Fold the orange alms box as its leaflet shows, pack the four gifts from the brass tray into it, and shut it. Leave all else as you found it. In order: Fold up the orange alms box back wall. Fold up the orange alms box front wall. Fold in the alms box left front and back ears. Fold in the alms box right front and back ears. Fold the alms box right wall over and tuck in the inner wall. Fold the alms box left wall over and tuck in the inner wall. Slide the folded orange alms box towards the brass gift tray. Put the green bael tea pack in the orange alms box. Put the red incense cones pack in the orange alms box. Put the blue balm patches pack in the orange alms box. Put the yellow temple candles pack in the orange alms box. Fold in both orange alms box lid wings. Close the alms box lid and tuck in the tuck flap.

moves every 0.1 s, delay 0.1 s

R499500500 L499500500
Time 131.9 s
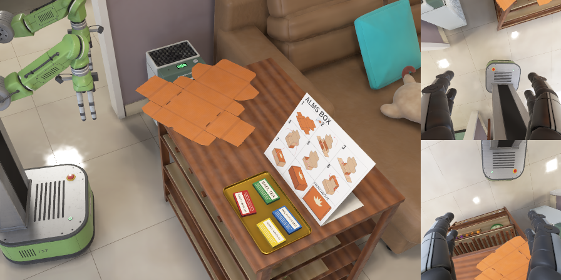C549 R396797554500600500483500599126t518426647i518574647m482574647r482426647e329762528 L380803629500600500517500401126t518574647i518426647m482426647r482574647e307765625

B502497502
B508490506
B516481512
B524473517
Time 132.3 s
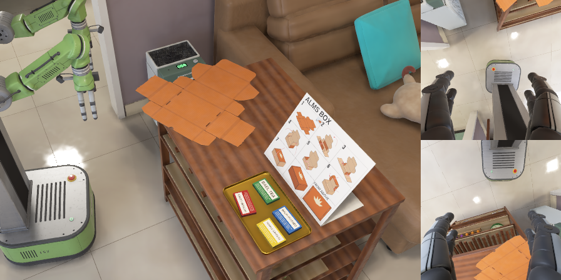C549 R397797554500600499482501598126t518426647i518574647m482574647r482426647e331762527 L381803629501600500518500402126t518574647i518426647m482426647r482574647e308765624

B531465522
B536459525
L503500499 B540454528
B542453530
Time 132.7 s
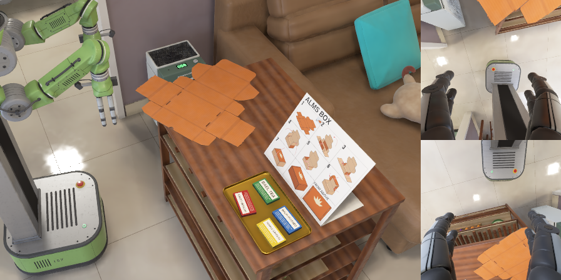C549 R416797546500600500475500597126t518426647i518574647m482574647r482426647e349762517 L395803620500600500525500403126t518574647i518426647m482426647r482574647e320765612

B542453530
B540455529
B537458527
B531464523
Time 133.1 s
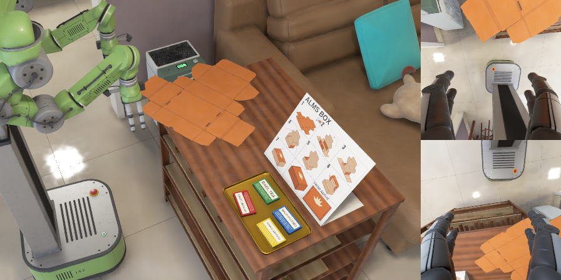C549 R441797540500600500466500594126t518426647i518574647m482574647r482426647e376762505 L412803612500600500534500406126t518574647i518426647m482426647r482574647e339765597

B526470518
B519478513
B511487508
hold
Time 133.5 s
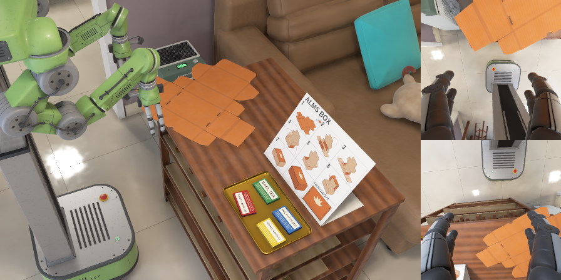C549 R455797537499600500461500592126t518426647i518574647m482574647r482426647e393762498 L423803608500600500539501408126t518574647i518426647m482426647r482574647e351765588

hold
hold
hold
hold
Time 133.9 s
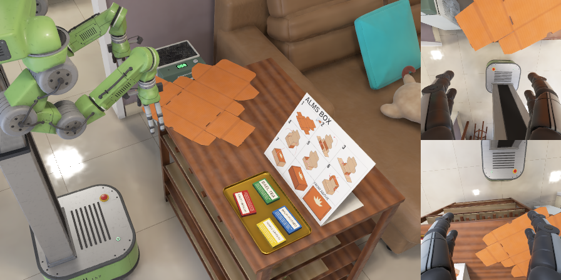C549 R454797538500600500461500592126t518426647i518574647m482574647r482426647e395762498 L421803608500600500539500408126t518574647i518426647m482426647r482574647e352765587

hold
hold
hold
hold
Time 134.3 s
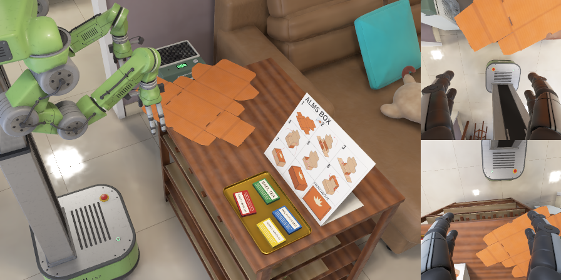C549 R455797538500600500461500592126t518426647i518574647m482574647r482426647e395762498 L423803608500600500539500408126t518574647i518426647m482426647r482574647e352765588

R531494478487489486500e506507505 L503494541518504499500e500499500
R564487455474478473500 L510488582537508498500
R575474452468474470500 L514475594544509498500
R575461459465474470500 L516462590545509499500
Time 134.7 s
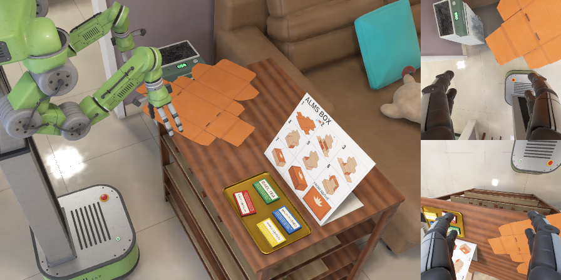C549 R472793525526594478447532578126t518426647i518574647m482574647r482426647e397765499 L426799631503594533532530410126t518574647i518426647m482426647r482574647e354765588

R571448468463475470500 L516450583545509499500
R564438478462475471500 L516440575544510499500
R555429491461475472500 L516432563544511501500
R547424502460476473500 L517427553543512502500
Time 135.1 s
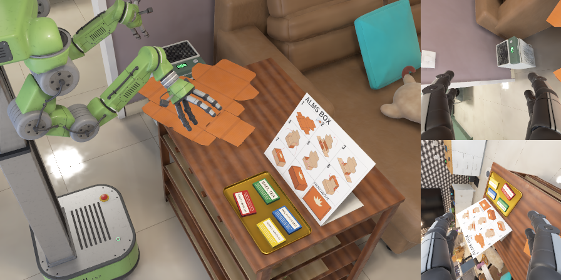C549 R504769511570555455450584523126t518426647i518574647m482574647r482426647e402770502 L434775668513556582522579443126t518574647i518426647m482426647r482574647e359771590

R537423515458478474500 L518426541542513504500
R529423527457479474500 L520427530541513505500
R519427539457479475500 L522431518539514507500
R510433549456479476500 L523437509538515510500
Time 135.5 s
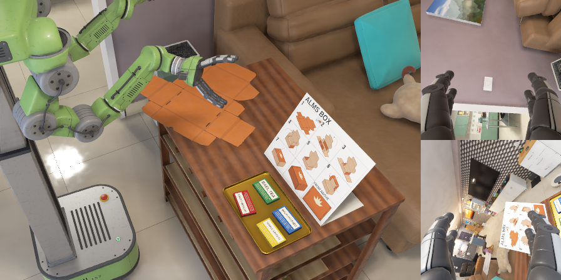C549 R520734519594498465485588455126t518426647i518574647m482574647r482426647e405773504 L444743685528502596510599495126t518574647i518426647m482426647r482574647e363774592

R500442558455480476500 L524446501537516513500
R492452564454482476500 L525457494534517516500e502503507
R484466570453482476500e501500500 L527469488532517518500e500494504
R478479572454482477500 L527481485530517520500
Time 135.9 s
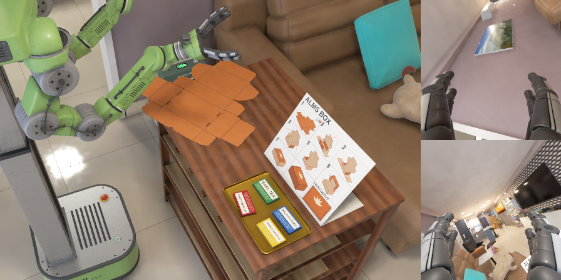C549 R521710547590458507525538411126t518426647i518574647m482574647r482426647e406773505 L456720684553465577495590544126t518574647i518426647m482426647r482574647e365775595

R473494571454483476500 L521494486522514517500
R471506565456484478500 L508499491511507509500
R480507540472489486500e498481498 L501500496
R492504513e501496500
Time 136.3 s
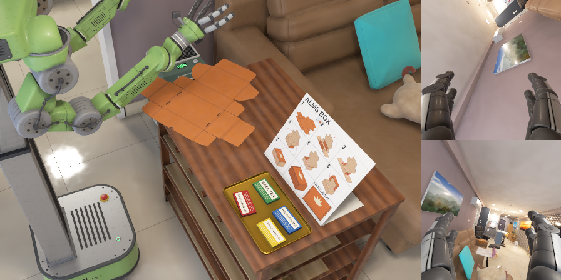C549 R510708577570454555545469416126t518426647i518574647m482574647r482426647e405764504 L464717679570459558488573567126t518574647i518426647m482426647r482574647e363766595

R499502502e501500500 L500500500500501500500
R500500500499499500500e501499500 L500499500
R499499499
hold
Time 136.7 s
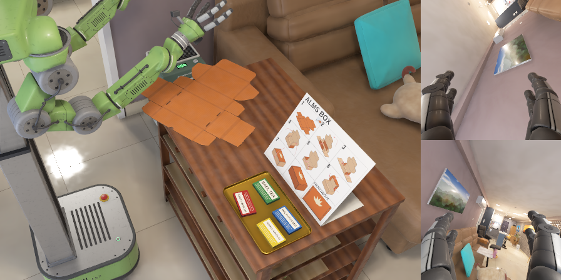C549 R510709579568455559547464419126t518426647i518574647m482574647r482426647e405763504 L464718679571459557488573567126t518574647i518426647m482426647r482574647e363765595

hold
R498499499
R498498499 L499499498
R498498499 L498498498
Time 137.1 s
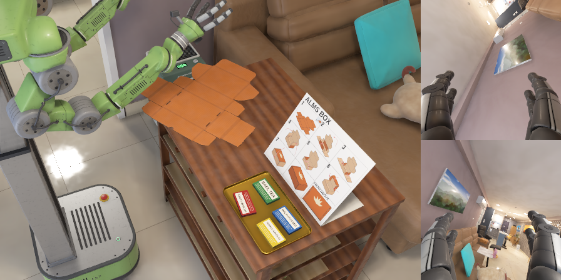C549 R509709579567455559547464419126t518426647i518574647m482574647r482426647e405763504 L464718679571459557488573567126t518574647i518426647m482426647r482574647e363765595

hold
R498499499
L499499499
hold
R497503502494498496500 L502497494505502502500
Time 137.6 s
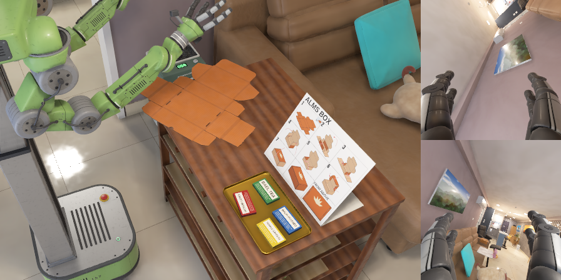C549 R509708579567455559547464419126t518426647i518574647m482574647r482426647e405763504 L464717679571459557488573567126t518574647i518426647m482426647r482574647e363765594

R492511511480496487500e507510501 L510492480518509507500e503505504
R489522517468494480500 L517493468528515512500
R489535517463492479500 L522508463529518518500
R488544513461490480500 L522523460527520523500
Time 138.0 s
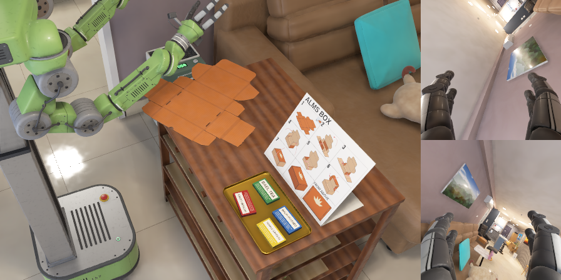C549 R506714584557463573542437435126t518426647i518574647m482574647r482426647e407766504 L468715671581455538491554583126t518574647i518426647m482426647r482574647e364767596

R488555508459489482500 L520542458525521527500
R488562503459488484500 L516556458522521531500
R487567497458487486500 L511569459520522535500
R486569490457486487500 L503577461518522538500
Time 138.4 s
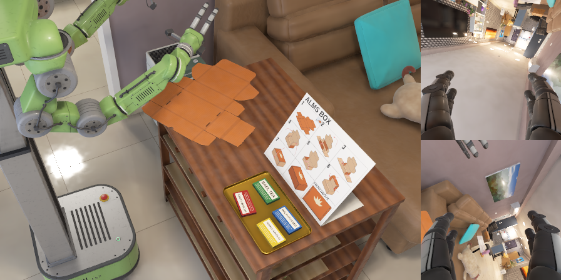C549 R501738589539501592526404490126t518426647i518574647m482574647r482426647e410766504 L478733652598483498505518598126t518574647i518426647m482426647r482574647e365764598

R485570482457485489500 L493582464517521540500
R484568475457483491500 L482584468517520542500
R483564468457482492500 L471582473517519545500
R484557461456481492500 L462574481519518546500
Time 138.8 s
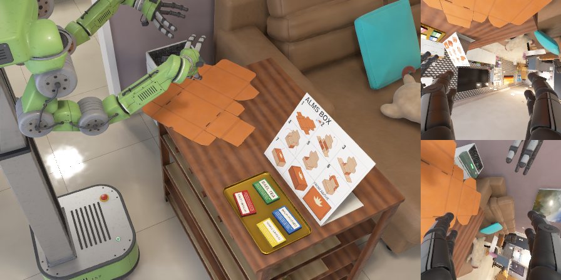C549 R494771581523554581505416554126t518426647i518574647m482574647r482426647e412764504 L475770635586542472530502595126t518574647i518426647m482426647r482574647e368762600

R486549454456480493500 L453564490521517546500
R489537450456480494500 L448549500523516545500
R493526446455479494500 L446533510526514544500
R496514452462482496500 L454517515525512537500
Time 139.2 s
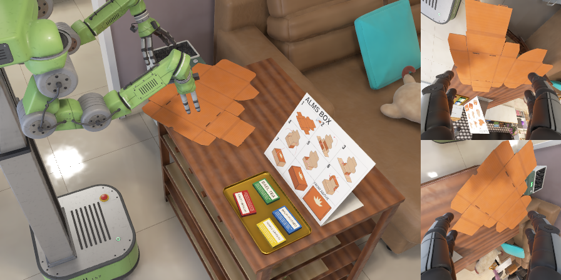C549 R488794561513592537476466591126t518426647i518574647m482574647r482426647e413761506 L454800631534592479552500585126t518574647i518426647m482426647r482574647e372760600

R498506474479491498500 L475506509515507521500
R498501493 L492501502
hold
hold
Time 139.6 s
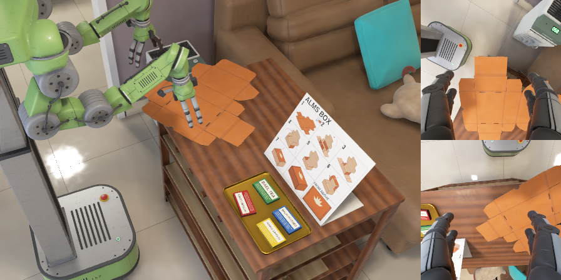C549 R487798547513599506461499592126t518426647i518574647m482574647r482426647e414760508 L441805636500600500561500579126t518574647i518426647m482426647r482574647e375758599

hold
hold
R500500500
R501501500 L500499500
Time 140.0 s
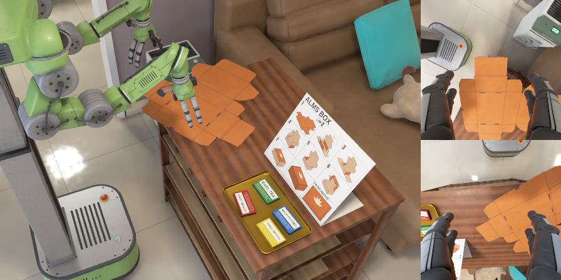C549 R487798547513599506461500592126t518426647i518574647m482574647r482426647e414760508 L441805637500600500561500579126t518574647i518426647m482426647r482574647e375758599

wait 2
L499500499
hold
R499503499e501503501 L499503499e501506501
R499510499e501510501 L499510499e502513501
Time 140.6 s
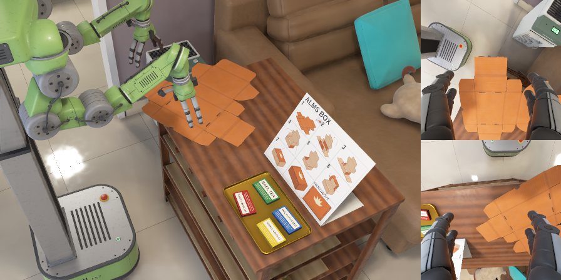C549 R487798547513599506461500592126t518426647i518574647m482574647r482426647e415760509 L442805637500600500561500579126t518574647i518426647m482426647r482574647e376758600

R499518500e501519501 L499518499e501519501
R499523500e501523501 L499524500e501523501
R499527500e500525500 L499527500e501526500
R499526499e500525500 L499526500e501525500
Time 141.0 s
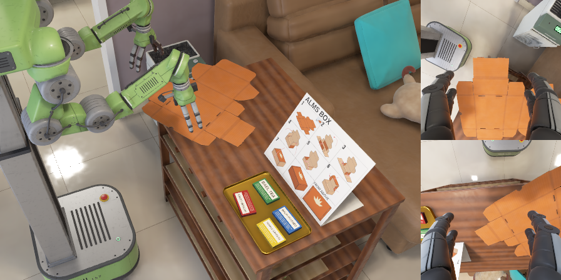C549 R487806548513599506461500592126t518426647i518574647m482574647r482426647e414767509 L441812637500600500561500579126t518574647i518426647m482426647r482574647e376766600

R499524499e500524500 L499524499e501523500
R499520499e501521501 L499520499e501521500
R499515499e502518501 L499514499e501518501
R499507500e502511501 L499507499e502511501
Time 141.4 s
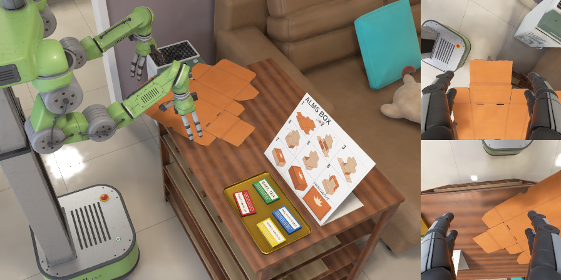C549 R487817547513599506461500592126t518426647i518574647m482574647r482426647e414778508 L441823637500600500561500579126t518574647i518426647m482426647r482574647e376777600

R499501500
hold
L499500500
hold
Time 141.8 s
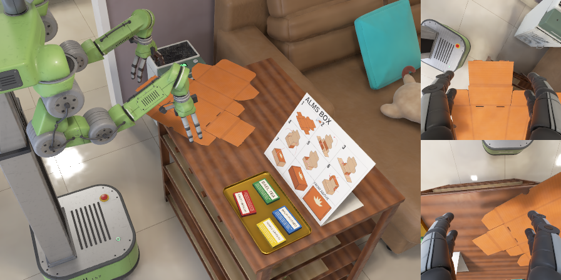C549 R487819548513599506461500592126t518426647i518574647m482574647r482426647e414780509 L441825636500600500561500579126t518574647i518426647m482426647r482574647e376779600

hold
Lt500503499i500497499m500497499r500503499
Lt500512493i500488494m500488494r500512494
Lt500521486i500479487m500479487r500521487
Lt500523483i500476484m500476484r500524484
Lt500517487i500482487m500482487r500518487
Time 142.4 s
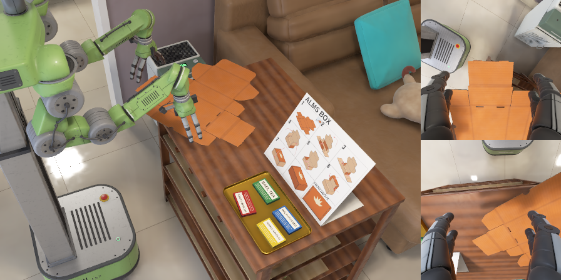C549 R487819548513599506461500592126t518426647i518574647m482574647r482426647e414780509 L442825637500600500561500579126t518585640i518416642m482416642r482584642e376780600

Lt500507493
hold
Lt500500499
Lt500499501i500502501m500502501r500498501
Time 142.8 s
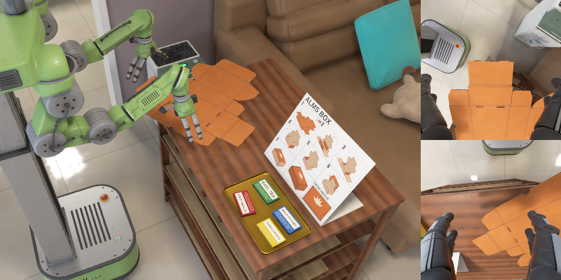C549 R487819548513599506461500592126t518426647i518574647m482574647r482426647e414780509 L442825637500600500561500579126t518601627i518398629m482398629r482602629e376780600

Re501499500 L499510499t500493506i500508505m500508505r500492505e501509500
L499523499t500488510i500513509m500513509r500487509
L500531499t500489509i500513508m500513508r500487508
L500532500t500492506i500507505m500507505r500493505
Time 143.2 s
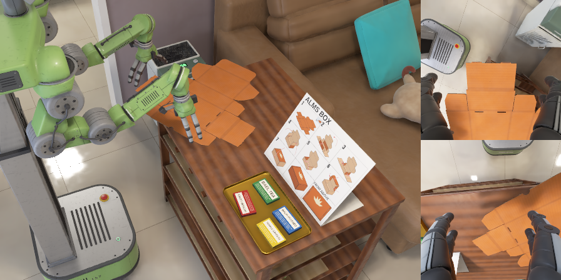C549 R487819547513599506461500592126t518426647i518574647m482574647r482426647e414780508 L441832636500600500561500579126t518592635i518407635m482407635r482593635e375783599

L500530500t500492505i500510505m500510505r500490505
L499525499t500499500i500502501m500502501r500498501
L499519499t500499500i500503502m500503502r500497502
L499514499t500492504i500516507m500516507r500484507
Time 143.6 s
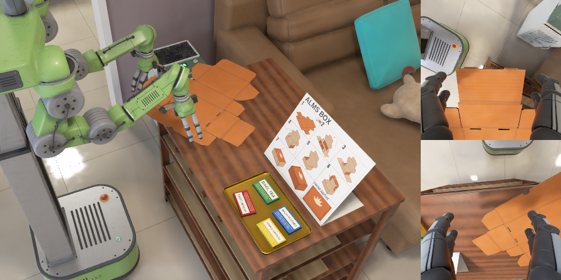C549 R487819548513599506461500592126t518426647i518574647m482574647r482426647e414780508 L442845637499600500561501579126t518585639i518416640m482416640r482584640e375789599

L499512500t500498502i500500501m500500501r500500501
L499512500t500496503i500509504m500509504r500491504
L500507499500499500500t500503499i500492497m500493497r500508497
L500502499i500495497m500495497r500505497
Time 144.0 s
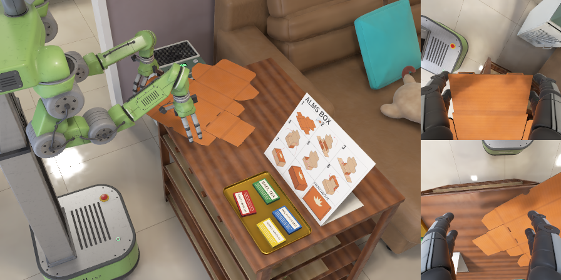C549 R487819548513599506461500592126t518426647i518574647m482574647r482426647e414780508 L442850637500600500561500579126t518581642i518423644m482422644r482577644e374792599

Lm500493497
Lm500497498
Lt500496503i500501501m500501501r500499501
Lt500490506i500507505m500507505r500493505
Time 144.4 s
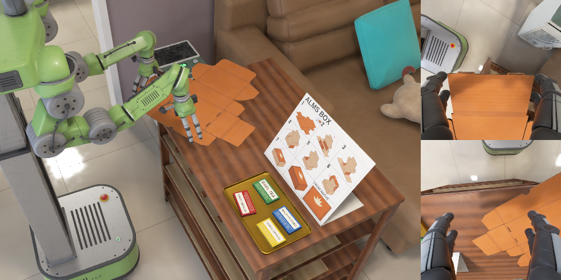C549 R487819548513599506461500592126t518426647i518574647m482574647r482426647e414780508 L442850636500600500561500580126t518584641i518417641m482416641r482583641e375792599

Lt500487505i500511506m500512506r500489506
L500498500t500490503i500513505m500513505r500487505
Lt500501499i500504501m500505501r500496501
L499498499t500500501i500506502m500509503r500492503
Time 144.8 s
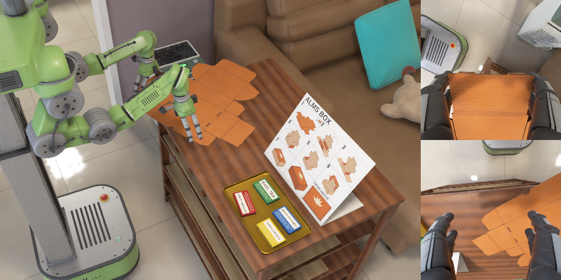C549 R487819548513599506461500592126t518426647i518574647m482574647r482426647e414780508 L442850637500600500561500580126t518572646i518426646m482424645r482576645e375792599

L499498499t500496502i500508503m500511504r500489504
Lt500494502m500510504
L499498500i500506503
hold
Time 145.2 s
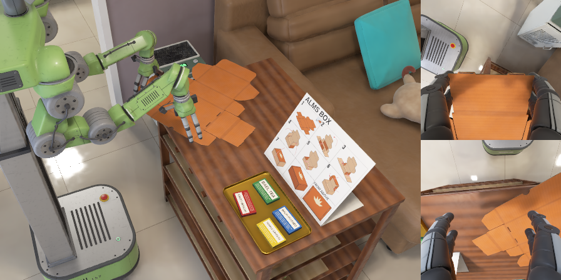C549 R487819548513599506461500592126t518426647i518574647m482574647r482426647e414780508 L442850636500600500561500580126t518573646i518427646m482425645r482575645e375792599

Li500507503
Li500508503
Lm500511504
hold
L500499499
L500498499
Re501499500 L500493500e501502500
L500488500
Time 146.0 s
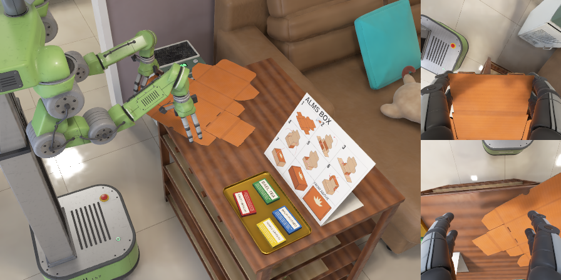C549 R487819548513599506461500592126t518426647i518574647m482574647r482426647e414780508 L442849636500600500561500580126t518573646i518426646m482425645r482575645e375792599

L509488500500505500500
L520492500500510500500
L528496501500514500500
L531498503500517499500
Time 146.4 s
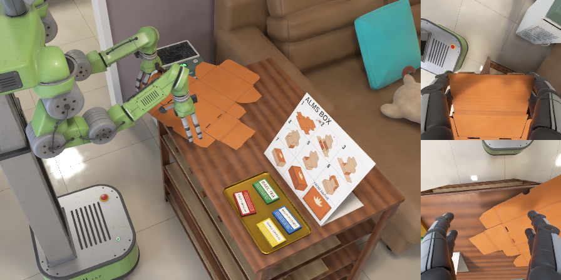C549 R487819547513599506461500592126t518426647i518574647m482574647r482426647e414780508 L446845637499600500566501575126t518573646i518426646m482425645r482575645e379791601

L527499504500519499500
L521499503500520499500
L513500503500519499500
L507502504500517499500
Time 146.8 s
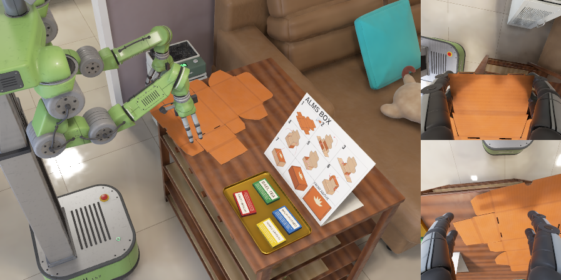C549 R487819548513599506461500592126t518426647i518574647m482574647r482426647e414780508 L458845638499600500584501554126t518573646i518426646m482425645r482575645e389789605

L502508503500511499500
L500512501t500495502i500507502m500510504
L499509500
hold
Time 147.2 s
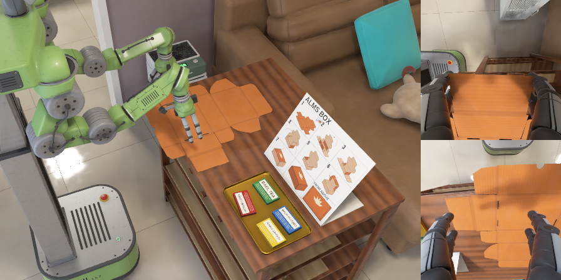C549 R487819548513599506461500592126t518426647i518574647m482574647r482426647e414780508 L460849639499600499592501539126t518573646i518426646m482425645r482575645e391791606

hold
hold
Rt500504500i500496500m500496500r500504500 Lt500497501i500503501m500506502r500494502
Rt500510500i500490500m500490500r500510500 Lt500499500i500501500m500501500r500499500
Rt500512500i500488500m500488500r500512500 Lt500501500i500499500m500499500r500501500
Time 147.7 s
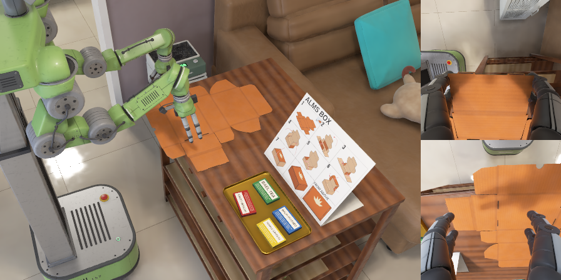C549 R487819548513599506461500592126t518429647i518571647m482571647r482429647e414780508 L460849639500600499592500539126t518573646i518426646m482424645r482575645e391791606

Rt500510500i500489500m500489500r500511500 Lt500502500i500499500m500499499r500502500
Rt500507500i500491500m500491500r500509500 Lt500502500i500498500m500498499r500502500
Rt500505500i500496500m500496500r500504500 Lt500502499i500498499r500502499
Rt500504500i500496500m500496500r500504500 Lt500507495i500493496m500493495r500506496
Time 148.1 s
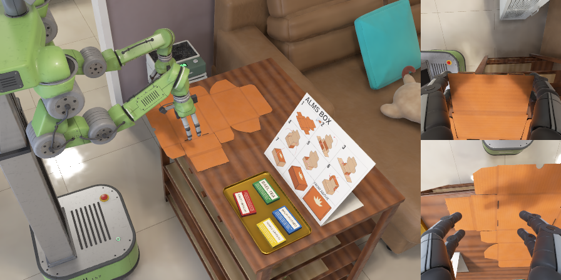C549 R487819548513599506461500592100t518442647i518558647m482558647r482442647e414780508 L461849639500600500592500539126t518576646i518423645m482422644r482578645e391791606

Rt500501501i500490501m500490501r500510501 Lt500508495i500493496m500492495r500507496
Rt500496500i500500499m500500499r500500499 Lm500494496
Rt500501499i500501499m500501499r500499499 Lm500499500r500502499
Rt500511500i500487500m500487500r500513500 Lm500501501
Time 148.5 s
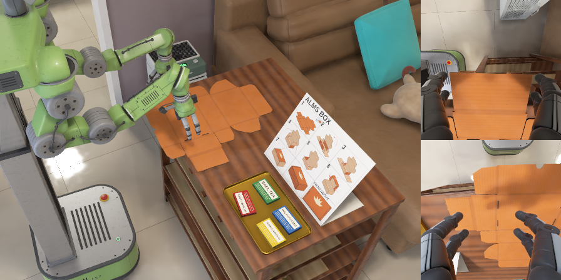C549 R487819548513599506461500592095t518442647i518553647m482553647r482447647e414780508 L461849639500600500592500539126t518584641i518417641m482415640r482584641e391791606

Rt500503500i500501500m500501500r500499500
Rt500499500 L500498499
L500495499
R503502506 L499487498
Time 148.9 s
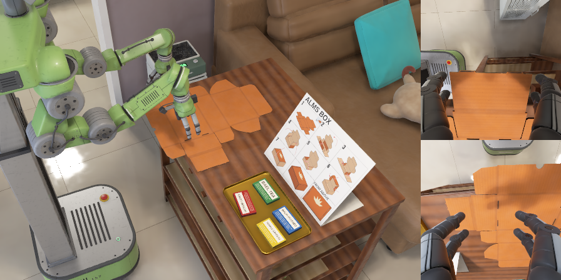C549 R487819548513599506461500592091t518446647i518553647m482553647r482447647e414780508 L461849639500600500592500539126t518584640i518416641m482416641r482584641e391791606

R514510523500500498500 L498474494
R523516538501500496500 L498469483501500499500
R525517544502500496500 L497480463502500497500
R525517545502500496500 L495492447502500496500
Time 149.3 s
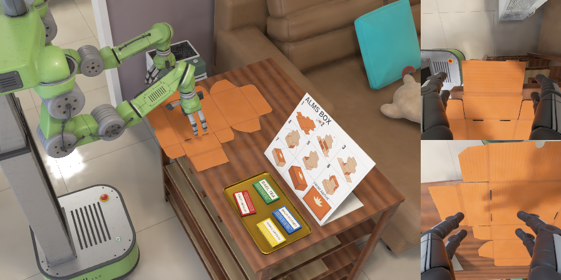C549 R494824559515599506461500592094t518445647i518555647m482555647r482445647e420781514 L460839634502600501592498539126t518584640i518416641m482416641r482584641e390788604

R525517544503500495500 L493497441502500495500
R525517543503500495500 L493499440501500495500
R524518543503500495500 L494500440501501495500
R521521538503500495500 L494502442502501494500
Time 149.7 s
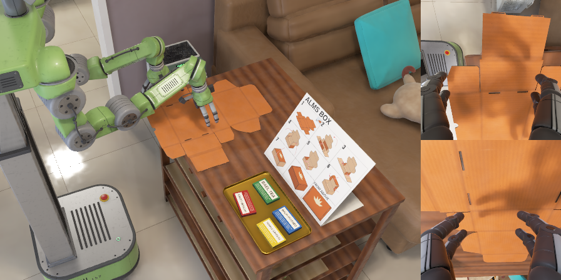C549 R506832578520598508461500592094t518445647i518555647m482555647r482445647e432781525 L457837609510599505591489539126t518584640i518416641m482416641r482584641e378791593

R514528524 L493507446503500492500
R506529511 L492515452505500486500
R501522504501499498500 L491525466510500476500
R499513501 L491525480511500474500
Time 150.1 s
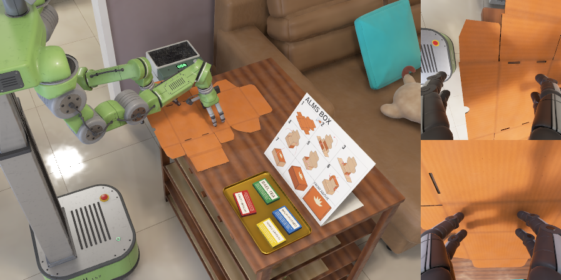C549 R512843588523597510461500592094t518445647i518555646m482555647r482445647e438782532 L455842588528595513588469537126t518584641i518416641m482416641r482584641e365795588

L494513492506501484500
R498512498
Rt500502500 L502502501
hold
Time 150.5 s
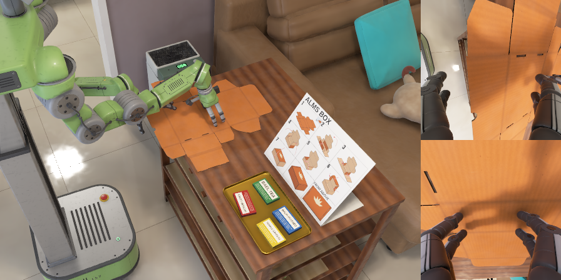C549 R512843588524597511461499592095t518443646i518554646m482555647r482445647e438782533 L453847585546587520580450534126t518584641i518416641m482416641r482584641e351801590

Rt500503500 Lt500495503i500506504m500505503r500494504
Lt500490506i500512506m500510506r500488506
Rt500503501 L500499500t500488505i500514505m500512505r500486505
Ri500500502 Lt500491504i500514503m500512504r500486503
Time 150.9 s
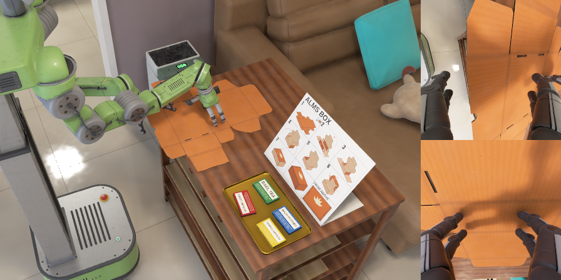C549 R512843588524597511461499592095t518444646i518555646m482555647r482445647e438782533 L453847584546587519580450534126t518577645i518423645m482422644r482577645e350801590

Rt500504501 L501500500t500494501i500510501m500511501r500489501
Li500511500m500512500r500488500
Lt500496500i500511500m500512500r500489500
Lt500493500i500511500m500512500r500489500
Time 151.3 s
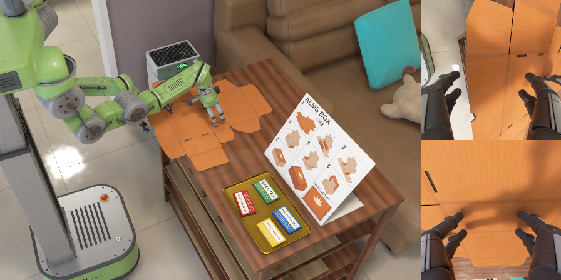C549 R512843588523597511461499592095t518444646i518555647m482555647r482445647e438782532 L454847584546587519580450534114t518569647i518439647m482438647r482560647e351801590

Rt500504501i500500501 Lt500490500i500511500m500512500r500489500
Lt500490500i500511500m500512500r500489500
Lt500490500i500511500m500512500r500489500
Lt500491500i500511500m500512500r500489500
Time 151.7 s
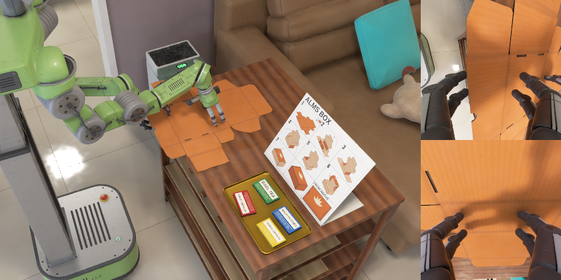C549 R512843588524597511461499592095t518444646i518555647m482555647r482445647e438782532 L454847584546587519580450534089t518558647i518452647m482452647r482547647e351801590

Rt500505501 Lt500491500i500512500m500512500r500489500
Lt500490500i500511500m500511500r500489500
Lt500490500i500505500m500505500r500495500
Lt500490500i500504500m500504500r500496500
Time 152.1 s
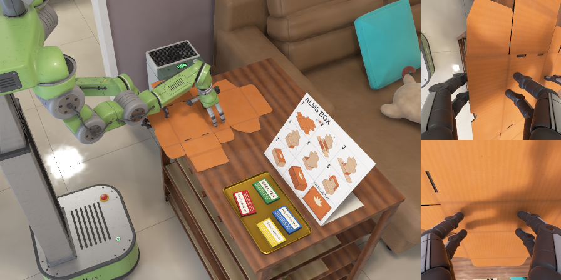C549 R512843588524597511461499592095t518445647i518555647m482555647r482445647e438782533 L454847584546587519580450534064t518545647i518465647m482465647r482535647e351801590

Lt500490500
Lt500498499i500506499m500505499r500494499
Lt500491498i500517496m500517496r500483496
Ri500499500 Lt500496500i500500499m500499500r500500499
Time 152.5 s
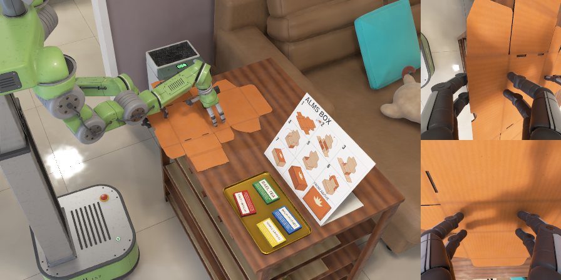C549 R512843588524597511461499592095t518445647i518555647m482555647r482445647e438782533 L454847584546587519580450534051t518536647i518469646m482469646r482530646e351801590

Li500496501m500496501r500505501
Li500491502m500491502r500509502
Li500496501m500496501r500504501
Rt500506501 L501499500m500499500
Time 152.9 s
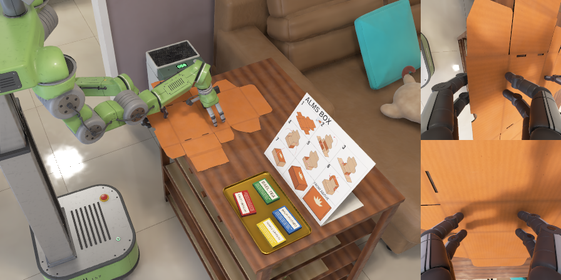C549 R512843588524597510461500592095t518444647i518555646m482555647r482445647e438782533 L454847584546587519580450534047t518532647i518468647m482468647r482532647e351801590

Ri500499501
hold
hold
L500499501
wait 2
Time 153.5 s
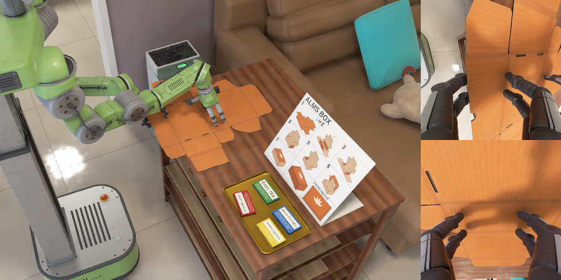C549 R512843588524597510461500592095t518445647i518556646m482555647r482445647e438782533 L454846585546587519580450534048t518532647i518468647m482468647r482532647e351801590

Ri500498502 L501500500
hold
Rt501507500 L501499500
hold
hold
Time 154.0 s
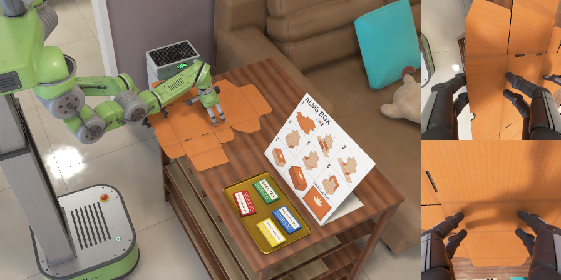C549 R512843587524597511461499592095t519445647i518556647m482555647r482445647e438782533 L454846584546587519580450534048t518532647i518468647m482468647r482532647e351801590

hold
L501499500
Rt500506501i500497501
L500498501
L500496501
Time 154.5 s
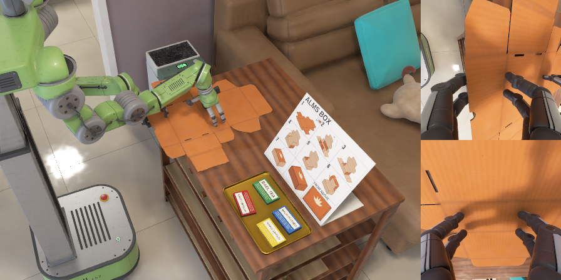C549 R512843587523597511460499592095t519445646i518556647m482555647r482445647e438782532 L454846584546587519580450534048t518532647i518468647m482468647r482532647e351801590

Ri500497501 L502489501499500502500
L504473501498500504500
Ri500497501 L506461502497500506500
L509458504497500508500i500501500
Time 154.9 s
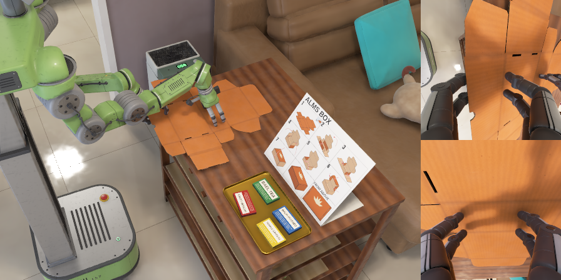C549 R512843588524597511460499592095t519445646i518555647m482555647r482445647e438782533 L454840585544588518581453534048t518532647i518467647m482468647r482532647e353799590

R497512499t500507501 L513458506497500508500
L517459507497500508500
L520461509497500508500m500501500
Re497504499 L523463511497500507500e545479500
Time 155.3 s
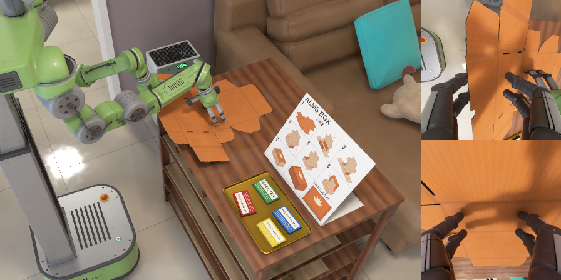C549 R512843588524597511460499592095t519445647i518555647m482555647r482445647e438782533 L459822587534593514586463536048t518532647i518467647m482467647r482532647e367791587

L526465512497500507500e547478502
Ri500496501e497512499 L529468513497500507500
Rt500507501 L525476511497500506500m500502500
L510491505499500502500i500502499
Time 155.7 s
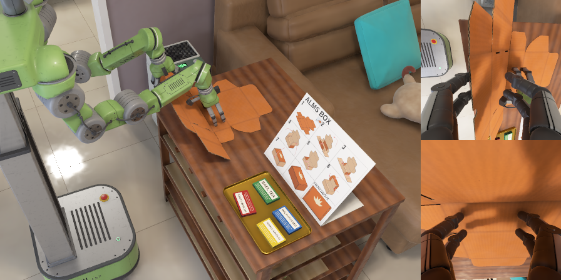C549 R512843588524597511461499592094t519445647i518555647m482555647r482445647e438783533 L470807592523597510589475537048t518532647i518467647m482467647r482532647e387781588

L492507497501500498500
Ri500496501 L473527488503500494500
L465541484504500491500
L466549485504500490500
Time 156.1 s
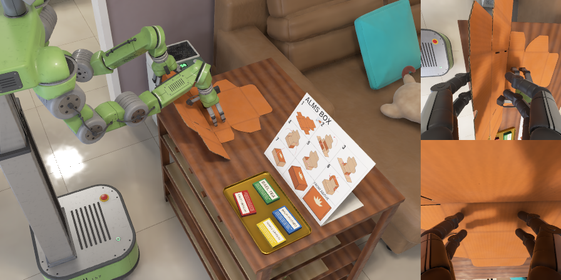C549 R512843588524597511461499592094t518445647i518555647m482555647r482445647e438784533 L468810590525596511589473537048t518532647i518468646m482468647r482532647e384783587

L471553488504500490500m500500499
L477556491504500490500i500501500
L478550491504500492500i500500501m500499500
L472532488503500495500
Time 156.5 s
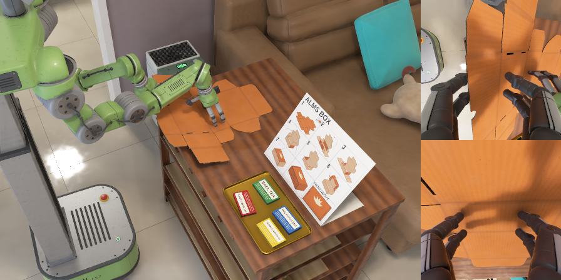C549 R512843588524597511461499592094t518445647i518555646m482555647r482445647e438784533 L456832585539590516583457535047t518532647i518469646m482469646r482532647e359799588

Ri500495501 L472515488501500497500
L485506493
L497502498
Rt500508501
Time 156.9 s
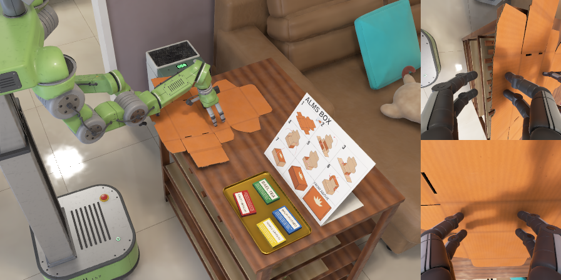C549 R512843588524597511461500592094t518445647i518555646m482555647r482445647e438784533 L446840581545588519581452534047t518532647i518468647m482468647r482532647e346802592

hold
hold
Rt500508500
L501501501
hold
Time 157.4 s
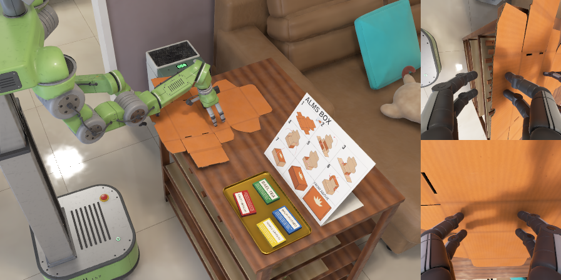C549 R512843588524597511461500592094t518445647i518555646m482555647r482445647e438784533 L446841581544588519581452534047t518532647i518468647m482468647r482532647e346802592

L501501500
hold
Rt500506501
R498511499t500505501i500496501m500501500r500499500 L500500501500500501500
R497502498t500498502i500502502m500507500r500493500 L502493503494499513500
R495490497t500490501i500510502m500512500r500488500 L505484505487499527500
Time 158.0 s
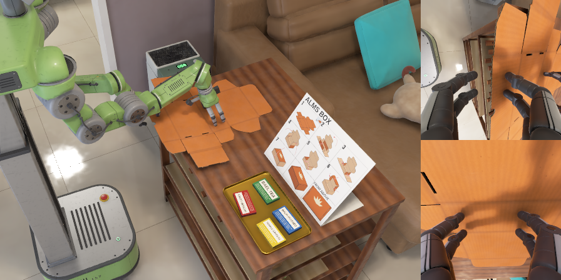C549 R512843588524597511461499592093t518446646i518555646m482555647r482445647e438784533 L446841581544588519581453534047t518532647i518468647m482468647r482532647e347802592

R491482492t501487500i500513501m500512500r500488500 L511479513483494527500
R484480484t500489499i500510499 L516479523481485519500
R476488476t500494499 L521483532479475510500
R472495473i500501499 L525488538480469504500
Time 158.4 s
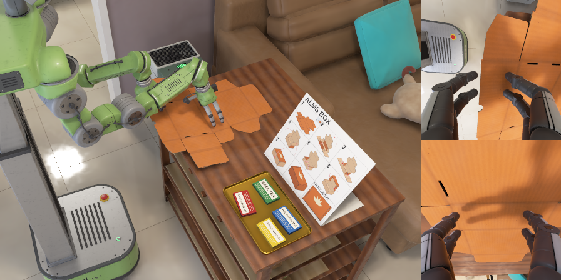C549 R508837584524597510460500592116t519435647i518567648m482568647r482432647e433785529 L450835587510600498586492550047t518532647i518469647m482468647r482532647e369792589

R472502472 L528491542480466502500
R474506474 L530493542480465501500
R482512481 L531494542481465501500
R490516490 L530494542481465501500
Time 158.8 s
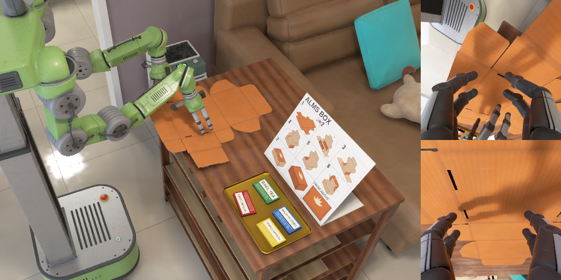C549 R497837573524596511460500592120t518432647i518568647m482569647r482431647e422790519 L462830603511595472551519584047t518532647i518469647m482468647r482532647e383784597

R496519496 L529493541481465501500
R498519498 L529493541481465501500
R499513499 L529494540481465501500
L529496538482465501500
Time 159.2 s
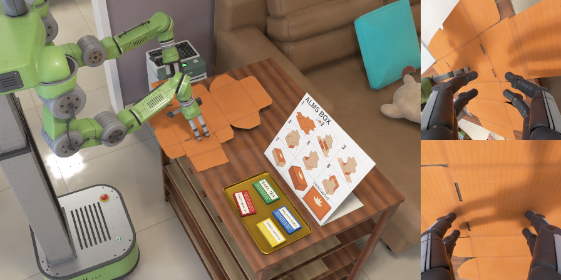C549 R495843571524596511461500592122t518431646i518569646m482569647r482431647e419793517 L476827621527585454503547588047t518532647i518469647m482468647r482532647e393779610

Rt500502501 L530501534483467501500
L530506528485472500500
Rt501503501 L530515518492482500500
L531525509498493500500
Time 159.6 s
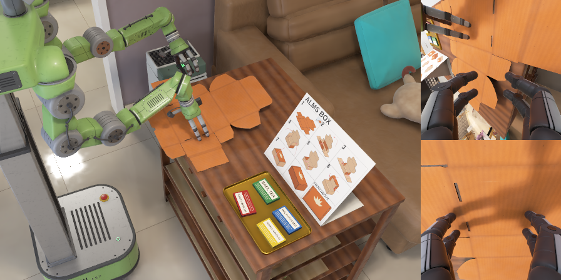C549 R494843571524597511461500592122t518430646i518568646m482569647r482431647e420792517 L489826636548572450464568564047t518532647i518469647m482468647r482532647e398778620

Rt501504501 L527527503
L520523500
L511515498502499499500
Rt500505502 L505506497
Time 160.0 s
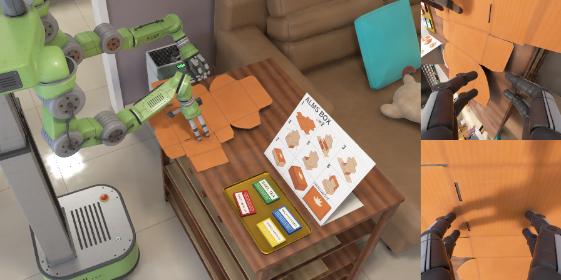C549 R495843571524597510460500592122t519430646i518569646m482569647r482431647e420792517 L500836639550571451460570560047t518532647i518469647m482468647r482532647e407777625

Ri500499501
hold
L501501499
R498515499500501500500t501505501i500498501 L505504494
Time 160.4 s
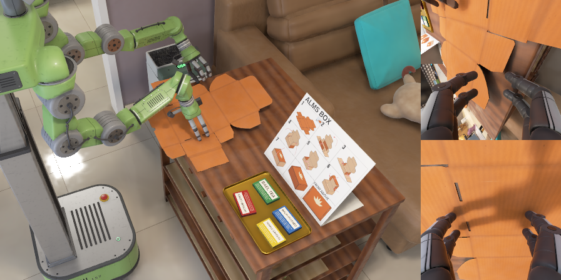C549 R495843571524597510461500592122t518431646i518569646m482569647r482431647e420792517 L502837638551571452460569560047t518532647i518469647m482468647r482532647e408778625

R497518500t501506501 L511507487500501500500
R498520500 L513506481
L513504476
Rt501508503 L511501476500502496500
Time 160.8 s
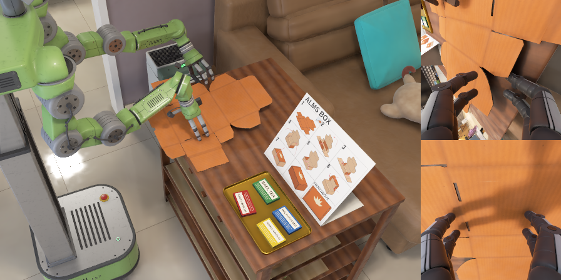C549 R495843571524597511461499592122t518429645i518568646m482569647r482431647e420792517 L505839633551571452461569561047t518531647i518469647m482468647r482532647e410778623

Rt501509503 L509497476499504489500t500501500
L505493477497508481500
Rt500510503 L501489478497511474500
L498490480501514472500
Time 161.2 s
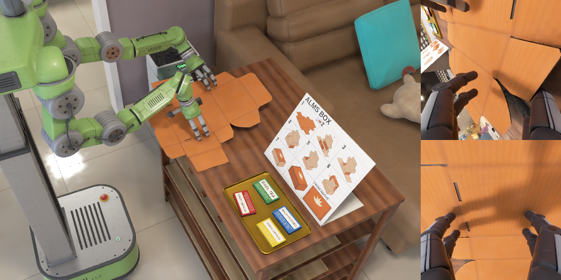C549 R495843571523597511460500592122t519430646i518568646m482569647r482431647e420792518 L508837623558562447477575562048t518533647i518469647m482468647r482533647e407783618

Rt500511503 L497492483507516472500
L496493486513518472500r500497500
Rt501512503 L495494488517518473500t500497500
R497519499500501498500 L493493490518517473500e493506497
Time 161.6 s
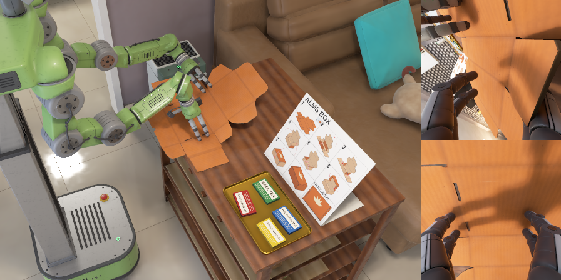C549 R495843571523597511461499592122t518429646i518568646m482569647r482431647e420792518 L506833615565542436523569569048t518533647i518469647m482468647r482534647e401792616

R496519498501501496500t501513504 L490493492518516472500e492507498
R494519498503500493500 L489493493517516471500r500495499
R493519498504500490500t499514504 L488492493517517471500r500494499
R492519497504499488500 L485491493516518470500r500492499
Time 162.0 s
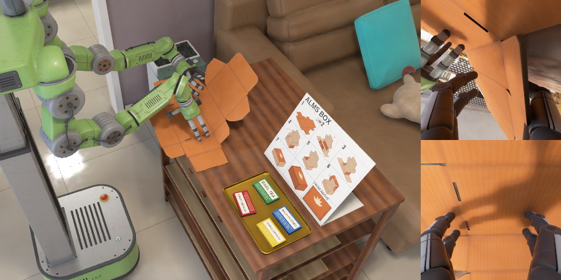C549 R495843571529595512463499593122t519429646i518567646m482569647r482431647e417794516 L501831612565531430562533572046t518531647i518469647m482468647r482537647e397796615

R492519497504498488500t499516504i500501502 L481490492513519470500r500490499
R492519497504498488500t500516503i500501501 L479490492508518476500t500501500r500490499
R493520497504498488500t500517503 L478492493504517484500r500491499
R493520498504497489500 L477493493502515490500
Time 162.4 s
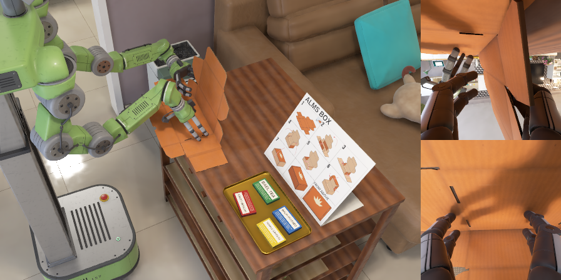C549 R494842570546587519464499593121t518430646i518567647m482569647r482432647e408799509 L492827609556518419583492556046t518531647i518469647m482468647r482532646e396798616

R493520499503497489500 L477494493501514495500
R494519499504498489500t502516503 L477498493503514498500
R494520498504498489500 L476502493505514500500r500497500
R494520498503499489500t503514503 L477507493508513502500
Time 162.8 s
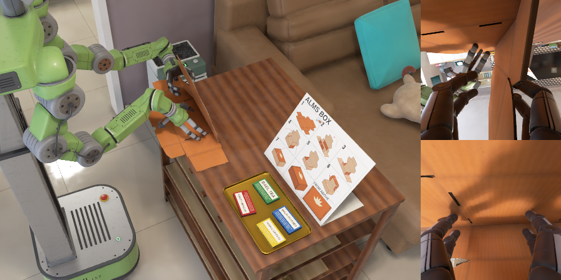C549 R493842570561575526463498593120t516433647i518569647m482569647r482431647e399803502 L481824605540515410591482537050t518535647i518469647m482468647r482529646e396797618

R494520498501499490500t503513503i500498501 L478511493511512503500t500498499i500501500r500497500
R496520499500499493500t504511503i500497501 L485509495509508502500t500492499i500507499m500507499r500494499
L495504499t500489498i500514496m500514497r500488497
Rt505509502i500497501 Lt500486497i500517495m500517496r500486496
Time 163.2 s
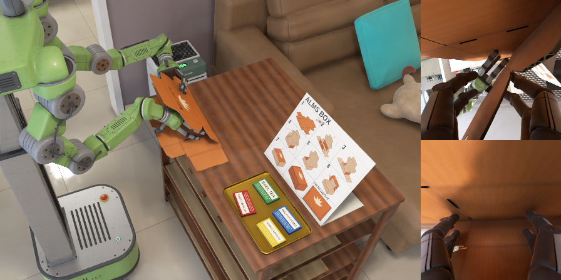C549 R491842570571563530462499592118t516436647i518569647m482569647r482431647e393805496 L471827603525528407596480520051t518537647i518470647m482469647r482526646e395796617

Rt505508502 Lt500491498i500508498m500506499r500494498
Rt505508501i500496501 Lt500492499r500498500
Rt506507501 Lt500494500i500497502m500496502r500503502
Rt506506501 Lt500495500i500496502m500496502r500504502
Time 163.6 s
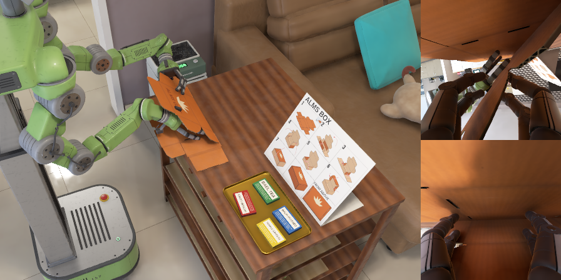C549 R491841570572563530462499592118t516435647i518569646m482569647r482431647e393805496 L471828603525529407596479519032t518531646i518483644m482480644r482515644e395796617

Rt506506501 Lt500497500i500496502m500496502r500504502
Rt507506501 L510497503496496500500i500496501m500496501r500504501
Rt507505501i500496501 L522492507490492499500t500497499i500497501r500503501
L529493509489488499500t500499500i500497501r500503501
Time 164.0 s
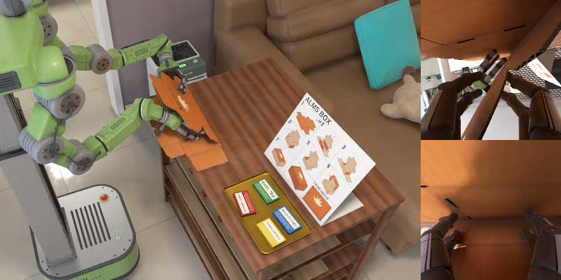C549 R491841570572562531461500592118t518434647i518569646m482569647r482431647e393805496 L474826604528524407595480524035t518530647i518479646m482476646r482520646e395796617

Ri500496502 L532497510492485501500i500492501m500495500r500510501
R500520498497501507500t506505501i500496502 L532502510495483504500t500503500i500491500m500493500r500511500
R500520498497502509500t506504501 L524504507497487505500i500492500r500511500
R499520497498502506500 Lr500507500
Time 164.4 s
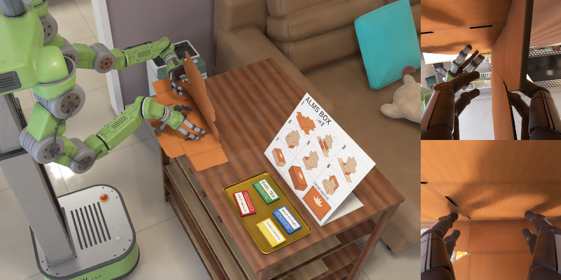C549 R492841571569566530460500592118t519434647i518568646m482569647r482431647e394805497 L487825608546516413589486544044t518531646i518471646m482470647r482529647e398796619

Lr500505500
Rt506504501
R501501500500500500500 L501500500500500500500r500501500
hold
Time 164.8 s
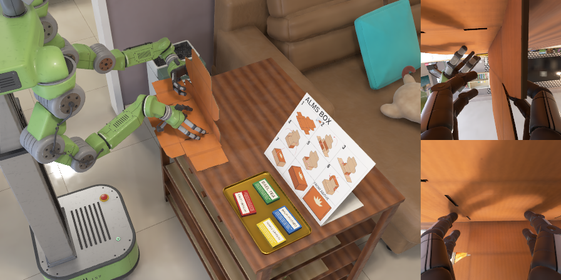C549 R492841571568567529460500592118t519433647i518567647m482569647r482431647e395805498 L488825608548516414587488547048t518532646i518468646m482468647r482535647e398797618

Rt504503500i500498501 Lr500499500
Ri500502500 Lr500498500
Rt500502501i500503499 Lr500497500
R498508498501501503500t500502501 L502500499500498501500
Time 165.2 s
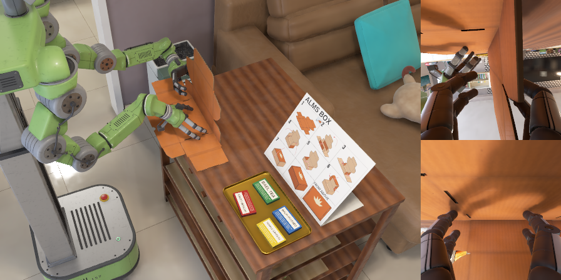C549 R492841571568567528460502592116t523434647i518566648m482569647r482431647e395804498 L489826608548516414588488547048t518532646i518468646m482468647r482535647e398797618

R497517496501502506500t499501501 L507501500499495503500r500497500
R497522496499502510500t501501500 L513503503499490507500
R499522496497501514500t501501500 L520506508498486515500
R501522496495500516500i500502499 L513504517497486516500
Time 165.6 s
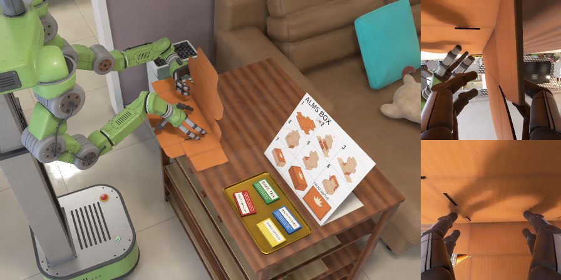C549 R492841571564572526462500593118t518433647i518566647m482569647r482431647e397804500 L493826609555519419583496556048t518532646i518468646m482468647r482532647e397797617

R501522497494500517500i500502499 L490496532498492509500
R501522497494500516500 L471490541r500501500
R500522497495499516500t504501501i500502500 L463487541
R500522497495499516500t505500501 L463491527507502503500
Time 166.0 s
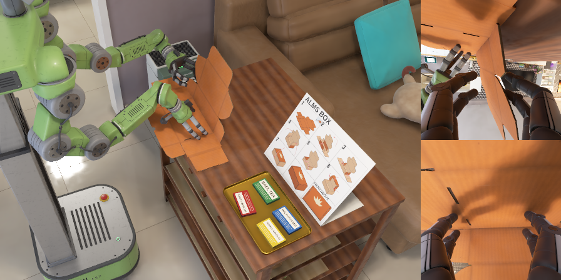C549 R493842571548586519463500593118t517433646i518567646m482569647r482431647e406800508 L487824624561524424577507564048t518532646i518468646m482468647r482533647e393797620

R500523497495499516500 L469498501520506511500r500499500
R500523496495500516500i500503500 L474503478529509517500
R500523495495500516500 L476506468532510519500
R500523496495500515500 L476508466533510519500
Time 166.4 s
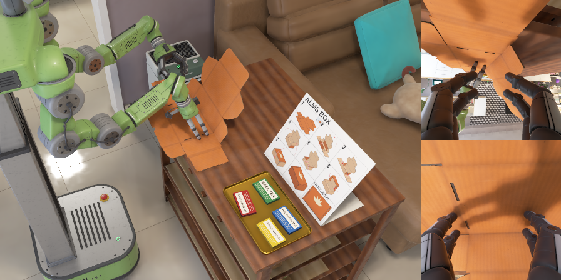C549 R494843572528595512462500593119t518432647i518567646m482569647r482431647e416794515 L473824623548556433581501559048t518532646i518468646m482468647r482532647e386797616

R499523496496501515500i500503500 L476509465533510519500
R499523496496501515500t504500500 L476509465533510520500
R499523496496501515500 L477509464532510520500
R498523496497501512500 L477511462531509516500
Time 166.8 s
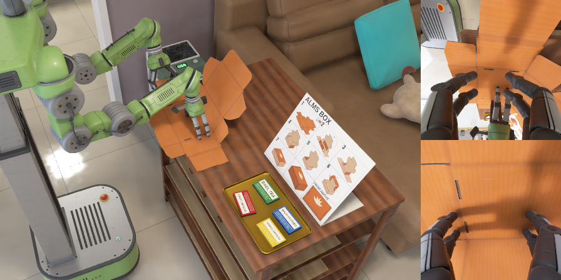C549 R496844572508600503461501592120t520433647i518569646m482569647r482431647e428787523 L461829610521592466588497547048t518532646i518468646m482468647r482532647e382797602

R496521495499502507500t502499500i500501500 L476513458528506508500
Rm500499500e498507496 L474515453524503497500e458518475
Ri500500501r500501500 L473518450519501486500
Rt501499501i500499501 L478516459513501484500
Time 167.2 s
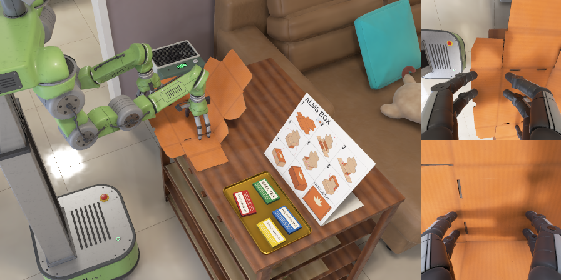C549 R496845572501600500461500592121t520433646i518570646m482569646r482431647e434783527 L449835592517598504591483538048t518532646i518468646m482468647r482532647e371801590

L490507480506501491500
Rt501499501
Ri500499500 L502502500
Ri500499500
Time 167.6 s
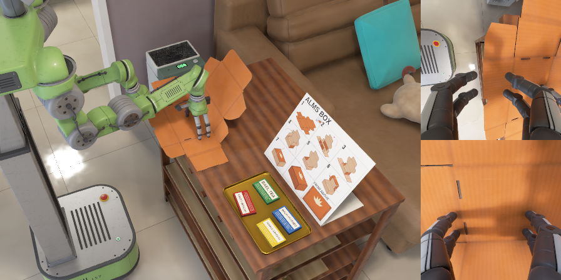C549 R496844572501600500462500592121t519432647i518569647m482568647r482432647e434783527 L445838585529595512588468536048t518532646i518468646m482468647r482532647e356807589

R495521494t501499500 L501508499501500496500
R495522494 L502522498504499487500
R494522494i500498500 L506527500506500484500
R494522494500501501500t501500500i500498501 L515517505505501489500
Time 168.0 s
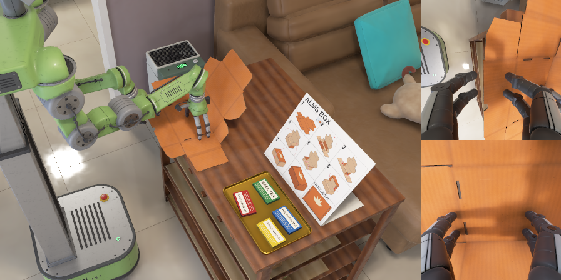C549 R496844572501600500462500592121t519432647i518569646m482568646r482432647e434783527 L445844585540590516583457535048t518532646i518468646m482468647r482532647e351809590

R495522494499500501500t501500500r500501500 L519504507502500496500
R495522494498500501500 L515493506499500501500
L511485504498500505500
R494522495497500500500i500496502 L509479503497500508500
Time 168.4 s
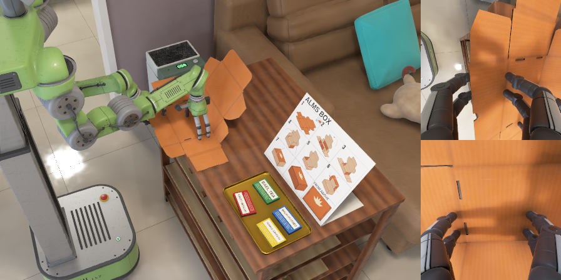C549 R496845572501600500462501592121t519432646i518570646m482569646r482432646e434783527 L452844587544588517582453534049t518532646i518467646m482467647r482532647e351811590

Rm500498501 L510476503496500509500i500502500m500502500
R494522495496500500500t500499501 L514477505496500510500
Ri500495502 L517478507496500509500i500504500m500504500
Rm500497501 L520480508497500507500i500505500m500505500
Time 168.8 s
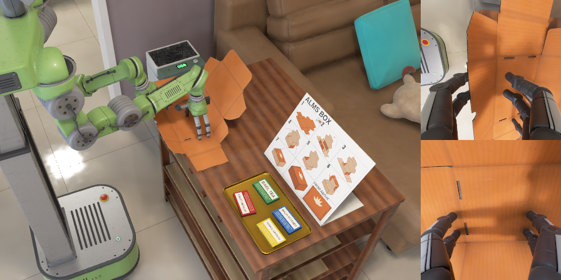C549 R496845572501600500462501593122t519432647i518570646m482569646r482432646e434783527 L456835589531594512587466536051t518532646i518465647m482465647r482532647e364807588

Ri500494502 L521484509498500505500i500506499m500506499
Rm500497501 L522487509i500507499m500507499
Ri500494503 L524490510500500499500i500507499m500507499
Rt500500499m500497501 L525493510501500497500i500507499m500507499
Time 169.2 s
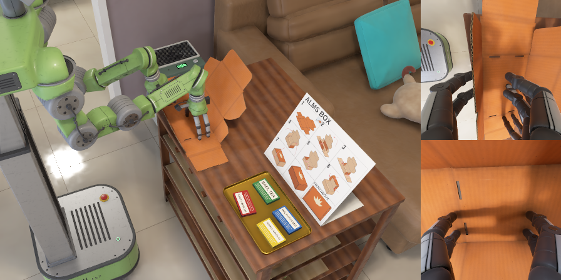C549 R495844572501600500462501593121t519432647i518569646m482569646r482432646e433783527 L464829592526596510589472536051t518532646i518465647m482466647r482532647e377802588

Ri500494503 L524498510502499496500i500507499
Ri500493503 L523503510502500496500i500507499m500507499
Rm500496502 L523507510502500496500i500507499
Rr500499500 L522510509502500496500m500506499
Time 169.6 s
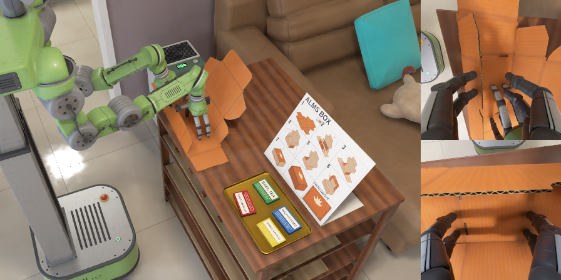C549 R496845572501600500462500593122t518432646i518570646m482569646r482432646e434783527 L474829596531594512587467536049t518532646i518467647m482468647r482532647e384801589

Ri500492503 L517511507501500497500i500506499
L509507504501500498500i500505499
Rt500500501i500492503m500496501
Ri500491503m500495501 L504505502
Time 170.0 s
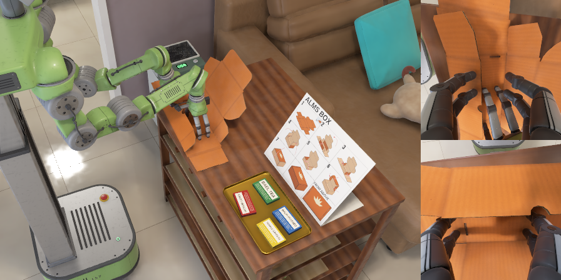C549 R495845572501600501463500593122t518432646i518569646m482569647r482432646e433783526 L479831598533593514586464535050t518532646i518466646m482467646r482532647e387802589

Rr500500501 L499502500500500499500i500508499
L487495495499500501500
R495521495496499500500r500501500 L476491490499500503500i500508499
R495520495497500500500t501501501i500491503 L470494487498500504500
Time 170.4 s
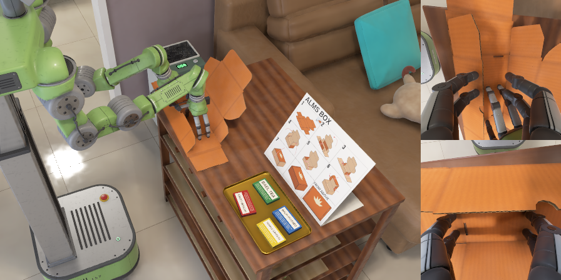C549 R495845572501600500463500593122t518431647i518569646m482568647r482431647e434783527 L475829597532594513587466536044t518532646i518472646m482472646r482532647e385802589

R495518494498500500500 L469499487497500505500i500501500m500498500
R495516494499500500500t501502501 L469503490496500507500i500499501m500496501
R495515494500500501500 L472494498494501507500i500497501m500495501
R495513494 L479474512491502507500i500496501
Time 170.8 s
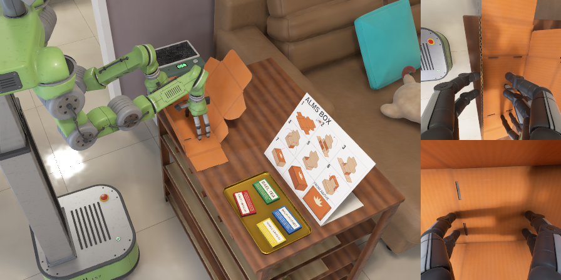C549 R495844573501600501463500593121t518431647i518568647m482567647r482432646e433783526 L461828592525597508589474537043t518532646i518473646m482470646r482532647e377801588

R496512494501499501500t501503501m500497501r500502501 L487467518491502506500i500495500
L494481510495501503500i500496500
Rt501503501m500498501
L500499499500500501500
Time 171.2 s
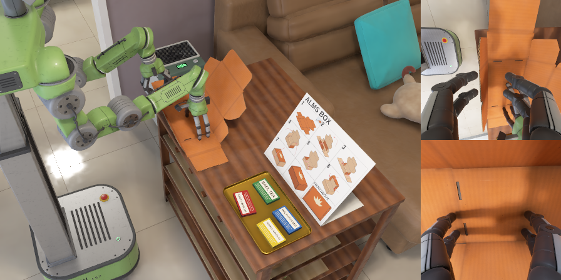C549 R495844572500600501462500592120t518431647i518567647m482566647r482432647e433783526 L456819598520598498591483538047t518532646i518469646m482468647r482532647e377793591

Rt502503501m500499501
Rm500499500 L500500499
hold
Rm500500499
Ri500493501 L499501498
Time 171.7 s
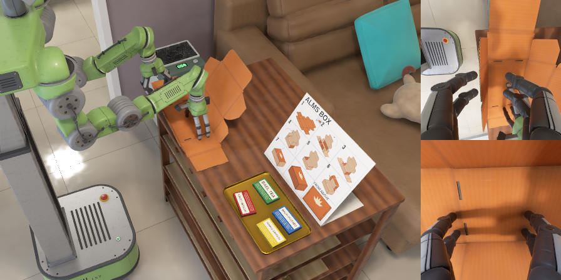C549 R495844572501600501462500592120t518432647i518568647m482566647r482432647e433783526 L456818598519598498591483537048t518532646i518468646m482468647r482532647e377793591

hold
Rt502503500m500501500 L500500498
Rr500501500
Rm500502500
R496512495 L500500500499498501500t500498500i500502500m500503500r500498500
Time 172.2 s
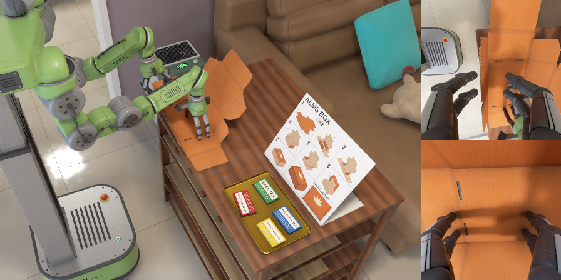C549 R495844572501600501462500592120t519432646i518568646m482567647r482432646e433783526 L456819597519598498591483537048t518532646i518468646m482468647r482532647e377793591

Rt500503501 L498502508494481504500t500496500i500505500m500505500r500495500
L497505518488462508500t500495500m500505500r500495500
Rr500500501 L496506523485452510500t500496500i500505500m500505500r500495500
L495506524484450510500t500496500i500504500m500504500r500496500
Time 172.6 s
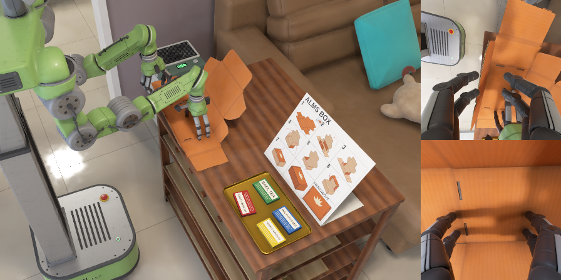C549 R495844572501600501462500592120t519432646i518568646m482568647r482432646e433783526 L455820601514599493577493563041t518529646i518472646m482472647r482528647e378789593

Rt500503502 L495506523484451510500i500504500m500505499r500495499e503489512
R496512495 L495507522484451510500t500491498i500513497m500514496r500486496e504497513
Ri500493502 L495509520484451510500t500499500i500501500m500502500r500498500e500501512
L494511518485451511500m500497501r500503501e498503510
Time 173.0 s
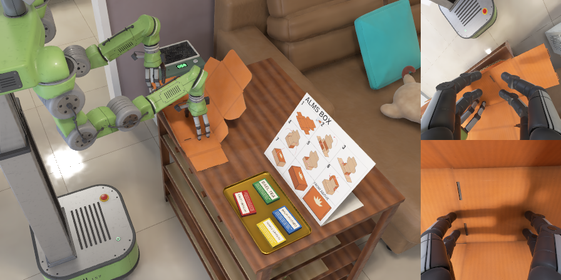C549 R495844572501600501462500592120t519432647i518568646m482568647r482432647e433783526 L453823611509597477512522597030t518524646i518478646m482479646r482521646e379784598

Re498507496 L494512515484452515500t500503501e500498511
L495512512483454519500e505495513
Ri500494503 L495513510482455520500
Rr500501500 L494515509482455521500
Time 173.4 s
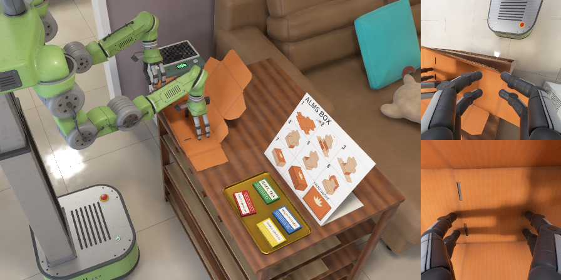C549 R495844572501600500462500592119t519432647i518567646m482568647r482432647e433783526 L451828618510591460440537571031t518524646i518477646m482477647r482523646e380783603

L493516507482456521500e499501510
Rt500503501i500494502 L494517506482456521500e496508508
L493518506481455521500
L493516506482457519500
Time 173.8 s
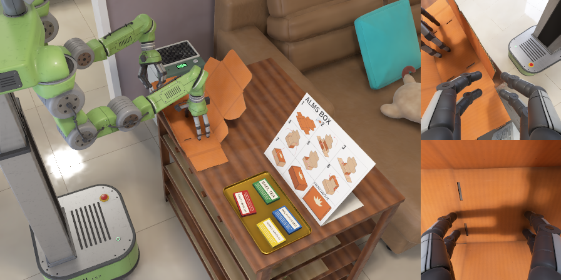C549 R495844572501600501462500592119t518432647i518568647m482568647r482432647e433783526 L448835621514581444402521505031t518524646i518476646m482476647r482524646e380783608

Ri500494501 L495510503489473513500
Rt500503500 L499503500497490505500
hold
hold
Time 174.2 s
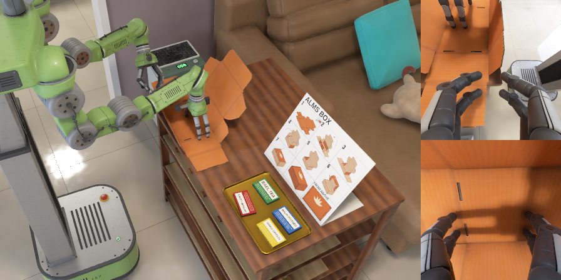C549 R495844572501600500462500593119t518432647i518568647m482568647r482432647e433783526 L447839623524575438407499462031t518524646i518476646m482476647r482524646e377783608

hold
Rm500499500
Ri500494501
L500499499
Rt501503501
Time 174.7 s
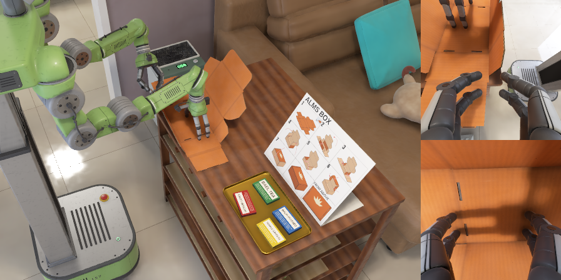C549 R495844572501600501462500593120t518432646i518568646m482568647r482432646e433783526 L447839623524575439407499462031t518524646i518476646m482476647r482524646e377783608

Rt501503502
Ri500495502
hold
L502502493
Ri500495502e498505496 L506506481e497509491
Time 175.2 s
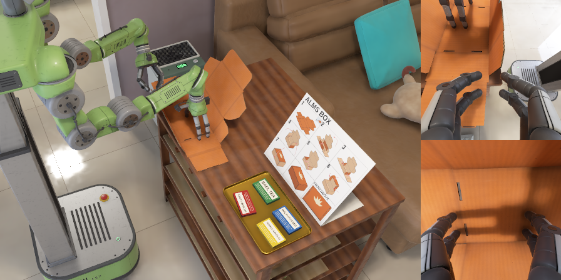C549 R495844572501600500462500592120t518432647i518568646m482568647r482432647e433783526 L447839623524575439407499462031t518524646i518476646m482476647r482524646e377783608

L513506479500499500500
L521503489
L529499498
Rt501503501 L533498501
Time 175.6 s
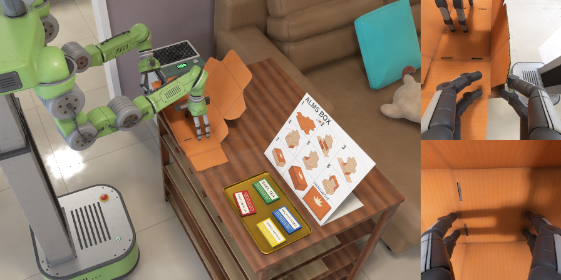C549 R495844572501600500462500592119t518432647i518568647m482568647r482432647e433783526 L452841617524575439408499462032t518524646i518476646m482477646r482524646e378786606

L533497498
Re497505496 L531495489e518501503
L527495480t501498500
L521496473t501497500
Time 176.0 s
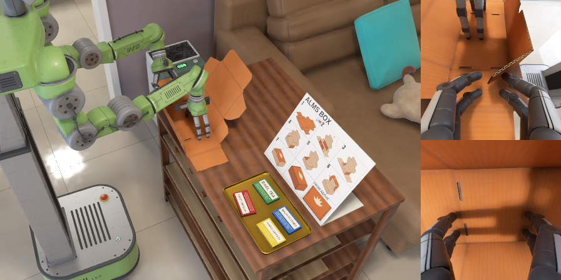C549 R495844572501600500462500592119t518432647i518568647m482568647r482432647e433783526 L466840615524575438407498462033t518526647i518476646m482476647r482524646e388785610

Ri500496502 L514499468
L506502465
L502502472
Ri500496501 L500502486
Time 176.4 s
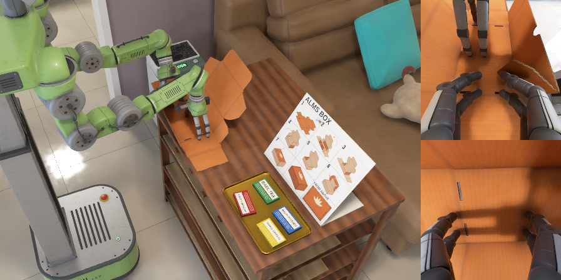C549 R495844572500600500462500592119t518432647i518568647m482568647r482432647e433783526 L472839602524575439408499462030t519522647i518476646m482476647r482524646e388786605

L499500505t500501500
L497498528
L492496542t499502500
L484493546
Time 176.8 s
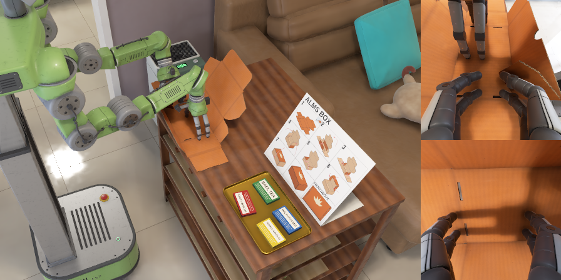C549 R495844572501600500462500592119t518432647i518568647m482568647r482432647e433783526 L471839605525575439408499462030t519523646i518476646m482476647r482524646e388786606

L479490547t500501500
Ri500496501 L478485548
L493487544
Rt501502500 L524499535
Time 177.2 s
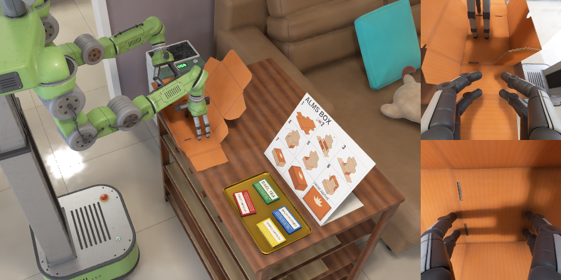C549 R495844572501600500462500592119t518432647i518568647m482568647r482432647e433783526 L464835626525575439408499461031t518524647i518476646m482476647r482524646e389781615

L544508526
Ri500496501 L544508519
L537506516
L533506514
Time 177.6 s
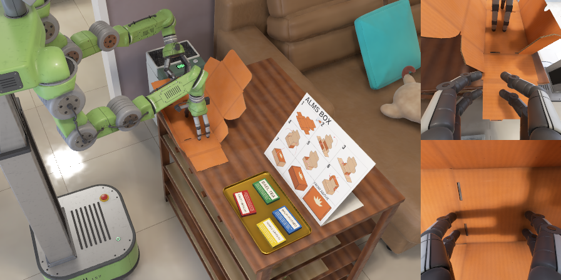C549 R495844572501600501462500592120t519432646i518568647m482568647r482432646e433783526 L477836639524574438407498463031t519524647i518476646m482476647r482524646e404775629

L525506503
Rt501503501 L515506489
L509508477
L508508471
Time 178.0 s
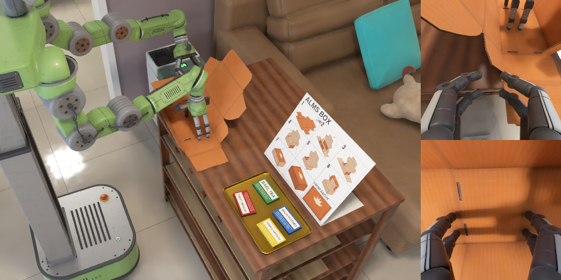C549 R495844572501600501462500592120t519432646i518568646m482568647r482432646e432783525 L488839640524575438407498462031t519524647i518476646m482476647r482524646e414771633

Rt500503502 L495505473
L480500479
L473497478
L476493475r500502501
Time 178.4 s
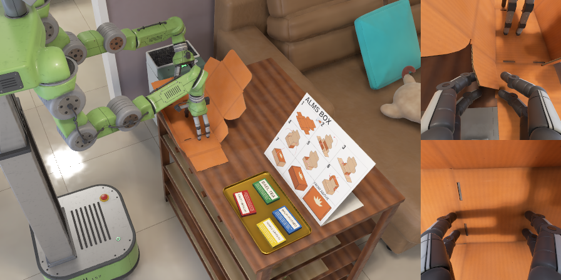C549 R495844572501600500462500592120t518432647i518568646m482568647r482432646e433783526 L485841630525576439408499462032t519524647i518476646m482476647r482522646e407778624

L485491471
Rt501503501m500501500 L494491467i500502500
Ri500497501 L504494465
Ri500497502 L512498466i500503500
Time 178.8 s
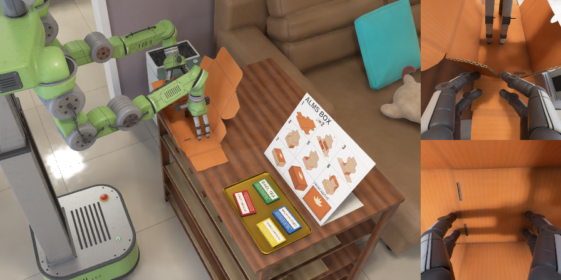C549 R495844572500600500462500592120t518432647i518568646m482568647r482432647e433783526 L478838618525576440408500461034t519524647i518474647m482476647r482524647e397781615

L519504471
L522508477
Ri500497501 L516506486
Li500499500
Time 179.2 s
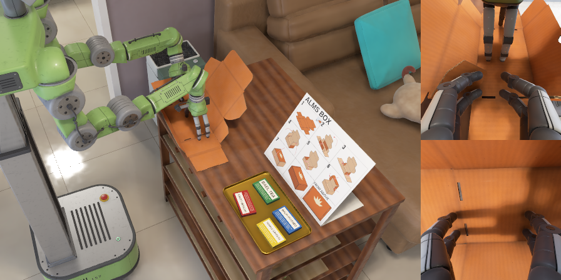C549 R495844572500600500462500592119t518432647i518568647m482568647r482432647e433783526 L485839606524575439408499462030t519524647i518478646m482476647r482524647e401782610

L492497507i500499500
L479492519
L476493529i500499500
L481496534
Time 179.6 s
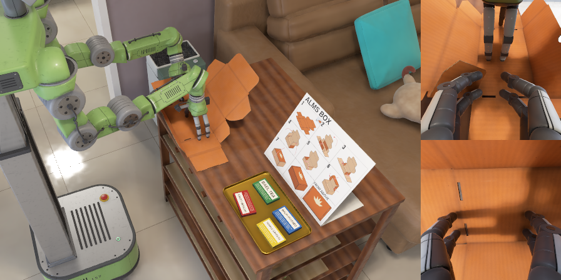C549 R495844572500600500462500592119t518432647i518568647m482568647r482432647e433783526 L482837609525575439408499461031t519524647i518477646m482476647r482524647e399782611

L483494539
Rt501502500 L483489540
L488491527
hold
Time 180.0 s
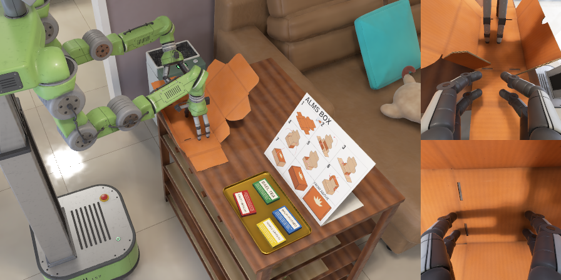C549 R495844572500600500462500592120t518432647i518568647m482568647r482432647e433783526 L474834625525575439408499461031t519524647i518476647m482476647r482524647e397779618

hold
hold
Rt501502501
hold
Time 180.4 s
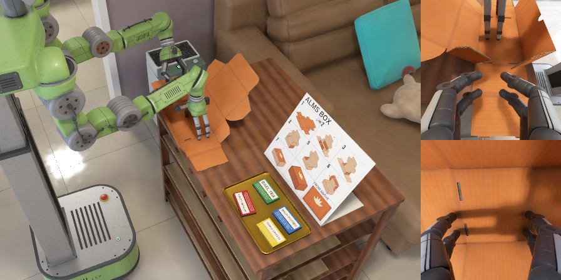C549 R495844572501600501462500592120t518432646i518568647m482569647r482432646e433783526 L473833628525575439408499462031t519524647i518476647m482476647r482524647e397778620

Ri500497500 L501502499500501500500t500504500i500495500m500495500r500504500
L505506499498504499500t500510500i500490500m500490500r500510500
Re498504497 L508509499497506499500t500515500i500485500m500485500r500515500e515503511
Rm500499500 L509510499496506499500t500517500i500482500m500483500r500518500
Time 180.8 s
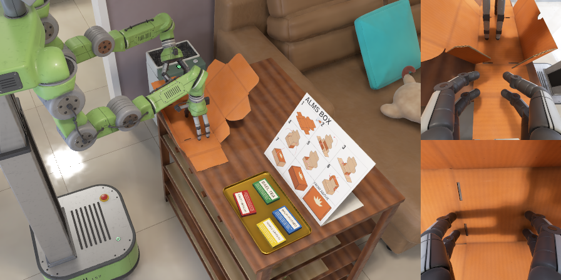C549 R495845572501600500462500592120t519432646i518568646m482569647r482432646e433783526 L474835628523574436406499465044t519531647i518470647m482470647r482530647e399778621

L509511498496506499500t500518500i500481500m500481500r500519500
Rt501503502 L509510498497506498500t500518500i500481500m500481500r500519500
Ri500498502 L508510498497506498500t500518500i500481500m500481500r500518500
Rr500501501 L508510498497506499500t500517500i500482500m500482500r500518500
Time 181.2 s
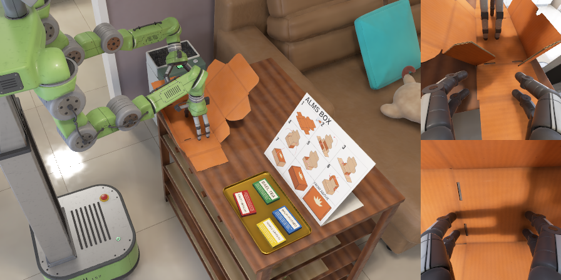C549 R495844572501600500462500592120t519432647i518568646m482568646r482432646e433782526 L478840627517569430403499475089t519553647i518448647m482448647r482552647e406777626

L508509496498505499500t500518499i500482499m500482499r500518499
L506511493499503499500t500516498i500482497m500482497r500521496
L503512490t500516494i500482493m500482493r500526490
Rt500502500r500500499 Lt500513492i500482490m500482490r500530483
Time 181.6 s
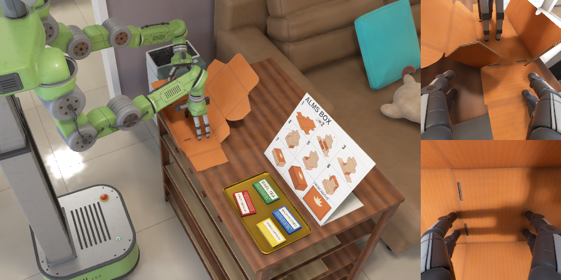C549 R495844572501600500462500592119t519432647i518568647m482568646r482432647e433782526 L482841626513566426402498481126t519576645i518425646m482425646r482573647e414774630

L498509496t500516488i500482488m500481487r500531477
Lt500519485i500480487m500476483r500530473
Lt500514489i500486491m500479484r500522478
Rt501502501 Lr500506494
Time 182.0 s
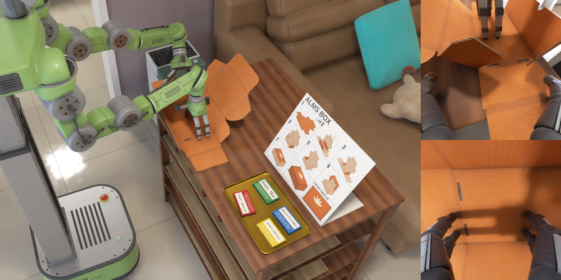C549 R495844572500600500462500592120t518432646i518568647m482568646r482432646e433782526 L481844625514566426402500481126t519597631i518402632m482401631r482608623e413776629

L502499494i500498498m500496497r500493507
Ri500497500 L506499484m500501500r500491509
Rr500500501 L507499477m500502501r500495504
L502500476
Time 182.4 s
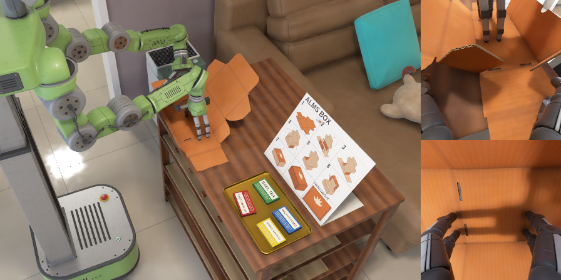C549 R495844572500600500462500592120t518432646i518568647m482568646r482432646e433782526 L483844621514566427402500481126t519601627i518398629m482398629r482601630e413777627

Ri500498501 L493500480
L483500483r500502496
L478500486499499500500m500498498r500503495
L476501487499498500500r500504493
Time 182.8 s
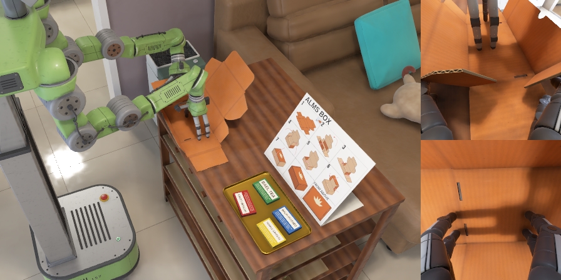C549 R495844572501600500462500592120t518432647i518568646m482568646r482432647e433782526 L478844613514567427402500481126t519601627i518398629m482400630r482599632e408781620

L479501487500497500500r500504492
L485500486500494500500r500503495
L492500486499491501500m500497498r500502497
Rr500501500 L498501487499489501500i500499499r500502497
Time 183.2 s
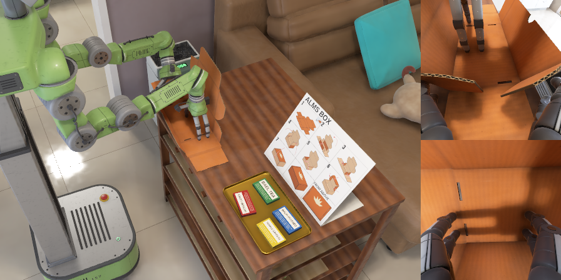C549 R495844572501600500462500592120t518432647i518568646m482568646r482432647e433782526 L471844608521567429404500472126t519601627i518398629m482400630r482600631e396785614

L501501490500490500500
L501501494500495500500
hold
hold
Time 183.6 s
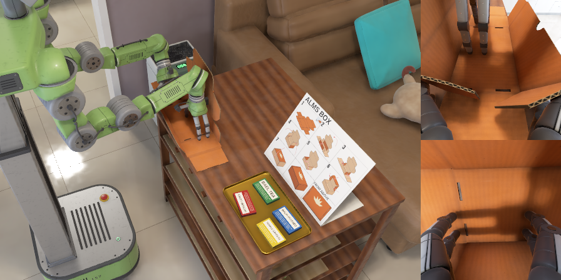C549 R495844572501600500462500592120t518432647i518568646m482568646r482432646e433782526 L471844605529567431408500461126t519601627i518398628m482397628r482598633e389788609

L502498499t500498502m500503502r500501498
L504496500501501501500t500492507i500499500m500509506r500495501
L506495501502501501500t500488510i500500501m500513508r500491504
L506494502502500501500t500489509i500501501m500513508
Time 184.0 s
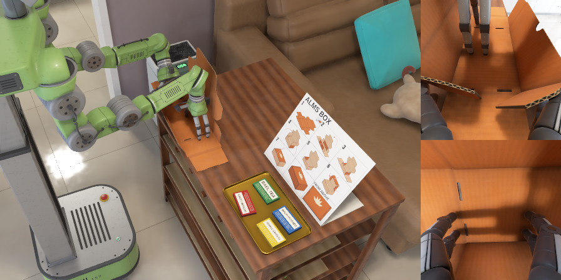C549 R495844572501600500462500592120t518432647i518568646m482568646r482432646e433782526 L472843606528567431408499462126t519597630i518396627m482403632r482595635e390787609

L506494501t500494505m500511507r500495502
L506495500502500500500t500501498m500511507r500492505
L505496500m500512507r500487508
Rr500501501 Lt500502498m500511507r500488508
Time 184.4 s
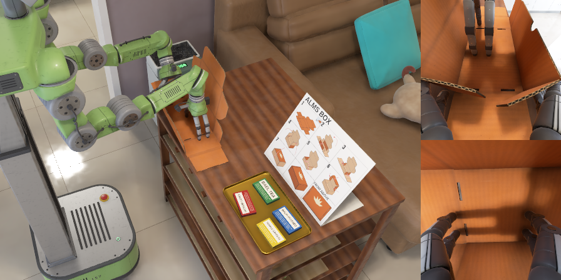C549 R495844572500600500462500592120t518432647i518568647m482568646r482432646e433782526 L474841607527568432407499462126t518593634i518397628m482417641r482585640e392785610

Lm500510504r500488505
Ri500498501 Lt500501500m500498499
Lt500497502i500505504m500503501r500495502
Lt500495503i500508506m500507503r500493503
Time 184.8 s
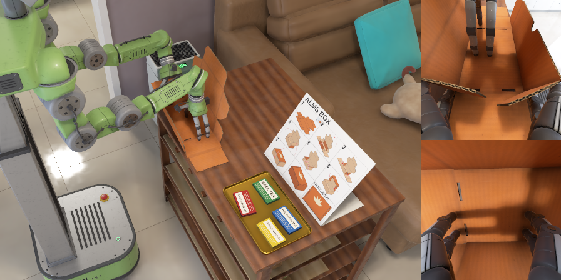C549 R495844572501600500462500592120t518432647i518568647m482568646r482432647e433782526 L474841607527569433408499462126t518595633i518397628m482422644r482577644e392785610

Lm500509504
Ri500499501 Li500504503r500492503
Li500501501r500491504
Rr500502500
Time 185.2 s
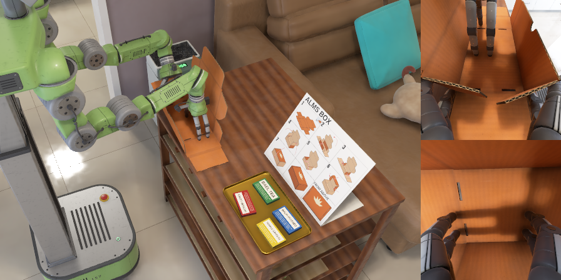C549 R495844572501600500462500592120t518432647i518568647m482568646r482432647e433782526 L474840608528569433408500462126t518591635i518402632m482425645r482577645e392785610

Lm500507502
Lr500491503
Li500501500
hold
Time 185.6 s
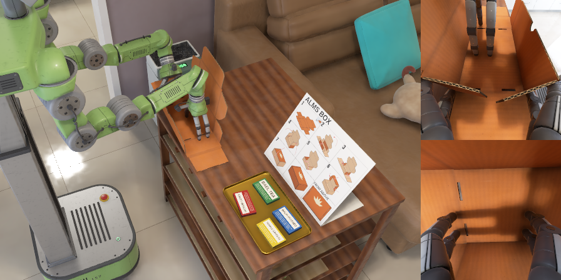C549 R495844572500600500462500592120t518432647i518568647m482568646r482432646e433782526 L474840608527569433408499462126t518590635i518402632m482425645r482576645e392785610

Li500499500
Lm500507503r500491503
hold
Rr500501501 L500500498t500501500i500502501
L499500499
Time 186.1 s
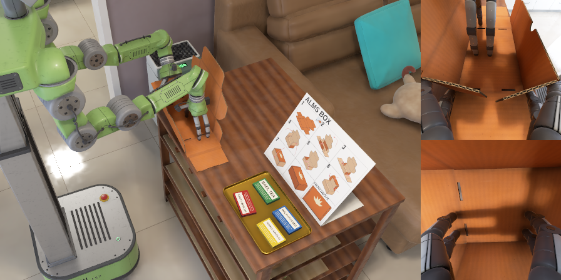C549 R495844572500600500462500592120t518432647i518568647m482568646r482432646e433782526 L474840608527569433408499462126t518590635i518400631m482425645r482576645e392785610

Ri500499500 Lt500499500i500505503m500506502r500493503
L500500499t500494504i500510506m500510504r500489505
Lt500493504m500511504r500488504
Lt500496503m500509504r500490504
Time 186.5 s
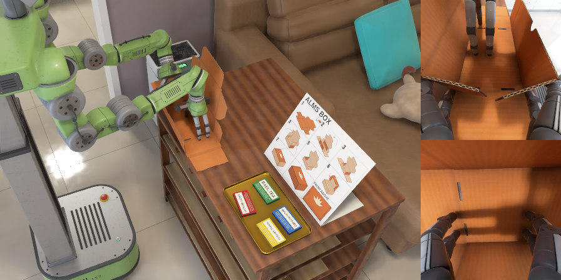C549 R495844572501600500462500592120t518432647i518568647m482568646r482432647e433782526 L474840608527569433408499462126t518589636i518404633m482426646r482574646e392785610

Lt500497502m500509503r500490503
Lt500496503i500504502m500511503r500489502
R501500499500500500500t500503501 L501500499i500505502r500488502
Lt500494503i500508503m500513502r500487501
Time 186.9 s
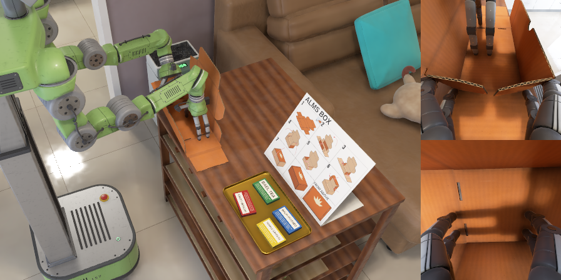C549 R495844572501600500462500592120t518432647i518568646m482568646r482432647e433782526 L474840608527569433408500462126t518585639i518410637m482430648r482569648e392785610

R500501499 L500500498t500492504i500511505m500513501r500487501
Rt500499500r500500499 Lt500491505i500512506m500511501r500489501
Lt500490504i500513506m500511500r500489500
Lt500489505i500513507m500509500r500490500
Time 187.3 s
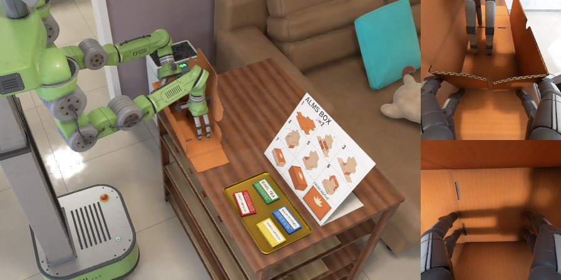C549 R495844572501600500462500592118t519433647i518567647m482568646r482433647e433782526 L474840608527569433408499462126t518578643i518418640m482444650r482556649e391785610

R499502498i500501500r500499500 Lt500486506i500515507m500509499r500490499
R497507497 L499500498501500500500t500485506i500517508m500510498r500493499
R496509497500500501500t500500499 Lt500486505i500517507m500508498r500491498
R496510497 Lr500494499
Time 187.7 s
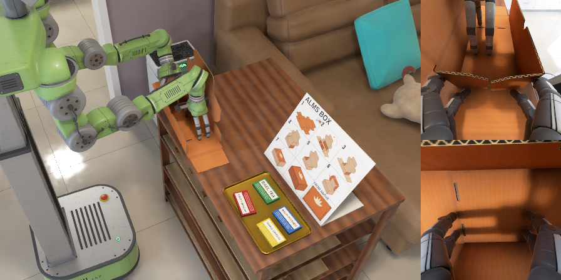C549 R495844572501600500462500592119t518432647i518568647m482568646r482432646e432782525 L473840608527569433407500462126t518576645i518419642m482455649r482545649e391785610

L500501498
Lt500489504i500514506m500496500r500503500
Lt500492503i500511505m500492500r500508500
Rt500501501 Lt500493503i500509505m500490500r500510500
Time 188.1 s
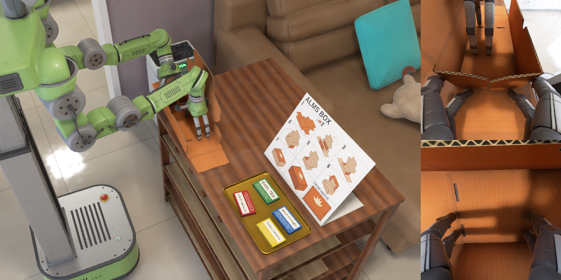C549 R495844572501600501462500592120t518431646i518568647m482568646r482432646e432782525 L473840608527569433407499462126t518576645i518418642m482458648r482541648e391785610

Lt500494503i500508504m500491500r500509500
Rt500506501i500496500m500495500r500506500 L501502498t500492503i500511505m500497500r500503500
Rt500512500i500490500m500489500r500511500 L502506497t500488504i500517507m500506500r500494500
Rt500513500i500487500m500487500r500513500 L503509496t500486504i500519507m500510500r500490500
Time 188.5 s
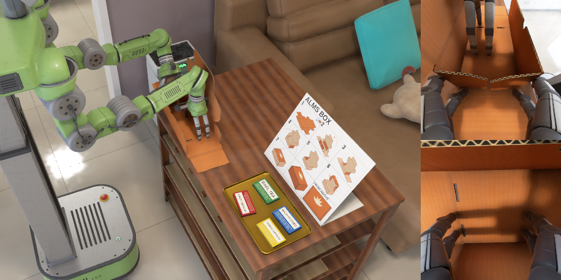C549 R495845572501600500462500592120t518432646i518568646m482567646r482432646e433782526 L473840608527569433407500462126t518577645i518417642m482450648r482550648e391785610

Rt501513501i500485501m500486501r500515501 L503511495t500485505m500509500r500491500
R497504497t500510501i500485501m500485501r500515501 L503512495
R496492496t500509501i500485501m500485501r500515501 Li500518507
R494475493501501501500t500506501i500486501m500486501r500514501 Li500517506m500501500r500497500
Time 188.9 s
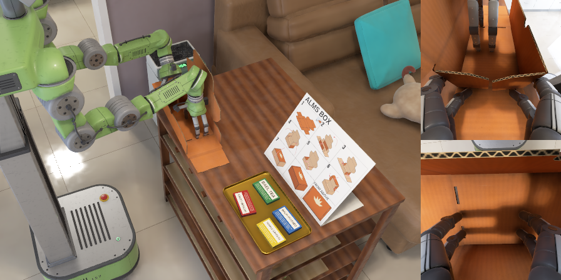C549 R493844571500600500462500592094t518444646i518554646m482553646r482447646e432782525 L474841608528569433407500462126t519579644i518420643m482457648r482544647e392785611

R492456485503501501500t500505500i500487500m500488500r500513500 Lt500484506i500515506m500499500r500499500
R489449473504500502500t500506500i500488500m500488500r500512500e487486480 Lt500485505i500513505m500498500r500500501
R491453460505500503500t500508500i500488500m500488500r500512500e487494476 Lt500486505i500512505m500496500r500501500
R495464455505508506500t500510500i500488500m500488500r500512500e493497476 Li500511505m500495501r500502501
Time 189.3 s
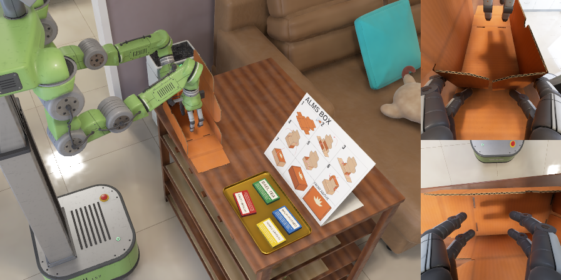C549 R489826563499600505462495592072t518451647i518539646m482538647r482463646e427778520 L474841608528569433407500462126t519579644i518420643m482457647r482544647e392785611

R499481459504528512500t500510500i500488500m500488500r500512500e502497481 Lt500488505i500510504m500494500r500504500
R502493465503545516500t500511500i500490500m500495500r500505500e507496484 Li500509504m500493500r500505500
R504500467503552518500t500512500i500495500m500495500r500505500e507499484 Lt500490504i500509504r500506500
R504503466503552518500t500512500i500497500e504501482
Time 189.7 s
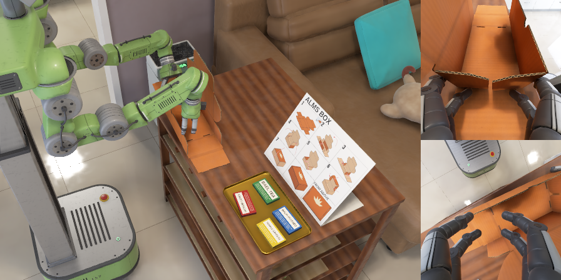C549 R487818546488598516511485598046t518464647i518526647m482527647r482474647e426777511 L475841608528569433407500462126t519580644i518420643m482457647r482544647e392785611

R503504465503552518500t500503499i500495499m500494499r500505499e500504481 Lt500488505
R502506467503550518500t500513496i500478493m500478493r500522493e496505481 Li500509504r500505501
R503513470505547518500t500504500i500500501m500499500r500499500e494505482
R504525475510537518500t500507499i500494498m500494498r500506498 Li500510505m500494501r500504501
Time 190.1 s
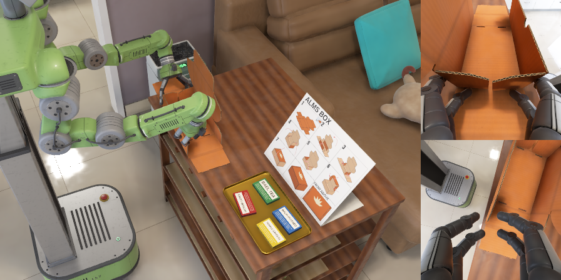C549 R488820532482592535579493560021t518477645i518514644m482514644r482486644e425779502 L475841608528569433407500462126t519580644i518420643m482457647r482544647e392785611

R507545483518519516500t500498502i500511503m500511503r500489503 Lt500486505i500512505m500497501r500502501
R508549490520505511500 Lt500485506i500514506m500499501r500500501
R506529495512500505500
hold
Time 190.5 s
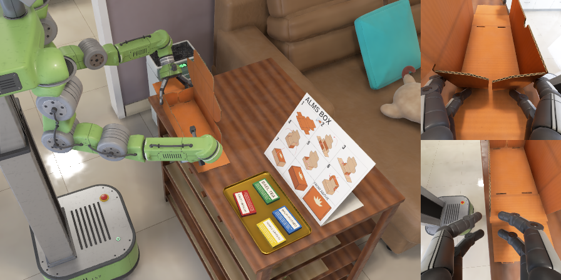C549 R490837526475576560593501538029t518477646i518522646m482522646r482478646e428786495 L475841608528569433407500462126t519579644i518420643m482456648r482544647e392785611

R500500501500500499500 Li500515505m500501500r500499500
Lt500482506i500518506m500503500r500496500
R499502505 Lm500504500
R496506517499500499500 Li500518507
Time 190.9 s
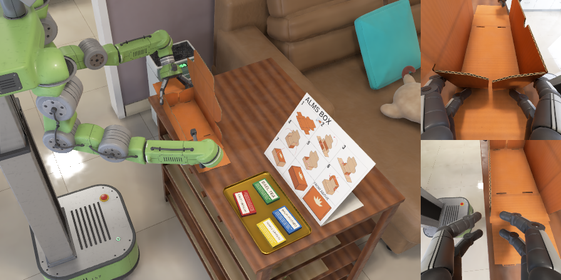C549 R490837527475575561593500538031t518476646i518524646m482523646r482476646e429787495 L475841608528569433407500462126t519579644i518420643m482456648r482543647e393785611

R499508526
R512506524 Lt499484506i500516507m500502501r500498501
R523503521 Lt499485505i500515506m500501500r500499500
R526502522 Lt500486505i500514505m500500501r500501500
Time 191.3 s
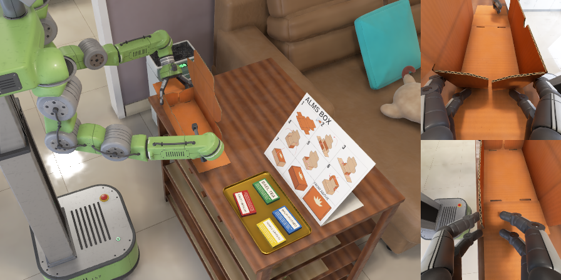C549 R493840536476576561593500538032t518476647i518524646m482523646r482476646e430789498 L475841608528569433408500462126t519578644i518419643m482455648r482543647e393785611

R522501526500501499500 Lt500487505i500513505m500499500r500502500
R513500530 Li500512505m500498501r500503501
R504500533 Lt500487505m500497500
R494500533
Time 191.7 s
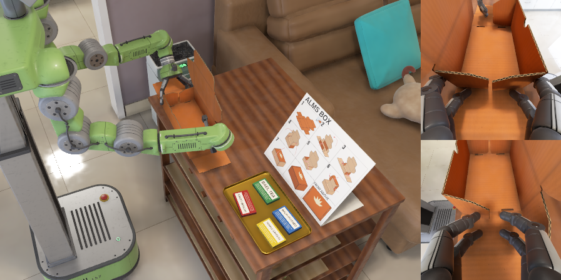C549 R500840548476576560593500538033t518474647i518524646m482523646r482476646e439787502 L475841608528569433408500462126t519579644i518420643m482456648r482544647e392785610

R486501532t501503499e487508510 Lm500498500r500502500
R480502528t501502500e482511508
R480502521
R489501511
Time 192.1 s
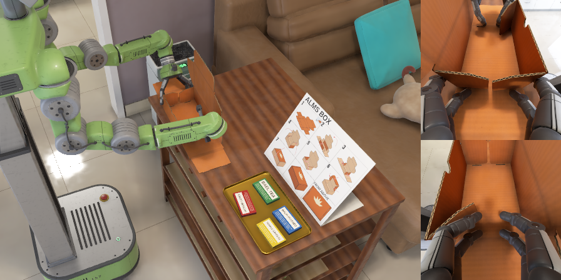C549 R494841561477576560593499537030t519478646i518524646m482523646r482476646e435790506 L475841608528569433407500462126t519579644i518419643m482456647r482544647e392785610

R502501497t500499500
R518499479t500498500
R527497464
R525494455 Lm500497501r500503501
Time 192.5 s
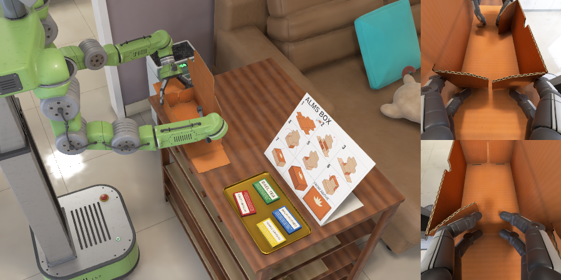C549 R497840557476576561593499537031t519477646i518524646m482523646r482476646e435790506 L475841608528569433407500462126t519579644i518419643m482456647r482544647e393785610

R522490450
R521485448
R523486459
R529494484 Lt500486505i500513505m500499500r500501500
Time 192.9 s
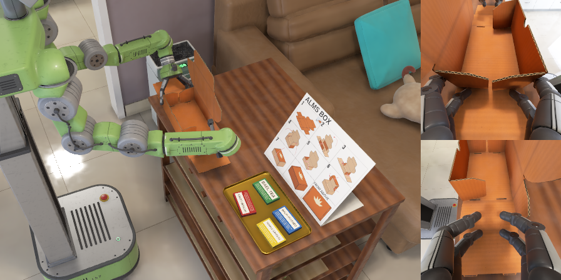C549 R507835535477576561593499537031t519476647i518524646m482523646r482476646e444784498 L475841608528569433407500462126t519579644i518419643m482456648r482543647e392785610

R534501505
R536504512
R529505514 Lr500501501
R511505517
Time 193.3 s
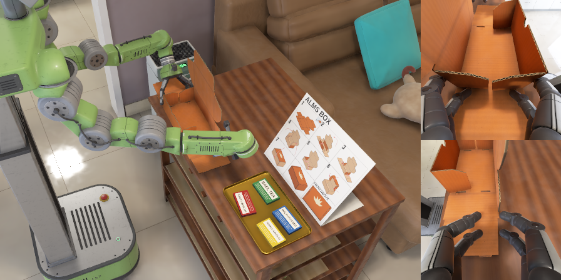C549 R521835535475575561593500538031t519476647i518524646m482524646r482476646e459777497 L475841608528569433407500462126t519579644i518420643m482456647r482544647e392785610

R496507520e494510510 Lt500487505i500512505m500497500r500502501
R488510523e486516511 Li500511505
R482510520e481518509 Lr500503501
R475506507e474519502
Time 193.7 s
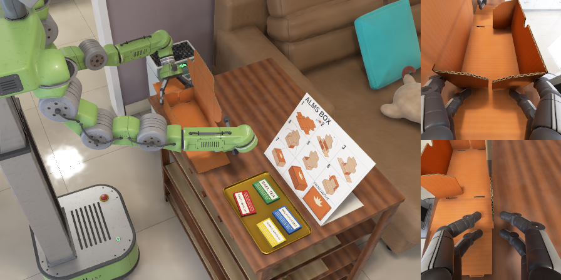C549 R519839544476576561593499537031t519476647i518524646m482524646r482476646e459779501 L475841608528569433407500462126t519579644i518419643m482455647r482543647e392786610

R469503497
R467502497 Lt500488505i500511505m500496501r500504501
R467502504
R470502513 Li500510505
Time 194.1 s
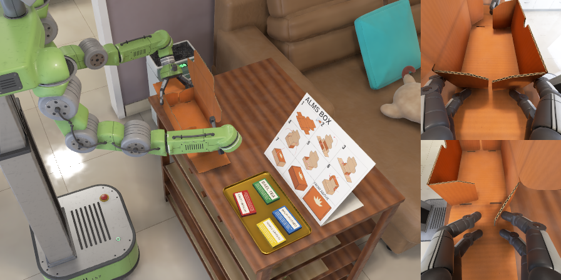C549 R506840544478576561593498536034t519476647i518526647m482524646r482476646e445787501 L475841608527569433407500462126t519579644i518419643m482455647r482543647e393785611

R475501522i500496499 Lt500487505i500512505m500497500r500503500
R482501528 Lt500486505i500514505m500499500r500501500
R488501532
R494502534i500498500
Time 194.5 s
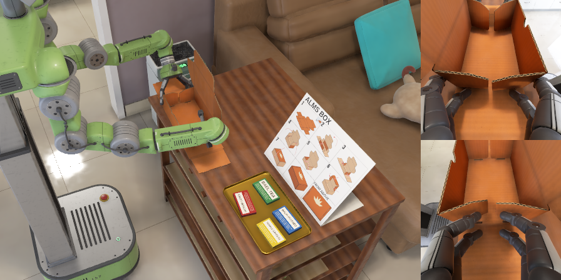C549 R496840554477576561593499537031t519476646i518523646m482524646r482476646e435790504 L475841608528569433407500462126t519579644i518419643m482455647r482543647e393785611

R499501529
R500501515
R501500498t499500500
R501499478i500502500
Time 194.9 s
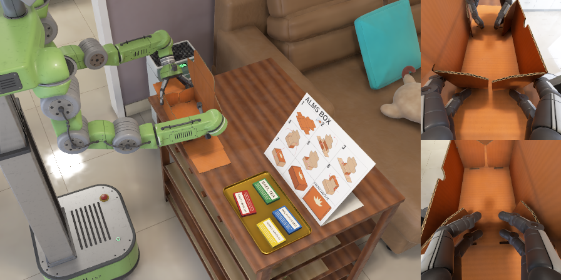C549 R495841563476576561593499537029t519476646i518521646m482524646r482476646e436791508 L475841608528569433408500462126t519579644i518420642m482455647r482543647e393785611

R504499464i500503501
R510499461t500499500
R516496461
R519491460
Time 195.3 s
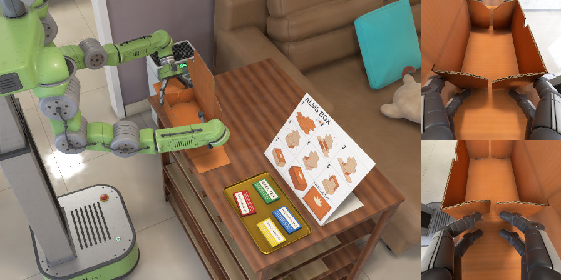C549 R498840549477576561593499537032t518476646i518524647m482524646r482476646e436790503 L475841608528569433407500462126t519578644i518419642m482455647r482543647e393785611

R516489465
R508493481 Lt500487505i500512506m500498501r500502501
hold
hold
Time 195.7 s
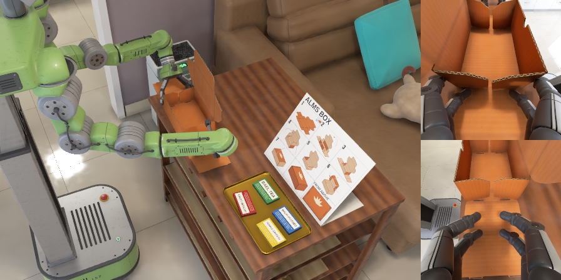C549 R503836537477576561593499537032t518475646i518524647m482524646r482476646e441785498 L475841608528569433407500462126t519578644i518419642m482455647r482543647e393785611

hold
Lt499488504i500512504m500497500r500504500
R501501500 Lt499489504i500511504m500496500r500505500
hold
R501501501
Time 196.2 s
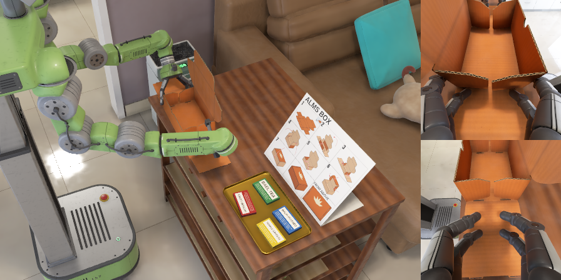C549 R503836537477576561593499537032t518475646i518524647m482524646r482476646e441785498 L475841608528569433408500462126t519578644i518419642m482455647r482543647e392785611

Li500511505r500504501
Lt500488505
hold
Rt500499501i500501500m500502501r500498501
Rt500489503i500511502m500512503r500488503
Rt500473504i500529503m500529504r500471504
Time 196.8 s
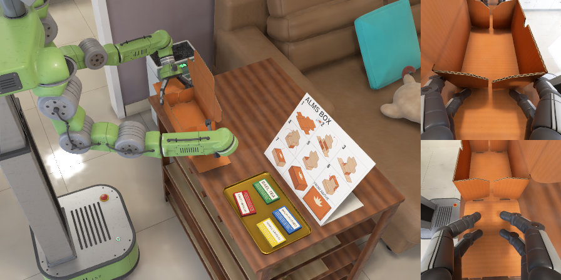C549 R503837537477576561593499537033t518475647i518524647m482524647r482476647e441786498 L475841608528569433408500462126t519579644i518419643m482455647r482543647e393785611

Rt500460501i500542501m500539501r500461501
Rt500464497i500539497m500539497r500462497
Rr500475496
Rt500488497
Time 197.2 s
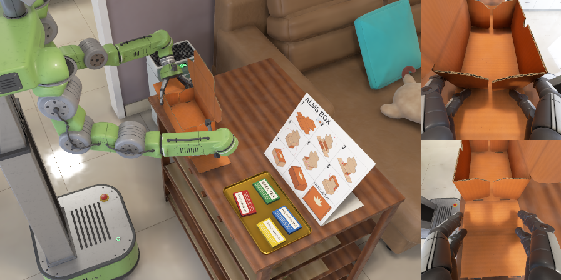C549 R503837537477576561593499537111t518436649i518563650m482562650r482438650e441786498 L475841608528569433407500462126t519579644i518419643m482455647r482543647e393785611

hold
hold
R502499496494512505500t501504500i500498500m500499500r500501500 Lt500487505i500513505m500498500r500503500
R504498491489525509500t501514500i500493500m500493500r500507500 Lt500486505i500514505m500499500r500501500
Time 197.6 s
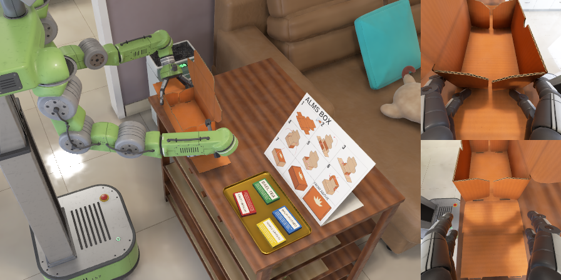C549 R503837537477576561593499537126t518424646i518573647m482574647r482426647e441786498 L475841608528569433407500462126t519579644i518419643m482455647r482543647e393785611

R504498489487529510500t500513500i500488500m500488500r500512500
R504498490487529510500t500510500i500489500m500489500e488502501 Lm500499501r500501501
R505498491487529510500t500506500i500489500m500490499r500510499e490500502 Li500514506e498507498
R505498491487528510500t500505500i500489500m500490499r500510499
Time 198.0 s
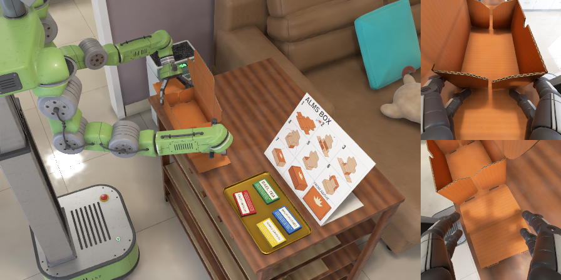C549 R505836533488584554599517496107t518439647i518562647m482563647r482437647e436785498 L475841608528569433407500462126t519578644i518419642m482455647r482543647e393785611

R505498490487528510500t500505500i500489500m500490500r500510500
R505499490487529510500t500505500i500489500m500488500r500512500
R505498491487529509500t500507500i500489496m500488497r500512497
R505498492487529510500t500508500i500488492m500488494r500511494
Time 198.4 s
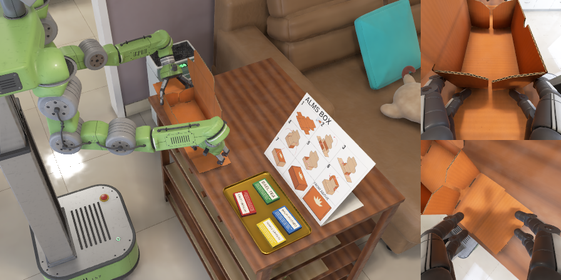C549 R508835528495592540583526451088t519445647i518549647m482551647r482449647e434782500 L475841608528569433408500462126t519578644i518419643m482455648r482543647e393785610

R505500492487529510500t500508500i500488486m500488487r500512488
R505502492487527509500t500508497i500496494m500492489r500510487
R504508493490521507500t500508493i500497493m500497493r500504493
R504514494492515504500t500509490i500497495m500498495r500502495
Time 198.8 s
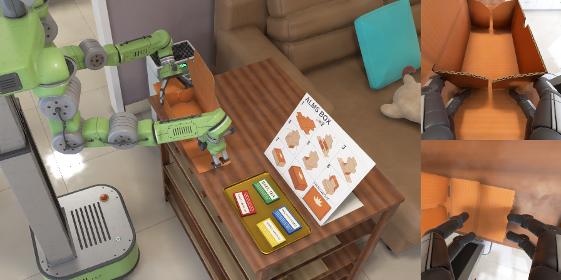C549 R510835524495597524550523416063t519455646i518535635m482534635r482466636e436778502 L475841608528569433408500462126t519578644i518419643m482455648r482543647e393785610

R503520496494508501500t500508489i500497495
R501522498t500504494
R501515500499500499500t500502495
Rt500502496
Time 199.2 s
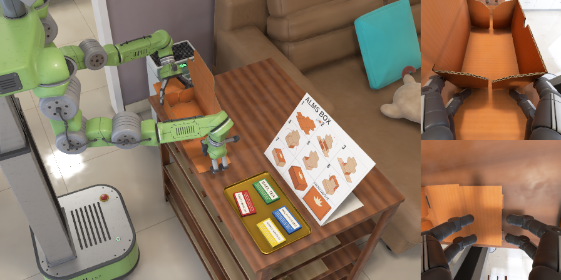C549 R511843522494598516536518409050t519466634i518532631m482532631r482468631e438779503 L475841608528569433408500462126t519578644i518419643m482455648r482543647e392785610

Rt500502501i500496499m500496499r500504499
Rt500500502i500500501m500499500r500501500
Rt500501500i500499500r500501500 Lt500502499i500494497
Rt500501497i500502500m500502500r500498500 Lt500500501
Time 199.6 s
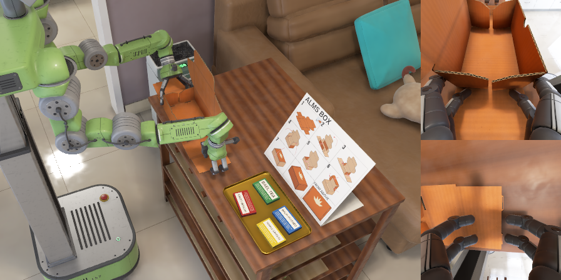C549 R511844522495599516537517408047t519467634i518530630m482530630r482470630e438780503 L475841608528569433408500462126t519578644i518419643m482455648r482543647e393785610

Ri500501500 Lt500498501i500494496
Rm500501500 Lt500496502i500494496
hold
Lt500496502i500500501
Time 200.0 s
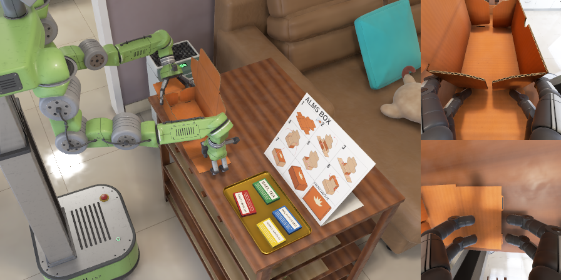C549 R511844522495599516537517408047t518468631i518532631m482532630r482468630e438780503 L475841608528569434408500462126t519581644i518412638m482456648r482544647e392785610

Lt500497502m500499500
hold
hold
hold
Lt500509495i500505503
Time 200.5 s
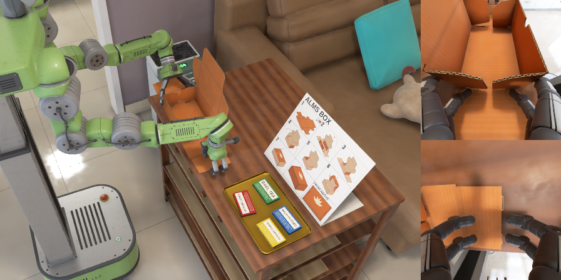C549 R511844522495599516537517409047t518468631i518532631m482532630r482468630e438780503 L475841608528569433408500462126t519581644i518409638m482456647r482544647e393785610

hold
Lt500509494
Lt500508495
Lt500504497
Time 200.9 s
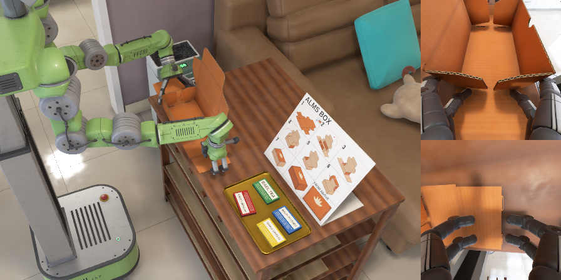C549 R511844522495599516537517409047t518468631i518532631m482532630r482468630e438780503 L475841608528569434408500462126t519590639i518410638m482456647r482544647e393785610

Lt500497502
hold
hold
Lt500492505
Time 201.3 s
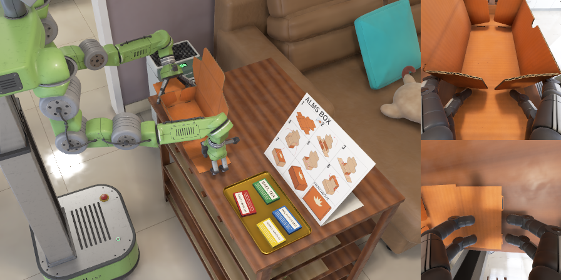C549 R511844522495599516537517409047t518468631i518532631m482532630r482468630e438780503 L475841608528569434408500462126t519592637i518410638m482456647r482544647e392785610

Lt500490506
hold
Lm500499500
Lt500488506i500502502
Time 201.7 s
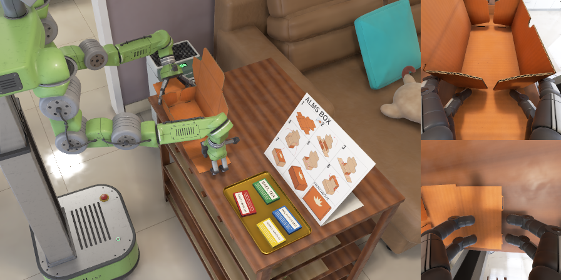C549 R511844522495599516537517409047t518468631i518532631m482532630r482468630e438780503 L475841608528569433408500462126t518586641i518410638m482456647r482544647e393785610

Li500506503
hold
Lt500495502
Lt500498501
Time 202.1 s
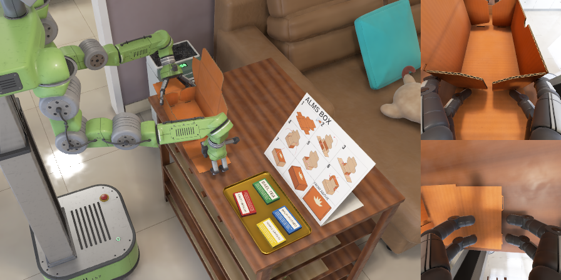C549 R511844522495599516537517409047t518468631i518532631m482532630r482468630e438780503 L475841608528569433407500462126t518580644i518411639m482456647r482544647e393785610

Lt500499501
hold
hold
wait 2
R500504501
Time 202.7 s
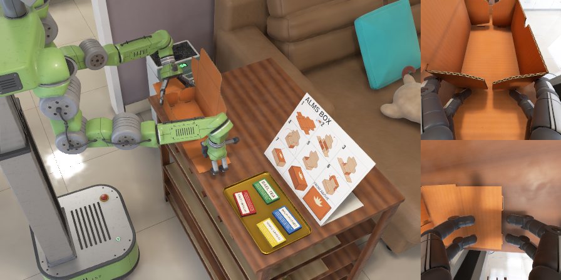C549 R511844522495599516537517409047t518468631i518532631m482532630r482468630e438780503 L475841608527569433407500462126t518582644i518413639m482456647r482544647e393785610

R500507503
R501508504500499500500e502506502
R501508504e502506502
R499505504e500503502
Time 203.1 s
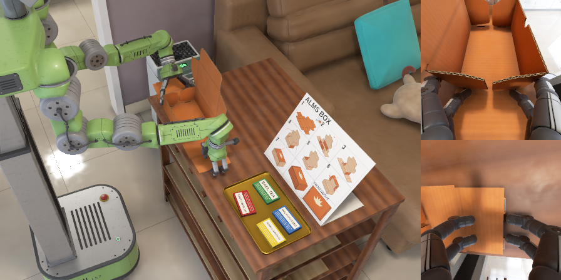C549 R511847523494599516537517409047t518468631i518532631m482532630r482468630e438781503 L475841608527569433407500462126t518582644i518413639m482456647r482544647e393786610

R498502506e499501502
R497502507e498501502
R497501507m500500501e498501502
R497502505i500499500e499501502
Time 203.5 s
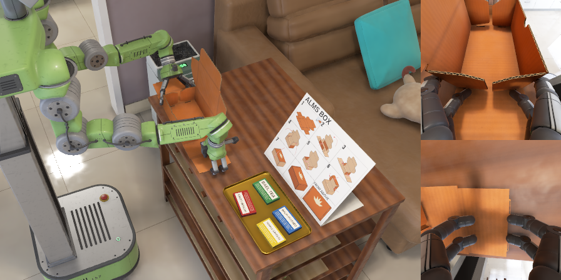C549 R511848525495599515537516409050t518468631i518534631m482534630r482468630e438782504 L475841608527569433407500462126t518582644i518413639m482456647r482544647e393786610

R498501504i500497500e500500501
R497495505502500501500m500496500e500498500
R496488507504500502500i500495499m500495500e500496499
R496484508505500502500i500493498m500493499
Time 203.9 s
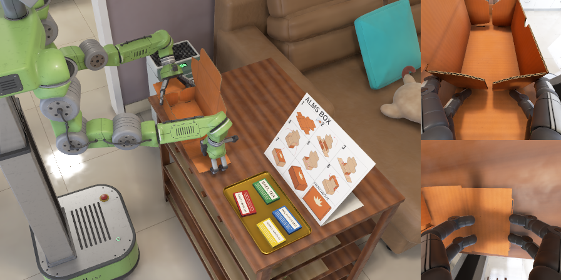C549 R510846526494598517537518409053t518468631i518537632m482537631r482468630e438782504 L475841608527569433407500462126t518582644i518413639m482456647r482544647e393786610

R495482510505500502500i500491497m500491499
R494480513508500503500i500489497m500489499 L497511497500500500500
R493478516511500505500i500487496m500487498
R492476520515500507500i500486496m500485498e505491496
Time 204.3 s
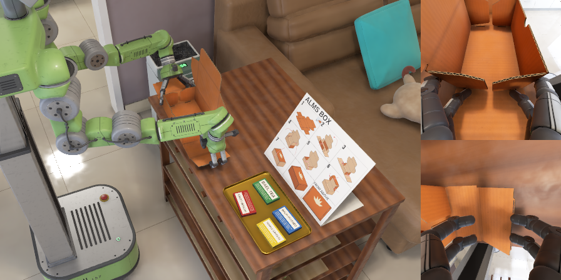C549 R509837528491596525537527411054t518468631i518539632m482539631r482468630e438778503 L475841608527570433407500462126t518582644i518413639m482456647r482544647e393785611

R490474522519500508500i500486496m500485499e506496494
R489474522521500508500i500490497m500489501e503499493 L498511497
R488473519519500506500m500495502e499499494
R486472519516499504500i500499500m500500502e494500497
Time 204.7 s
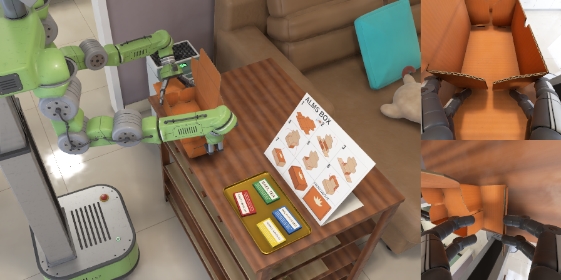C549 R505824537482585549533552421041t519468631i518525628m482524629r482468630e440774501 L475841608527569433407500462126t518582644i518413639m482456647r482544647e393786611

R484474521513499502500i500506502m500506501
R482478524509500501500i500507503m500508501e487501503
R482481527505500500500i500506502
R481486530502499498500
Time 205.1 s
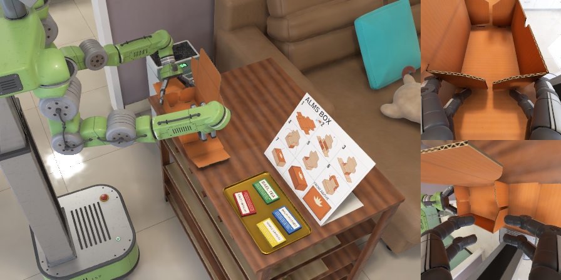C549 R498814547481576561532564430045t519468631i518529630m482529631r482468630e435775501 L475841608527569433407500462126t518582644i518413639m482456647r482544647e393786611

R481490531
R482495532500500498500i500501500
R484499533499500498500
R485504534498500499500
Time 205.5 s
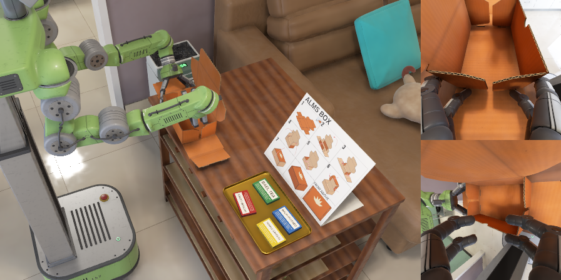C549 R490810561483577561535563430047t519468631i518531630m482531631r482468630e428775505 L475841608527569433407500462126t518582644i518413639m482456647r482544647e393786611

R487507531498501499500
R492506519
R499501503500500500500
R508493482
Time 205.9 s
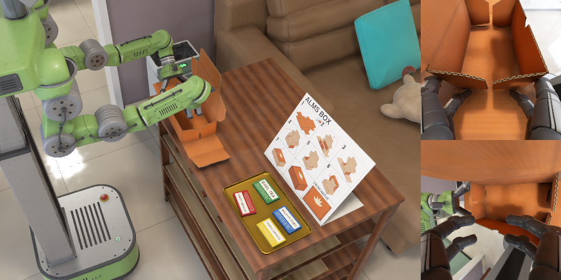C549 R486812572484579559535560429047t519468631i518532630m482531631r482468630e425777509 L475841608527569433407500462126t518582644i518413639m482456647r482544647e393786610

R516487465
R520487458499500500500
R521490458496500500500
R522493459493500500500
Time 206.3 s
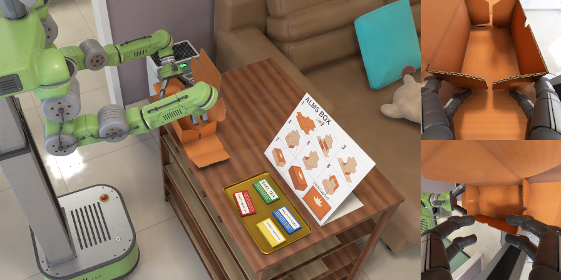C549 R492807557484580559535560428048t519468631i518532630m482532631r482468630e428774505 L475841608527569433407500462126t518582644i518413639m482456647r482544647e393786611

R523496459491500499500
R523505458492501500500
R523515458495501501500
R523524457498500503500
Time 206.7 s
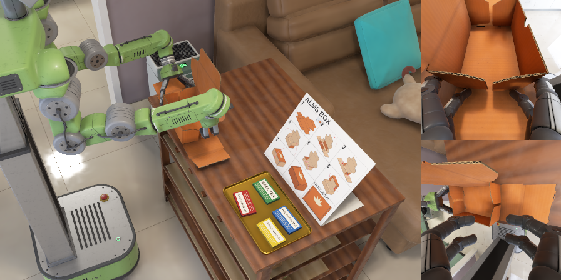C549 R502808538484585550534552422048t519468631i518532630m482532631r482468630e435768502 L475841608527569433407500462126t518582644i518413639m482456647r482544647e393786610

R522529458501500503500
R518534466502500503500
R512539476501500502500
R505540492
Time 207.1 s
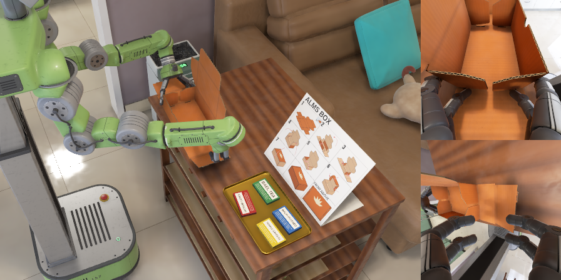C549 R510821522479583552532556423048t519468631i518532630m482532631r482468630e445770495 L475841608527569433407500462126t518582644i518413639m482456647r482544647e393786611

R499538504
R497523507
R498508504
R500501501
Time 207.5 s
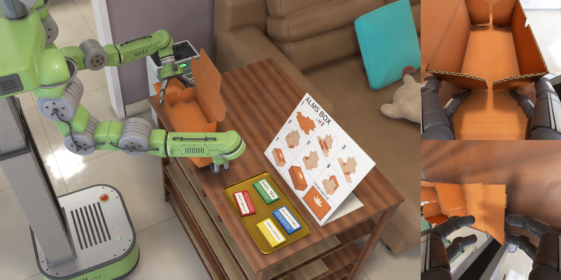C549 R510834522479583552532556423048t519468631i518532630m482532631r482468630e446777494 L475841608527569433407500462126t518582644i518413639m482456647r482544647e393786610

hold
Lt500507496
Lt500509494i500504502
Lt500509494
Lt500507495i500505503
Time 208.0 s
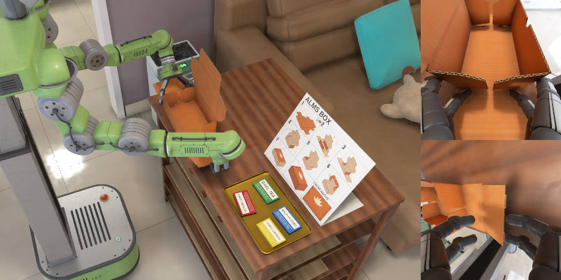C549 R510834522480583552532555423048t519468631i518532630m482532631r482468630e446778495 L475841608527569433407500462126t518588641i518413640m482456647r482544647e393786610

Lt500501500
Lt500497502
Lt500494504m500499500
hold
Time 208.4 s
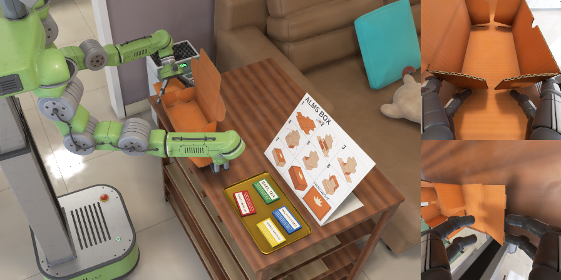C549 R510834522480583551532555423048t519468631i518532630m482532631r482468630e446778495 L475841608527569433407500462126t518593637i518414640m482456647r482545647e393786610

Lt500492505
hold
hold
Lt501495503
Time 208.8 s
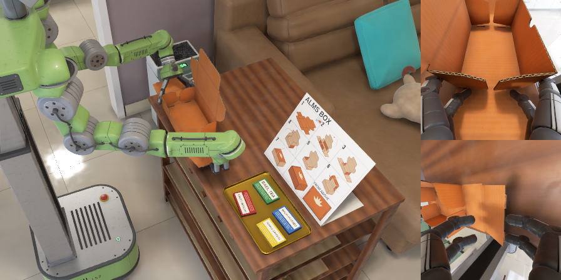C549 R510834522480583552532555423048t519468631i518532630m482532631r482468630e446778495 L475841608527569433407500462126t518588640i518414640m482456647r482544647e393786611

R500506501497500499500 Lt501496502
R501516503492500497500
R501522506490500496500
R499522509490500496500
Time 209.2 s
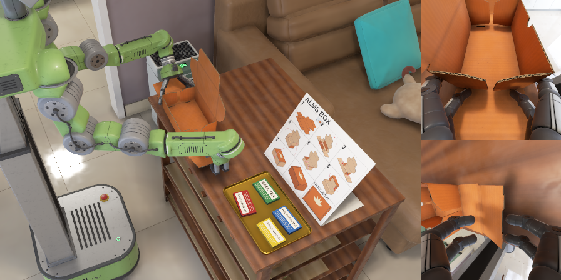C549 R510837522481586547533550420048t519468631i518532630m482532631r482468630e445780496 L475841608527569433407500462126t518586641i518414640m482456647r482544647e393786611

R497516512493500496500
R493508517
R492498519
R493489517502500501500
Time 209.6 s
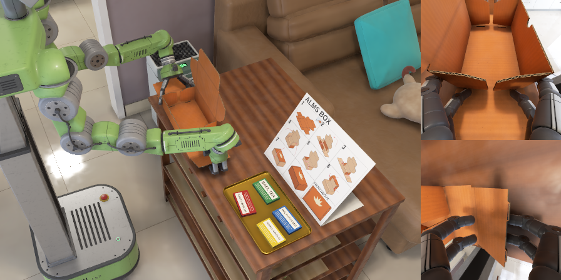C549 R509844527485591538535541416048t519468631i518532630m482532631r482468630e442784500 L475841608527569433407500462126t518586641i518414640m482456647r482544647e393786611

R494483514504500502500
R495479512507500503500
R494476513509500504500
R493473515509500504500
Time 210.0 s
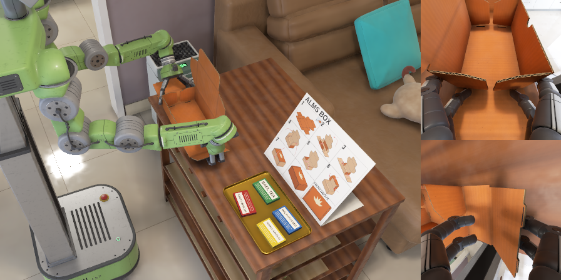C549 R507837534484589543534546418048t519468631i518532630m482532631r482468630e440781501 L475841608527569433407500462126t518586641i518414640m482456647r482544647e393786611

R491472516509500504500e499490500
R488472517510499503500e495493500
R486474519510499502500m500499499
R484478521508500501500
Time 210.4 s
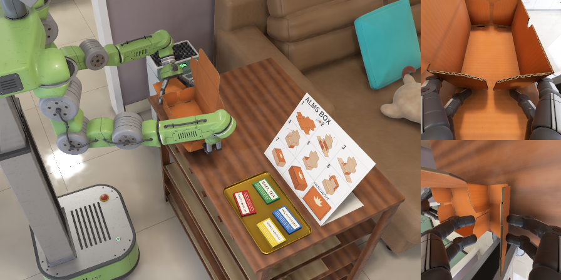C549 R503825541480581555532558425048t519468631i518532630m482533631r482468630e439777501 L475841608527569433407500462126t518586641i518414640m482456647r482544647e393785611

R482482524506500499500
R481485527504500498500e482509505
R481490529502499498500
R482494531500499498500
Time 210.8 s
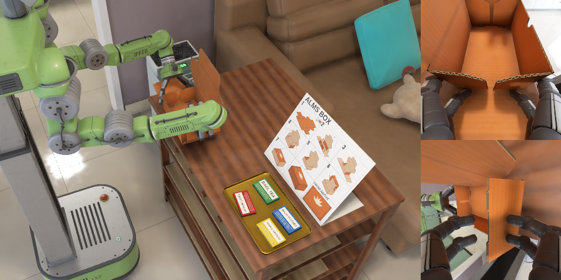C549 R495816552481576562533564431048t519468631i518532630m482533630r482468630e431778503 L475841608527569433407500462126t518586641i518414640m482456647r482544647e393786611

R484498532498500498500
R485504532497501499500
R489506525m500499501
R495504511500500500500
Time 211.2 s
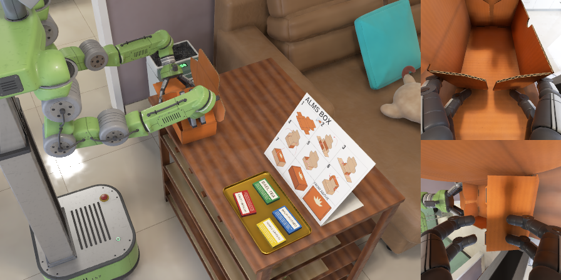C549 R488815566484579560535561429048t519468631i518532630m482532630r482468630e426779507 L475841608527569433407500462126t518586642i518414640m482456647r482544647e393786611

R502495494
R510484477500500499500
R515479465498500499500
R518479462497500500500
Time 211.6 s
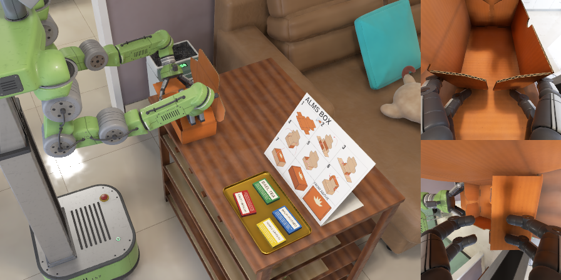C549 R489813564484579559536560429048t519468631i518532630m482531631r482468630e426778507 L475841608527569433407500462126t518586642i518415640m482456647r482544647e393786611

R521483461495500500500
R523489461491501499500
R523499460491501500500m500501500
R523511459495500501500
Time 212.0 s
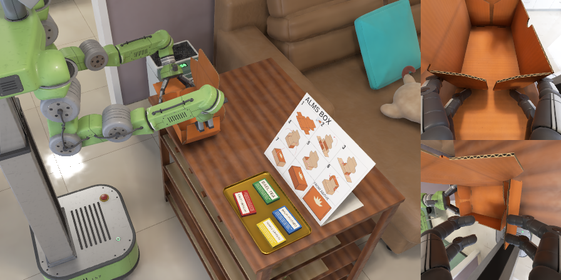C549 R497806547485584553535554424048t519468631i518532630m482531631r482468630e433770503 L475841608527569433407500462126t518586641i518415640m482456647r482544647e393786611

R523521458498500502500
R522527457500500503500
R519531462502500503500
R514536472502500502500
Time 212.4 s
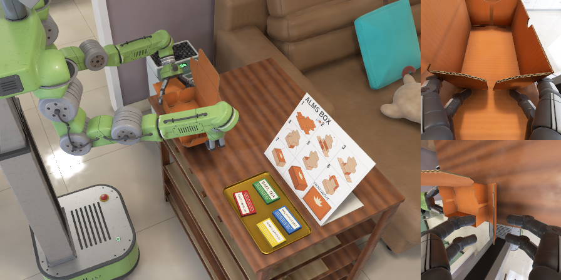C549 R507814528482585550533553422048t519468631i518532630m482532631r482468630e442769497 L475841608527569433407500462126t518586642i518415640m482456647r482544647e393786611

R508539486
R502539500499501500500
R498530506
R498514504
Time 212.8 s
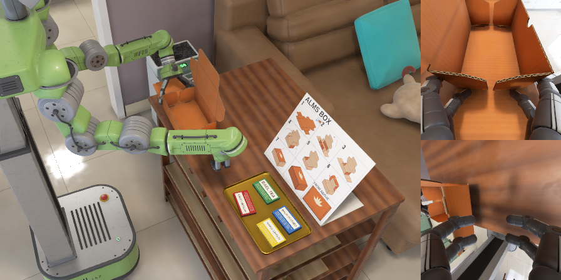C549 R511830521479583552532556423048t519468631i518532630m482532631r482468630e447776494 L475841608527569433407500462126t518586641i518415640m482456647r482544647e393786610

R499503501500500499500
hold
hold
R495500511
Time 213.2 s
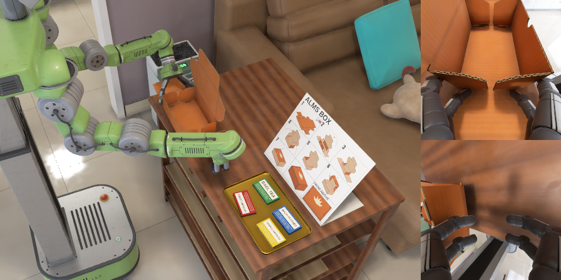C549 R510834522479583551532555423048t519468631i518532630m482532631r482468630e446778494 L475841608527569433407500462126t518586642i518415640m482456647r482544647e393786610

R491499522
R489498525
R489496525500500499500
R488493524498500498500
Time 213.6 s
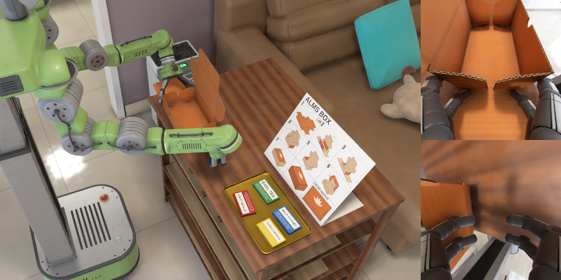C549 R507833529480583551532555423048t519468631i518532630m482532631r482468630e443779497 L475841608527569433407500462126t518586641i518415640m482456647r482544647e393786611

R487489522497500497500
R487488521496500495500
R487489522496500495500
R486491523495500494500e482506509 Le497504498
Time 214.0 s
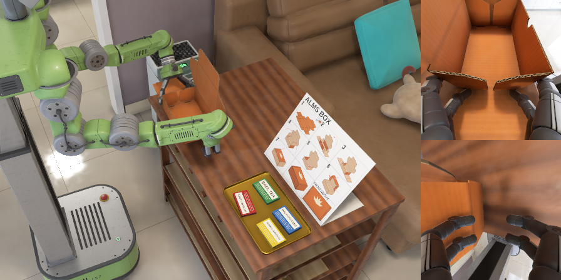C549 R502829539485587547535550420048t519468631i518532630m482532631r482468630e435779502 L475841608527569433407500462126t518586642i518415640m482456647r482544647e393786611

R486493523494500493500
R487493524493501493500
R488493524491501492500t500499500
R489497525488502489500
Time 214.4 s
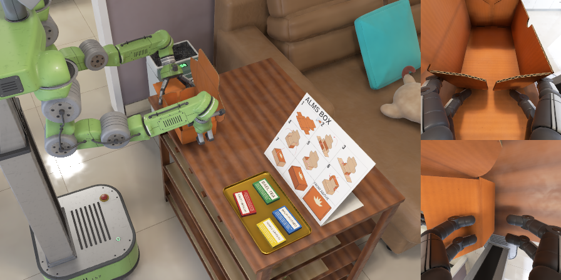C549 R497826549494592539538538416048t519468631i518532630m482532631r482468630e427782506 L475841608527569433407500462126t518586642i518415640m482456647r482544647e393786611

R490502524486503486500
R492510521485504484500r500498501
R496517516485504482500r500497502
R501522510492503483500t500501500
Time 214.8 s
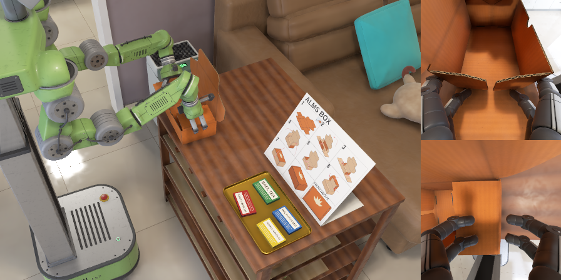C549 R493826558514597519539512409048t519467631i518532630m482532631r482470629e419785511 L475841608527569433407500462126t518586642i518415640m482456647r482544647e393786611

R505525504500501486500r500496503
R508526501504500488500m500498500
R509524500505500489500
R506515500503500493500m500497499
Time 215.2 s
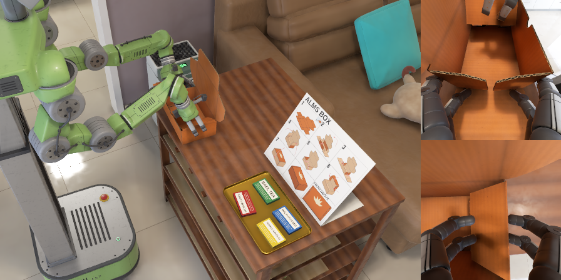C549 R496835561535593514538499407049t519468631i518533630m482534631r482467631e412793509 L475841608527569433407500462126t519585642i518415640m482456647r482544647e393786611

R502506499501500497500r500501500
hold
Rm500499500r500502499
R501501500r500503499
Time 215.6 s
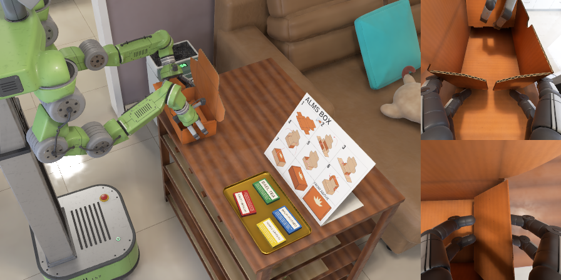C549 R497838561541590516538499407048t519469631i518533630m482532630r482465632e409796508 L475841608527569433407500462126t519585642i518415640m482456647r482544647e393786611

Ri500499500r500503499
Rr500503499
R501501500501500499500t500504500r500502500
R503501499501500497500
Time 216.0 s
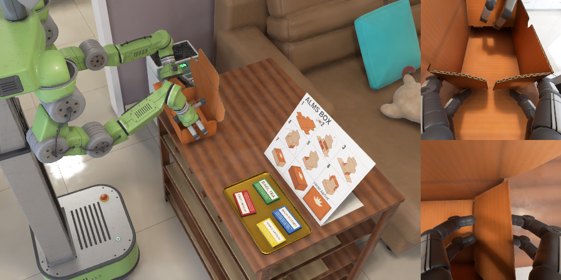C549 R497839561541590516538499407048t519468631i518533630m482532630r482466631e409796508 L475841608527569433407500462126t519585642i518415640m482456647r482544647e393786611

R504502498501500497500r500501500
R503503498t500506500m500500501
R502503497m500501500
R502504497
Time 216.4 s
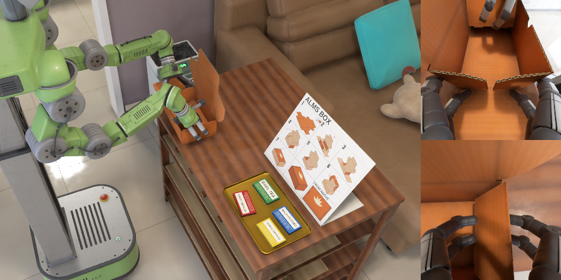C549 R498839560544588517538499407042t519473631i518532630m482532631r482466631e408797507 L475841608527569433407500462126t519585642i518415640m482456647r482544647e393786611

R502504497
R502503497t500499499i500495499m500494499r500507499
R502502497t500500498i500494498r500508498
R502502497t500501499m500494499
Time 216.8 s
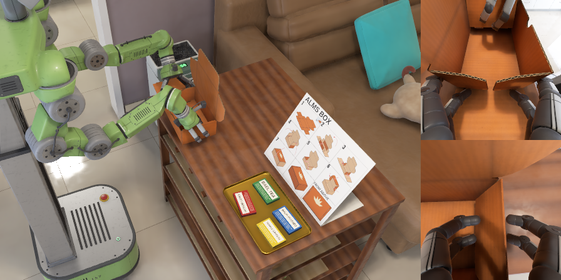C549 R499841559544588517538499407039t519476631i518531630m482532630r482467631e408798506 L475841608527569433407500462126t519585642i518415640m482456647r482544647e393786611

Ri500496499m500496498r500507497
R501500498t500502499i500496499m500496498r500507497
Rt500503500r500506498
Ri500497500m500497500
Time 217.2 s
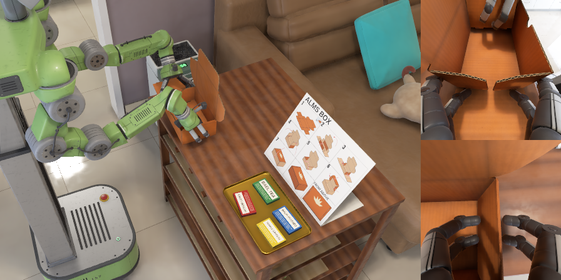C549 R499841558544588517538499407032t518477629i518525629m482525628r482472630e408798506 L475841608527569433407500462126t519585642i518415640m482456647r482544647e393786611

Rt500502500i500497500r500506498
Rt500502499m500497500r500507498 L500500500500500500500
Rt500503499i500497500
R500500499m500497500r500507499 Lt499501499
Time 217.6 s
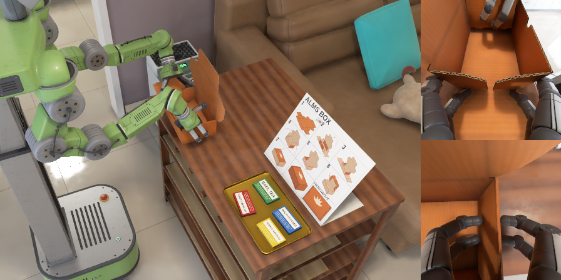C549 R499841558544588517538499407025t518480629i518522628m482522628r482474629e408798506 L475841608527569433407499463126t519585642i518415641m482455647r482544647e393786611

Rt500503500i500496500m500496500r500506499 Lt499500500i500503501
Rt500503500i500495499m500495499r500508498 Lt498498502i500503502
Rt500503499i500494498m500494498r500509497 Lt499499501i500504502
Rt500503499m500494498 L498504498t500502499
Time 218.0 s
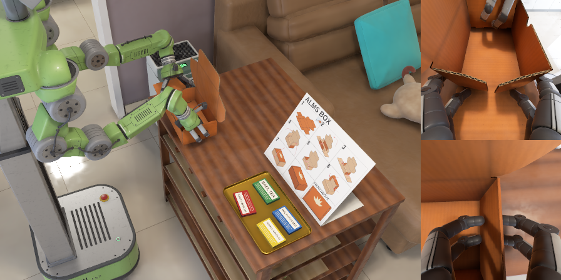C549 R500841558544588517538499407021t518483629i518520629m482521629r482477629e408798506 L475841608527569433407500462126t518585642i518417642m482455647r482545648e393786611

R497499498501500500500t500503499i500493497m500493497r500508497 L497509497501500500500t502507495i500505502
R497498497t500503499i500493497m500492497r500508497 L496512497t502509494i500504502
Rt500504498i500492496r500509496 L496512497t500501500
Rm500492497r500509496
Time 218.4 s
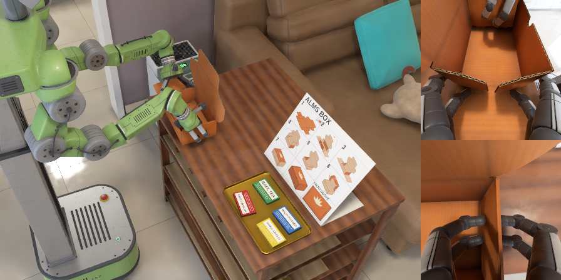C549 R499840557544588518538500407018t518484629i518519628m482519628r482479629e407798505 L475841608527569433407500462126t519591638i518418642m482455647r482545647e393786610

Rt500505497i500493496r500510495
Rt500505497i500492496m500492496r500510495
Rt500505497i500491496m500491496r500511495 Li500505502
R499499501t500506497r500511495
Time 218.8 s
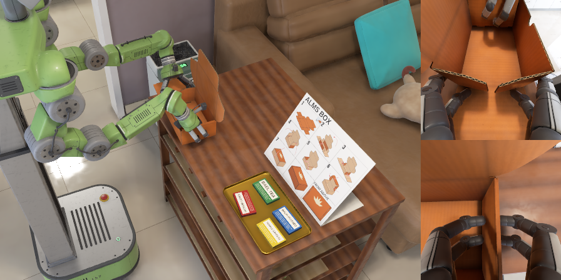C549 R499841557544588518538500407016t519485628i518518628m482518628r482480629e407798506 L476841607527569433407500462126t518589640i518418642m482456647r482545647e393786611

Ri500490495m500490495r500511494
R499499501t500506496i500490495m500489495r500511494
R499499501t500506496i500489495m500488494r500511494
Ri500489495r500511494
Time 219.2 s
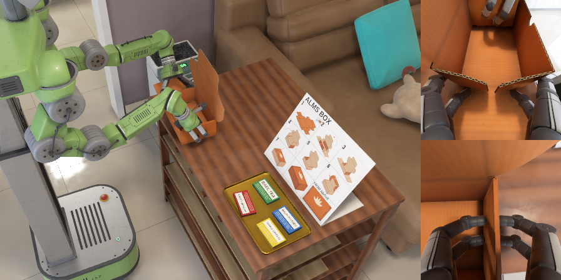C549 R499840557544588518538500407014t519487628i518517627m482517628r482482628e407798506 L476841608527570433407500462126t518589640i518418642m482456646r482546647e393786611

Rt500507496i500488495m500488494r500511494
R499499502t500507495i500488494m500487493r500512493
Rt500508495i500487494
Rt500508494i500487493m500486492r500512492
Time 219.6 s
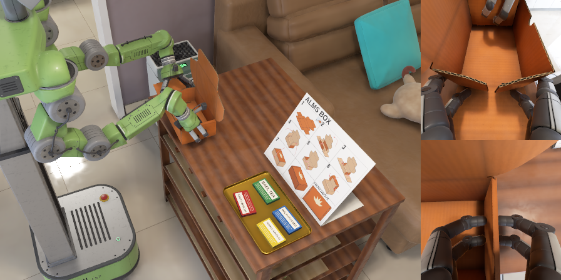C549 R499840557544588518538500407012t519487628i518516627m482516627r482484628e407798506 L476841608527570433407500462126t518589640i518418642m482456646r482546647e393786611

Ri500486493r500512492
Rt500508494i500486492m500485492r500513492
R498499502500500501500i500485492
Rt499509494m500484491r500513492
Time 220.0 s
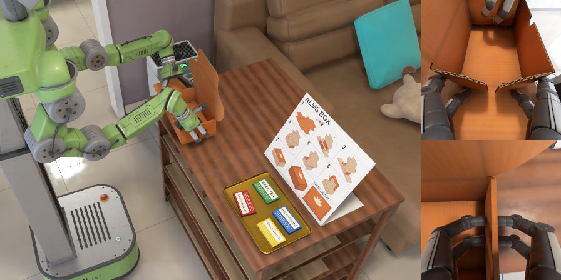C549 R499840557544588518538500407011t519488627i518515627m482516627r482485627e407798506 L476841608527570433407500462126t518589640i518418642m482456646r482546647e393786611

R498500503i500485492
hold
Rr500511493
Rt501508494
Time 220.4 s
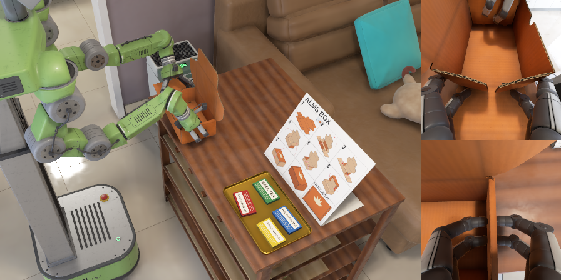C549 R499840557544588518538500407009t518489627i518514627m482515627r482487627e408797506 L476841608527570433407500462126t518589640i518418642m482456647r482546647e393786611

R498502503500500499500t501506496i500489495m500489494r500507496
R499505504501500498500t501503497i500493497m500492496r500503498
R500508505502500498500t500501499i500496499m500495498r500500499
R500510506502500497500t500500499i500498499m500497498r500498500
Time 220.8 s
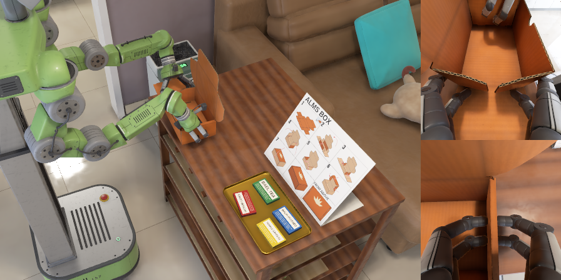C549 R499841557545588518538500407009t519489627i518515627m482515627r482487627e407798505 L475841608527570434407500462126t518589640i518418642m482456646r482546647e393786611

R500513506501500497500t500499500m500498499r500497501
R499517505t500498501i500499500m500499500r500496502
R499516504
R499516503t500498501i500498500m500498500r500500499
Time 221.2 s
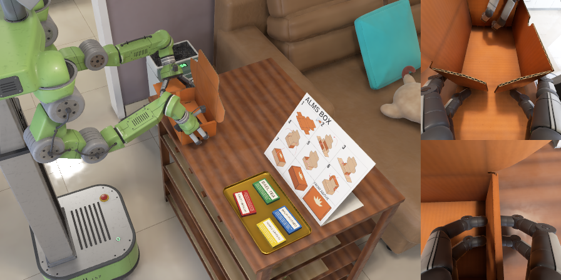C549 R500844557548585520538500407013t519488626i518517627m482517627r482484627e406800505 L475841608527570434408500462126t518589640i518418642m482455646r482545647e393786611

R499520503t500498501i500498500r500501499
R499523502
R499524502m500497500r500499500
Rr500499500
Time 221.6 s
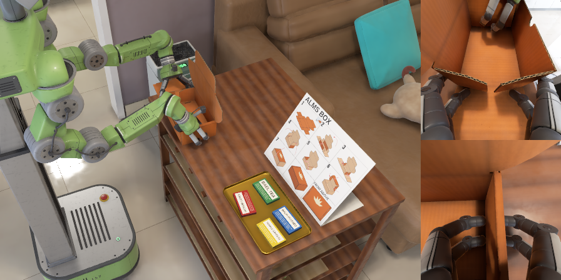C549 R500845558547586518537499407017t519486628i518519628m482519627r482484627e407800505 L475841607527570434408500462126t518589640i518418642m482453647r482543647e393786611

hold
Rr500499501
Ri500496499
R502502501500500500500 L502502501
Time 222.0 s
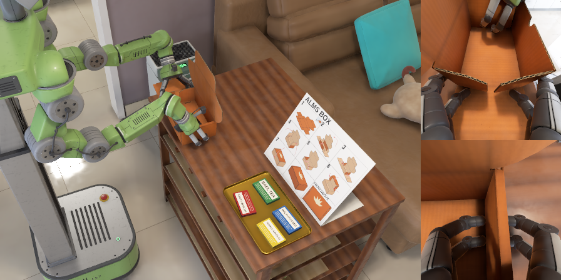C549 R500846558547586517536499407019t519485628i518520628m482520628r482484626e407800506 L475841607527570434408500462126t518589640i518419642m482454647r482543647e393786611

hold
Lm500501500
Rt500503500i500494499m500494499r500503500 Lt501501499i500503501m500498500r500497500
Li500504501
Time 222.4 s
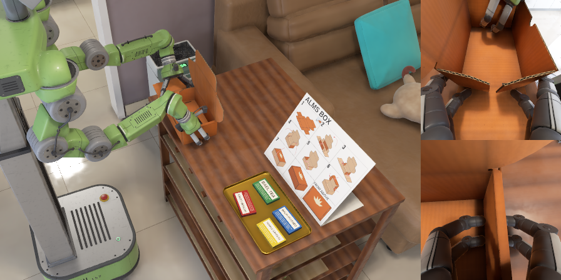C549 R501846558546587516536498407017t519485628i518519628m482519628r482483627e407800506 L476841608527570433407500462126t518590640i518421643m482456647r482546648e393786611

R499505500 L499503499t502501498i500504502
R498513500503498498500m500494498 L498508497t500499500
R497521500505497498500 L496513496t500498501r500496500
R497523500
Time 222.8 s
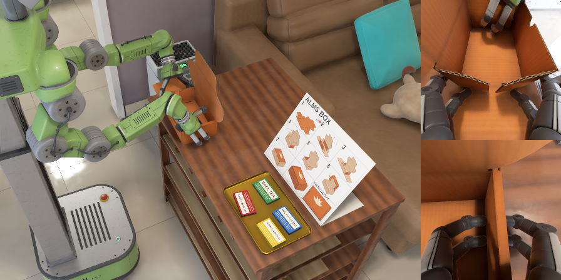C549 R501846558548586517536498407015t519488628i518518629m482519628r482486627e407800506 L475841608528569434408500462126t519590639i518421643m482455646r482545647e393786611

Rm500494499 L498513497t499497502
L499513497i500505502
R497522499503497498500
Lt500497502
Lt500496502
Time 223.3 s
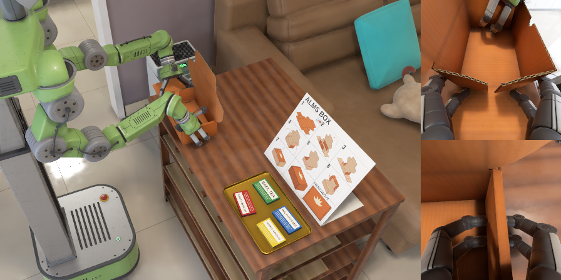C549 R501846558547586517536499407015t519488628i518519628m482519628r482486626e408800506 L475841608528569434408500462126t518587640i518419642m482453646r482544646e393786611

R497521499i500495499r500499502 Lt501496503r500498501
R497513499t500499501i500496500m500496500r500498502
R497504499i500497500
R498498499m500497500r500497502 L498513497t500502498
R498493500i500497499 Lt499504497
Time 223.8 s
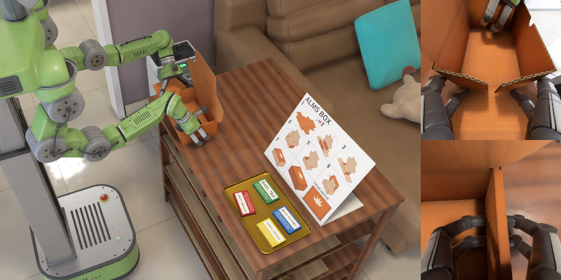C549 R500846558547587517537498407016t519487629i518519629m482520629r482485627e407800506 L475841608527569433408500462126t518587641i518420643m482454646r482545646e393786611

R498493500t500499500 Lt499505497i500504502r500498501
R499495500 Lt499501500
Ri500497499 L497513497500500500500t500499501i500505502
Lt501497502
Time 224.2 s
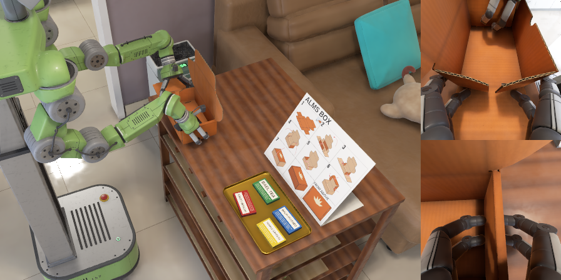C549 R500844558548586519538500407018t519486629i518520630m482520630r482482629e406800505 L475841608527569434408500462126t517592638i518420643m482454646r482545646e393786610

Rm500497499
hold
Rr500499500
R499498500500500501500 Lt500498501
R498498500500500502500
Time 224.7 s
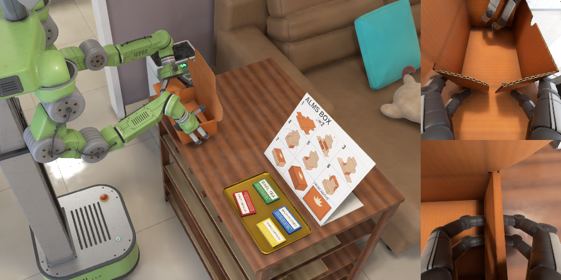C549 R500844558548585520538500408018t519486629i518520630m482520631r482482629e406800505 L475841608528569433408500462126t518590639i518421643m482455646r482546646e393786611

R499503502i500498499r500501500
R500508504501499498500m500497498 Lt501496502i500505502r500498501
R500511504
R499512503 Lt501496502
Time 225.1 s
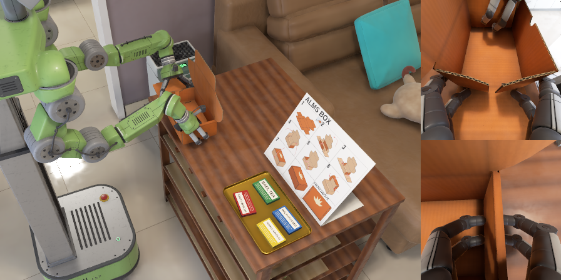C549 R500845558548586520538500408019t519485629i518520630m482521631r482482629e406800505 L475841608528570434408500462126t518589640i518421643m482455646r482546646e393786611

R499516503 Lr500499501
R499520502
R499523502i500496499 L498513497
R499522502501500500500
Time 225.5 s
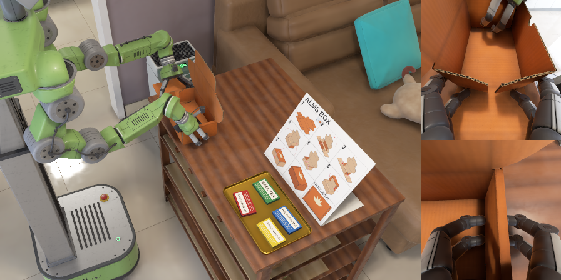C549 R500846559548585520538500408020t519486629i518522630m482522629r482482628e406800505 L475841608528570434408500462126t519587641i518420643m482454646r482545646e393786611

R502501500500500500500r500499502 L502502501
hold
Lt499498501
Lt498496503i500502501m500496501
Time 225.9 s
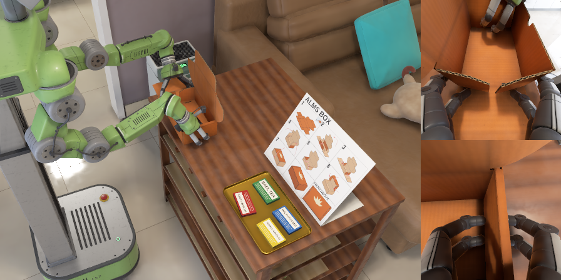C549 R501846559548586519537500407019t519486629i518521630m482522630r482482628e406800505 L476841608527570434408500462126t519586641i518422644m482455646r482546647e393786611

Li500501500
R498506501 L498504498t498496503m500496500
R496517501501499500500 L497509497t500499500i500503501m500497500r500501500
R494525501 L495513495t501504497
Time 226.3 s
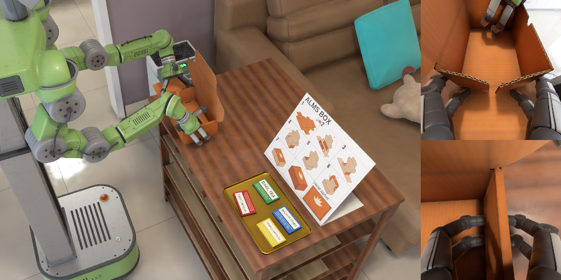C549 R501846559548585519537500407019t519486629i518521630m482522630r482482628e406800505 L476841608528569434408500462126t517585642i518422643m482454647r482545647e393786611

R494526500
Lt502504497
L498513497t501501500i500505502
Lt500499501
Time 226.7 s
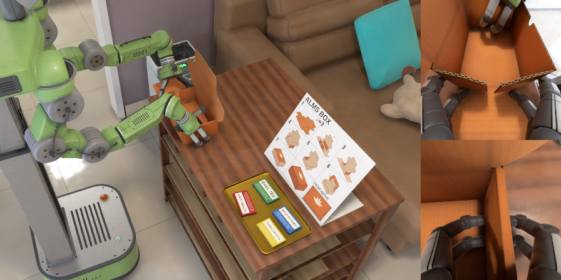C549 R501846560549585520537500407020t519486629i518522630m482523629r482484626e407800505 L475841608528570434408500461126t518589640i518419642m482452646r482542645e393786610

Lt500499501
R502502501500500500500 L502501501500500500500
Lr500502501
hold
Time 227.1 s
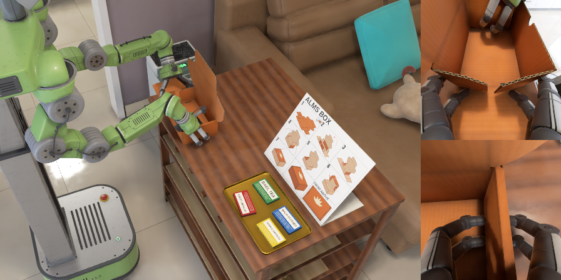C549 R501846559548586519537500407020t519486629i518522630m482523629r482483627e407800506 L475841608528570434408500461126t518588640i518419642m482453646r482543646e393786610

Ri500497499 Li500502500r500497500
R498503500 Lt500498501i500501500
R497508500 L498505498t499498501
R493519499500499500500 L497510496500501500500i500502501m500501500r500498500
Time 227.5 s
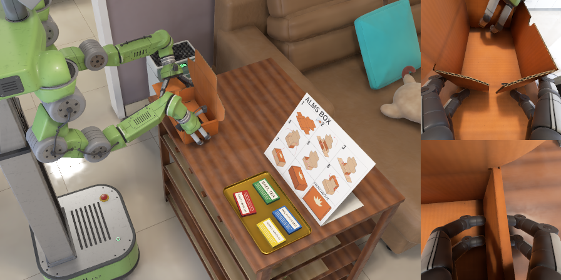C549 R502846560549585519537500407019t519485629i518521630m482522630r482483627e407800506 L476841608528570434408500461126t518589640i518421642m482453646r482545646e392786610

R491525498 L496512495
R492526497 L496513496i500504502m500501500r500501501
Ri500496499
R492525497499499501500
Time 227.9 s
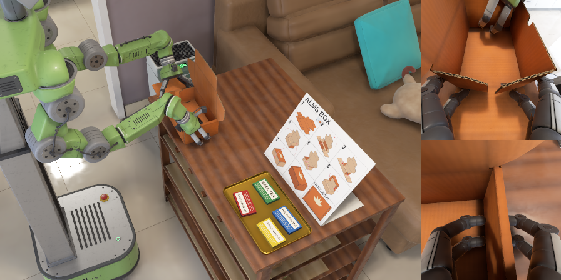C549 R501846560549585520537500407020t519486629i518521630m482523629r482484626e407800506 L475841608528570434408501461126t517587641i518419641m482451646r482543645e393786610

hold
Lt501501500i500494497r500501501
hold
Li500494497m500501500
Li500496498
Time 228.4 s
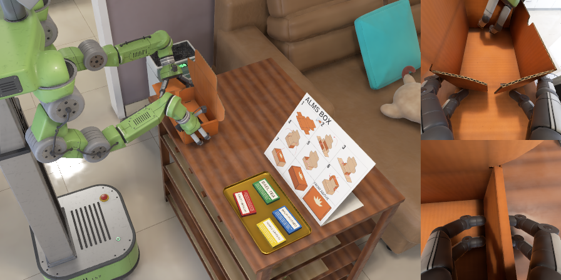C549 R501846560549585520537500407020t519486629i518521630m482523629r482484626e407800506 L475841608528570434408501461126t518589640i518414639m482450646r482543645e392786610

Li500499500
L498512497499501500500
hold
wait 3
R496518497500497501500t500502500i500493498m500493499r500500503
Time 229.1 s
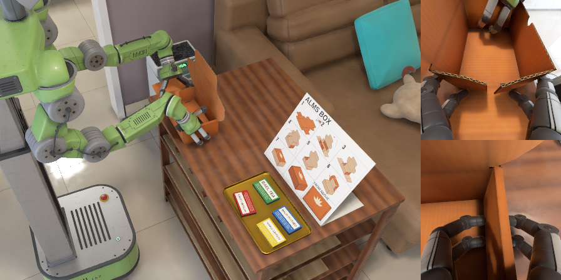C549 R501846560549585520537500407020t519486629i518521630m482523629r482484626e407800506 L475841607528569433408500461126t518588641i518413639m482450645r482542645e392786610

R499511497500495501500t500507497i500485494m500485495r500508499
R499505497499496501500t500512493i500477488m500477489r500516494
R499499496t500513492i500474485m500474486r500518491
R499495496501497503500t500509494r500512494
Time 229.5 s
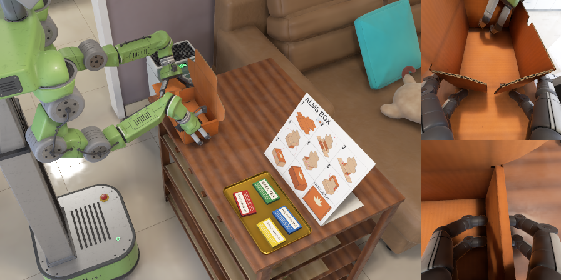C549 R501846559548586519539498408013t519490627i518520630m482520629r482489625e407800506 L475841608528569433408500461126t518588641i518413639m482450645r482543645e392786610

R498491496t500504498i500477485m500477486r500506498
R498490496504495505500m500478485r500502501 Lt500501499i500501500
R499492496504495505500r500503500 L496512497t500501499
Rr500505497 Lr500500501
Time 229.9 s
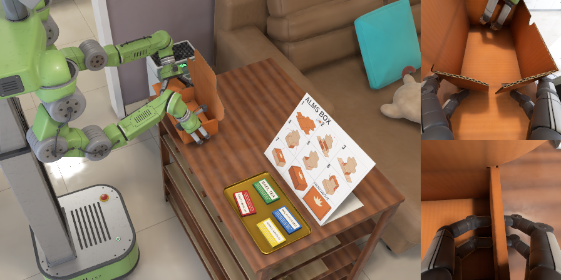C549 R501845558547587515538495407005t519494626i518515630m482516630r482495624e408799506 L475841607528569433408500462126t518589640i518413639m482452645r482544645e392786610

Rt500506496i500482486m500481485r500507495 Lt500499500
R501498499
Lt500499501
Rr500508493
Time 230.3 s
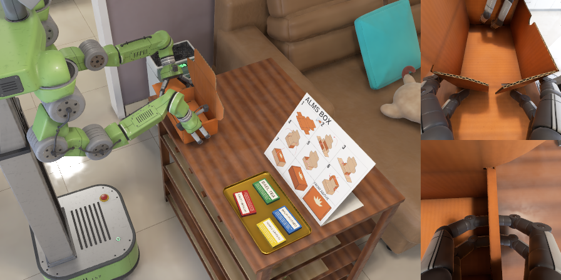C549 R501844557544588516539497408005t519493627i518513629m482514629r482493626e409798507 L475841607528569433408500462126t518589639i518414639m482452645r482545645e393786610

hold
hold
hold
hold
R500502502504498497500t500503498i500486489m500485488r500505496
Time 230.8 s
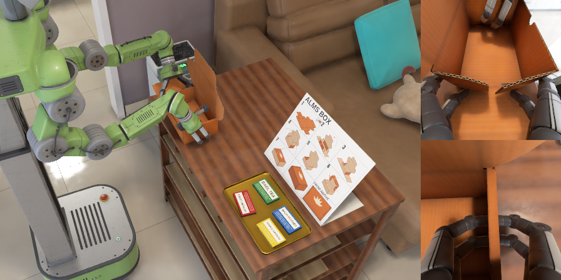C549 R501844557543589517540498408005t519493627i518513629m482514629r482493626e409798507 L475841607528569433408500462126t518589640i518414639m482452645r482545645e393786610

R499506503505498495500t500502499i500488491m500487490r500503497
R498507504506498496500t500500499i500490492m500489491r500501498
R498511503t499499500i500492493m500491492r500500499
R498515503i500492494m500491493r500499500
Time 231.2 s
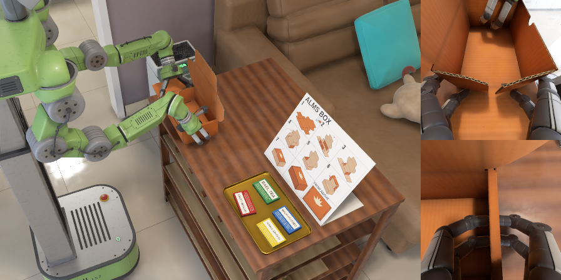C549 R501845558545587519540499408005t519492627i518514629m482514629r482493625e408799506 L475841607528569434408501462126t518589640i518414639m482451645r482544644e393786610

R498518503t500500499i500493495m500493495
R498522502m500493496r500499500
R498525502i500493495
R498526502i500494496r500499501
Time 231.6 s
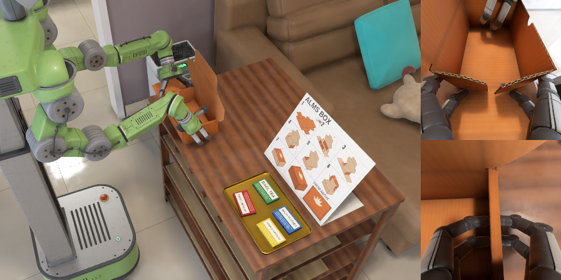C549 R501846558545587519540499408007t519492627i518515629m482515628r482491625e409799506 L475841607528569434408501461126t518589640i518414639m482450645r482543644e393786610

Rm500494496 Lr500501501
Rr500499501
Rt500499500m500494497r500499500
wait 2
Ri500494497 Li500502502
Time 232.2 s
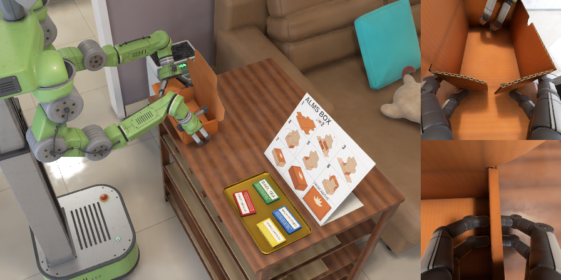C549 R501846558544588519541499409008t519491626i518515628m482515628r482490626e409799507 L474841607528569434408501461126t518589640i518414639m482450645r482543644e392786610

hold
hold
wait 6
R499518499503499496500
R499512498503499497500t500499501i500495498m500495498r500498501
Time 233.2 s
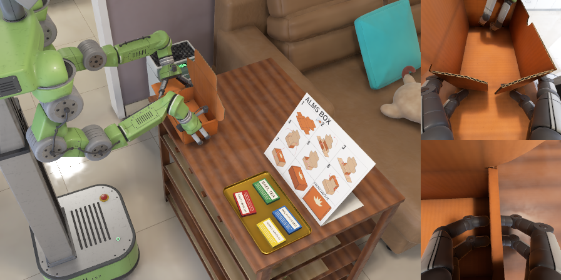C549 R501846558544588519541499409008t519491626i518515628m482515628r482490626e409799507 L474841608528569434408501461126t518589640i518415640m482451645r482544644e392786610

R499506498503499498500t500498501i500497498m500497498r500497501
R499506498i500498499m500498499
Rt500503500i500494498m500494498r500502500
Rt500503501r500502501
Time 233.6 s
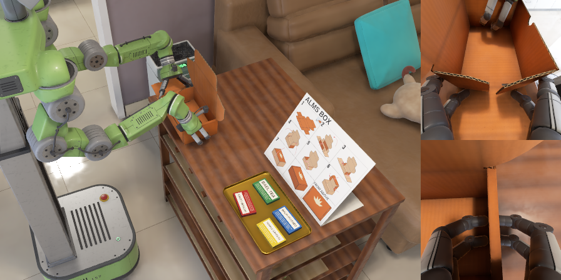C549 R501845558544588519540500409009t519489627i518515628m482515628r482488627e409799506 L475841608528569434408501461126t518589640i518416641m482453645r482546644e392786610

R501501500500500501500 L501500500500500500500
Ri500495498
Rt500502499m500495498r500501500 Lt500499500i500499500
Lt500499500
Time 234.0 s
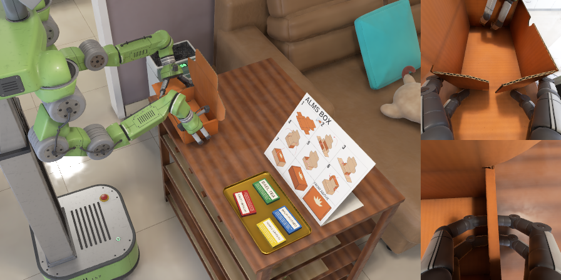C549 R501846558542589518540499408006t519491628i518513629m482514629r482490627e410798507 L476841608528569434408500461126t518590640i518416641m482453645r482545645e392786610

Lr500498500
R498500499501499498500 L498504498t500498501i500498500
R498498497502499497500m500496498 L497508497500501500500t500499501
R498496497503499497500r500499500 L496511496t500499501i500497499r500500501
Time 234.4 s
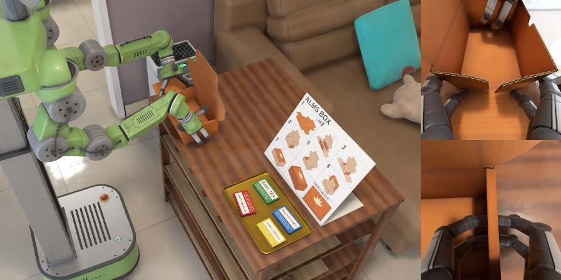C549 R501845558543588518541499409006t519491628i518513629m482514629r482490627e409798506 L475841608528569433408501462126t518588640i518413640m482452646r482544645e392786610

R499492498502499499500t500504499i500494498m500494498r500502500 Lt500497502i500497498m500501500r500500501
R500492499i500495498m500495498 Lt500496503i500497498m500501500
R501496499500500500500 L497511498i500498498
Rt500506497 Lt501497502i500498498
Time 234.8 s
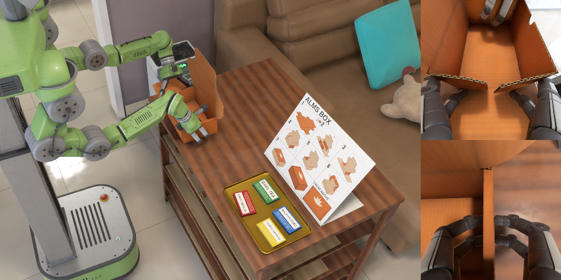C549 R501843557544587520541500409005t519490630i518512629m482512629r482490628e408798505 L475841607528569433407501462126t518588641i518409638m482450645r482543644e392786610

hold
R501499499
Ri500497499
hold
R500501499t500503498i500498499m500498499r500501499
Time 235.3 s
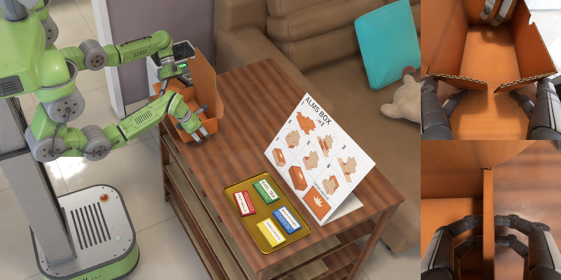C549 R501842557544587520542500409005t519491630i518512629m482512629r482490628e408798505 L475841607528569433407501463126t518588641i518408636m482450645r482543644e393786610

R499505500t500501500i500500499m500499500r500501500
R499507501t500499500i500501500m500501500r500499500
R499505502t500498500i500501499m500501499r500498500 Lt500501499i500502502
R498501502t500497500i500501499m500502499r500497500 Lm500501500
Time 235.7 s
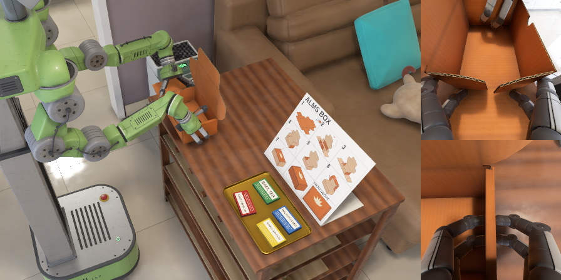C549 R500844557544587520541500409007t519490630i518513630m482513630r482490628e407798505 L475841607528569433407501462126t518587641i518407636m482450645r482543644e393786610

R498498503t500497500i500502499m500502499r500497500 Li500502502
R498497503500500500500t500491501i500508500m500508500r500491501 Li500503502
R498496502t500491500i500509500m500509500r500488501 Li500505504
R499496501i500509500m500509500r500488502 Li500506504
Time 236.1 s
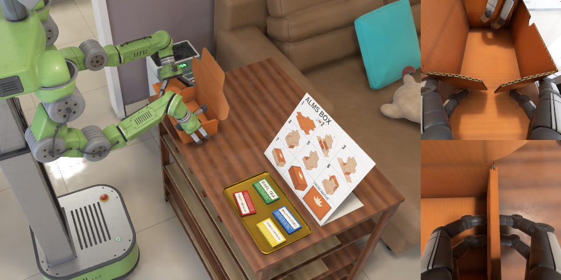C549 R500844558544588520541500409016t519485631i518518630m482518630r482485629e407798505 L475841607528569433407501462126t518589640i518407637m482450645r482543644e393786610

Ri500503500m500503500r500492501
R500500500i500499501m500498501r500495501
Ri500497501r500498501
hold
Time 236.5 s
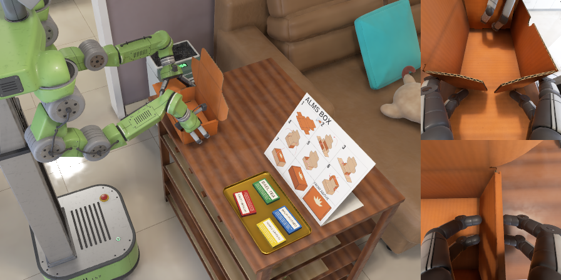C549 R499843558544587520541500409030t519478630i518525630m482524630r482473630e407798505 L475841607528569433408501462126t518589640i518409638m482450645r482544644e393786610

Ri500499500m500499500r500499500
Rt500503501i500495500m500495500
R500501500499501501500i500495500m500495500r500500499
R501501499499501502500t500498500i500495500m500495500
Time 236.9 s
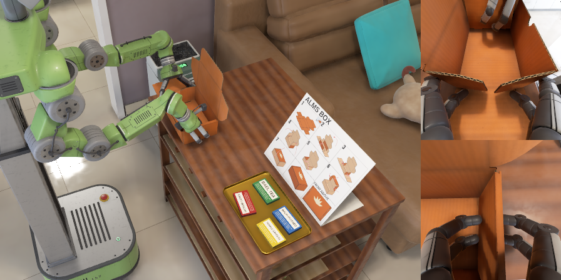C549 R499843558544588520541500409025t519480631i518521631m482520631r482471631e407798505 L475841607528569433408501462126t518589640i518409638m482450645r482543644e392786610

R501501499t500498499i500499499m500499499r500502499
R501501499t500506496i500489494m500489494r500512496
R501501499t500514492i500481488m500481488r500522490
R501500499t500516491i500477485m500477485r500525487
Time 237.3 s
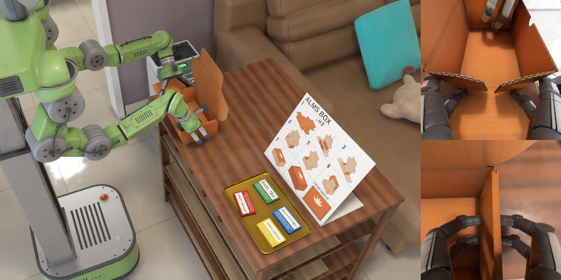C549 R500843558543588519540500409017t519482629i518515629m482515629r482477628e408798506 L475841607528569433408501462126t518589640i518409638m482450645r482544644e392786610

R499500500t499510495i500482489m500482489r500516492
Rt499510497i500482491m500481490r500511496
Rr500512496
Rr500512494
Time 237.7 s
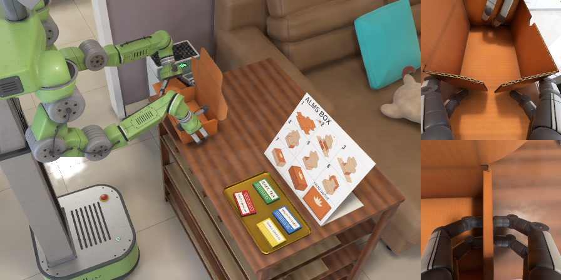C549 R500843556543588519541500409005t518489627i518510627m482510627r482488625e408798506 L475841607528569433407501462126t518589640i518410638m482451645r482544644e392786610

Rt501510494i500482488m500481487r500513492
hold
R499500503r500513491
hold
R499500503
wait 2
R500503505501500497500t499508495i500484490m500483489r500512491
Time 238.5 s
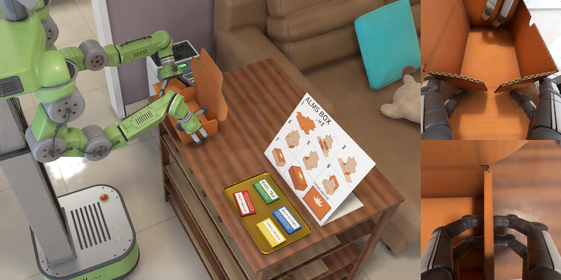C549 R500844556543588519541500409005t519489628i518510628m482510628r482488626e408798506 L475841607528569433407501462126t518589640i518410638m482450645r482544644e393786610

R501507507502500495500t499506496i500487492m500486491r500510493
R500510506t499504498i500489494m500488494r500507495
R500514505502500499500t500504497i500489493m500489494r500504500 Li500501500
R499518505501500500500t500503498i500490494m500490495r500502501 Li500501500
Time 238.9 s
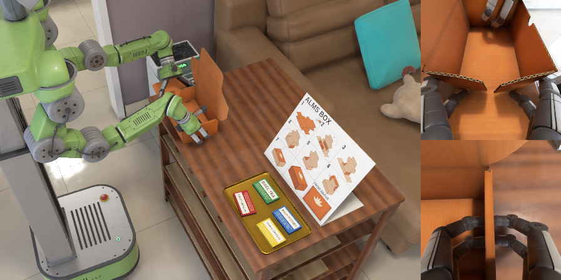C549 R501844557547586520540499409005t518489628i518510628m482510627r482488624e407799505 L475841607528569434408500461126t518589640i518409638m482449645r482543644e392786610

R499521504i500491495
R499523504t500502499i500492496m500491497r500501501 Li500503502r500502501
R498525504i500492497m500492497 Li500502502r500502501
R498525504
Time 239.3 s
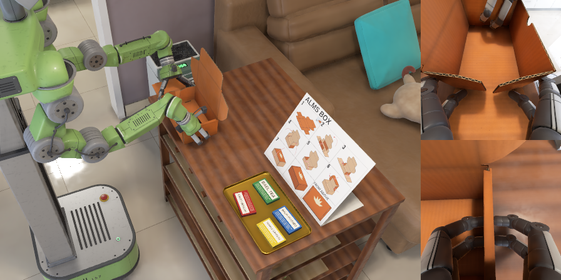C549 R501845557548585521541500409005t518489627i518510627m482510627r482488625e407799505 L474841607528570434408500462126t518589640i518408637m482448644r482541644e393786610

Ri500493497m500492497
Rt500501500
hold
Rm500492497r500501500
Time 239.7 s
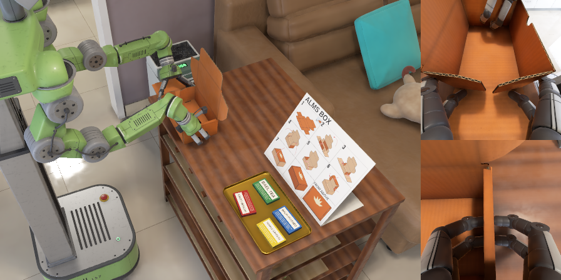C549 R501845557546586521541500409006t518489627i518510627m482511627r482488626e407799505 L474841607528569434408501461126t518589640i518406636m482448644r482541644e392786610

Rr500500499
Ri500493498m500493497r500499500
R499524503499501498500t500500501i500495499m500494498r500498501
R500524503498502498500t500499501m500495499r500498502
R500525503498503497500i500496499m500496499r500497501
R500526503498503497500i500497500r500498501
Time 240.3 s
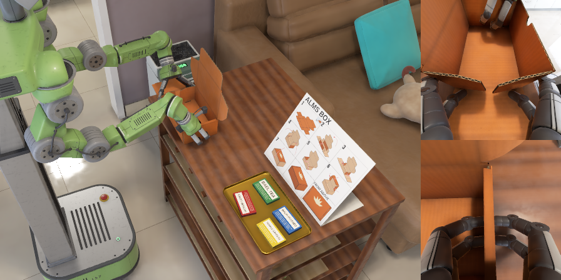C549 R501845557546587519540499408006t518488627i518510627m482510627r482487627e408799506 L474841607528569434408501461126t518589640i518406636m482448645r482541644e392786610

R500527503497503497500
R500527502497503496500t500500501i500498500m500498500r500499501
hold
R500527503t500503500i500496499m500495499r500502500
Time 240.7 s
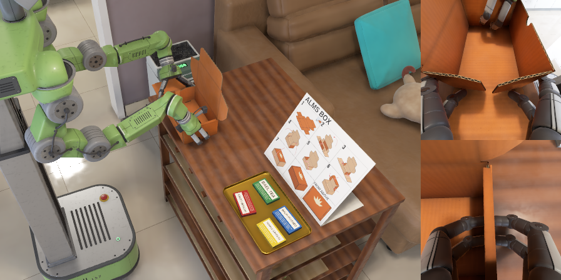C549 R501845557546587517540497408006t518487628i518510628m482510628r482485628e408799506 L474841607528569434408501461126t518589640i518406636m482447645r482541644e392786610

Rt500504500i500495499m500494499
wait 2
Rr500501500
Rt500504498i500493497m500493497r500503498
R500524503500503497500t500509495i500486492m500485492r500511494
R500521502501502497500t500514491i500479486m500479486r500518489
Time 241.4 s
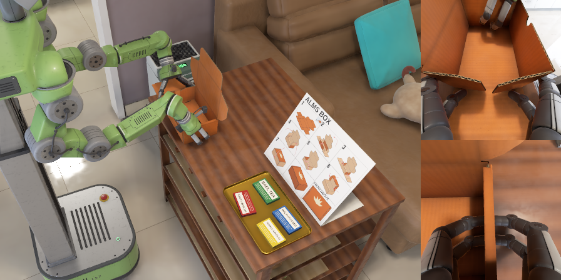C549 R501845557546587517540497408005t518488629i518509628m482509628r482487628e408799506 L474841607528569434408501461126t518589640i518406636m482447645r482541644e393786610

R500518502501502497500m500478485
R501516502501501497500t500514491
hold
R501515502i500478485
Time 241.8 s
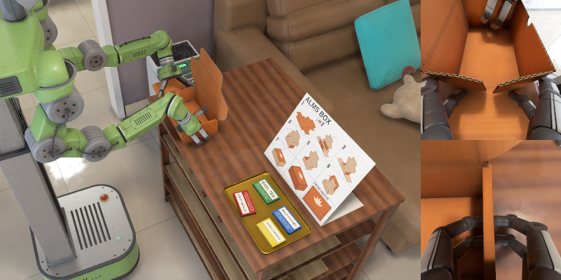C549 R501845557546587519540498408004t518488629i518509628m482509628r482488627e408799506 L475841607528569434408501461126t518589640i518407637m482448645r482542644e392786610

hold
hold
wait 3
R500511502502500498500t501511493i500483489m500482489r500512492
R500506501502500499500t501508495i500487493m500486493r500508496
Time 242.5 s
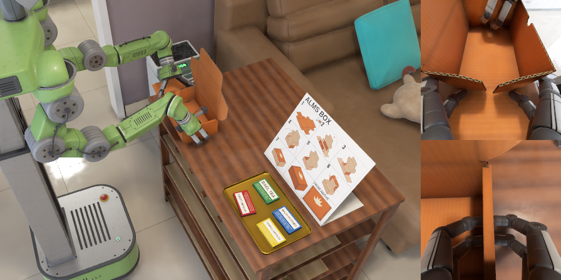C549 R501845557546587518540498408004t518488629i518509628m482509629r482488627e408799506 L475841607528569434408501461126t518589640i518407637m482448645r482542644e392786610

R500502501502500499500t500506496i500490495m500489494r500505497
R500499502501500499500t500505497i500492496m500491495r500503498
R500499502t500504498i500493497m500493496r500502499
Rt500503498i500494497m500494497r500501499
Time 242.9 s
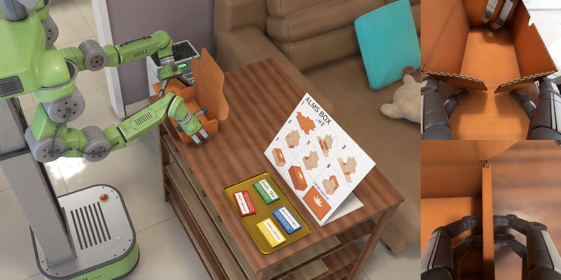C549 R501845557545587519541499409004t518488629i518509629m482509629r482488628e407799505 L475841608528569434408501461126t518589640i518408637m482450644r482544644e392786610

Ri500495497m500495497r500500499
Rt500502499i500496498m500496498
hold
Ri500497498r500499500
Rm500497498 Lt500492504i500503502
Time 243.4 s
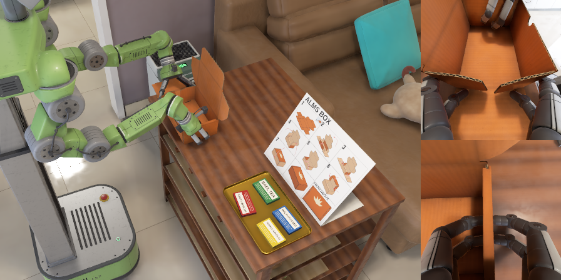C549 R501845557545587519540499409005t518487630i518509629m482509629r482487628e407799505 L475841608528569434408501461126t518589640i518408637m482450644r482544644e392786610

hold
Lt500491504i500505503
Lt501490505r500500501
Li500506504
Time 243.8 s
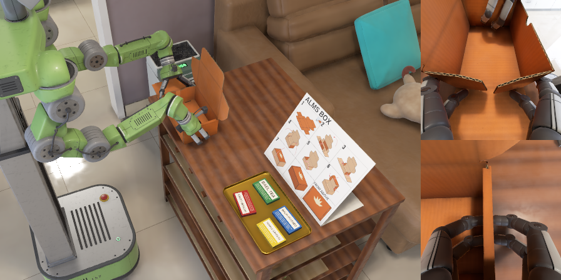C549 R501845557545587520540500409006t518487630i518509629m482510629r482486628e407799505 L475841608528569434408501461126t518582643i518408638m482450645r482543644e392786610

Lt501495503i500506504
hold
hold
hold
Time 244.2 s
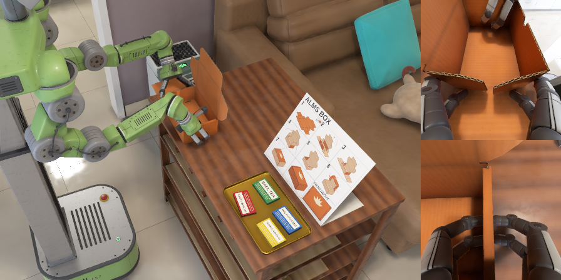C549 R501845557545587520540500409006t518487630i518509629m482510629r482486628e407799505 L475841608528569433408501461126t519581644i518410638m482450645r482543644e392786610

hold
R501499501t500504498i500494497m500494497r500502499
Rt500504497i500493496m500493496r500503499
Rt500506497i500491496m500491496r500505499
R501499502
R501500502501500499500
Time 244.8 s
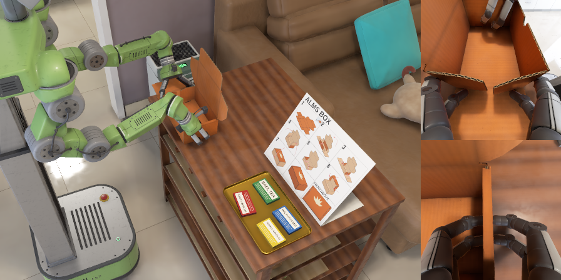C549 R501845557545587519540499409005t518488630i518508629m482509629r482487628e407799505 L475841608528569433408501461126t519581644i518410639m482450645r482543644e392786610

R501501502t500506497
R501505502501501498500
R501510502500501498500
R501514502499501498500
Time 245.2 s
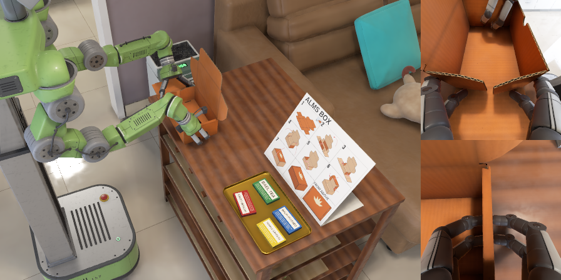C549 R501845557547586520540499408004t518488630i518508629m482509629r482488628e407799505 L475841608528569433408501461126t519580645i518410638m482450645r482543644e392786610

R500518502498502498500 Lt499502499i500501501
R500521502 Lt499505497
R500524502499502498500 Lt499508495i500502501
R500525502 Lt500503498
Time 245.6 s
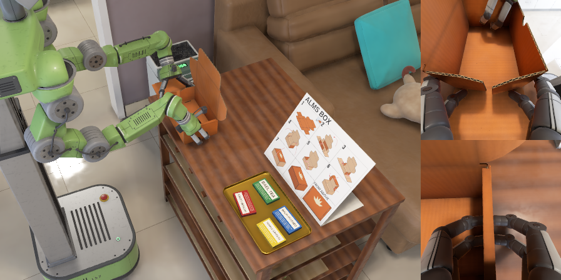C549 R501845557547586518540497408004t518488630i518508629m482509629r482487628e407799505 L474841607529569434408501461126t518583643i518407637m482448645r482541643e392786610

Lt500498501i500502501r500501501
R500524502499502498500 Lt500496503
Lt500496502m500502500
hold
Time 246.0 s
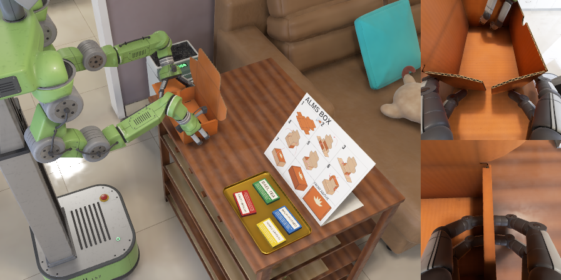C549 R501845557547587517540497408005t518488630i518508629m482509629r482487628e408799506 L474841607528569434408501461126t518583643i518408637m482448645r482541643e392786610

hold
R500520502501501498500 Lt500501500i500501501m500501500r500501501
R500517502502501498500 L500508501i500501500m500500501r500500501
R500516503502501498500 L496503508t500502499i500501500m500499500r500501500
L492496515t500502499m500498500r500502500
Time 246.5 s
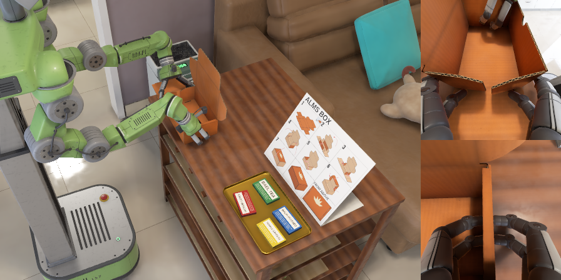C549 R501845557547586519540498408005t518488630i518508629m482509629r482488628e407799505 L474841607528569433408501461126t518582644i518407637m482448644r482541643e392786610

L491489521t500503498i500499500m500497500r500503500
L493485521t500503497i500496497m500492500r500509501
R500516502 L496490514t500507495i500493495m500483501r500519502
Lt500510492i500493494m500475498r500528502
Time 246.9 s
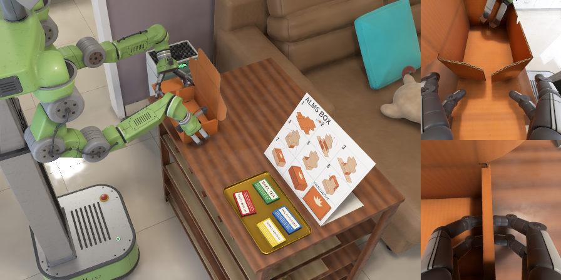C549 R501845557547586519540499408005t518488630i518508629m482509629r482488628e407799505 L471837615528569433408501462126t518585642i518407636m482444645r482544644e391784613

Lt500513490i500494495m500470490r500531497
Lt500511489i500496496m500475487r500532488
Lt500506494m500484490r500525487
Lt500499499
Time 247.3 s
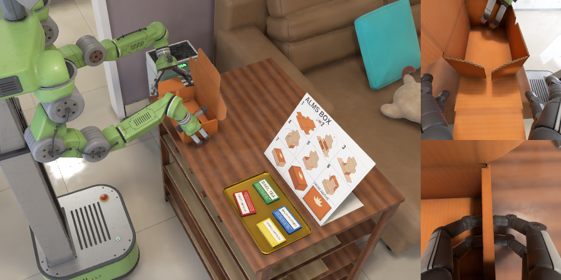C549 R501845557547586519540499408005t518488630i518508629m482509629r482488628e407799505 L470836616528569433407501462126t518598631i518400630m482412638r482579642e391783613

L502502501t500495503i500499499
L502502502t500495504
L502502502
hold
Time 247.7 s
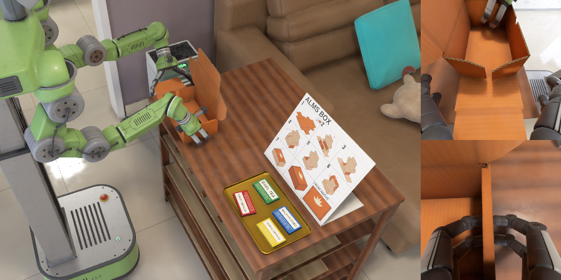C549 R501845557547586519540499408005t518488630i518508629m482509629r482488628e407799505 L470836616528569433407501462126t518596631i518399629m482405633r482594634e391783614

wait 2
Lt500498501i500501501m500502501r500499501
Lt500492506i500509507m500508506r500493505
Lt500485511i500520514m500515511r500485510
Lt500482512i500524515m500518512r500482512
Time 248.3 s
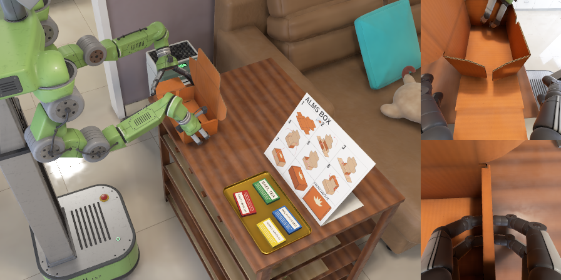C549 R501845557547586519540499408005t518488630i518508629m482509629r482488628e407799505 L470836616528569433407501462126t518590636i518403633m482409636r482591636e391783614

Li500519511m500515509r500486509
hold
Lr500496502
Li500502501
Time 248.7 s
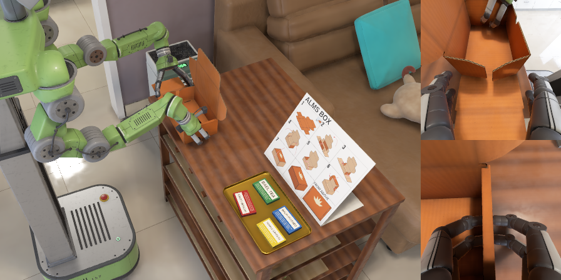C549 R501845557547586519540499408005t518488630i518508629m482509629r482488628e407799505 L470836616528569433407501462126t518574646i518424646m482425646r482575646e391783614

Lt500498500i500503500m500502500r500497500
L502502501498500500500t500493500i500508500m500508500r500492500
Re495505497 L502503503495499499500t500488500i500512500m500512500r500488500e501506504
L501505503494498498500t500489500i500512500m500511500r500489500
L500505503494498497500t500491500i500512500m500510500r500489500
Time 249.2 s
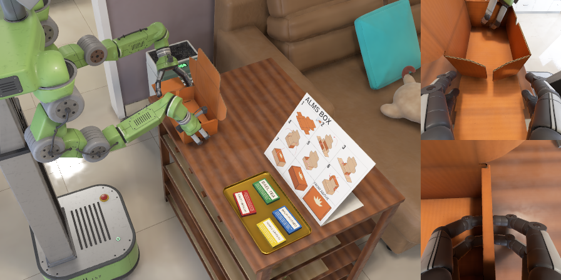C549 R501845557547586519540499408005t518488630i518508629m482509629r482488628e407799505 L471837617529567431408500462117t518567647i518433647m482434647r482566647e392784615

L500505503494499497500t500494500i500511500m500511500r500489500
L500506503493499497500t500495500i500510500m500511500r500489500
L500506503493498498500t500495500i500505500m500503500r500496500
L500506503494498498500t500493500i500504500m500504500r500496500
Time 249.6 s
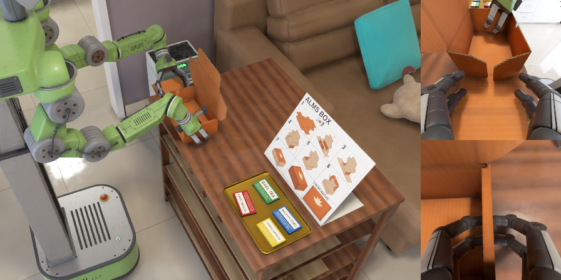C549 R501845557547586519540499408005t518488630i518508629m482509629r482488628e407799505 L470838618533558426408500460093t518557647i518447647m482447647r482553647e392786617

Re495505497 L505504493496499498500t500503500i500503500e500508498
L511502481t500499501i500510500m500510500r500490500
L513502475t500499500i500501500m500501500r500499500
L514501474t500496500i500501500m500502500r500498500
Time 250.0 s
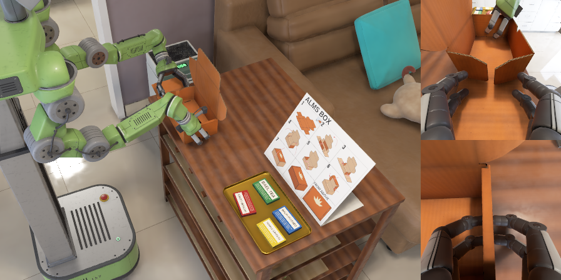C549 R501845557547586519540499408005t518488630i518508629m482509629r482488628e407799505 L472840614535553423409500458086t518555647i518453647m482452647r482548647e391789616

L514501473t501495500i500496500m500497500r500504500
L514501473t501496500i500496500
L514501473
L513501475t500500499i500496499
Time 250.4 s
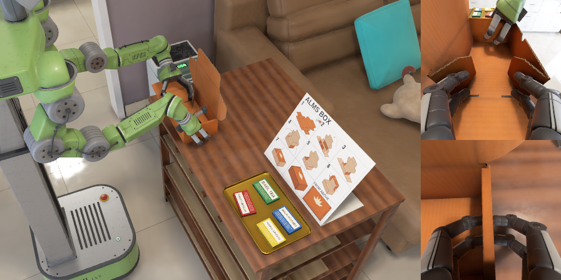C549 R501845557547586519540499408005t518488630i518508629m482509629r482488628e407799505 L477840603535553423409500458078t519548647i518453647m482452647r482548647e392790611

L509501484
Li500497499
L497501509501500501500t500501500i500496500r500501499
L491500522503500502500t500502500i500495500
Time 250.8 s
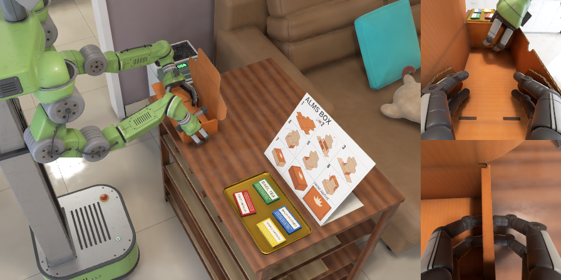C549 R501845557547586519540499408005t518488630i518508629m482509629r482488628e407799505 L480840596535553423409500458079t519547646i518453646m482452647r482548647e392791608

L486500533504500502500r500502499
L483499539504500502500i500497500
L483499540504500502500
L483499539505500503500i500501500
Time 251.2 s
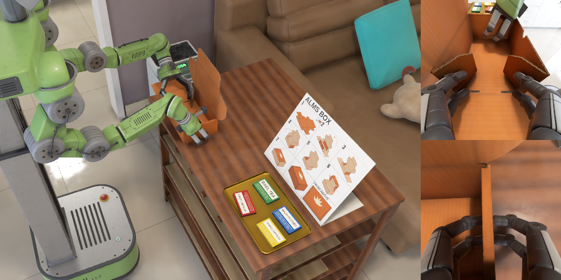C549 R501845557547586519540499408004t518488630i518508629m482509629r482488628e407799505 L474839608534558426409500458084t519549646i518449646m482452647r482549646e391789613

L488500527i500502500
Li500503500r500499500
hold
hold
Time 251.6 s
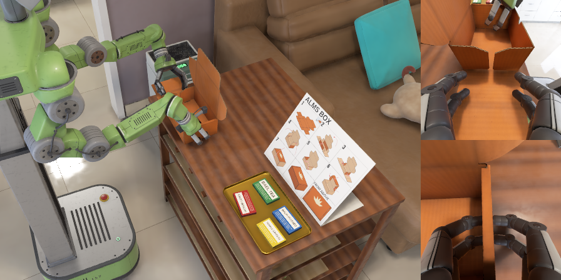C549 R501845557547586519540499408004t518488630i518508629m482509629r482488628e407799505 L469839620533561428409500458083t519549646i518450646m482452647r482550646e391787617

hold
L498499506501489509500t500499500i500502500m500500499r500497500
L495497512502477517500t500493498i500508497m500506497r500492496
L494496513503472520500t500489492i500512490m500511491r500487489
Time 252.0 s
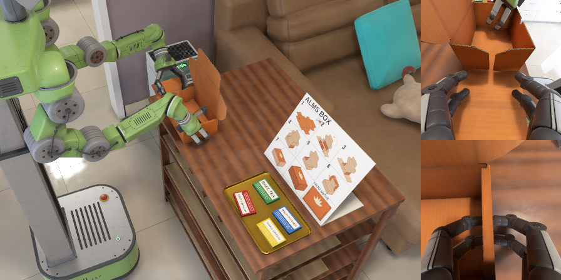C549 R501845557547586519540499408005t518488630i518508629m482509629r482488628e407799505 L469839621534564431412495452082t519549646i518451646m482452647r482548646e389786616

L494496513503473521500t500490491i500513487m500513487r500486485
L495497513503473521500t500493492i500505493m500509489r500495493e491494489
L495497514503473520500t500496495i500504493r500497494
L495497514502473520500m500502496
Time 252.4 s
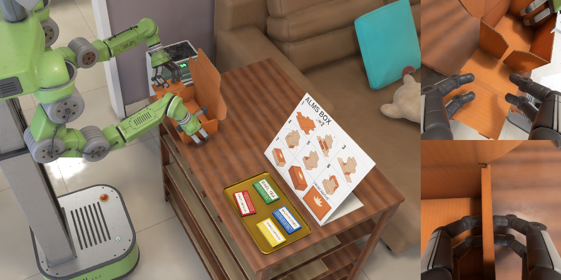C549 R501845557547586519540499408004t518488630i518508629m482509629r482488628e407799505 L466837627537578450444476421055t519537637i518465635m482466635r482533633e383784610

L495497513502473521500
L496497513503473521500t500499497
L496497513503473521500t500497498i500502499m500501499r500498499
L496498513503473521500t500497501i500506498m500506498r500494499
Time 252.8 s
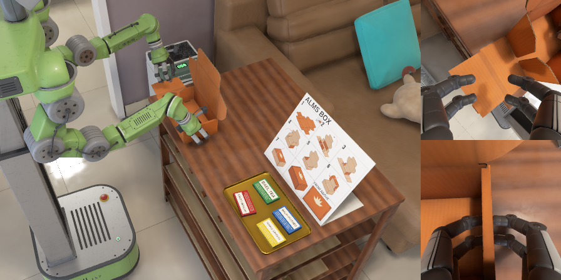C549 R501845557547586519540499408004t518488630i518508629m482509629r482488628e407799505 L463836633529590468490469405050t519534634i518468631m482468631r482532631e383779609

L497501512503474520500t500499498i500500499m500500499r500500501
L498507511503479516500i500498500m500499500
L498513509503485512500t500500497i500497501m500497501r500503501
L499521505503492507500
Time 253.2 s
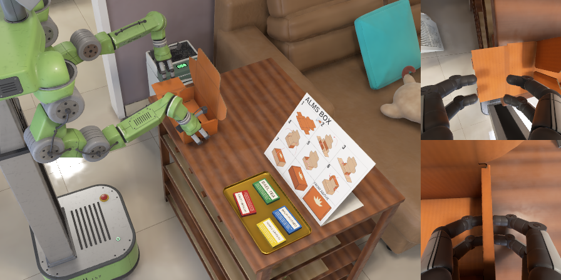C549 R501845557547586519540499408004t518488630i518508629m482509629r482488628e407798505 L461836639512597480533477409046t519532632i518469630m482470630r482530631e389773610

L500524502503498503500
L501516501
Le497524497
L501501500
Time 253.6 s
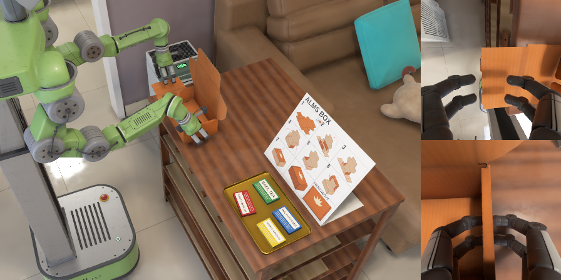C549 R501845557547586519540499408004t518488630i518508629m482509629r482488628e407799505 L460845641506598484541482411048t519532631i518468631m482468631r482532631e391776610

hold
L501502500499500499500
L500510499492499496500
L498518498484498492500
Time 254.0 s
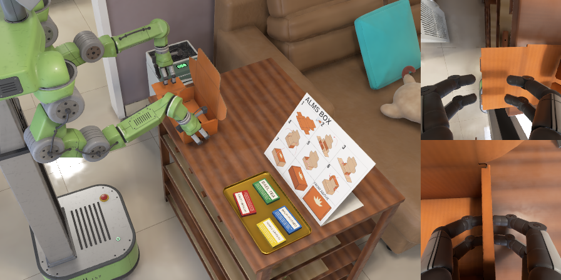C549 R501845557547586519540499408004t518488630i518508629m482509629r482488628e407798505 L460845641507598483541482410048t519532631i518468631m482468631r482532631e391776610

L501515494483499492500
L505507489486499493500
L508500485489500494500
L509494484491500496500
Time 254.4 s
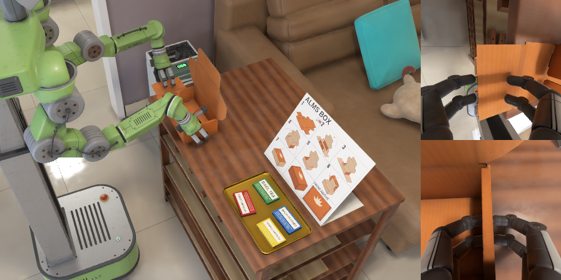C549 R501845557547586519540499408005t518488630i518508629m482509629r482488628e407798505 L460850637518591462539458418048t519532631i518468631m482468631r482532631e390778614

L507485488
L505478492
L506474491
L507474488499500500500
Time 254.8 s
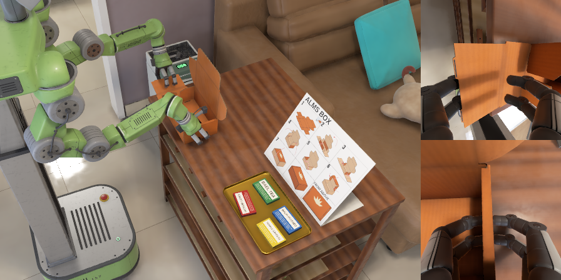C549 R501845557547586519540499408004t518488630i518508629m482509629r482488628e407798505 L463843631521587455538451422048t519532631i518468631m482468631r482532631e390776614

L508473486497500498500
L509472484494501497500
L509472482492501496500
L508472479492500495500
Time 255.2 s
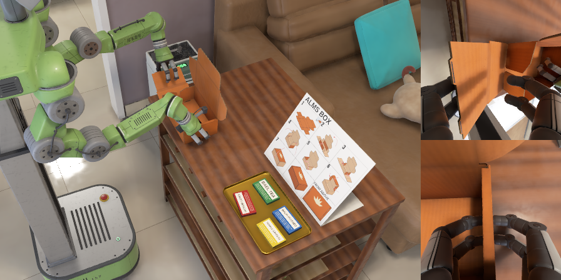C549 R501845557546586520540499408004t518488630i518508629m482509629r482488628e407799505 L466831625523585452536447424048t519532631i518467631m482467631r482532631e389772611

L507475476493500494500
L507478473494501494500
L508482470496501495500
L510487468499500496500i500501500
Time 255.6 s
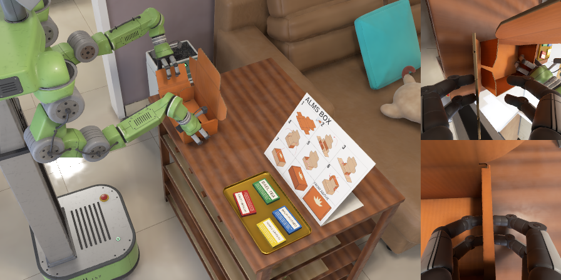C549 R501845557546586519540499408004t518488630i518508629m482509629r482488628e407799505 L468819614530577444531436429048t519532631i518467631m482467631r482532631e385775608

L513492466501500498500m500501499
L514496466502500500500i500502499
L516502466503500501500i500501500
L516506469503500501500m500501500
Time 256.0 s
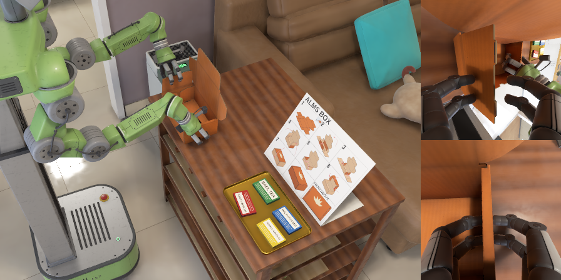C549 R501845557547586519540499408004t518488630i518508629m482509629r482488628e407798505 L473815599533577445528436428048t519532631i518468631m482468630r482532631e384779602

L511505481i500499500
L504502497m500503501
L495492515500499500500
L488482530
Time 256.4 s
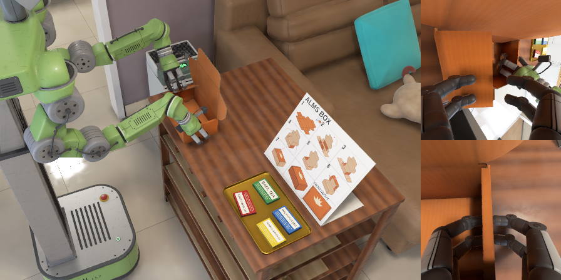C549 R501845557547586519540499408004t518488630i518508629m482509629r482488628e407798505 L476816591532579447529439426048t519532631i518468631m482468630r482532631e385779599

L484480538501500502500
L485482540503500503500
L486487543505500505500
L486494544507500507500m500499500
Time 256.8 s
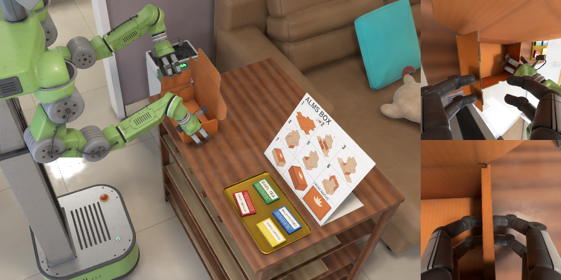C549 R501845557547586519540499408004t518488630i518508629m482509629r482488628e407799505 L470807606531580449530441425048t519532631i518468631m482469631r482532631e385777604

L485506545505500506500
L484518545501500504500
L483526545497500503500
L483530543496500502500
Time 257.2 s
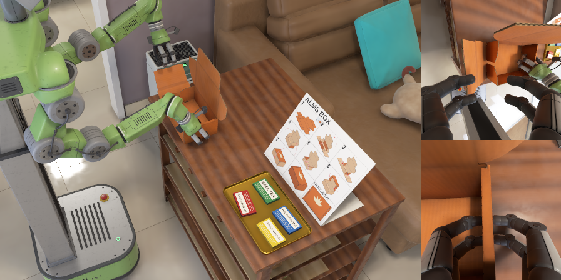C549 R501845557547586519540499408004t518488630i518508629m482509629r482488628e407799505 L463809625525585454535448422048t519532631i518468630m482468631r482532631e387774611

L487534534497500501500
L492538523
L499539508500499500500
L503537497
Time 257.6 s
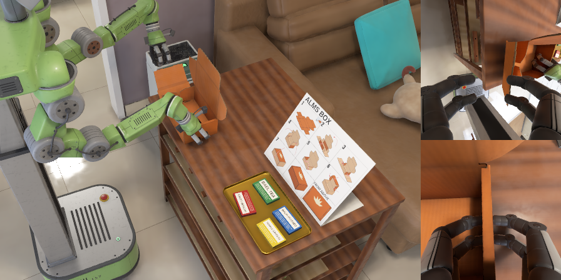C549 R501845557547586519540499408005t518488630i518508629m482509629r482488628e407799505 L457824640523583449535444425048t519532631i518468630m482468631r482532631e388778619

L503523495
hold
L502502499
L502501500
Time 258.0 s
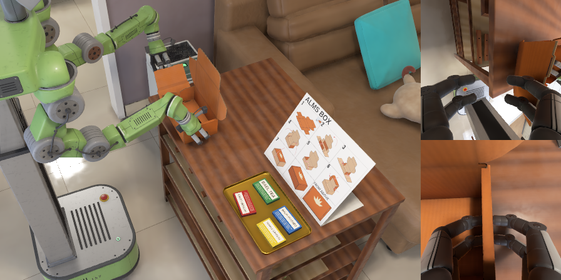C549 R501845557547586519540499408004t518488630i518508629m482509629r482488628e407798505 L457834639524583450536444425048t519532631i518468630m482468631r482532631e387784618

L502501499
L506500490
L511499480
L513498476
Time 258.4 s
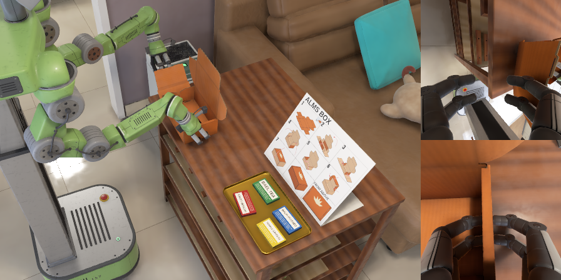C549 R501845557547586519540499408005t518488630i518508629m482509629r482488628e407799505 L458834637524583450536444425048t519532631i518468630m482468631r482532631e387784617

L512497476
L510494476502500500500
L510490477505500500500
L510489477507500500500
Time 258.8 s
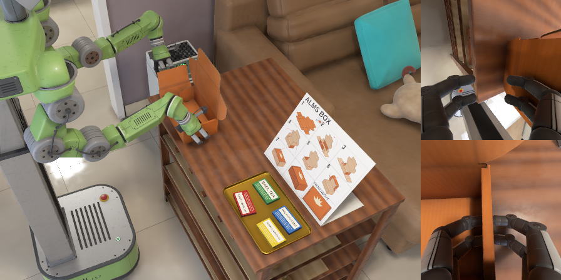C549 R501845557547586519540499408004t518488630i518508629m482509629r482488628e407798505 L463832627524584451536446424048t519532631i518468630m482468631r482532631e387784611

L510489477507500500500
L509491476508500500500
L510493475509500501500
L511494475510499501500
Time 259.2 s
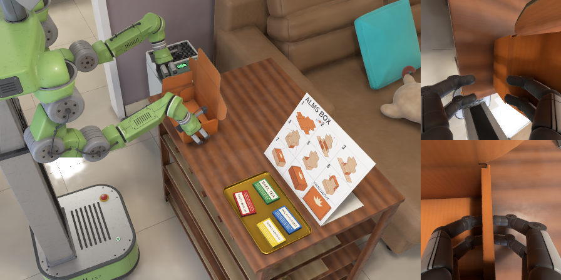C549 R501845557547586519540499408004t518488630i518508629m482509629r482488628e407798505 L466827617525589461536455418048t519532631i518468630m482468631r482532631e385784604

L513494476512499501500
L513497476516498502500t499501500
L513503476519497502500
L512511481523497502500t500501500r500502500
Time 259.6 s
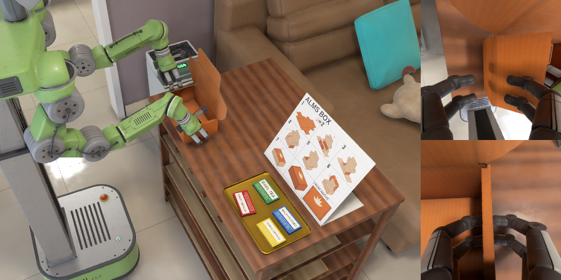C549 R501845557547586519540499408004t518488630i518508629m482509629r482488628e407798505 L471824606524595480538472412048t518532631i518468630m482468631r482530630e385784597

L511518487524496501500r500504501
L509523495518496495500t501500500
L508526502511498490500r500505502
L507525506507500489500
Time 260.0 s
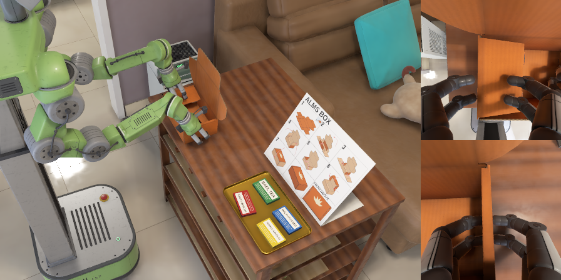C549 R501845557547586519540499408004t518488630i518508629m482509629r482488628e407798505 L475830601526596511543499410049t518533631i518468630m482468631r482531630e384788590

L506523508505500490500
L504515506503500493500
L502507503
Lr500499501
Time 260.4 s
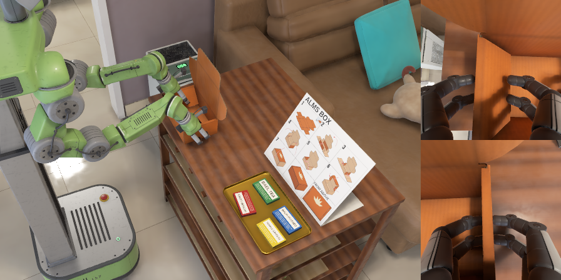C549 R501845557547586519540499408004t518488630i518508629m482509629r482488628e407799505 L477838603539590518543500410048t519532630i518468630m482468631r482535631e378795589

L501503502r500498500
L501503502501500500500t500497500i500503500m500503500
L502503503502500499500t500496500i500505500m500505500r500497500
L503502505502500497500i500505500m500505500
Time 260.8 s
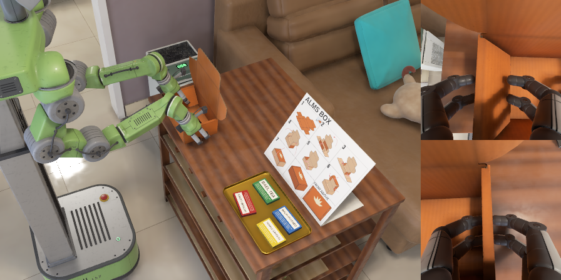C549 R501845557547586519540499408004t518488630i518508629m482509629r482488628e407798505 L478838603540590519543500410047t519532631i518468631m482468631r482535631e377796589

L502503505t500496500i500505500m500505500
L500505504t500494500i500505500m500505500
L500505503i500505500m500505500
L500505504i500505500m500505500
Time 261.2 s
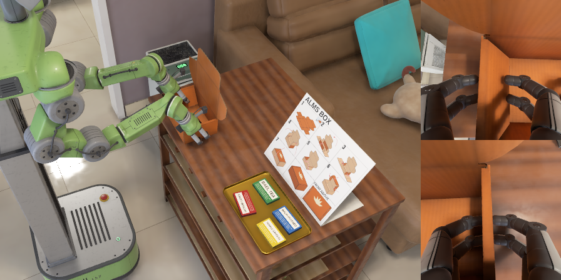C549 R501845557547586519540499408004t518488630i518508629m482509629r482488628e407798505 L478839605542588520543500410036t519526631i518474630m482475631r482534631e376797590

L500505504t500501500i500505500m500505500
L500505504t500504500i500505500m500505500
L500506503i500505500m500505500
L500505503i500505500m500505500
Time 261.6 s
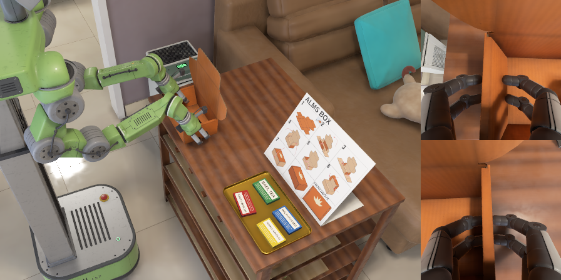C549 R501845557547586519540499408004t518488630i518508629m482509629r482488628e407798505 L477840606542588520543500410029t519525630i518480630m482480631r482533631e375797590

L500505503i500505500m500505500
L501505502i500505500m500505500
L501504502i500505500m500505500
L501503502i500505500m500501500
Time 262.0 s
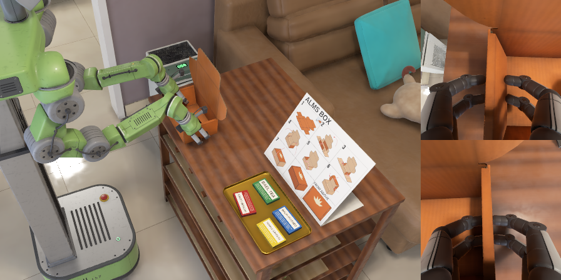C549 R501845557547586519540499408004t518488630i518508629m482509629r482488628e407798505 L477842607542588520543500410026t519528630i518486630m482486631r482533631e375798590

Li500505500m500499500
L501502501t500491498i500508495m500509495r500489497
Lt500484494i500516488m500519488r500478491
Lt500480490i500523482m500524482r500472486
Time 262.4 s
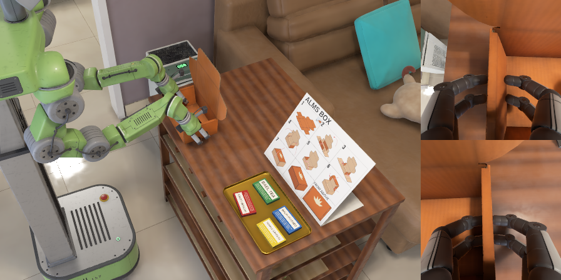C549 R501845557547586519540499408004t518488630i518508629m482509629r482488628e407798505 L477842607542588520543500410021t519527630i518490631m482488630r482532631e375798590

Lt499482491m500522484r500475488
Lt499486493m500521485r500482491
Lt499491497i500517488m500518488r500493499
Lt500491496i500517487
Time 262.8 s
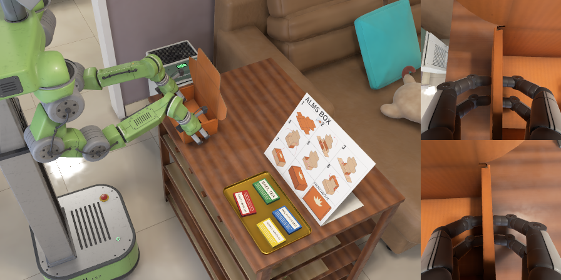C549 R501845557546586519540499409005t518488630i518508629m482509629r482488628e407799505 L476843608542588520543500410005t518516627i518494627m482494627r482516625e374798590

Li500518487m500518487
Li500516488m500517487r500494498
L505501497500500499500t501495497i500512491m500513491r500498500
L506502498500500498500t501497498i500509493m500510493r500502502
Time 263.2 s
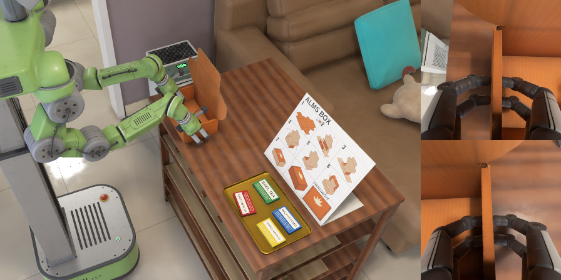C549 R501845557546586519540499408005t518488630i518508629m482509629r482488628e407799505 L476843608542588521543501410005t518516628i518494628m482494628r482516626e374798590

L506504498501500498500t500499499i500507495m500508495r500504503
L506506497501500498500t500500499i500506496m500506496r500506503
L505507496501500498500i500504498m500505498
L504509496t500501500m500503499r500500498
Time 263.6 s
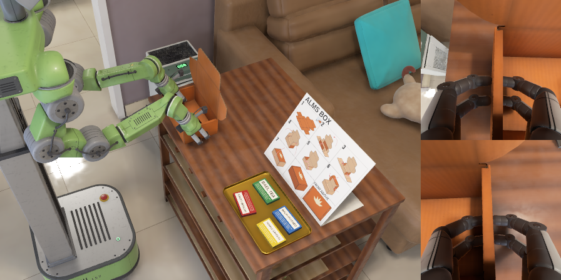C549 R501845557547586519540499408005t518488630i518509629m482509629r482488628e407798505 L477844609544587522543501410006t518517627i518495627m482494626r482520629e374799590

L504512496501499499500t500501501r500499498
L504512496502498500500i500503499r500500499
L504514496
L504518496502498500500m500503499
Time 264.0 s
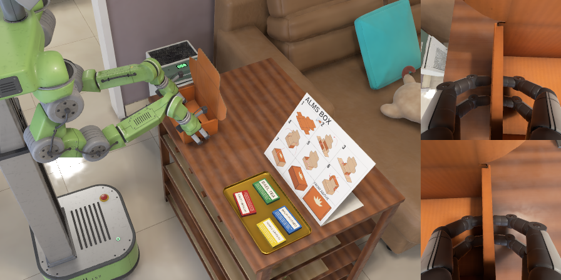C549 R501845557547586519540499408005t518488630i518509629m482509629r482488628e407798505 L477845609545586523544502410007t518518628i518494627m482494627r482520628e373800590

L504521495503498500500i500502499
L504524496503498501500r500501500
L503525496
hold
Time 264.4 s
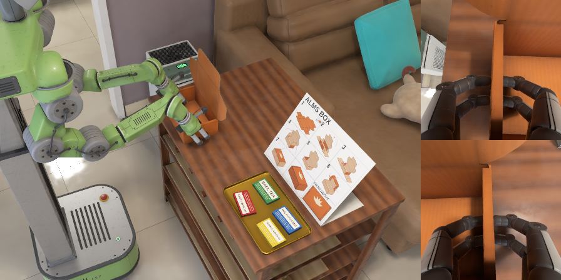C549 R501845557547586519540499408005t518488630i518509629m482509629r482488628e408798506 L477846608544587522543502410008t518518628i518494627m482493627r482521628e375799590

L503524498505497499500t500494500i500509499m500509498r500495499
hold
Li500508498m500509498
hold
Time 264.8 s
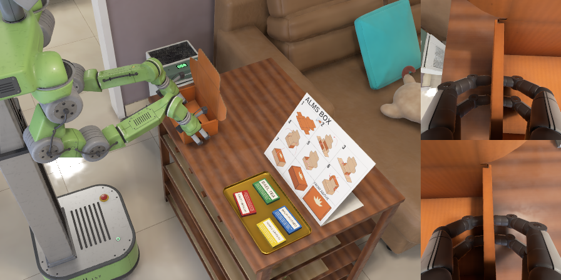C549 R501845557547586519540499408005t518488630i518509629m482509629r482488628e408799506 L477846608543587523543502410005t518516629i518495628m482494628r482518627e375799590

hold
R500505502500500499500 L502511498503498499500
R500491501500500500500 L502493500501500500500
R502482504 L504482504501500499500
R504479509 L507478509
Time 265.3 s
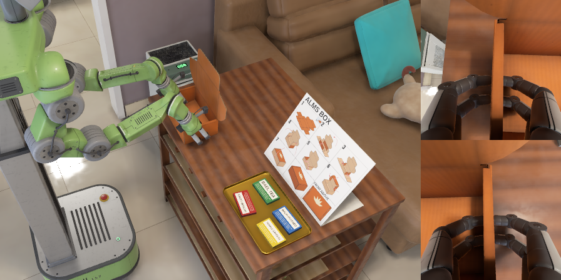C549 R501844557545587518540499408005t518488630i518509629m482509630r482488629e408798506 L477845608541589521542502409005t518516630i518495629m482495629r482517627e375799590

R505486515501501498500 L508486514
R508493521501502499500 L512493520501500499500
R512498524 L515498523500501499500
R513500525500501500500 L517500524500501499500
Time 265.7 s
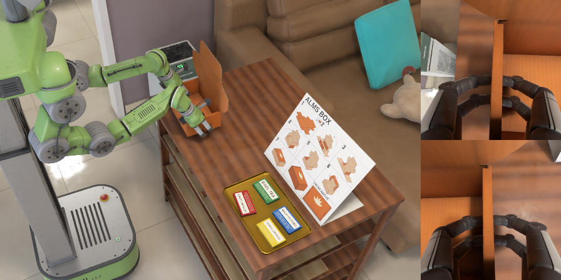C549 R505838562546587518539499408004t518488630i518509629m482509630r482488629e412796509 L481839615542588522542503409005t518516630i518496629m482496629r482518628e380797592

R509499518 L512499517
hold
Ri500492496r500504497
hold
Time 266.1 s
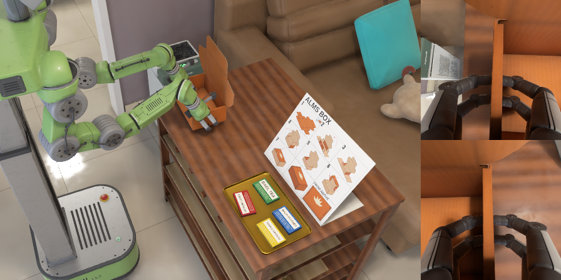C549 R509839570546587517538498408004t518488630i518509629m482509630r482488629e418794514 L487840622542588521541502409005t518516630i518496629m482496629r482518628e384796594

hold
B501495501
B504485503
L502499498 B508472506
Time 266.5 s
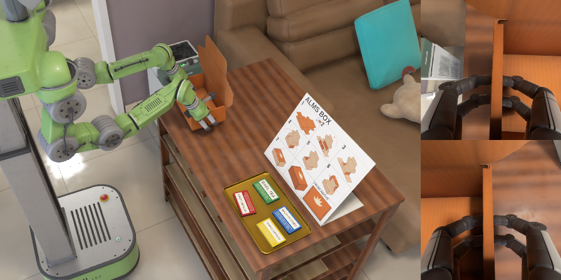C549 R509838569547587518538498408004t518488630i518509629m482509630r482488628e418794513 L486839622543588521541502409005t518516630i518496629m482496629r482518628e385796593

B511459508
R502501496 B514449509
B515445510
B516443511
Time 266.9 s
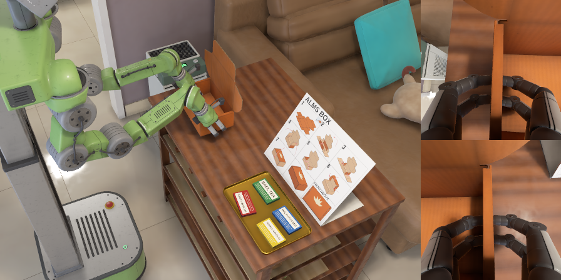C549 R519838559546587519540498408004t518488630i518509629m482509630r482487628e429794501 L495839611542588522543502410005t518516630i518496629m482496629r482518628e394796581

B516444511
B514449510
B511458508
B508469506
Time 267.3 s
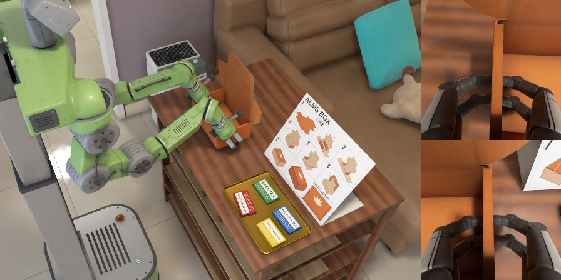C549 R535839544545587521543499410004t518488630i518509629m482509630r482487628e446794484 L509839596541588524546503411005t518516630i518496629m482496629r482518628e408796562

B505482503
hold
hold
hold
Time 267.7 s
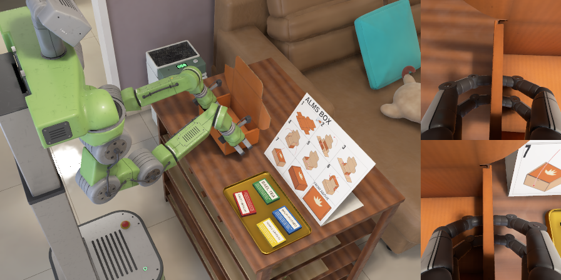C549 R540839539545587521544499410004t518488630i518509629m482509630r482487628e452794478 L514839589541588525547503412005t518516630i518496629m482496629r482518628e414796555

hold
hold
hold
hold
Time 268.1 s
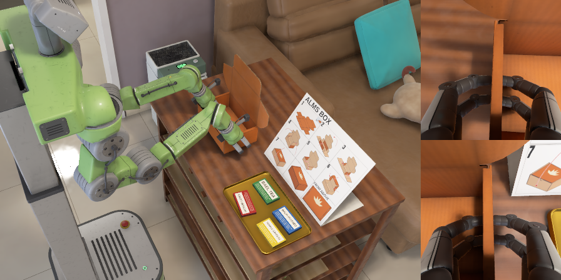C549 R539838540545587521544498410004t518488630i518509629m482509630r482487628e452794478 L513839591541588524547503412005t518516630i518496629m482496629r482518628e414796556

hold
hold
R499507500 L499507500500500500500
R499514499 L499514499
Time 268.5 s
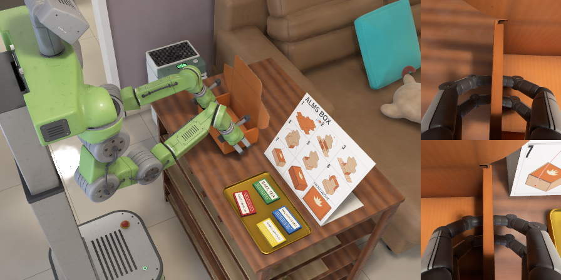C549 R540838539545587521544499410004t518488630i518509629m482509630r482487628e452794478 L514839590541588524547503412005t518516630i518496629m482496629r482518628e414796556

R499514499 L500514499
R499511500 L500510500
R499509500 L499508500
R499505500 L499506499
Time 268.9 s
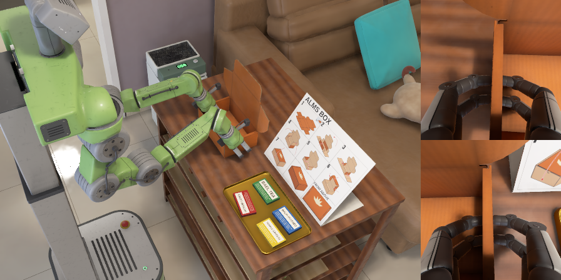C549 R540845539545587521544499410004t518488631i518509629m482508630r482487628e452796477 L514845590541588524546503411005t518517630i518496629m482496629r482518628e413797556

R499504500
hold
hold
R500500500 L500500500500500500500
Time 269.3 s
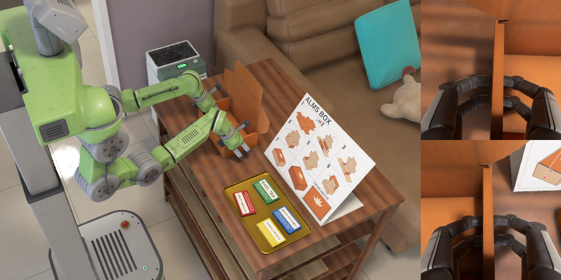C549 R540845539545587521544499410004t518488630i518508629m482508630r482487628e452796478 L514845590541588524546503411005t518517630i518496629m482496629r482518627e414797556

Rt500507496i500493498
hold
hold
hold
R499499500 L499499500500500500500
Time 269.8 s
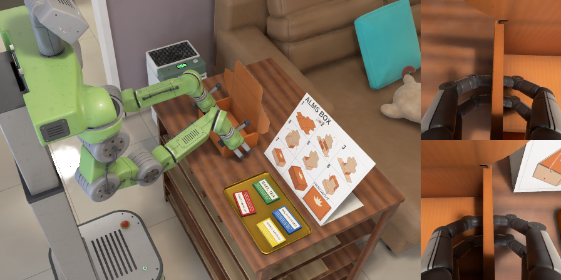C549 R540845539545587521544499410004t518488631i518508630m482508630r482487628e452796478 L514845591541588524546503411005t518517630i518496629m482496629r482518627e414797556

hold
Lt500495497i500506497
hold
Rt500505496i500494497m500494497r500504498 L499500499t500496498i500505498m500505497r500499500
R499501499t500502499i500498499m500498499r500502499 L499502499t500498499i500502499m500502499
R498503499t500499500i500501500m500501500r500499500 L498505498500499499500t500501500i500499500m500499500r500501500
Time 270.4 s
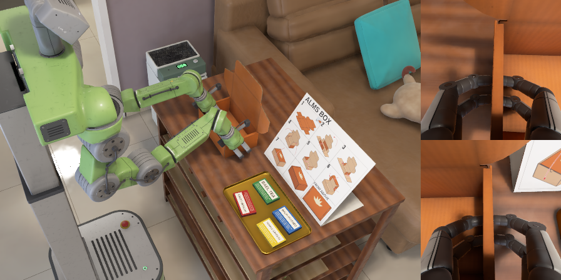C549 R540845539545587521544499410005t518488631i518508630m482508630r482487628e452796478 L514845591541588524546503411005t518517630i518496629m482496629r482518628e414797556

Rt500499500r500499500 Lm500499500
R498504499t500498500i500502500m500502500r500498500 Lt500502500i500498500m500498500r500502500
Rt500498500i500502500m500502500r500497500 L499505499t500502500i500498500m500498500r500503500
Rt500495500i500506500m500506500r500495500 Lt500505500i500493500m500494500r500506501
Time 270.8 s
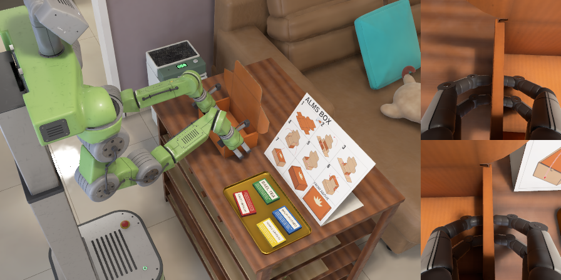C549 R540845539545587521544499410009t518486631i518510630m482510630r482485628e452796478 L514845590541588524547503412009t518519630i518494629m482494630r482519628e414797556

Rt500492500i500511500m500511500r500491501 Lt500506501i500485501m500484501r500508502
Rt500494500r500493502 Lt500503501r500506502
Rr500496502 Lt500500501m500490501r500503502
Rr500500501 Lt500498500
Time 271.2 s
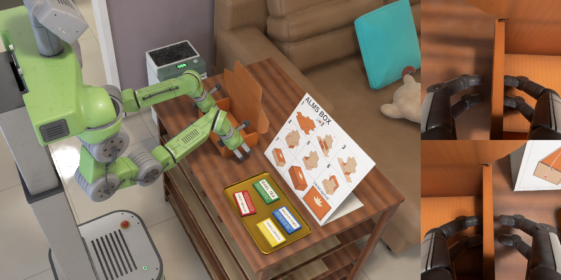C549 R540845539544587521544499410026t518478631i518520630m482520630r482477630e452796478 L514846590541588524547502412027t518524631i518481630m482480630r482525629e414797556

Lr500503503
R499501499 L499502500i500499500
R498488499 L497489499r500504503
R496472498 L495472498r500504503
R495460498 L495458497r500500501
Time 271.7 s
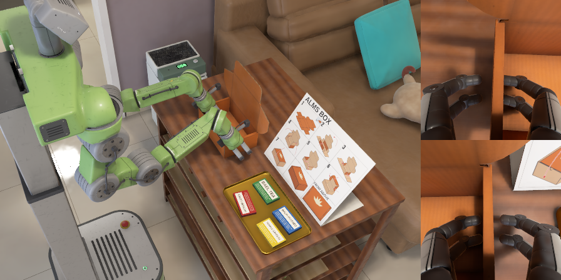C549 R539844539544587521544499410028t518478631i518522630m482522630r482478630e452796478 L513844590540588524547503412028t518522631i518478630m482478631r482527631e413797556

R494458496500499499500 L493456497501501500500r500497499
R495464493498491500500 L491464499501511502500r500495499
R496472490495482500500 L490474503503524504500r500495499
R498481489492469500500 L491483505504536507500
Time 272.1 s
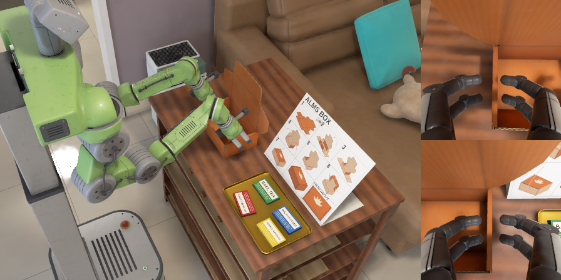C549 R537827537544587523549498413028t518478631i518522630m482522630r482478630e451791477 L510827589542588522541504409028t518522631i518478630m482478631r482526631e412792556

R499488489490459501500 L491489505505544509500
R499492489488454501500 L491492506506548509500
R499493488488452500500 L491493506506550509500
R499494487489452500500 L490493506505550510500
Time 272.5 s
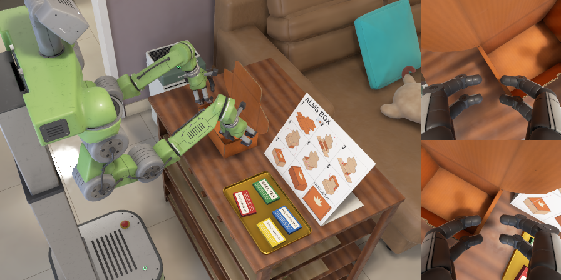C549 R536821533528591531588488454028t518478631i518522630m482522630r482478630e455787476 L507822591540592504479513403028t518522631i518478630m482478631r482523631e414789560

R499494487489452500500 L490493506505549510500e522486518
R499493487488453501500 L491493506506548509500e524486517
R499493487488453501500e526486511 L492492507506548509500e525484515
R499494487489453500500 L491490509505548506500
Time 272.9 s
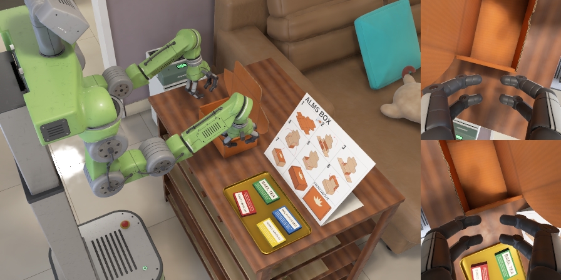C549 R535819528506596527596486526028t518478631i518522630m482522630r482478630e465781478 L502819593523597488417513446028t518522631i518478630m482478631r482523631e423783567

R499495487489454500500 L489488513502547501500
R506496484489455497500 L487479523496545492500
R515501480491457495500 L487473532489543483500
R519503476493462494500 L495475529491543479500
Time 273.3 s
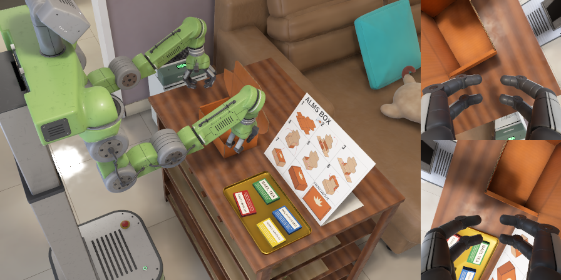C549 R536817521494599510555495583028t518478631i518522630m482522630r482478630e473776482 L498813600512597479402515514028t518522631i518478630m482478631r482523631e428776574

R520503474494469494500 L505480520497543478500
R521504470495497496500 L513484511503544478500
R521503467498527498500 L517487506507543477500
R520503464500541499500 L519488503509543476500
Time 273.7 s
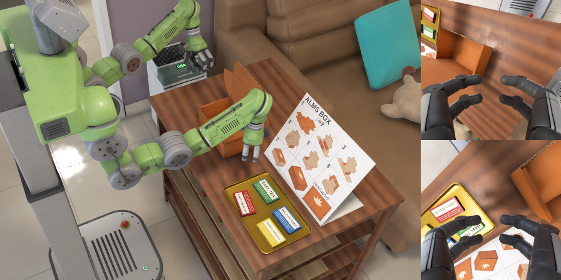C549 R545819510499600499521501598028t518478631i518522630m482522630r482478630e478779481 L500804609521590461440543567028t518522631i518478630m482478631r482523631e430771586

R519502464500544499500 L519489503509543476500
R519502464499545500500 L519489504509543476500
R518502466499542499500 L519489504509542476500
R511501478500527499500 L520489503509543476500
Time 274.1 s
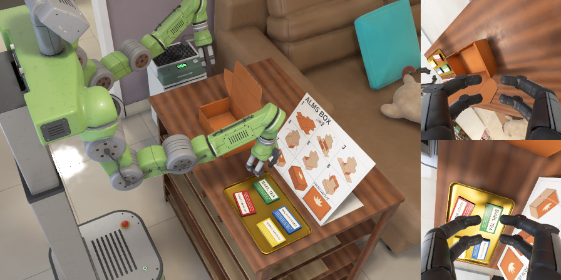C549 R554820494499600499576501565028t518478631i518522630m482522630r482478630e482776474 L509799611525586456511543590028t518522631i518478630m482478631r482523631e437771592

R503500492e500487497 L520490503509543476500
R499499499500501499500 L520489504509542476500e517467510
Re500497501 L519489503508540477500e515463509
L512493502506527484500e511480506
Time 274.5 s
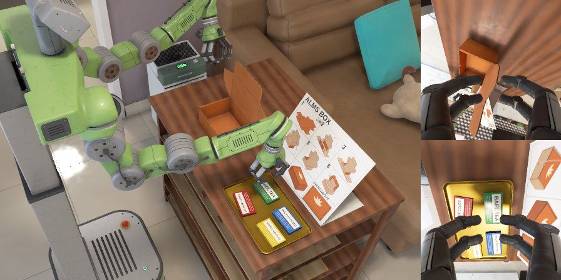C549 R557821488499600499590501544028t518478631i518522630m482522630r482478630e483771472 L519795613523583449575518563028t518522631i518478630m482478631r482523631e445763597

R498500499 L503499500503510494500
hold
hold
hold
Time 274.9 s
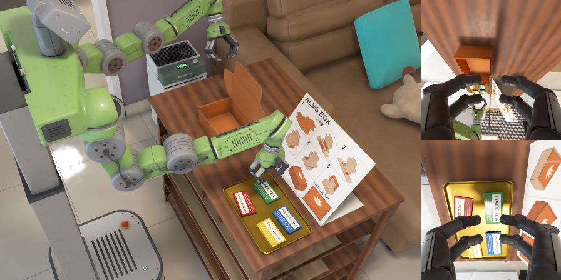C549 R557821488500600499589501545028t518478631i518522630m482522630r482478630e482772472 L522793613522582447590503543028t518522631i518478630m482478631r482523631e449757599

hold
L498499498
R498499499 L497498497
L496498497
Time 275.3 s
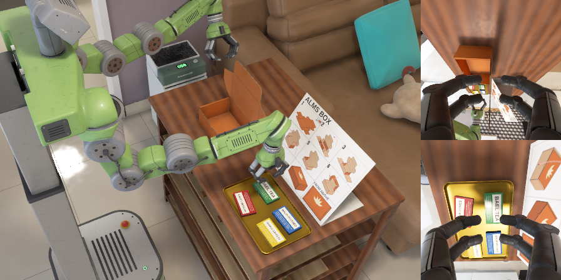C549 R557821488500600499589501545028t518478631i518522630m482522630r482478630e482772472 L522793613523582448590503544028t518522631i518478630m482478631r482523631e448757599

R498498499
hold
hold
L498499499
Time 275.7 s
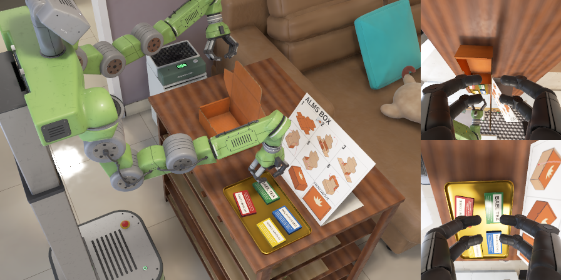C549 R556820488500600499589501545028t518478631i518522630m482522630r482478630e482772472 L521793613523582448590503544028t518522631i518478630m482478631r482523631e448758598

Rt500499501i500502502m500502502r500498502
Rt500489509i500511510m500512510r500489510
Rt500472516i500530517m500530517r500470517
Rt500460514i500544514m500544514r500456514
Rt500464507i500539506m500539506r500461506
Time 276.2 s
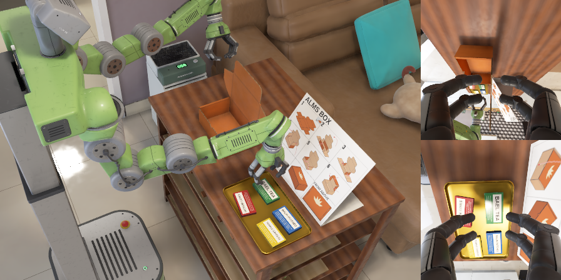C549 R556820488500600499589501545066t518459644i518541645m482541644r482458645e482772472 L521793613522582448590503544028t518522631i518478630m482478631r482523631e448758598

Rt500477500i500524499m500524499r500476499
Rt500488498
hold
Rr500499500
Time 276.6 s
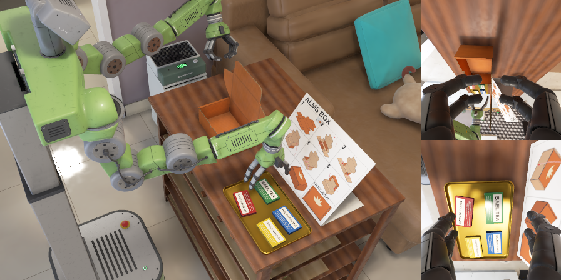C549 R556820488500600499589501545126t518428647i518573646m482573646r482427647e482772472 L521793613522582448590503544028t518522631i518478630m482478631r482523631e448758598

Rt500499500i500501500m500501500
Lt500506506i500494506m500494506r500505506
Lt500519514i500478515m500478515r500521515
Lt500537516i500460517m500460516r500539516
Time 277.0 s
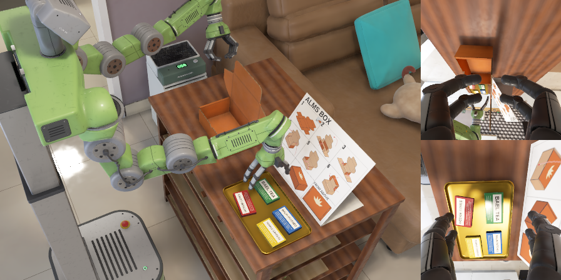C549 R556820488500600499589501545126t518426646i518574646m482574646r482426647e482772472 L521793613522582448590503544034t519525634i518475634m482475634r482526634e448758598

Lt500539510i500456509m500456509r500544509
Lt500527503
Lt500517498i500485498m500485498r500515498
Lm500495499
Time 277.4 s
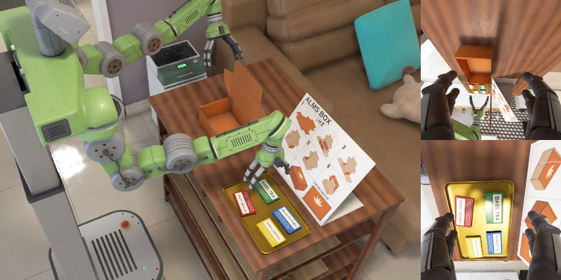C549 R556820488500600499589501545126t518426646i518574646m482574646r482426647e482772472 L521793613522582448590503544122t519567648i518429647m482429647r482572647e448758598

Lt500505499
R499500499t500504500i500496500m500496500r500503500
R499503499t500509500i500491500m500491500r500508500
R499507499t500512500i500488500m500487500r500512500
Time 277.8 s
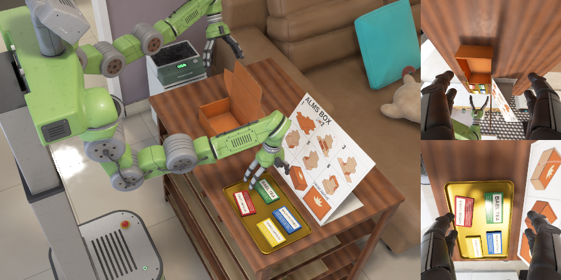C549 R556821488500600499589501545126t518429647i518571647m482572647r482428647e482772472 L521793613522582448590503544126t519574646i518426646m482426647r482574647e448758598

R499508500t500510500i500488500m500488500r500511500
R499508500t500507500i500488500m500488500r500511500
R499508499t500506500i500488500m500488500r500511500
R499508499500499500500t500505500i500488500m500488500r500511500
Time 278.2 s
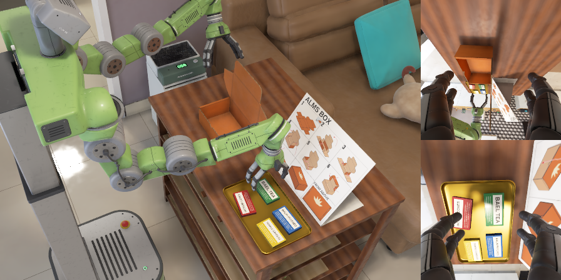C549 R556825488499600499589501545099t518441647i518556647m482556647r482442647e482774472 L521793613522582448590503544126t519574647i518426646m482426647r482574647e448758598

R500508500t500506500i500488500m500488500r500511500
R500510500t500507500i500495500m500495500r500511500
R500518499t500508500i500495500m500495500r500504500
R499527499500499500500t500509500i500497500m500497500r500504500
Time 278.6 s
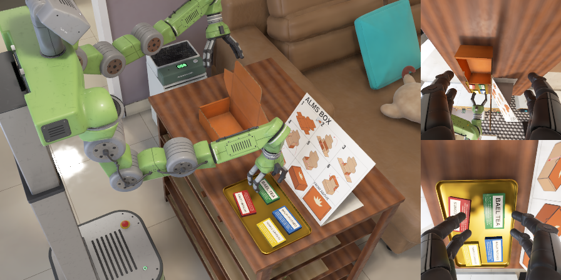C549 R557829488499600499589501546079t518449647i518545647m482545647r482456647e482776472 L521793613522582448590503544126t519574647i518426646m482426647r482574647e448758598

R499528499t500499500i500495500m500495500r500504500
R499523499t500509499i500481497m500480497r500520497
R499516499t500502500i500499500m500499500r500501500
R499511499t500504500
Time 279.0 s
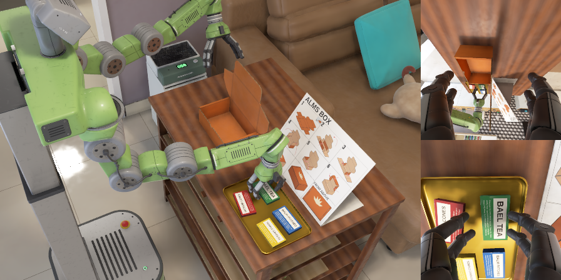C549 R557841488499600499589502546061t518457646i518534645m482533645r482466646e482781472 L521793613522582448590503544126t519574647i518426646m482426647r482574647e448758598

R498507499t500501501r500492501
Rt500501500i500511502m500511502r500496500
Ri500510502m500511502
Ri500506501
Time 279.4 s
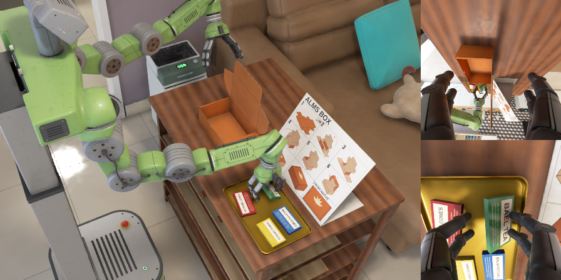C549 R557841488501600500589500546067t518459647i518542647m482542647r482459647e482783471 L521793613523582448590503544126t519574647i518426646m482426647r482574647e448758598

hold
Ri500498500m500497500
Ri500496499m500496499
hold
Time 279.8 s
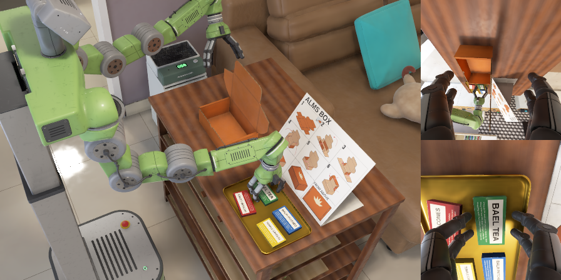C549 R557843488499600499589501546070t518459647i518545647m482545647r482459647e482783471 L522793613522582448590503544126t519574647i518426646m482426647r482574647e448758598

Rt500504500r500504500
Rt500505500i500494500m500494500r500505500
Rt500505500i500490500m500490500r500505500
Rt500505500i500495500m500495500r500505500
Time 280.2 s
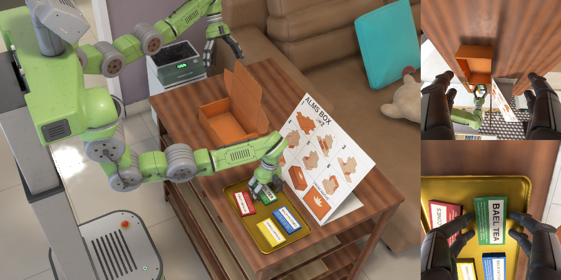C549 R557843488499600499589501546061t518462647i518540646m482540647r482462647e482783471 L521793613522582448590503544126t519574647i518426646m482426647r482574647e448758598

Rt500505500i500495500m500495500r500505500
Rt500502500i500497500m500497500r500503500
Rt500510498i500485497m500484497r500514497
Rt500518495i500473492m500472492r500526492
Rt500520494i500471491m500471491r500529491
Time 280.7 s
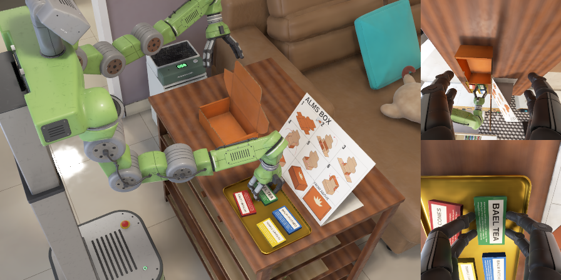C549 R557843488499600499589501546051t518466647i518534646m482533647r482466647e482783471 L521793613522582448590503544126t519574647i518426646m482426647r482574647e448758598

Rt500517495i500476493m500476493r500525493
Rt500514497i500480495m500480495r500521495
Rt500512498i500482496m500482496r500518496
R499493500t500511498i500484497m500483497r500517497
R499478500t500510498i500485497m500485497r500516497
R497466503500497500500i500486497r500515497
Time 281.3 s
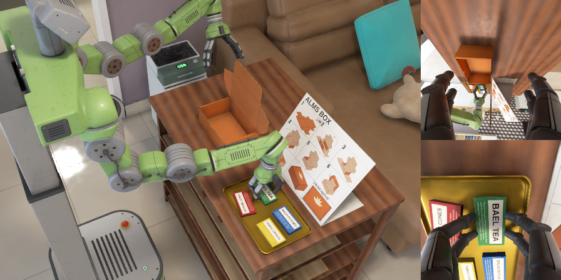C549 R557842488499600499589501546049t518467646i518532646m482532646r482467646e482783472 L521793613522582448590503544126t519574647i518426646m482426647r482574647e448758598

R494464510500491500500t500509498m500486497r500514497
R491471517500482500500i500487497
R488479525500470500500
R485485531500463501500
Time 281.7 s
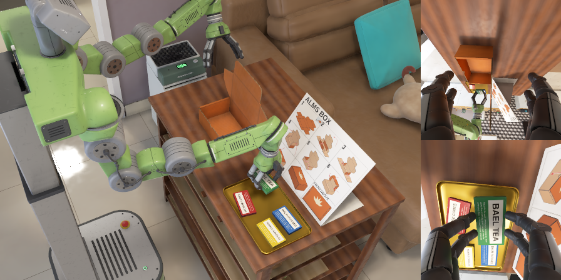C549 R555828492500600499581500559049t518467646i518532646m482532646r482467646e481776473 L521793613522582448590503544126t519574647i518426646m482426647r482574647e448758598

R484489533500461501500
R484489534500460501500
R483489535500460501500
R483489535501461501500
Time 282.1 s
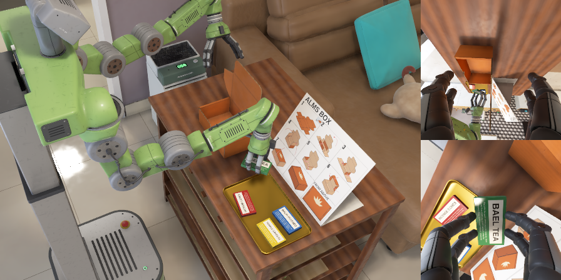C549 R549823507500600499534501594049t518467646i518532646m482532646r482467646e478776479 L521793613522582448590503544126t519574647i518426646m482426647r482574647e448758598

R483490534501461501500
R483491535500463500500
R483491538500467500500
R481494542501476501500
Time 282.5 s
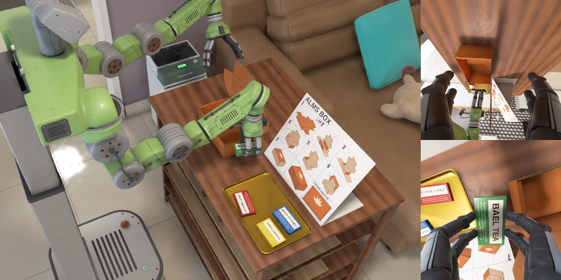C549 R542818523500600499476501597049t518467646i518532646m482532646r482467646e477775486 L521793613522582448590503544126t519574647i518426646m482426647r482574647e448758598

R479496549501489501500
R477498555501497500500
R477499556
R478505551
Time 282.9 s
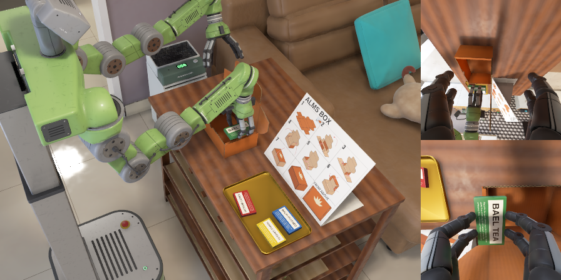C549 R534817545499600499455501589049t518467646i518532646m482532646r482467646e476771497 L521793613523582448590503544126t519574647i518426646m482426647r482574647e448758598

R483516539
R489529524
R495538510
R499541500
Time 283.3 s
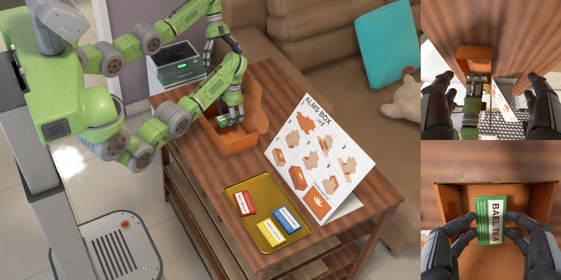C549 R527824563499600498455501589049t518467646i518532646m482532646r482467646e475772507 L521793613523582448590503544126t519574647i518426646m482426647r482574647e448758598

R500539496
R500533496
R500522497
R500512498
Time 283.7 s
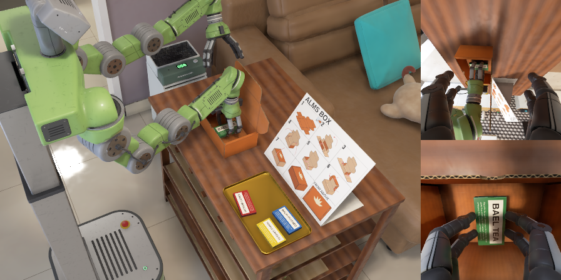C549 R526840563499600499455500589049t518467646i518532646m482532646r482467646e474780507 L521793613523582448590503544126t519574647i518426646m482426647r482574647e448758598

hold
hold
hold
Rt500508499i500488498m500488498r500512498
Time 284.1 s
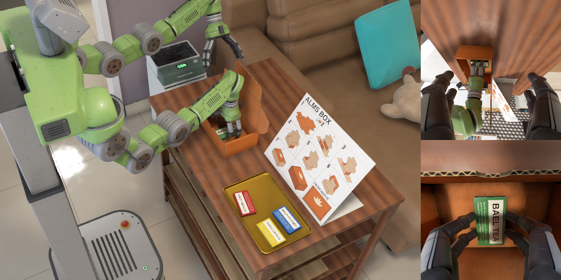C549 R527843563500600499455500589049t518467646i518533646m482532646r482467646e474781507 L521793613523582448590503544126t519574647i518426646m482426647r482574647e448758598

Rt500503499i500495499m500495499r500505499
Rt500499500i500501500m500501500r500499500
Rt500499500i500501500m500501500r500499500
Rt500498500i500501500m500501500r500499500
Rt500498500i500502500m500502500r500498500
Rt500496500i500504500m500505500r500496500
Rt500492500i500509500m500509500r500491500
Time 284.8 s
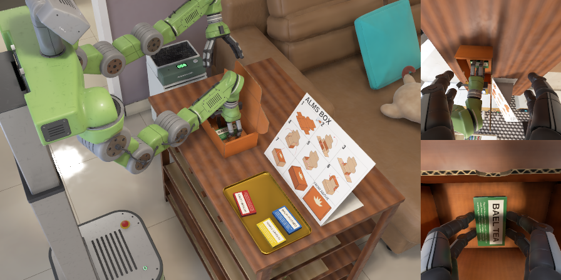C549 R527844563499600499455500589054t518464646i518535646m482535646r482465646e474781507 L521793613523582448590503544126t519574647i518426646m482426647r482574647e448758598

Rr500493500
Ri500505500m500505500
hold
hold
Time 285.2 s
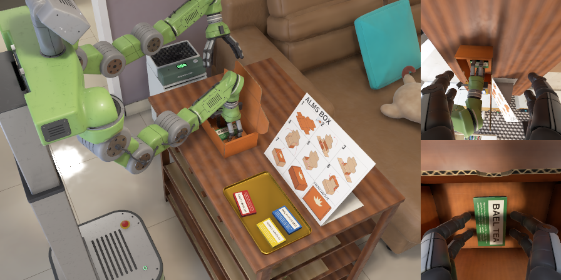C549 R527844563499600499455500589070t518457646i518543646m482543647r482457646e474781507 L521793613523582448590503544126t519574647i518426646m482426647r482574647e448758598

hold
R499490499
R499478499
R499466499
R500458498e504483503
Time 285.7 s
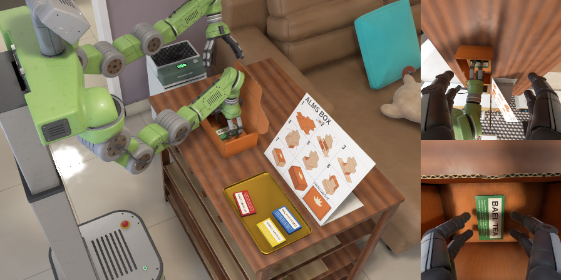C549 R527838563499600500455500589070t518457646i518543646m482543647r482457646e474780507 L521793613523582448590503544126t519574647i518426646m482426647r482574647e448758598

R502456492e505483501
R504458483
R508472467
R513490450
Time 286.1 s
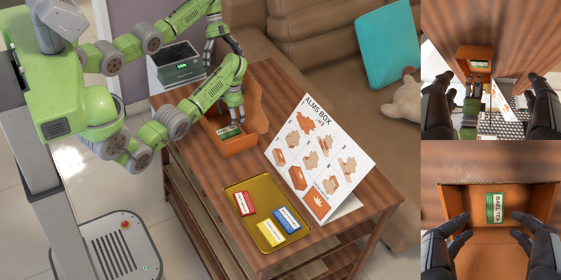C549 R528819559500600500455500589070t518457646i518543646m482543647r482457646e474773505 L521793613523582447590503544126t519574647i518426646m482426647r482574647e448757598

R516498442
R515499440
R514500442499506500500
R512501446498514500500
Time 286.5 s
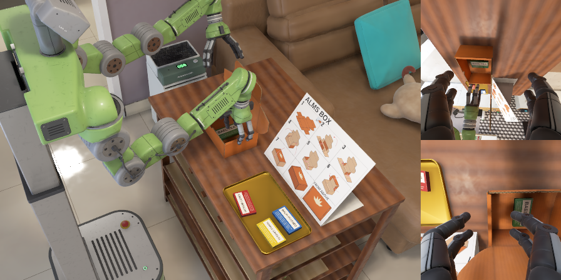C549 R534818534500600500456500590070t518457646i518543646m482543647r482457646e473775492 L521793613522582448590503544126t519574647i518426646m482426647r482574647e448757598

R509501451499525501500
R507501455499536501500
R506502457499542500500
R506501458499543500500
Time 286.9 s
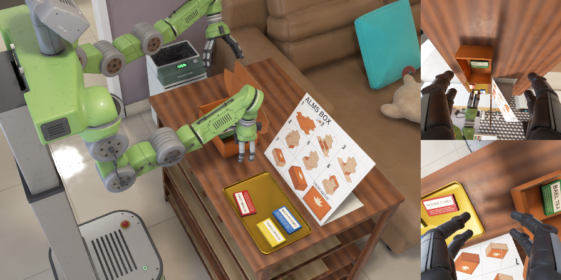C549 R538819514499600500498500600070t518457646i518543646m482543647r482457646e471775481 L521793613522582447590503544126t519574647i518426646m482426647r482574647e448757598

R505501458499542500500e499499484
R505501458499543500500e500503485
R506501458499543500500
R506501459499542500500
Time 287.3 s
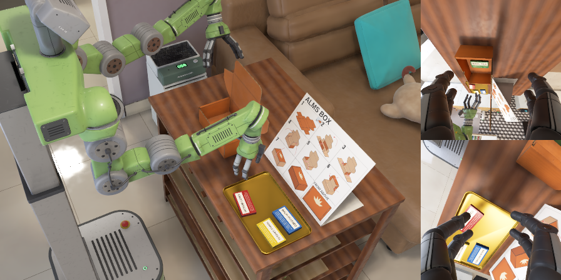C549 R540819495499600500560501580070t518457646i518543646m482543647r482457646e469775473 L521793613522582448590503544126t519574647i518426646m482426647r482574647e448758598

R505502458499542500500
R504501460500541499500
R503500473500528499500
hold
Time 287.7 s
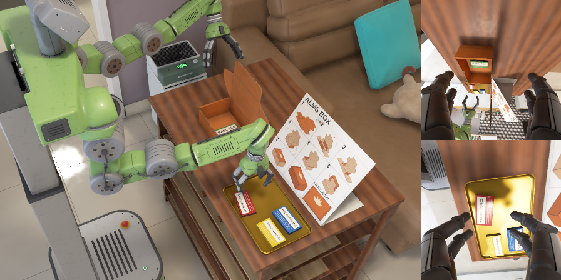C549 R543820478500600500595500531070t518457646i518543646m482543647r482457646e468773467 L521793613522582448590503544126t519574647i518426646m482426647r482574647e448758598

R499499498499501500500
R499499500
R499500500
R496514499
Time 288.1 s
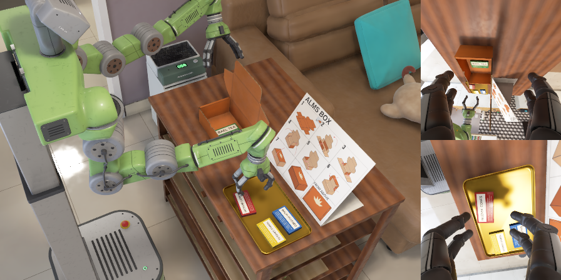C549 R543820477499600499596501527070t518457646i518543646m482543647r482457646e468772466 L521793613522582448590503544126t519574647i518426646m482426647r482574647e448758598

R492531497
R490538496
R492537497
R495529498
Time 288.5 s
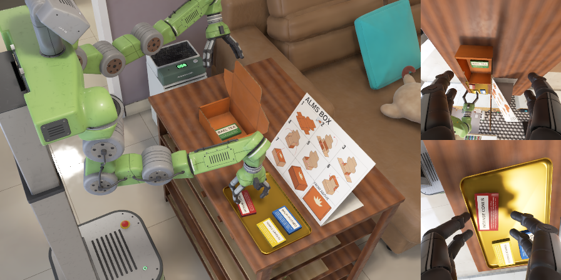C549 R540833476499600499596501527070t518457646i518543646m482543647r482457646e465778465 L521793613522582448590503544126t519574647i518426646m482426647r482574647e448758598

R498520499
R502510501
R506503502
R508499502 L498499499
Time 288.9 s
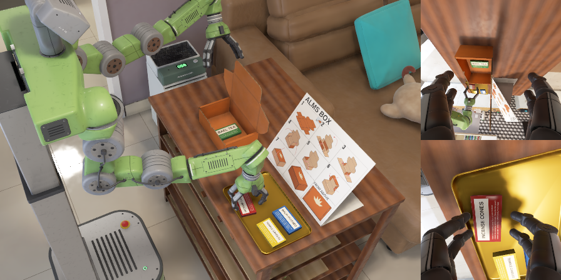C549 R540841476499600499596501527070t518457646i518543646m482543647r482457646e464783465 L521793613523582448590503544126t519574647i518426646m482426647r482574647e448758598

R508500502
hold
R499502500
R497503499
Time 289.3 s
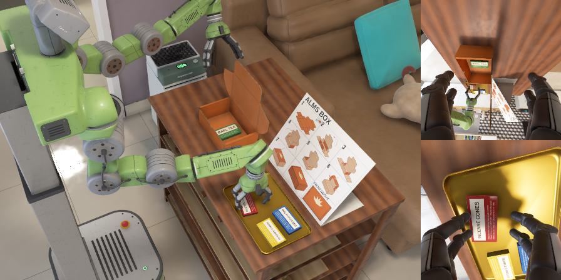C549 R543841477499600499596501527071t518456646i518543646m482543647r482457646e467783466 L521793613523582448590503544126t519574647i518426646m482426647r482574647e448758598

R497504499
Rr500499501
R498504499
Rt500500501
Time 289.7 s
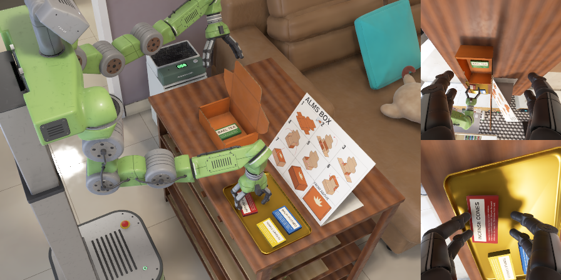C549 R543841477499600499596501527070t518457646i518543646m482543647r482457646e467783466 L521793613523582448590503544126t519574647i518426646m482426647r482574647e448758598

hold
hold
Rr500500501
hold
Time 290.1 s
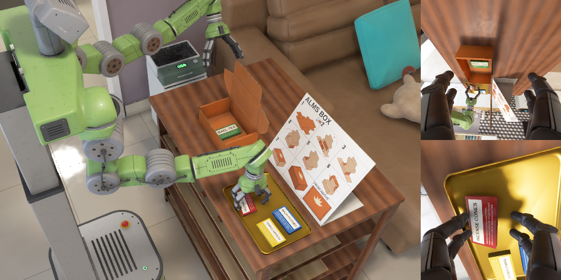C549 R543842477499600499596501527072t518455647i518543646m482543647r482455647e467783466 L521793613523582448590503544126t519574647i518426646m482426647r482574647e448758598

Rt500502500
Rr500501501
R498499500t500503500i500496500m500496500r500504500
R496491501t500507499i500490499m500490499r500510499
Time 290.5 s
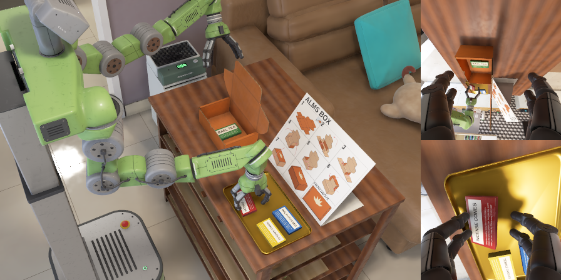C549 R542841477499600499596502527072t518455647i518543646m482543647r482455647e467783466 L521793613523582448590503544126t519574647i518426646m482426647r482574647e448758598

R493487503i500491500r500510499
R488488507t500498500i500504501m500503500r500498500
R487493508m500508501
R493496504r500493500
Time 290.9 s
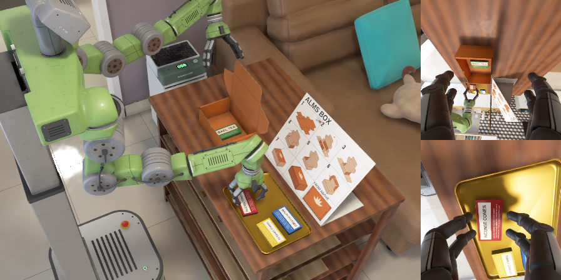C549 R539837479500600499596501527063t518459646i518538647m482538646r482462647e464781466 L521793613522582448590503544126t519574647i518426646m482426647r482574647e448758598

hold
Rm500501500
hold
hold
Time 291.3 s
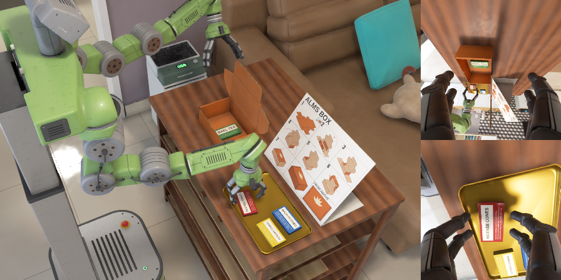C549 R538837480499600499596501527070t518456647i518543647m482543647r482457646e463781466 L521793613522582448590503544126t519574647i518426646m482426647r482574647e448758598

R501504500500501500500
R503509501
R503510501
R501509500
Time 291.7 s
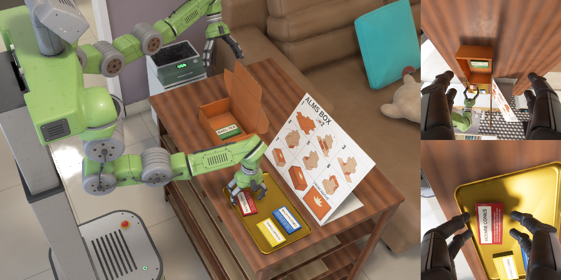C549 R539840480499600499596501526071t518456647i518543647m482543647r482457646e464782466 L521793613523582448590503544126t519574647i518426646m482426647r482574647e448758598

R500508500
R499507500
hold
R499501499
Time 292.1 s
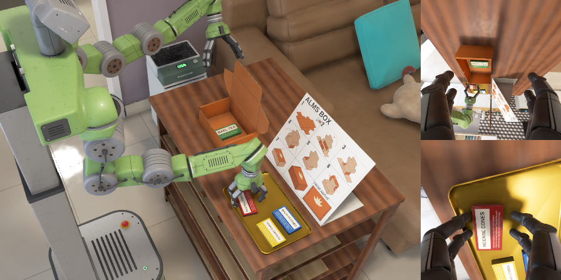C549 R540843480499600499596501526071t518456647i518543647m482543647r482457646e464783467 L521793613523582448590503544126t519574647i518426646m482426647r482574647e448758598

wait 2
Rt500503500i500498500m500497500r500503500
Rt500508500i500492500m500492500r500509500
Rt500504500i500497500m500497500r500503500
Rt500508499i500487498m500488498r500513499
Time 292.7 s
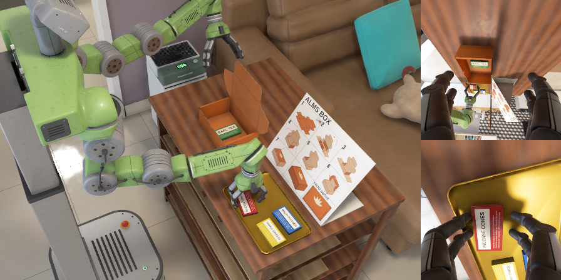C549 R540843480499600499596501526065t518459647i518541647m482541647r482459646e464784466 L521793613522582448590503544126t519574647i518426646m482426647r482574647e448758598

Rt500502500i500498500m500498500r500502500
Rt500505500i500495500m500495500r500505500
Rt500506499i500490499m500490499r500510499
Rt500518496i500474493m500474493r500526493
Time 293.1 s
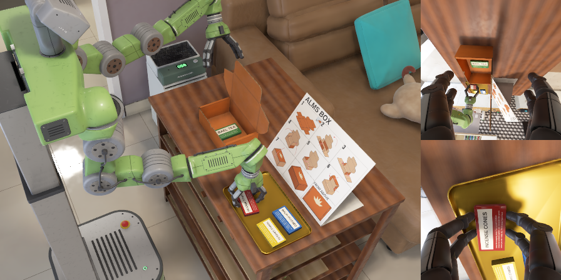C549 R540843480499600499596501526054t518465647i518535647m482535646r482465646e464784466 L521793613522582448590503544126t519574647i518426646m482426647r482574647e448758598

Rt500526492i500462486m500462486r500538486
Rt500522493i500468489m500468489r500532489
Rt500518495i500474492m500474492r500527492
Rt500514496i500479494m500479494r500522494
R499496500t500511498i500482496m500482496r500518496
R499483500t500510498i500484496m500484496r500516496
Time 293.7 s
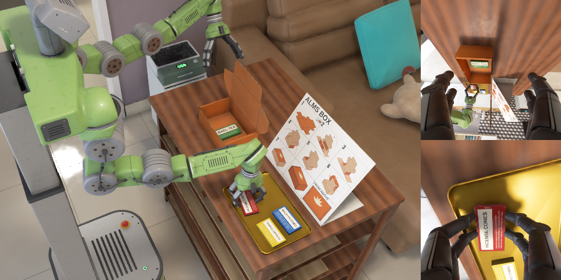C549 R540843480499600499596501526048t518468646i518532646m482532646r482468646e464784466 L521793613522582448590503544126t519574647i518426646m482426647r482574647e448758598

R499469501t500510498i500485497m500485497r500516497
R499465505500496500500t500510498i500486497m500486497r500515497
R497469512500489500500
R496476519500477500500
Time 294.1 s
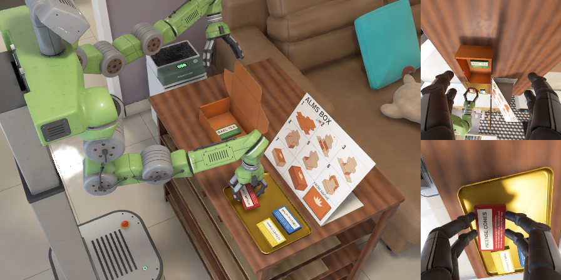C549 R540833481500600499596501529049t518467646i518532646m482532646r482467646e464779467 L521793613522582448590503544126t519574647i518426646m482426647r482574647e448758598

R495483525500467501500
R494488530500463501500
R494491532500462501500
R493492532501462501500
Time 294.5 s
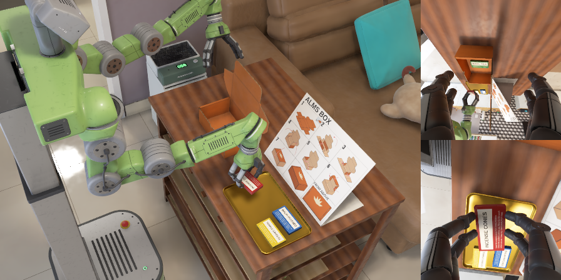C549 R538825492500600499574501567049t518467646i518532646m482532646r482467646e465776471 L521793613522582448590503544126t519574647i518426646m482426647r482574647e448758598

R493491532501462501500
R493491532501461500500
R493491533501462500500
R493491533501463500500
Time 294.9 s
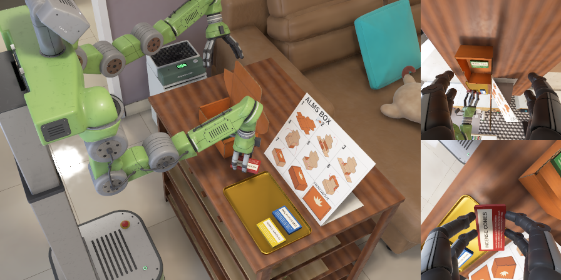C549 R536821507499600499524501597049t518467646i518532646m482532646r482467646e467775476 L521793613523582448590503544126t519574647i518426646m482426647r482574647e448758598

R493491532500463500500
R492493535501466500500
R491494538501472500500
R488495546501483500500
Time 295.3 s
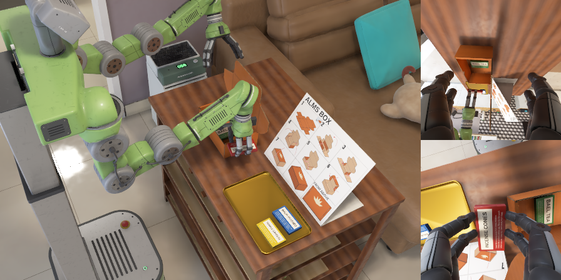C549 R533818522499600499469501595049t518467646i518532646m482532646r482467646e469774484 L521793613523582448590503544126t519574647i518426646m482426647r482574647e448758598

R485497553
R484499556
R484501555
R486508549
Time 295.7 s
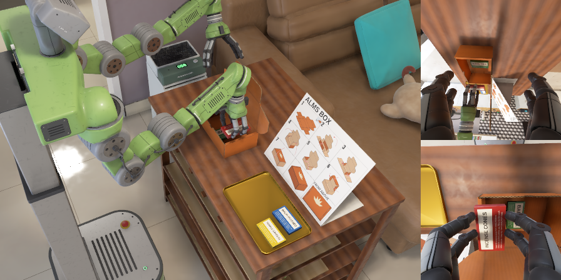C549 R528817545499600499455500589049t518467646i518532646m482532646r482467646e471771496 L521793613523582448590503544126t519574647i518426646m482426647r482574647e448758598

R488518539
R493529521
R497537505
R499538497
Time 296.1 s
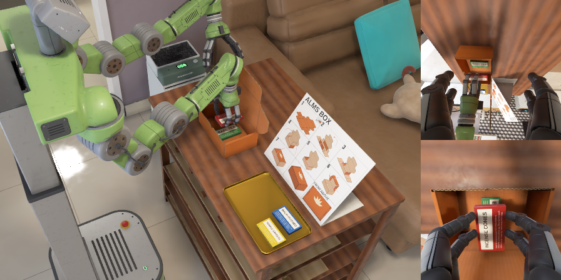C549 R524824562499600499455501589049t518467646i518532646m482532646r482467646e472771506 L521793613523582448590503544126t519574647i518426646m482426647r482574647e448758598

R500534496
R500524497
R500514498
R499506498
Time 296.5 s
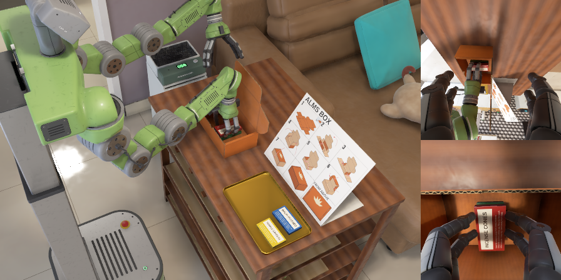C549 R524839562499600499455500589049t518467646i518532646m482532646r482467646e472779505 L521793613523582448590503544126t519574647i518426646m482426647r482574647e448758598

Re502509502
R500500498500500500500
hold
hold
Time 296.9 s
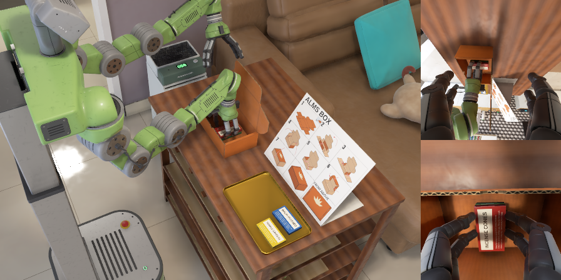C549 R524840562500600500455500589049t518467646i518532646m482532646r482467646e471781505 L521793613523582448590503544126t519574647i518426646m482426647r482574647e448758598

Rt500507499i500489498m500489498r500512498
Rt500502500i500496500m500496500r500504500
Rt500499500i500501500m500501500r500499500
R499500499t500499500i500501500m500501500r500499500
Rt500498500i500501500m500501500r500498500
Rt500498500i500502500m500502500r500498500
Rt500494500i500507500m500506500r500494500
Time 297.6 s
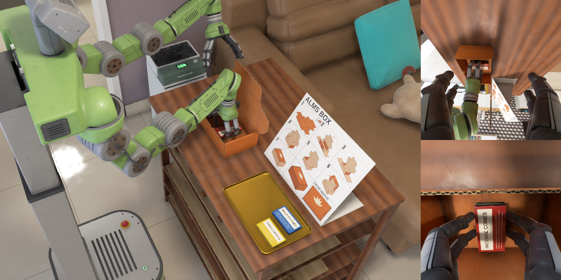C549 R524840562499600499455500589054t518464646i518534647m482535646r482465646e471780505 L521793613523582448590503544126t519574647i518426646m482426647r482574647e448758598

Rt500489500i500512500m500511500r500489500
Rt500485500i500516500m500515500r500485500
Rt500483500i500517500m500517500r500483500
Rt500483500i500518500m500518500r500482500
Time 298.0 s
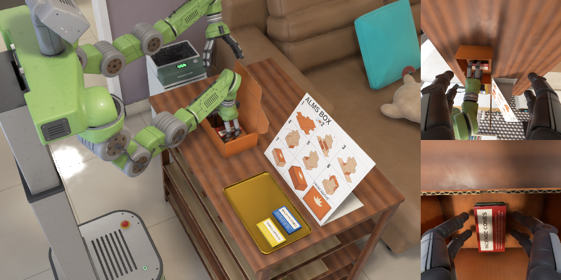C549 R524841562499600499455500589081t518451647i518548647m482547647r482453647e471780505 L521793613523582448590503544126t519574647i518426646m482426647r482574647e448758598

Rt500485500i500516499m500516500r500484500
hold
hold
hold
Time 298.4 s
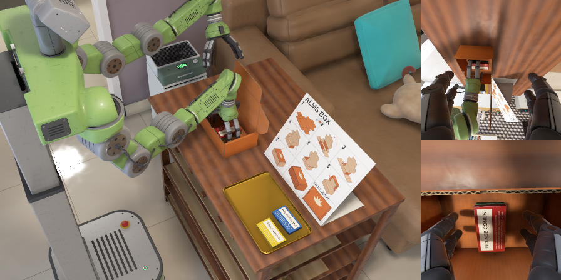C549 R524841562499600499455500589115t518434647i518565647m482565647r482435647e471780505 L521793613523582448590503544126t519574647i518426646m482426647r482574647e448758598

Rt500501500
Rt500501500
hold
R499497498
R499488498
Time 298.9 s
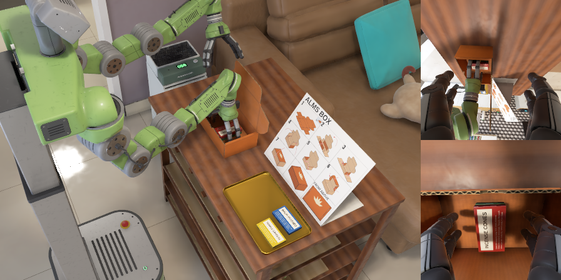C549 R524840562499600499455500589116t518434647i518566646m482565647r482434647e471780505 L521793613523582448590503544126t519574647i518426646m482426647r482574647e448758598

R500476499
R500464499e504486504
R501458497
R507462484
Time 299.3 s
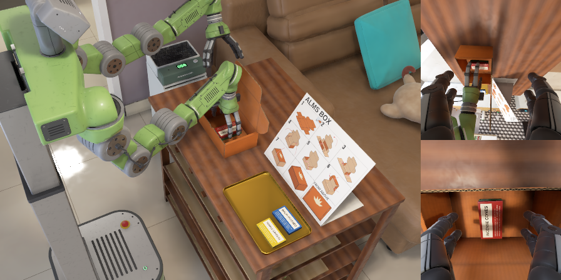C549 R524829562500600500455500589116t518434647i518566646m482565647r482434647e472777505 L521793613522582447590503544126t519574647i518426646m482426647r482574647e448758598

R514471469
R520484456
R525494448
R527500445
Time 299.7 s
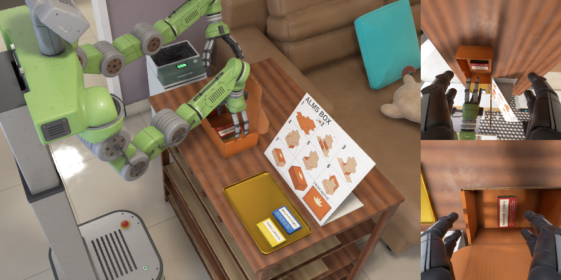C549 R531818548500600500455500589116t518434647i518566646m482565647r482434647e473772499 L521793613523582447590503544126t519574647i518426646m482426647r482574647e448758598

R526500445
R526500446499499500500
R526500446
R526500446499498500500
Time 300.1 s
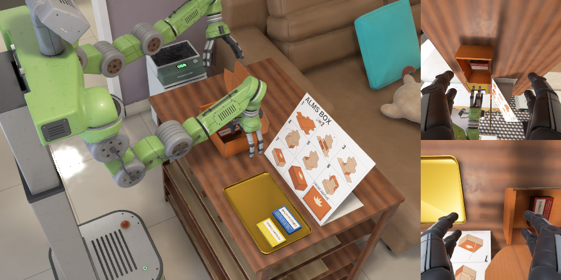C549 R542819524499600500454500589116t518434647i518566646m482565647r482434647e476774488 L521793613523582448590503544126t519574647i518426646m482426647r482574647e448758598

R525501446499498500500
R526501446499498499500
R526501446500498499500
R525501447500498500500
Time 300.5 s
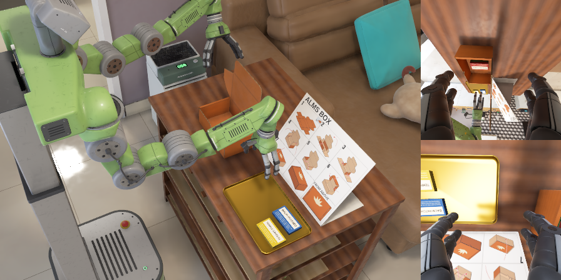C549 R554819500499600500452500587116t518434647i518566646m482565647r482434647e482775478 L521793613523582448590503544126t519574647i518426646m482426647r482574647e448758598

R525501447499498500500
R526500447499498499500
R526500447500498499500
R525501447499498499500
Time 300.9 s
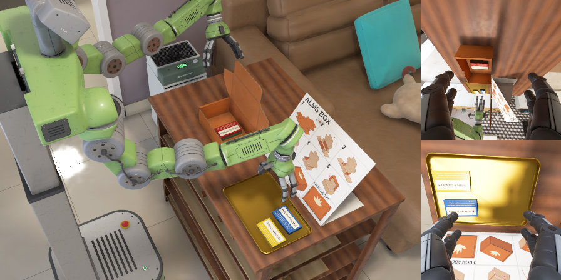C549 R565820476498600500449499586116t518434647i518566646m482565647r482434647e489774469 L521793613523582448590503544126t519574647i518426646m482426647r482574647e448758598

R523501451499498499500
R514500469
hold
hold
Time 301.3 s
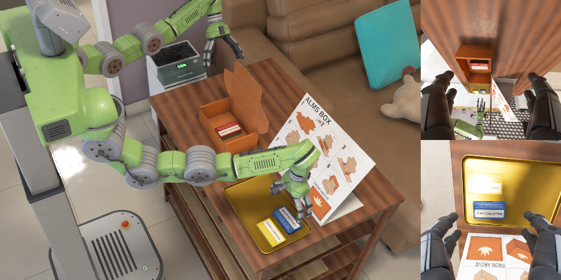C549 R573821459498600500447499585116t518434647i518566646m482565647r482434647e497771460 L522793613522582448590503544126t519574647i518426646m482426647r482574647e448758598

R498498502
hold
hold
R499515501500501499500
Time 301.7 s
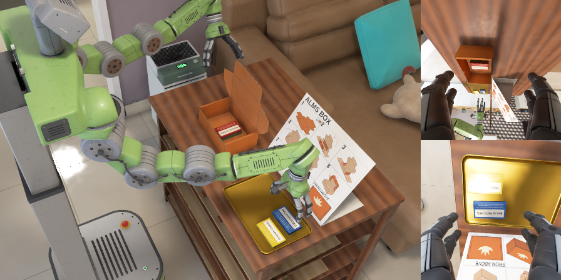C549 R573820460499600499447500585116t518434647i518566646m482565647r482434647e497772460 L521793613522582448590503544126t519574647i518426646m482426647r482574647e448758598

R500530501500503499500
R500536500500503500500
R500532500500503500500
R499528500
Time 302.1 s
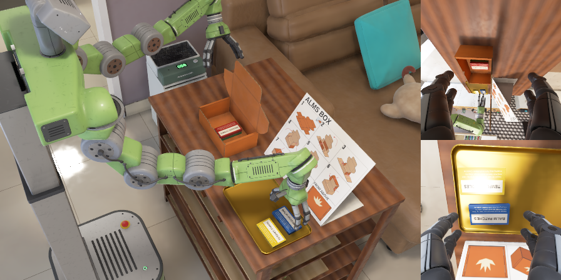C549 R573833460499600499450500587116t518434647i518566646m482565647r482434647e497777460 L521793613522582448590503544126t519574647i518426646m482426647r482574647e448758598

R498523500
R498517500
R498511500
R499505500
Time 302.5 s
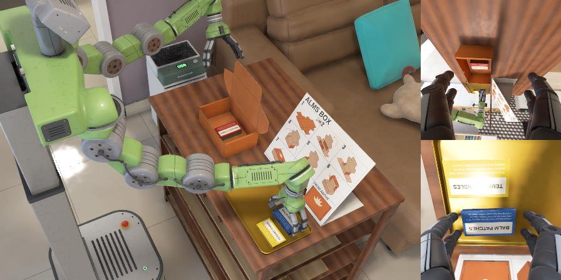C549 R573843460499600499451500587116t518434647i518566646m482565647r482434647e496781460 L521793613522582448590503544126t519574647i518426646m482426647r482574647e448758598

hold
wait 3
Rt500503500i500496500m500498500r500502500
Rt500508500i500491500m500492500r500508500
Rt500511500i500489500m500489500r500511500
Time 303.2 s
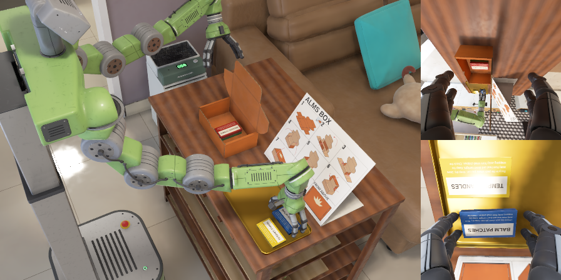C549 R573843460499600499451500587114t518435647i518565646m482565647r482435647e496782460 L521793613522582448590503544126t519574647i518426646m482426647r482574647e448758598

Rt500502501i500494502m500495501r500505501
Rt500512502i500480502m500481502r500519502
Rt500524500i500463498m500464499r500536499
Rt500533497i500452492m500453493r500548493
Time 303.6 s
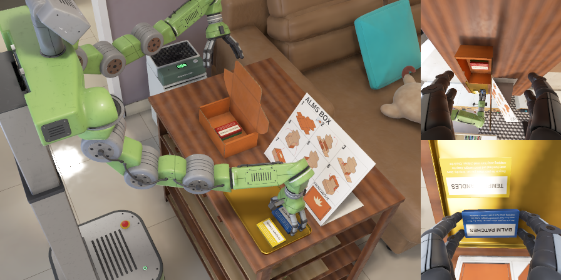C549 R573843460499600499451500587097t518443648i518556648m482556648r482443648e496782460 L521793613522582448590503544126t519574647i518426646m482426647r482574647e448758598

Rt500531497m500455493r500547493
Rt500528498i500455493m500457494r500544494
Rt500524498i500461495m500462496r500538496
R498496499t500520499i500467497m500468498r500532498
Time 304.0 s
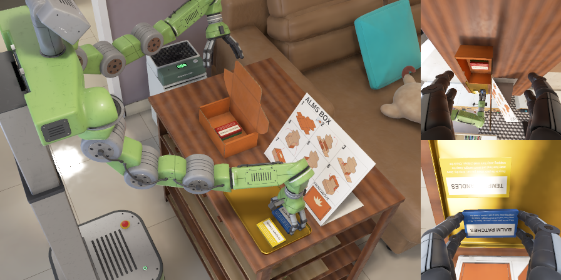C549 R573843460499600499451500587091t518446648i518553647m482553648r482446648e496782460 L521793613522582448590503544126t519574647i518426646m482426647r482574647e448758598

R499482499t500516500i500472499m500474499r500526499
R499468501t500513501i500477500m500479500r500522500
R494462510t500511500i500481500m500483500r500518500
R487465522t500509500i500483500m500485500r500516500
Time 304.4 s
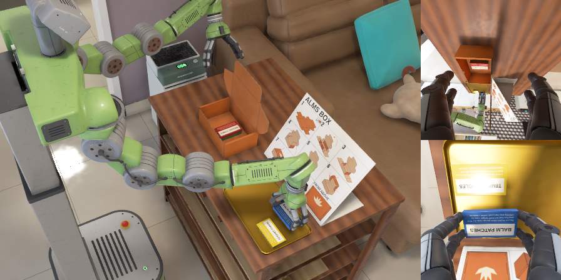C549 R573834460500600499451501587093t518445647i518554648m482553648r482445648e496779460 L522793613522582448590503544126t519574647i518426646m482426647r482574647e448758598

R480475537500501500500i500485501m500486501r500515501
R474485549t500509501m500487500
R471490554500501501500i500486500
R471490554t500511501i500483500m500485500r500518501
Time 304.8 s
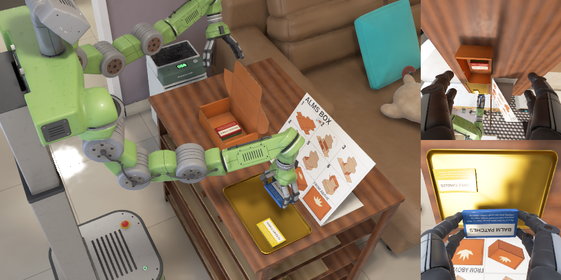C549 R565825478501600499452501588094t518444647i518554648m482554648r482444647e490777467 L521793613522582448590503544126t519574647i518426646m482426647r482574647e448758598

R471491554501501501500t500512501i500481500m500483501r500520501
R471491553
R471491554501501501500
R471491554500501501500m500482500r500520501
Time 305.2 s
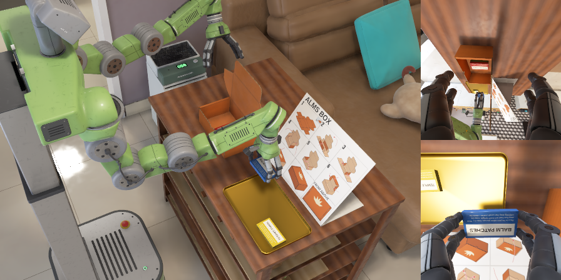C549 R553821501501600499453501588093t518444647i518554648m482554648r482444647e482776476 L521793613522582448590503544126t519574647i518426646m482426647r482574647e448758598

R471492554500501501500t500513501i500479500m500481500r500521501
R471492554
R472494554501501501500
R474496554
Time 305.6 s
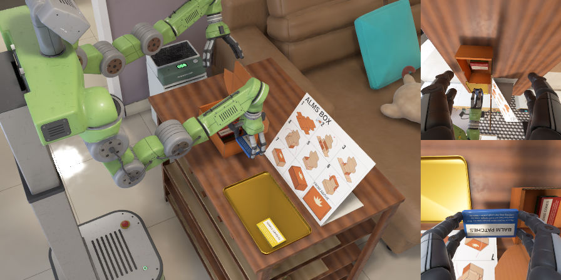C549 R542817526500600498455501589093t518444648i518554648m482554648r482444648e477772486 L521793613522582448590503544126t519574647i518426646m482426647r482574647e448758598

R476497555r500522500
R477499555
R477502555
R479506551t500513500
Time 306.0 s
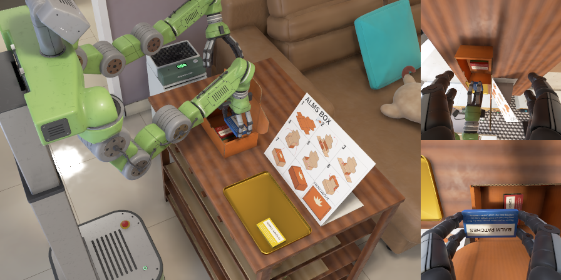C549 R532817550499600498455501589093t518445648i518554648m482554648r482444648e475767498 L521793613523582448590503544126t519574647i518426646m482426647r482574647e448758598

R485520533
R493533514
R498538502
R500535498
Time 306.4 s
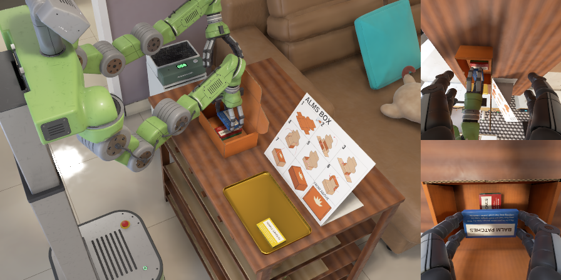C549 R527827564499600498455501589093t518445647i518554648m482554648r482445648e474768507 L521793613523582448590503544126t519574647i518426646m482426647r482574647e448758598

R500525497t500512501i500480500m500482500r500520501
R500514497
R500505498
hold
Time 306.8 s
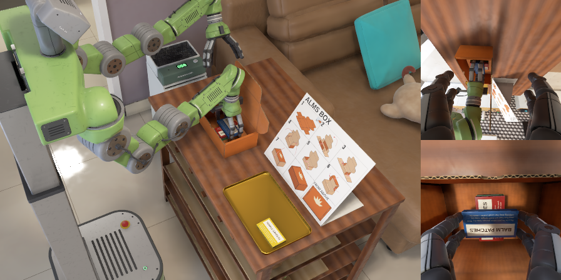C549 R527837563499600499455501589093t518444647i518554648m482554648r482444648e474774507 L521793613523582448590503544126t519574647i518426646m482426647r482574647e448758598

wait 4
R500499498
hold
hold
R499499498
hold
Rt500510501i500485501m500486501r500516501
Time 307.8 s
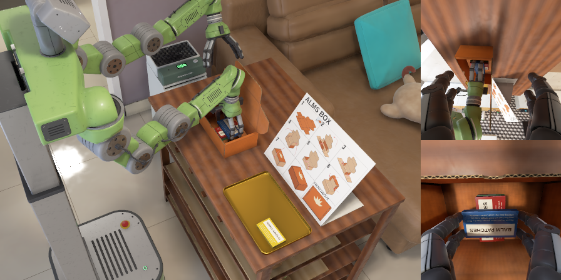C549 R527837563500600499455501589094t518444648i518554648m482554648r482444648e474775507 L521793613523582448590503544126t519574647i518426646m482426647r482574647e448758598

Rt500503500i500495500m500495500r500505500
Rt500499500i500501500m500501500r500499500
Rt500499500i500501500m500501500r500499500
Rt500498500i500501500m500501500r500499500
Rt500498500i500502500m500502500r500498500
Rt500494500i500505500m500505500r500495500
Ri500506500m500507500r500494500
Rt500497499m500505499
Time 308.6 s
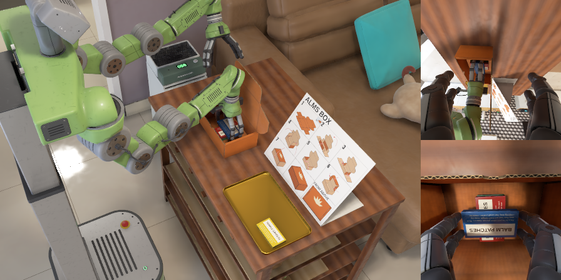C549 R527837563500600499455501589102t518440647i518558647m482558648r482440647e474775507 L521793613523582448590503544126t519574647i518426646m482426647r482574647e448758598

Ri500502499m500502499r500499499
R499498498i500501499r500501499
R500488498
R500475498
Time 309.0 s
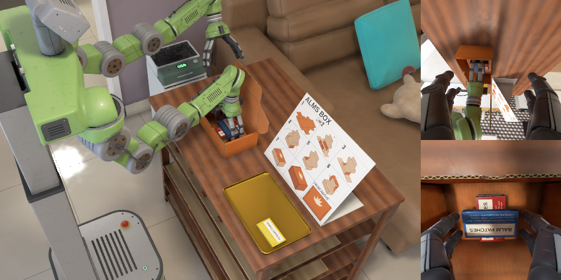C549 R527837563500600499455501589109t518437647i518562647m482562647r482437647e474775507 L521793613523582448590503544126t519574647i518426646m482426647r482574647e448758598

R500463497
R501458491m500501500e504482499
R507468472e503492487 Le501500501
R512483453
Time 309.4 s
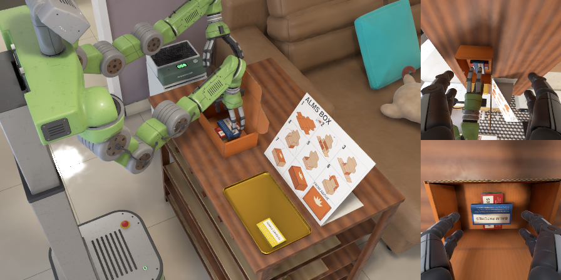C549 R527823562500600500455500589110t518437646i518563647m482562647r482437647e474769506 L521793613523582447590503544126t519574647i518426646m482426647r482574647e448758598

R515494442
R516498439
R517500438499502501500
R517500439499507501500
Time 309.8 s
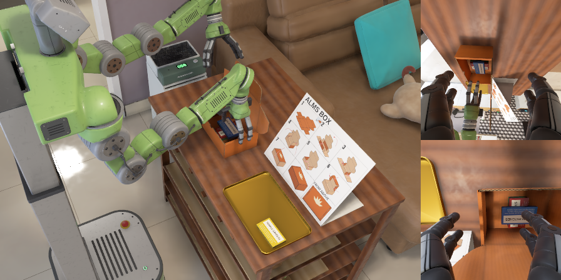C549 R533818539500600500455500589110t518437646i518563646m482563647r482437646e473771493 L521793613522582447590503544126t519574647i518426646m482426647r482574647e448758598

R517500440499517500500
R517501440499527500500
R516502439499532500500e504503477
R516501440499533500500e506504478
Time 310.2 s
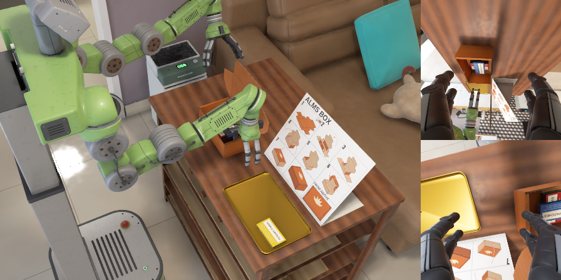C549 R541818513500600500478500598110t518437646i518563646m482563647r482437646e472772480 L521793613522582447590503544126t519574647i518426646m482426647r482574647e448758598

R517501440499533500500e508501479
R517501441499532500500
R517501441499532500500
R517500441499532500500
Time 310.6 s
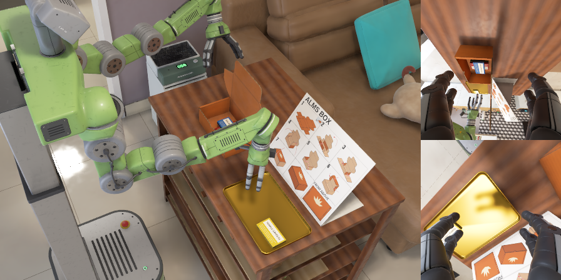C549 R548819487499600500528500596110t518437646i518563646m482563647r482437646e474772470 L521793613523582448590503544126t519574647i518426646m482426647r482574647e448758598

R516501441499532499500
R516501441499533499500
R516500441499532499500
R515500446499530499500
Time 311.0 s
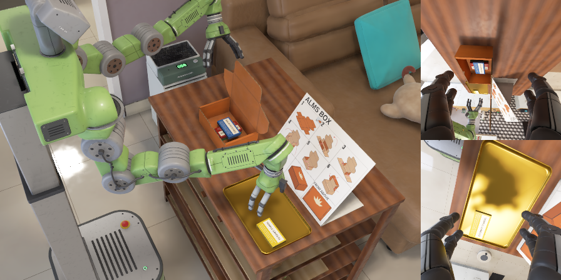C549 R555820461499600500571501571110t518437646i518563646m482563647r482437646e479770460 L521793613523582448590503544126t519574647i518426646m482426647r482574647e448758598

R509500467499519499500
R503499489
hold
hold
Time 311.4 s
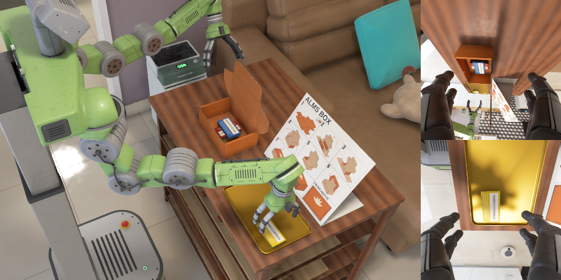C549 R559820445499600500588501547110t518437646i518563646m482563647r482437646e483767454 L522793613522582448590503544126t519574647i518426646m482426647r482574647e448758598

hold
hold
hold
R498499501
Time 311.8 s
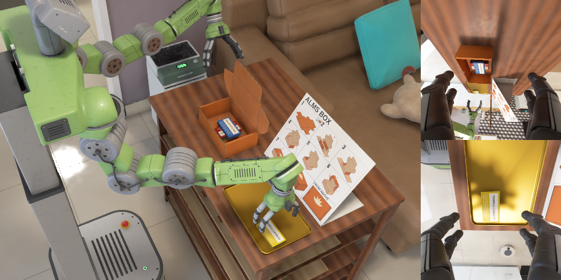C549 R559820446499600499588501548110t518437646i518563646m482563647r482437646e483768454 L521793613522582448590503544126t519574647i518426646m482426647r482574647e448758598

hold
hold
hold
hold
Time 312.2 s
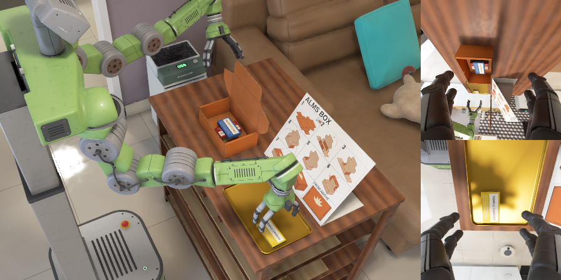C549 R559820446500600499588501548110t518437646i518563646m482563647r482437646e483768455 L521793613522582448590503544126t519574647i518426646m482426647r482574647e448758598

R499515500t500506500i500494500m500495500r500506500
R498530500t500512500i500488500m500490500r500512500
R498535500t500512500i500488500m500489500r500512500
R498533500t500508500i500488500m500489500r500512500
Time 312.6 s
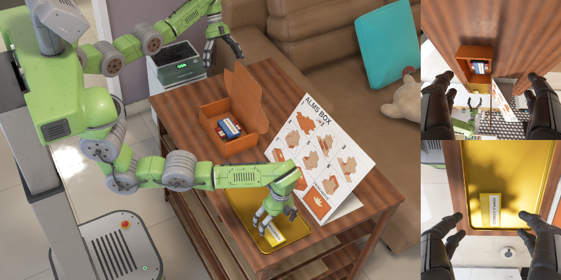C549 R559829446499600499588501548094t518445646i518555646m482557647r482445646e483771455 L521793613522582448590503544126t519574647i518426646m482426647r482574647e448758598

R498529500t500504500i500495500m500489500r500505500
R498523500t500503500i500495500m500496500r500505500
R498517500t500505500i500496500m500496500r500504500
R499512500t500499500i500494500m500495500r500506500
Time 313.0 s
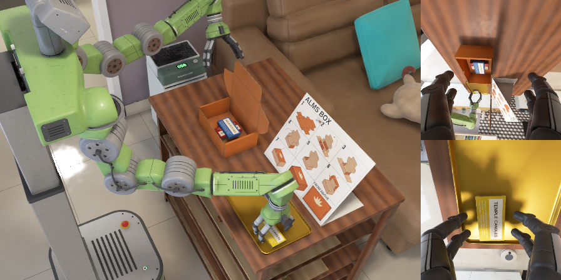C549 R559841446499600499588501548079t518452646i518547646m482547647r482453646e482778455 L521793613522582448590503544126t519574647i518426646m482426647r482574647e448758598

Rt500510500i500479498m500478498r500521498
R499500500t500502500i500499500m500498500r500501500
R499499500500501500500t500505500i500496500m500496500r500504500
Rt500499500i500510501m500510500r500490501e501512500
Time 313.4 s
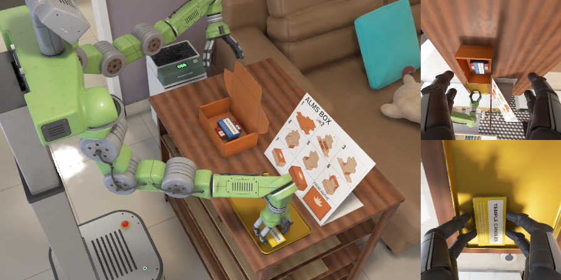C549 R559843446499600499588501548063t518457647i518536646m482536647r482463646e482779455 L521793613522582448590503544126t519574647i518426646m482426647r482574647e448758598

Ri500506500m500506500r500494500
Rt500499500e500509500
hold
hold
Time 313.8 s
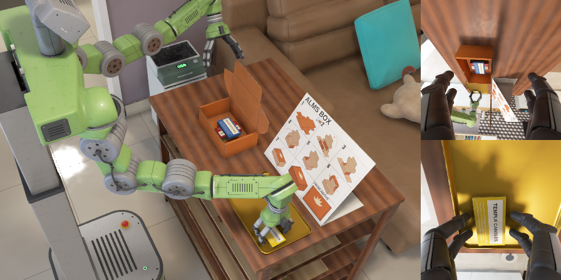C549 R559843446499600499588501547070t518457647i518543646m482543647r482457646e482781455 L521793613522582448590503544126t519574647i518426646m482426647r482574647e448758598

Rt500503500i500497500m500497500r500503500 Lt500497500i500503500m500503500r500497500
Rt500509500i500491500m500492500r500509500 Lt500491500i500509500m500508500r500491500
Rt500501500i500498500m500498500r500502500 Lt500488500i500512500m500512500r500488500
Rt500509499i500487499m500487499r500513499 Lt500489500i500512500m500511500r500489500
Rt500502500i500498500m500498500r500502500 Lt500492500i500512500m500511500r500489500
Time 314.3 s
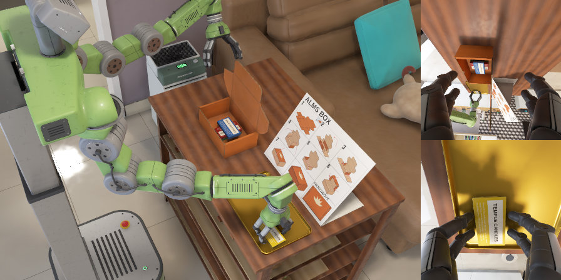C549 R559843446499600499588501547060t518462647i518538646m482539647r482462646e482782455 L521793613522582448590503544115t519565647i518435647m482434647r482565647e448758598

Rt500505500i500495500m500495500r500505500 Lt500495500i500512500m500511500r500489500
Rt500504499i500494499m500493499r500507499 Lt500496500i500512500m500511500r500489500
Rt500514497i500480495m500479495r500521495 Lt500495500i500512500m500511500r500489500
Rt500522494i500468490m500467489r500532490 Lt500493500i500512500m500511500r500489500
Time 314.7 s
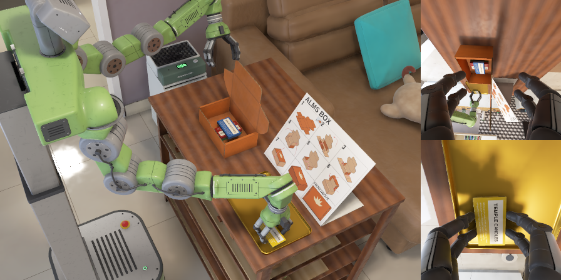C549 R559843446499600499588501547052t518465646i518534646m482534647r482466646e482781455 L521793613522582448590503544091t519557647i518449647m482448647r482552647e448758598

Rt500522494 Lt500491500i500512500m500511500r500489500
Rt500519495i500472492m500471491r500528492 Lt500491500i500512500m500511500r500488500
Rt500517496i500476493m500475493r500525493 Lt500491500i500512500m500512500r500488500
Rt500515496i500478494m500477494r500523494 Lt500491500i500512500m500512500r500488500
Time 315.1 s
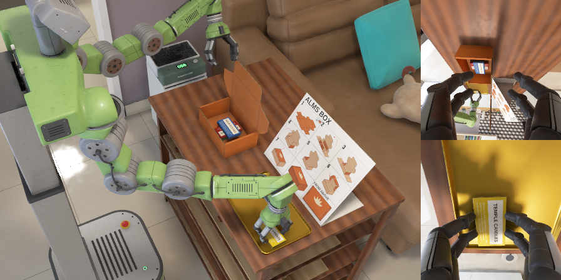C549 R559843446499600499588501547049t518467646i518532646m482532646r482467646e482782455 L521793613522582448590503544068t519547647i518463647m482461647r482539647e448758598

Rt500514497i500480495m500478495r500521495 Lt500491500i500511500m500512500r500488500
Rm500479495 Lt500488500i500505500m500506500r500494500
Rt500513497i500481496m500480495r500520495 Lt500488500i500505500m500506500r500494500
Lt500487500m500504500
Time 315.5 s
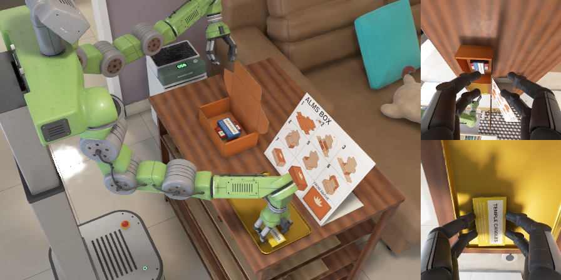C549 R559843446499600499588501547049t518467646i518532646m482533646r482467646e482782455 L521793613522582448590503544043t519535647i518476647m482474647r482526647e448758598

Ri500482496r500519496 Lt500496499i500508498m500508498r500492498
Lt500489496i500518493m500520493r500481493
Lt500497499i500503499m500503499r500497499
Lt500491498i500507498m500508498r500492498
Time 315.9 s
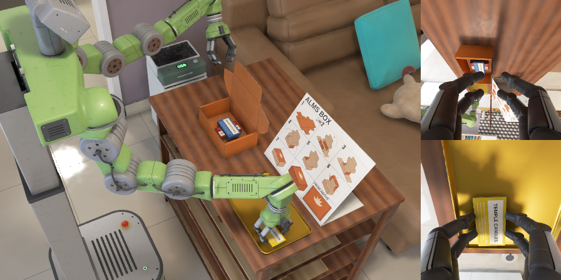C549 R559843446499600499588501547049t518467646i518532646m482533646r482467646e482782455 L521793613522582448590503544023t519523646i518484645m482483645r482517645e448758598

Lt500502502i500489504m500490504r500510504
Rm500481496
hold
R498496500
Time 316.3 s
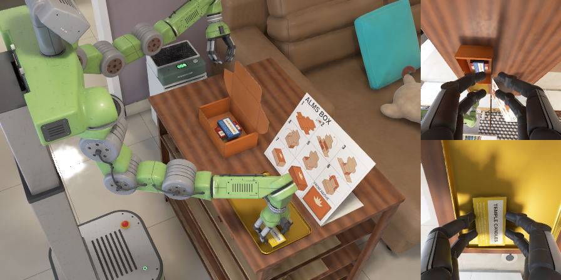C549 R559843446499600499588501547049t518467646i518532646m482533646r482467646e482782455 L521793613522582448590503544022t519520646i518482646m482482646r482518646e448758598

R499482500 Lt500501500i500499500m500498500
R499467502500499500500t500512498
R496462512500493500500e501487505
R492466525500486500500r500518496
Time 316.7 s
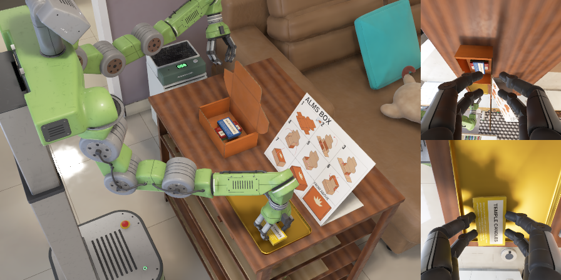C549 R559836446499600499588501548049t518467646i518532646m482533646r482467646e482778455 L521793613522582448590503544027t519522646i518478647m482478647r482521647e448758598

R487475540500478500500t500512497
R483485553500470501500
R481491559500467501500
R481492561501467501500
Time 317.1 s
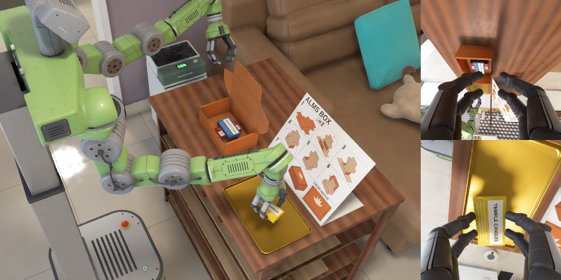C549 R555825462500600499568501573049t518467646i518532646m482533646r482467646e478776461 L521793613522582448590503544027t519522646i518478647m482478647r482521647e448758598

R481492560501467502500
R481491560501466501500 L499500498
R481492559500467501500 L501507493
R481492559500467501500 L503515488500500499500
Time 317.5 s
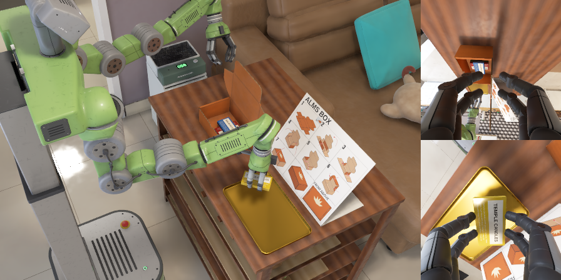C549 R547822489500600499525501597049t518467646i518532646m482533646r482467646e474776471 L521793613522582448590503544027t519522646i518478647m482478647r482521647e448758598

R481491559501467501500 L504519486
R481491558501468501500 L505518486
R481493558501472501500 L504518486500499499500
R482494558501477500500 L503517487
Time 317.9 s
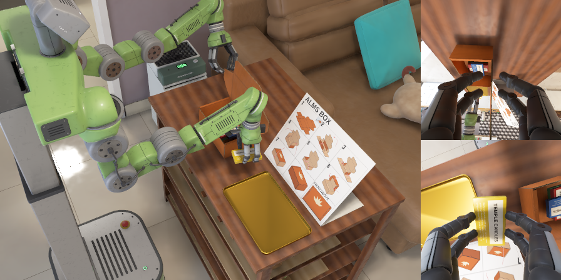C549 R540818515500600498475501597049t518467646i518532646m482533646r482467646e473773482 L524801608523582447590503544028t519522646i518478647m482478647r482521647e448765595

R482496558501487500500 L502510491
R482498559 L500502496501500500500
R482499559
R483501557 L498499499500500500500
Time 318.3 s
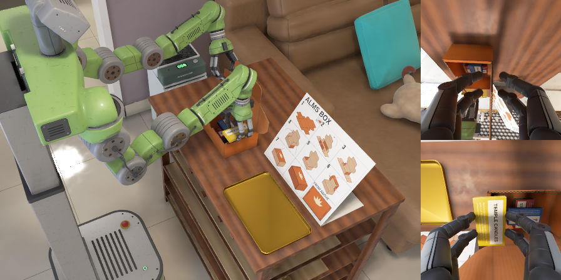C549 R533817541499600498454501589049t518467646i518532646m482533646r482467646e474770495 L525806604524582448589502545028t519522646i518478647m482478647r482521647e448770593

R486512545
R490524531
R495532515
R498533503
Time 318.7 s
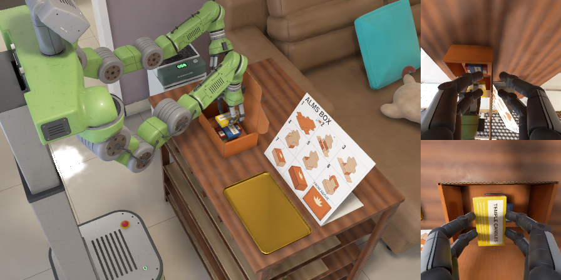C549 R527822562499600498455501589049t518467646i518532646m482533646r482467646e475768507 L525806605524582448589502545028t519522646i518478647m482478647r482521647e448770593

R500526497
R500516497
R500506498
hold
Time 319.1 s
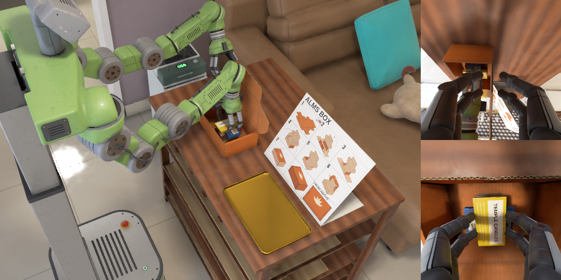C549 R527833564499600499455501589049t518467646i518532646m482533646r482467646e474774508 L525806604524582448589502545028t519522646i518478647m482478647r482521647e448770593

hold
hold
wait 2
L499498498
L500498497
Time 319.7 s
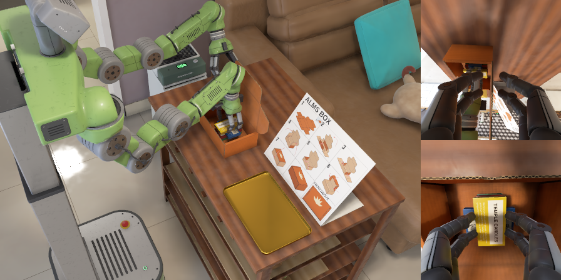C549 R527834564500600499455501589049t518467646i518532646m482533646r482467646e474774507 L525806604524582448589502545028t519522646i518478647m482478647r482521647e448770593

hold
hold
hold
Rt500506499i500491498m500490498r500509498 Lt500495500i500505500m500506500r500494500
Rt500499500i500499500m500499500r500501500
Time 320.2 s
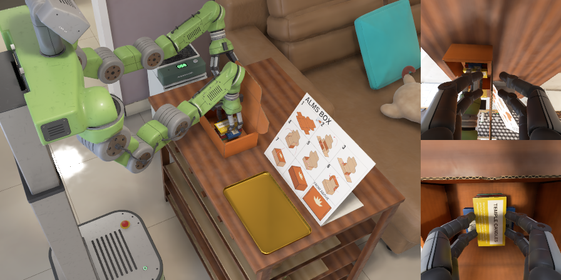C549 R527834564500600499455501589049t518467646i518532646m482533646r482467646e474774507 L525805604524582448590502545028t519522646i518478647m482478647r482521647e448770593

Ri500501500m500501500r500499500 Li500505500m500506500r500494500
Rt500499500i500502500m500502500r500499500 Lt500495500i500505500m500506500r500494500
Rt500498500i500502500m500502500r500498500 Li500505500m500506500r500494500
Rt500497500i500502500m500502500r500497500 Lt500495500i500505500m500506500r500494500
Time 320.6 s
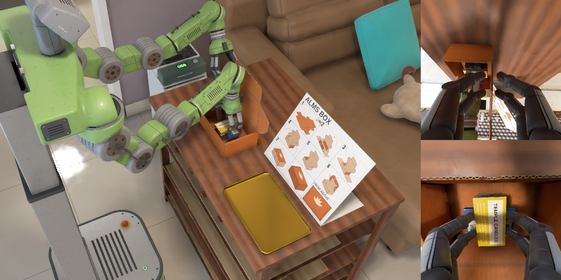C549 R527834564499600499455501589053t518465646i518534646m482535646r482465646e474774507 L525806604524582448589502545016t519516646i518484647m482484647r482515647e448770593

Rt500494500i500506500m500506500r500494500 Lt500495500i500505500m500506499r500494499
Rt500496500 Lt500495500i500505500m500506499r500494499
Rm500504500 Lt500495500i500505500m500506500r500494500
Lt500495500i500505500m500502500r500499500
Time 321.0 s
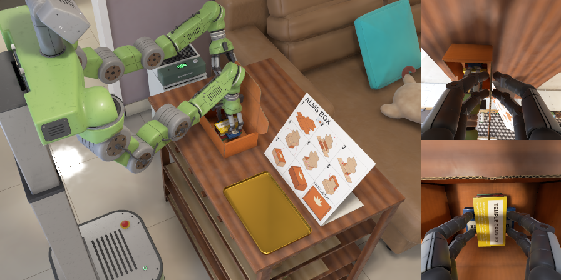C549 R527834563499600499455501589063t518460646i518539646m482539646r482461646e474774507 L525806604524582448589502545004t519510646i518489647m482491646r482509647e448770593

R499492498 Lt500498500i500505500m500499500
R500480499 Lt500490495i500515492m500516491r500483491
R499468500500498499500 Lt500480488i500529482m500531481r500469481
R498458502500494498500 Lt500473482i500538472m500539472r500460471
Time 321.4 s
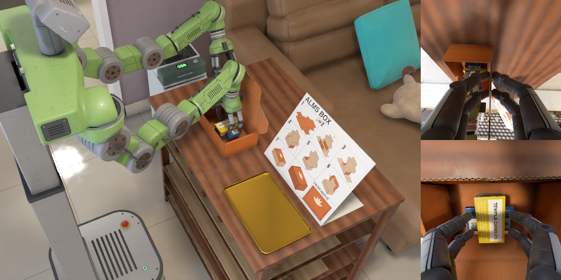C549 R527830564499600499455501589065t518460646i518541646m482541646r482459646e474772507 L525805604524582448589502545000t519507647i518493647m482492647r482508647e448770593

R495454506500482496500 Li500537473
R492455511500465492500
R490457515499455489500 Lt500475484r500463473
R490458515499452487500
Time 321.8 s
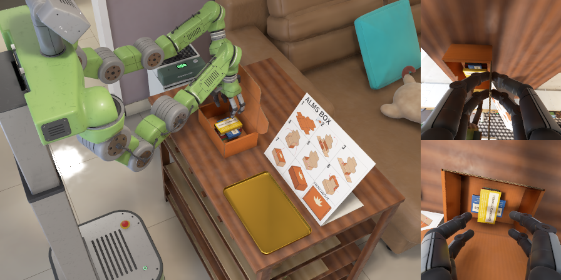C549 R526811567507600501431504573065t518460646i518541646m482541646r482459646e472766509 L526806604524582448590502545000t519506645i518493646m482493646r482506646e448770593

R492457514499452485500
R494456512498454483500
R498453509497456478500
R502451505496460472500
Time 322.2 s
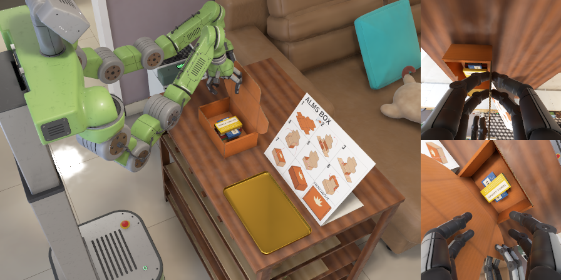C549 R523792574526596510404525509065t518459646i518541646m482541646r482459646e466766511 L525806604524582448590502545000t519506646i518493646m482493646r482506646e448770593

R509458505497468474500
R518474509498480483500
R522495510500491492500 L499499499
R516513507
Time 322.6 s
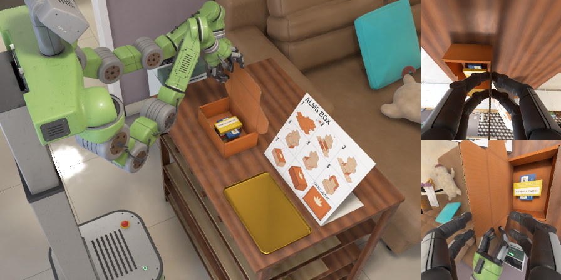C549 R528775578549584523424555465065t518459646i518541646m482541646r482459646e464771513 L525805604524582448589502545000t519506645i518493646m482493646r482506646e448770593

R505522500501500499500
R493522494501500498500
R483516490501500497500
R477510487502500497500
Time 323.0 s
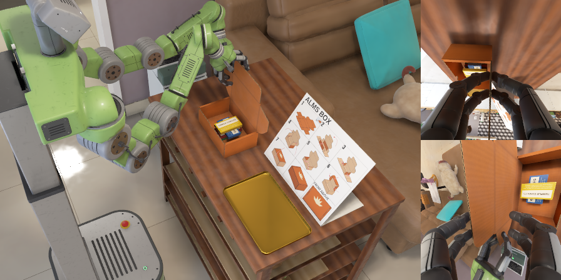C549 R531783579551582525427557463065t518459646i518541646m482541646r482459646e464777511 L526806604524582448590502545000t519506646i518493646m482493646r482506646e448770593

R476511486502500496500
R478516487502500496500
R481522489502500496500 Li500537473m500539473r500465475
R485528491502501496500i500498500m500498500r500503500
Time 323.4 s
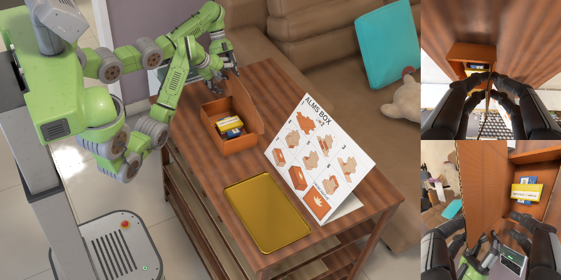C549 R521787575557577528431563465067t518457646i518541646m482541646r482455646e456787505 L525806604524582448590502544000t518506646i518494646m482491647r482504645e448770593

R490531493502501496500t500506500i500493500m500493500r500510500 Lm500540472r500467477
R494533495502500496500t500511500i500487499m500487499r500517500
R498528497t500516498i500482497m500482497r500523498
R500516498500500500500t500509499i500492499m500492499r500512499
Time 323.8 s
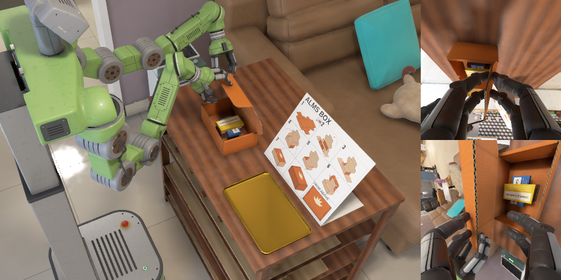C549 R517798572563571531436570468060t518458646i518535646m482535646r482457646e449798496 L525806604524582448590502544000t518506646i518494646m482491647r482503645e448770593

R501499499499500502500t500502500i500502501m500502501r500504500
R501481500497500504500t500498501i500507502m500507501r500502500 Li500537472m500541470r500467476
R504467502497501505500t500497501i500508501m500508501r500500501
R508459504497501505500t500505500i500497500m500497500r500505500
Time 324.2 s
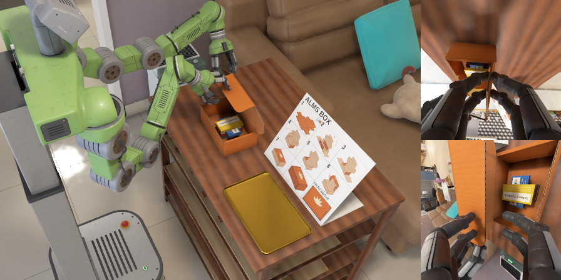C549 R517798572561573531435569467048t518466646i518529646m482529646r482465646e450797497 L525806604524582448590502544000t518506645i518493646m482492646r482504646e448770593

R508466503498500504500t500505500i500496500m500496500r500504500
R504482501t500495500i500508500m500508500r500494500
R501495498500500501500t500490500i500512500m500512500r500491500
hold
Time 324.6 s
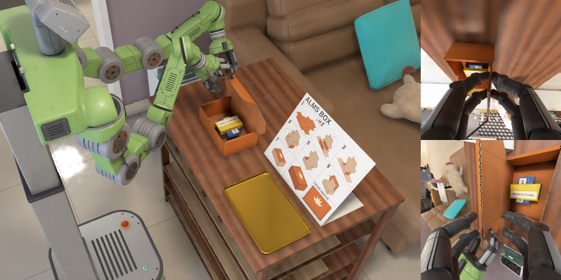C549 R520785574557577528431564465046t518468646i518530646m482530646r482468646e455786504 L525806605524582448590502545000t518506645i518493646m482492646r482505646e448770593

Ri500505500m500505500
R502499494501499501500t500504500i500496500m500496500r500504500
R512497474502498507500t500511500i500489500m500489500r500511500
R523495454503496513500t500512500i500488500m500488500r500512500
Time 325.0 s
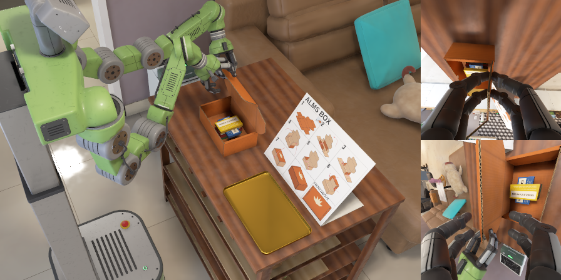C549 R520785573556577529431563465064t518460646i518540646m482540646r482460646e455786504 L525806604524582448590502545000t518506645i518493646m482492646r482505646e448770593

R528494444504495515500t500512500i500488500m500488500r500512500
R529494442504495516500t500502500i500499500m500499500r500501500
R531497446504495517500t500508498i500487497m500487497r500513497
R535502452505495519500t500502500i500498500m500498500r500502500
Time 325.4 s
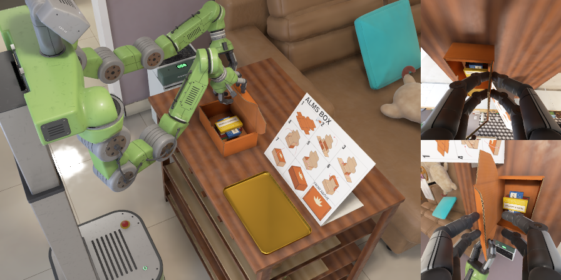C549 R530783551537585537421550463038t518473646i518527646m482527646r482473646e465782491 L525805604524582448590502545000t518506645i518493646m482493646r482505646e448770593

R543511462507495524500t500504501i500497501m500497501r500504501
R549519472509495527500t500502500i500497500m500497500r500503500
R547523481509495526500t500513495i500480493m500480493r500520493
R539525487508496522500t500501500i500499500m500499500r500500501
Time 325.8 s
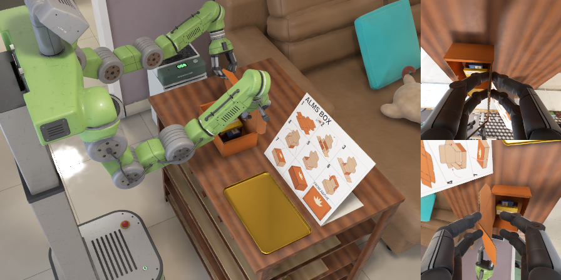C549 R548788535503588548411524461030t518477646i518523646m482523646r482478646e483770480 L525805604524582448589502545000t518506645i518493646m482493646r482505646e448770593

R520524498506499513500t500505500i500494499m500494499r500506499
R502523510t500494503i500510504m500510504r500490504
R493524517
R492522517
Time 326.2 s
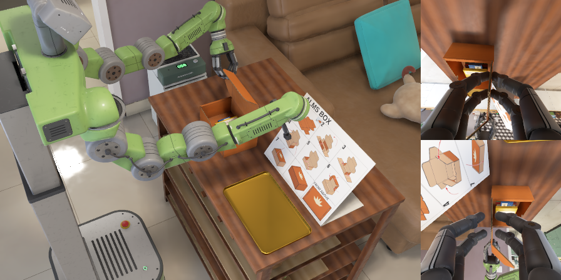C549 R558799533482581555409507459017t518482646i518515645m482515645r482485645e496765478 L526806604524582448590502545000t518506645i518493646m482493646r482505646e448770593

R495514510r500497500
hold
hold
hold
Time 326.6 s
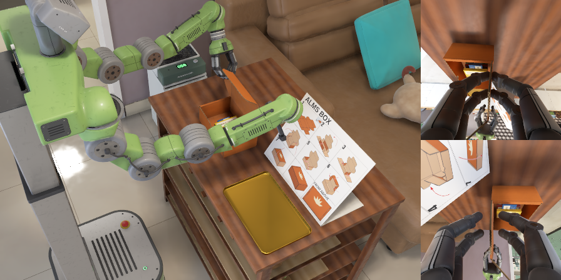C549 R556805538483582555409508459027t518478647i518522647m482522647r482478647e495770480 L525806604524582448590502544000t518506645i518493646m482493646r482505646e448770593

hold
hold
hold
R498498499
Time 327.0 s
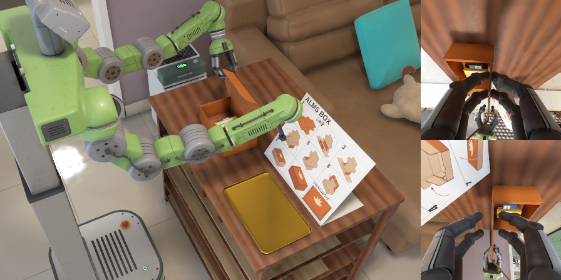C549 R556805538483582555409508459027t518478647i518522647m482522647r482478646e494770480 L525806604524582448590502545000t518506645i518493646m482493646r482505646e448770593

hold
R498499499
hold
hold
R500499499499499502500t500505500i500495500m500495500r500504500 L497499498502496497500
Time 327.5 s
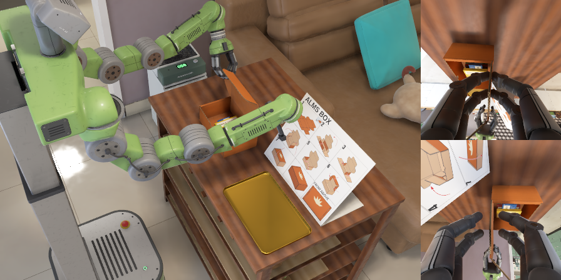C549 R556805538483582555409509459027t518478647i518522647m482522647r482478646e494770480 L525806604524582448590502545000t518506645i518493646m482493646r482505646e448770593

R500499499498499503500 L495499497504493494500
R499498499499500502500t500505500i500495500m500495500r500504500 L495499497503495495500
R499499499t500505500i500495500m500495500r500505500
Rt500505500i500495500m500495500
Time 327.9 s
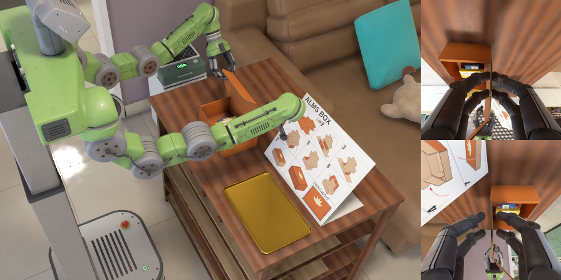C549 R556805538480582554409505459017t518484647i518517647m482517647r482482646e496768481 L525805604532582453586495551000t518506646i518494646m482493646r482505646e444777590

R499500499500501500500t500505500i500495500m500495500r500504500 L499499499500499500500
R495499498500508500500t500505500i500495500m500495500r500505500 L497499498500497499500
R490499496501516499500t500505500i500495500m500495500 L495499497500492499500
R486499495502524499500t500505500i500495500m500495500r500505500 L491499493500482499500
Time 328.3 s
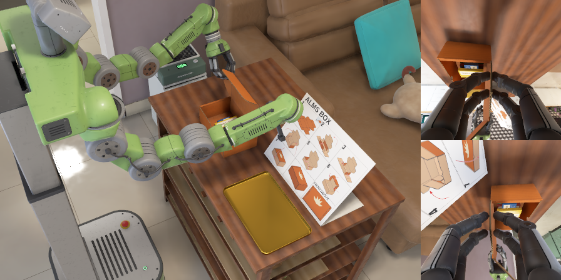C549 R556805537485582555406505467005t518490647i518511647m482511647r482487646e494769480 L524806604535582454584495554000t519506646i518494646m482493646r482505646e443779590

R483500496503529500500t500499500i500494500m500494500r500505500 L488499490499473498500m500539472
R481500498503533500500t500499499m500499499r500505500 L488500487499467498500
R481501501503536500500m500500499r500505500 L490500485498464498500
R482502504503536501500t500510496i500492496m500491496r500507497 L492500484498464497500
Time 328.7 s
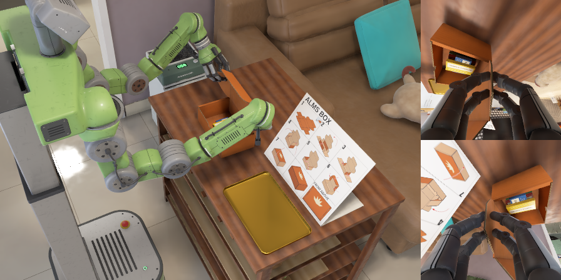C549 R550805536513580559401507513002t518487648i518505647m482509647r482492647e477783476 L520806600553580472554493584000t519506646i518494646m482493646r482505646e433792581

R482502507504536501500t500522491i500478487m500474487r500520489 L495501483498464497500
R483502509504536500500t500530484i500467477m500462476r500532478 L498501483497464497500
R485501510504536500500t500530482i500465473m500460472r500535474 L499500482497463497500
R487501512504535500500i500464472m500462473r500536473 L501500482497464497500
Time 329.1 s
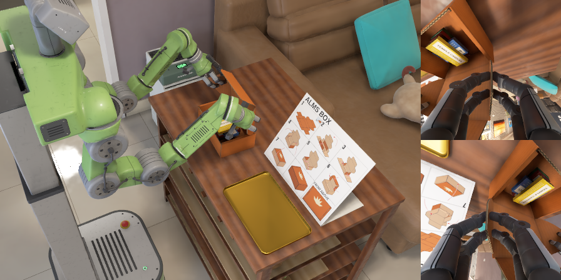C549 R543806538543577547422505563000t519491647i518503646m482506646r482494646e458792475 L518806594563578502502496600000t519506646i518494645m482494646r482506646e423803568

R488501513504534500500 L503500483498466497500
R490501513504531500500i500464473r500536474 L504500486498470497500
R493501512504525500500 L504500488498475497500
R496500508502514500500 L503499492499485498500
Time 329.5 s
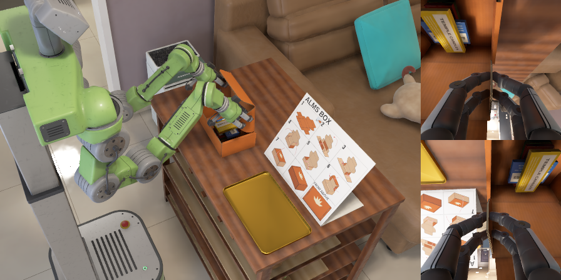C549 R540806543561575525461500592000t519491646i518503645m482506646r482494646e451794479 L519806589558576530455500589000t519506646i518494645m482494646r482506646e422805558

R498500503501505500500
R498500501 Lm500537473r500463474
R498500501500499500500
R498500502500500500500
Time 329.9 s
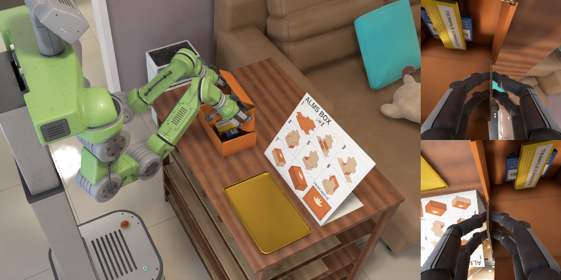C549 R539806543563575521470499595000t519491646i518503645m482506646r482494646e451793481 L519806588556575534447501585000t519506646i518494645m482494646r482506646e423805555

R497500503501507500500 L499500498500500500500
R495501504502513498500 L497502497501499498500
R489507500506510490500 L491508494505500490500
R483513495509503481500 L485514492509500481500
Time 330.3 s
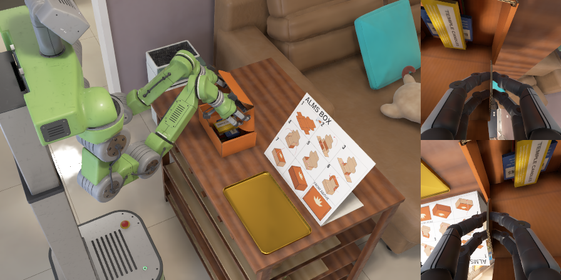C549 R538806544568572515482497598000t519491646i518503645m482506646r482494646e450793483 L519807588558573536446501584000t519506646i518494645m482494646r482506646e422806555

R481517491511499476500 L481518491511501476500
R482519490511498474500 L481520492513503475500
R486523490509495473500 L483524495515505476500
R490523491507493474500 L486524498515506478500
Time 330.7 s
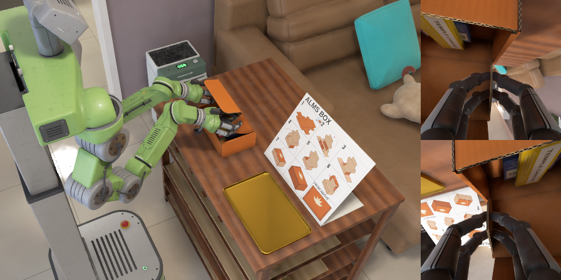C549 R531812541588541524478489597000t519491646i518503645m482506646r482494646e435805467 L512813585580542544449506586000t518506646i518494645m482494646r482506646e396818550

R493516495504495484500 L492516498510504486500
L497508498504502495500
R500502500501500498500
hold
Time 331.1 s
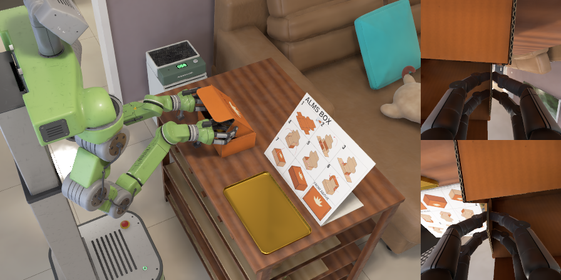C549 R529817539592523531471490595000t519491646i518503645m482506646r482494646e428811456 L509818584587523543455504589000t518506646i518494645m482494646r482506646e380821548

hold
R499499500i500465473m500463474r500536473 L499500499
hold
Rt500515493i500480489m500479490r500521489
Rt500499500i500499500m500499500r500501500e499505499
R498499499i500501500m500501500r500499500
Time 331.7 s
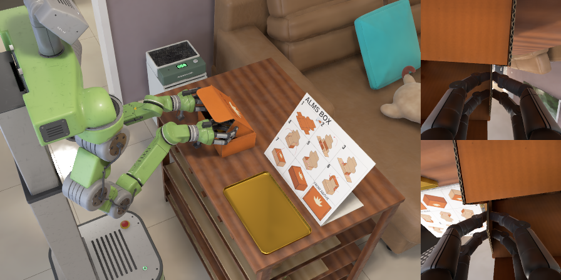C549 R529817539592522531471490595000t519491646i518504646m482506646r482494646e428811456 L509818584587523543455504589000t518506646i518494645m482494646r482506646e380821548

Rt500499500i500501500r500499500
Rt500499499i500502499m500501499r500499499
Rt500498499i500502499m500502499r500499499
Rt500492499i500512500m500511499r500491499
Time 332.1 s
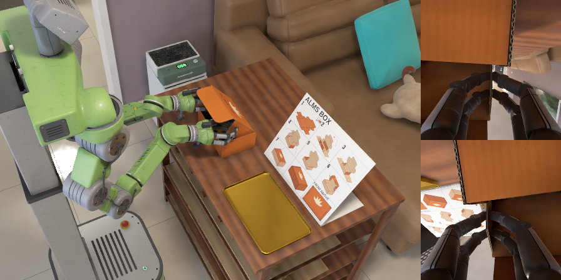C549 R529817539592522531471490595002t519488647i518505646m482508647r482491647e428812456 L509818584587523543455504589000t518506646i518494645m482494646r482506646e380821548

Rt500487499i500515501m500513500r500485499
Rt500488500i500513501r500487500
Rt500495501i500508501r500494501
Rt500502501
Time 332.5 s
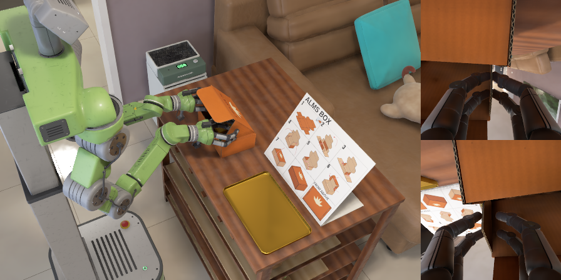C549 R529817539592522531471490595027t519475646i518518646m482519646r482479646e428812456 L509818584587523543455504589000t518506646i518494645m482494646r482506646e380821548

Rt500504500
hold
hold
R494498496496500506500t500501500
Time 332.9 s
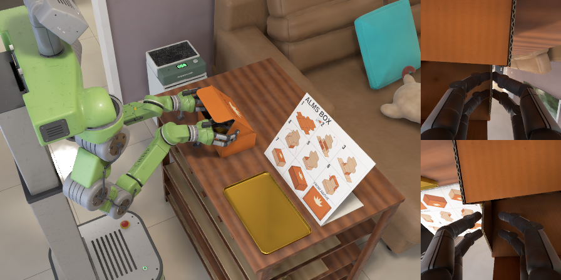C549 R529817539592522531471490595028t519477647i518522647m482521646r482478647e428812456 L509818584587523543455504589000t518506646i518494645m482494646r482506646e380821548

R483495490488500516500
R475493486483500523500
R472493486482500525500
R479494486478494523500
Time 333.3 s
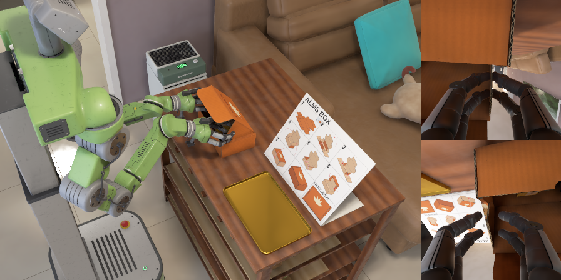C549 R522816535586544526472498596027t519478647i518522647m482521646r482478647e428807456 L509818584587523543455504589000t518506646i518494645m482494646r482506646e380821548

R493496485473484520500
R506498484470475516500e518486522
R515500484468468514500
R514500488475473510500
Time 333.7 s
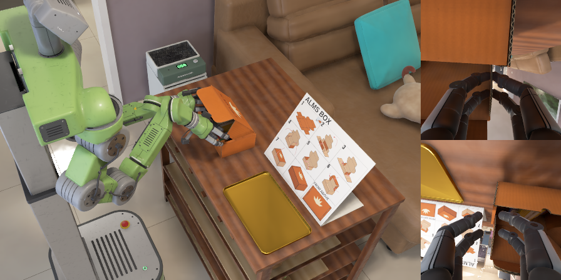C549 R518816529563575518450522584027t519478647i518522647m482522646r482478647e433800463 L509818584587523543455503589000t518506646i518494645m482494646r482506646e380821548

R507499494488487505500
hold
hold
hold
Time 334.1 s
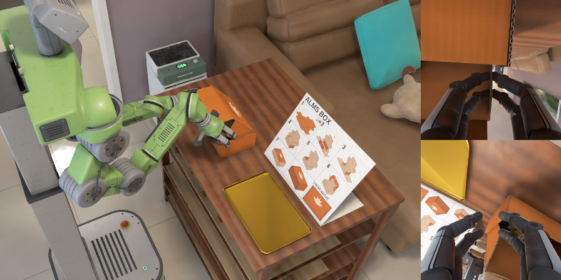C549 R521816526551585514429533562027t519478647i518522647m482522646r482478647e439797469 L509818584587523543455503589000t518506646i518494645m482494646r482506646e380821548

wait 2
R500500500
hold
R500500499
hold
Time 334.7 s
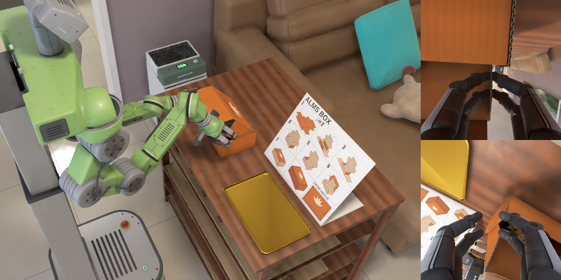C549 R522817526551585514429533562027t519478647i518522647m482522646r482478647e439797469 L509818584587523543455503589000t518506646i518494645m482494646r482506646e380821548

hold
R508500494487485505500t500497500i500503500m500503500r500498500 Li500536474
R516501488473470510500t500492500i500509500m500509500r500492500
R519501486468465512500t500486500i500514500m500514500r500487500
R519501486468464512500t500484500i500517500m500517500r500483500
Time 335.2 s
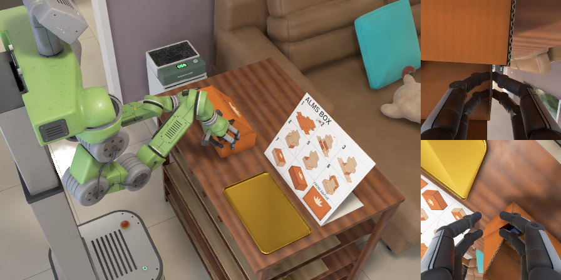C549 R525817523542590507415536538033t519475647i518525647m482524646r482476647e446794473 L509818584587523543455503589000t518506646i518494645m482493646r482506646e380821548

R518500487468464512500t500483500i500518500m500518500r500482500
R515496491472466512500
R514482498490473515500
R513469506509482519500
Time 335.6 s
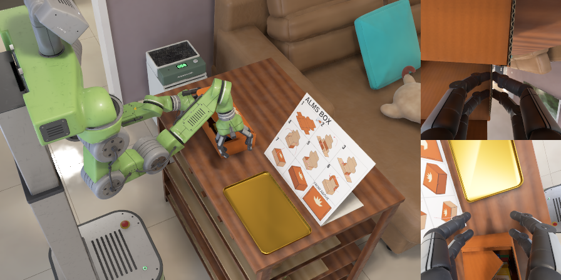C549 R532817517526595482406520473073t519455647i518544647m482544647r482456647e460785483 L509818584587523543455503589000t518506646i518494645m482493646r482506646e380821548

R509456515525490523500
R503451523532495524500
R492458535521499516500e522464502
R481471546506500506500
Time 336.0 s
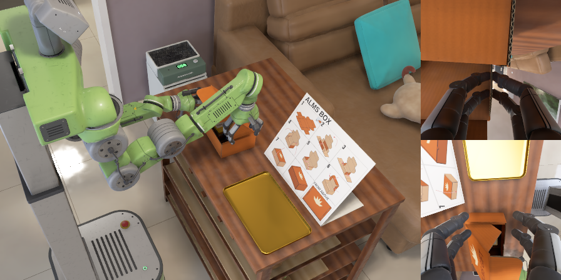C549 R536801524496599513410502457077t519454647i518547647m482547646r482454647e474764482 L509818584587523543455503589000t518506646i518494646m482494646r482506646e379821548

R472483554495500499500
R468491556490501495500
R468496556488501493500
R470501550489500494500
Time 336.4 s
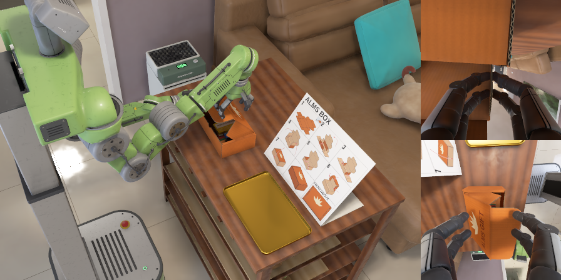C549 R526792546494599510410499457077t519454647i518547647m482547646r482454647e473756494 L509818584587523543455503589000t518506646i518494646m482493646r482506646e379820548

R480510532493500496500
R491518512
R498514501
R500505498
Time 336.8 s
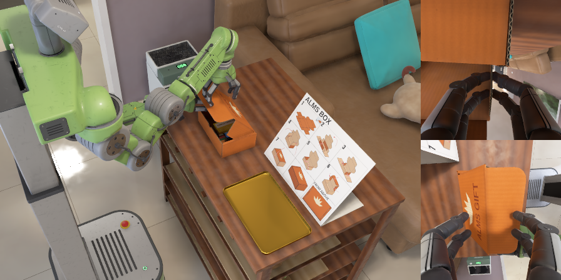C549 R518796561499600498409499458077t519454647i518547647m482547646r482454647e470756506 L509818585587523543455503589000t518506646i518494645m482493646r482505646e379820548

hold
hold
Lt500480488i500528482m500530482r500471482
Lt500493496i500511495m500511495r500489495
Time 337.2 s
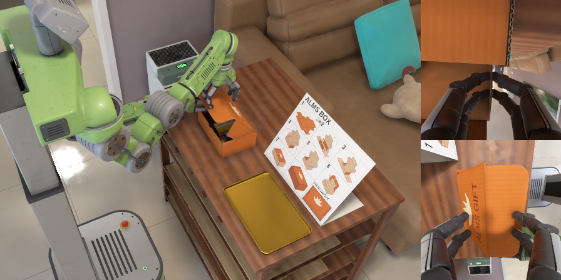C549 R518798561499600499409499458077t519454647i518547647m482547646r482454647e470758506 L509818584587523543455503589000t518506646i518494646m482493646r482505646e379820548

Lt500501500i500499500m500500501r500501500
Lt500501500m500499500r500501500
Lt500501500i500498500m500499500r500501500
Lt500501500i500498500m500499499r500501500
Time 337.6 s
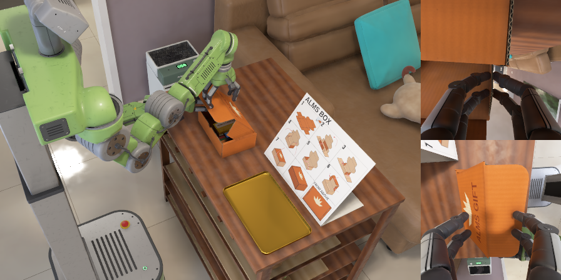C549 R518798561499600499409499458077t519454647i518547647m482547646r482454647e470758506 L509818584587523543455503589001t518509646i518492646m482491647r482508647e379820548

Lt500505499i500494500m500495499r500507499
L499499499t500512499i500489500m500488499r500514499
Lt500515499i500488500m500488500r500514499
Lt500508501i500491501r500509501
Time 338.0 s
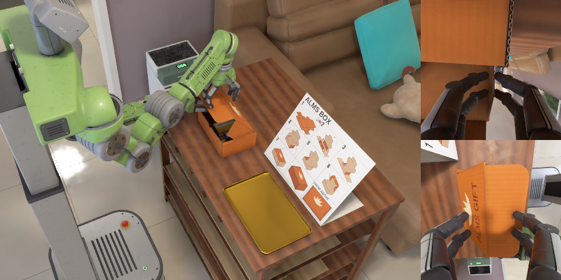C549 R518798561499600499409499458077t519454647i518547647m482547646r482454647e470757506 L509819585587523543455504589011t518515646i518487646m482487646r482513646e379820548

Lt500502501m500496501r500503501
Lt500498501
L498499499500500501500
L490497495497498510500e504501501
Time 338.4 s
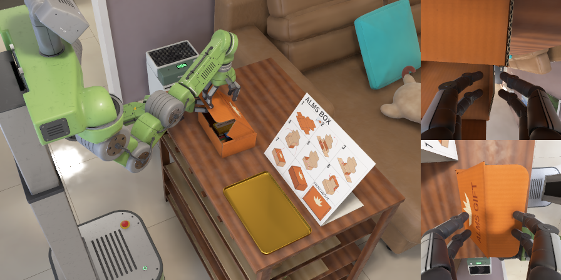C549 R518798561499600499409499458077t519454647i518547647m482547646r482454647e470757506 L509818584587523543455504589028t518523646i518479647m482478647r482522647e379820548

L480495491493496519500e510499502
L475493488491495525500
L474493488491496527500
L478494494495502529500
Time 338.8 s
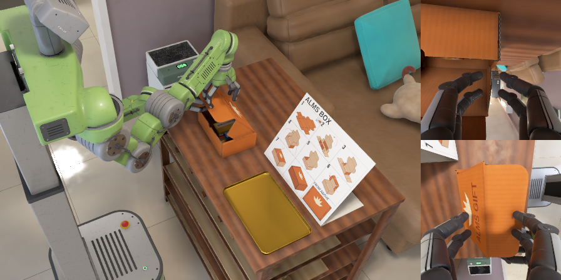C549 R518798561499600499409499458077t519454647i518547647m482547646r482454647e470757506 L501817582577546545450499587027t518522647i518479647m482478647r482522647e383820548

Ri500500499 L484496501500510530500
L491498511505520530500
L496499517508527529500
L499498512505519518500
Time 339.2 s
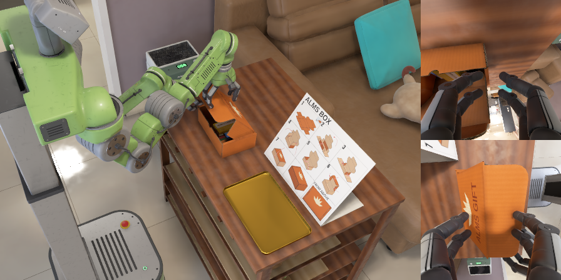C549 R518798561499600499409499458077t519454647i518547646m482547646r482454647e470758506 L494817582556574536467480592027t518522647i518479647m482478647r482522647e396815550

Ri500500501 L499498504
hold
L499499499500500501500
hold
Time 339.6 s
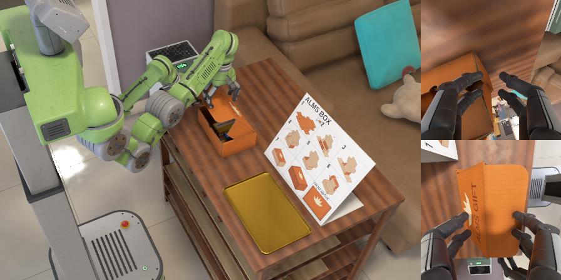C549 R518798561499600499409499458077t519454647i518547647m482547646r482454647e470758506 L493817585549581531487472595027t518522647i518479647m482478647r482522647e402813552

hold
hold
hold
hold
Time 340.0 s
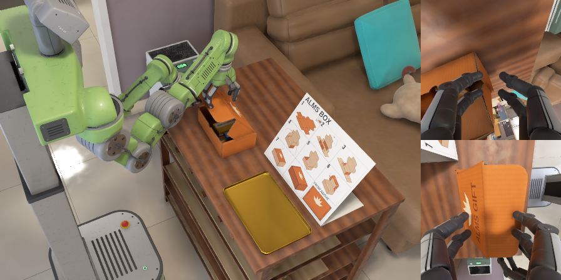C549 R518798561499600499409499458077t519454647i518547647m482547646r482454647e470757506 L493817585549582531488471595027t518522647i518479647m482478647r482522647e403813552

L500500499
hold
Ri500501499
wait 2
L499500509504514512500t500505500i500494500m500495500r500505500
Ri500500501 L499500518509528525500t500511500i500489500m500489500r500511500
L500500521510532529500t500516500i500484500m500485500r500516500
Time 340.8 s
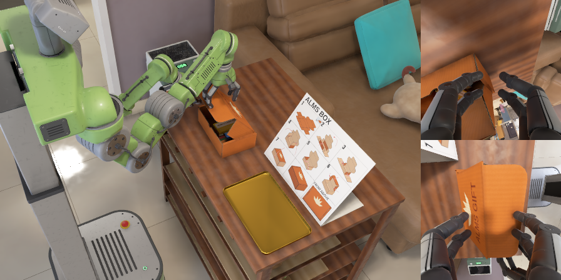C549 R518798561499600499409499458078t519454647i518548646m482547646r482454647e470758506 L493817587545584529498469595029t518523647i518477647m482477647r482523647e406812553

L501501520510532529500t500517500i500482500m500482500r500518500
Ri500499500 L501500520510533530500t500517500i500481500m500482500r500519500
L500500520510533530500t500517500i500481500m500481500r500519500
Ri500498500 L499500519510532529500t500518500i500481500m500481500r500519500
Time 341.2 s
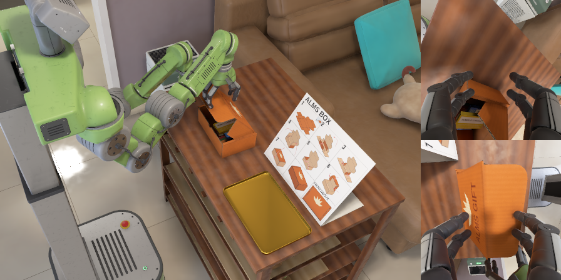C549 R518798561499600499409499458079t519454647i518548647m482547646r482454647e470758506 L493818596518594527557467575069t518543647i518458647m482458647r482542647e421802560

L501502518507532526500t500515500i500482499m500481499r500518499
L512508517488528513500t500518499i500482499m500482499r500518499
L523514515468521500500t500514500i500486499m500486499r500514499
Ri500499500 L526514514461516494500
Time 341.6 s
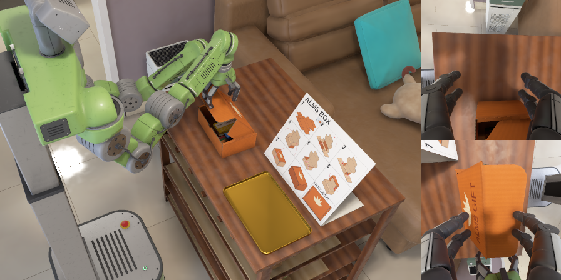C549 R518798561499600499409499458077t519454647i518547647m482547646r482454647e470758506 L495821605498597525592492537113t518564647i518435647m482435647r482565647e431794565

L524514513463513493500t500504500
L522513507467511493500r500501500
L522514497474509494500
L520515486482506495500
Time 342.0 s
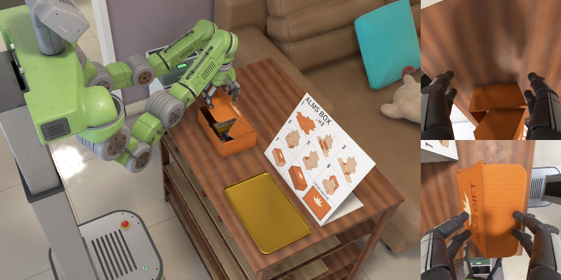C549 R518798561499600499409499458077t519454647i518547647m482547646r482454647e470758505 L507828608503595470599502517126t518574647i518426646m482426646r482574646e441782585

L515515476492502497500
R498503497 L509513473t500499500
R497511497 L501509477
R498518497 L496504485
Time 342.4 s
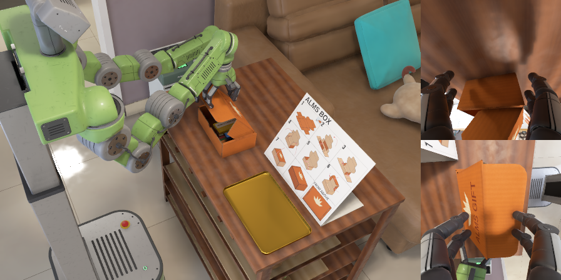C549 R518798561499600499409499458077t519454647i518546647m482547646r482454647e469758505 L513834600503589455599502510126t518574647i518426646m482426646r482574646e446781587

R499520498
R501520500 L499500497
R506519502 Lr500499501
R509517503 L499500499
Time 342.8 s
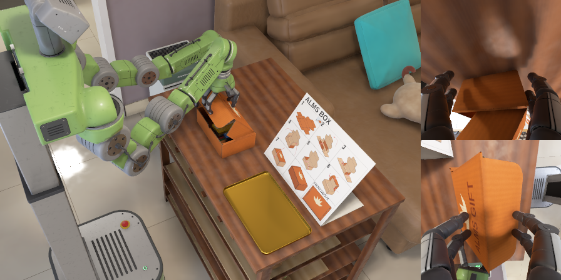C549 R517806561499600499409499458077t519454647i518546647m482547646r482454647e469764505 L512835596504589455599501511126t518574647i518426646m482426646r482575646e444784584

R511515504i500500499
R511514504 Lr500498501
R509514503i500499500m500498501e507512505 Lr500497501
R504515501502500497500 Le501478501
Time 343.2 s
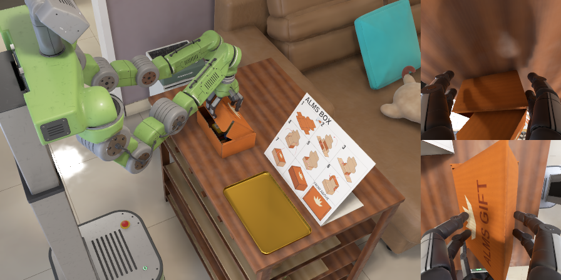C549 R522813563498600499409498458079t519454647i518548646m482549646r482454647e472767507 L512836596504589455599501511126t518574647i518426646m482426646r482576646e444784584

R497515497503500494500i500498501e491525493 Lr500497501
R492513495503500493500i500497501m500496501
R490513494i500497501m500496500 Lr500498501
R492512495t500504500i500495500r500505500
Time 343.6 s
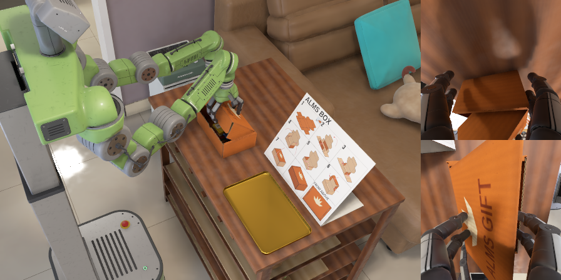C549 R522819563505600502409506458081t519451646i518549646m482549647r482451647e469776505 L512836596504589455599501511126t518574647i518426646m482426646r482576646e444780584

R492513495499500502500t500510500i500491500m500492500r500513500 Lr500496501
R493512495
Rt500509500m500493500r500512500 Lr500497501
R496507497t500508500 Lr500499501
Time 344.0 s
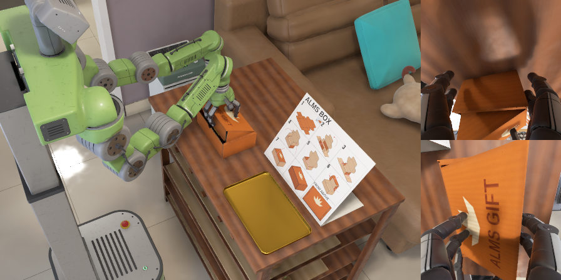C549 R520822562507600503410508458078t519451646i518546647m482547647r482451646e467780503 L512836596504589455599501511126t518574647i518426646m482426646r482573647e444780584

Rt500508500i500492499m500492499r500512500 Lr500502500
Rt500509500i500490499m500491499r500514500
Ri500492499m500493499r500513500
Rt500507500i500495500m500496500r500511500
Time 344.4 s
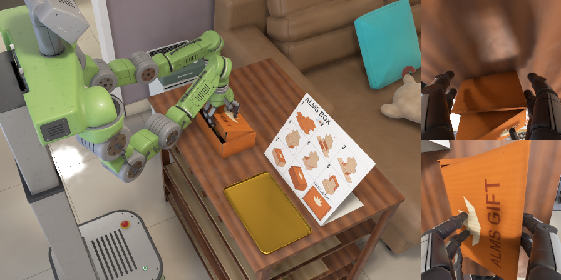C549 R519822562508600503410508458074t519452646i518543647m482544647r482451646e466780503 L512836596504589455599501511126t518574647i518426646m482426646r482574647e444780584

Ri500497500m500498500r500510501
Rt500505500i500499500m500500501r500508501
R496507496498499504500t500504501i500501500m500502500r500506501
R495508495497498506500t500503501i500501500m500502500r500505501
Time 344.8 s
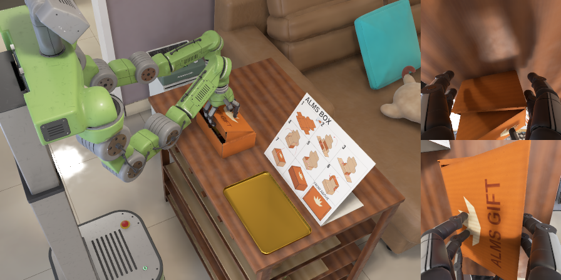C549 R519822562508600503410508458074t519452646i518542647m482544647r482451646e466780503 L512836596504589455599501511126t518574647i518426646m482426646r482574647e444780584

R495508494496497507500i500501500
Rt500506500i500497500m500498500r500508501
Rt500510500i500490500m500492500r500515501
Rt500515499i500484499m500485499r500521500
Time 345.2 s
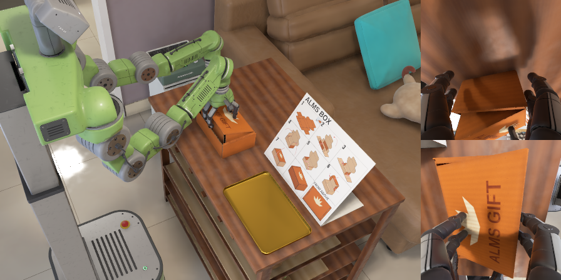C549 R518822561504600502411504455082t519449647i518548647m482548647r482447646e467779503 L512836596504589455599501511126t518574647i518426646m482426646r482574647e444780584

Rt500517499i500480498m500481498r500525499
Ri500483498m500485498
R497508497t500509500i500492499m500493499r500517500
Rt500505500i500497499m500498500r500512500
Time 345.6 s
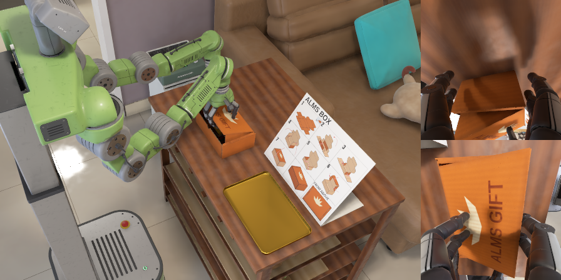C549 R519822561504600502411505455065t519457646i518538646m482538646r482453646e467779503 L512836596504589455599501511126t518574647i518426646m482426646r482574647e444780584

R496508496t500504501i500498500m500500501r500511501
R491507493496500506500t500495502i500508502m500508502r500501503
R486506491495500508500t500482502i500522502m500522501r500487502
R485507490t500478500i500527499m500527499r500481500
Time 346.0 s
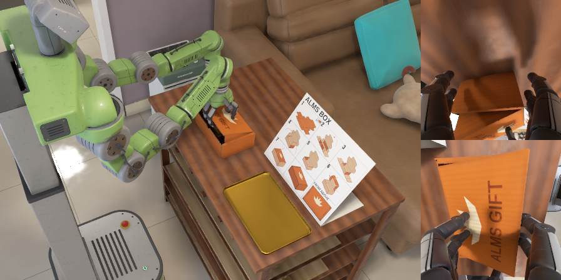C549 R517822560503600502411504455072t519453647i518541647m482542647r482450646e466779502 L512836596504589455599501511126t518574647i518426646m482426646r482574647e444780584

R488506492t500482498i500522498m500522498r500484499
R493504495498500503500t500487497m500511498r500488498
R497504497498500503500t500490497r500492499
R499506498i500501500r500495499
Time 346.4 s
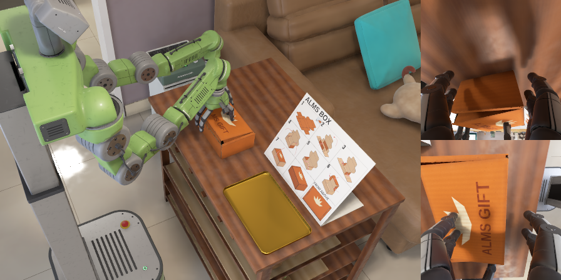C549 R512823557499600499411498455120t519432647i518568647m482568647r482431647e465779501 L512835596504589455599501511126t518574647i518426646m482426646r482574647e444780584

R500508499t500495498
R499509499499500501500r500499500
R499507498t500503501r500501500
R499506498t500506502
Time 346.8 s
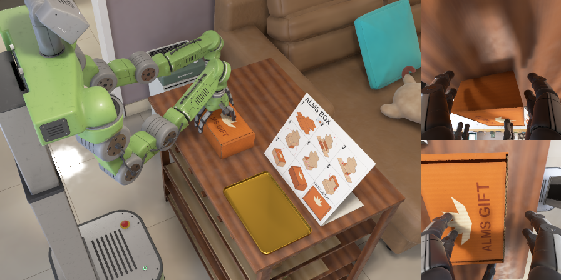C549 R512825557498600499411498455126t519424644i518569647m482569646r482427646e465780501 L512836596504589455599501511126t518574647i518426646m482426646r482574647e444780584

Rr500502501
Rt500505502r500503501
Rt500505502r500504501
Rt500505502r500504501
Rt500505502r500504501
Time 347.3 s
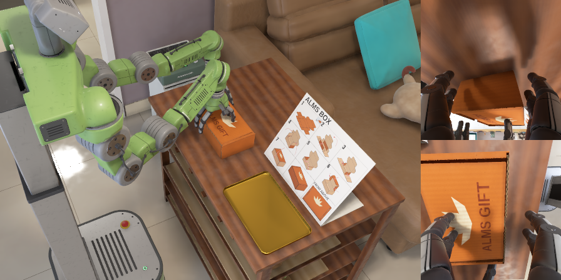C549 R513825557499600499411499455125t519428646i518569647m482569646r482428646e464780500 L512836596504589455599501511126t518574647i518426646m482426646r482574647e444780584

R498501498t500506502r500505502 L498498501500499500500
R497489497 L493493507500498500500
R497475495500500502500t500506502r500505502 L489489515500497500500
R499466490502500500500t500501500r500501500e500477493 L486485522
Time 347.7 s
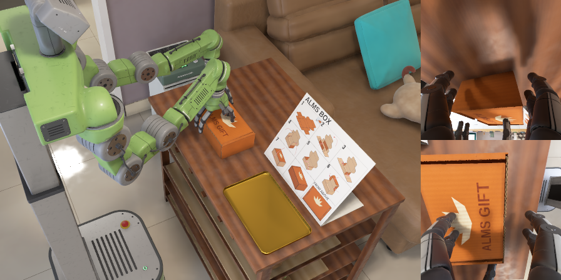C549 R512824557498600498411498455120t518433647i518569647m482569646r482431647e464779500 L511834598505589455599501512126t518574647i518426646m482426646r482574647e443780585

R502466480505500499500t500498499r500499499 L485479524502498500500
R509468466509499497500t500497499 L485471519507492499500
R514472455512499496500 L484466511512485499500
R516472451513500496500r500499500e497512466 L484456504516479499500
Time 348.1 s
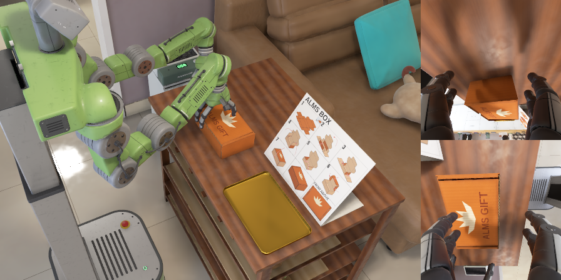C549 R514810549501600507411504455120t518432647i518569647m482569646r482432647e462773492 L506826608509591459598499519126t518574647i518426646m482426646r482574647e438776587

R514476456511500496500e500514473 L486457500516479499500
R508487475506500498500e501507487 L492475499510488499500
R503496493
R501500501499500500500 L501501501
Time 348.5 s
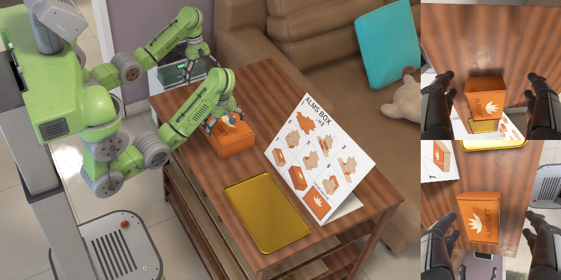C549 R519800532507597523412517456122t518431647i518569647m482569646r482431646e460778481 L500810610520597483590490543126t518574647i518426646m482426646r482574647e429777579

hold
hold
R498499498
hold
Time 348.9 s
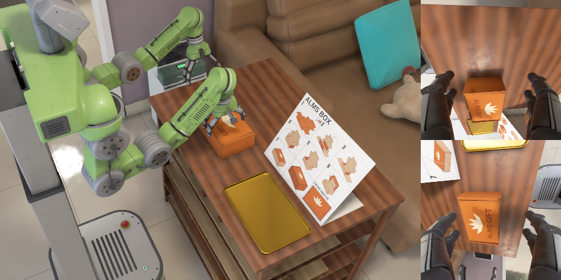C549 R520800533507597522412516456122t518431647i518569647m482569646r482431647e460778481 L501811611519597482590490543126t518574647i518426646m482426646r482574647e430777579

L498498498
L498498498
hold
hold
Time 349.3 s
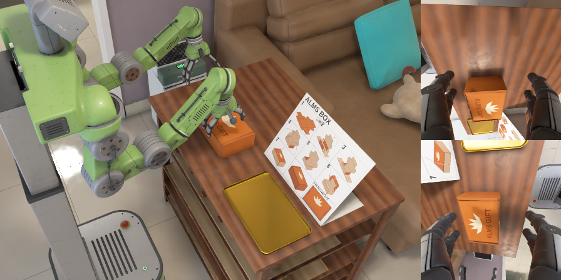C549 R519800533507597522412516456122t518431647i518569647m482569646r482431647e460778481 L500810610519597483590490543126t518574647i518426646m482426646r482574647e429777579

hold
hold
hold
hold
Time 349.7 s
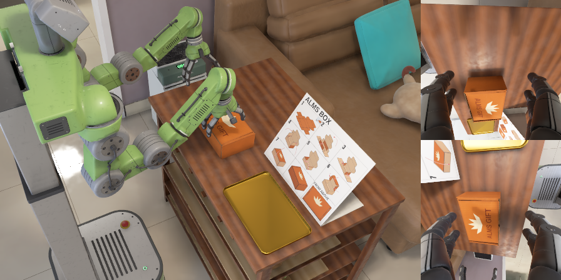C549 R519800533507597522412516456122t518431647i518569647m482569646r482431647e460778481 L500810610519597482590490543126t518574647i518426646m482426646r482574647e429776579

hold
hold
hold
hold
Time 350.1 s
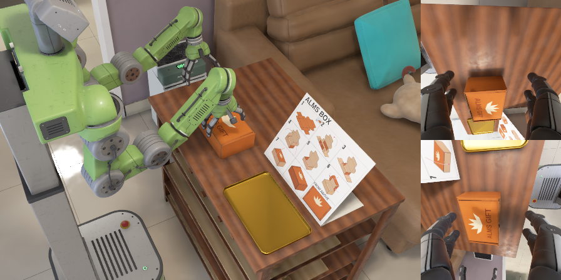C549 R519800533507597522412516456122t518431647i518569647m482569646r482431647e460778481 L500810610519597482590490543126t518574647i518426646m482426646r482574647e429776579

done
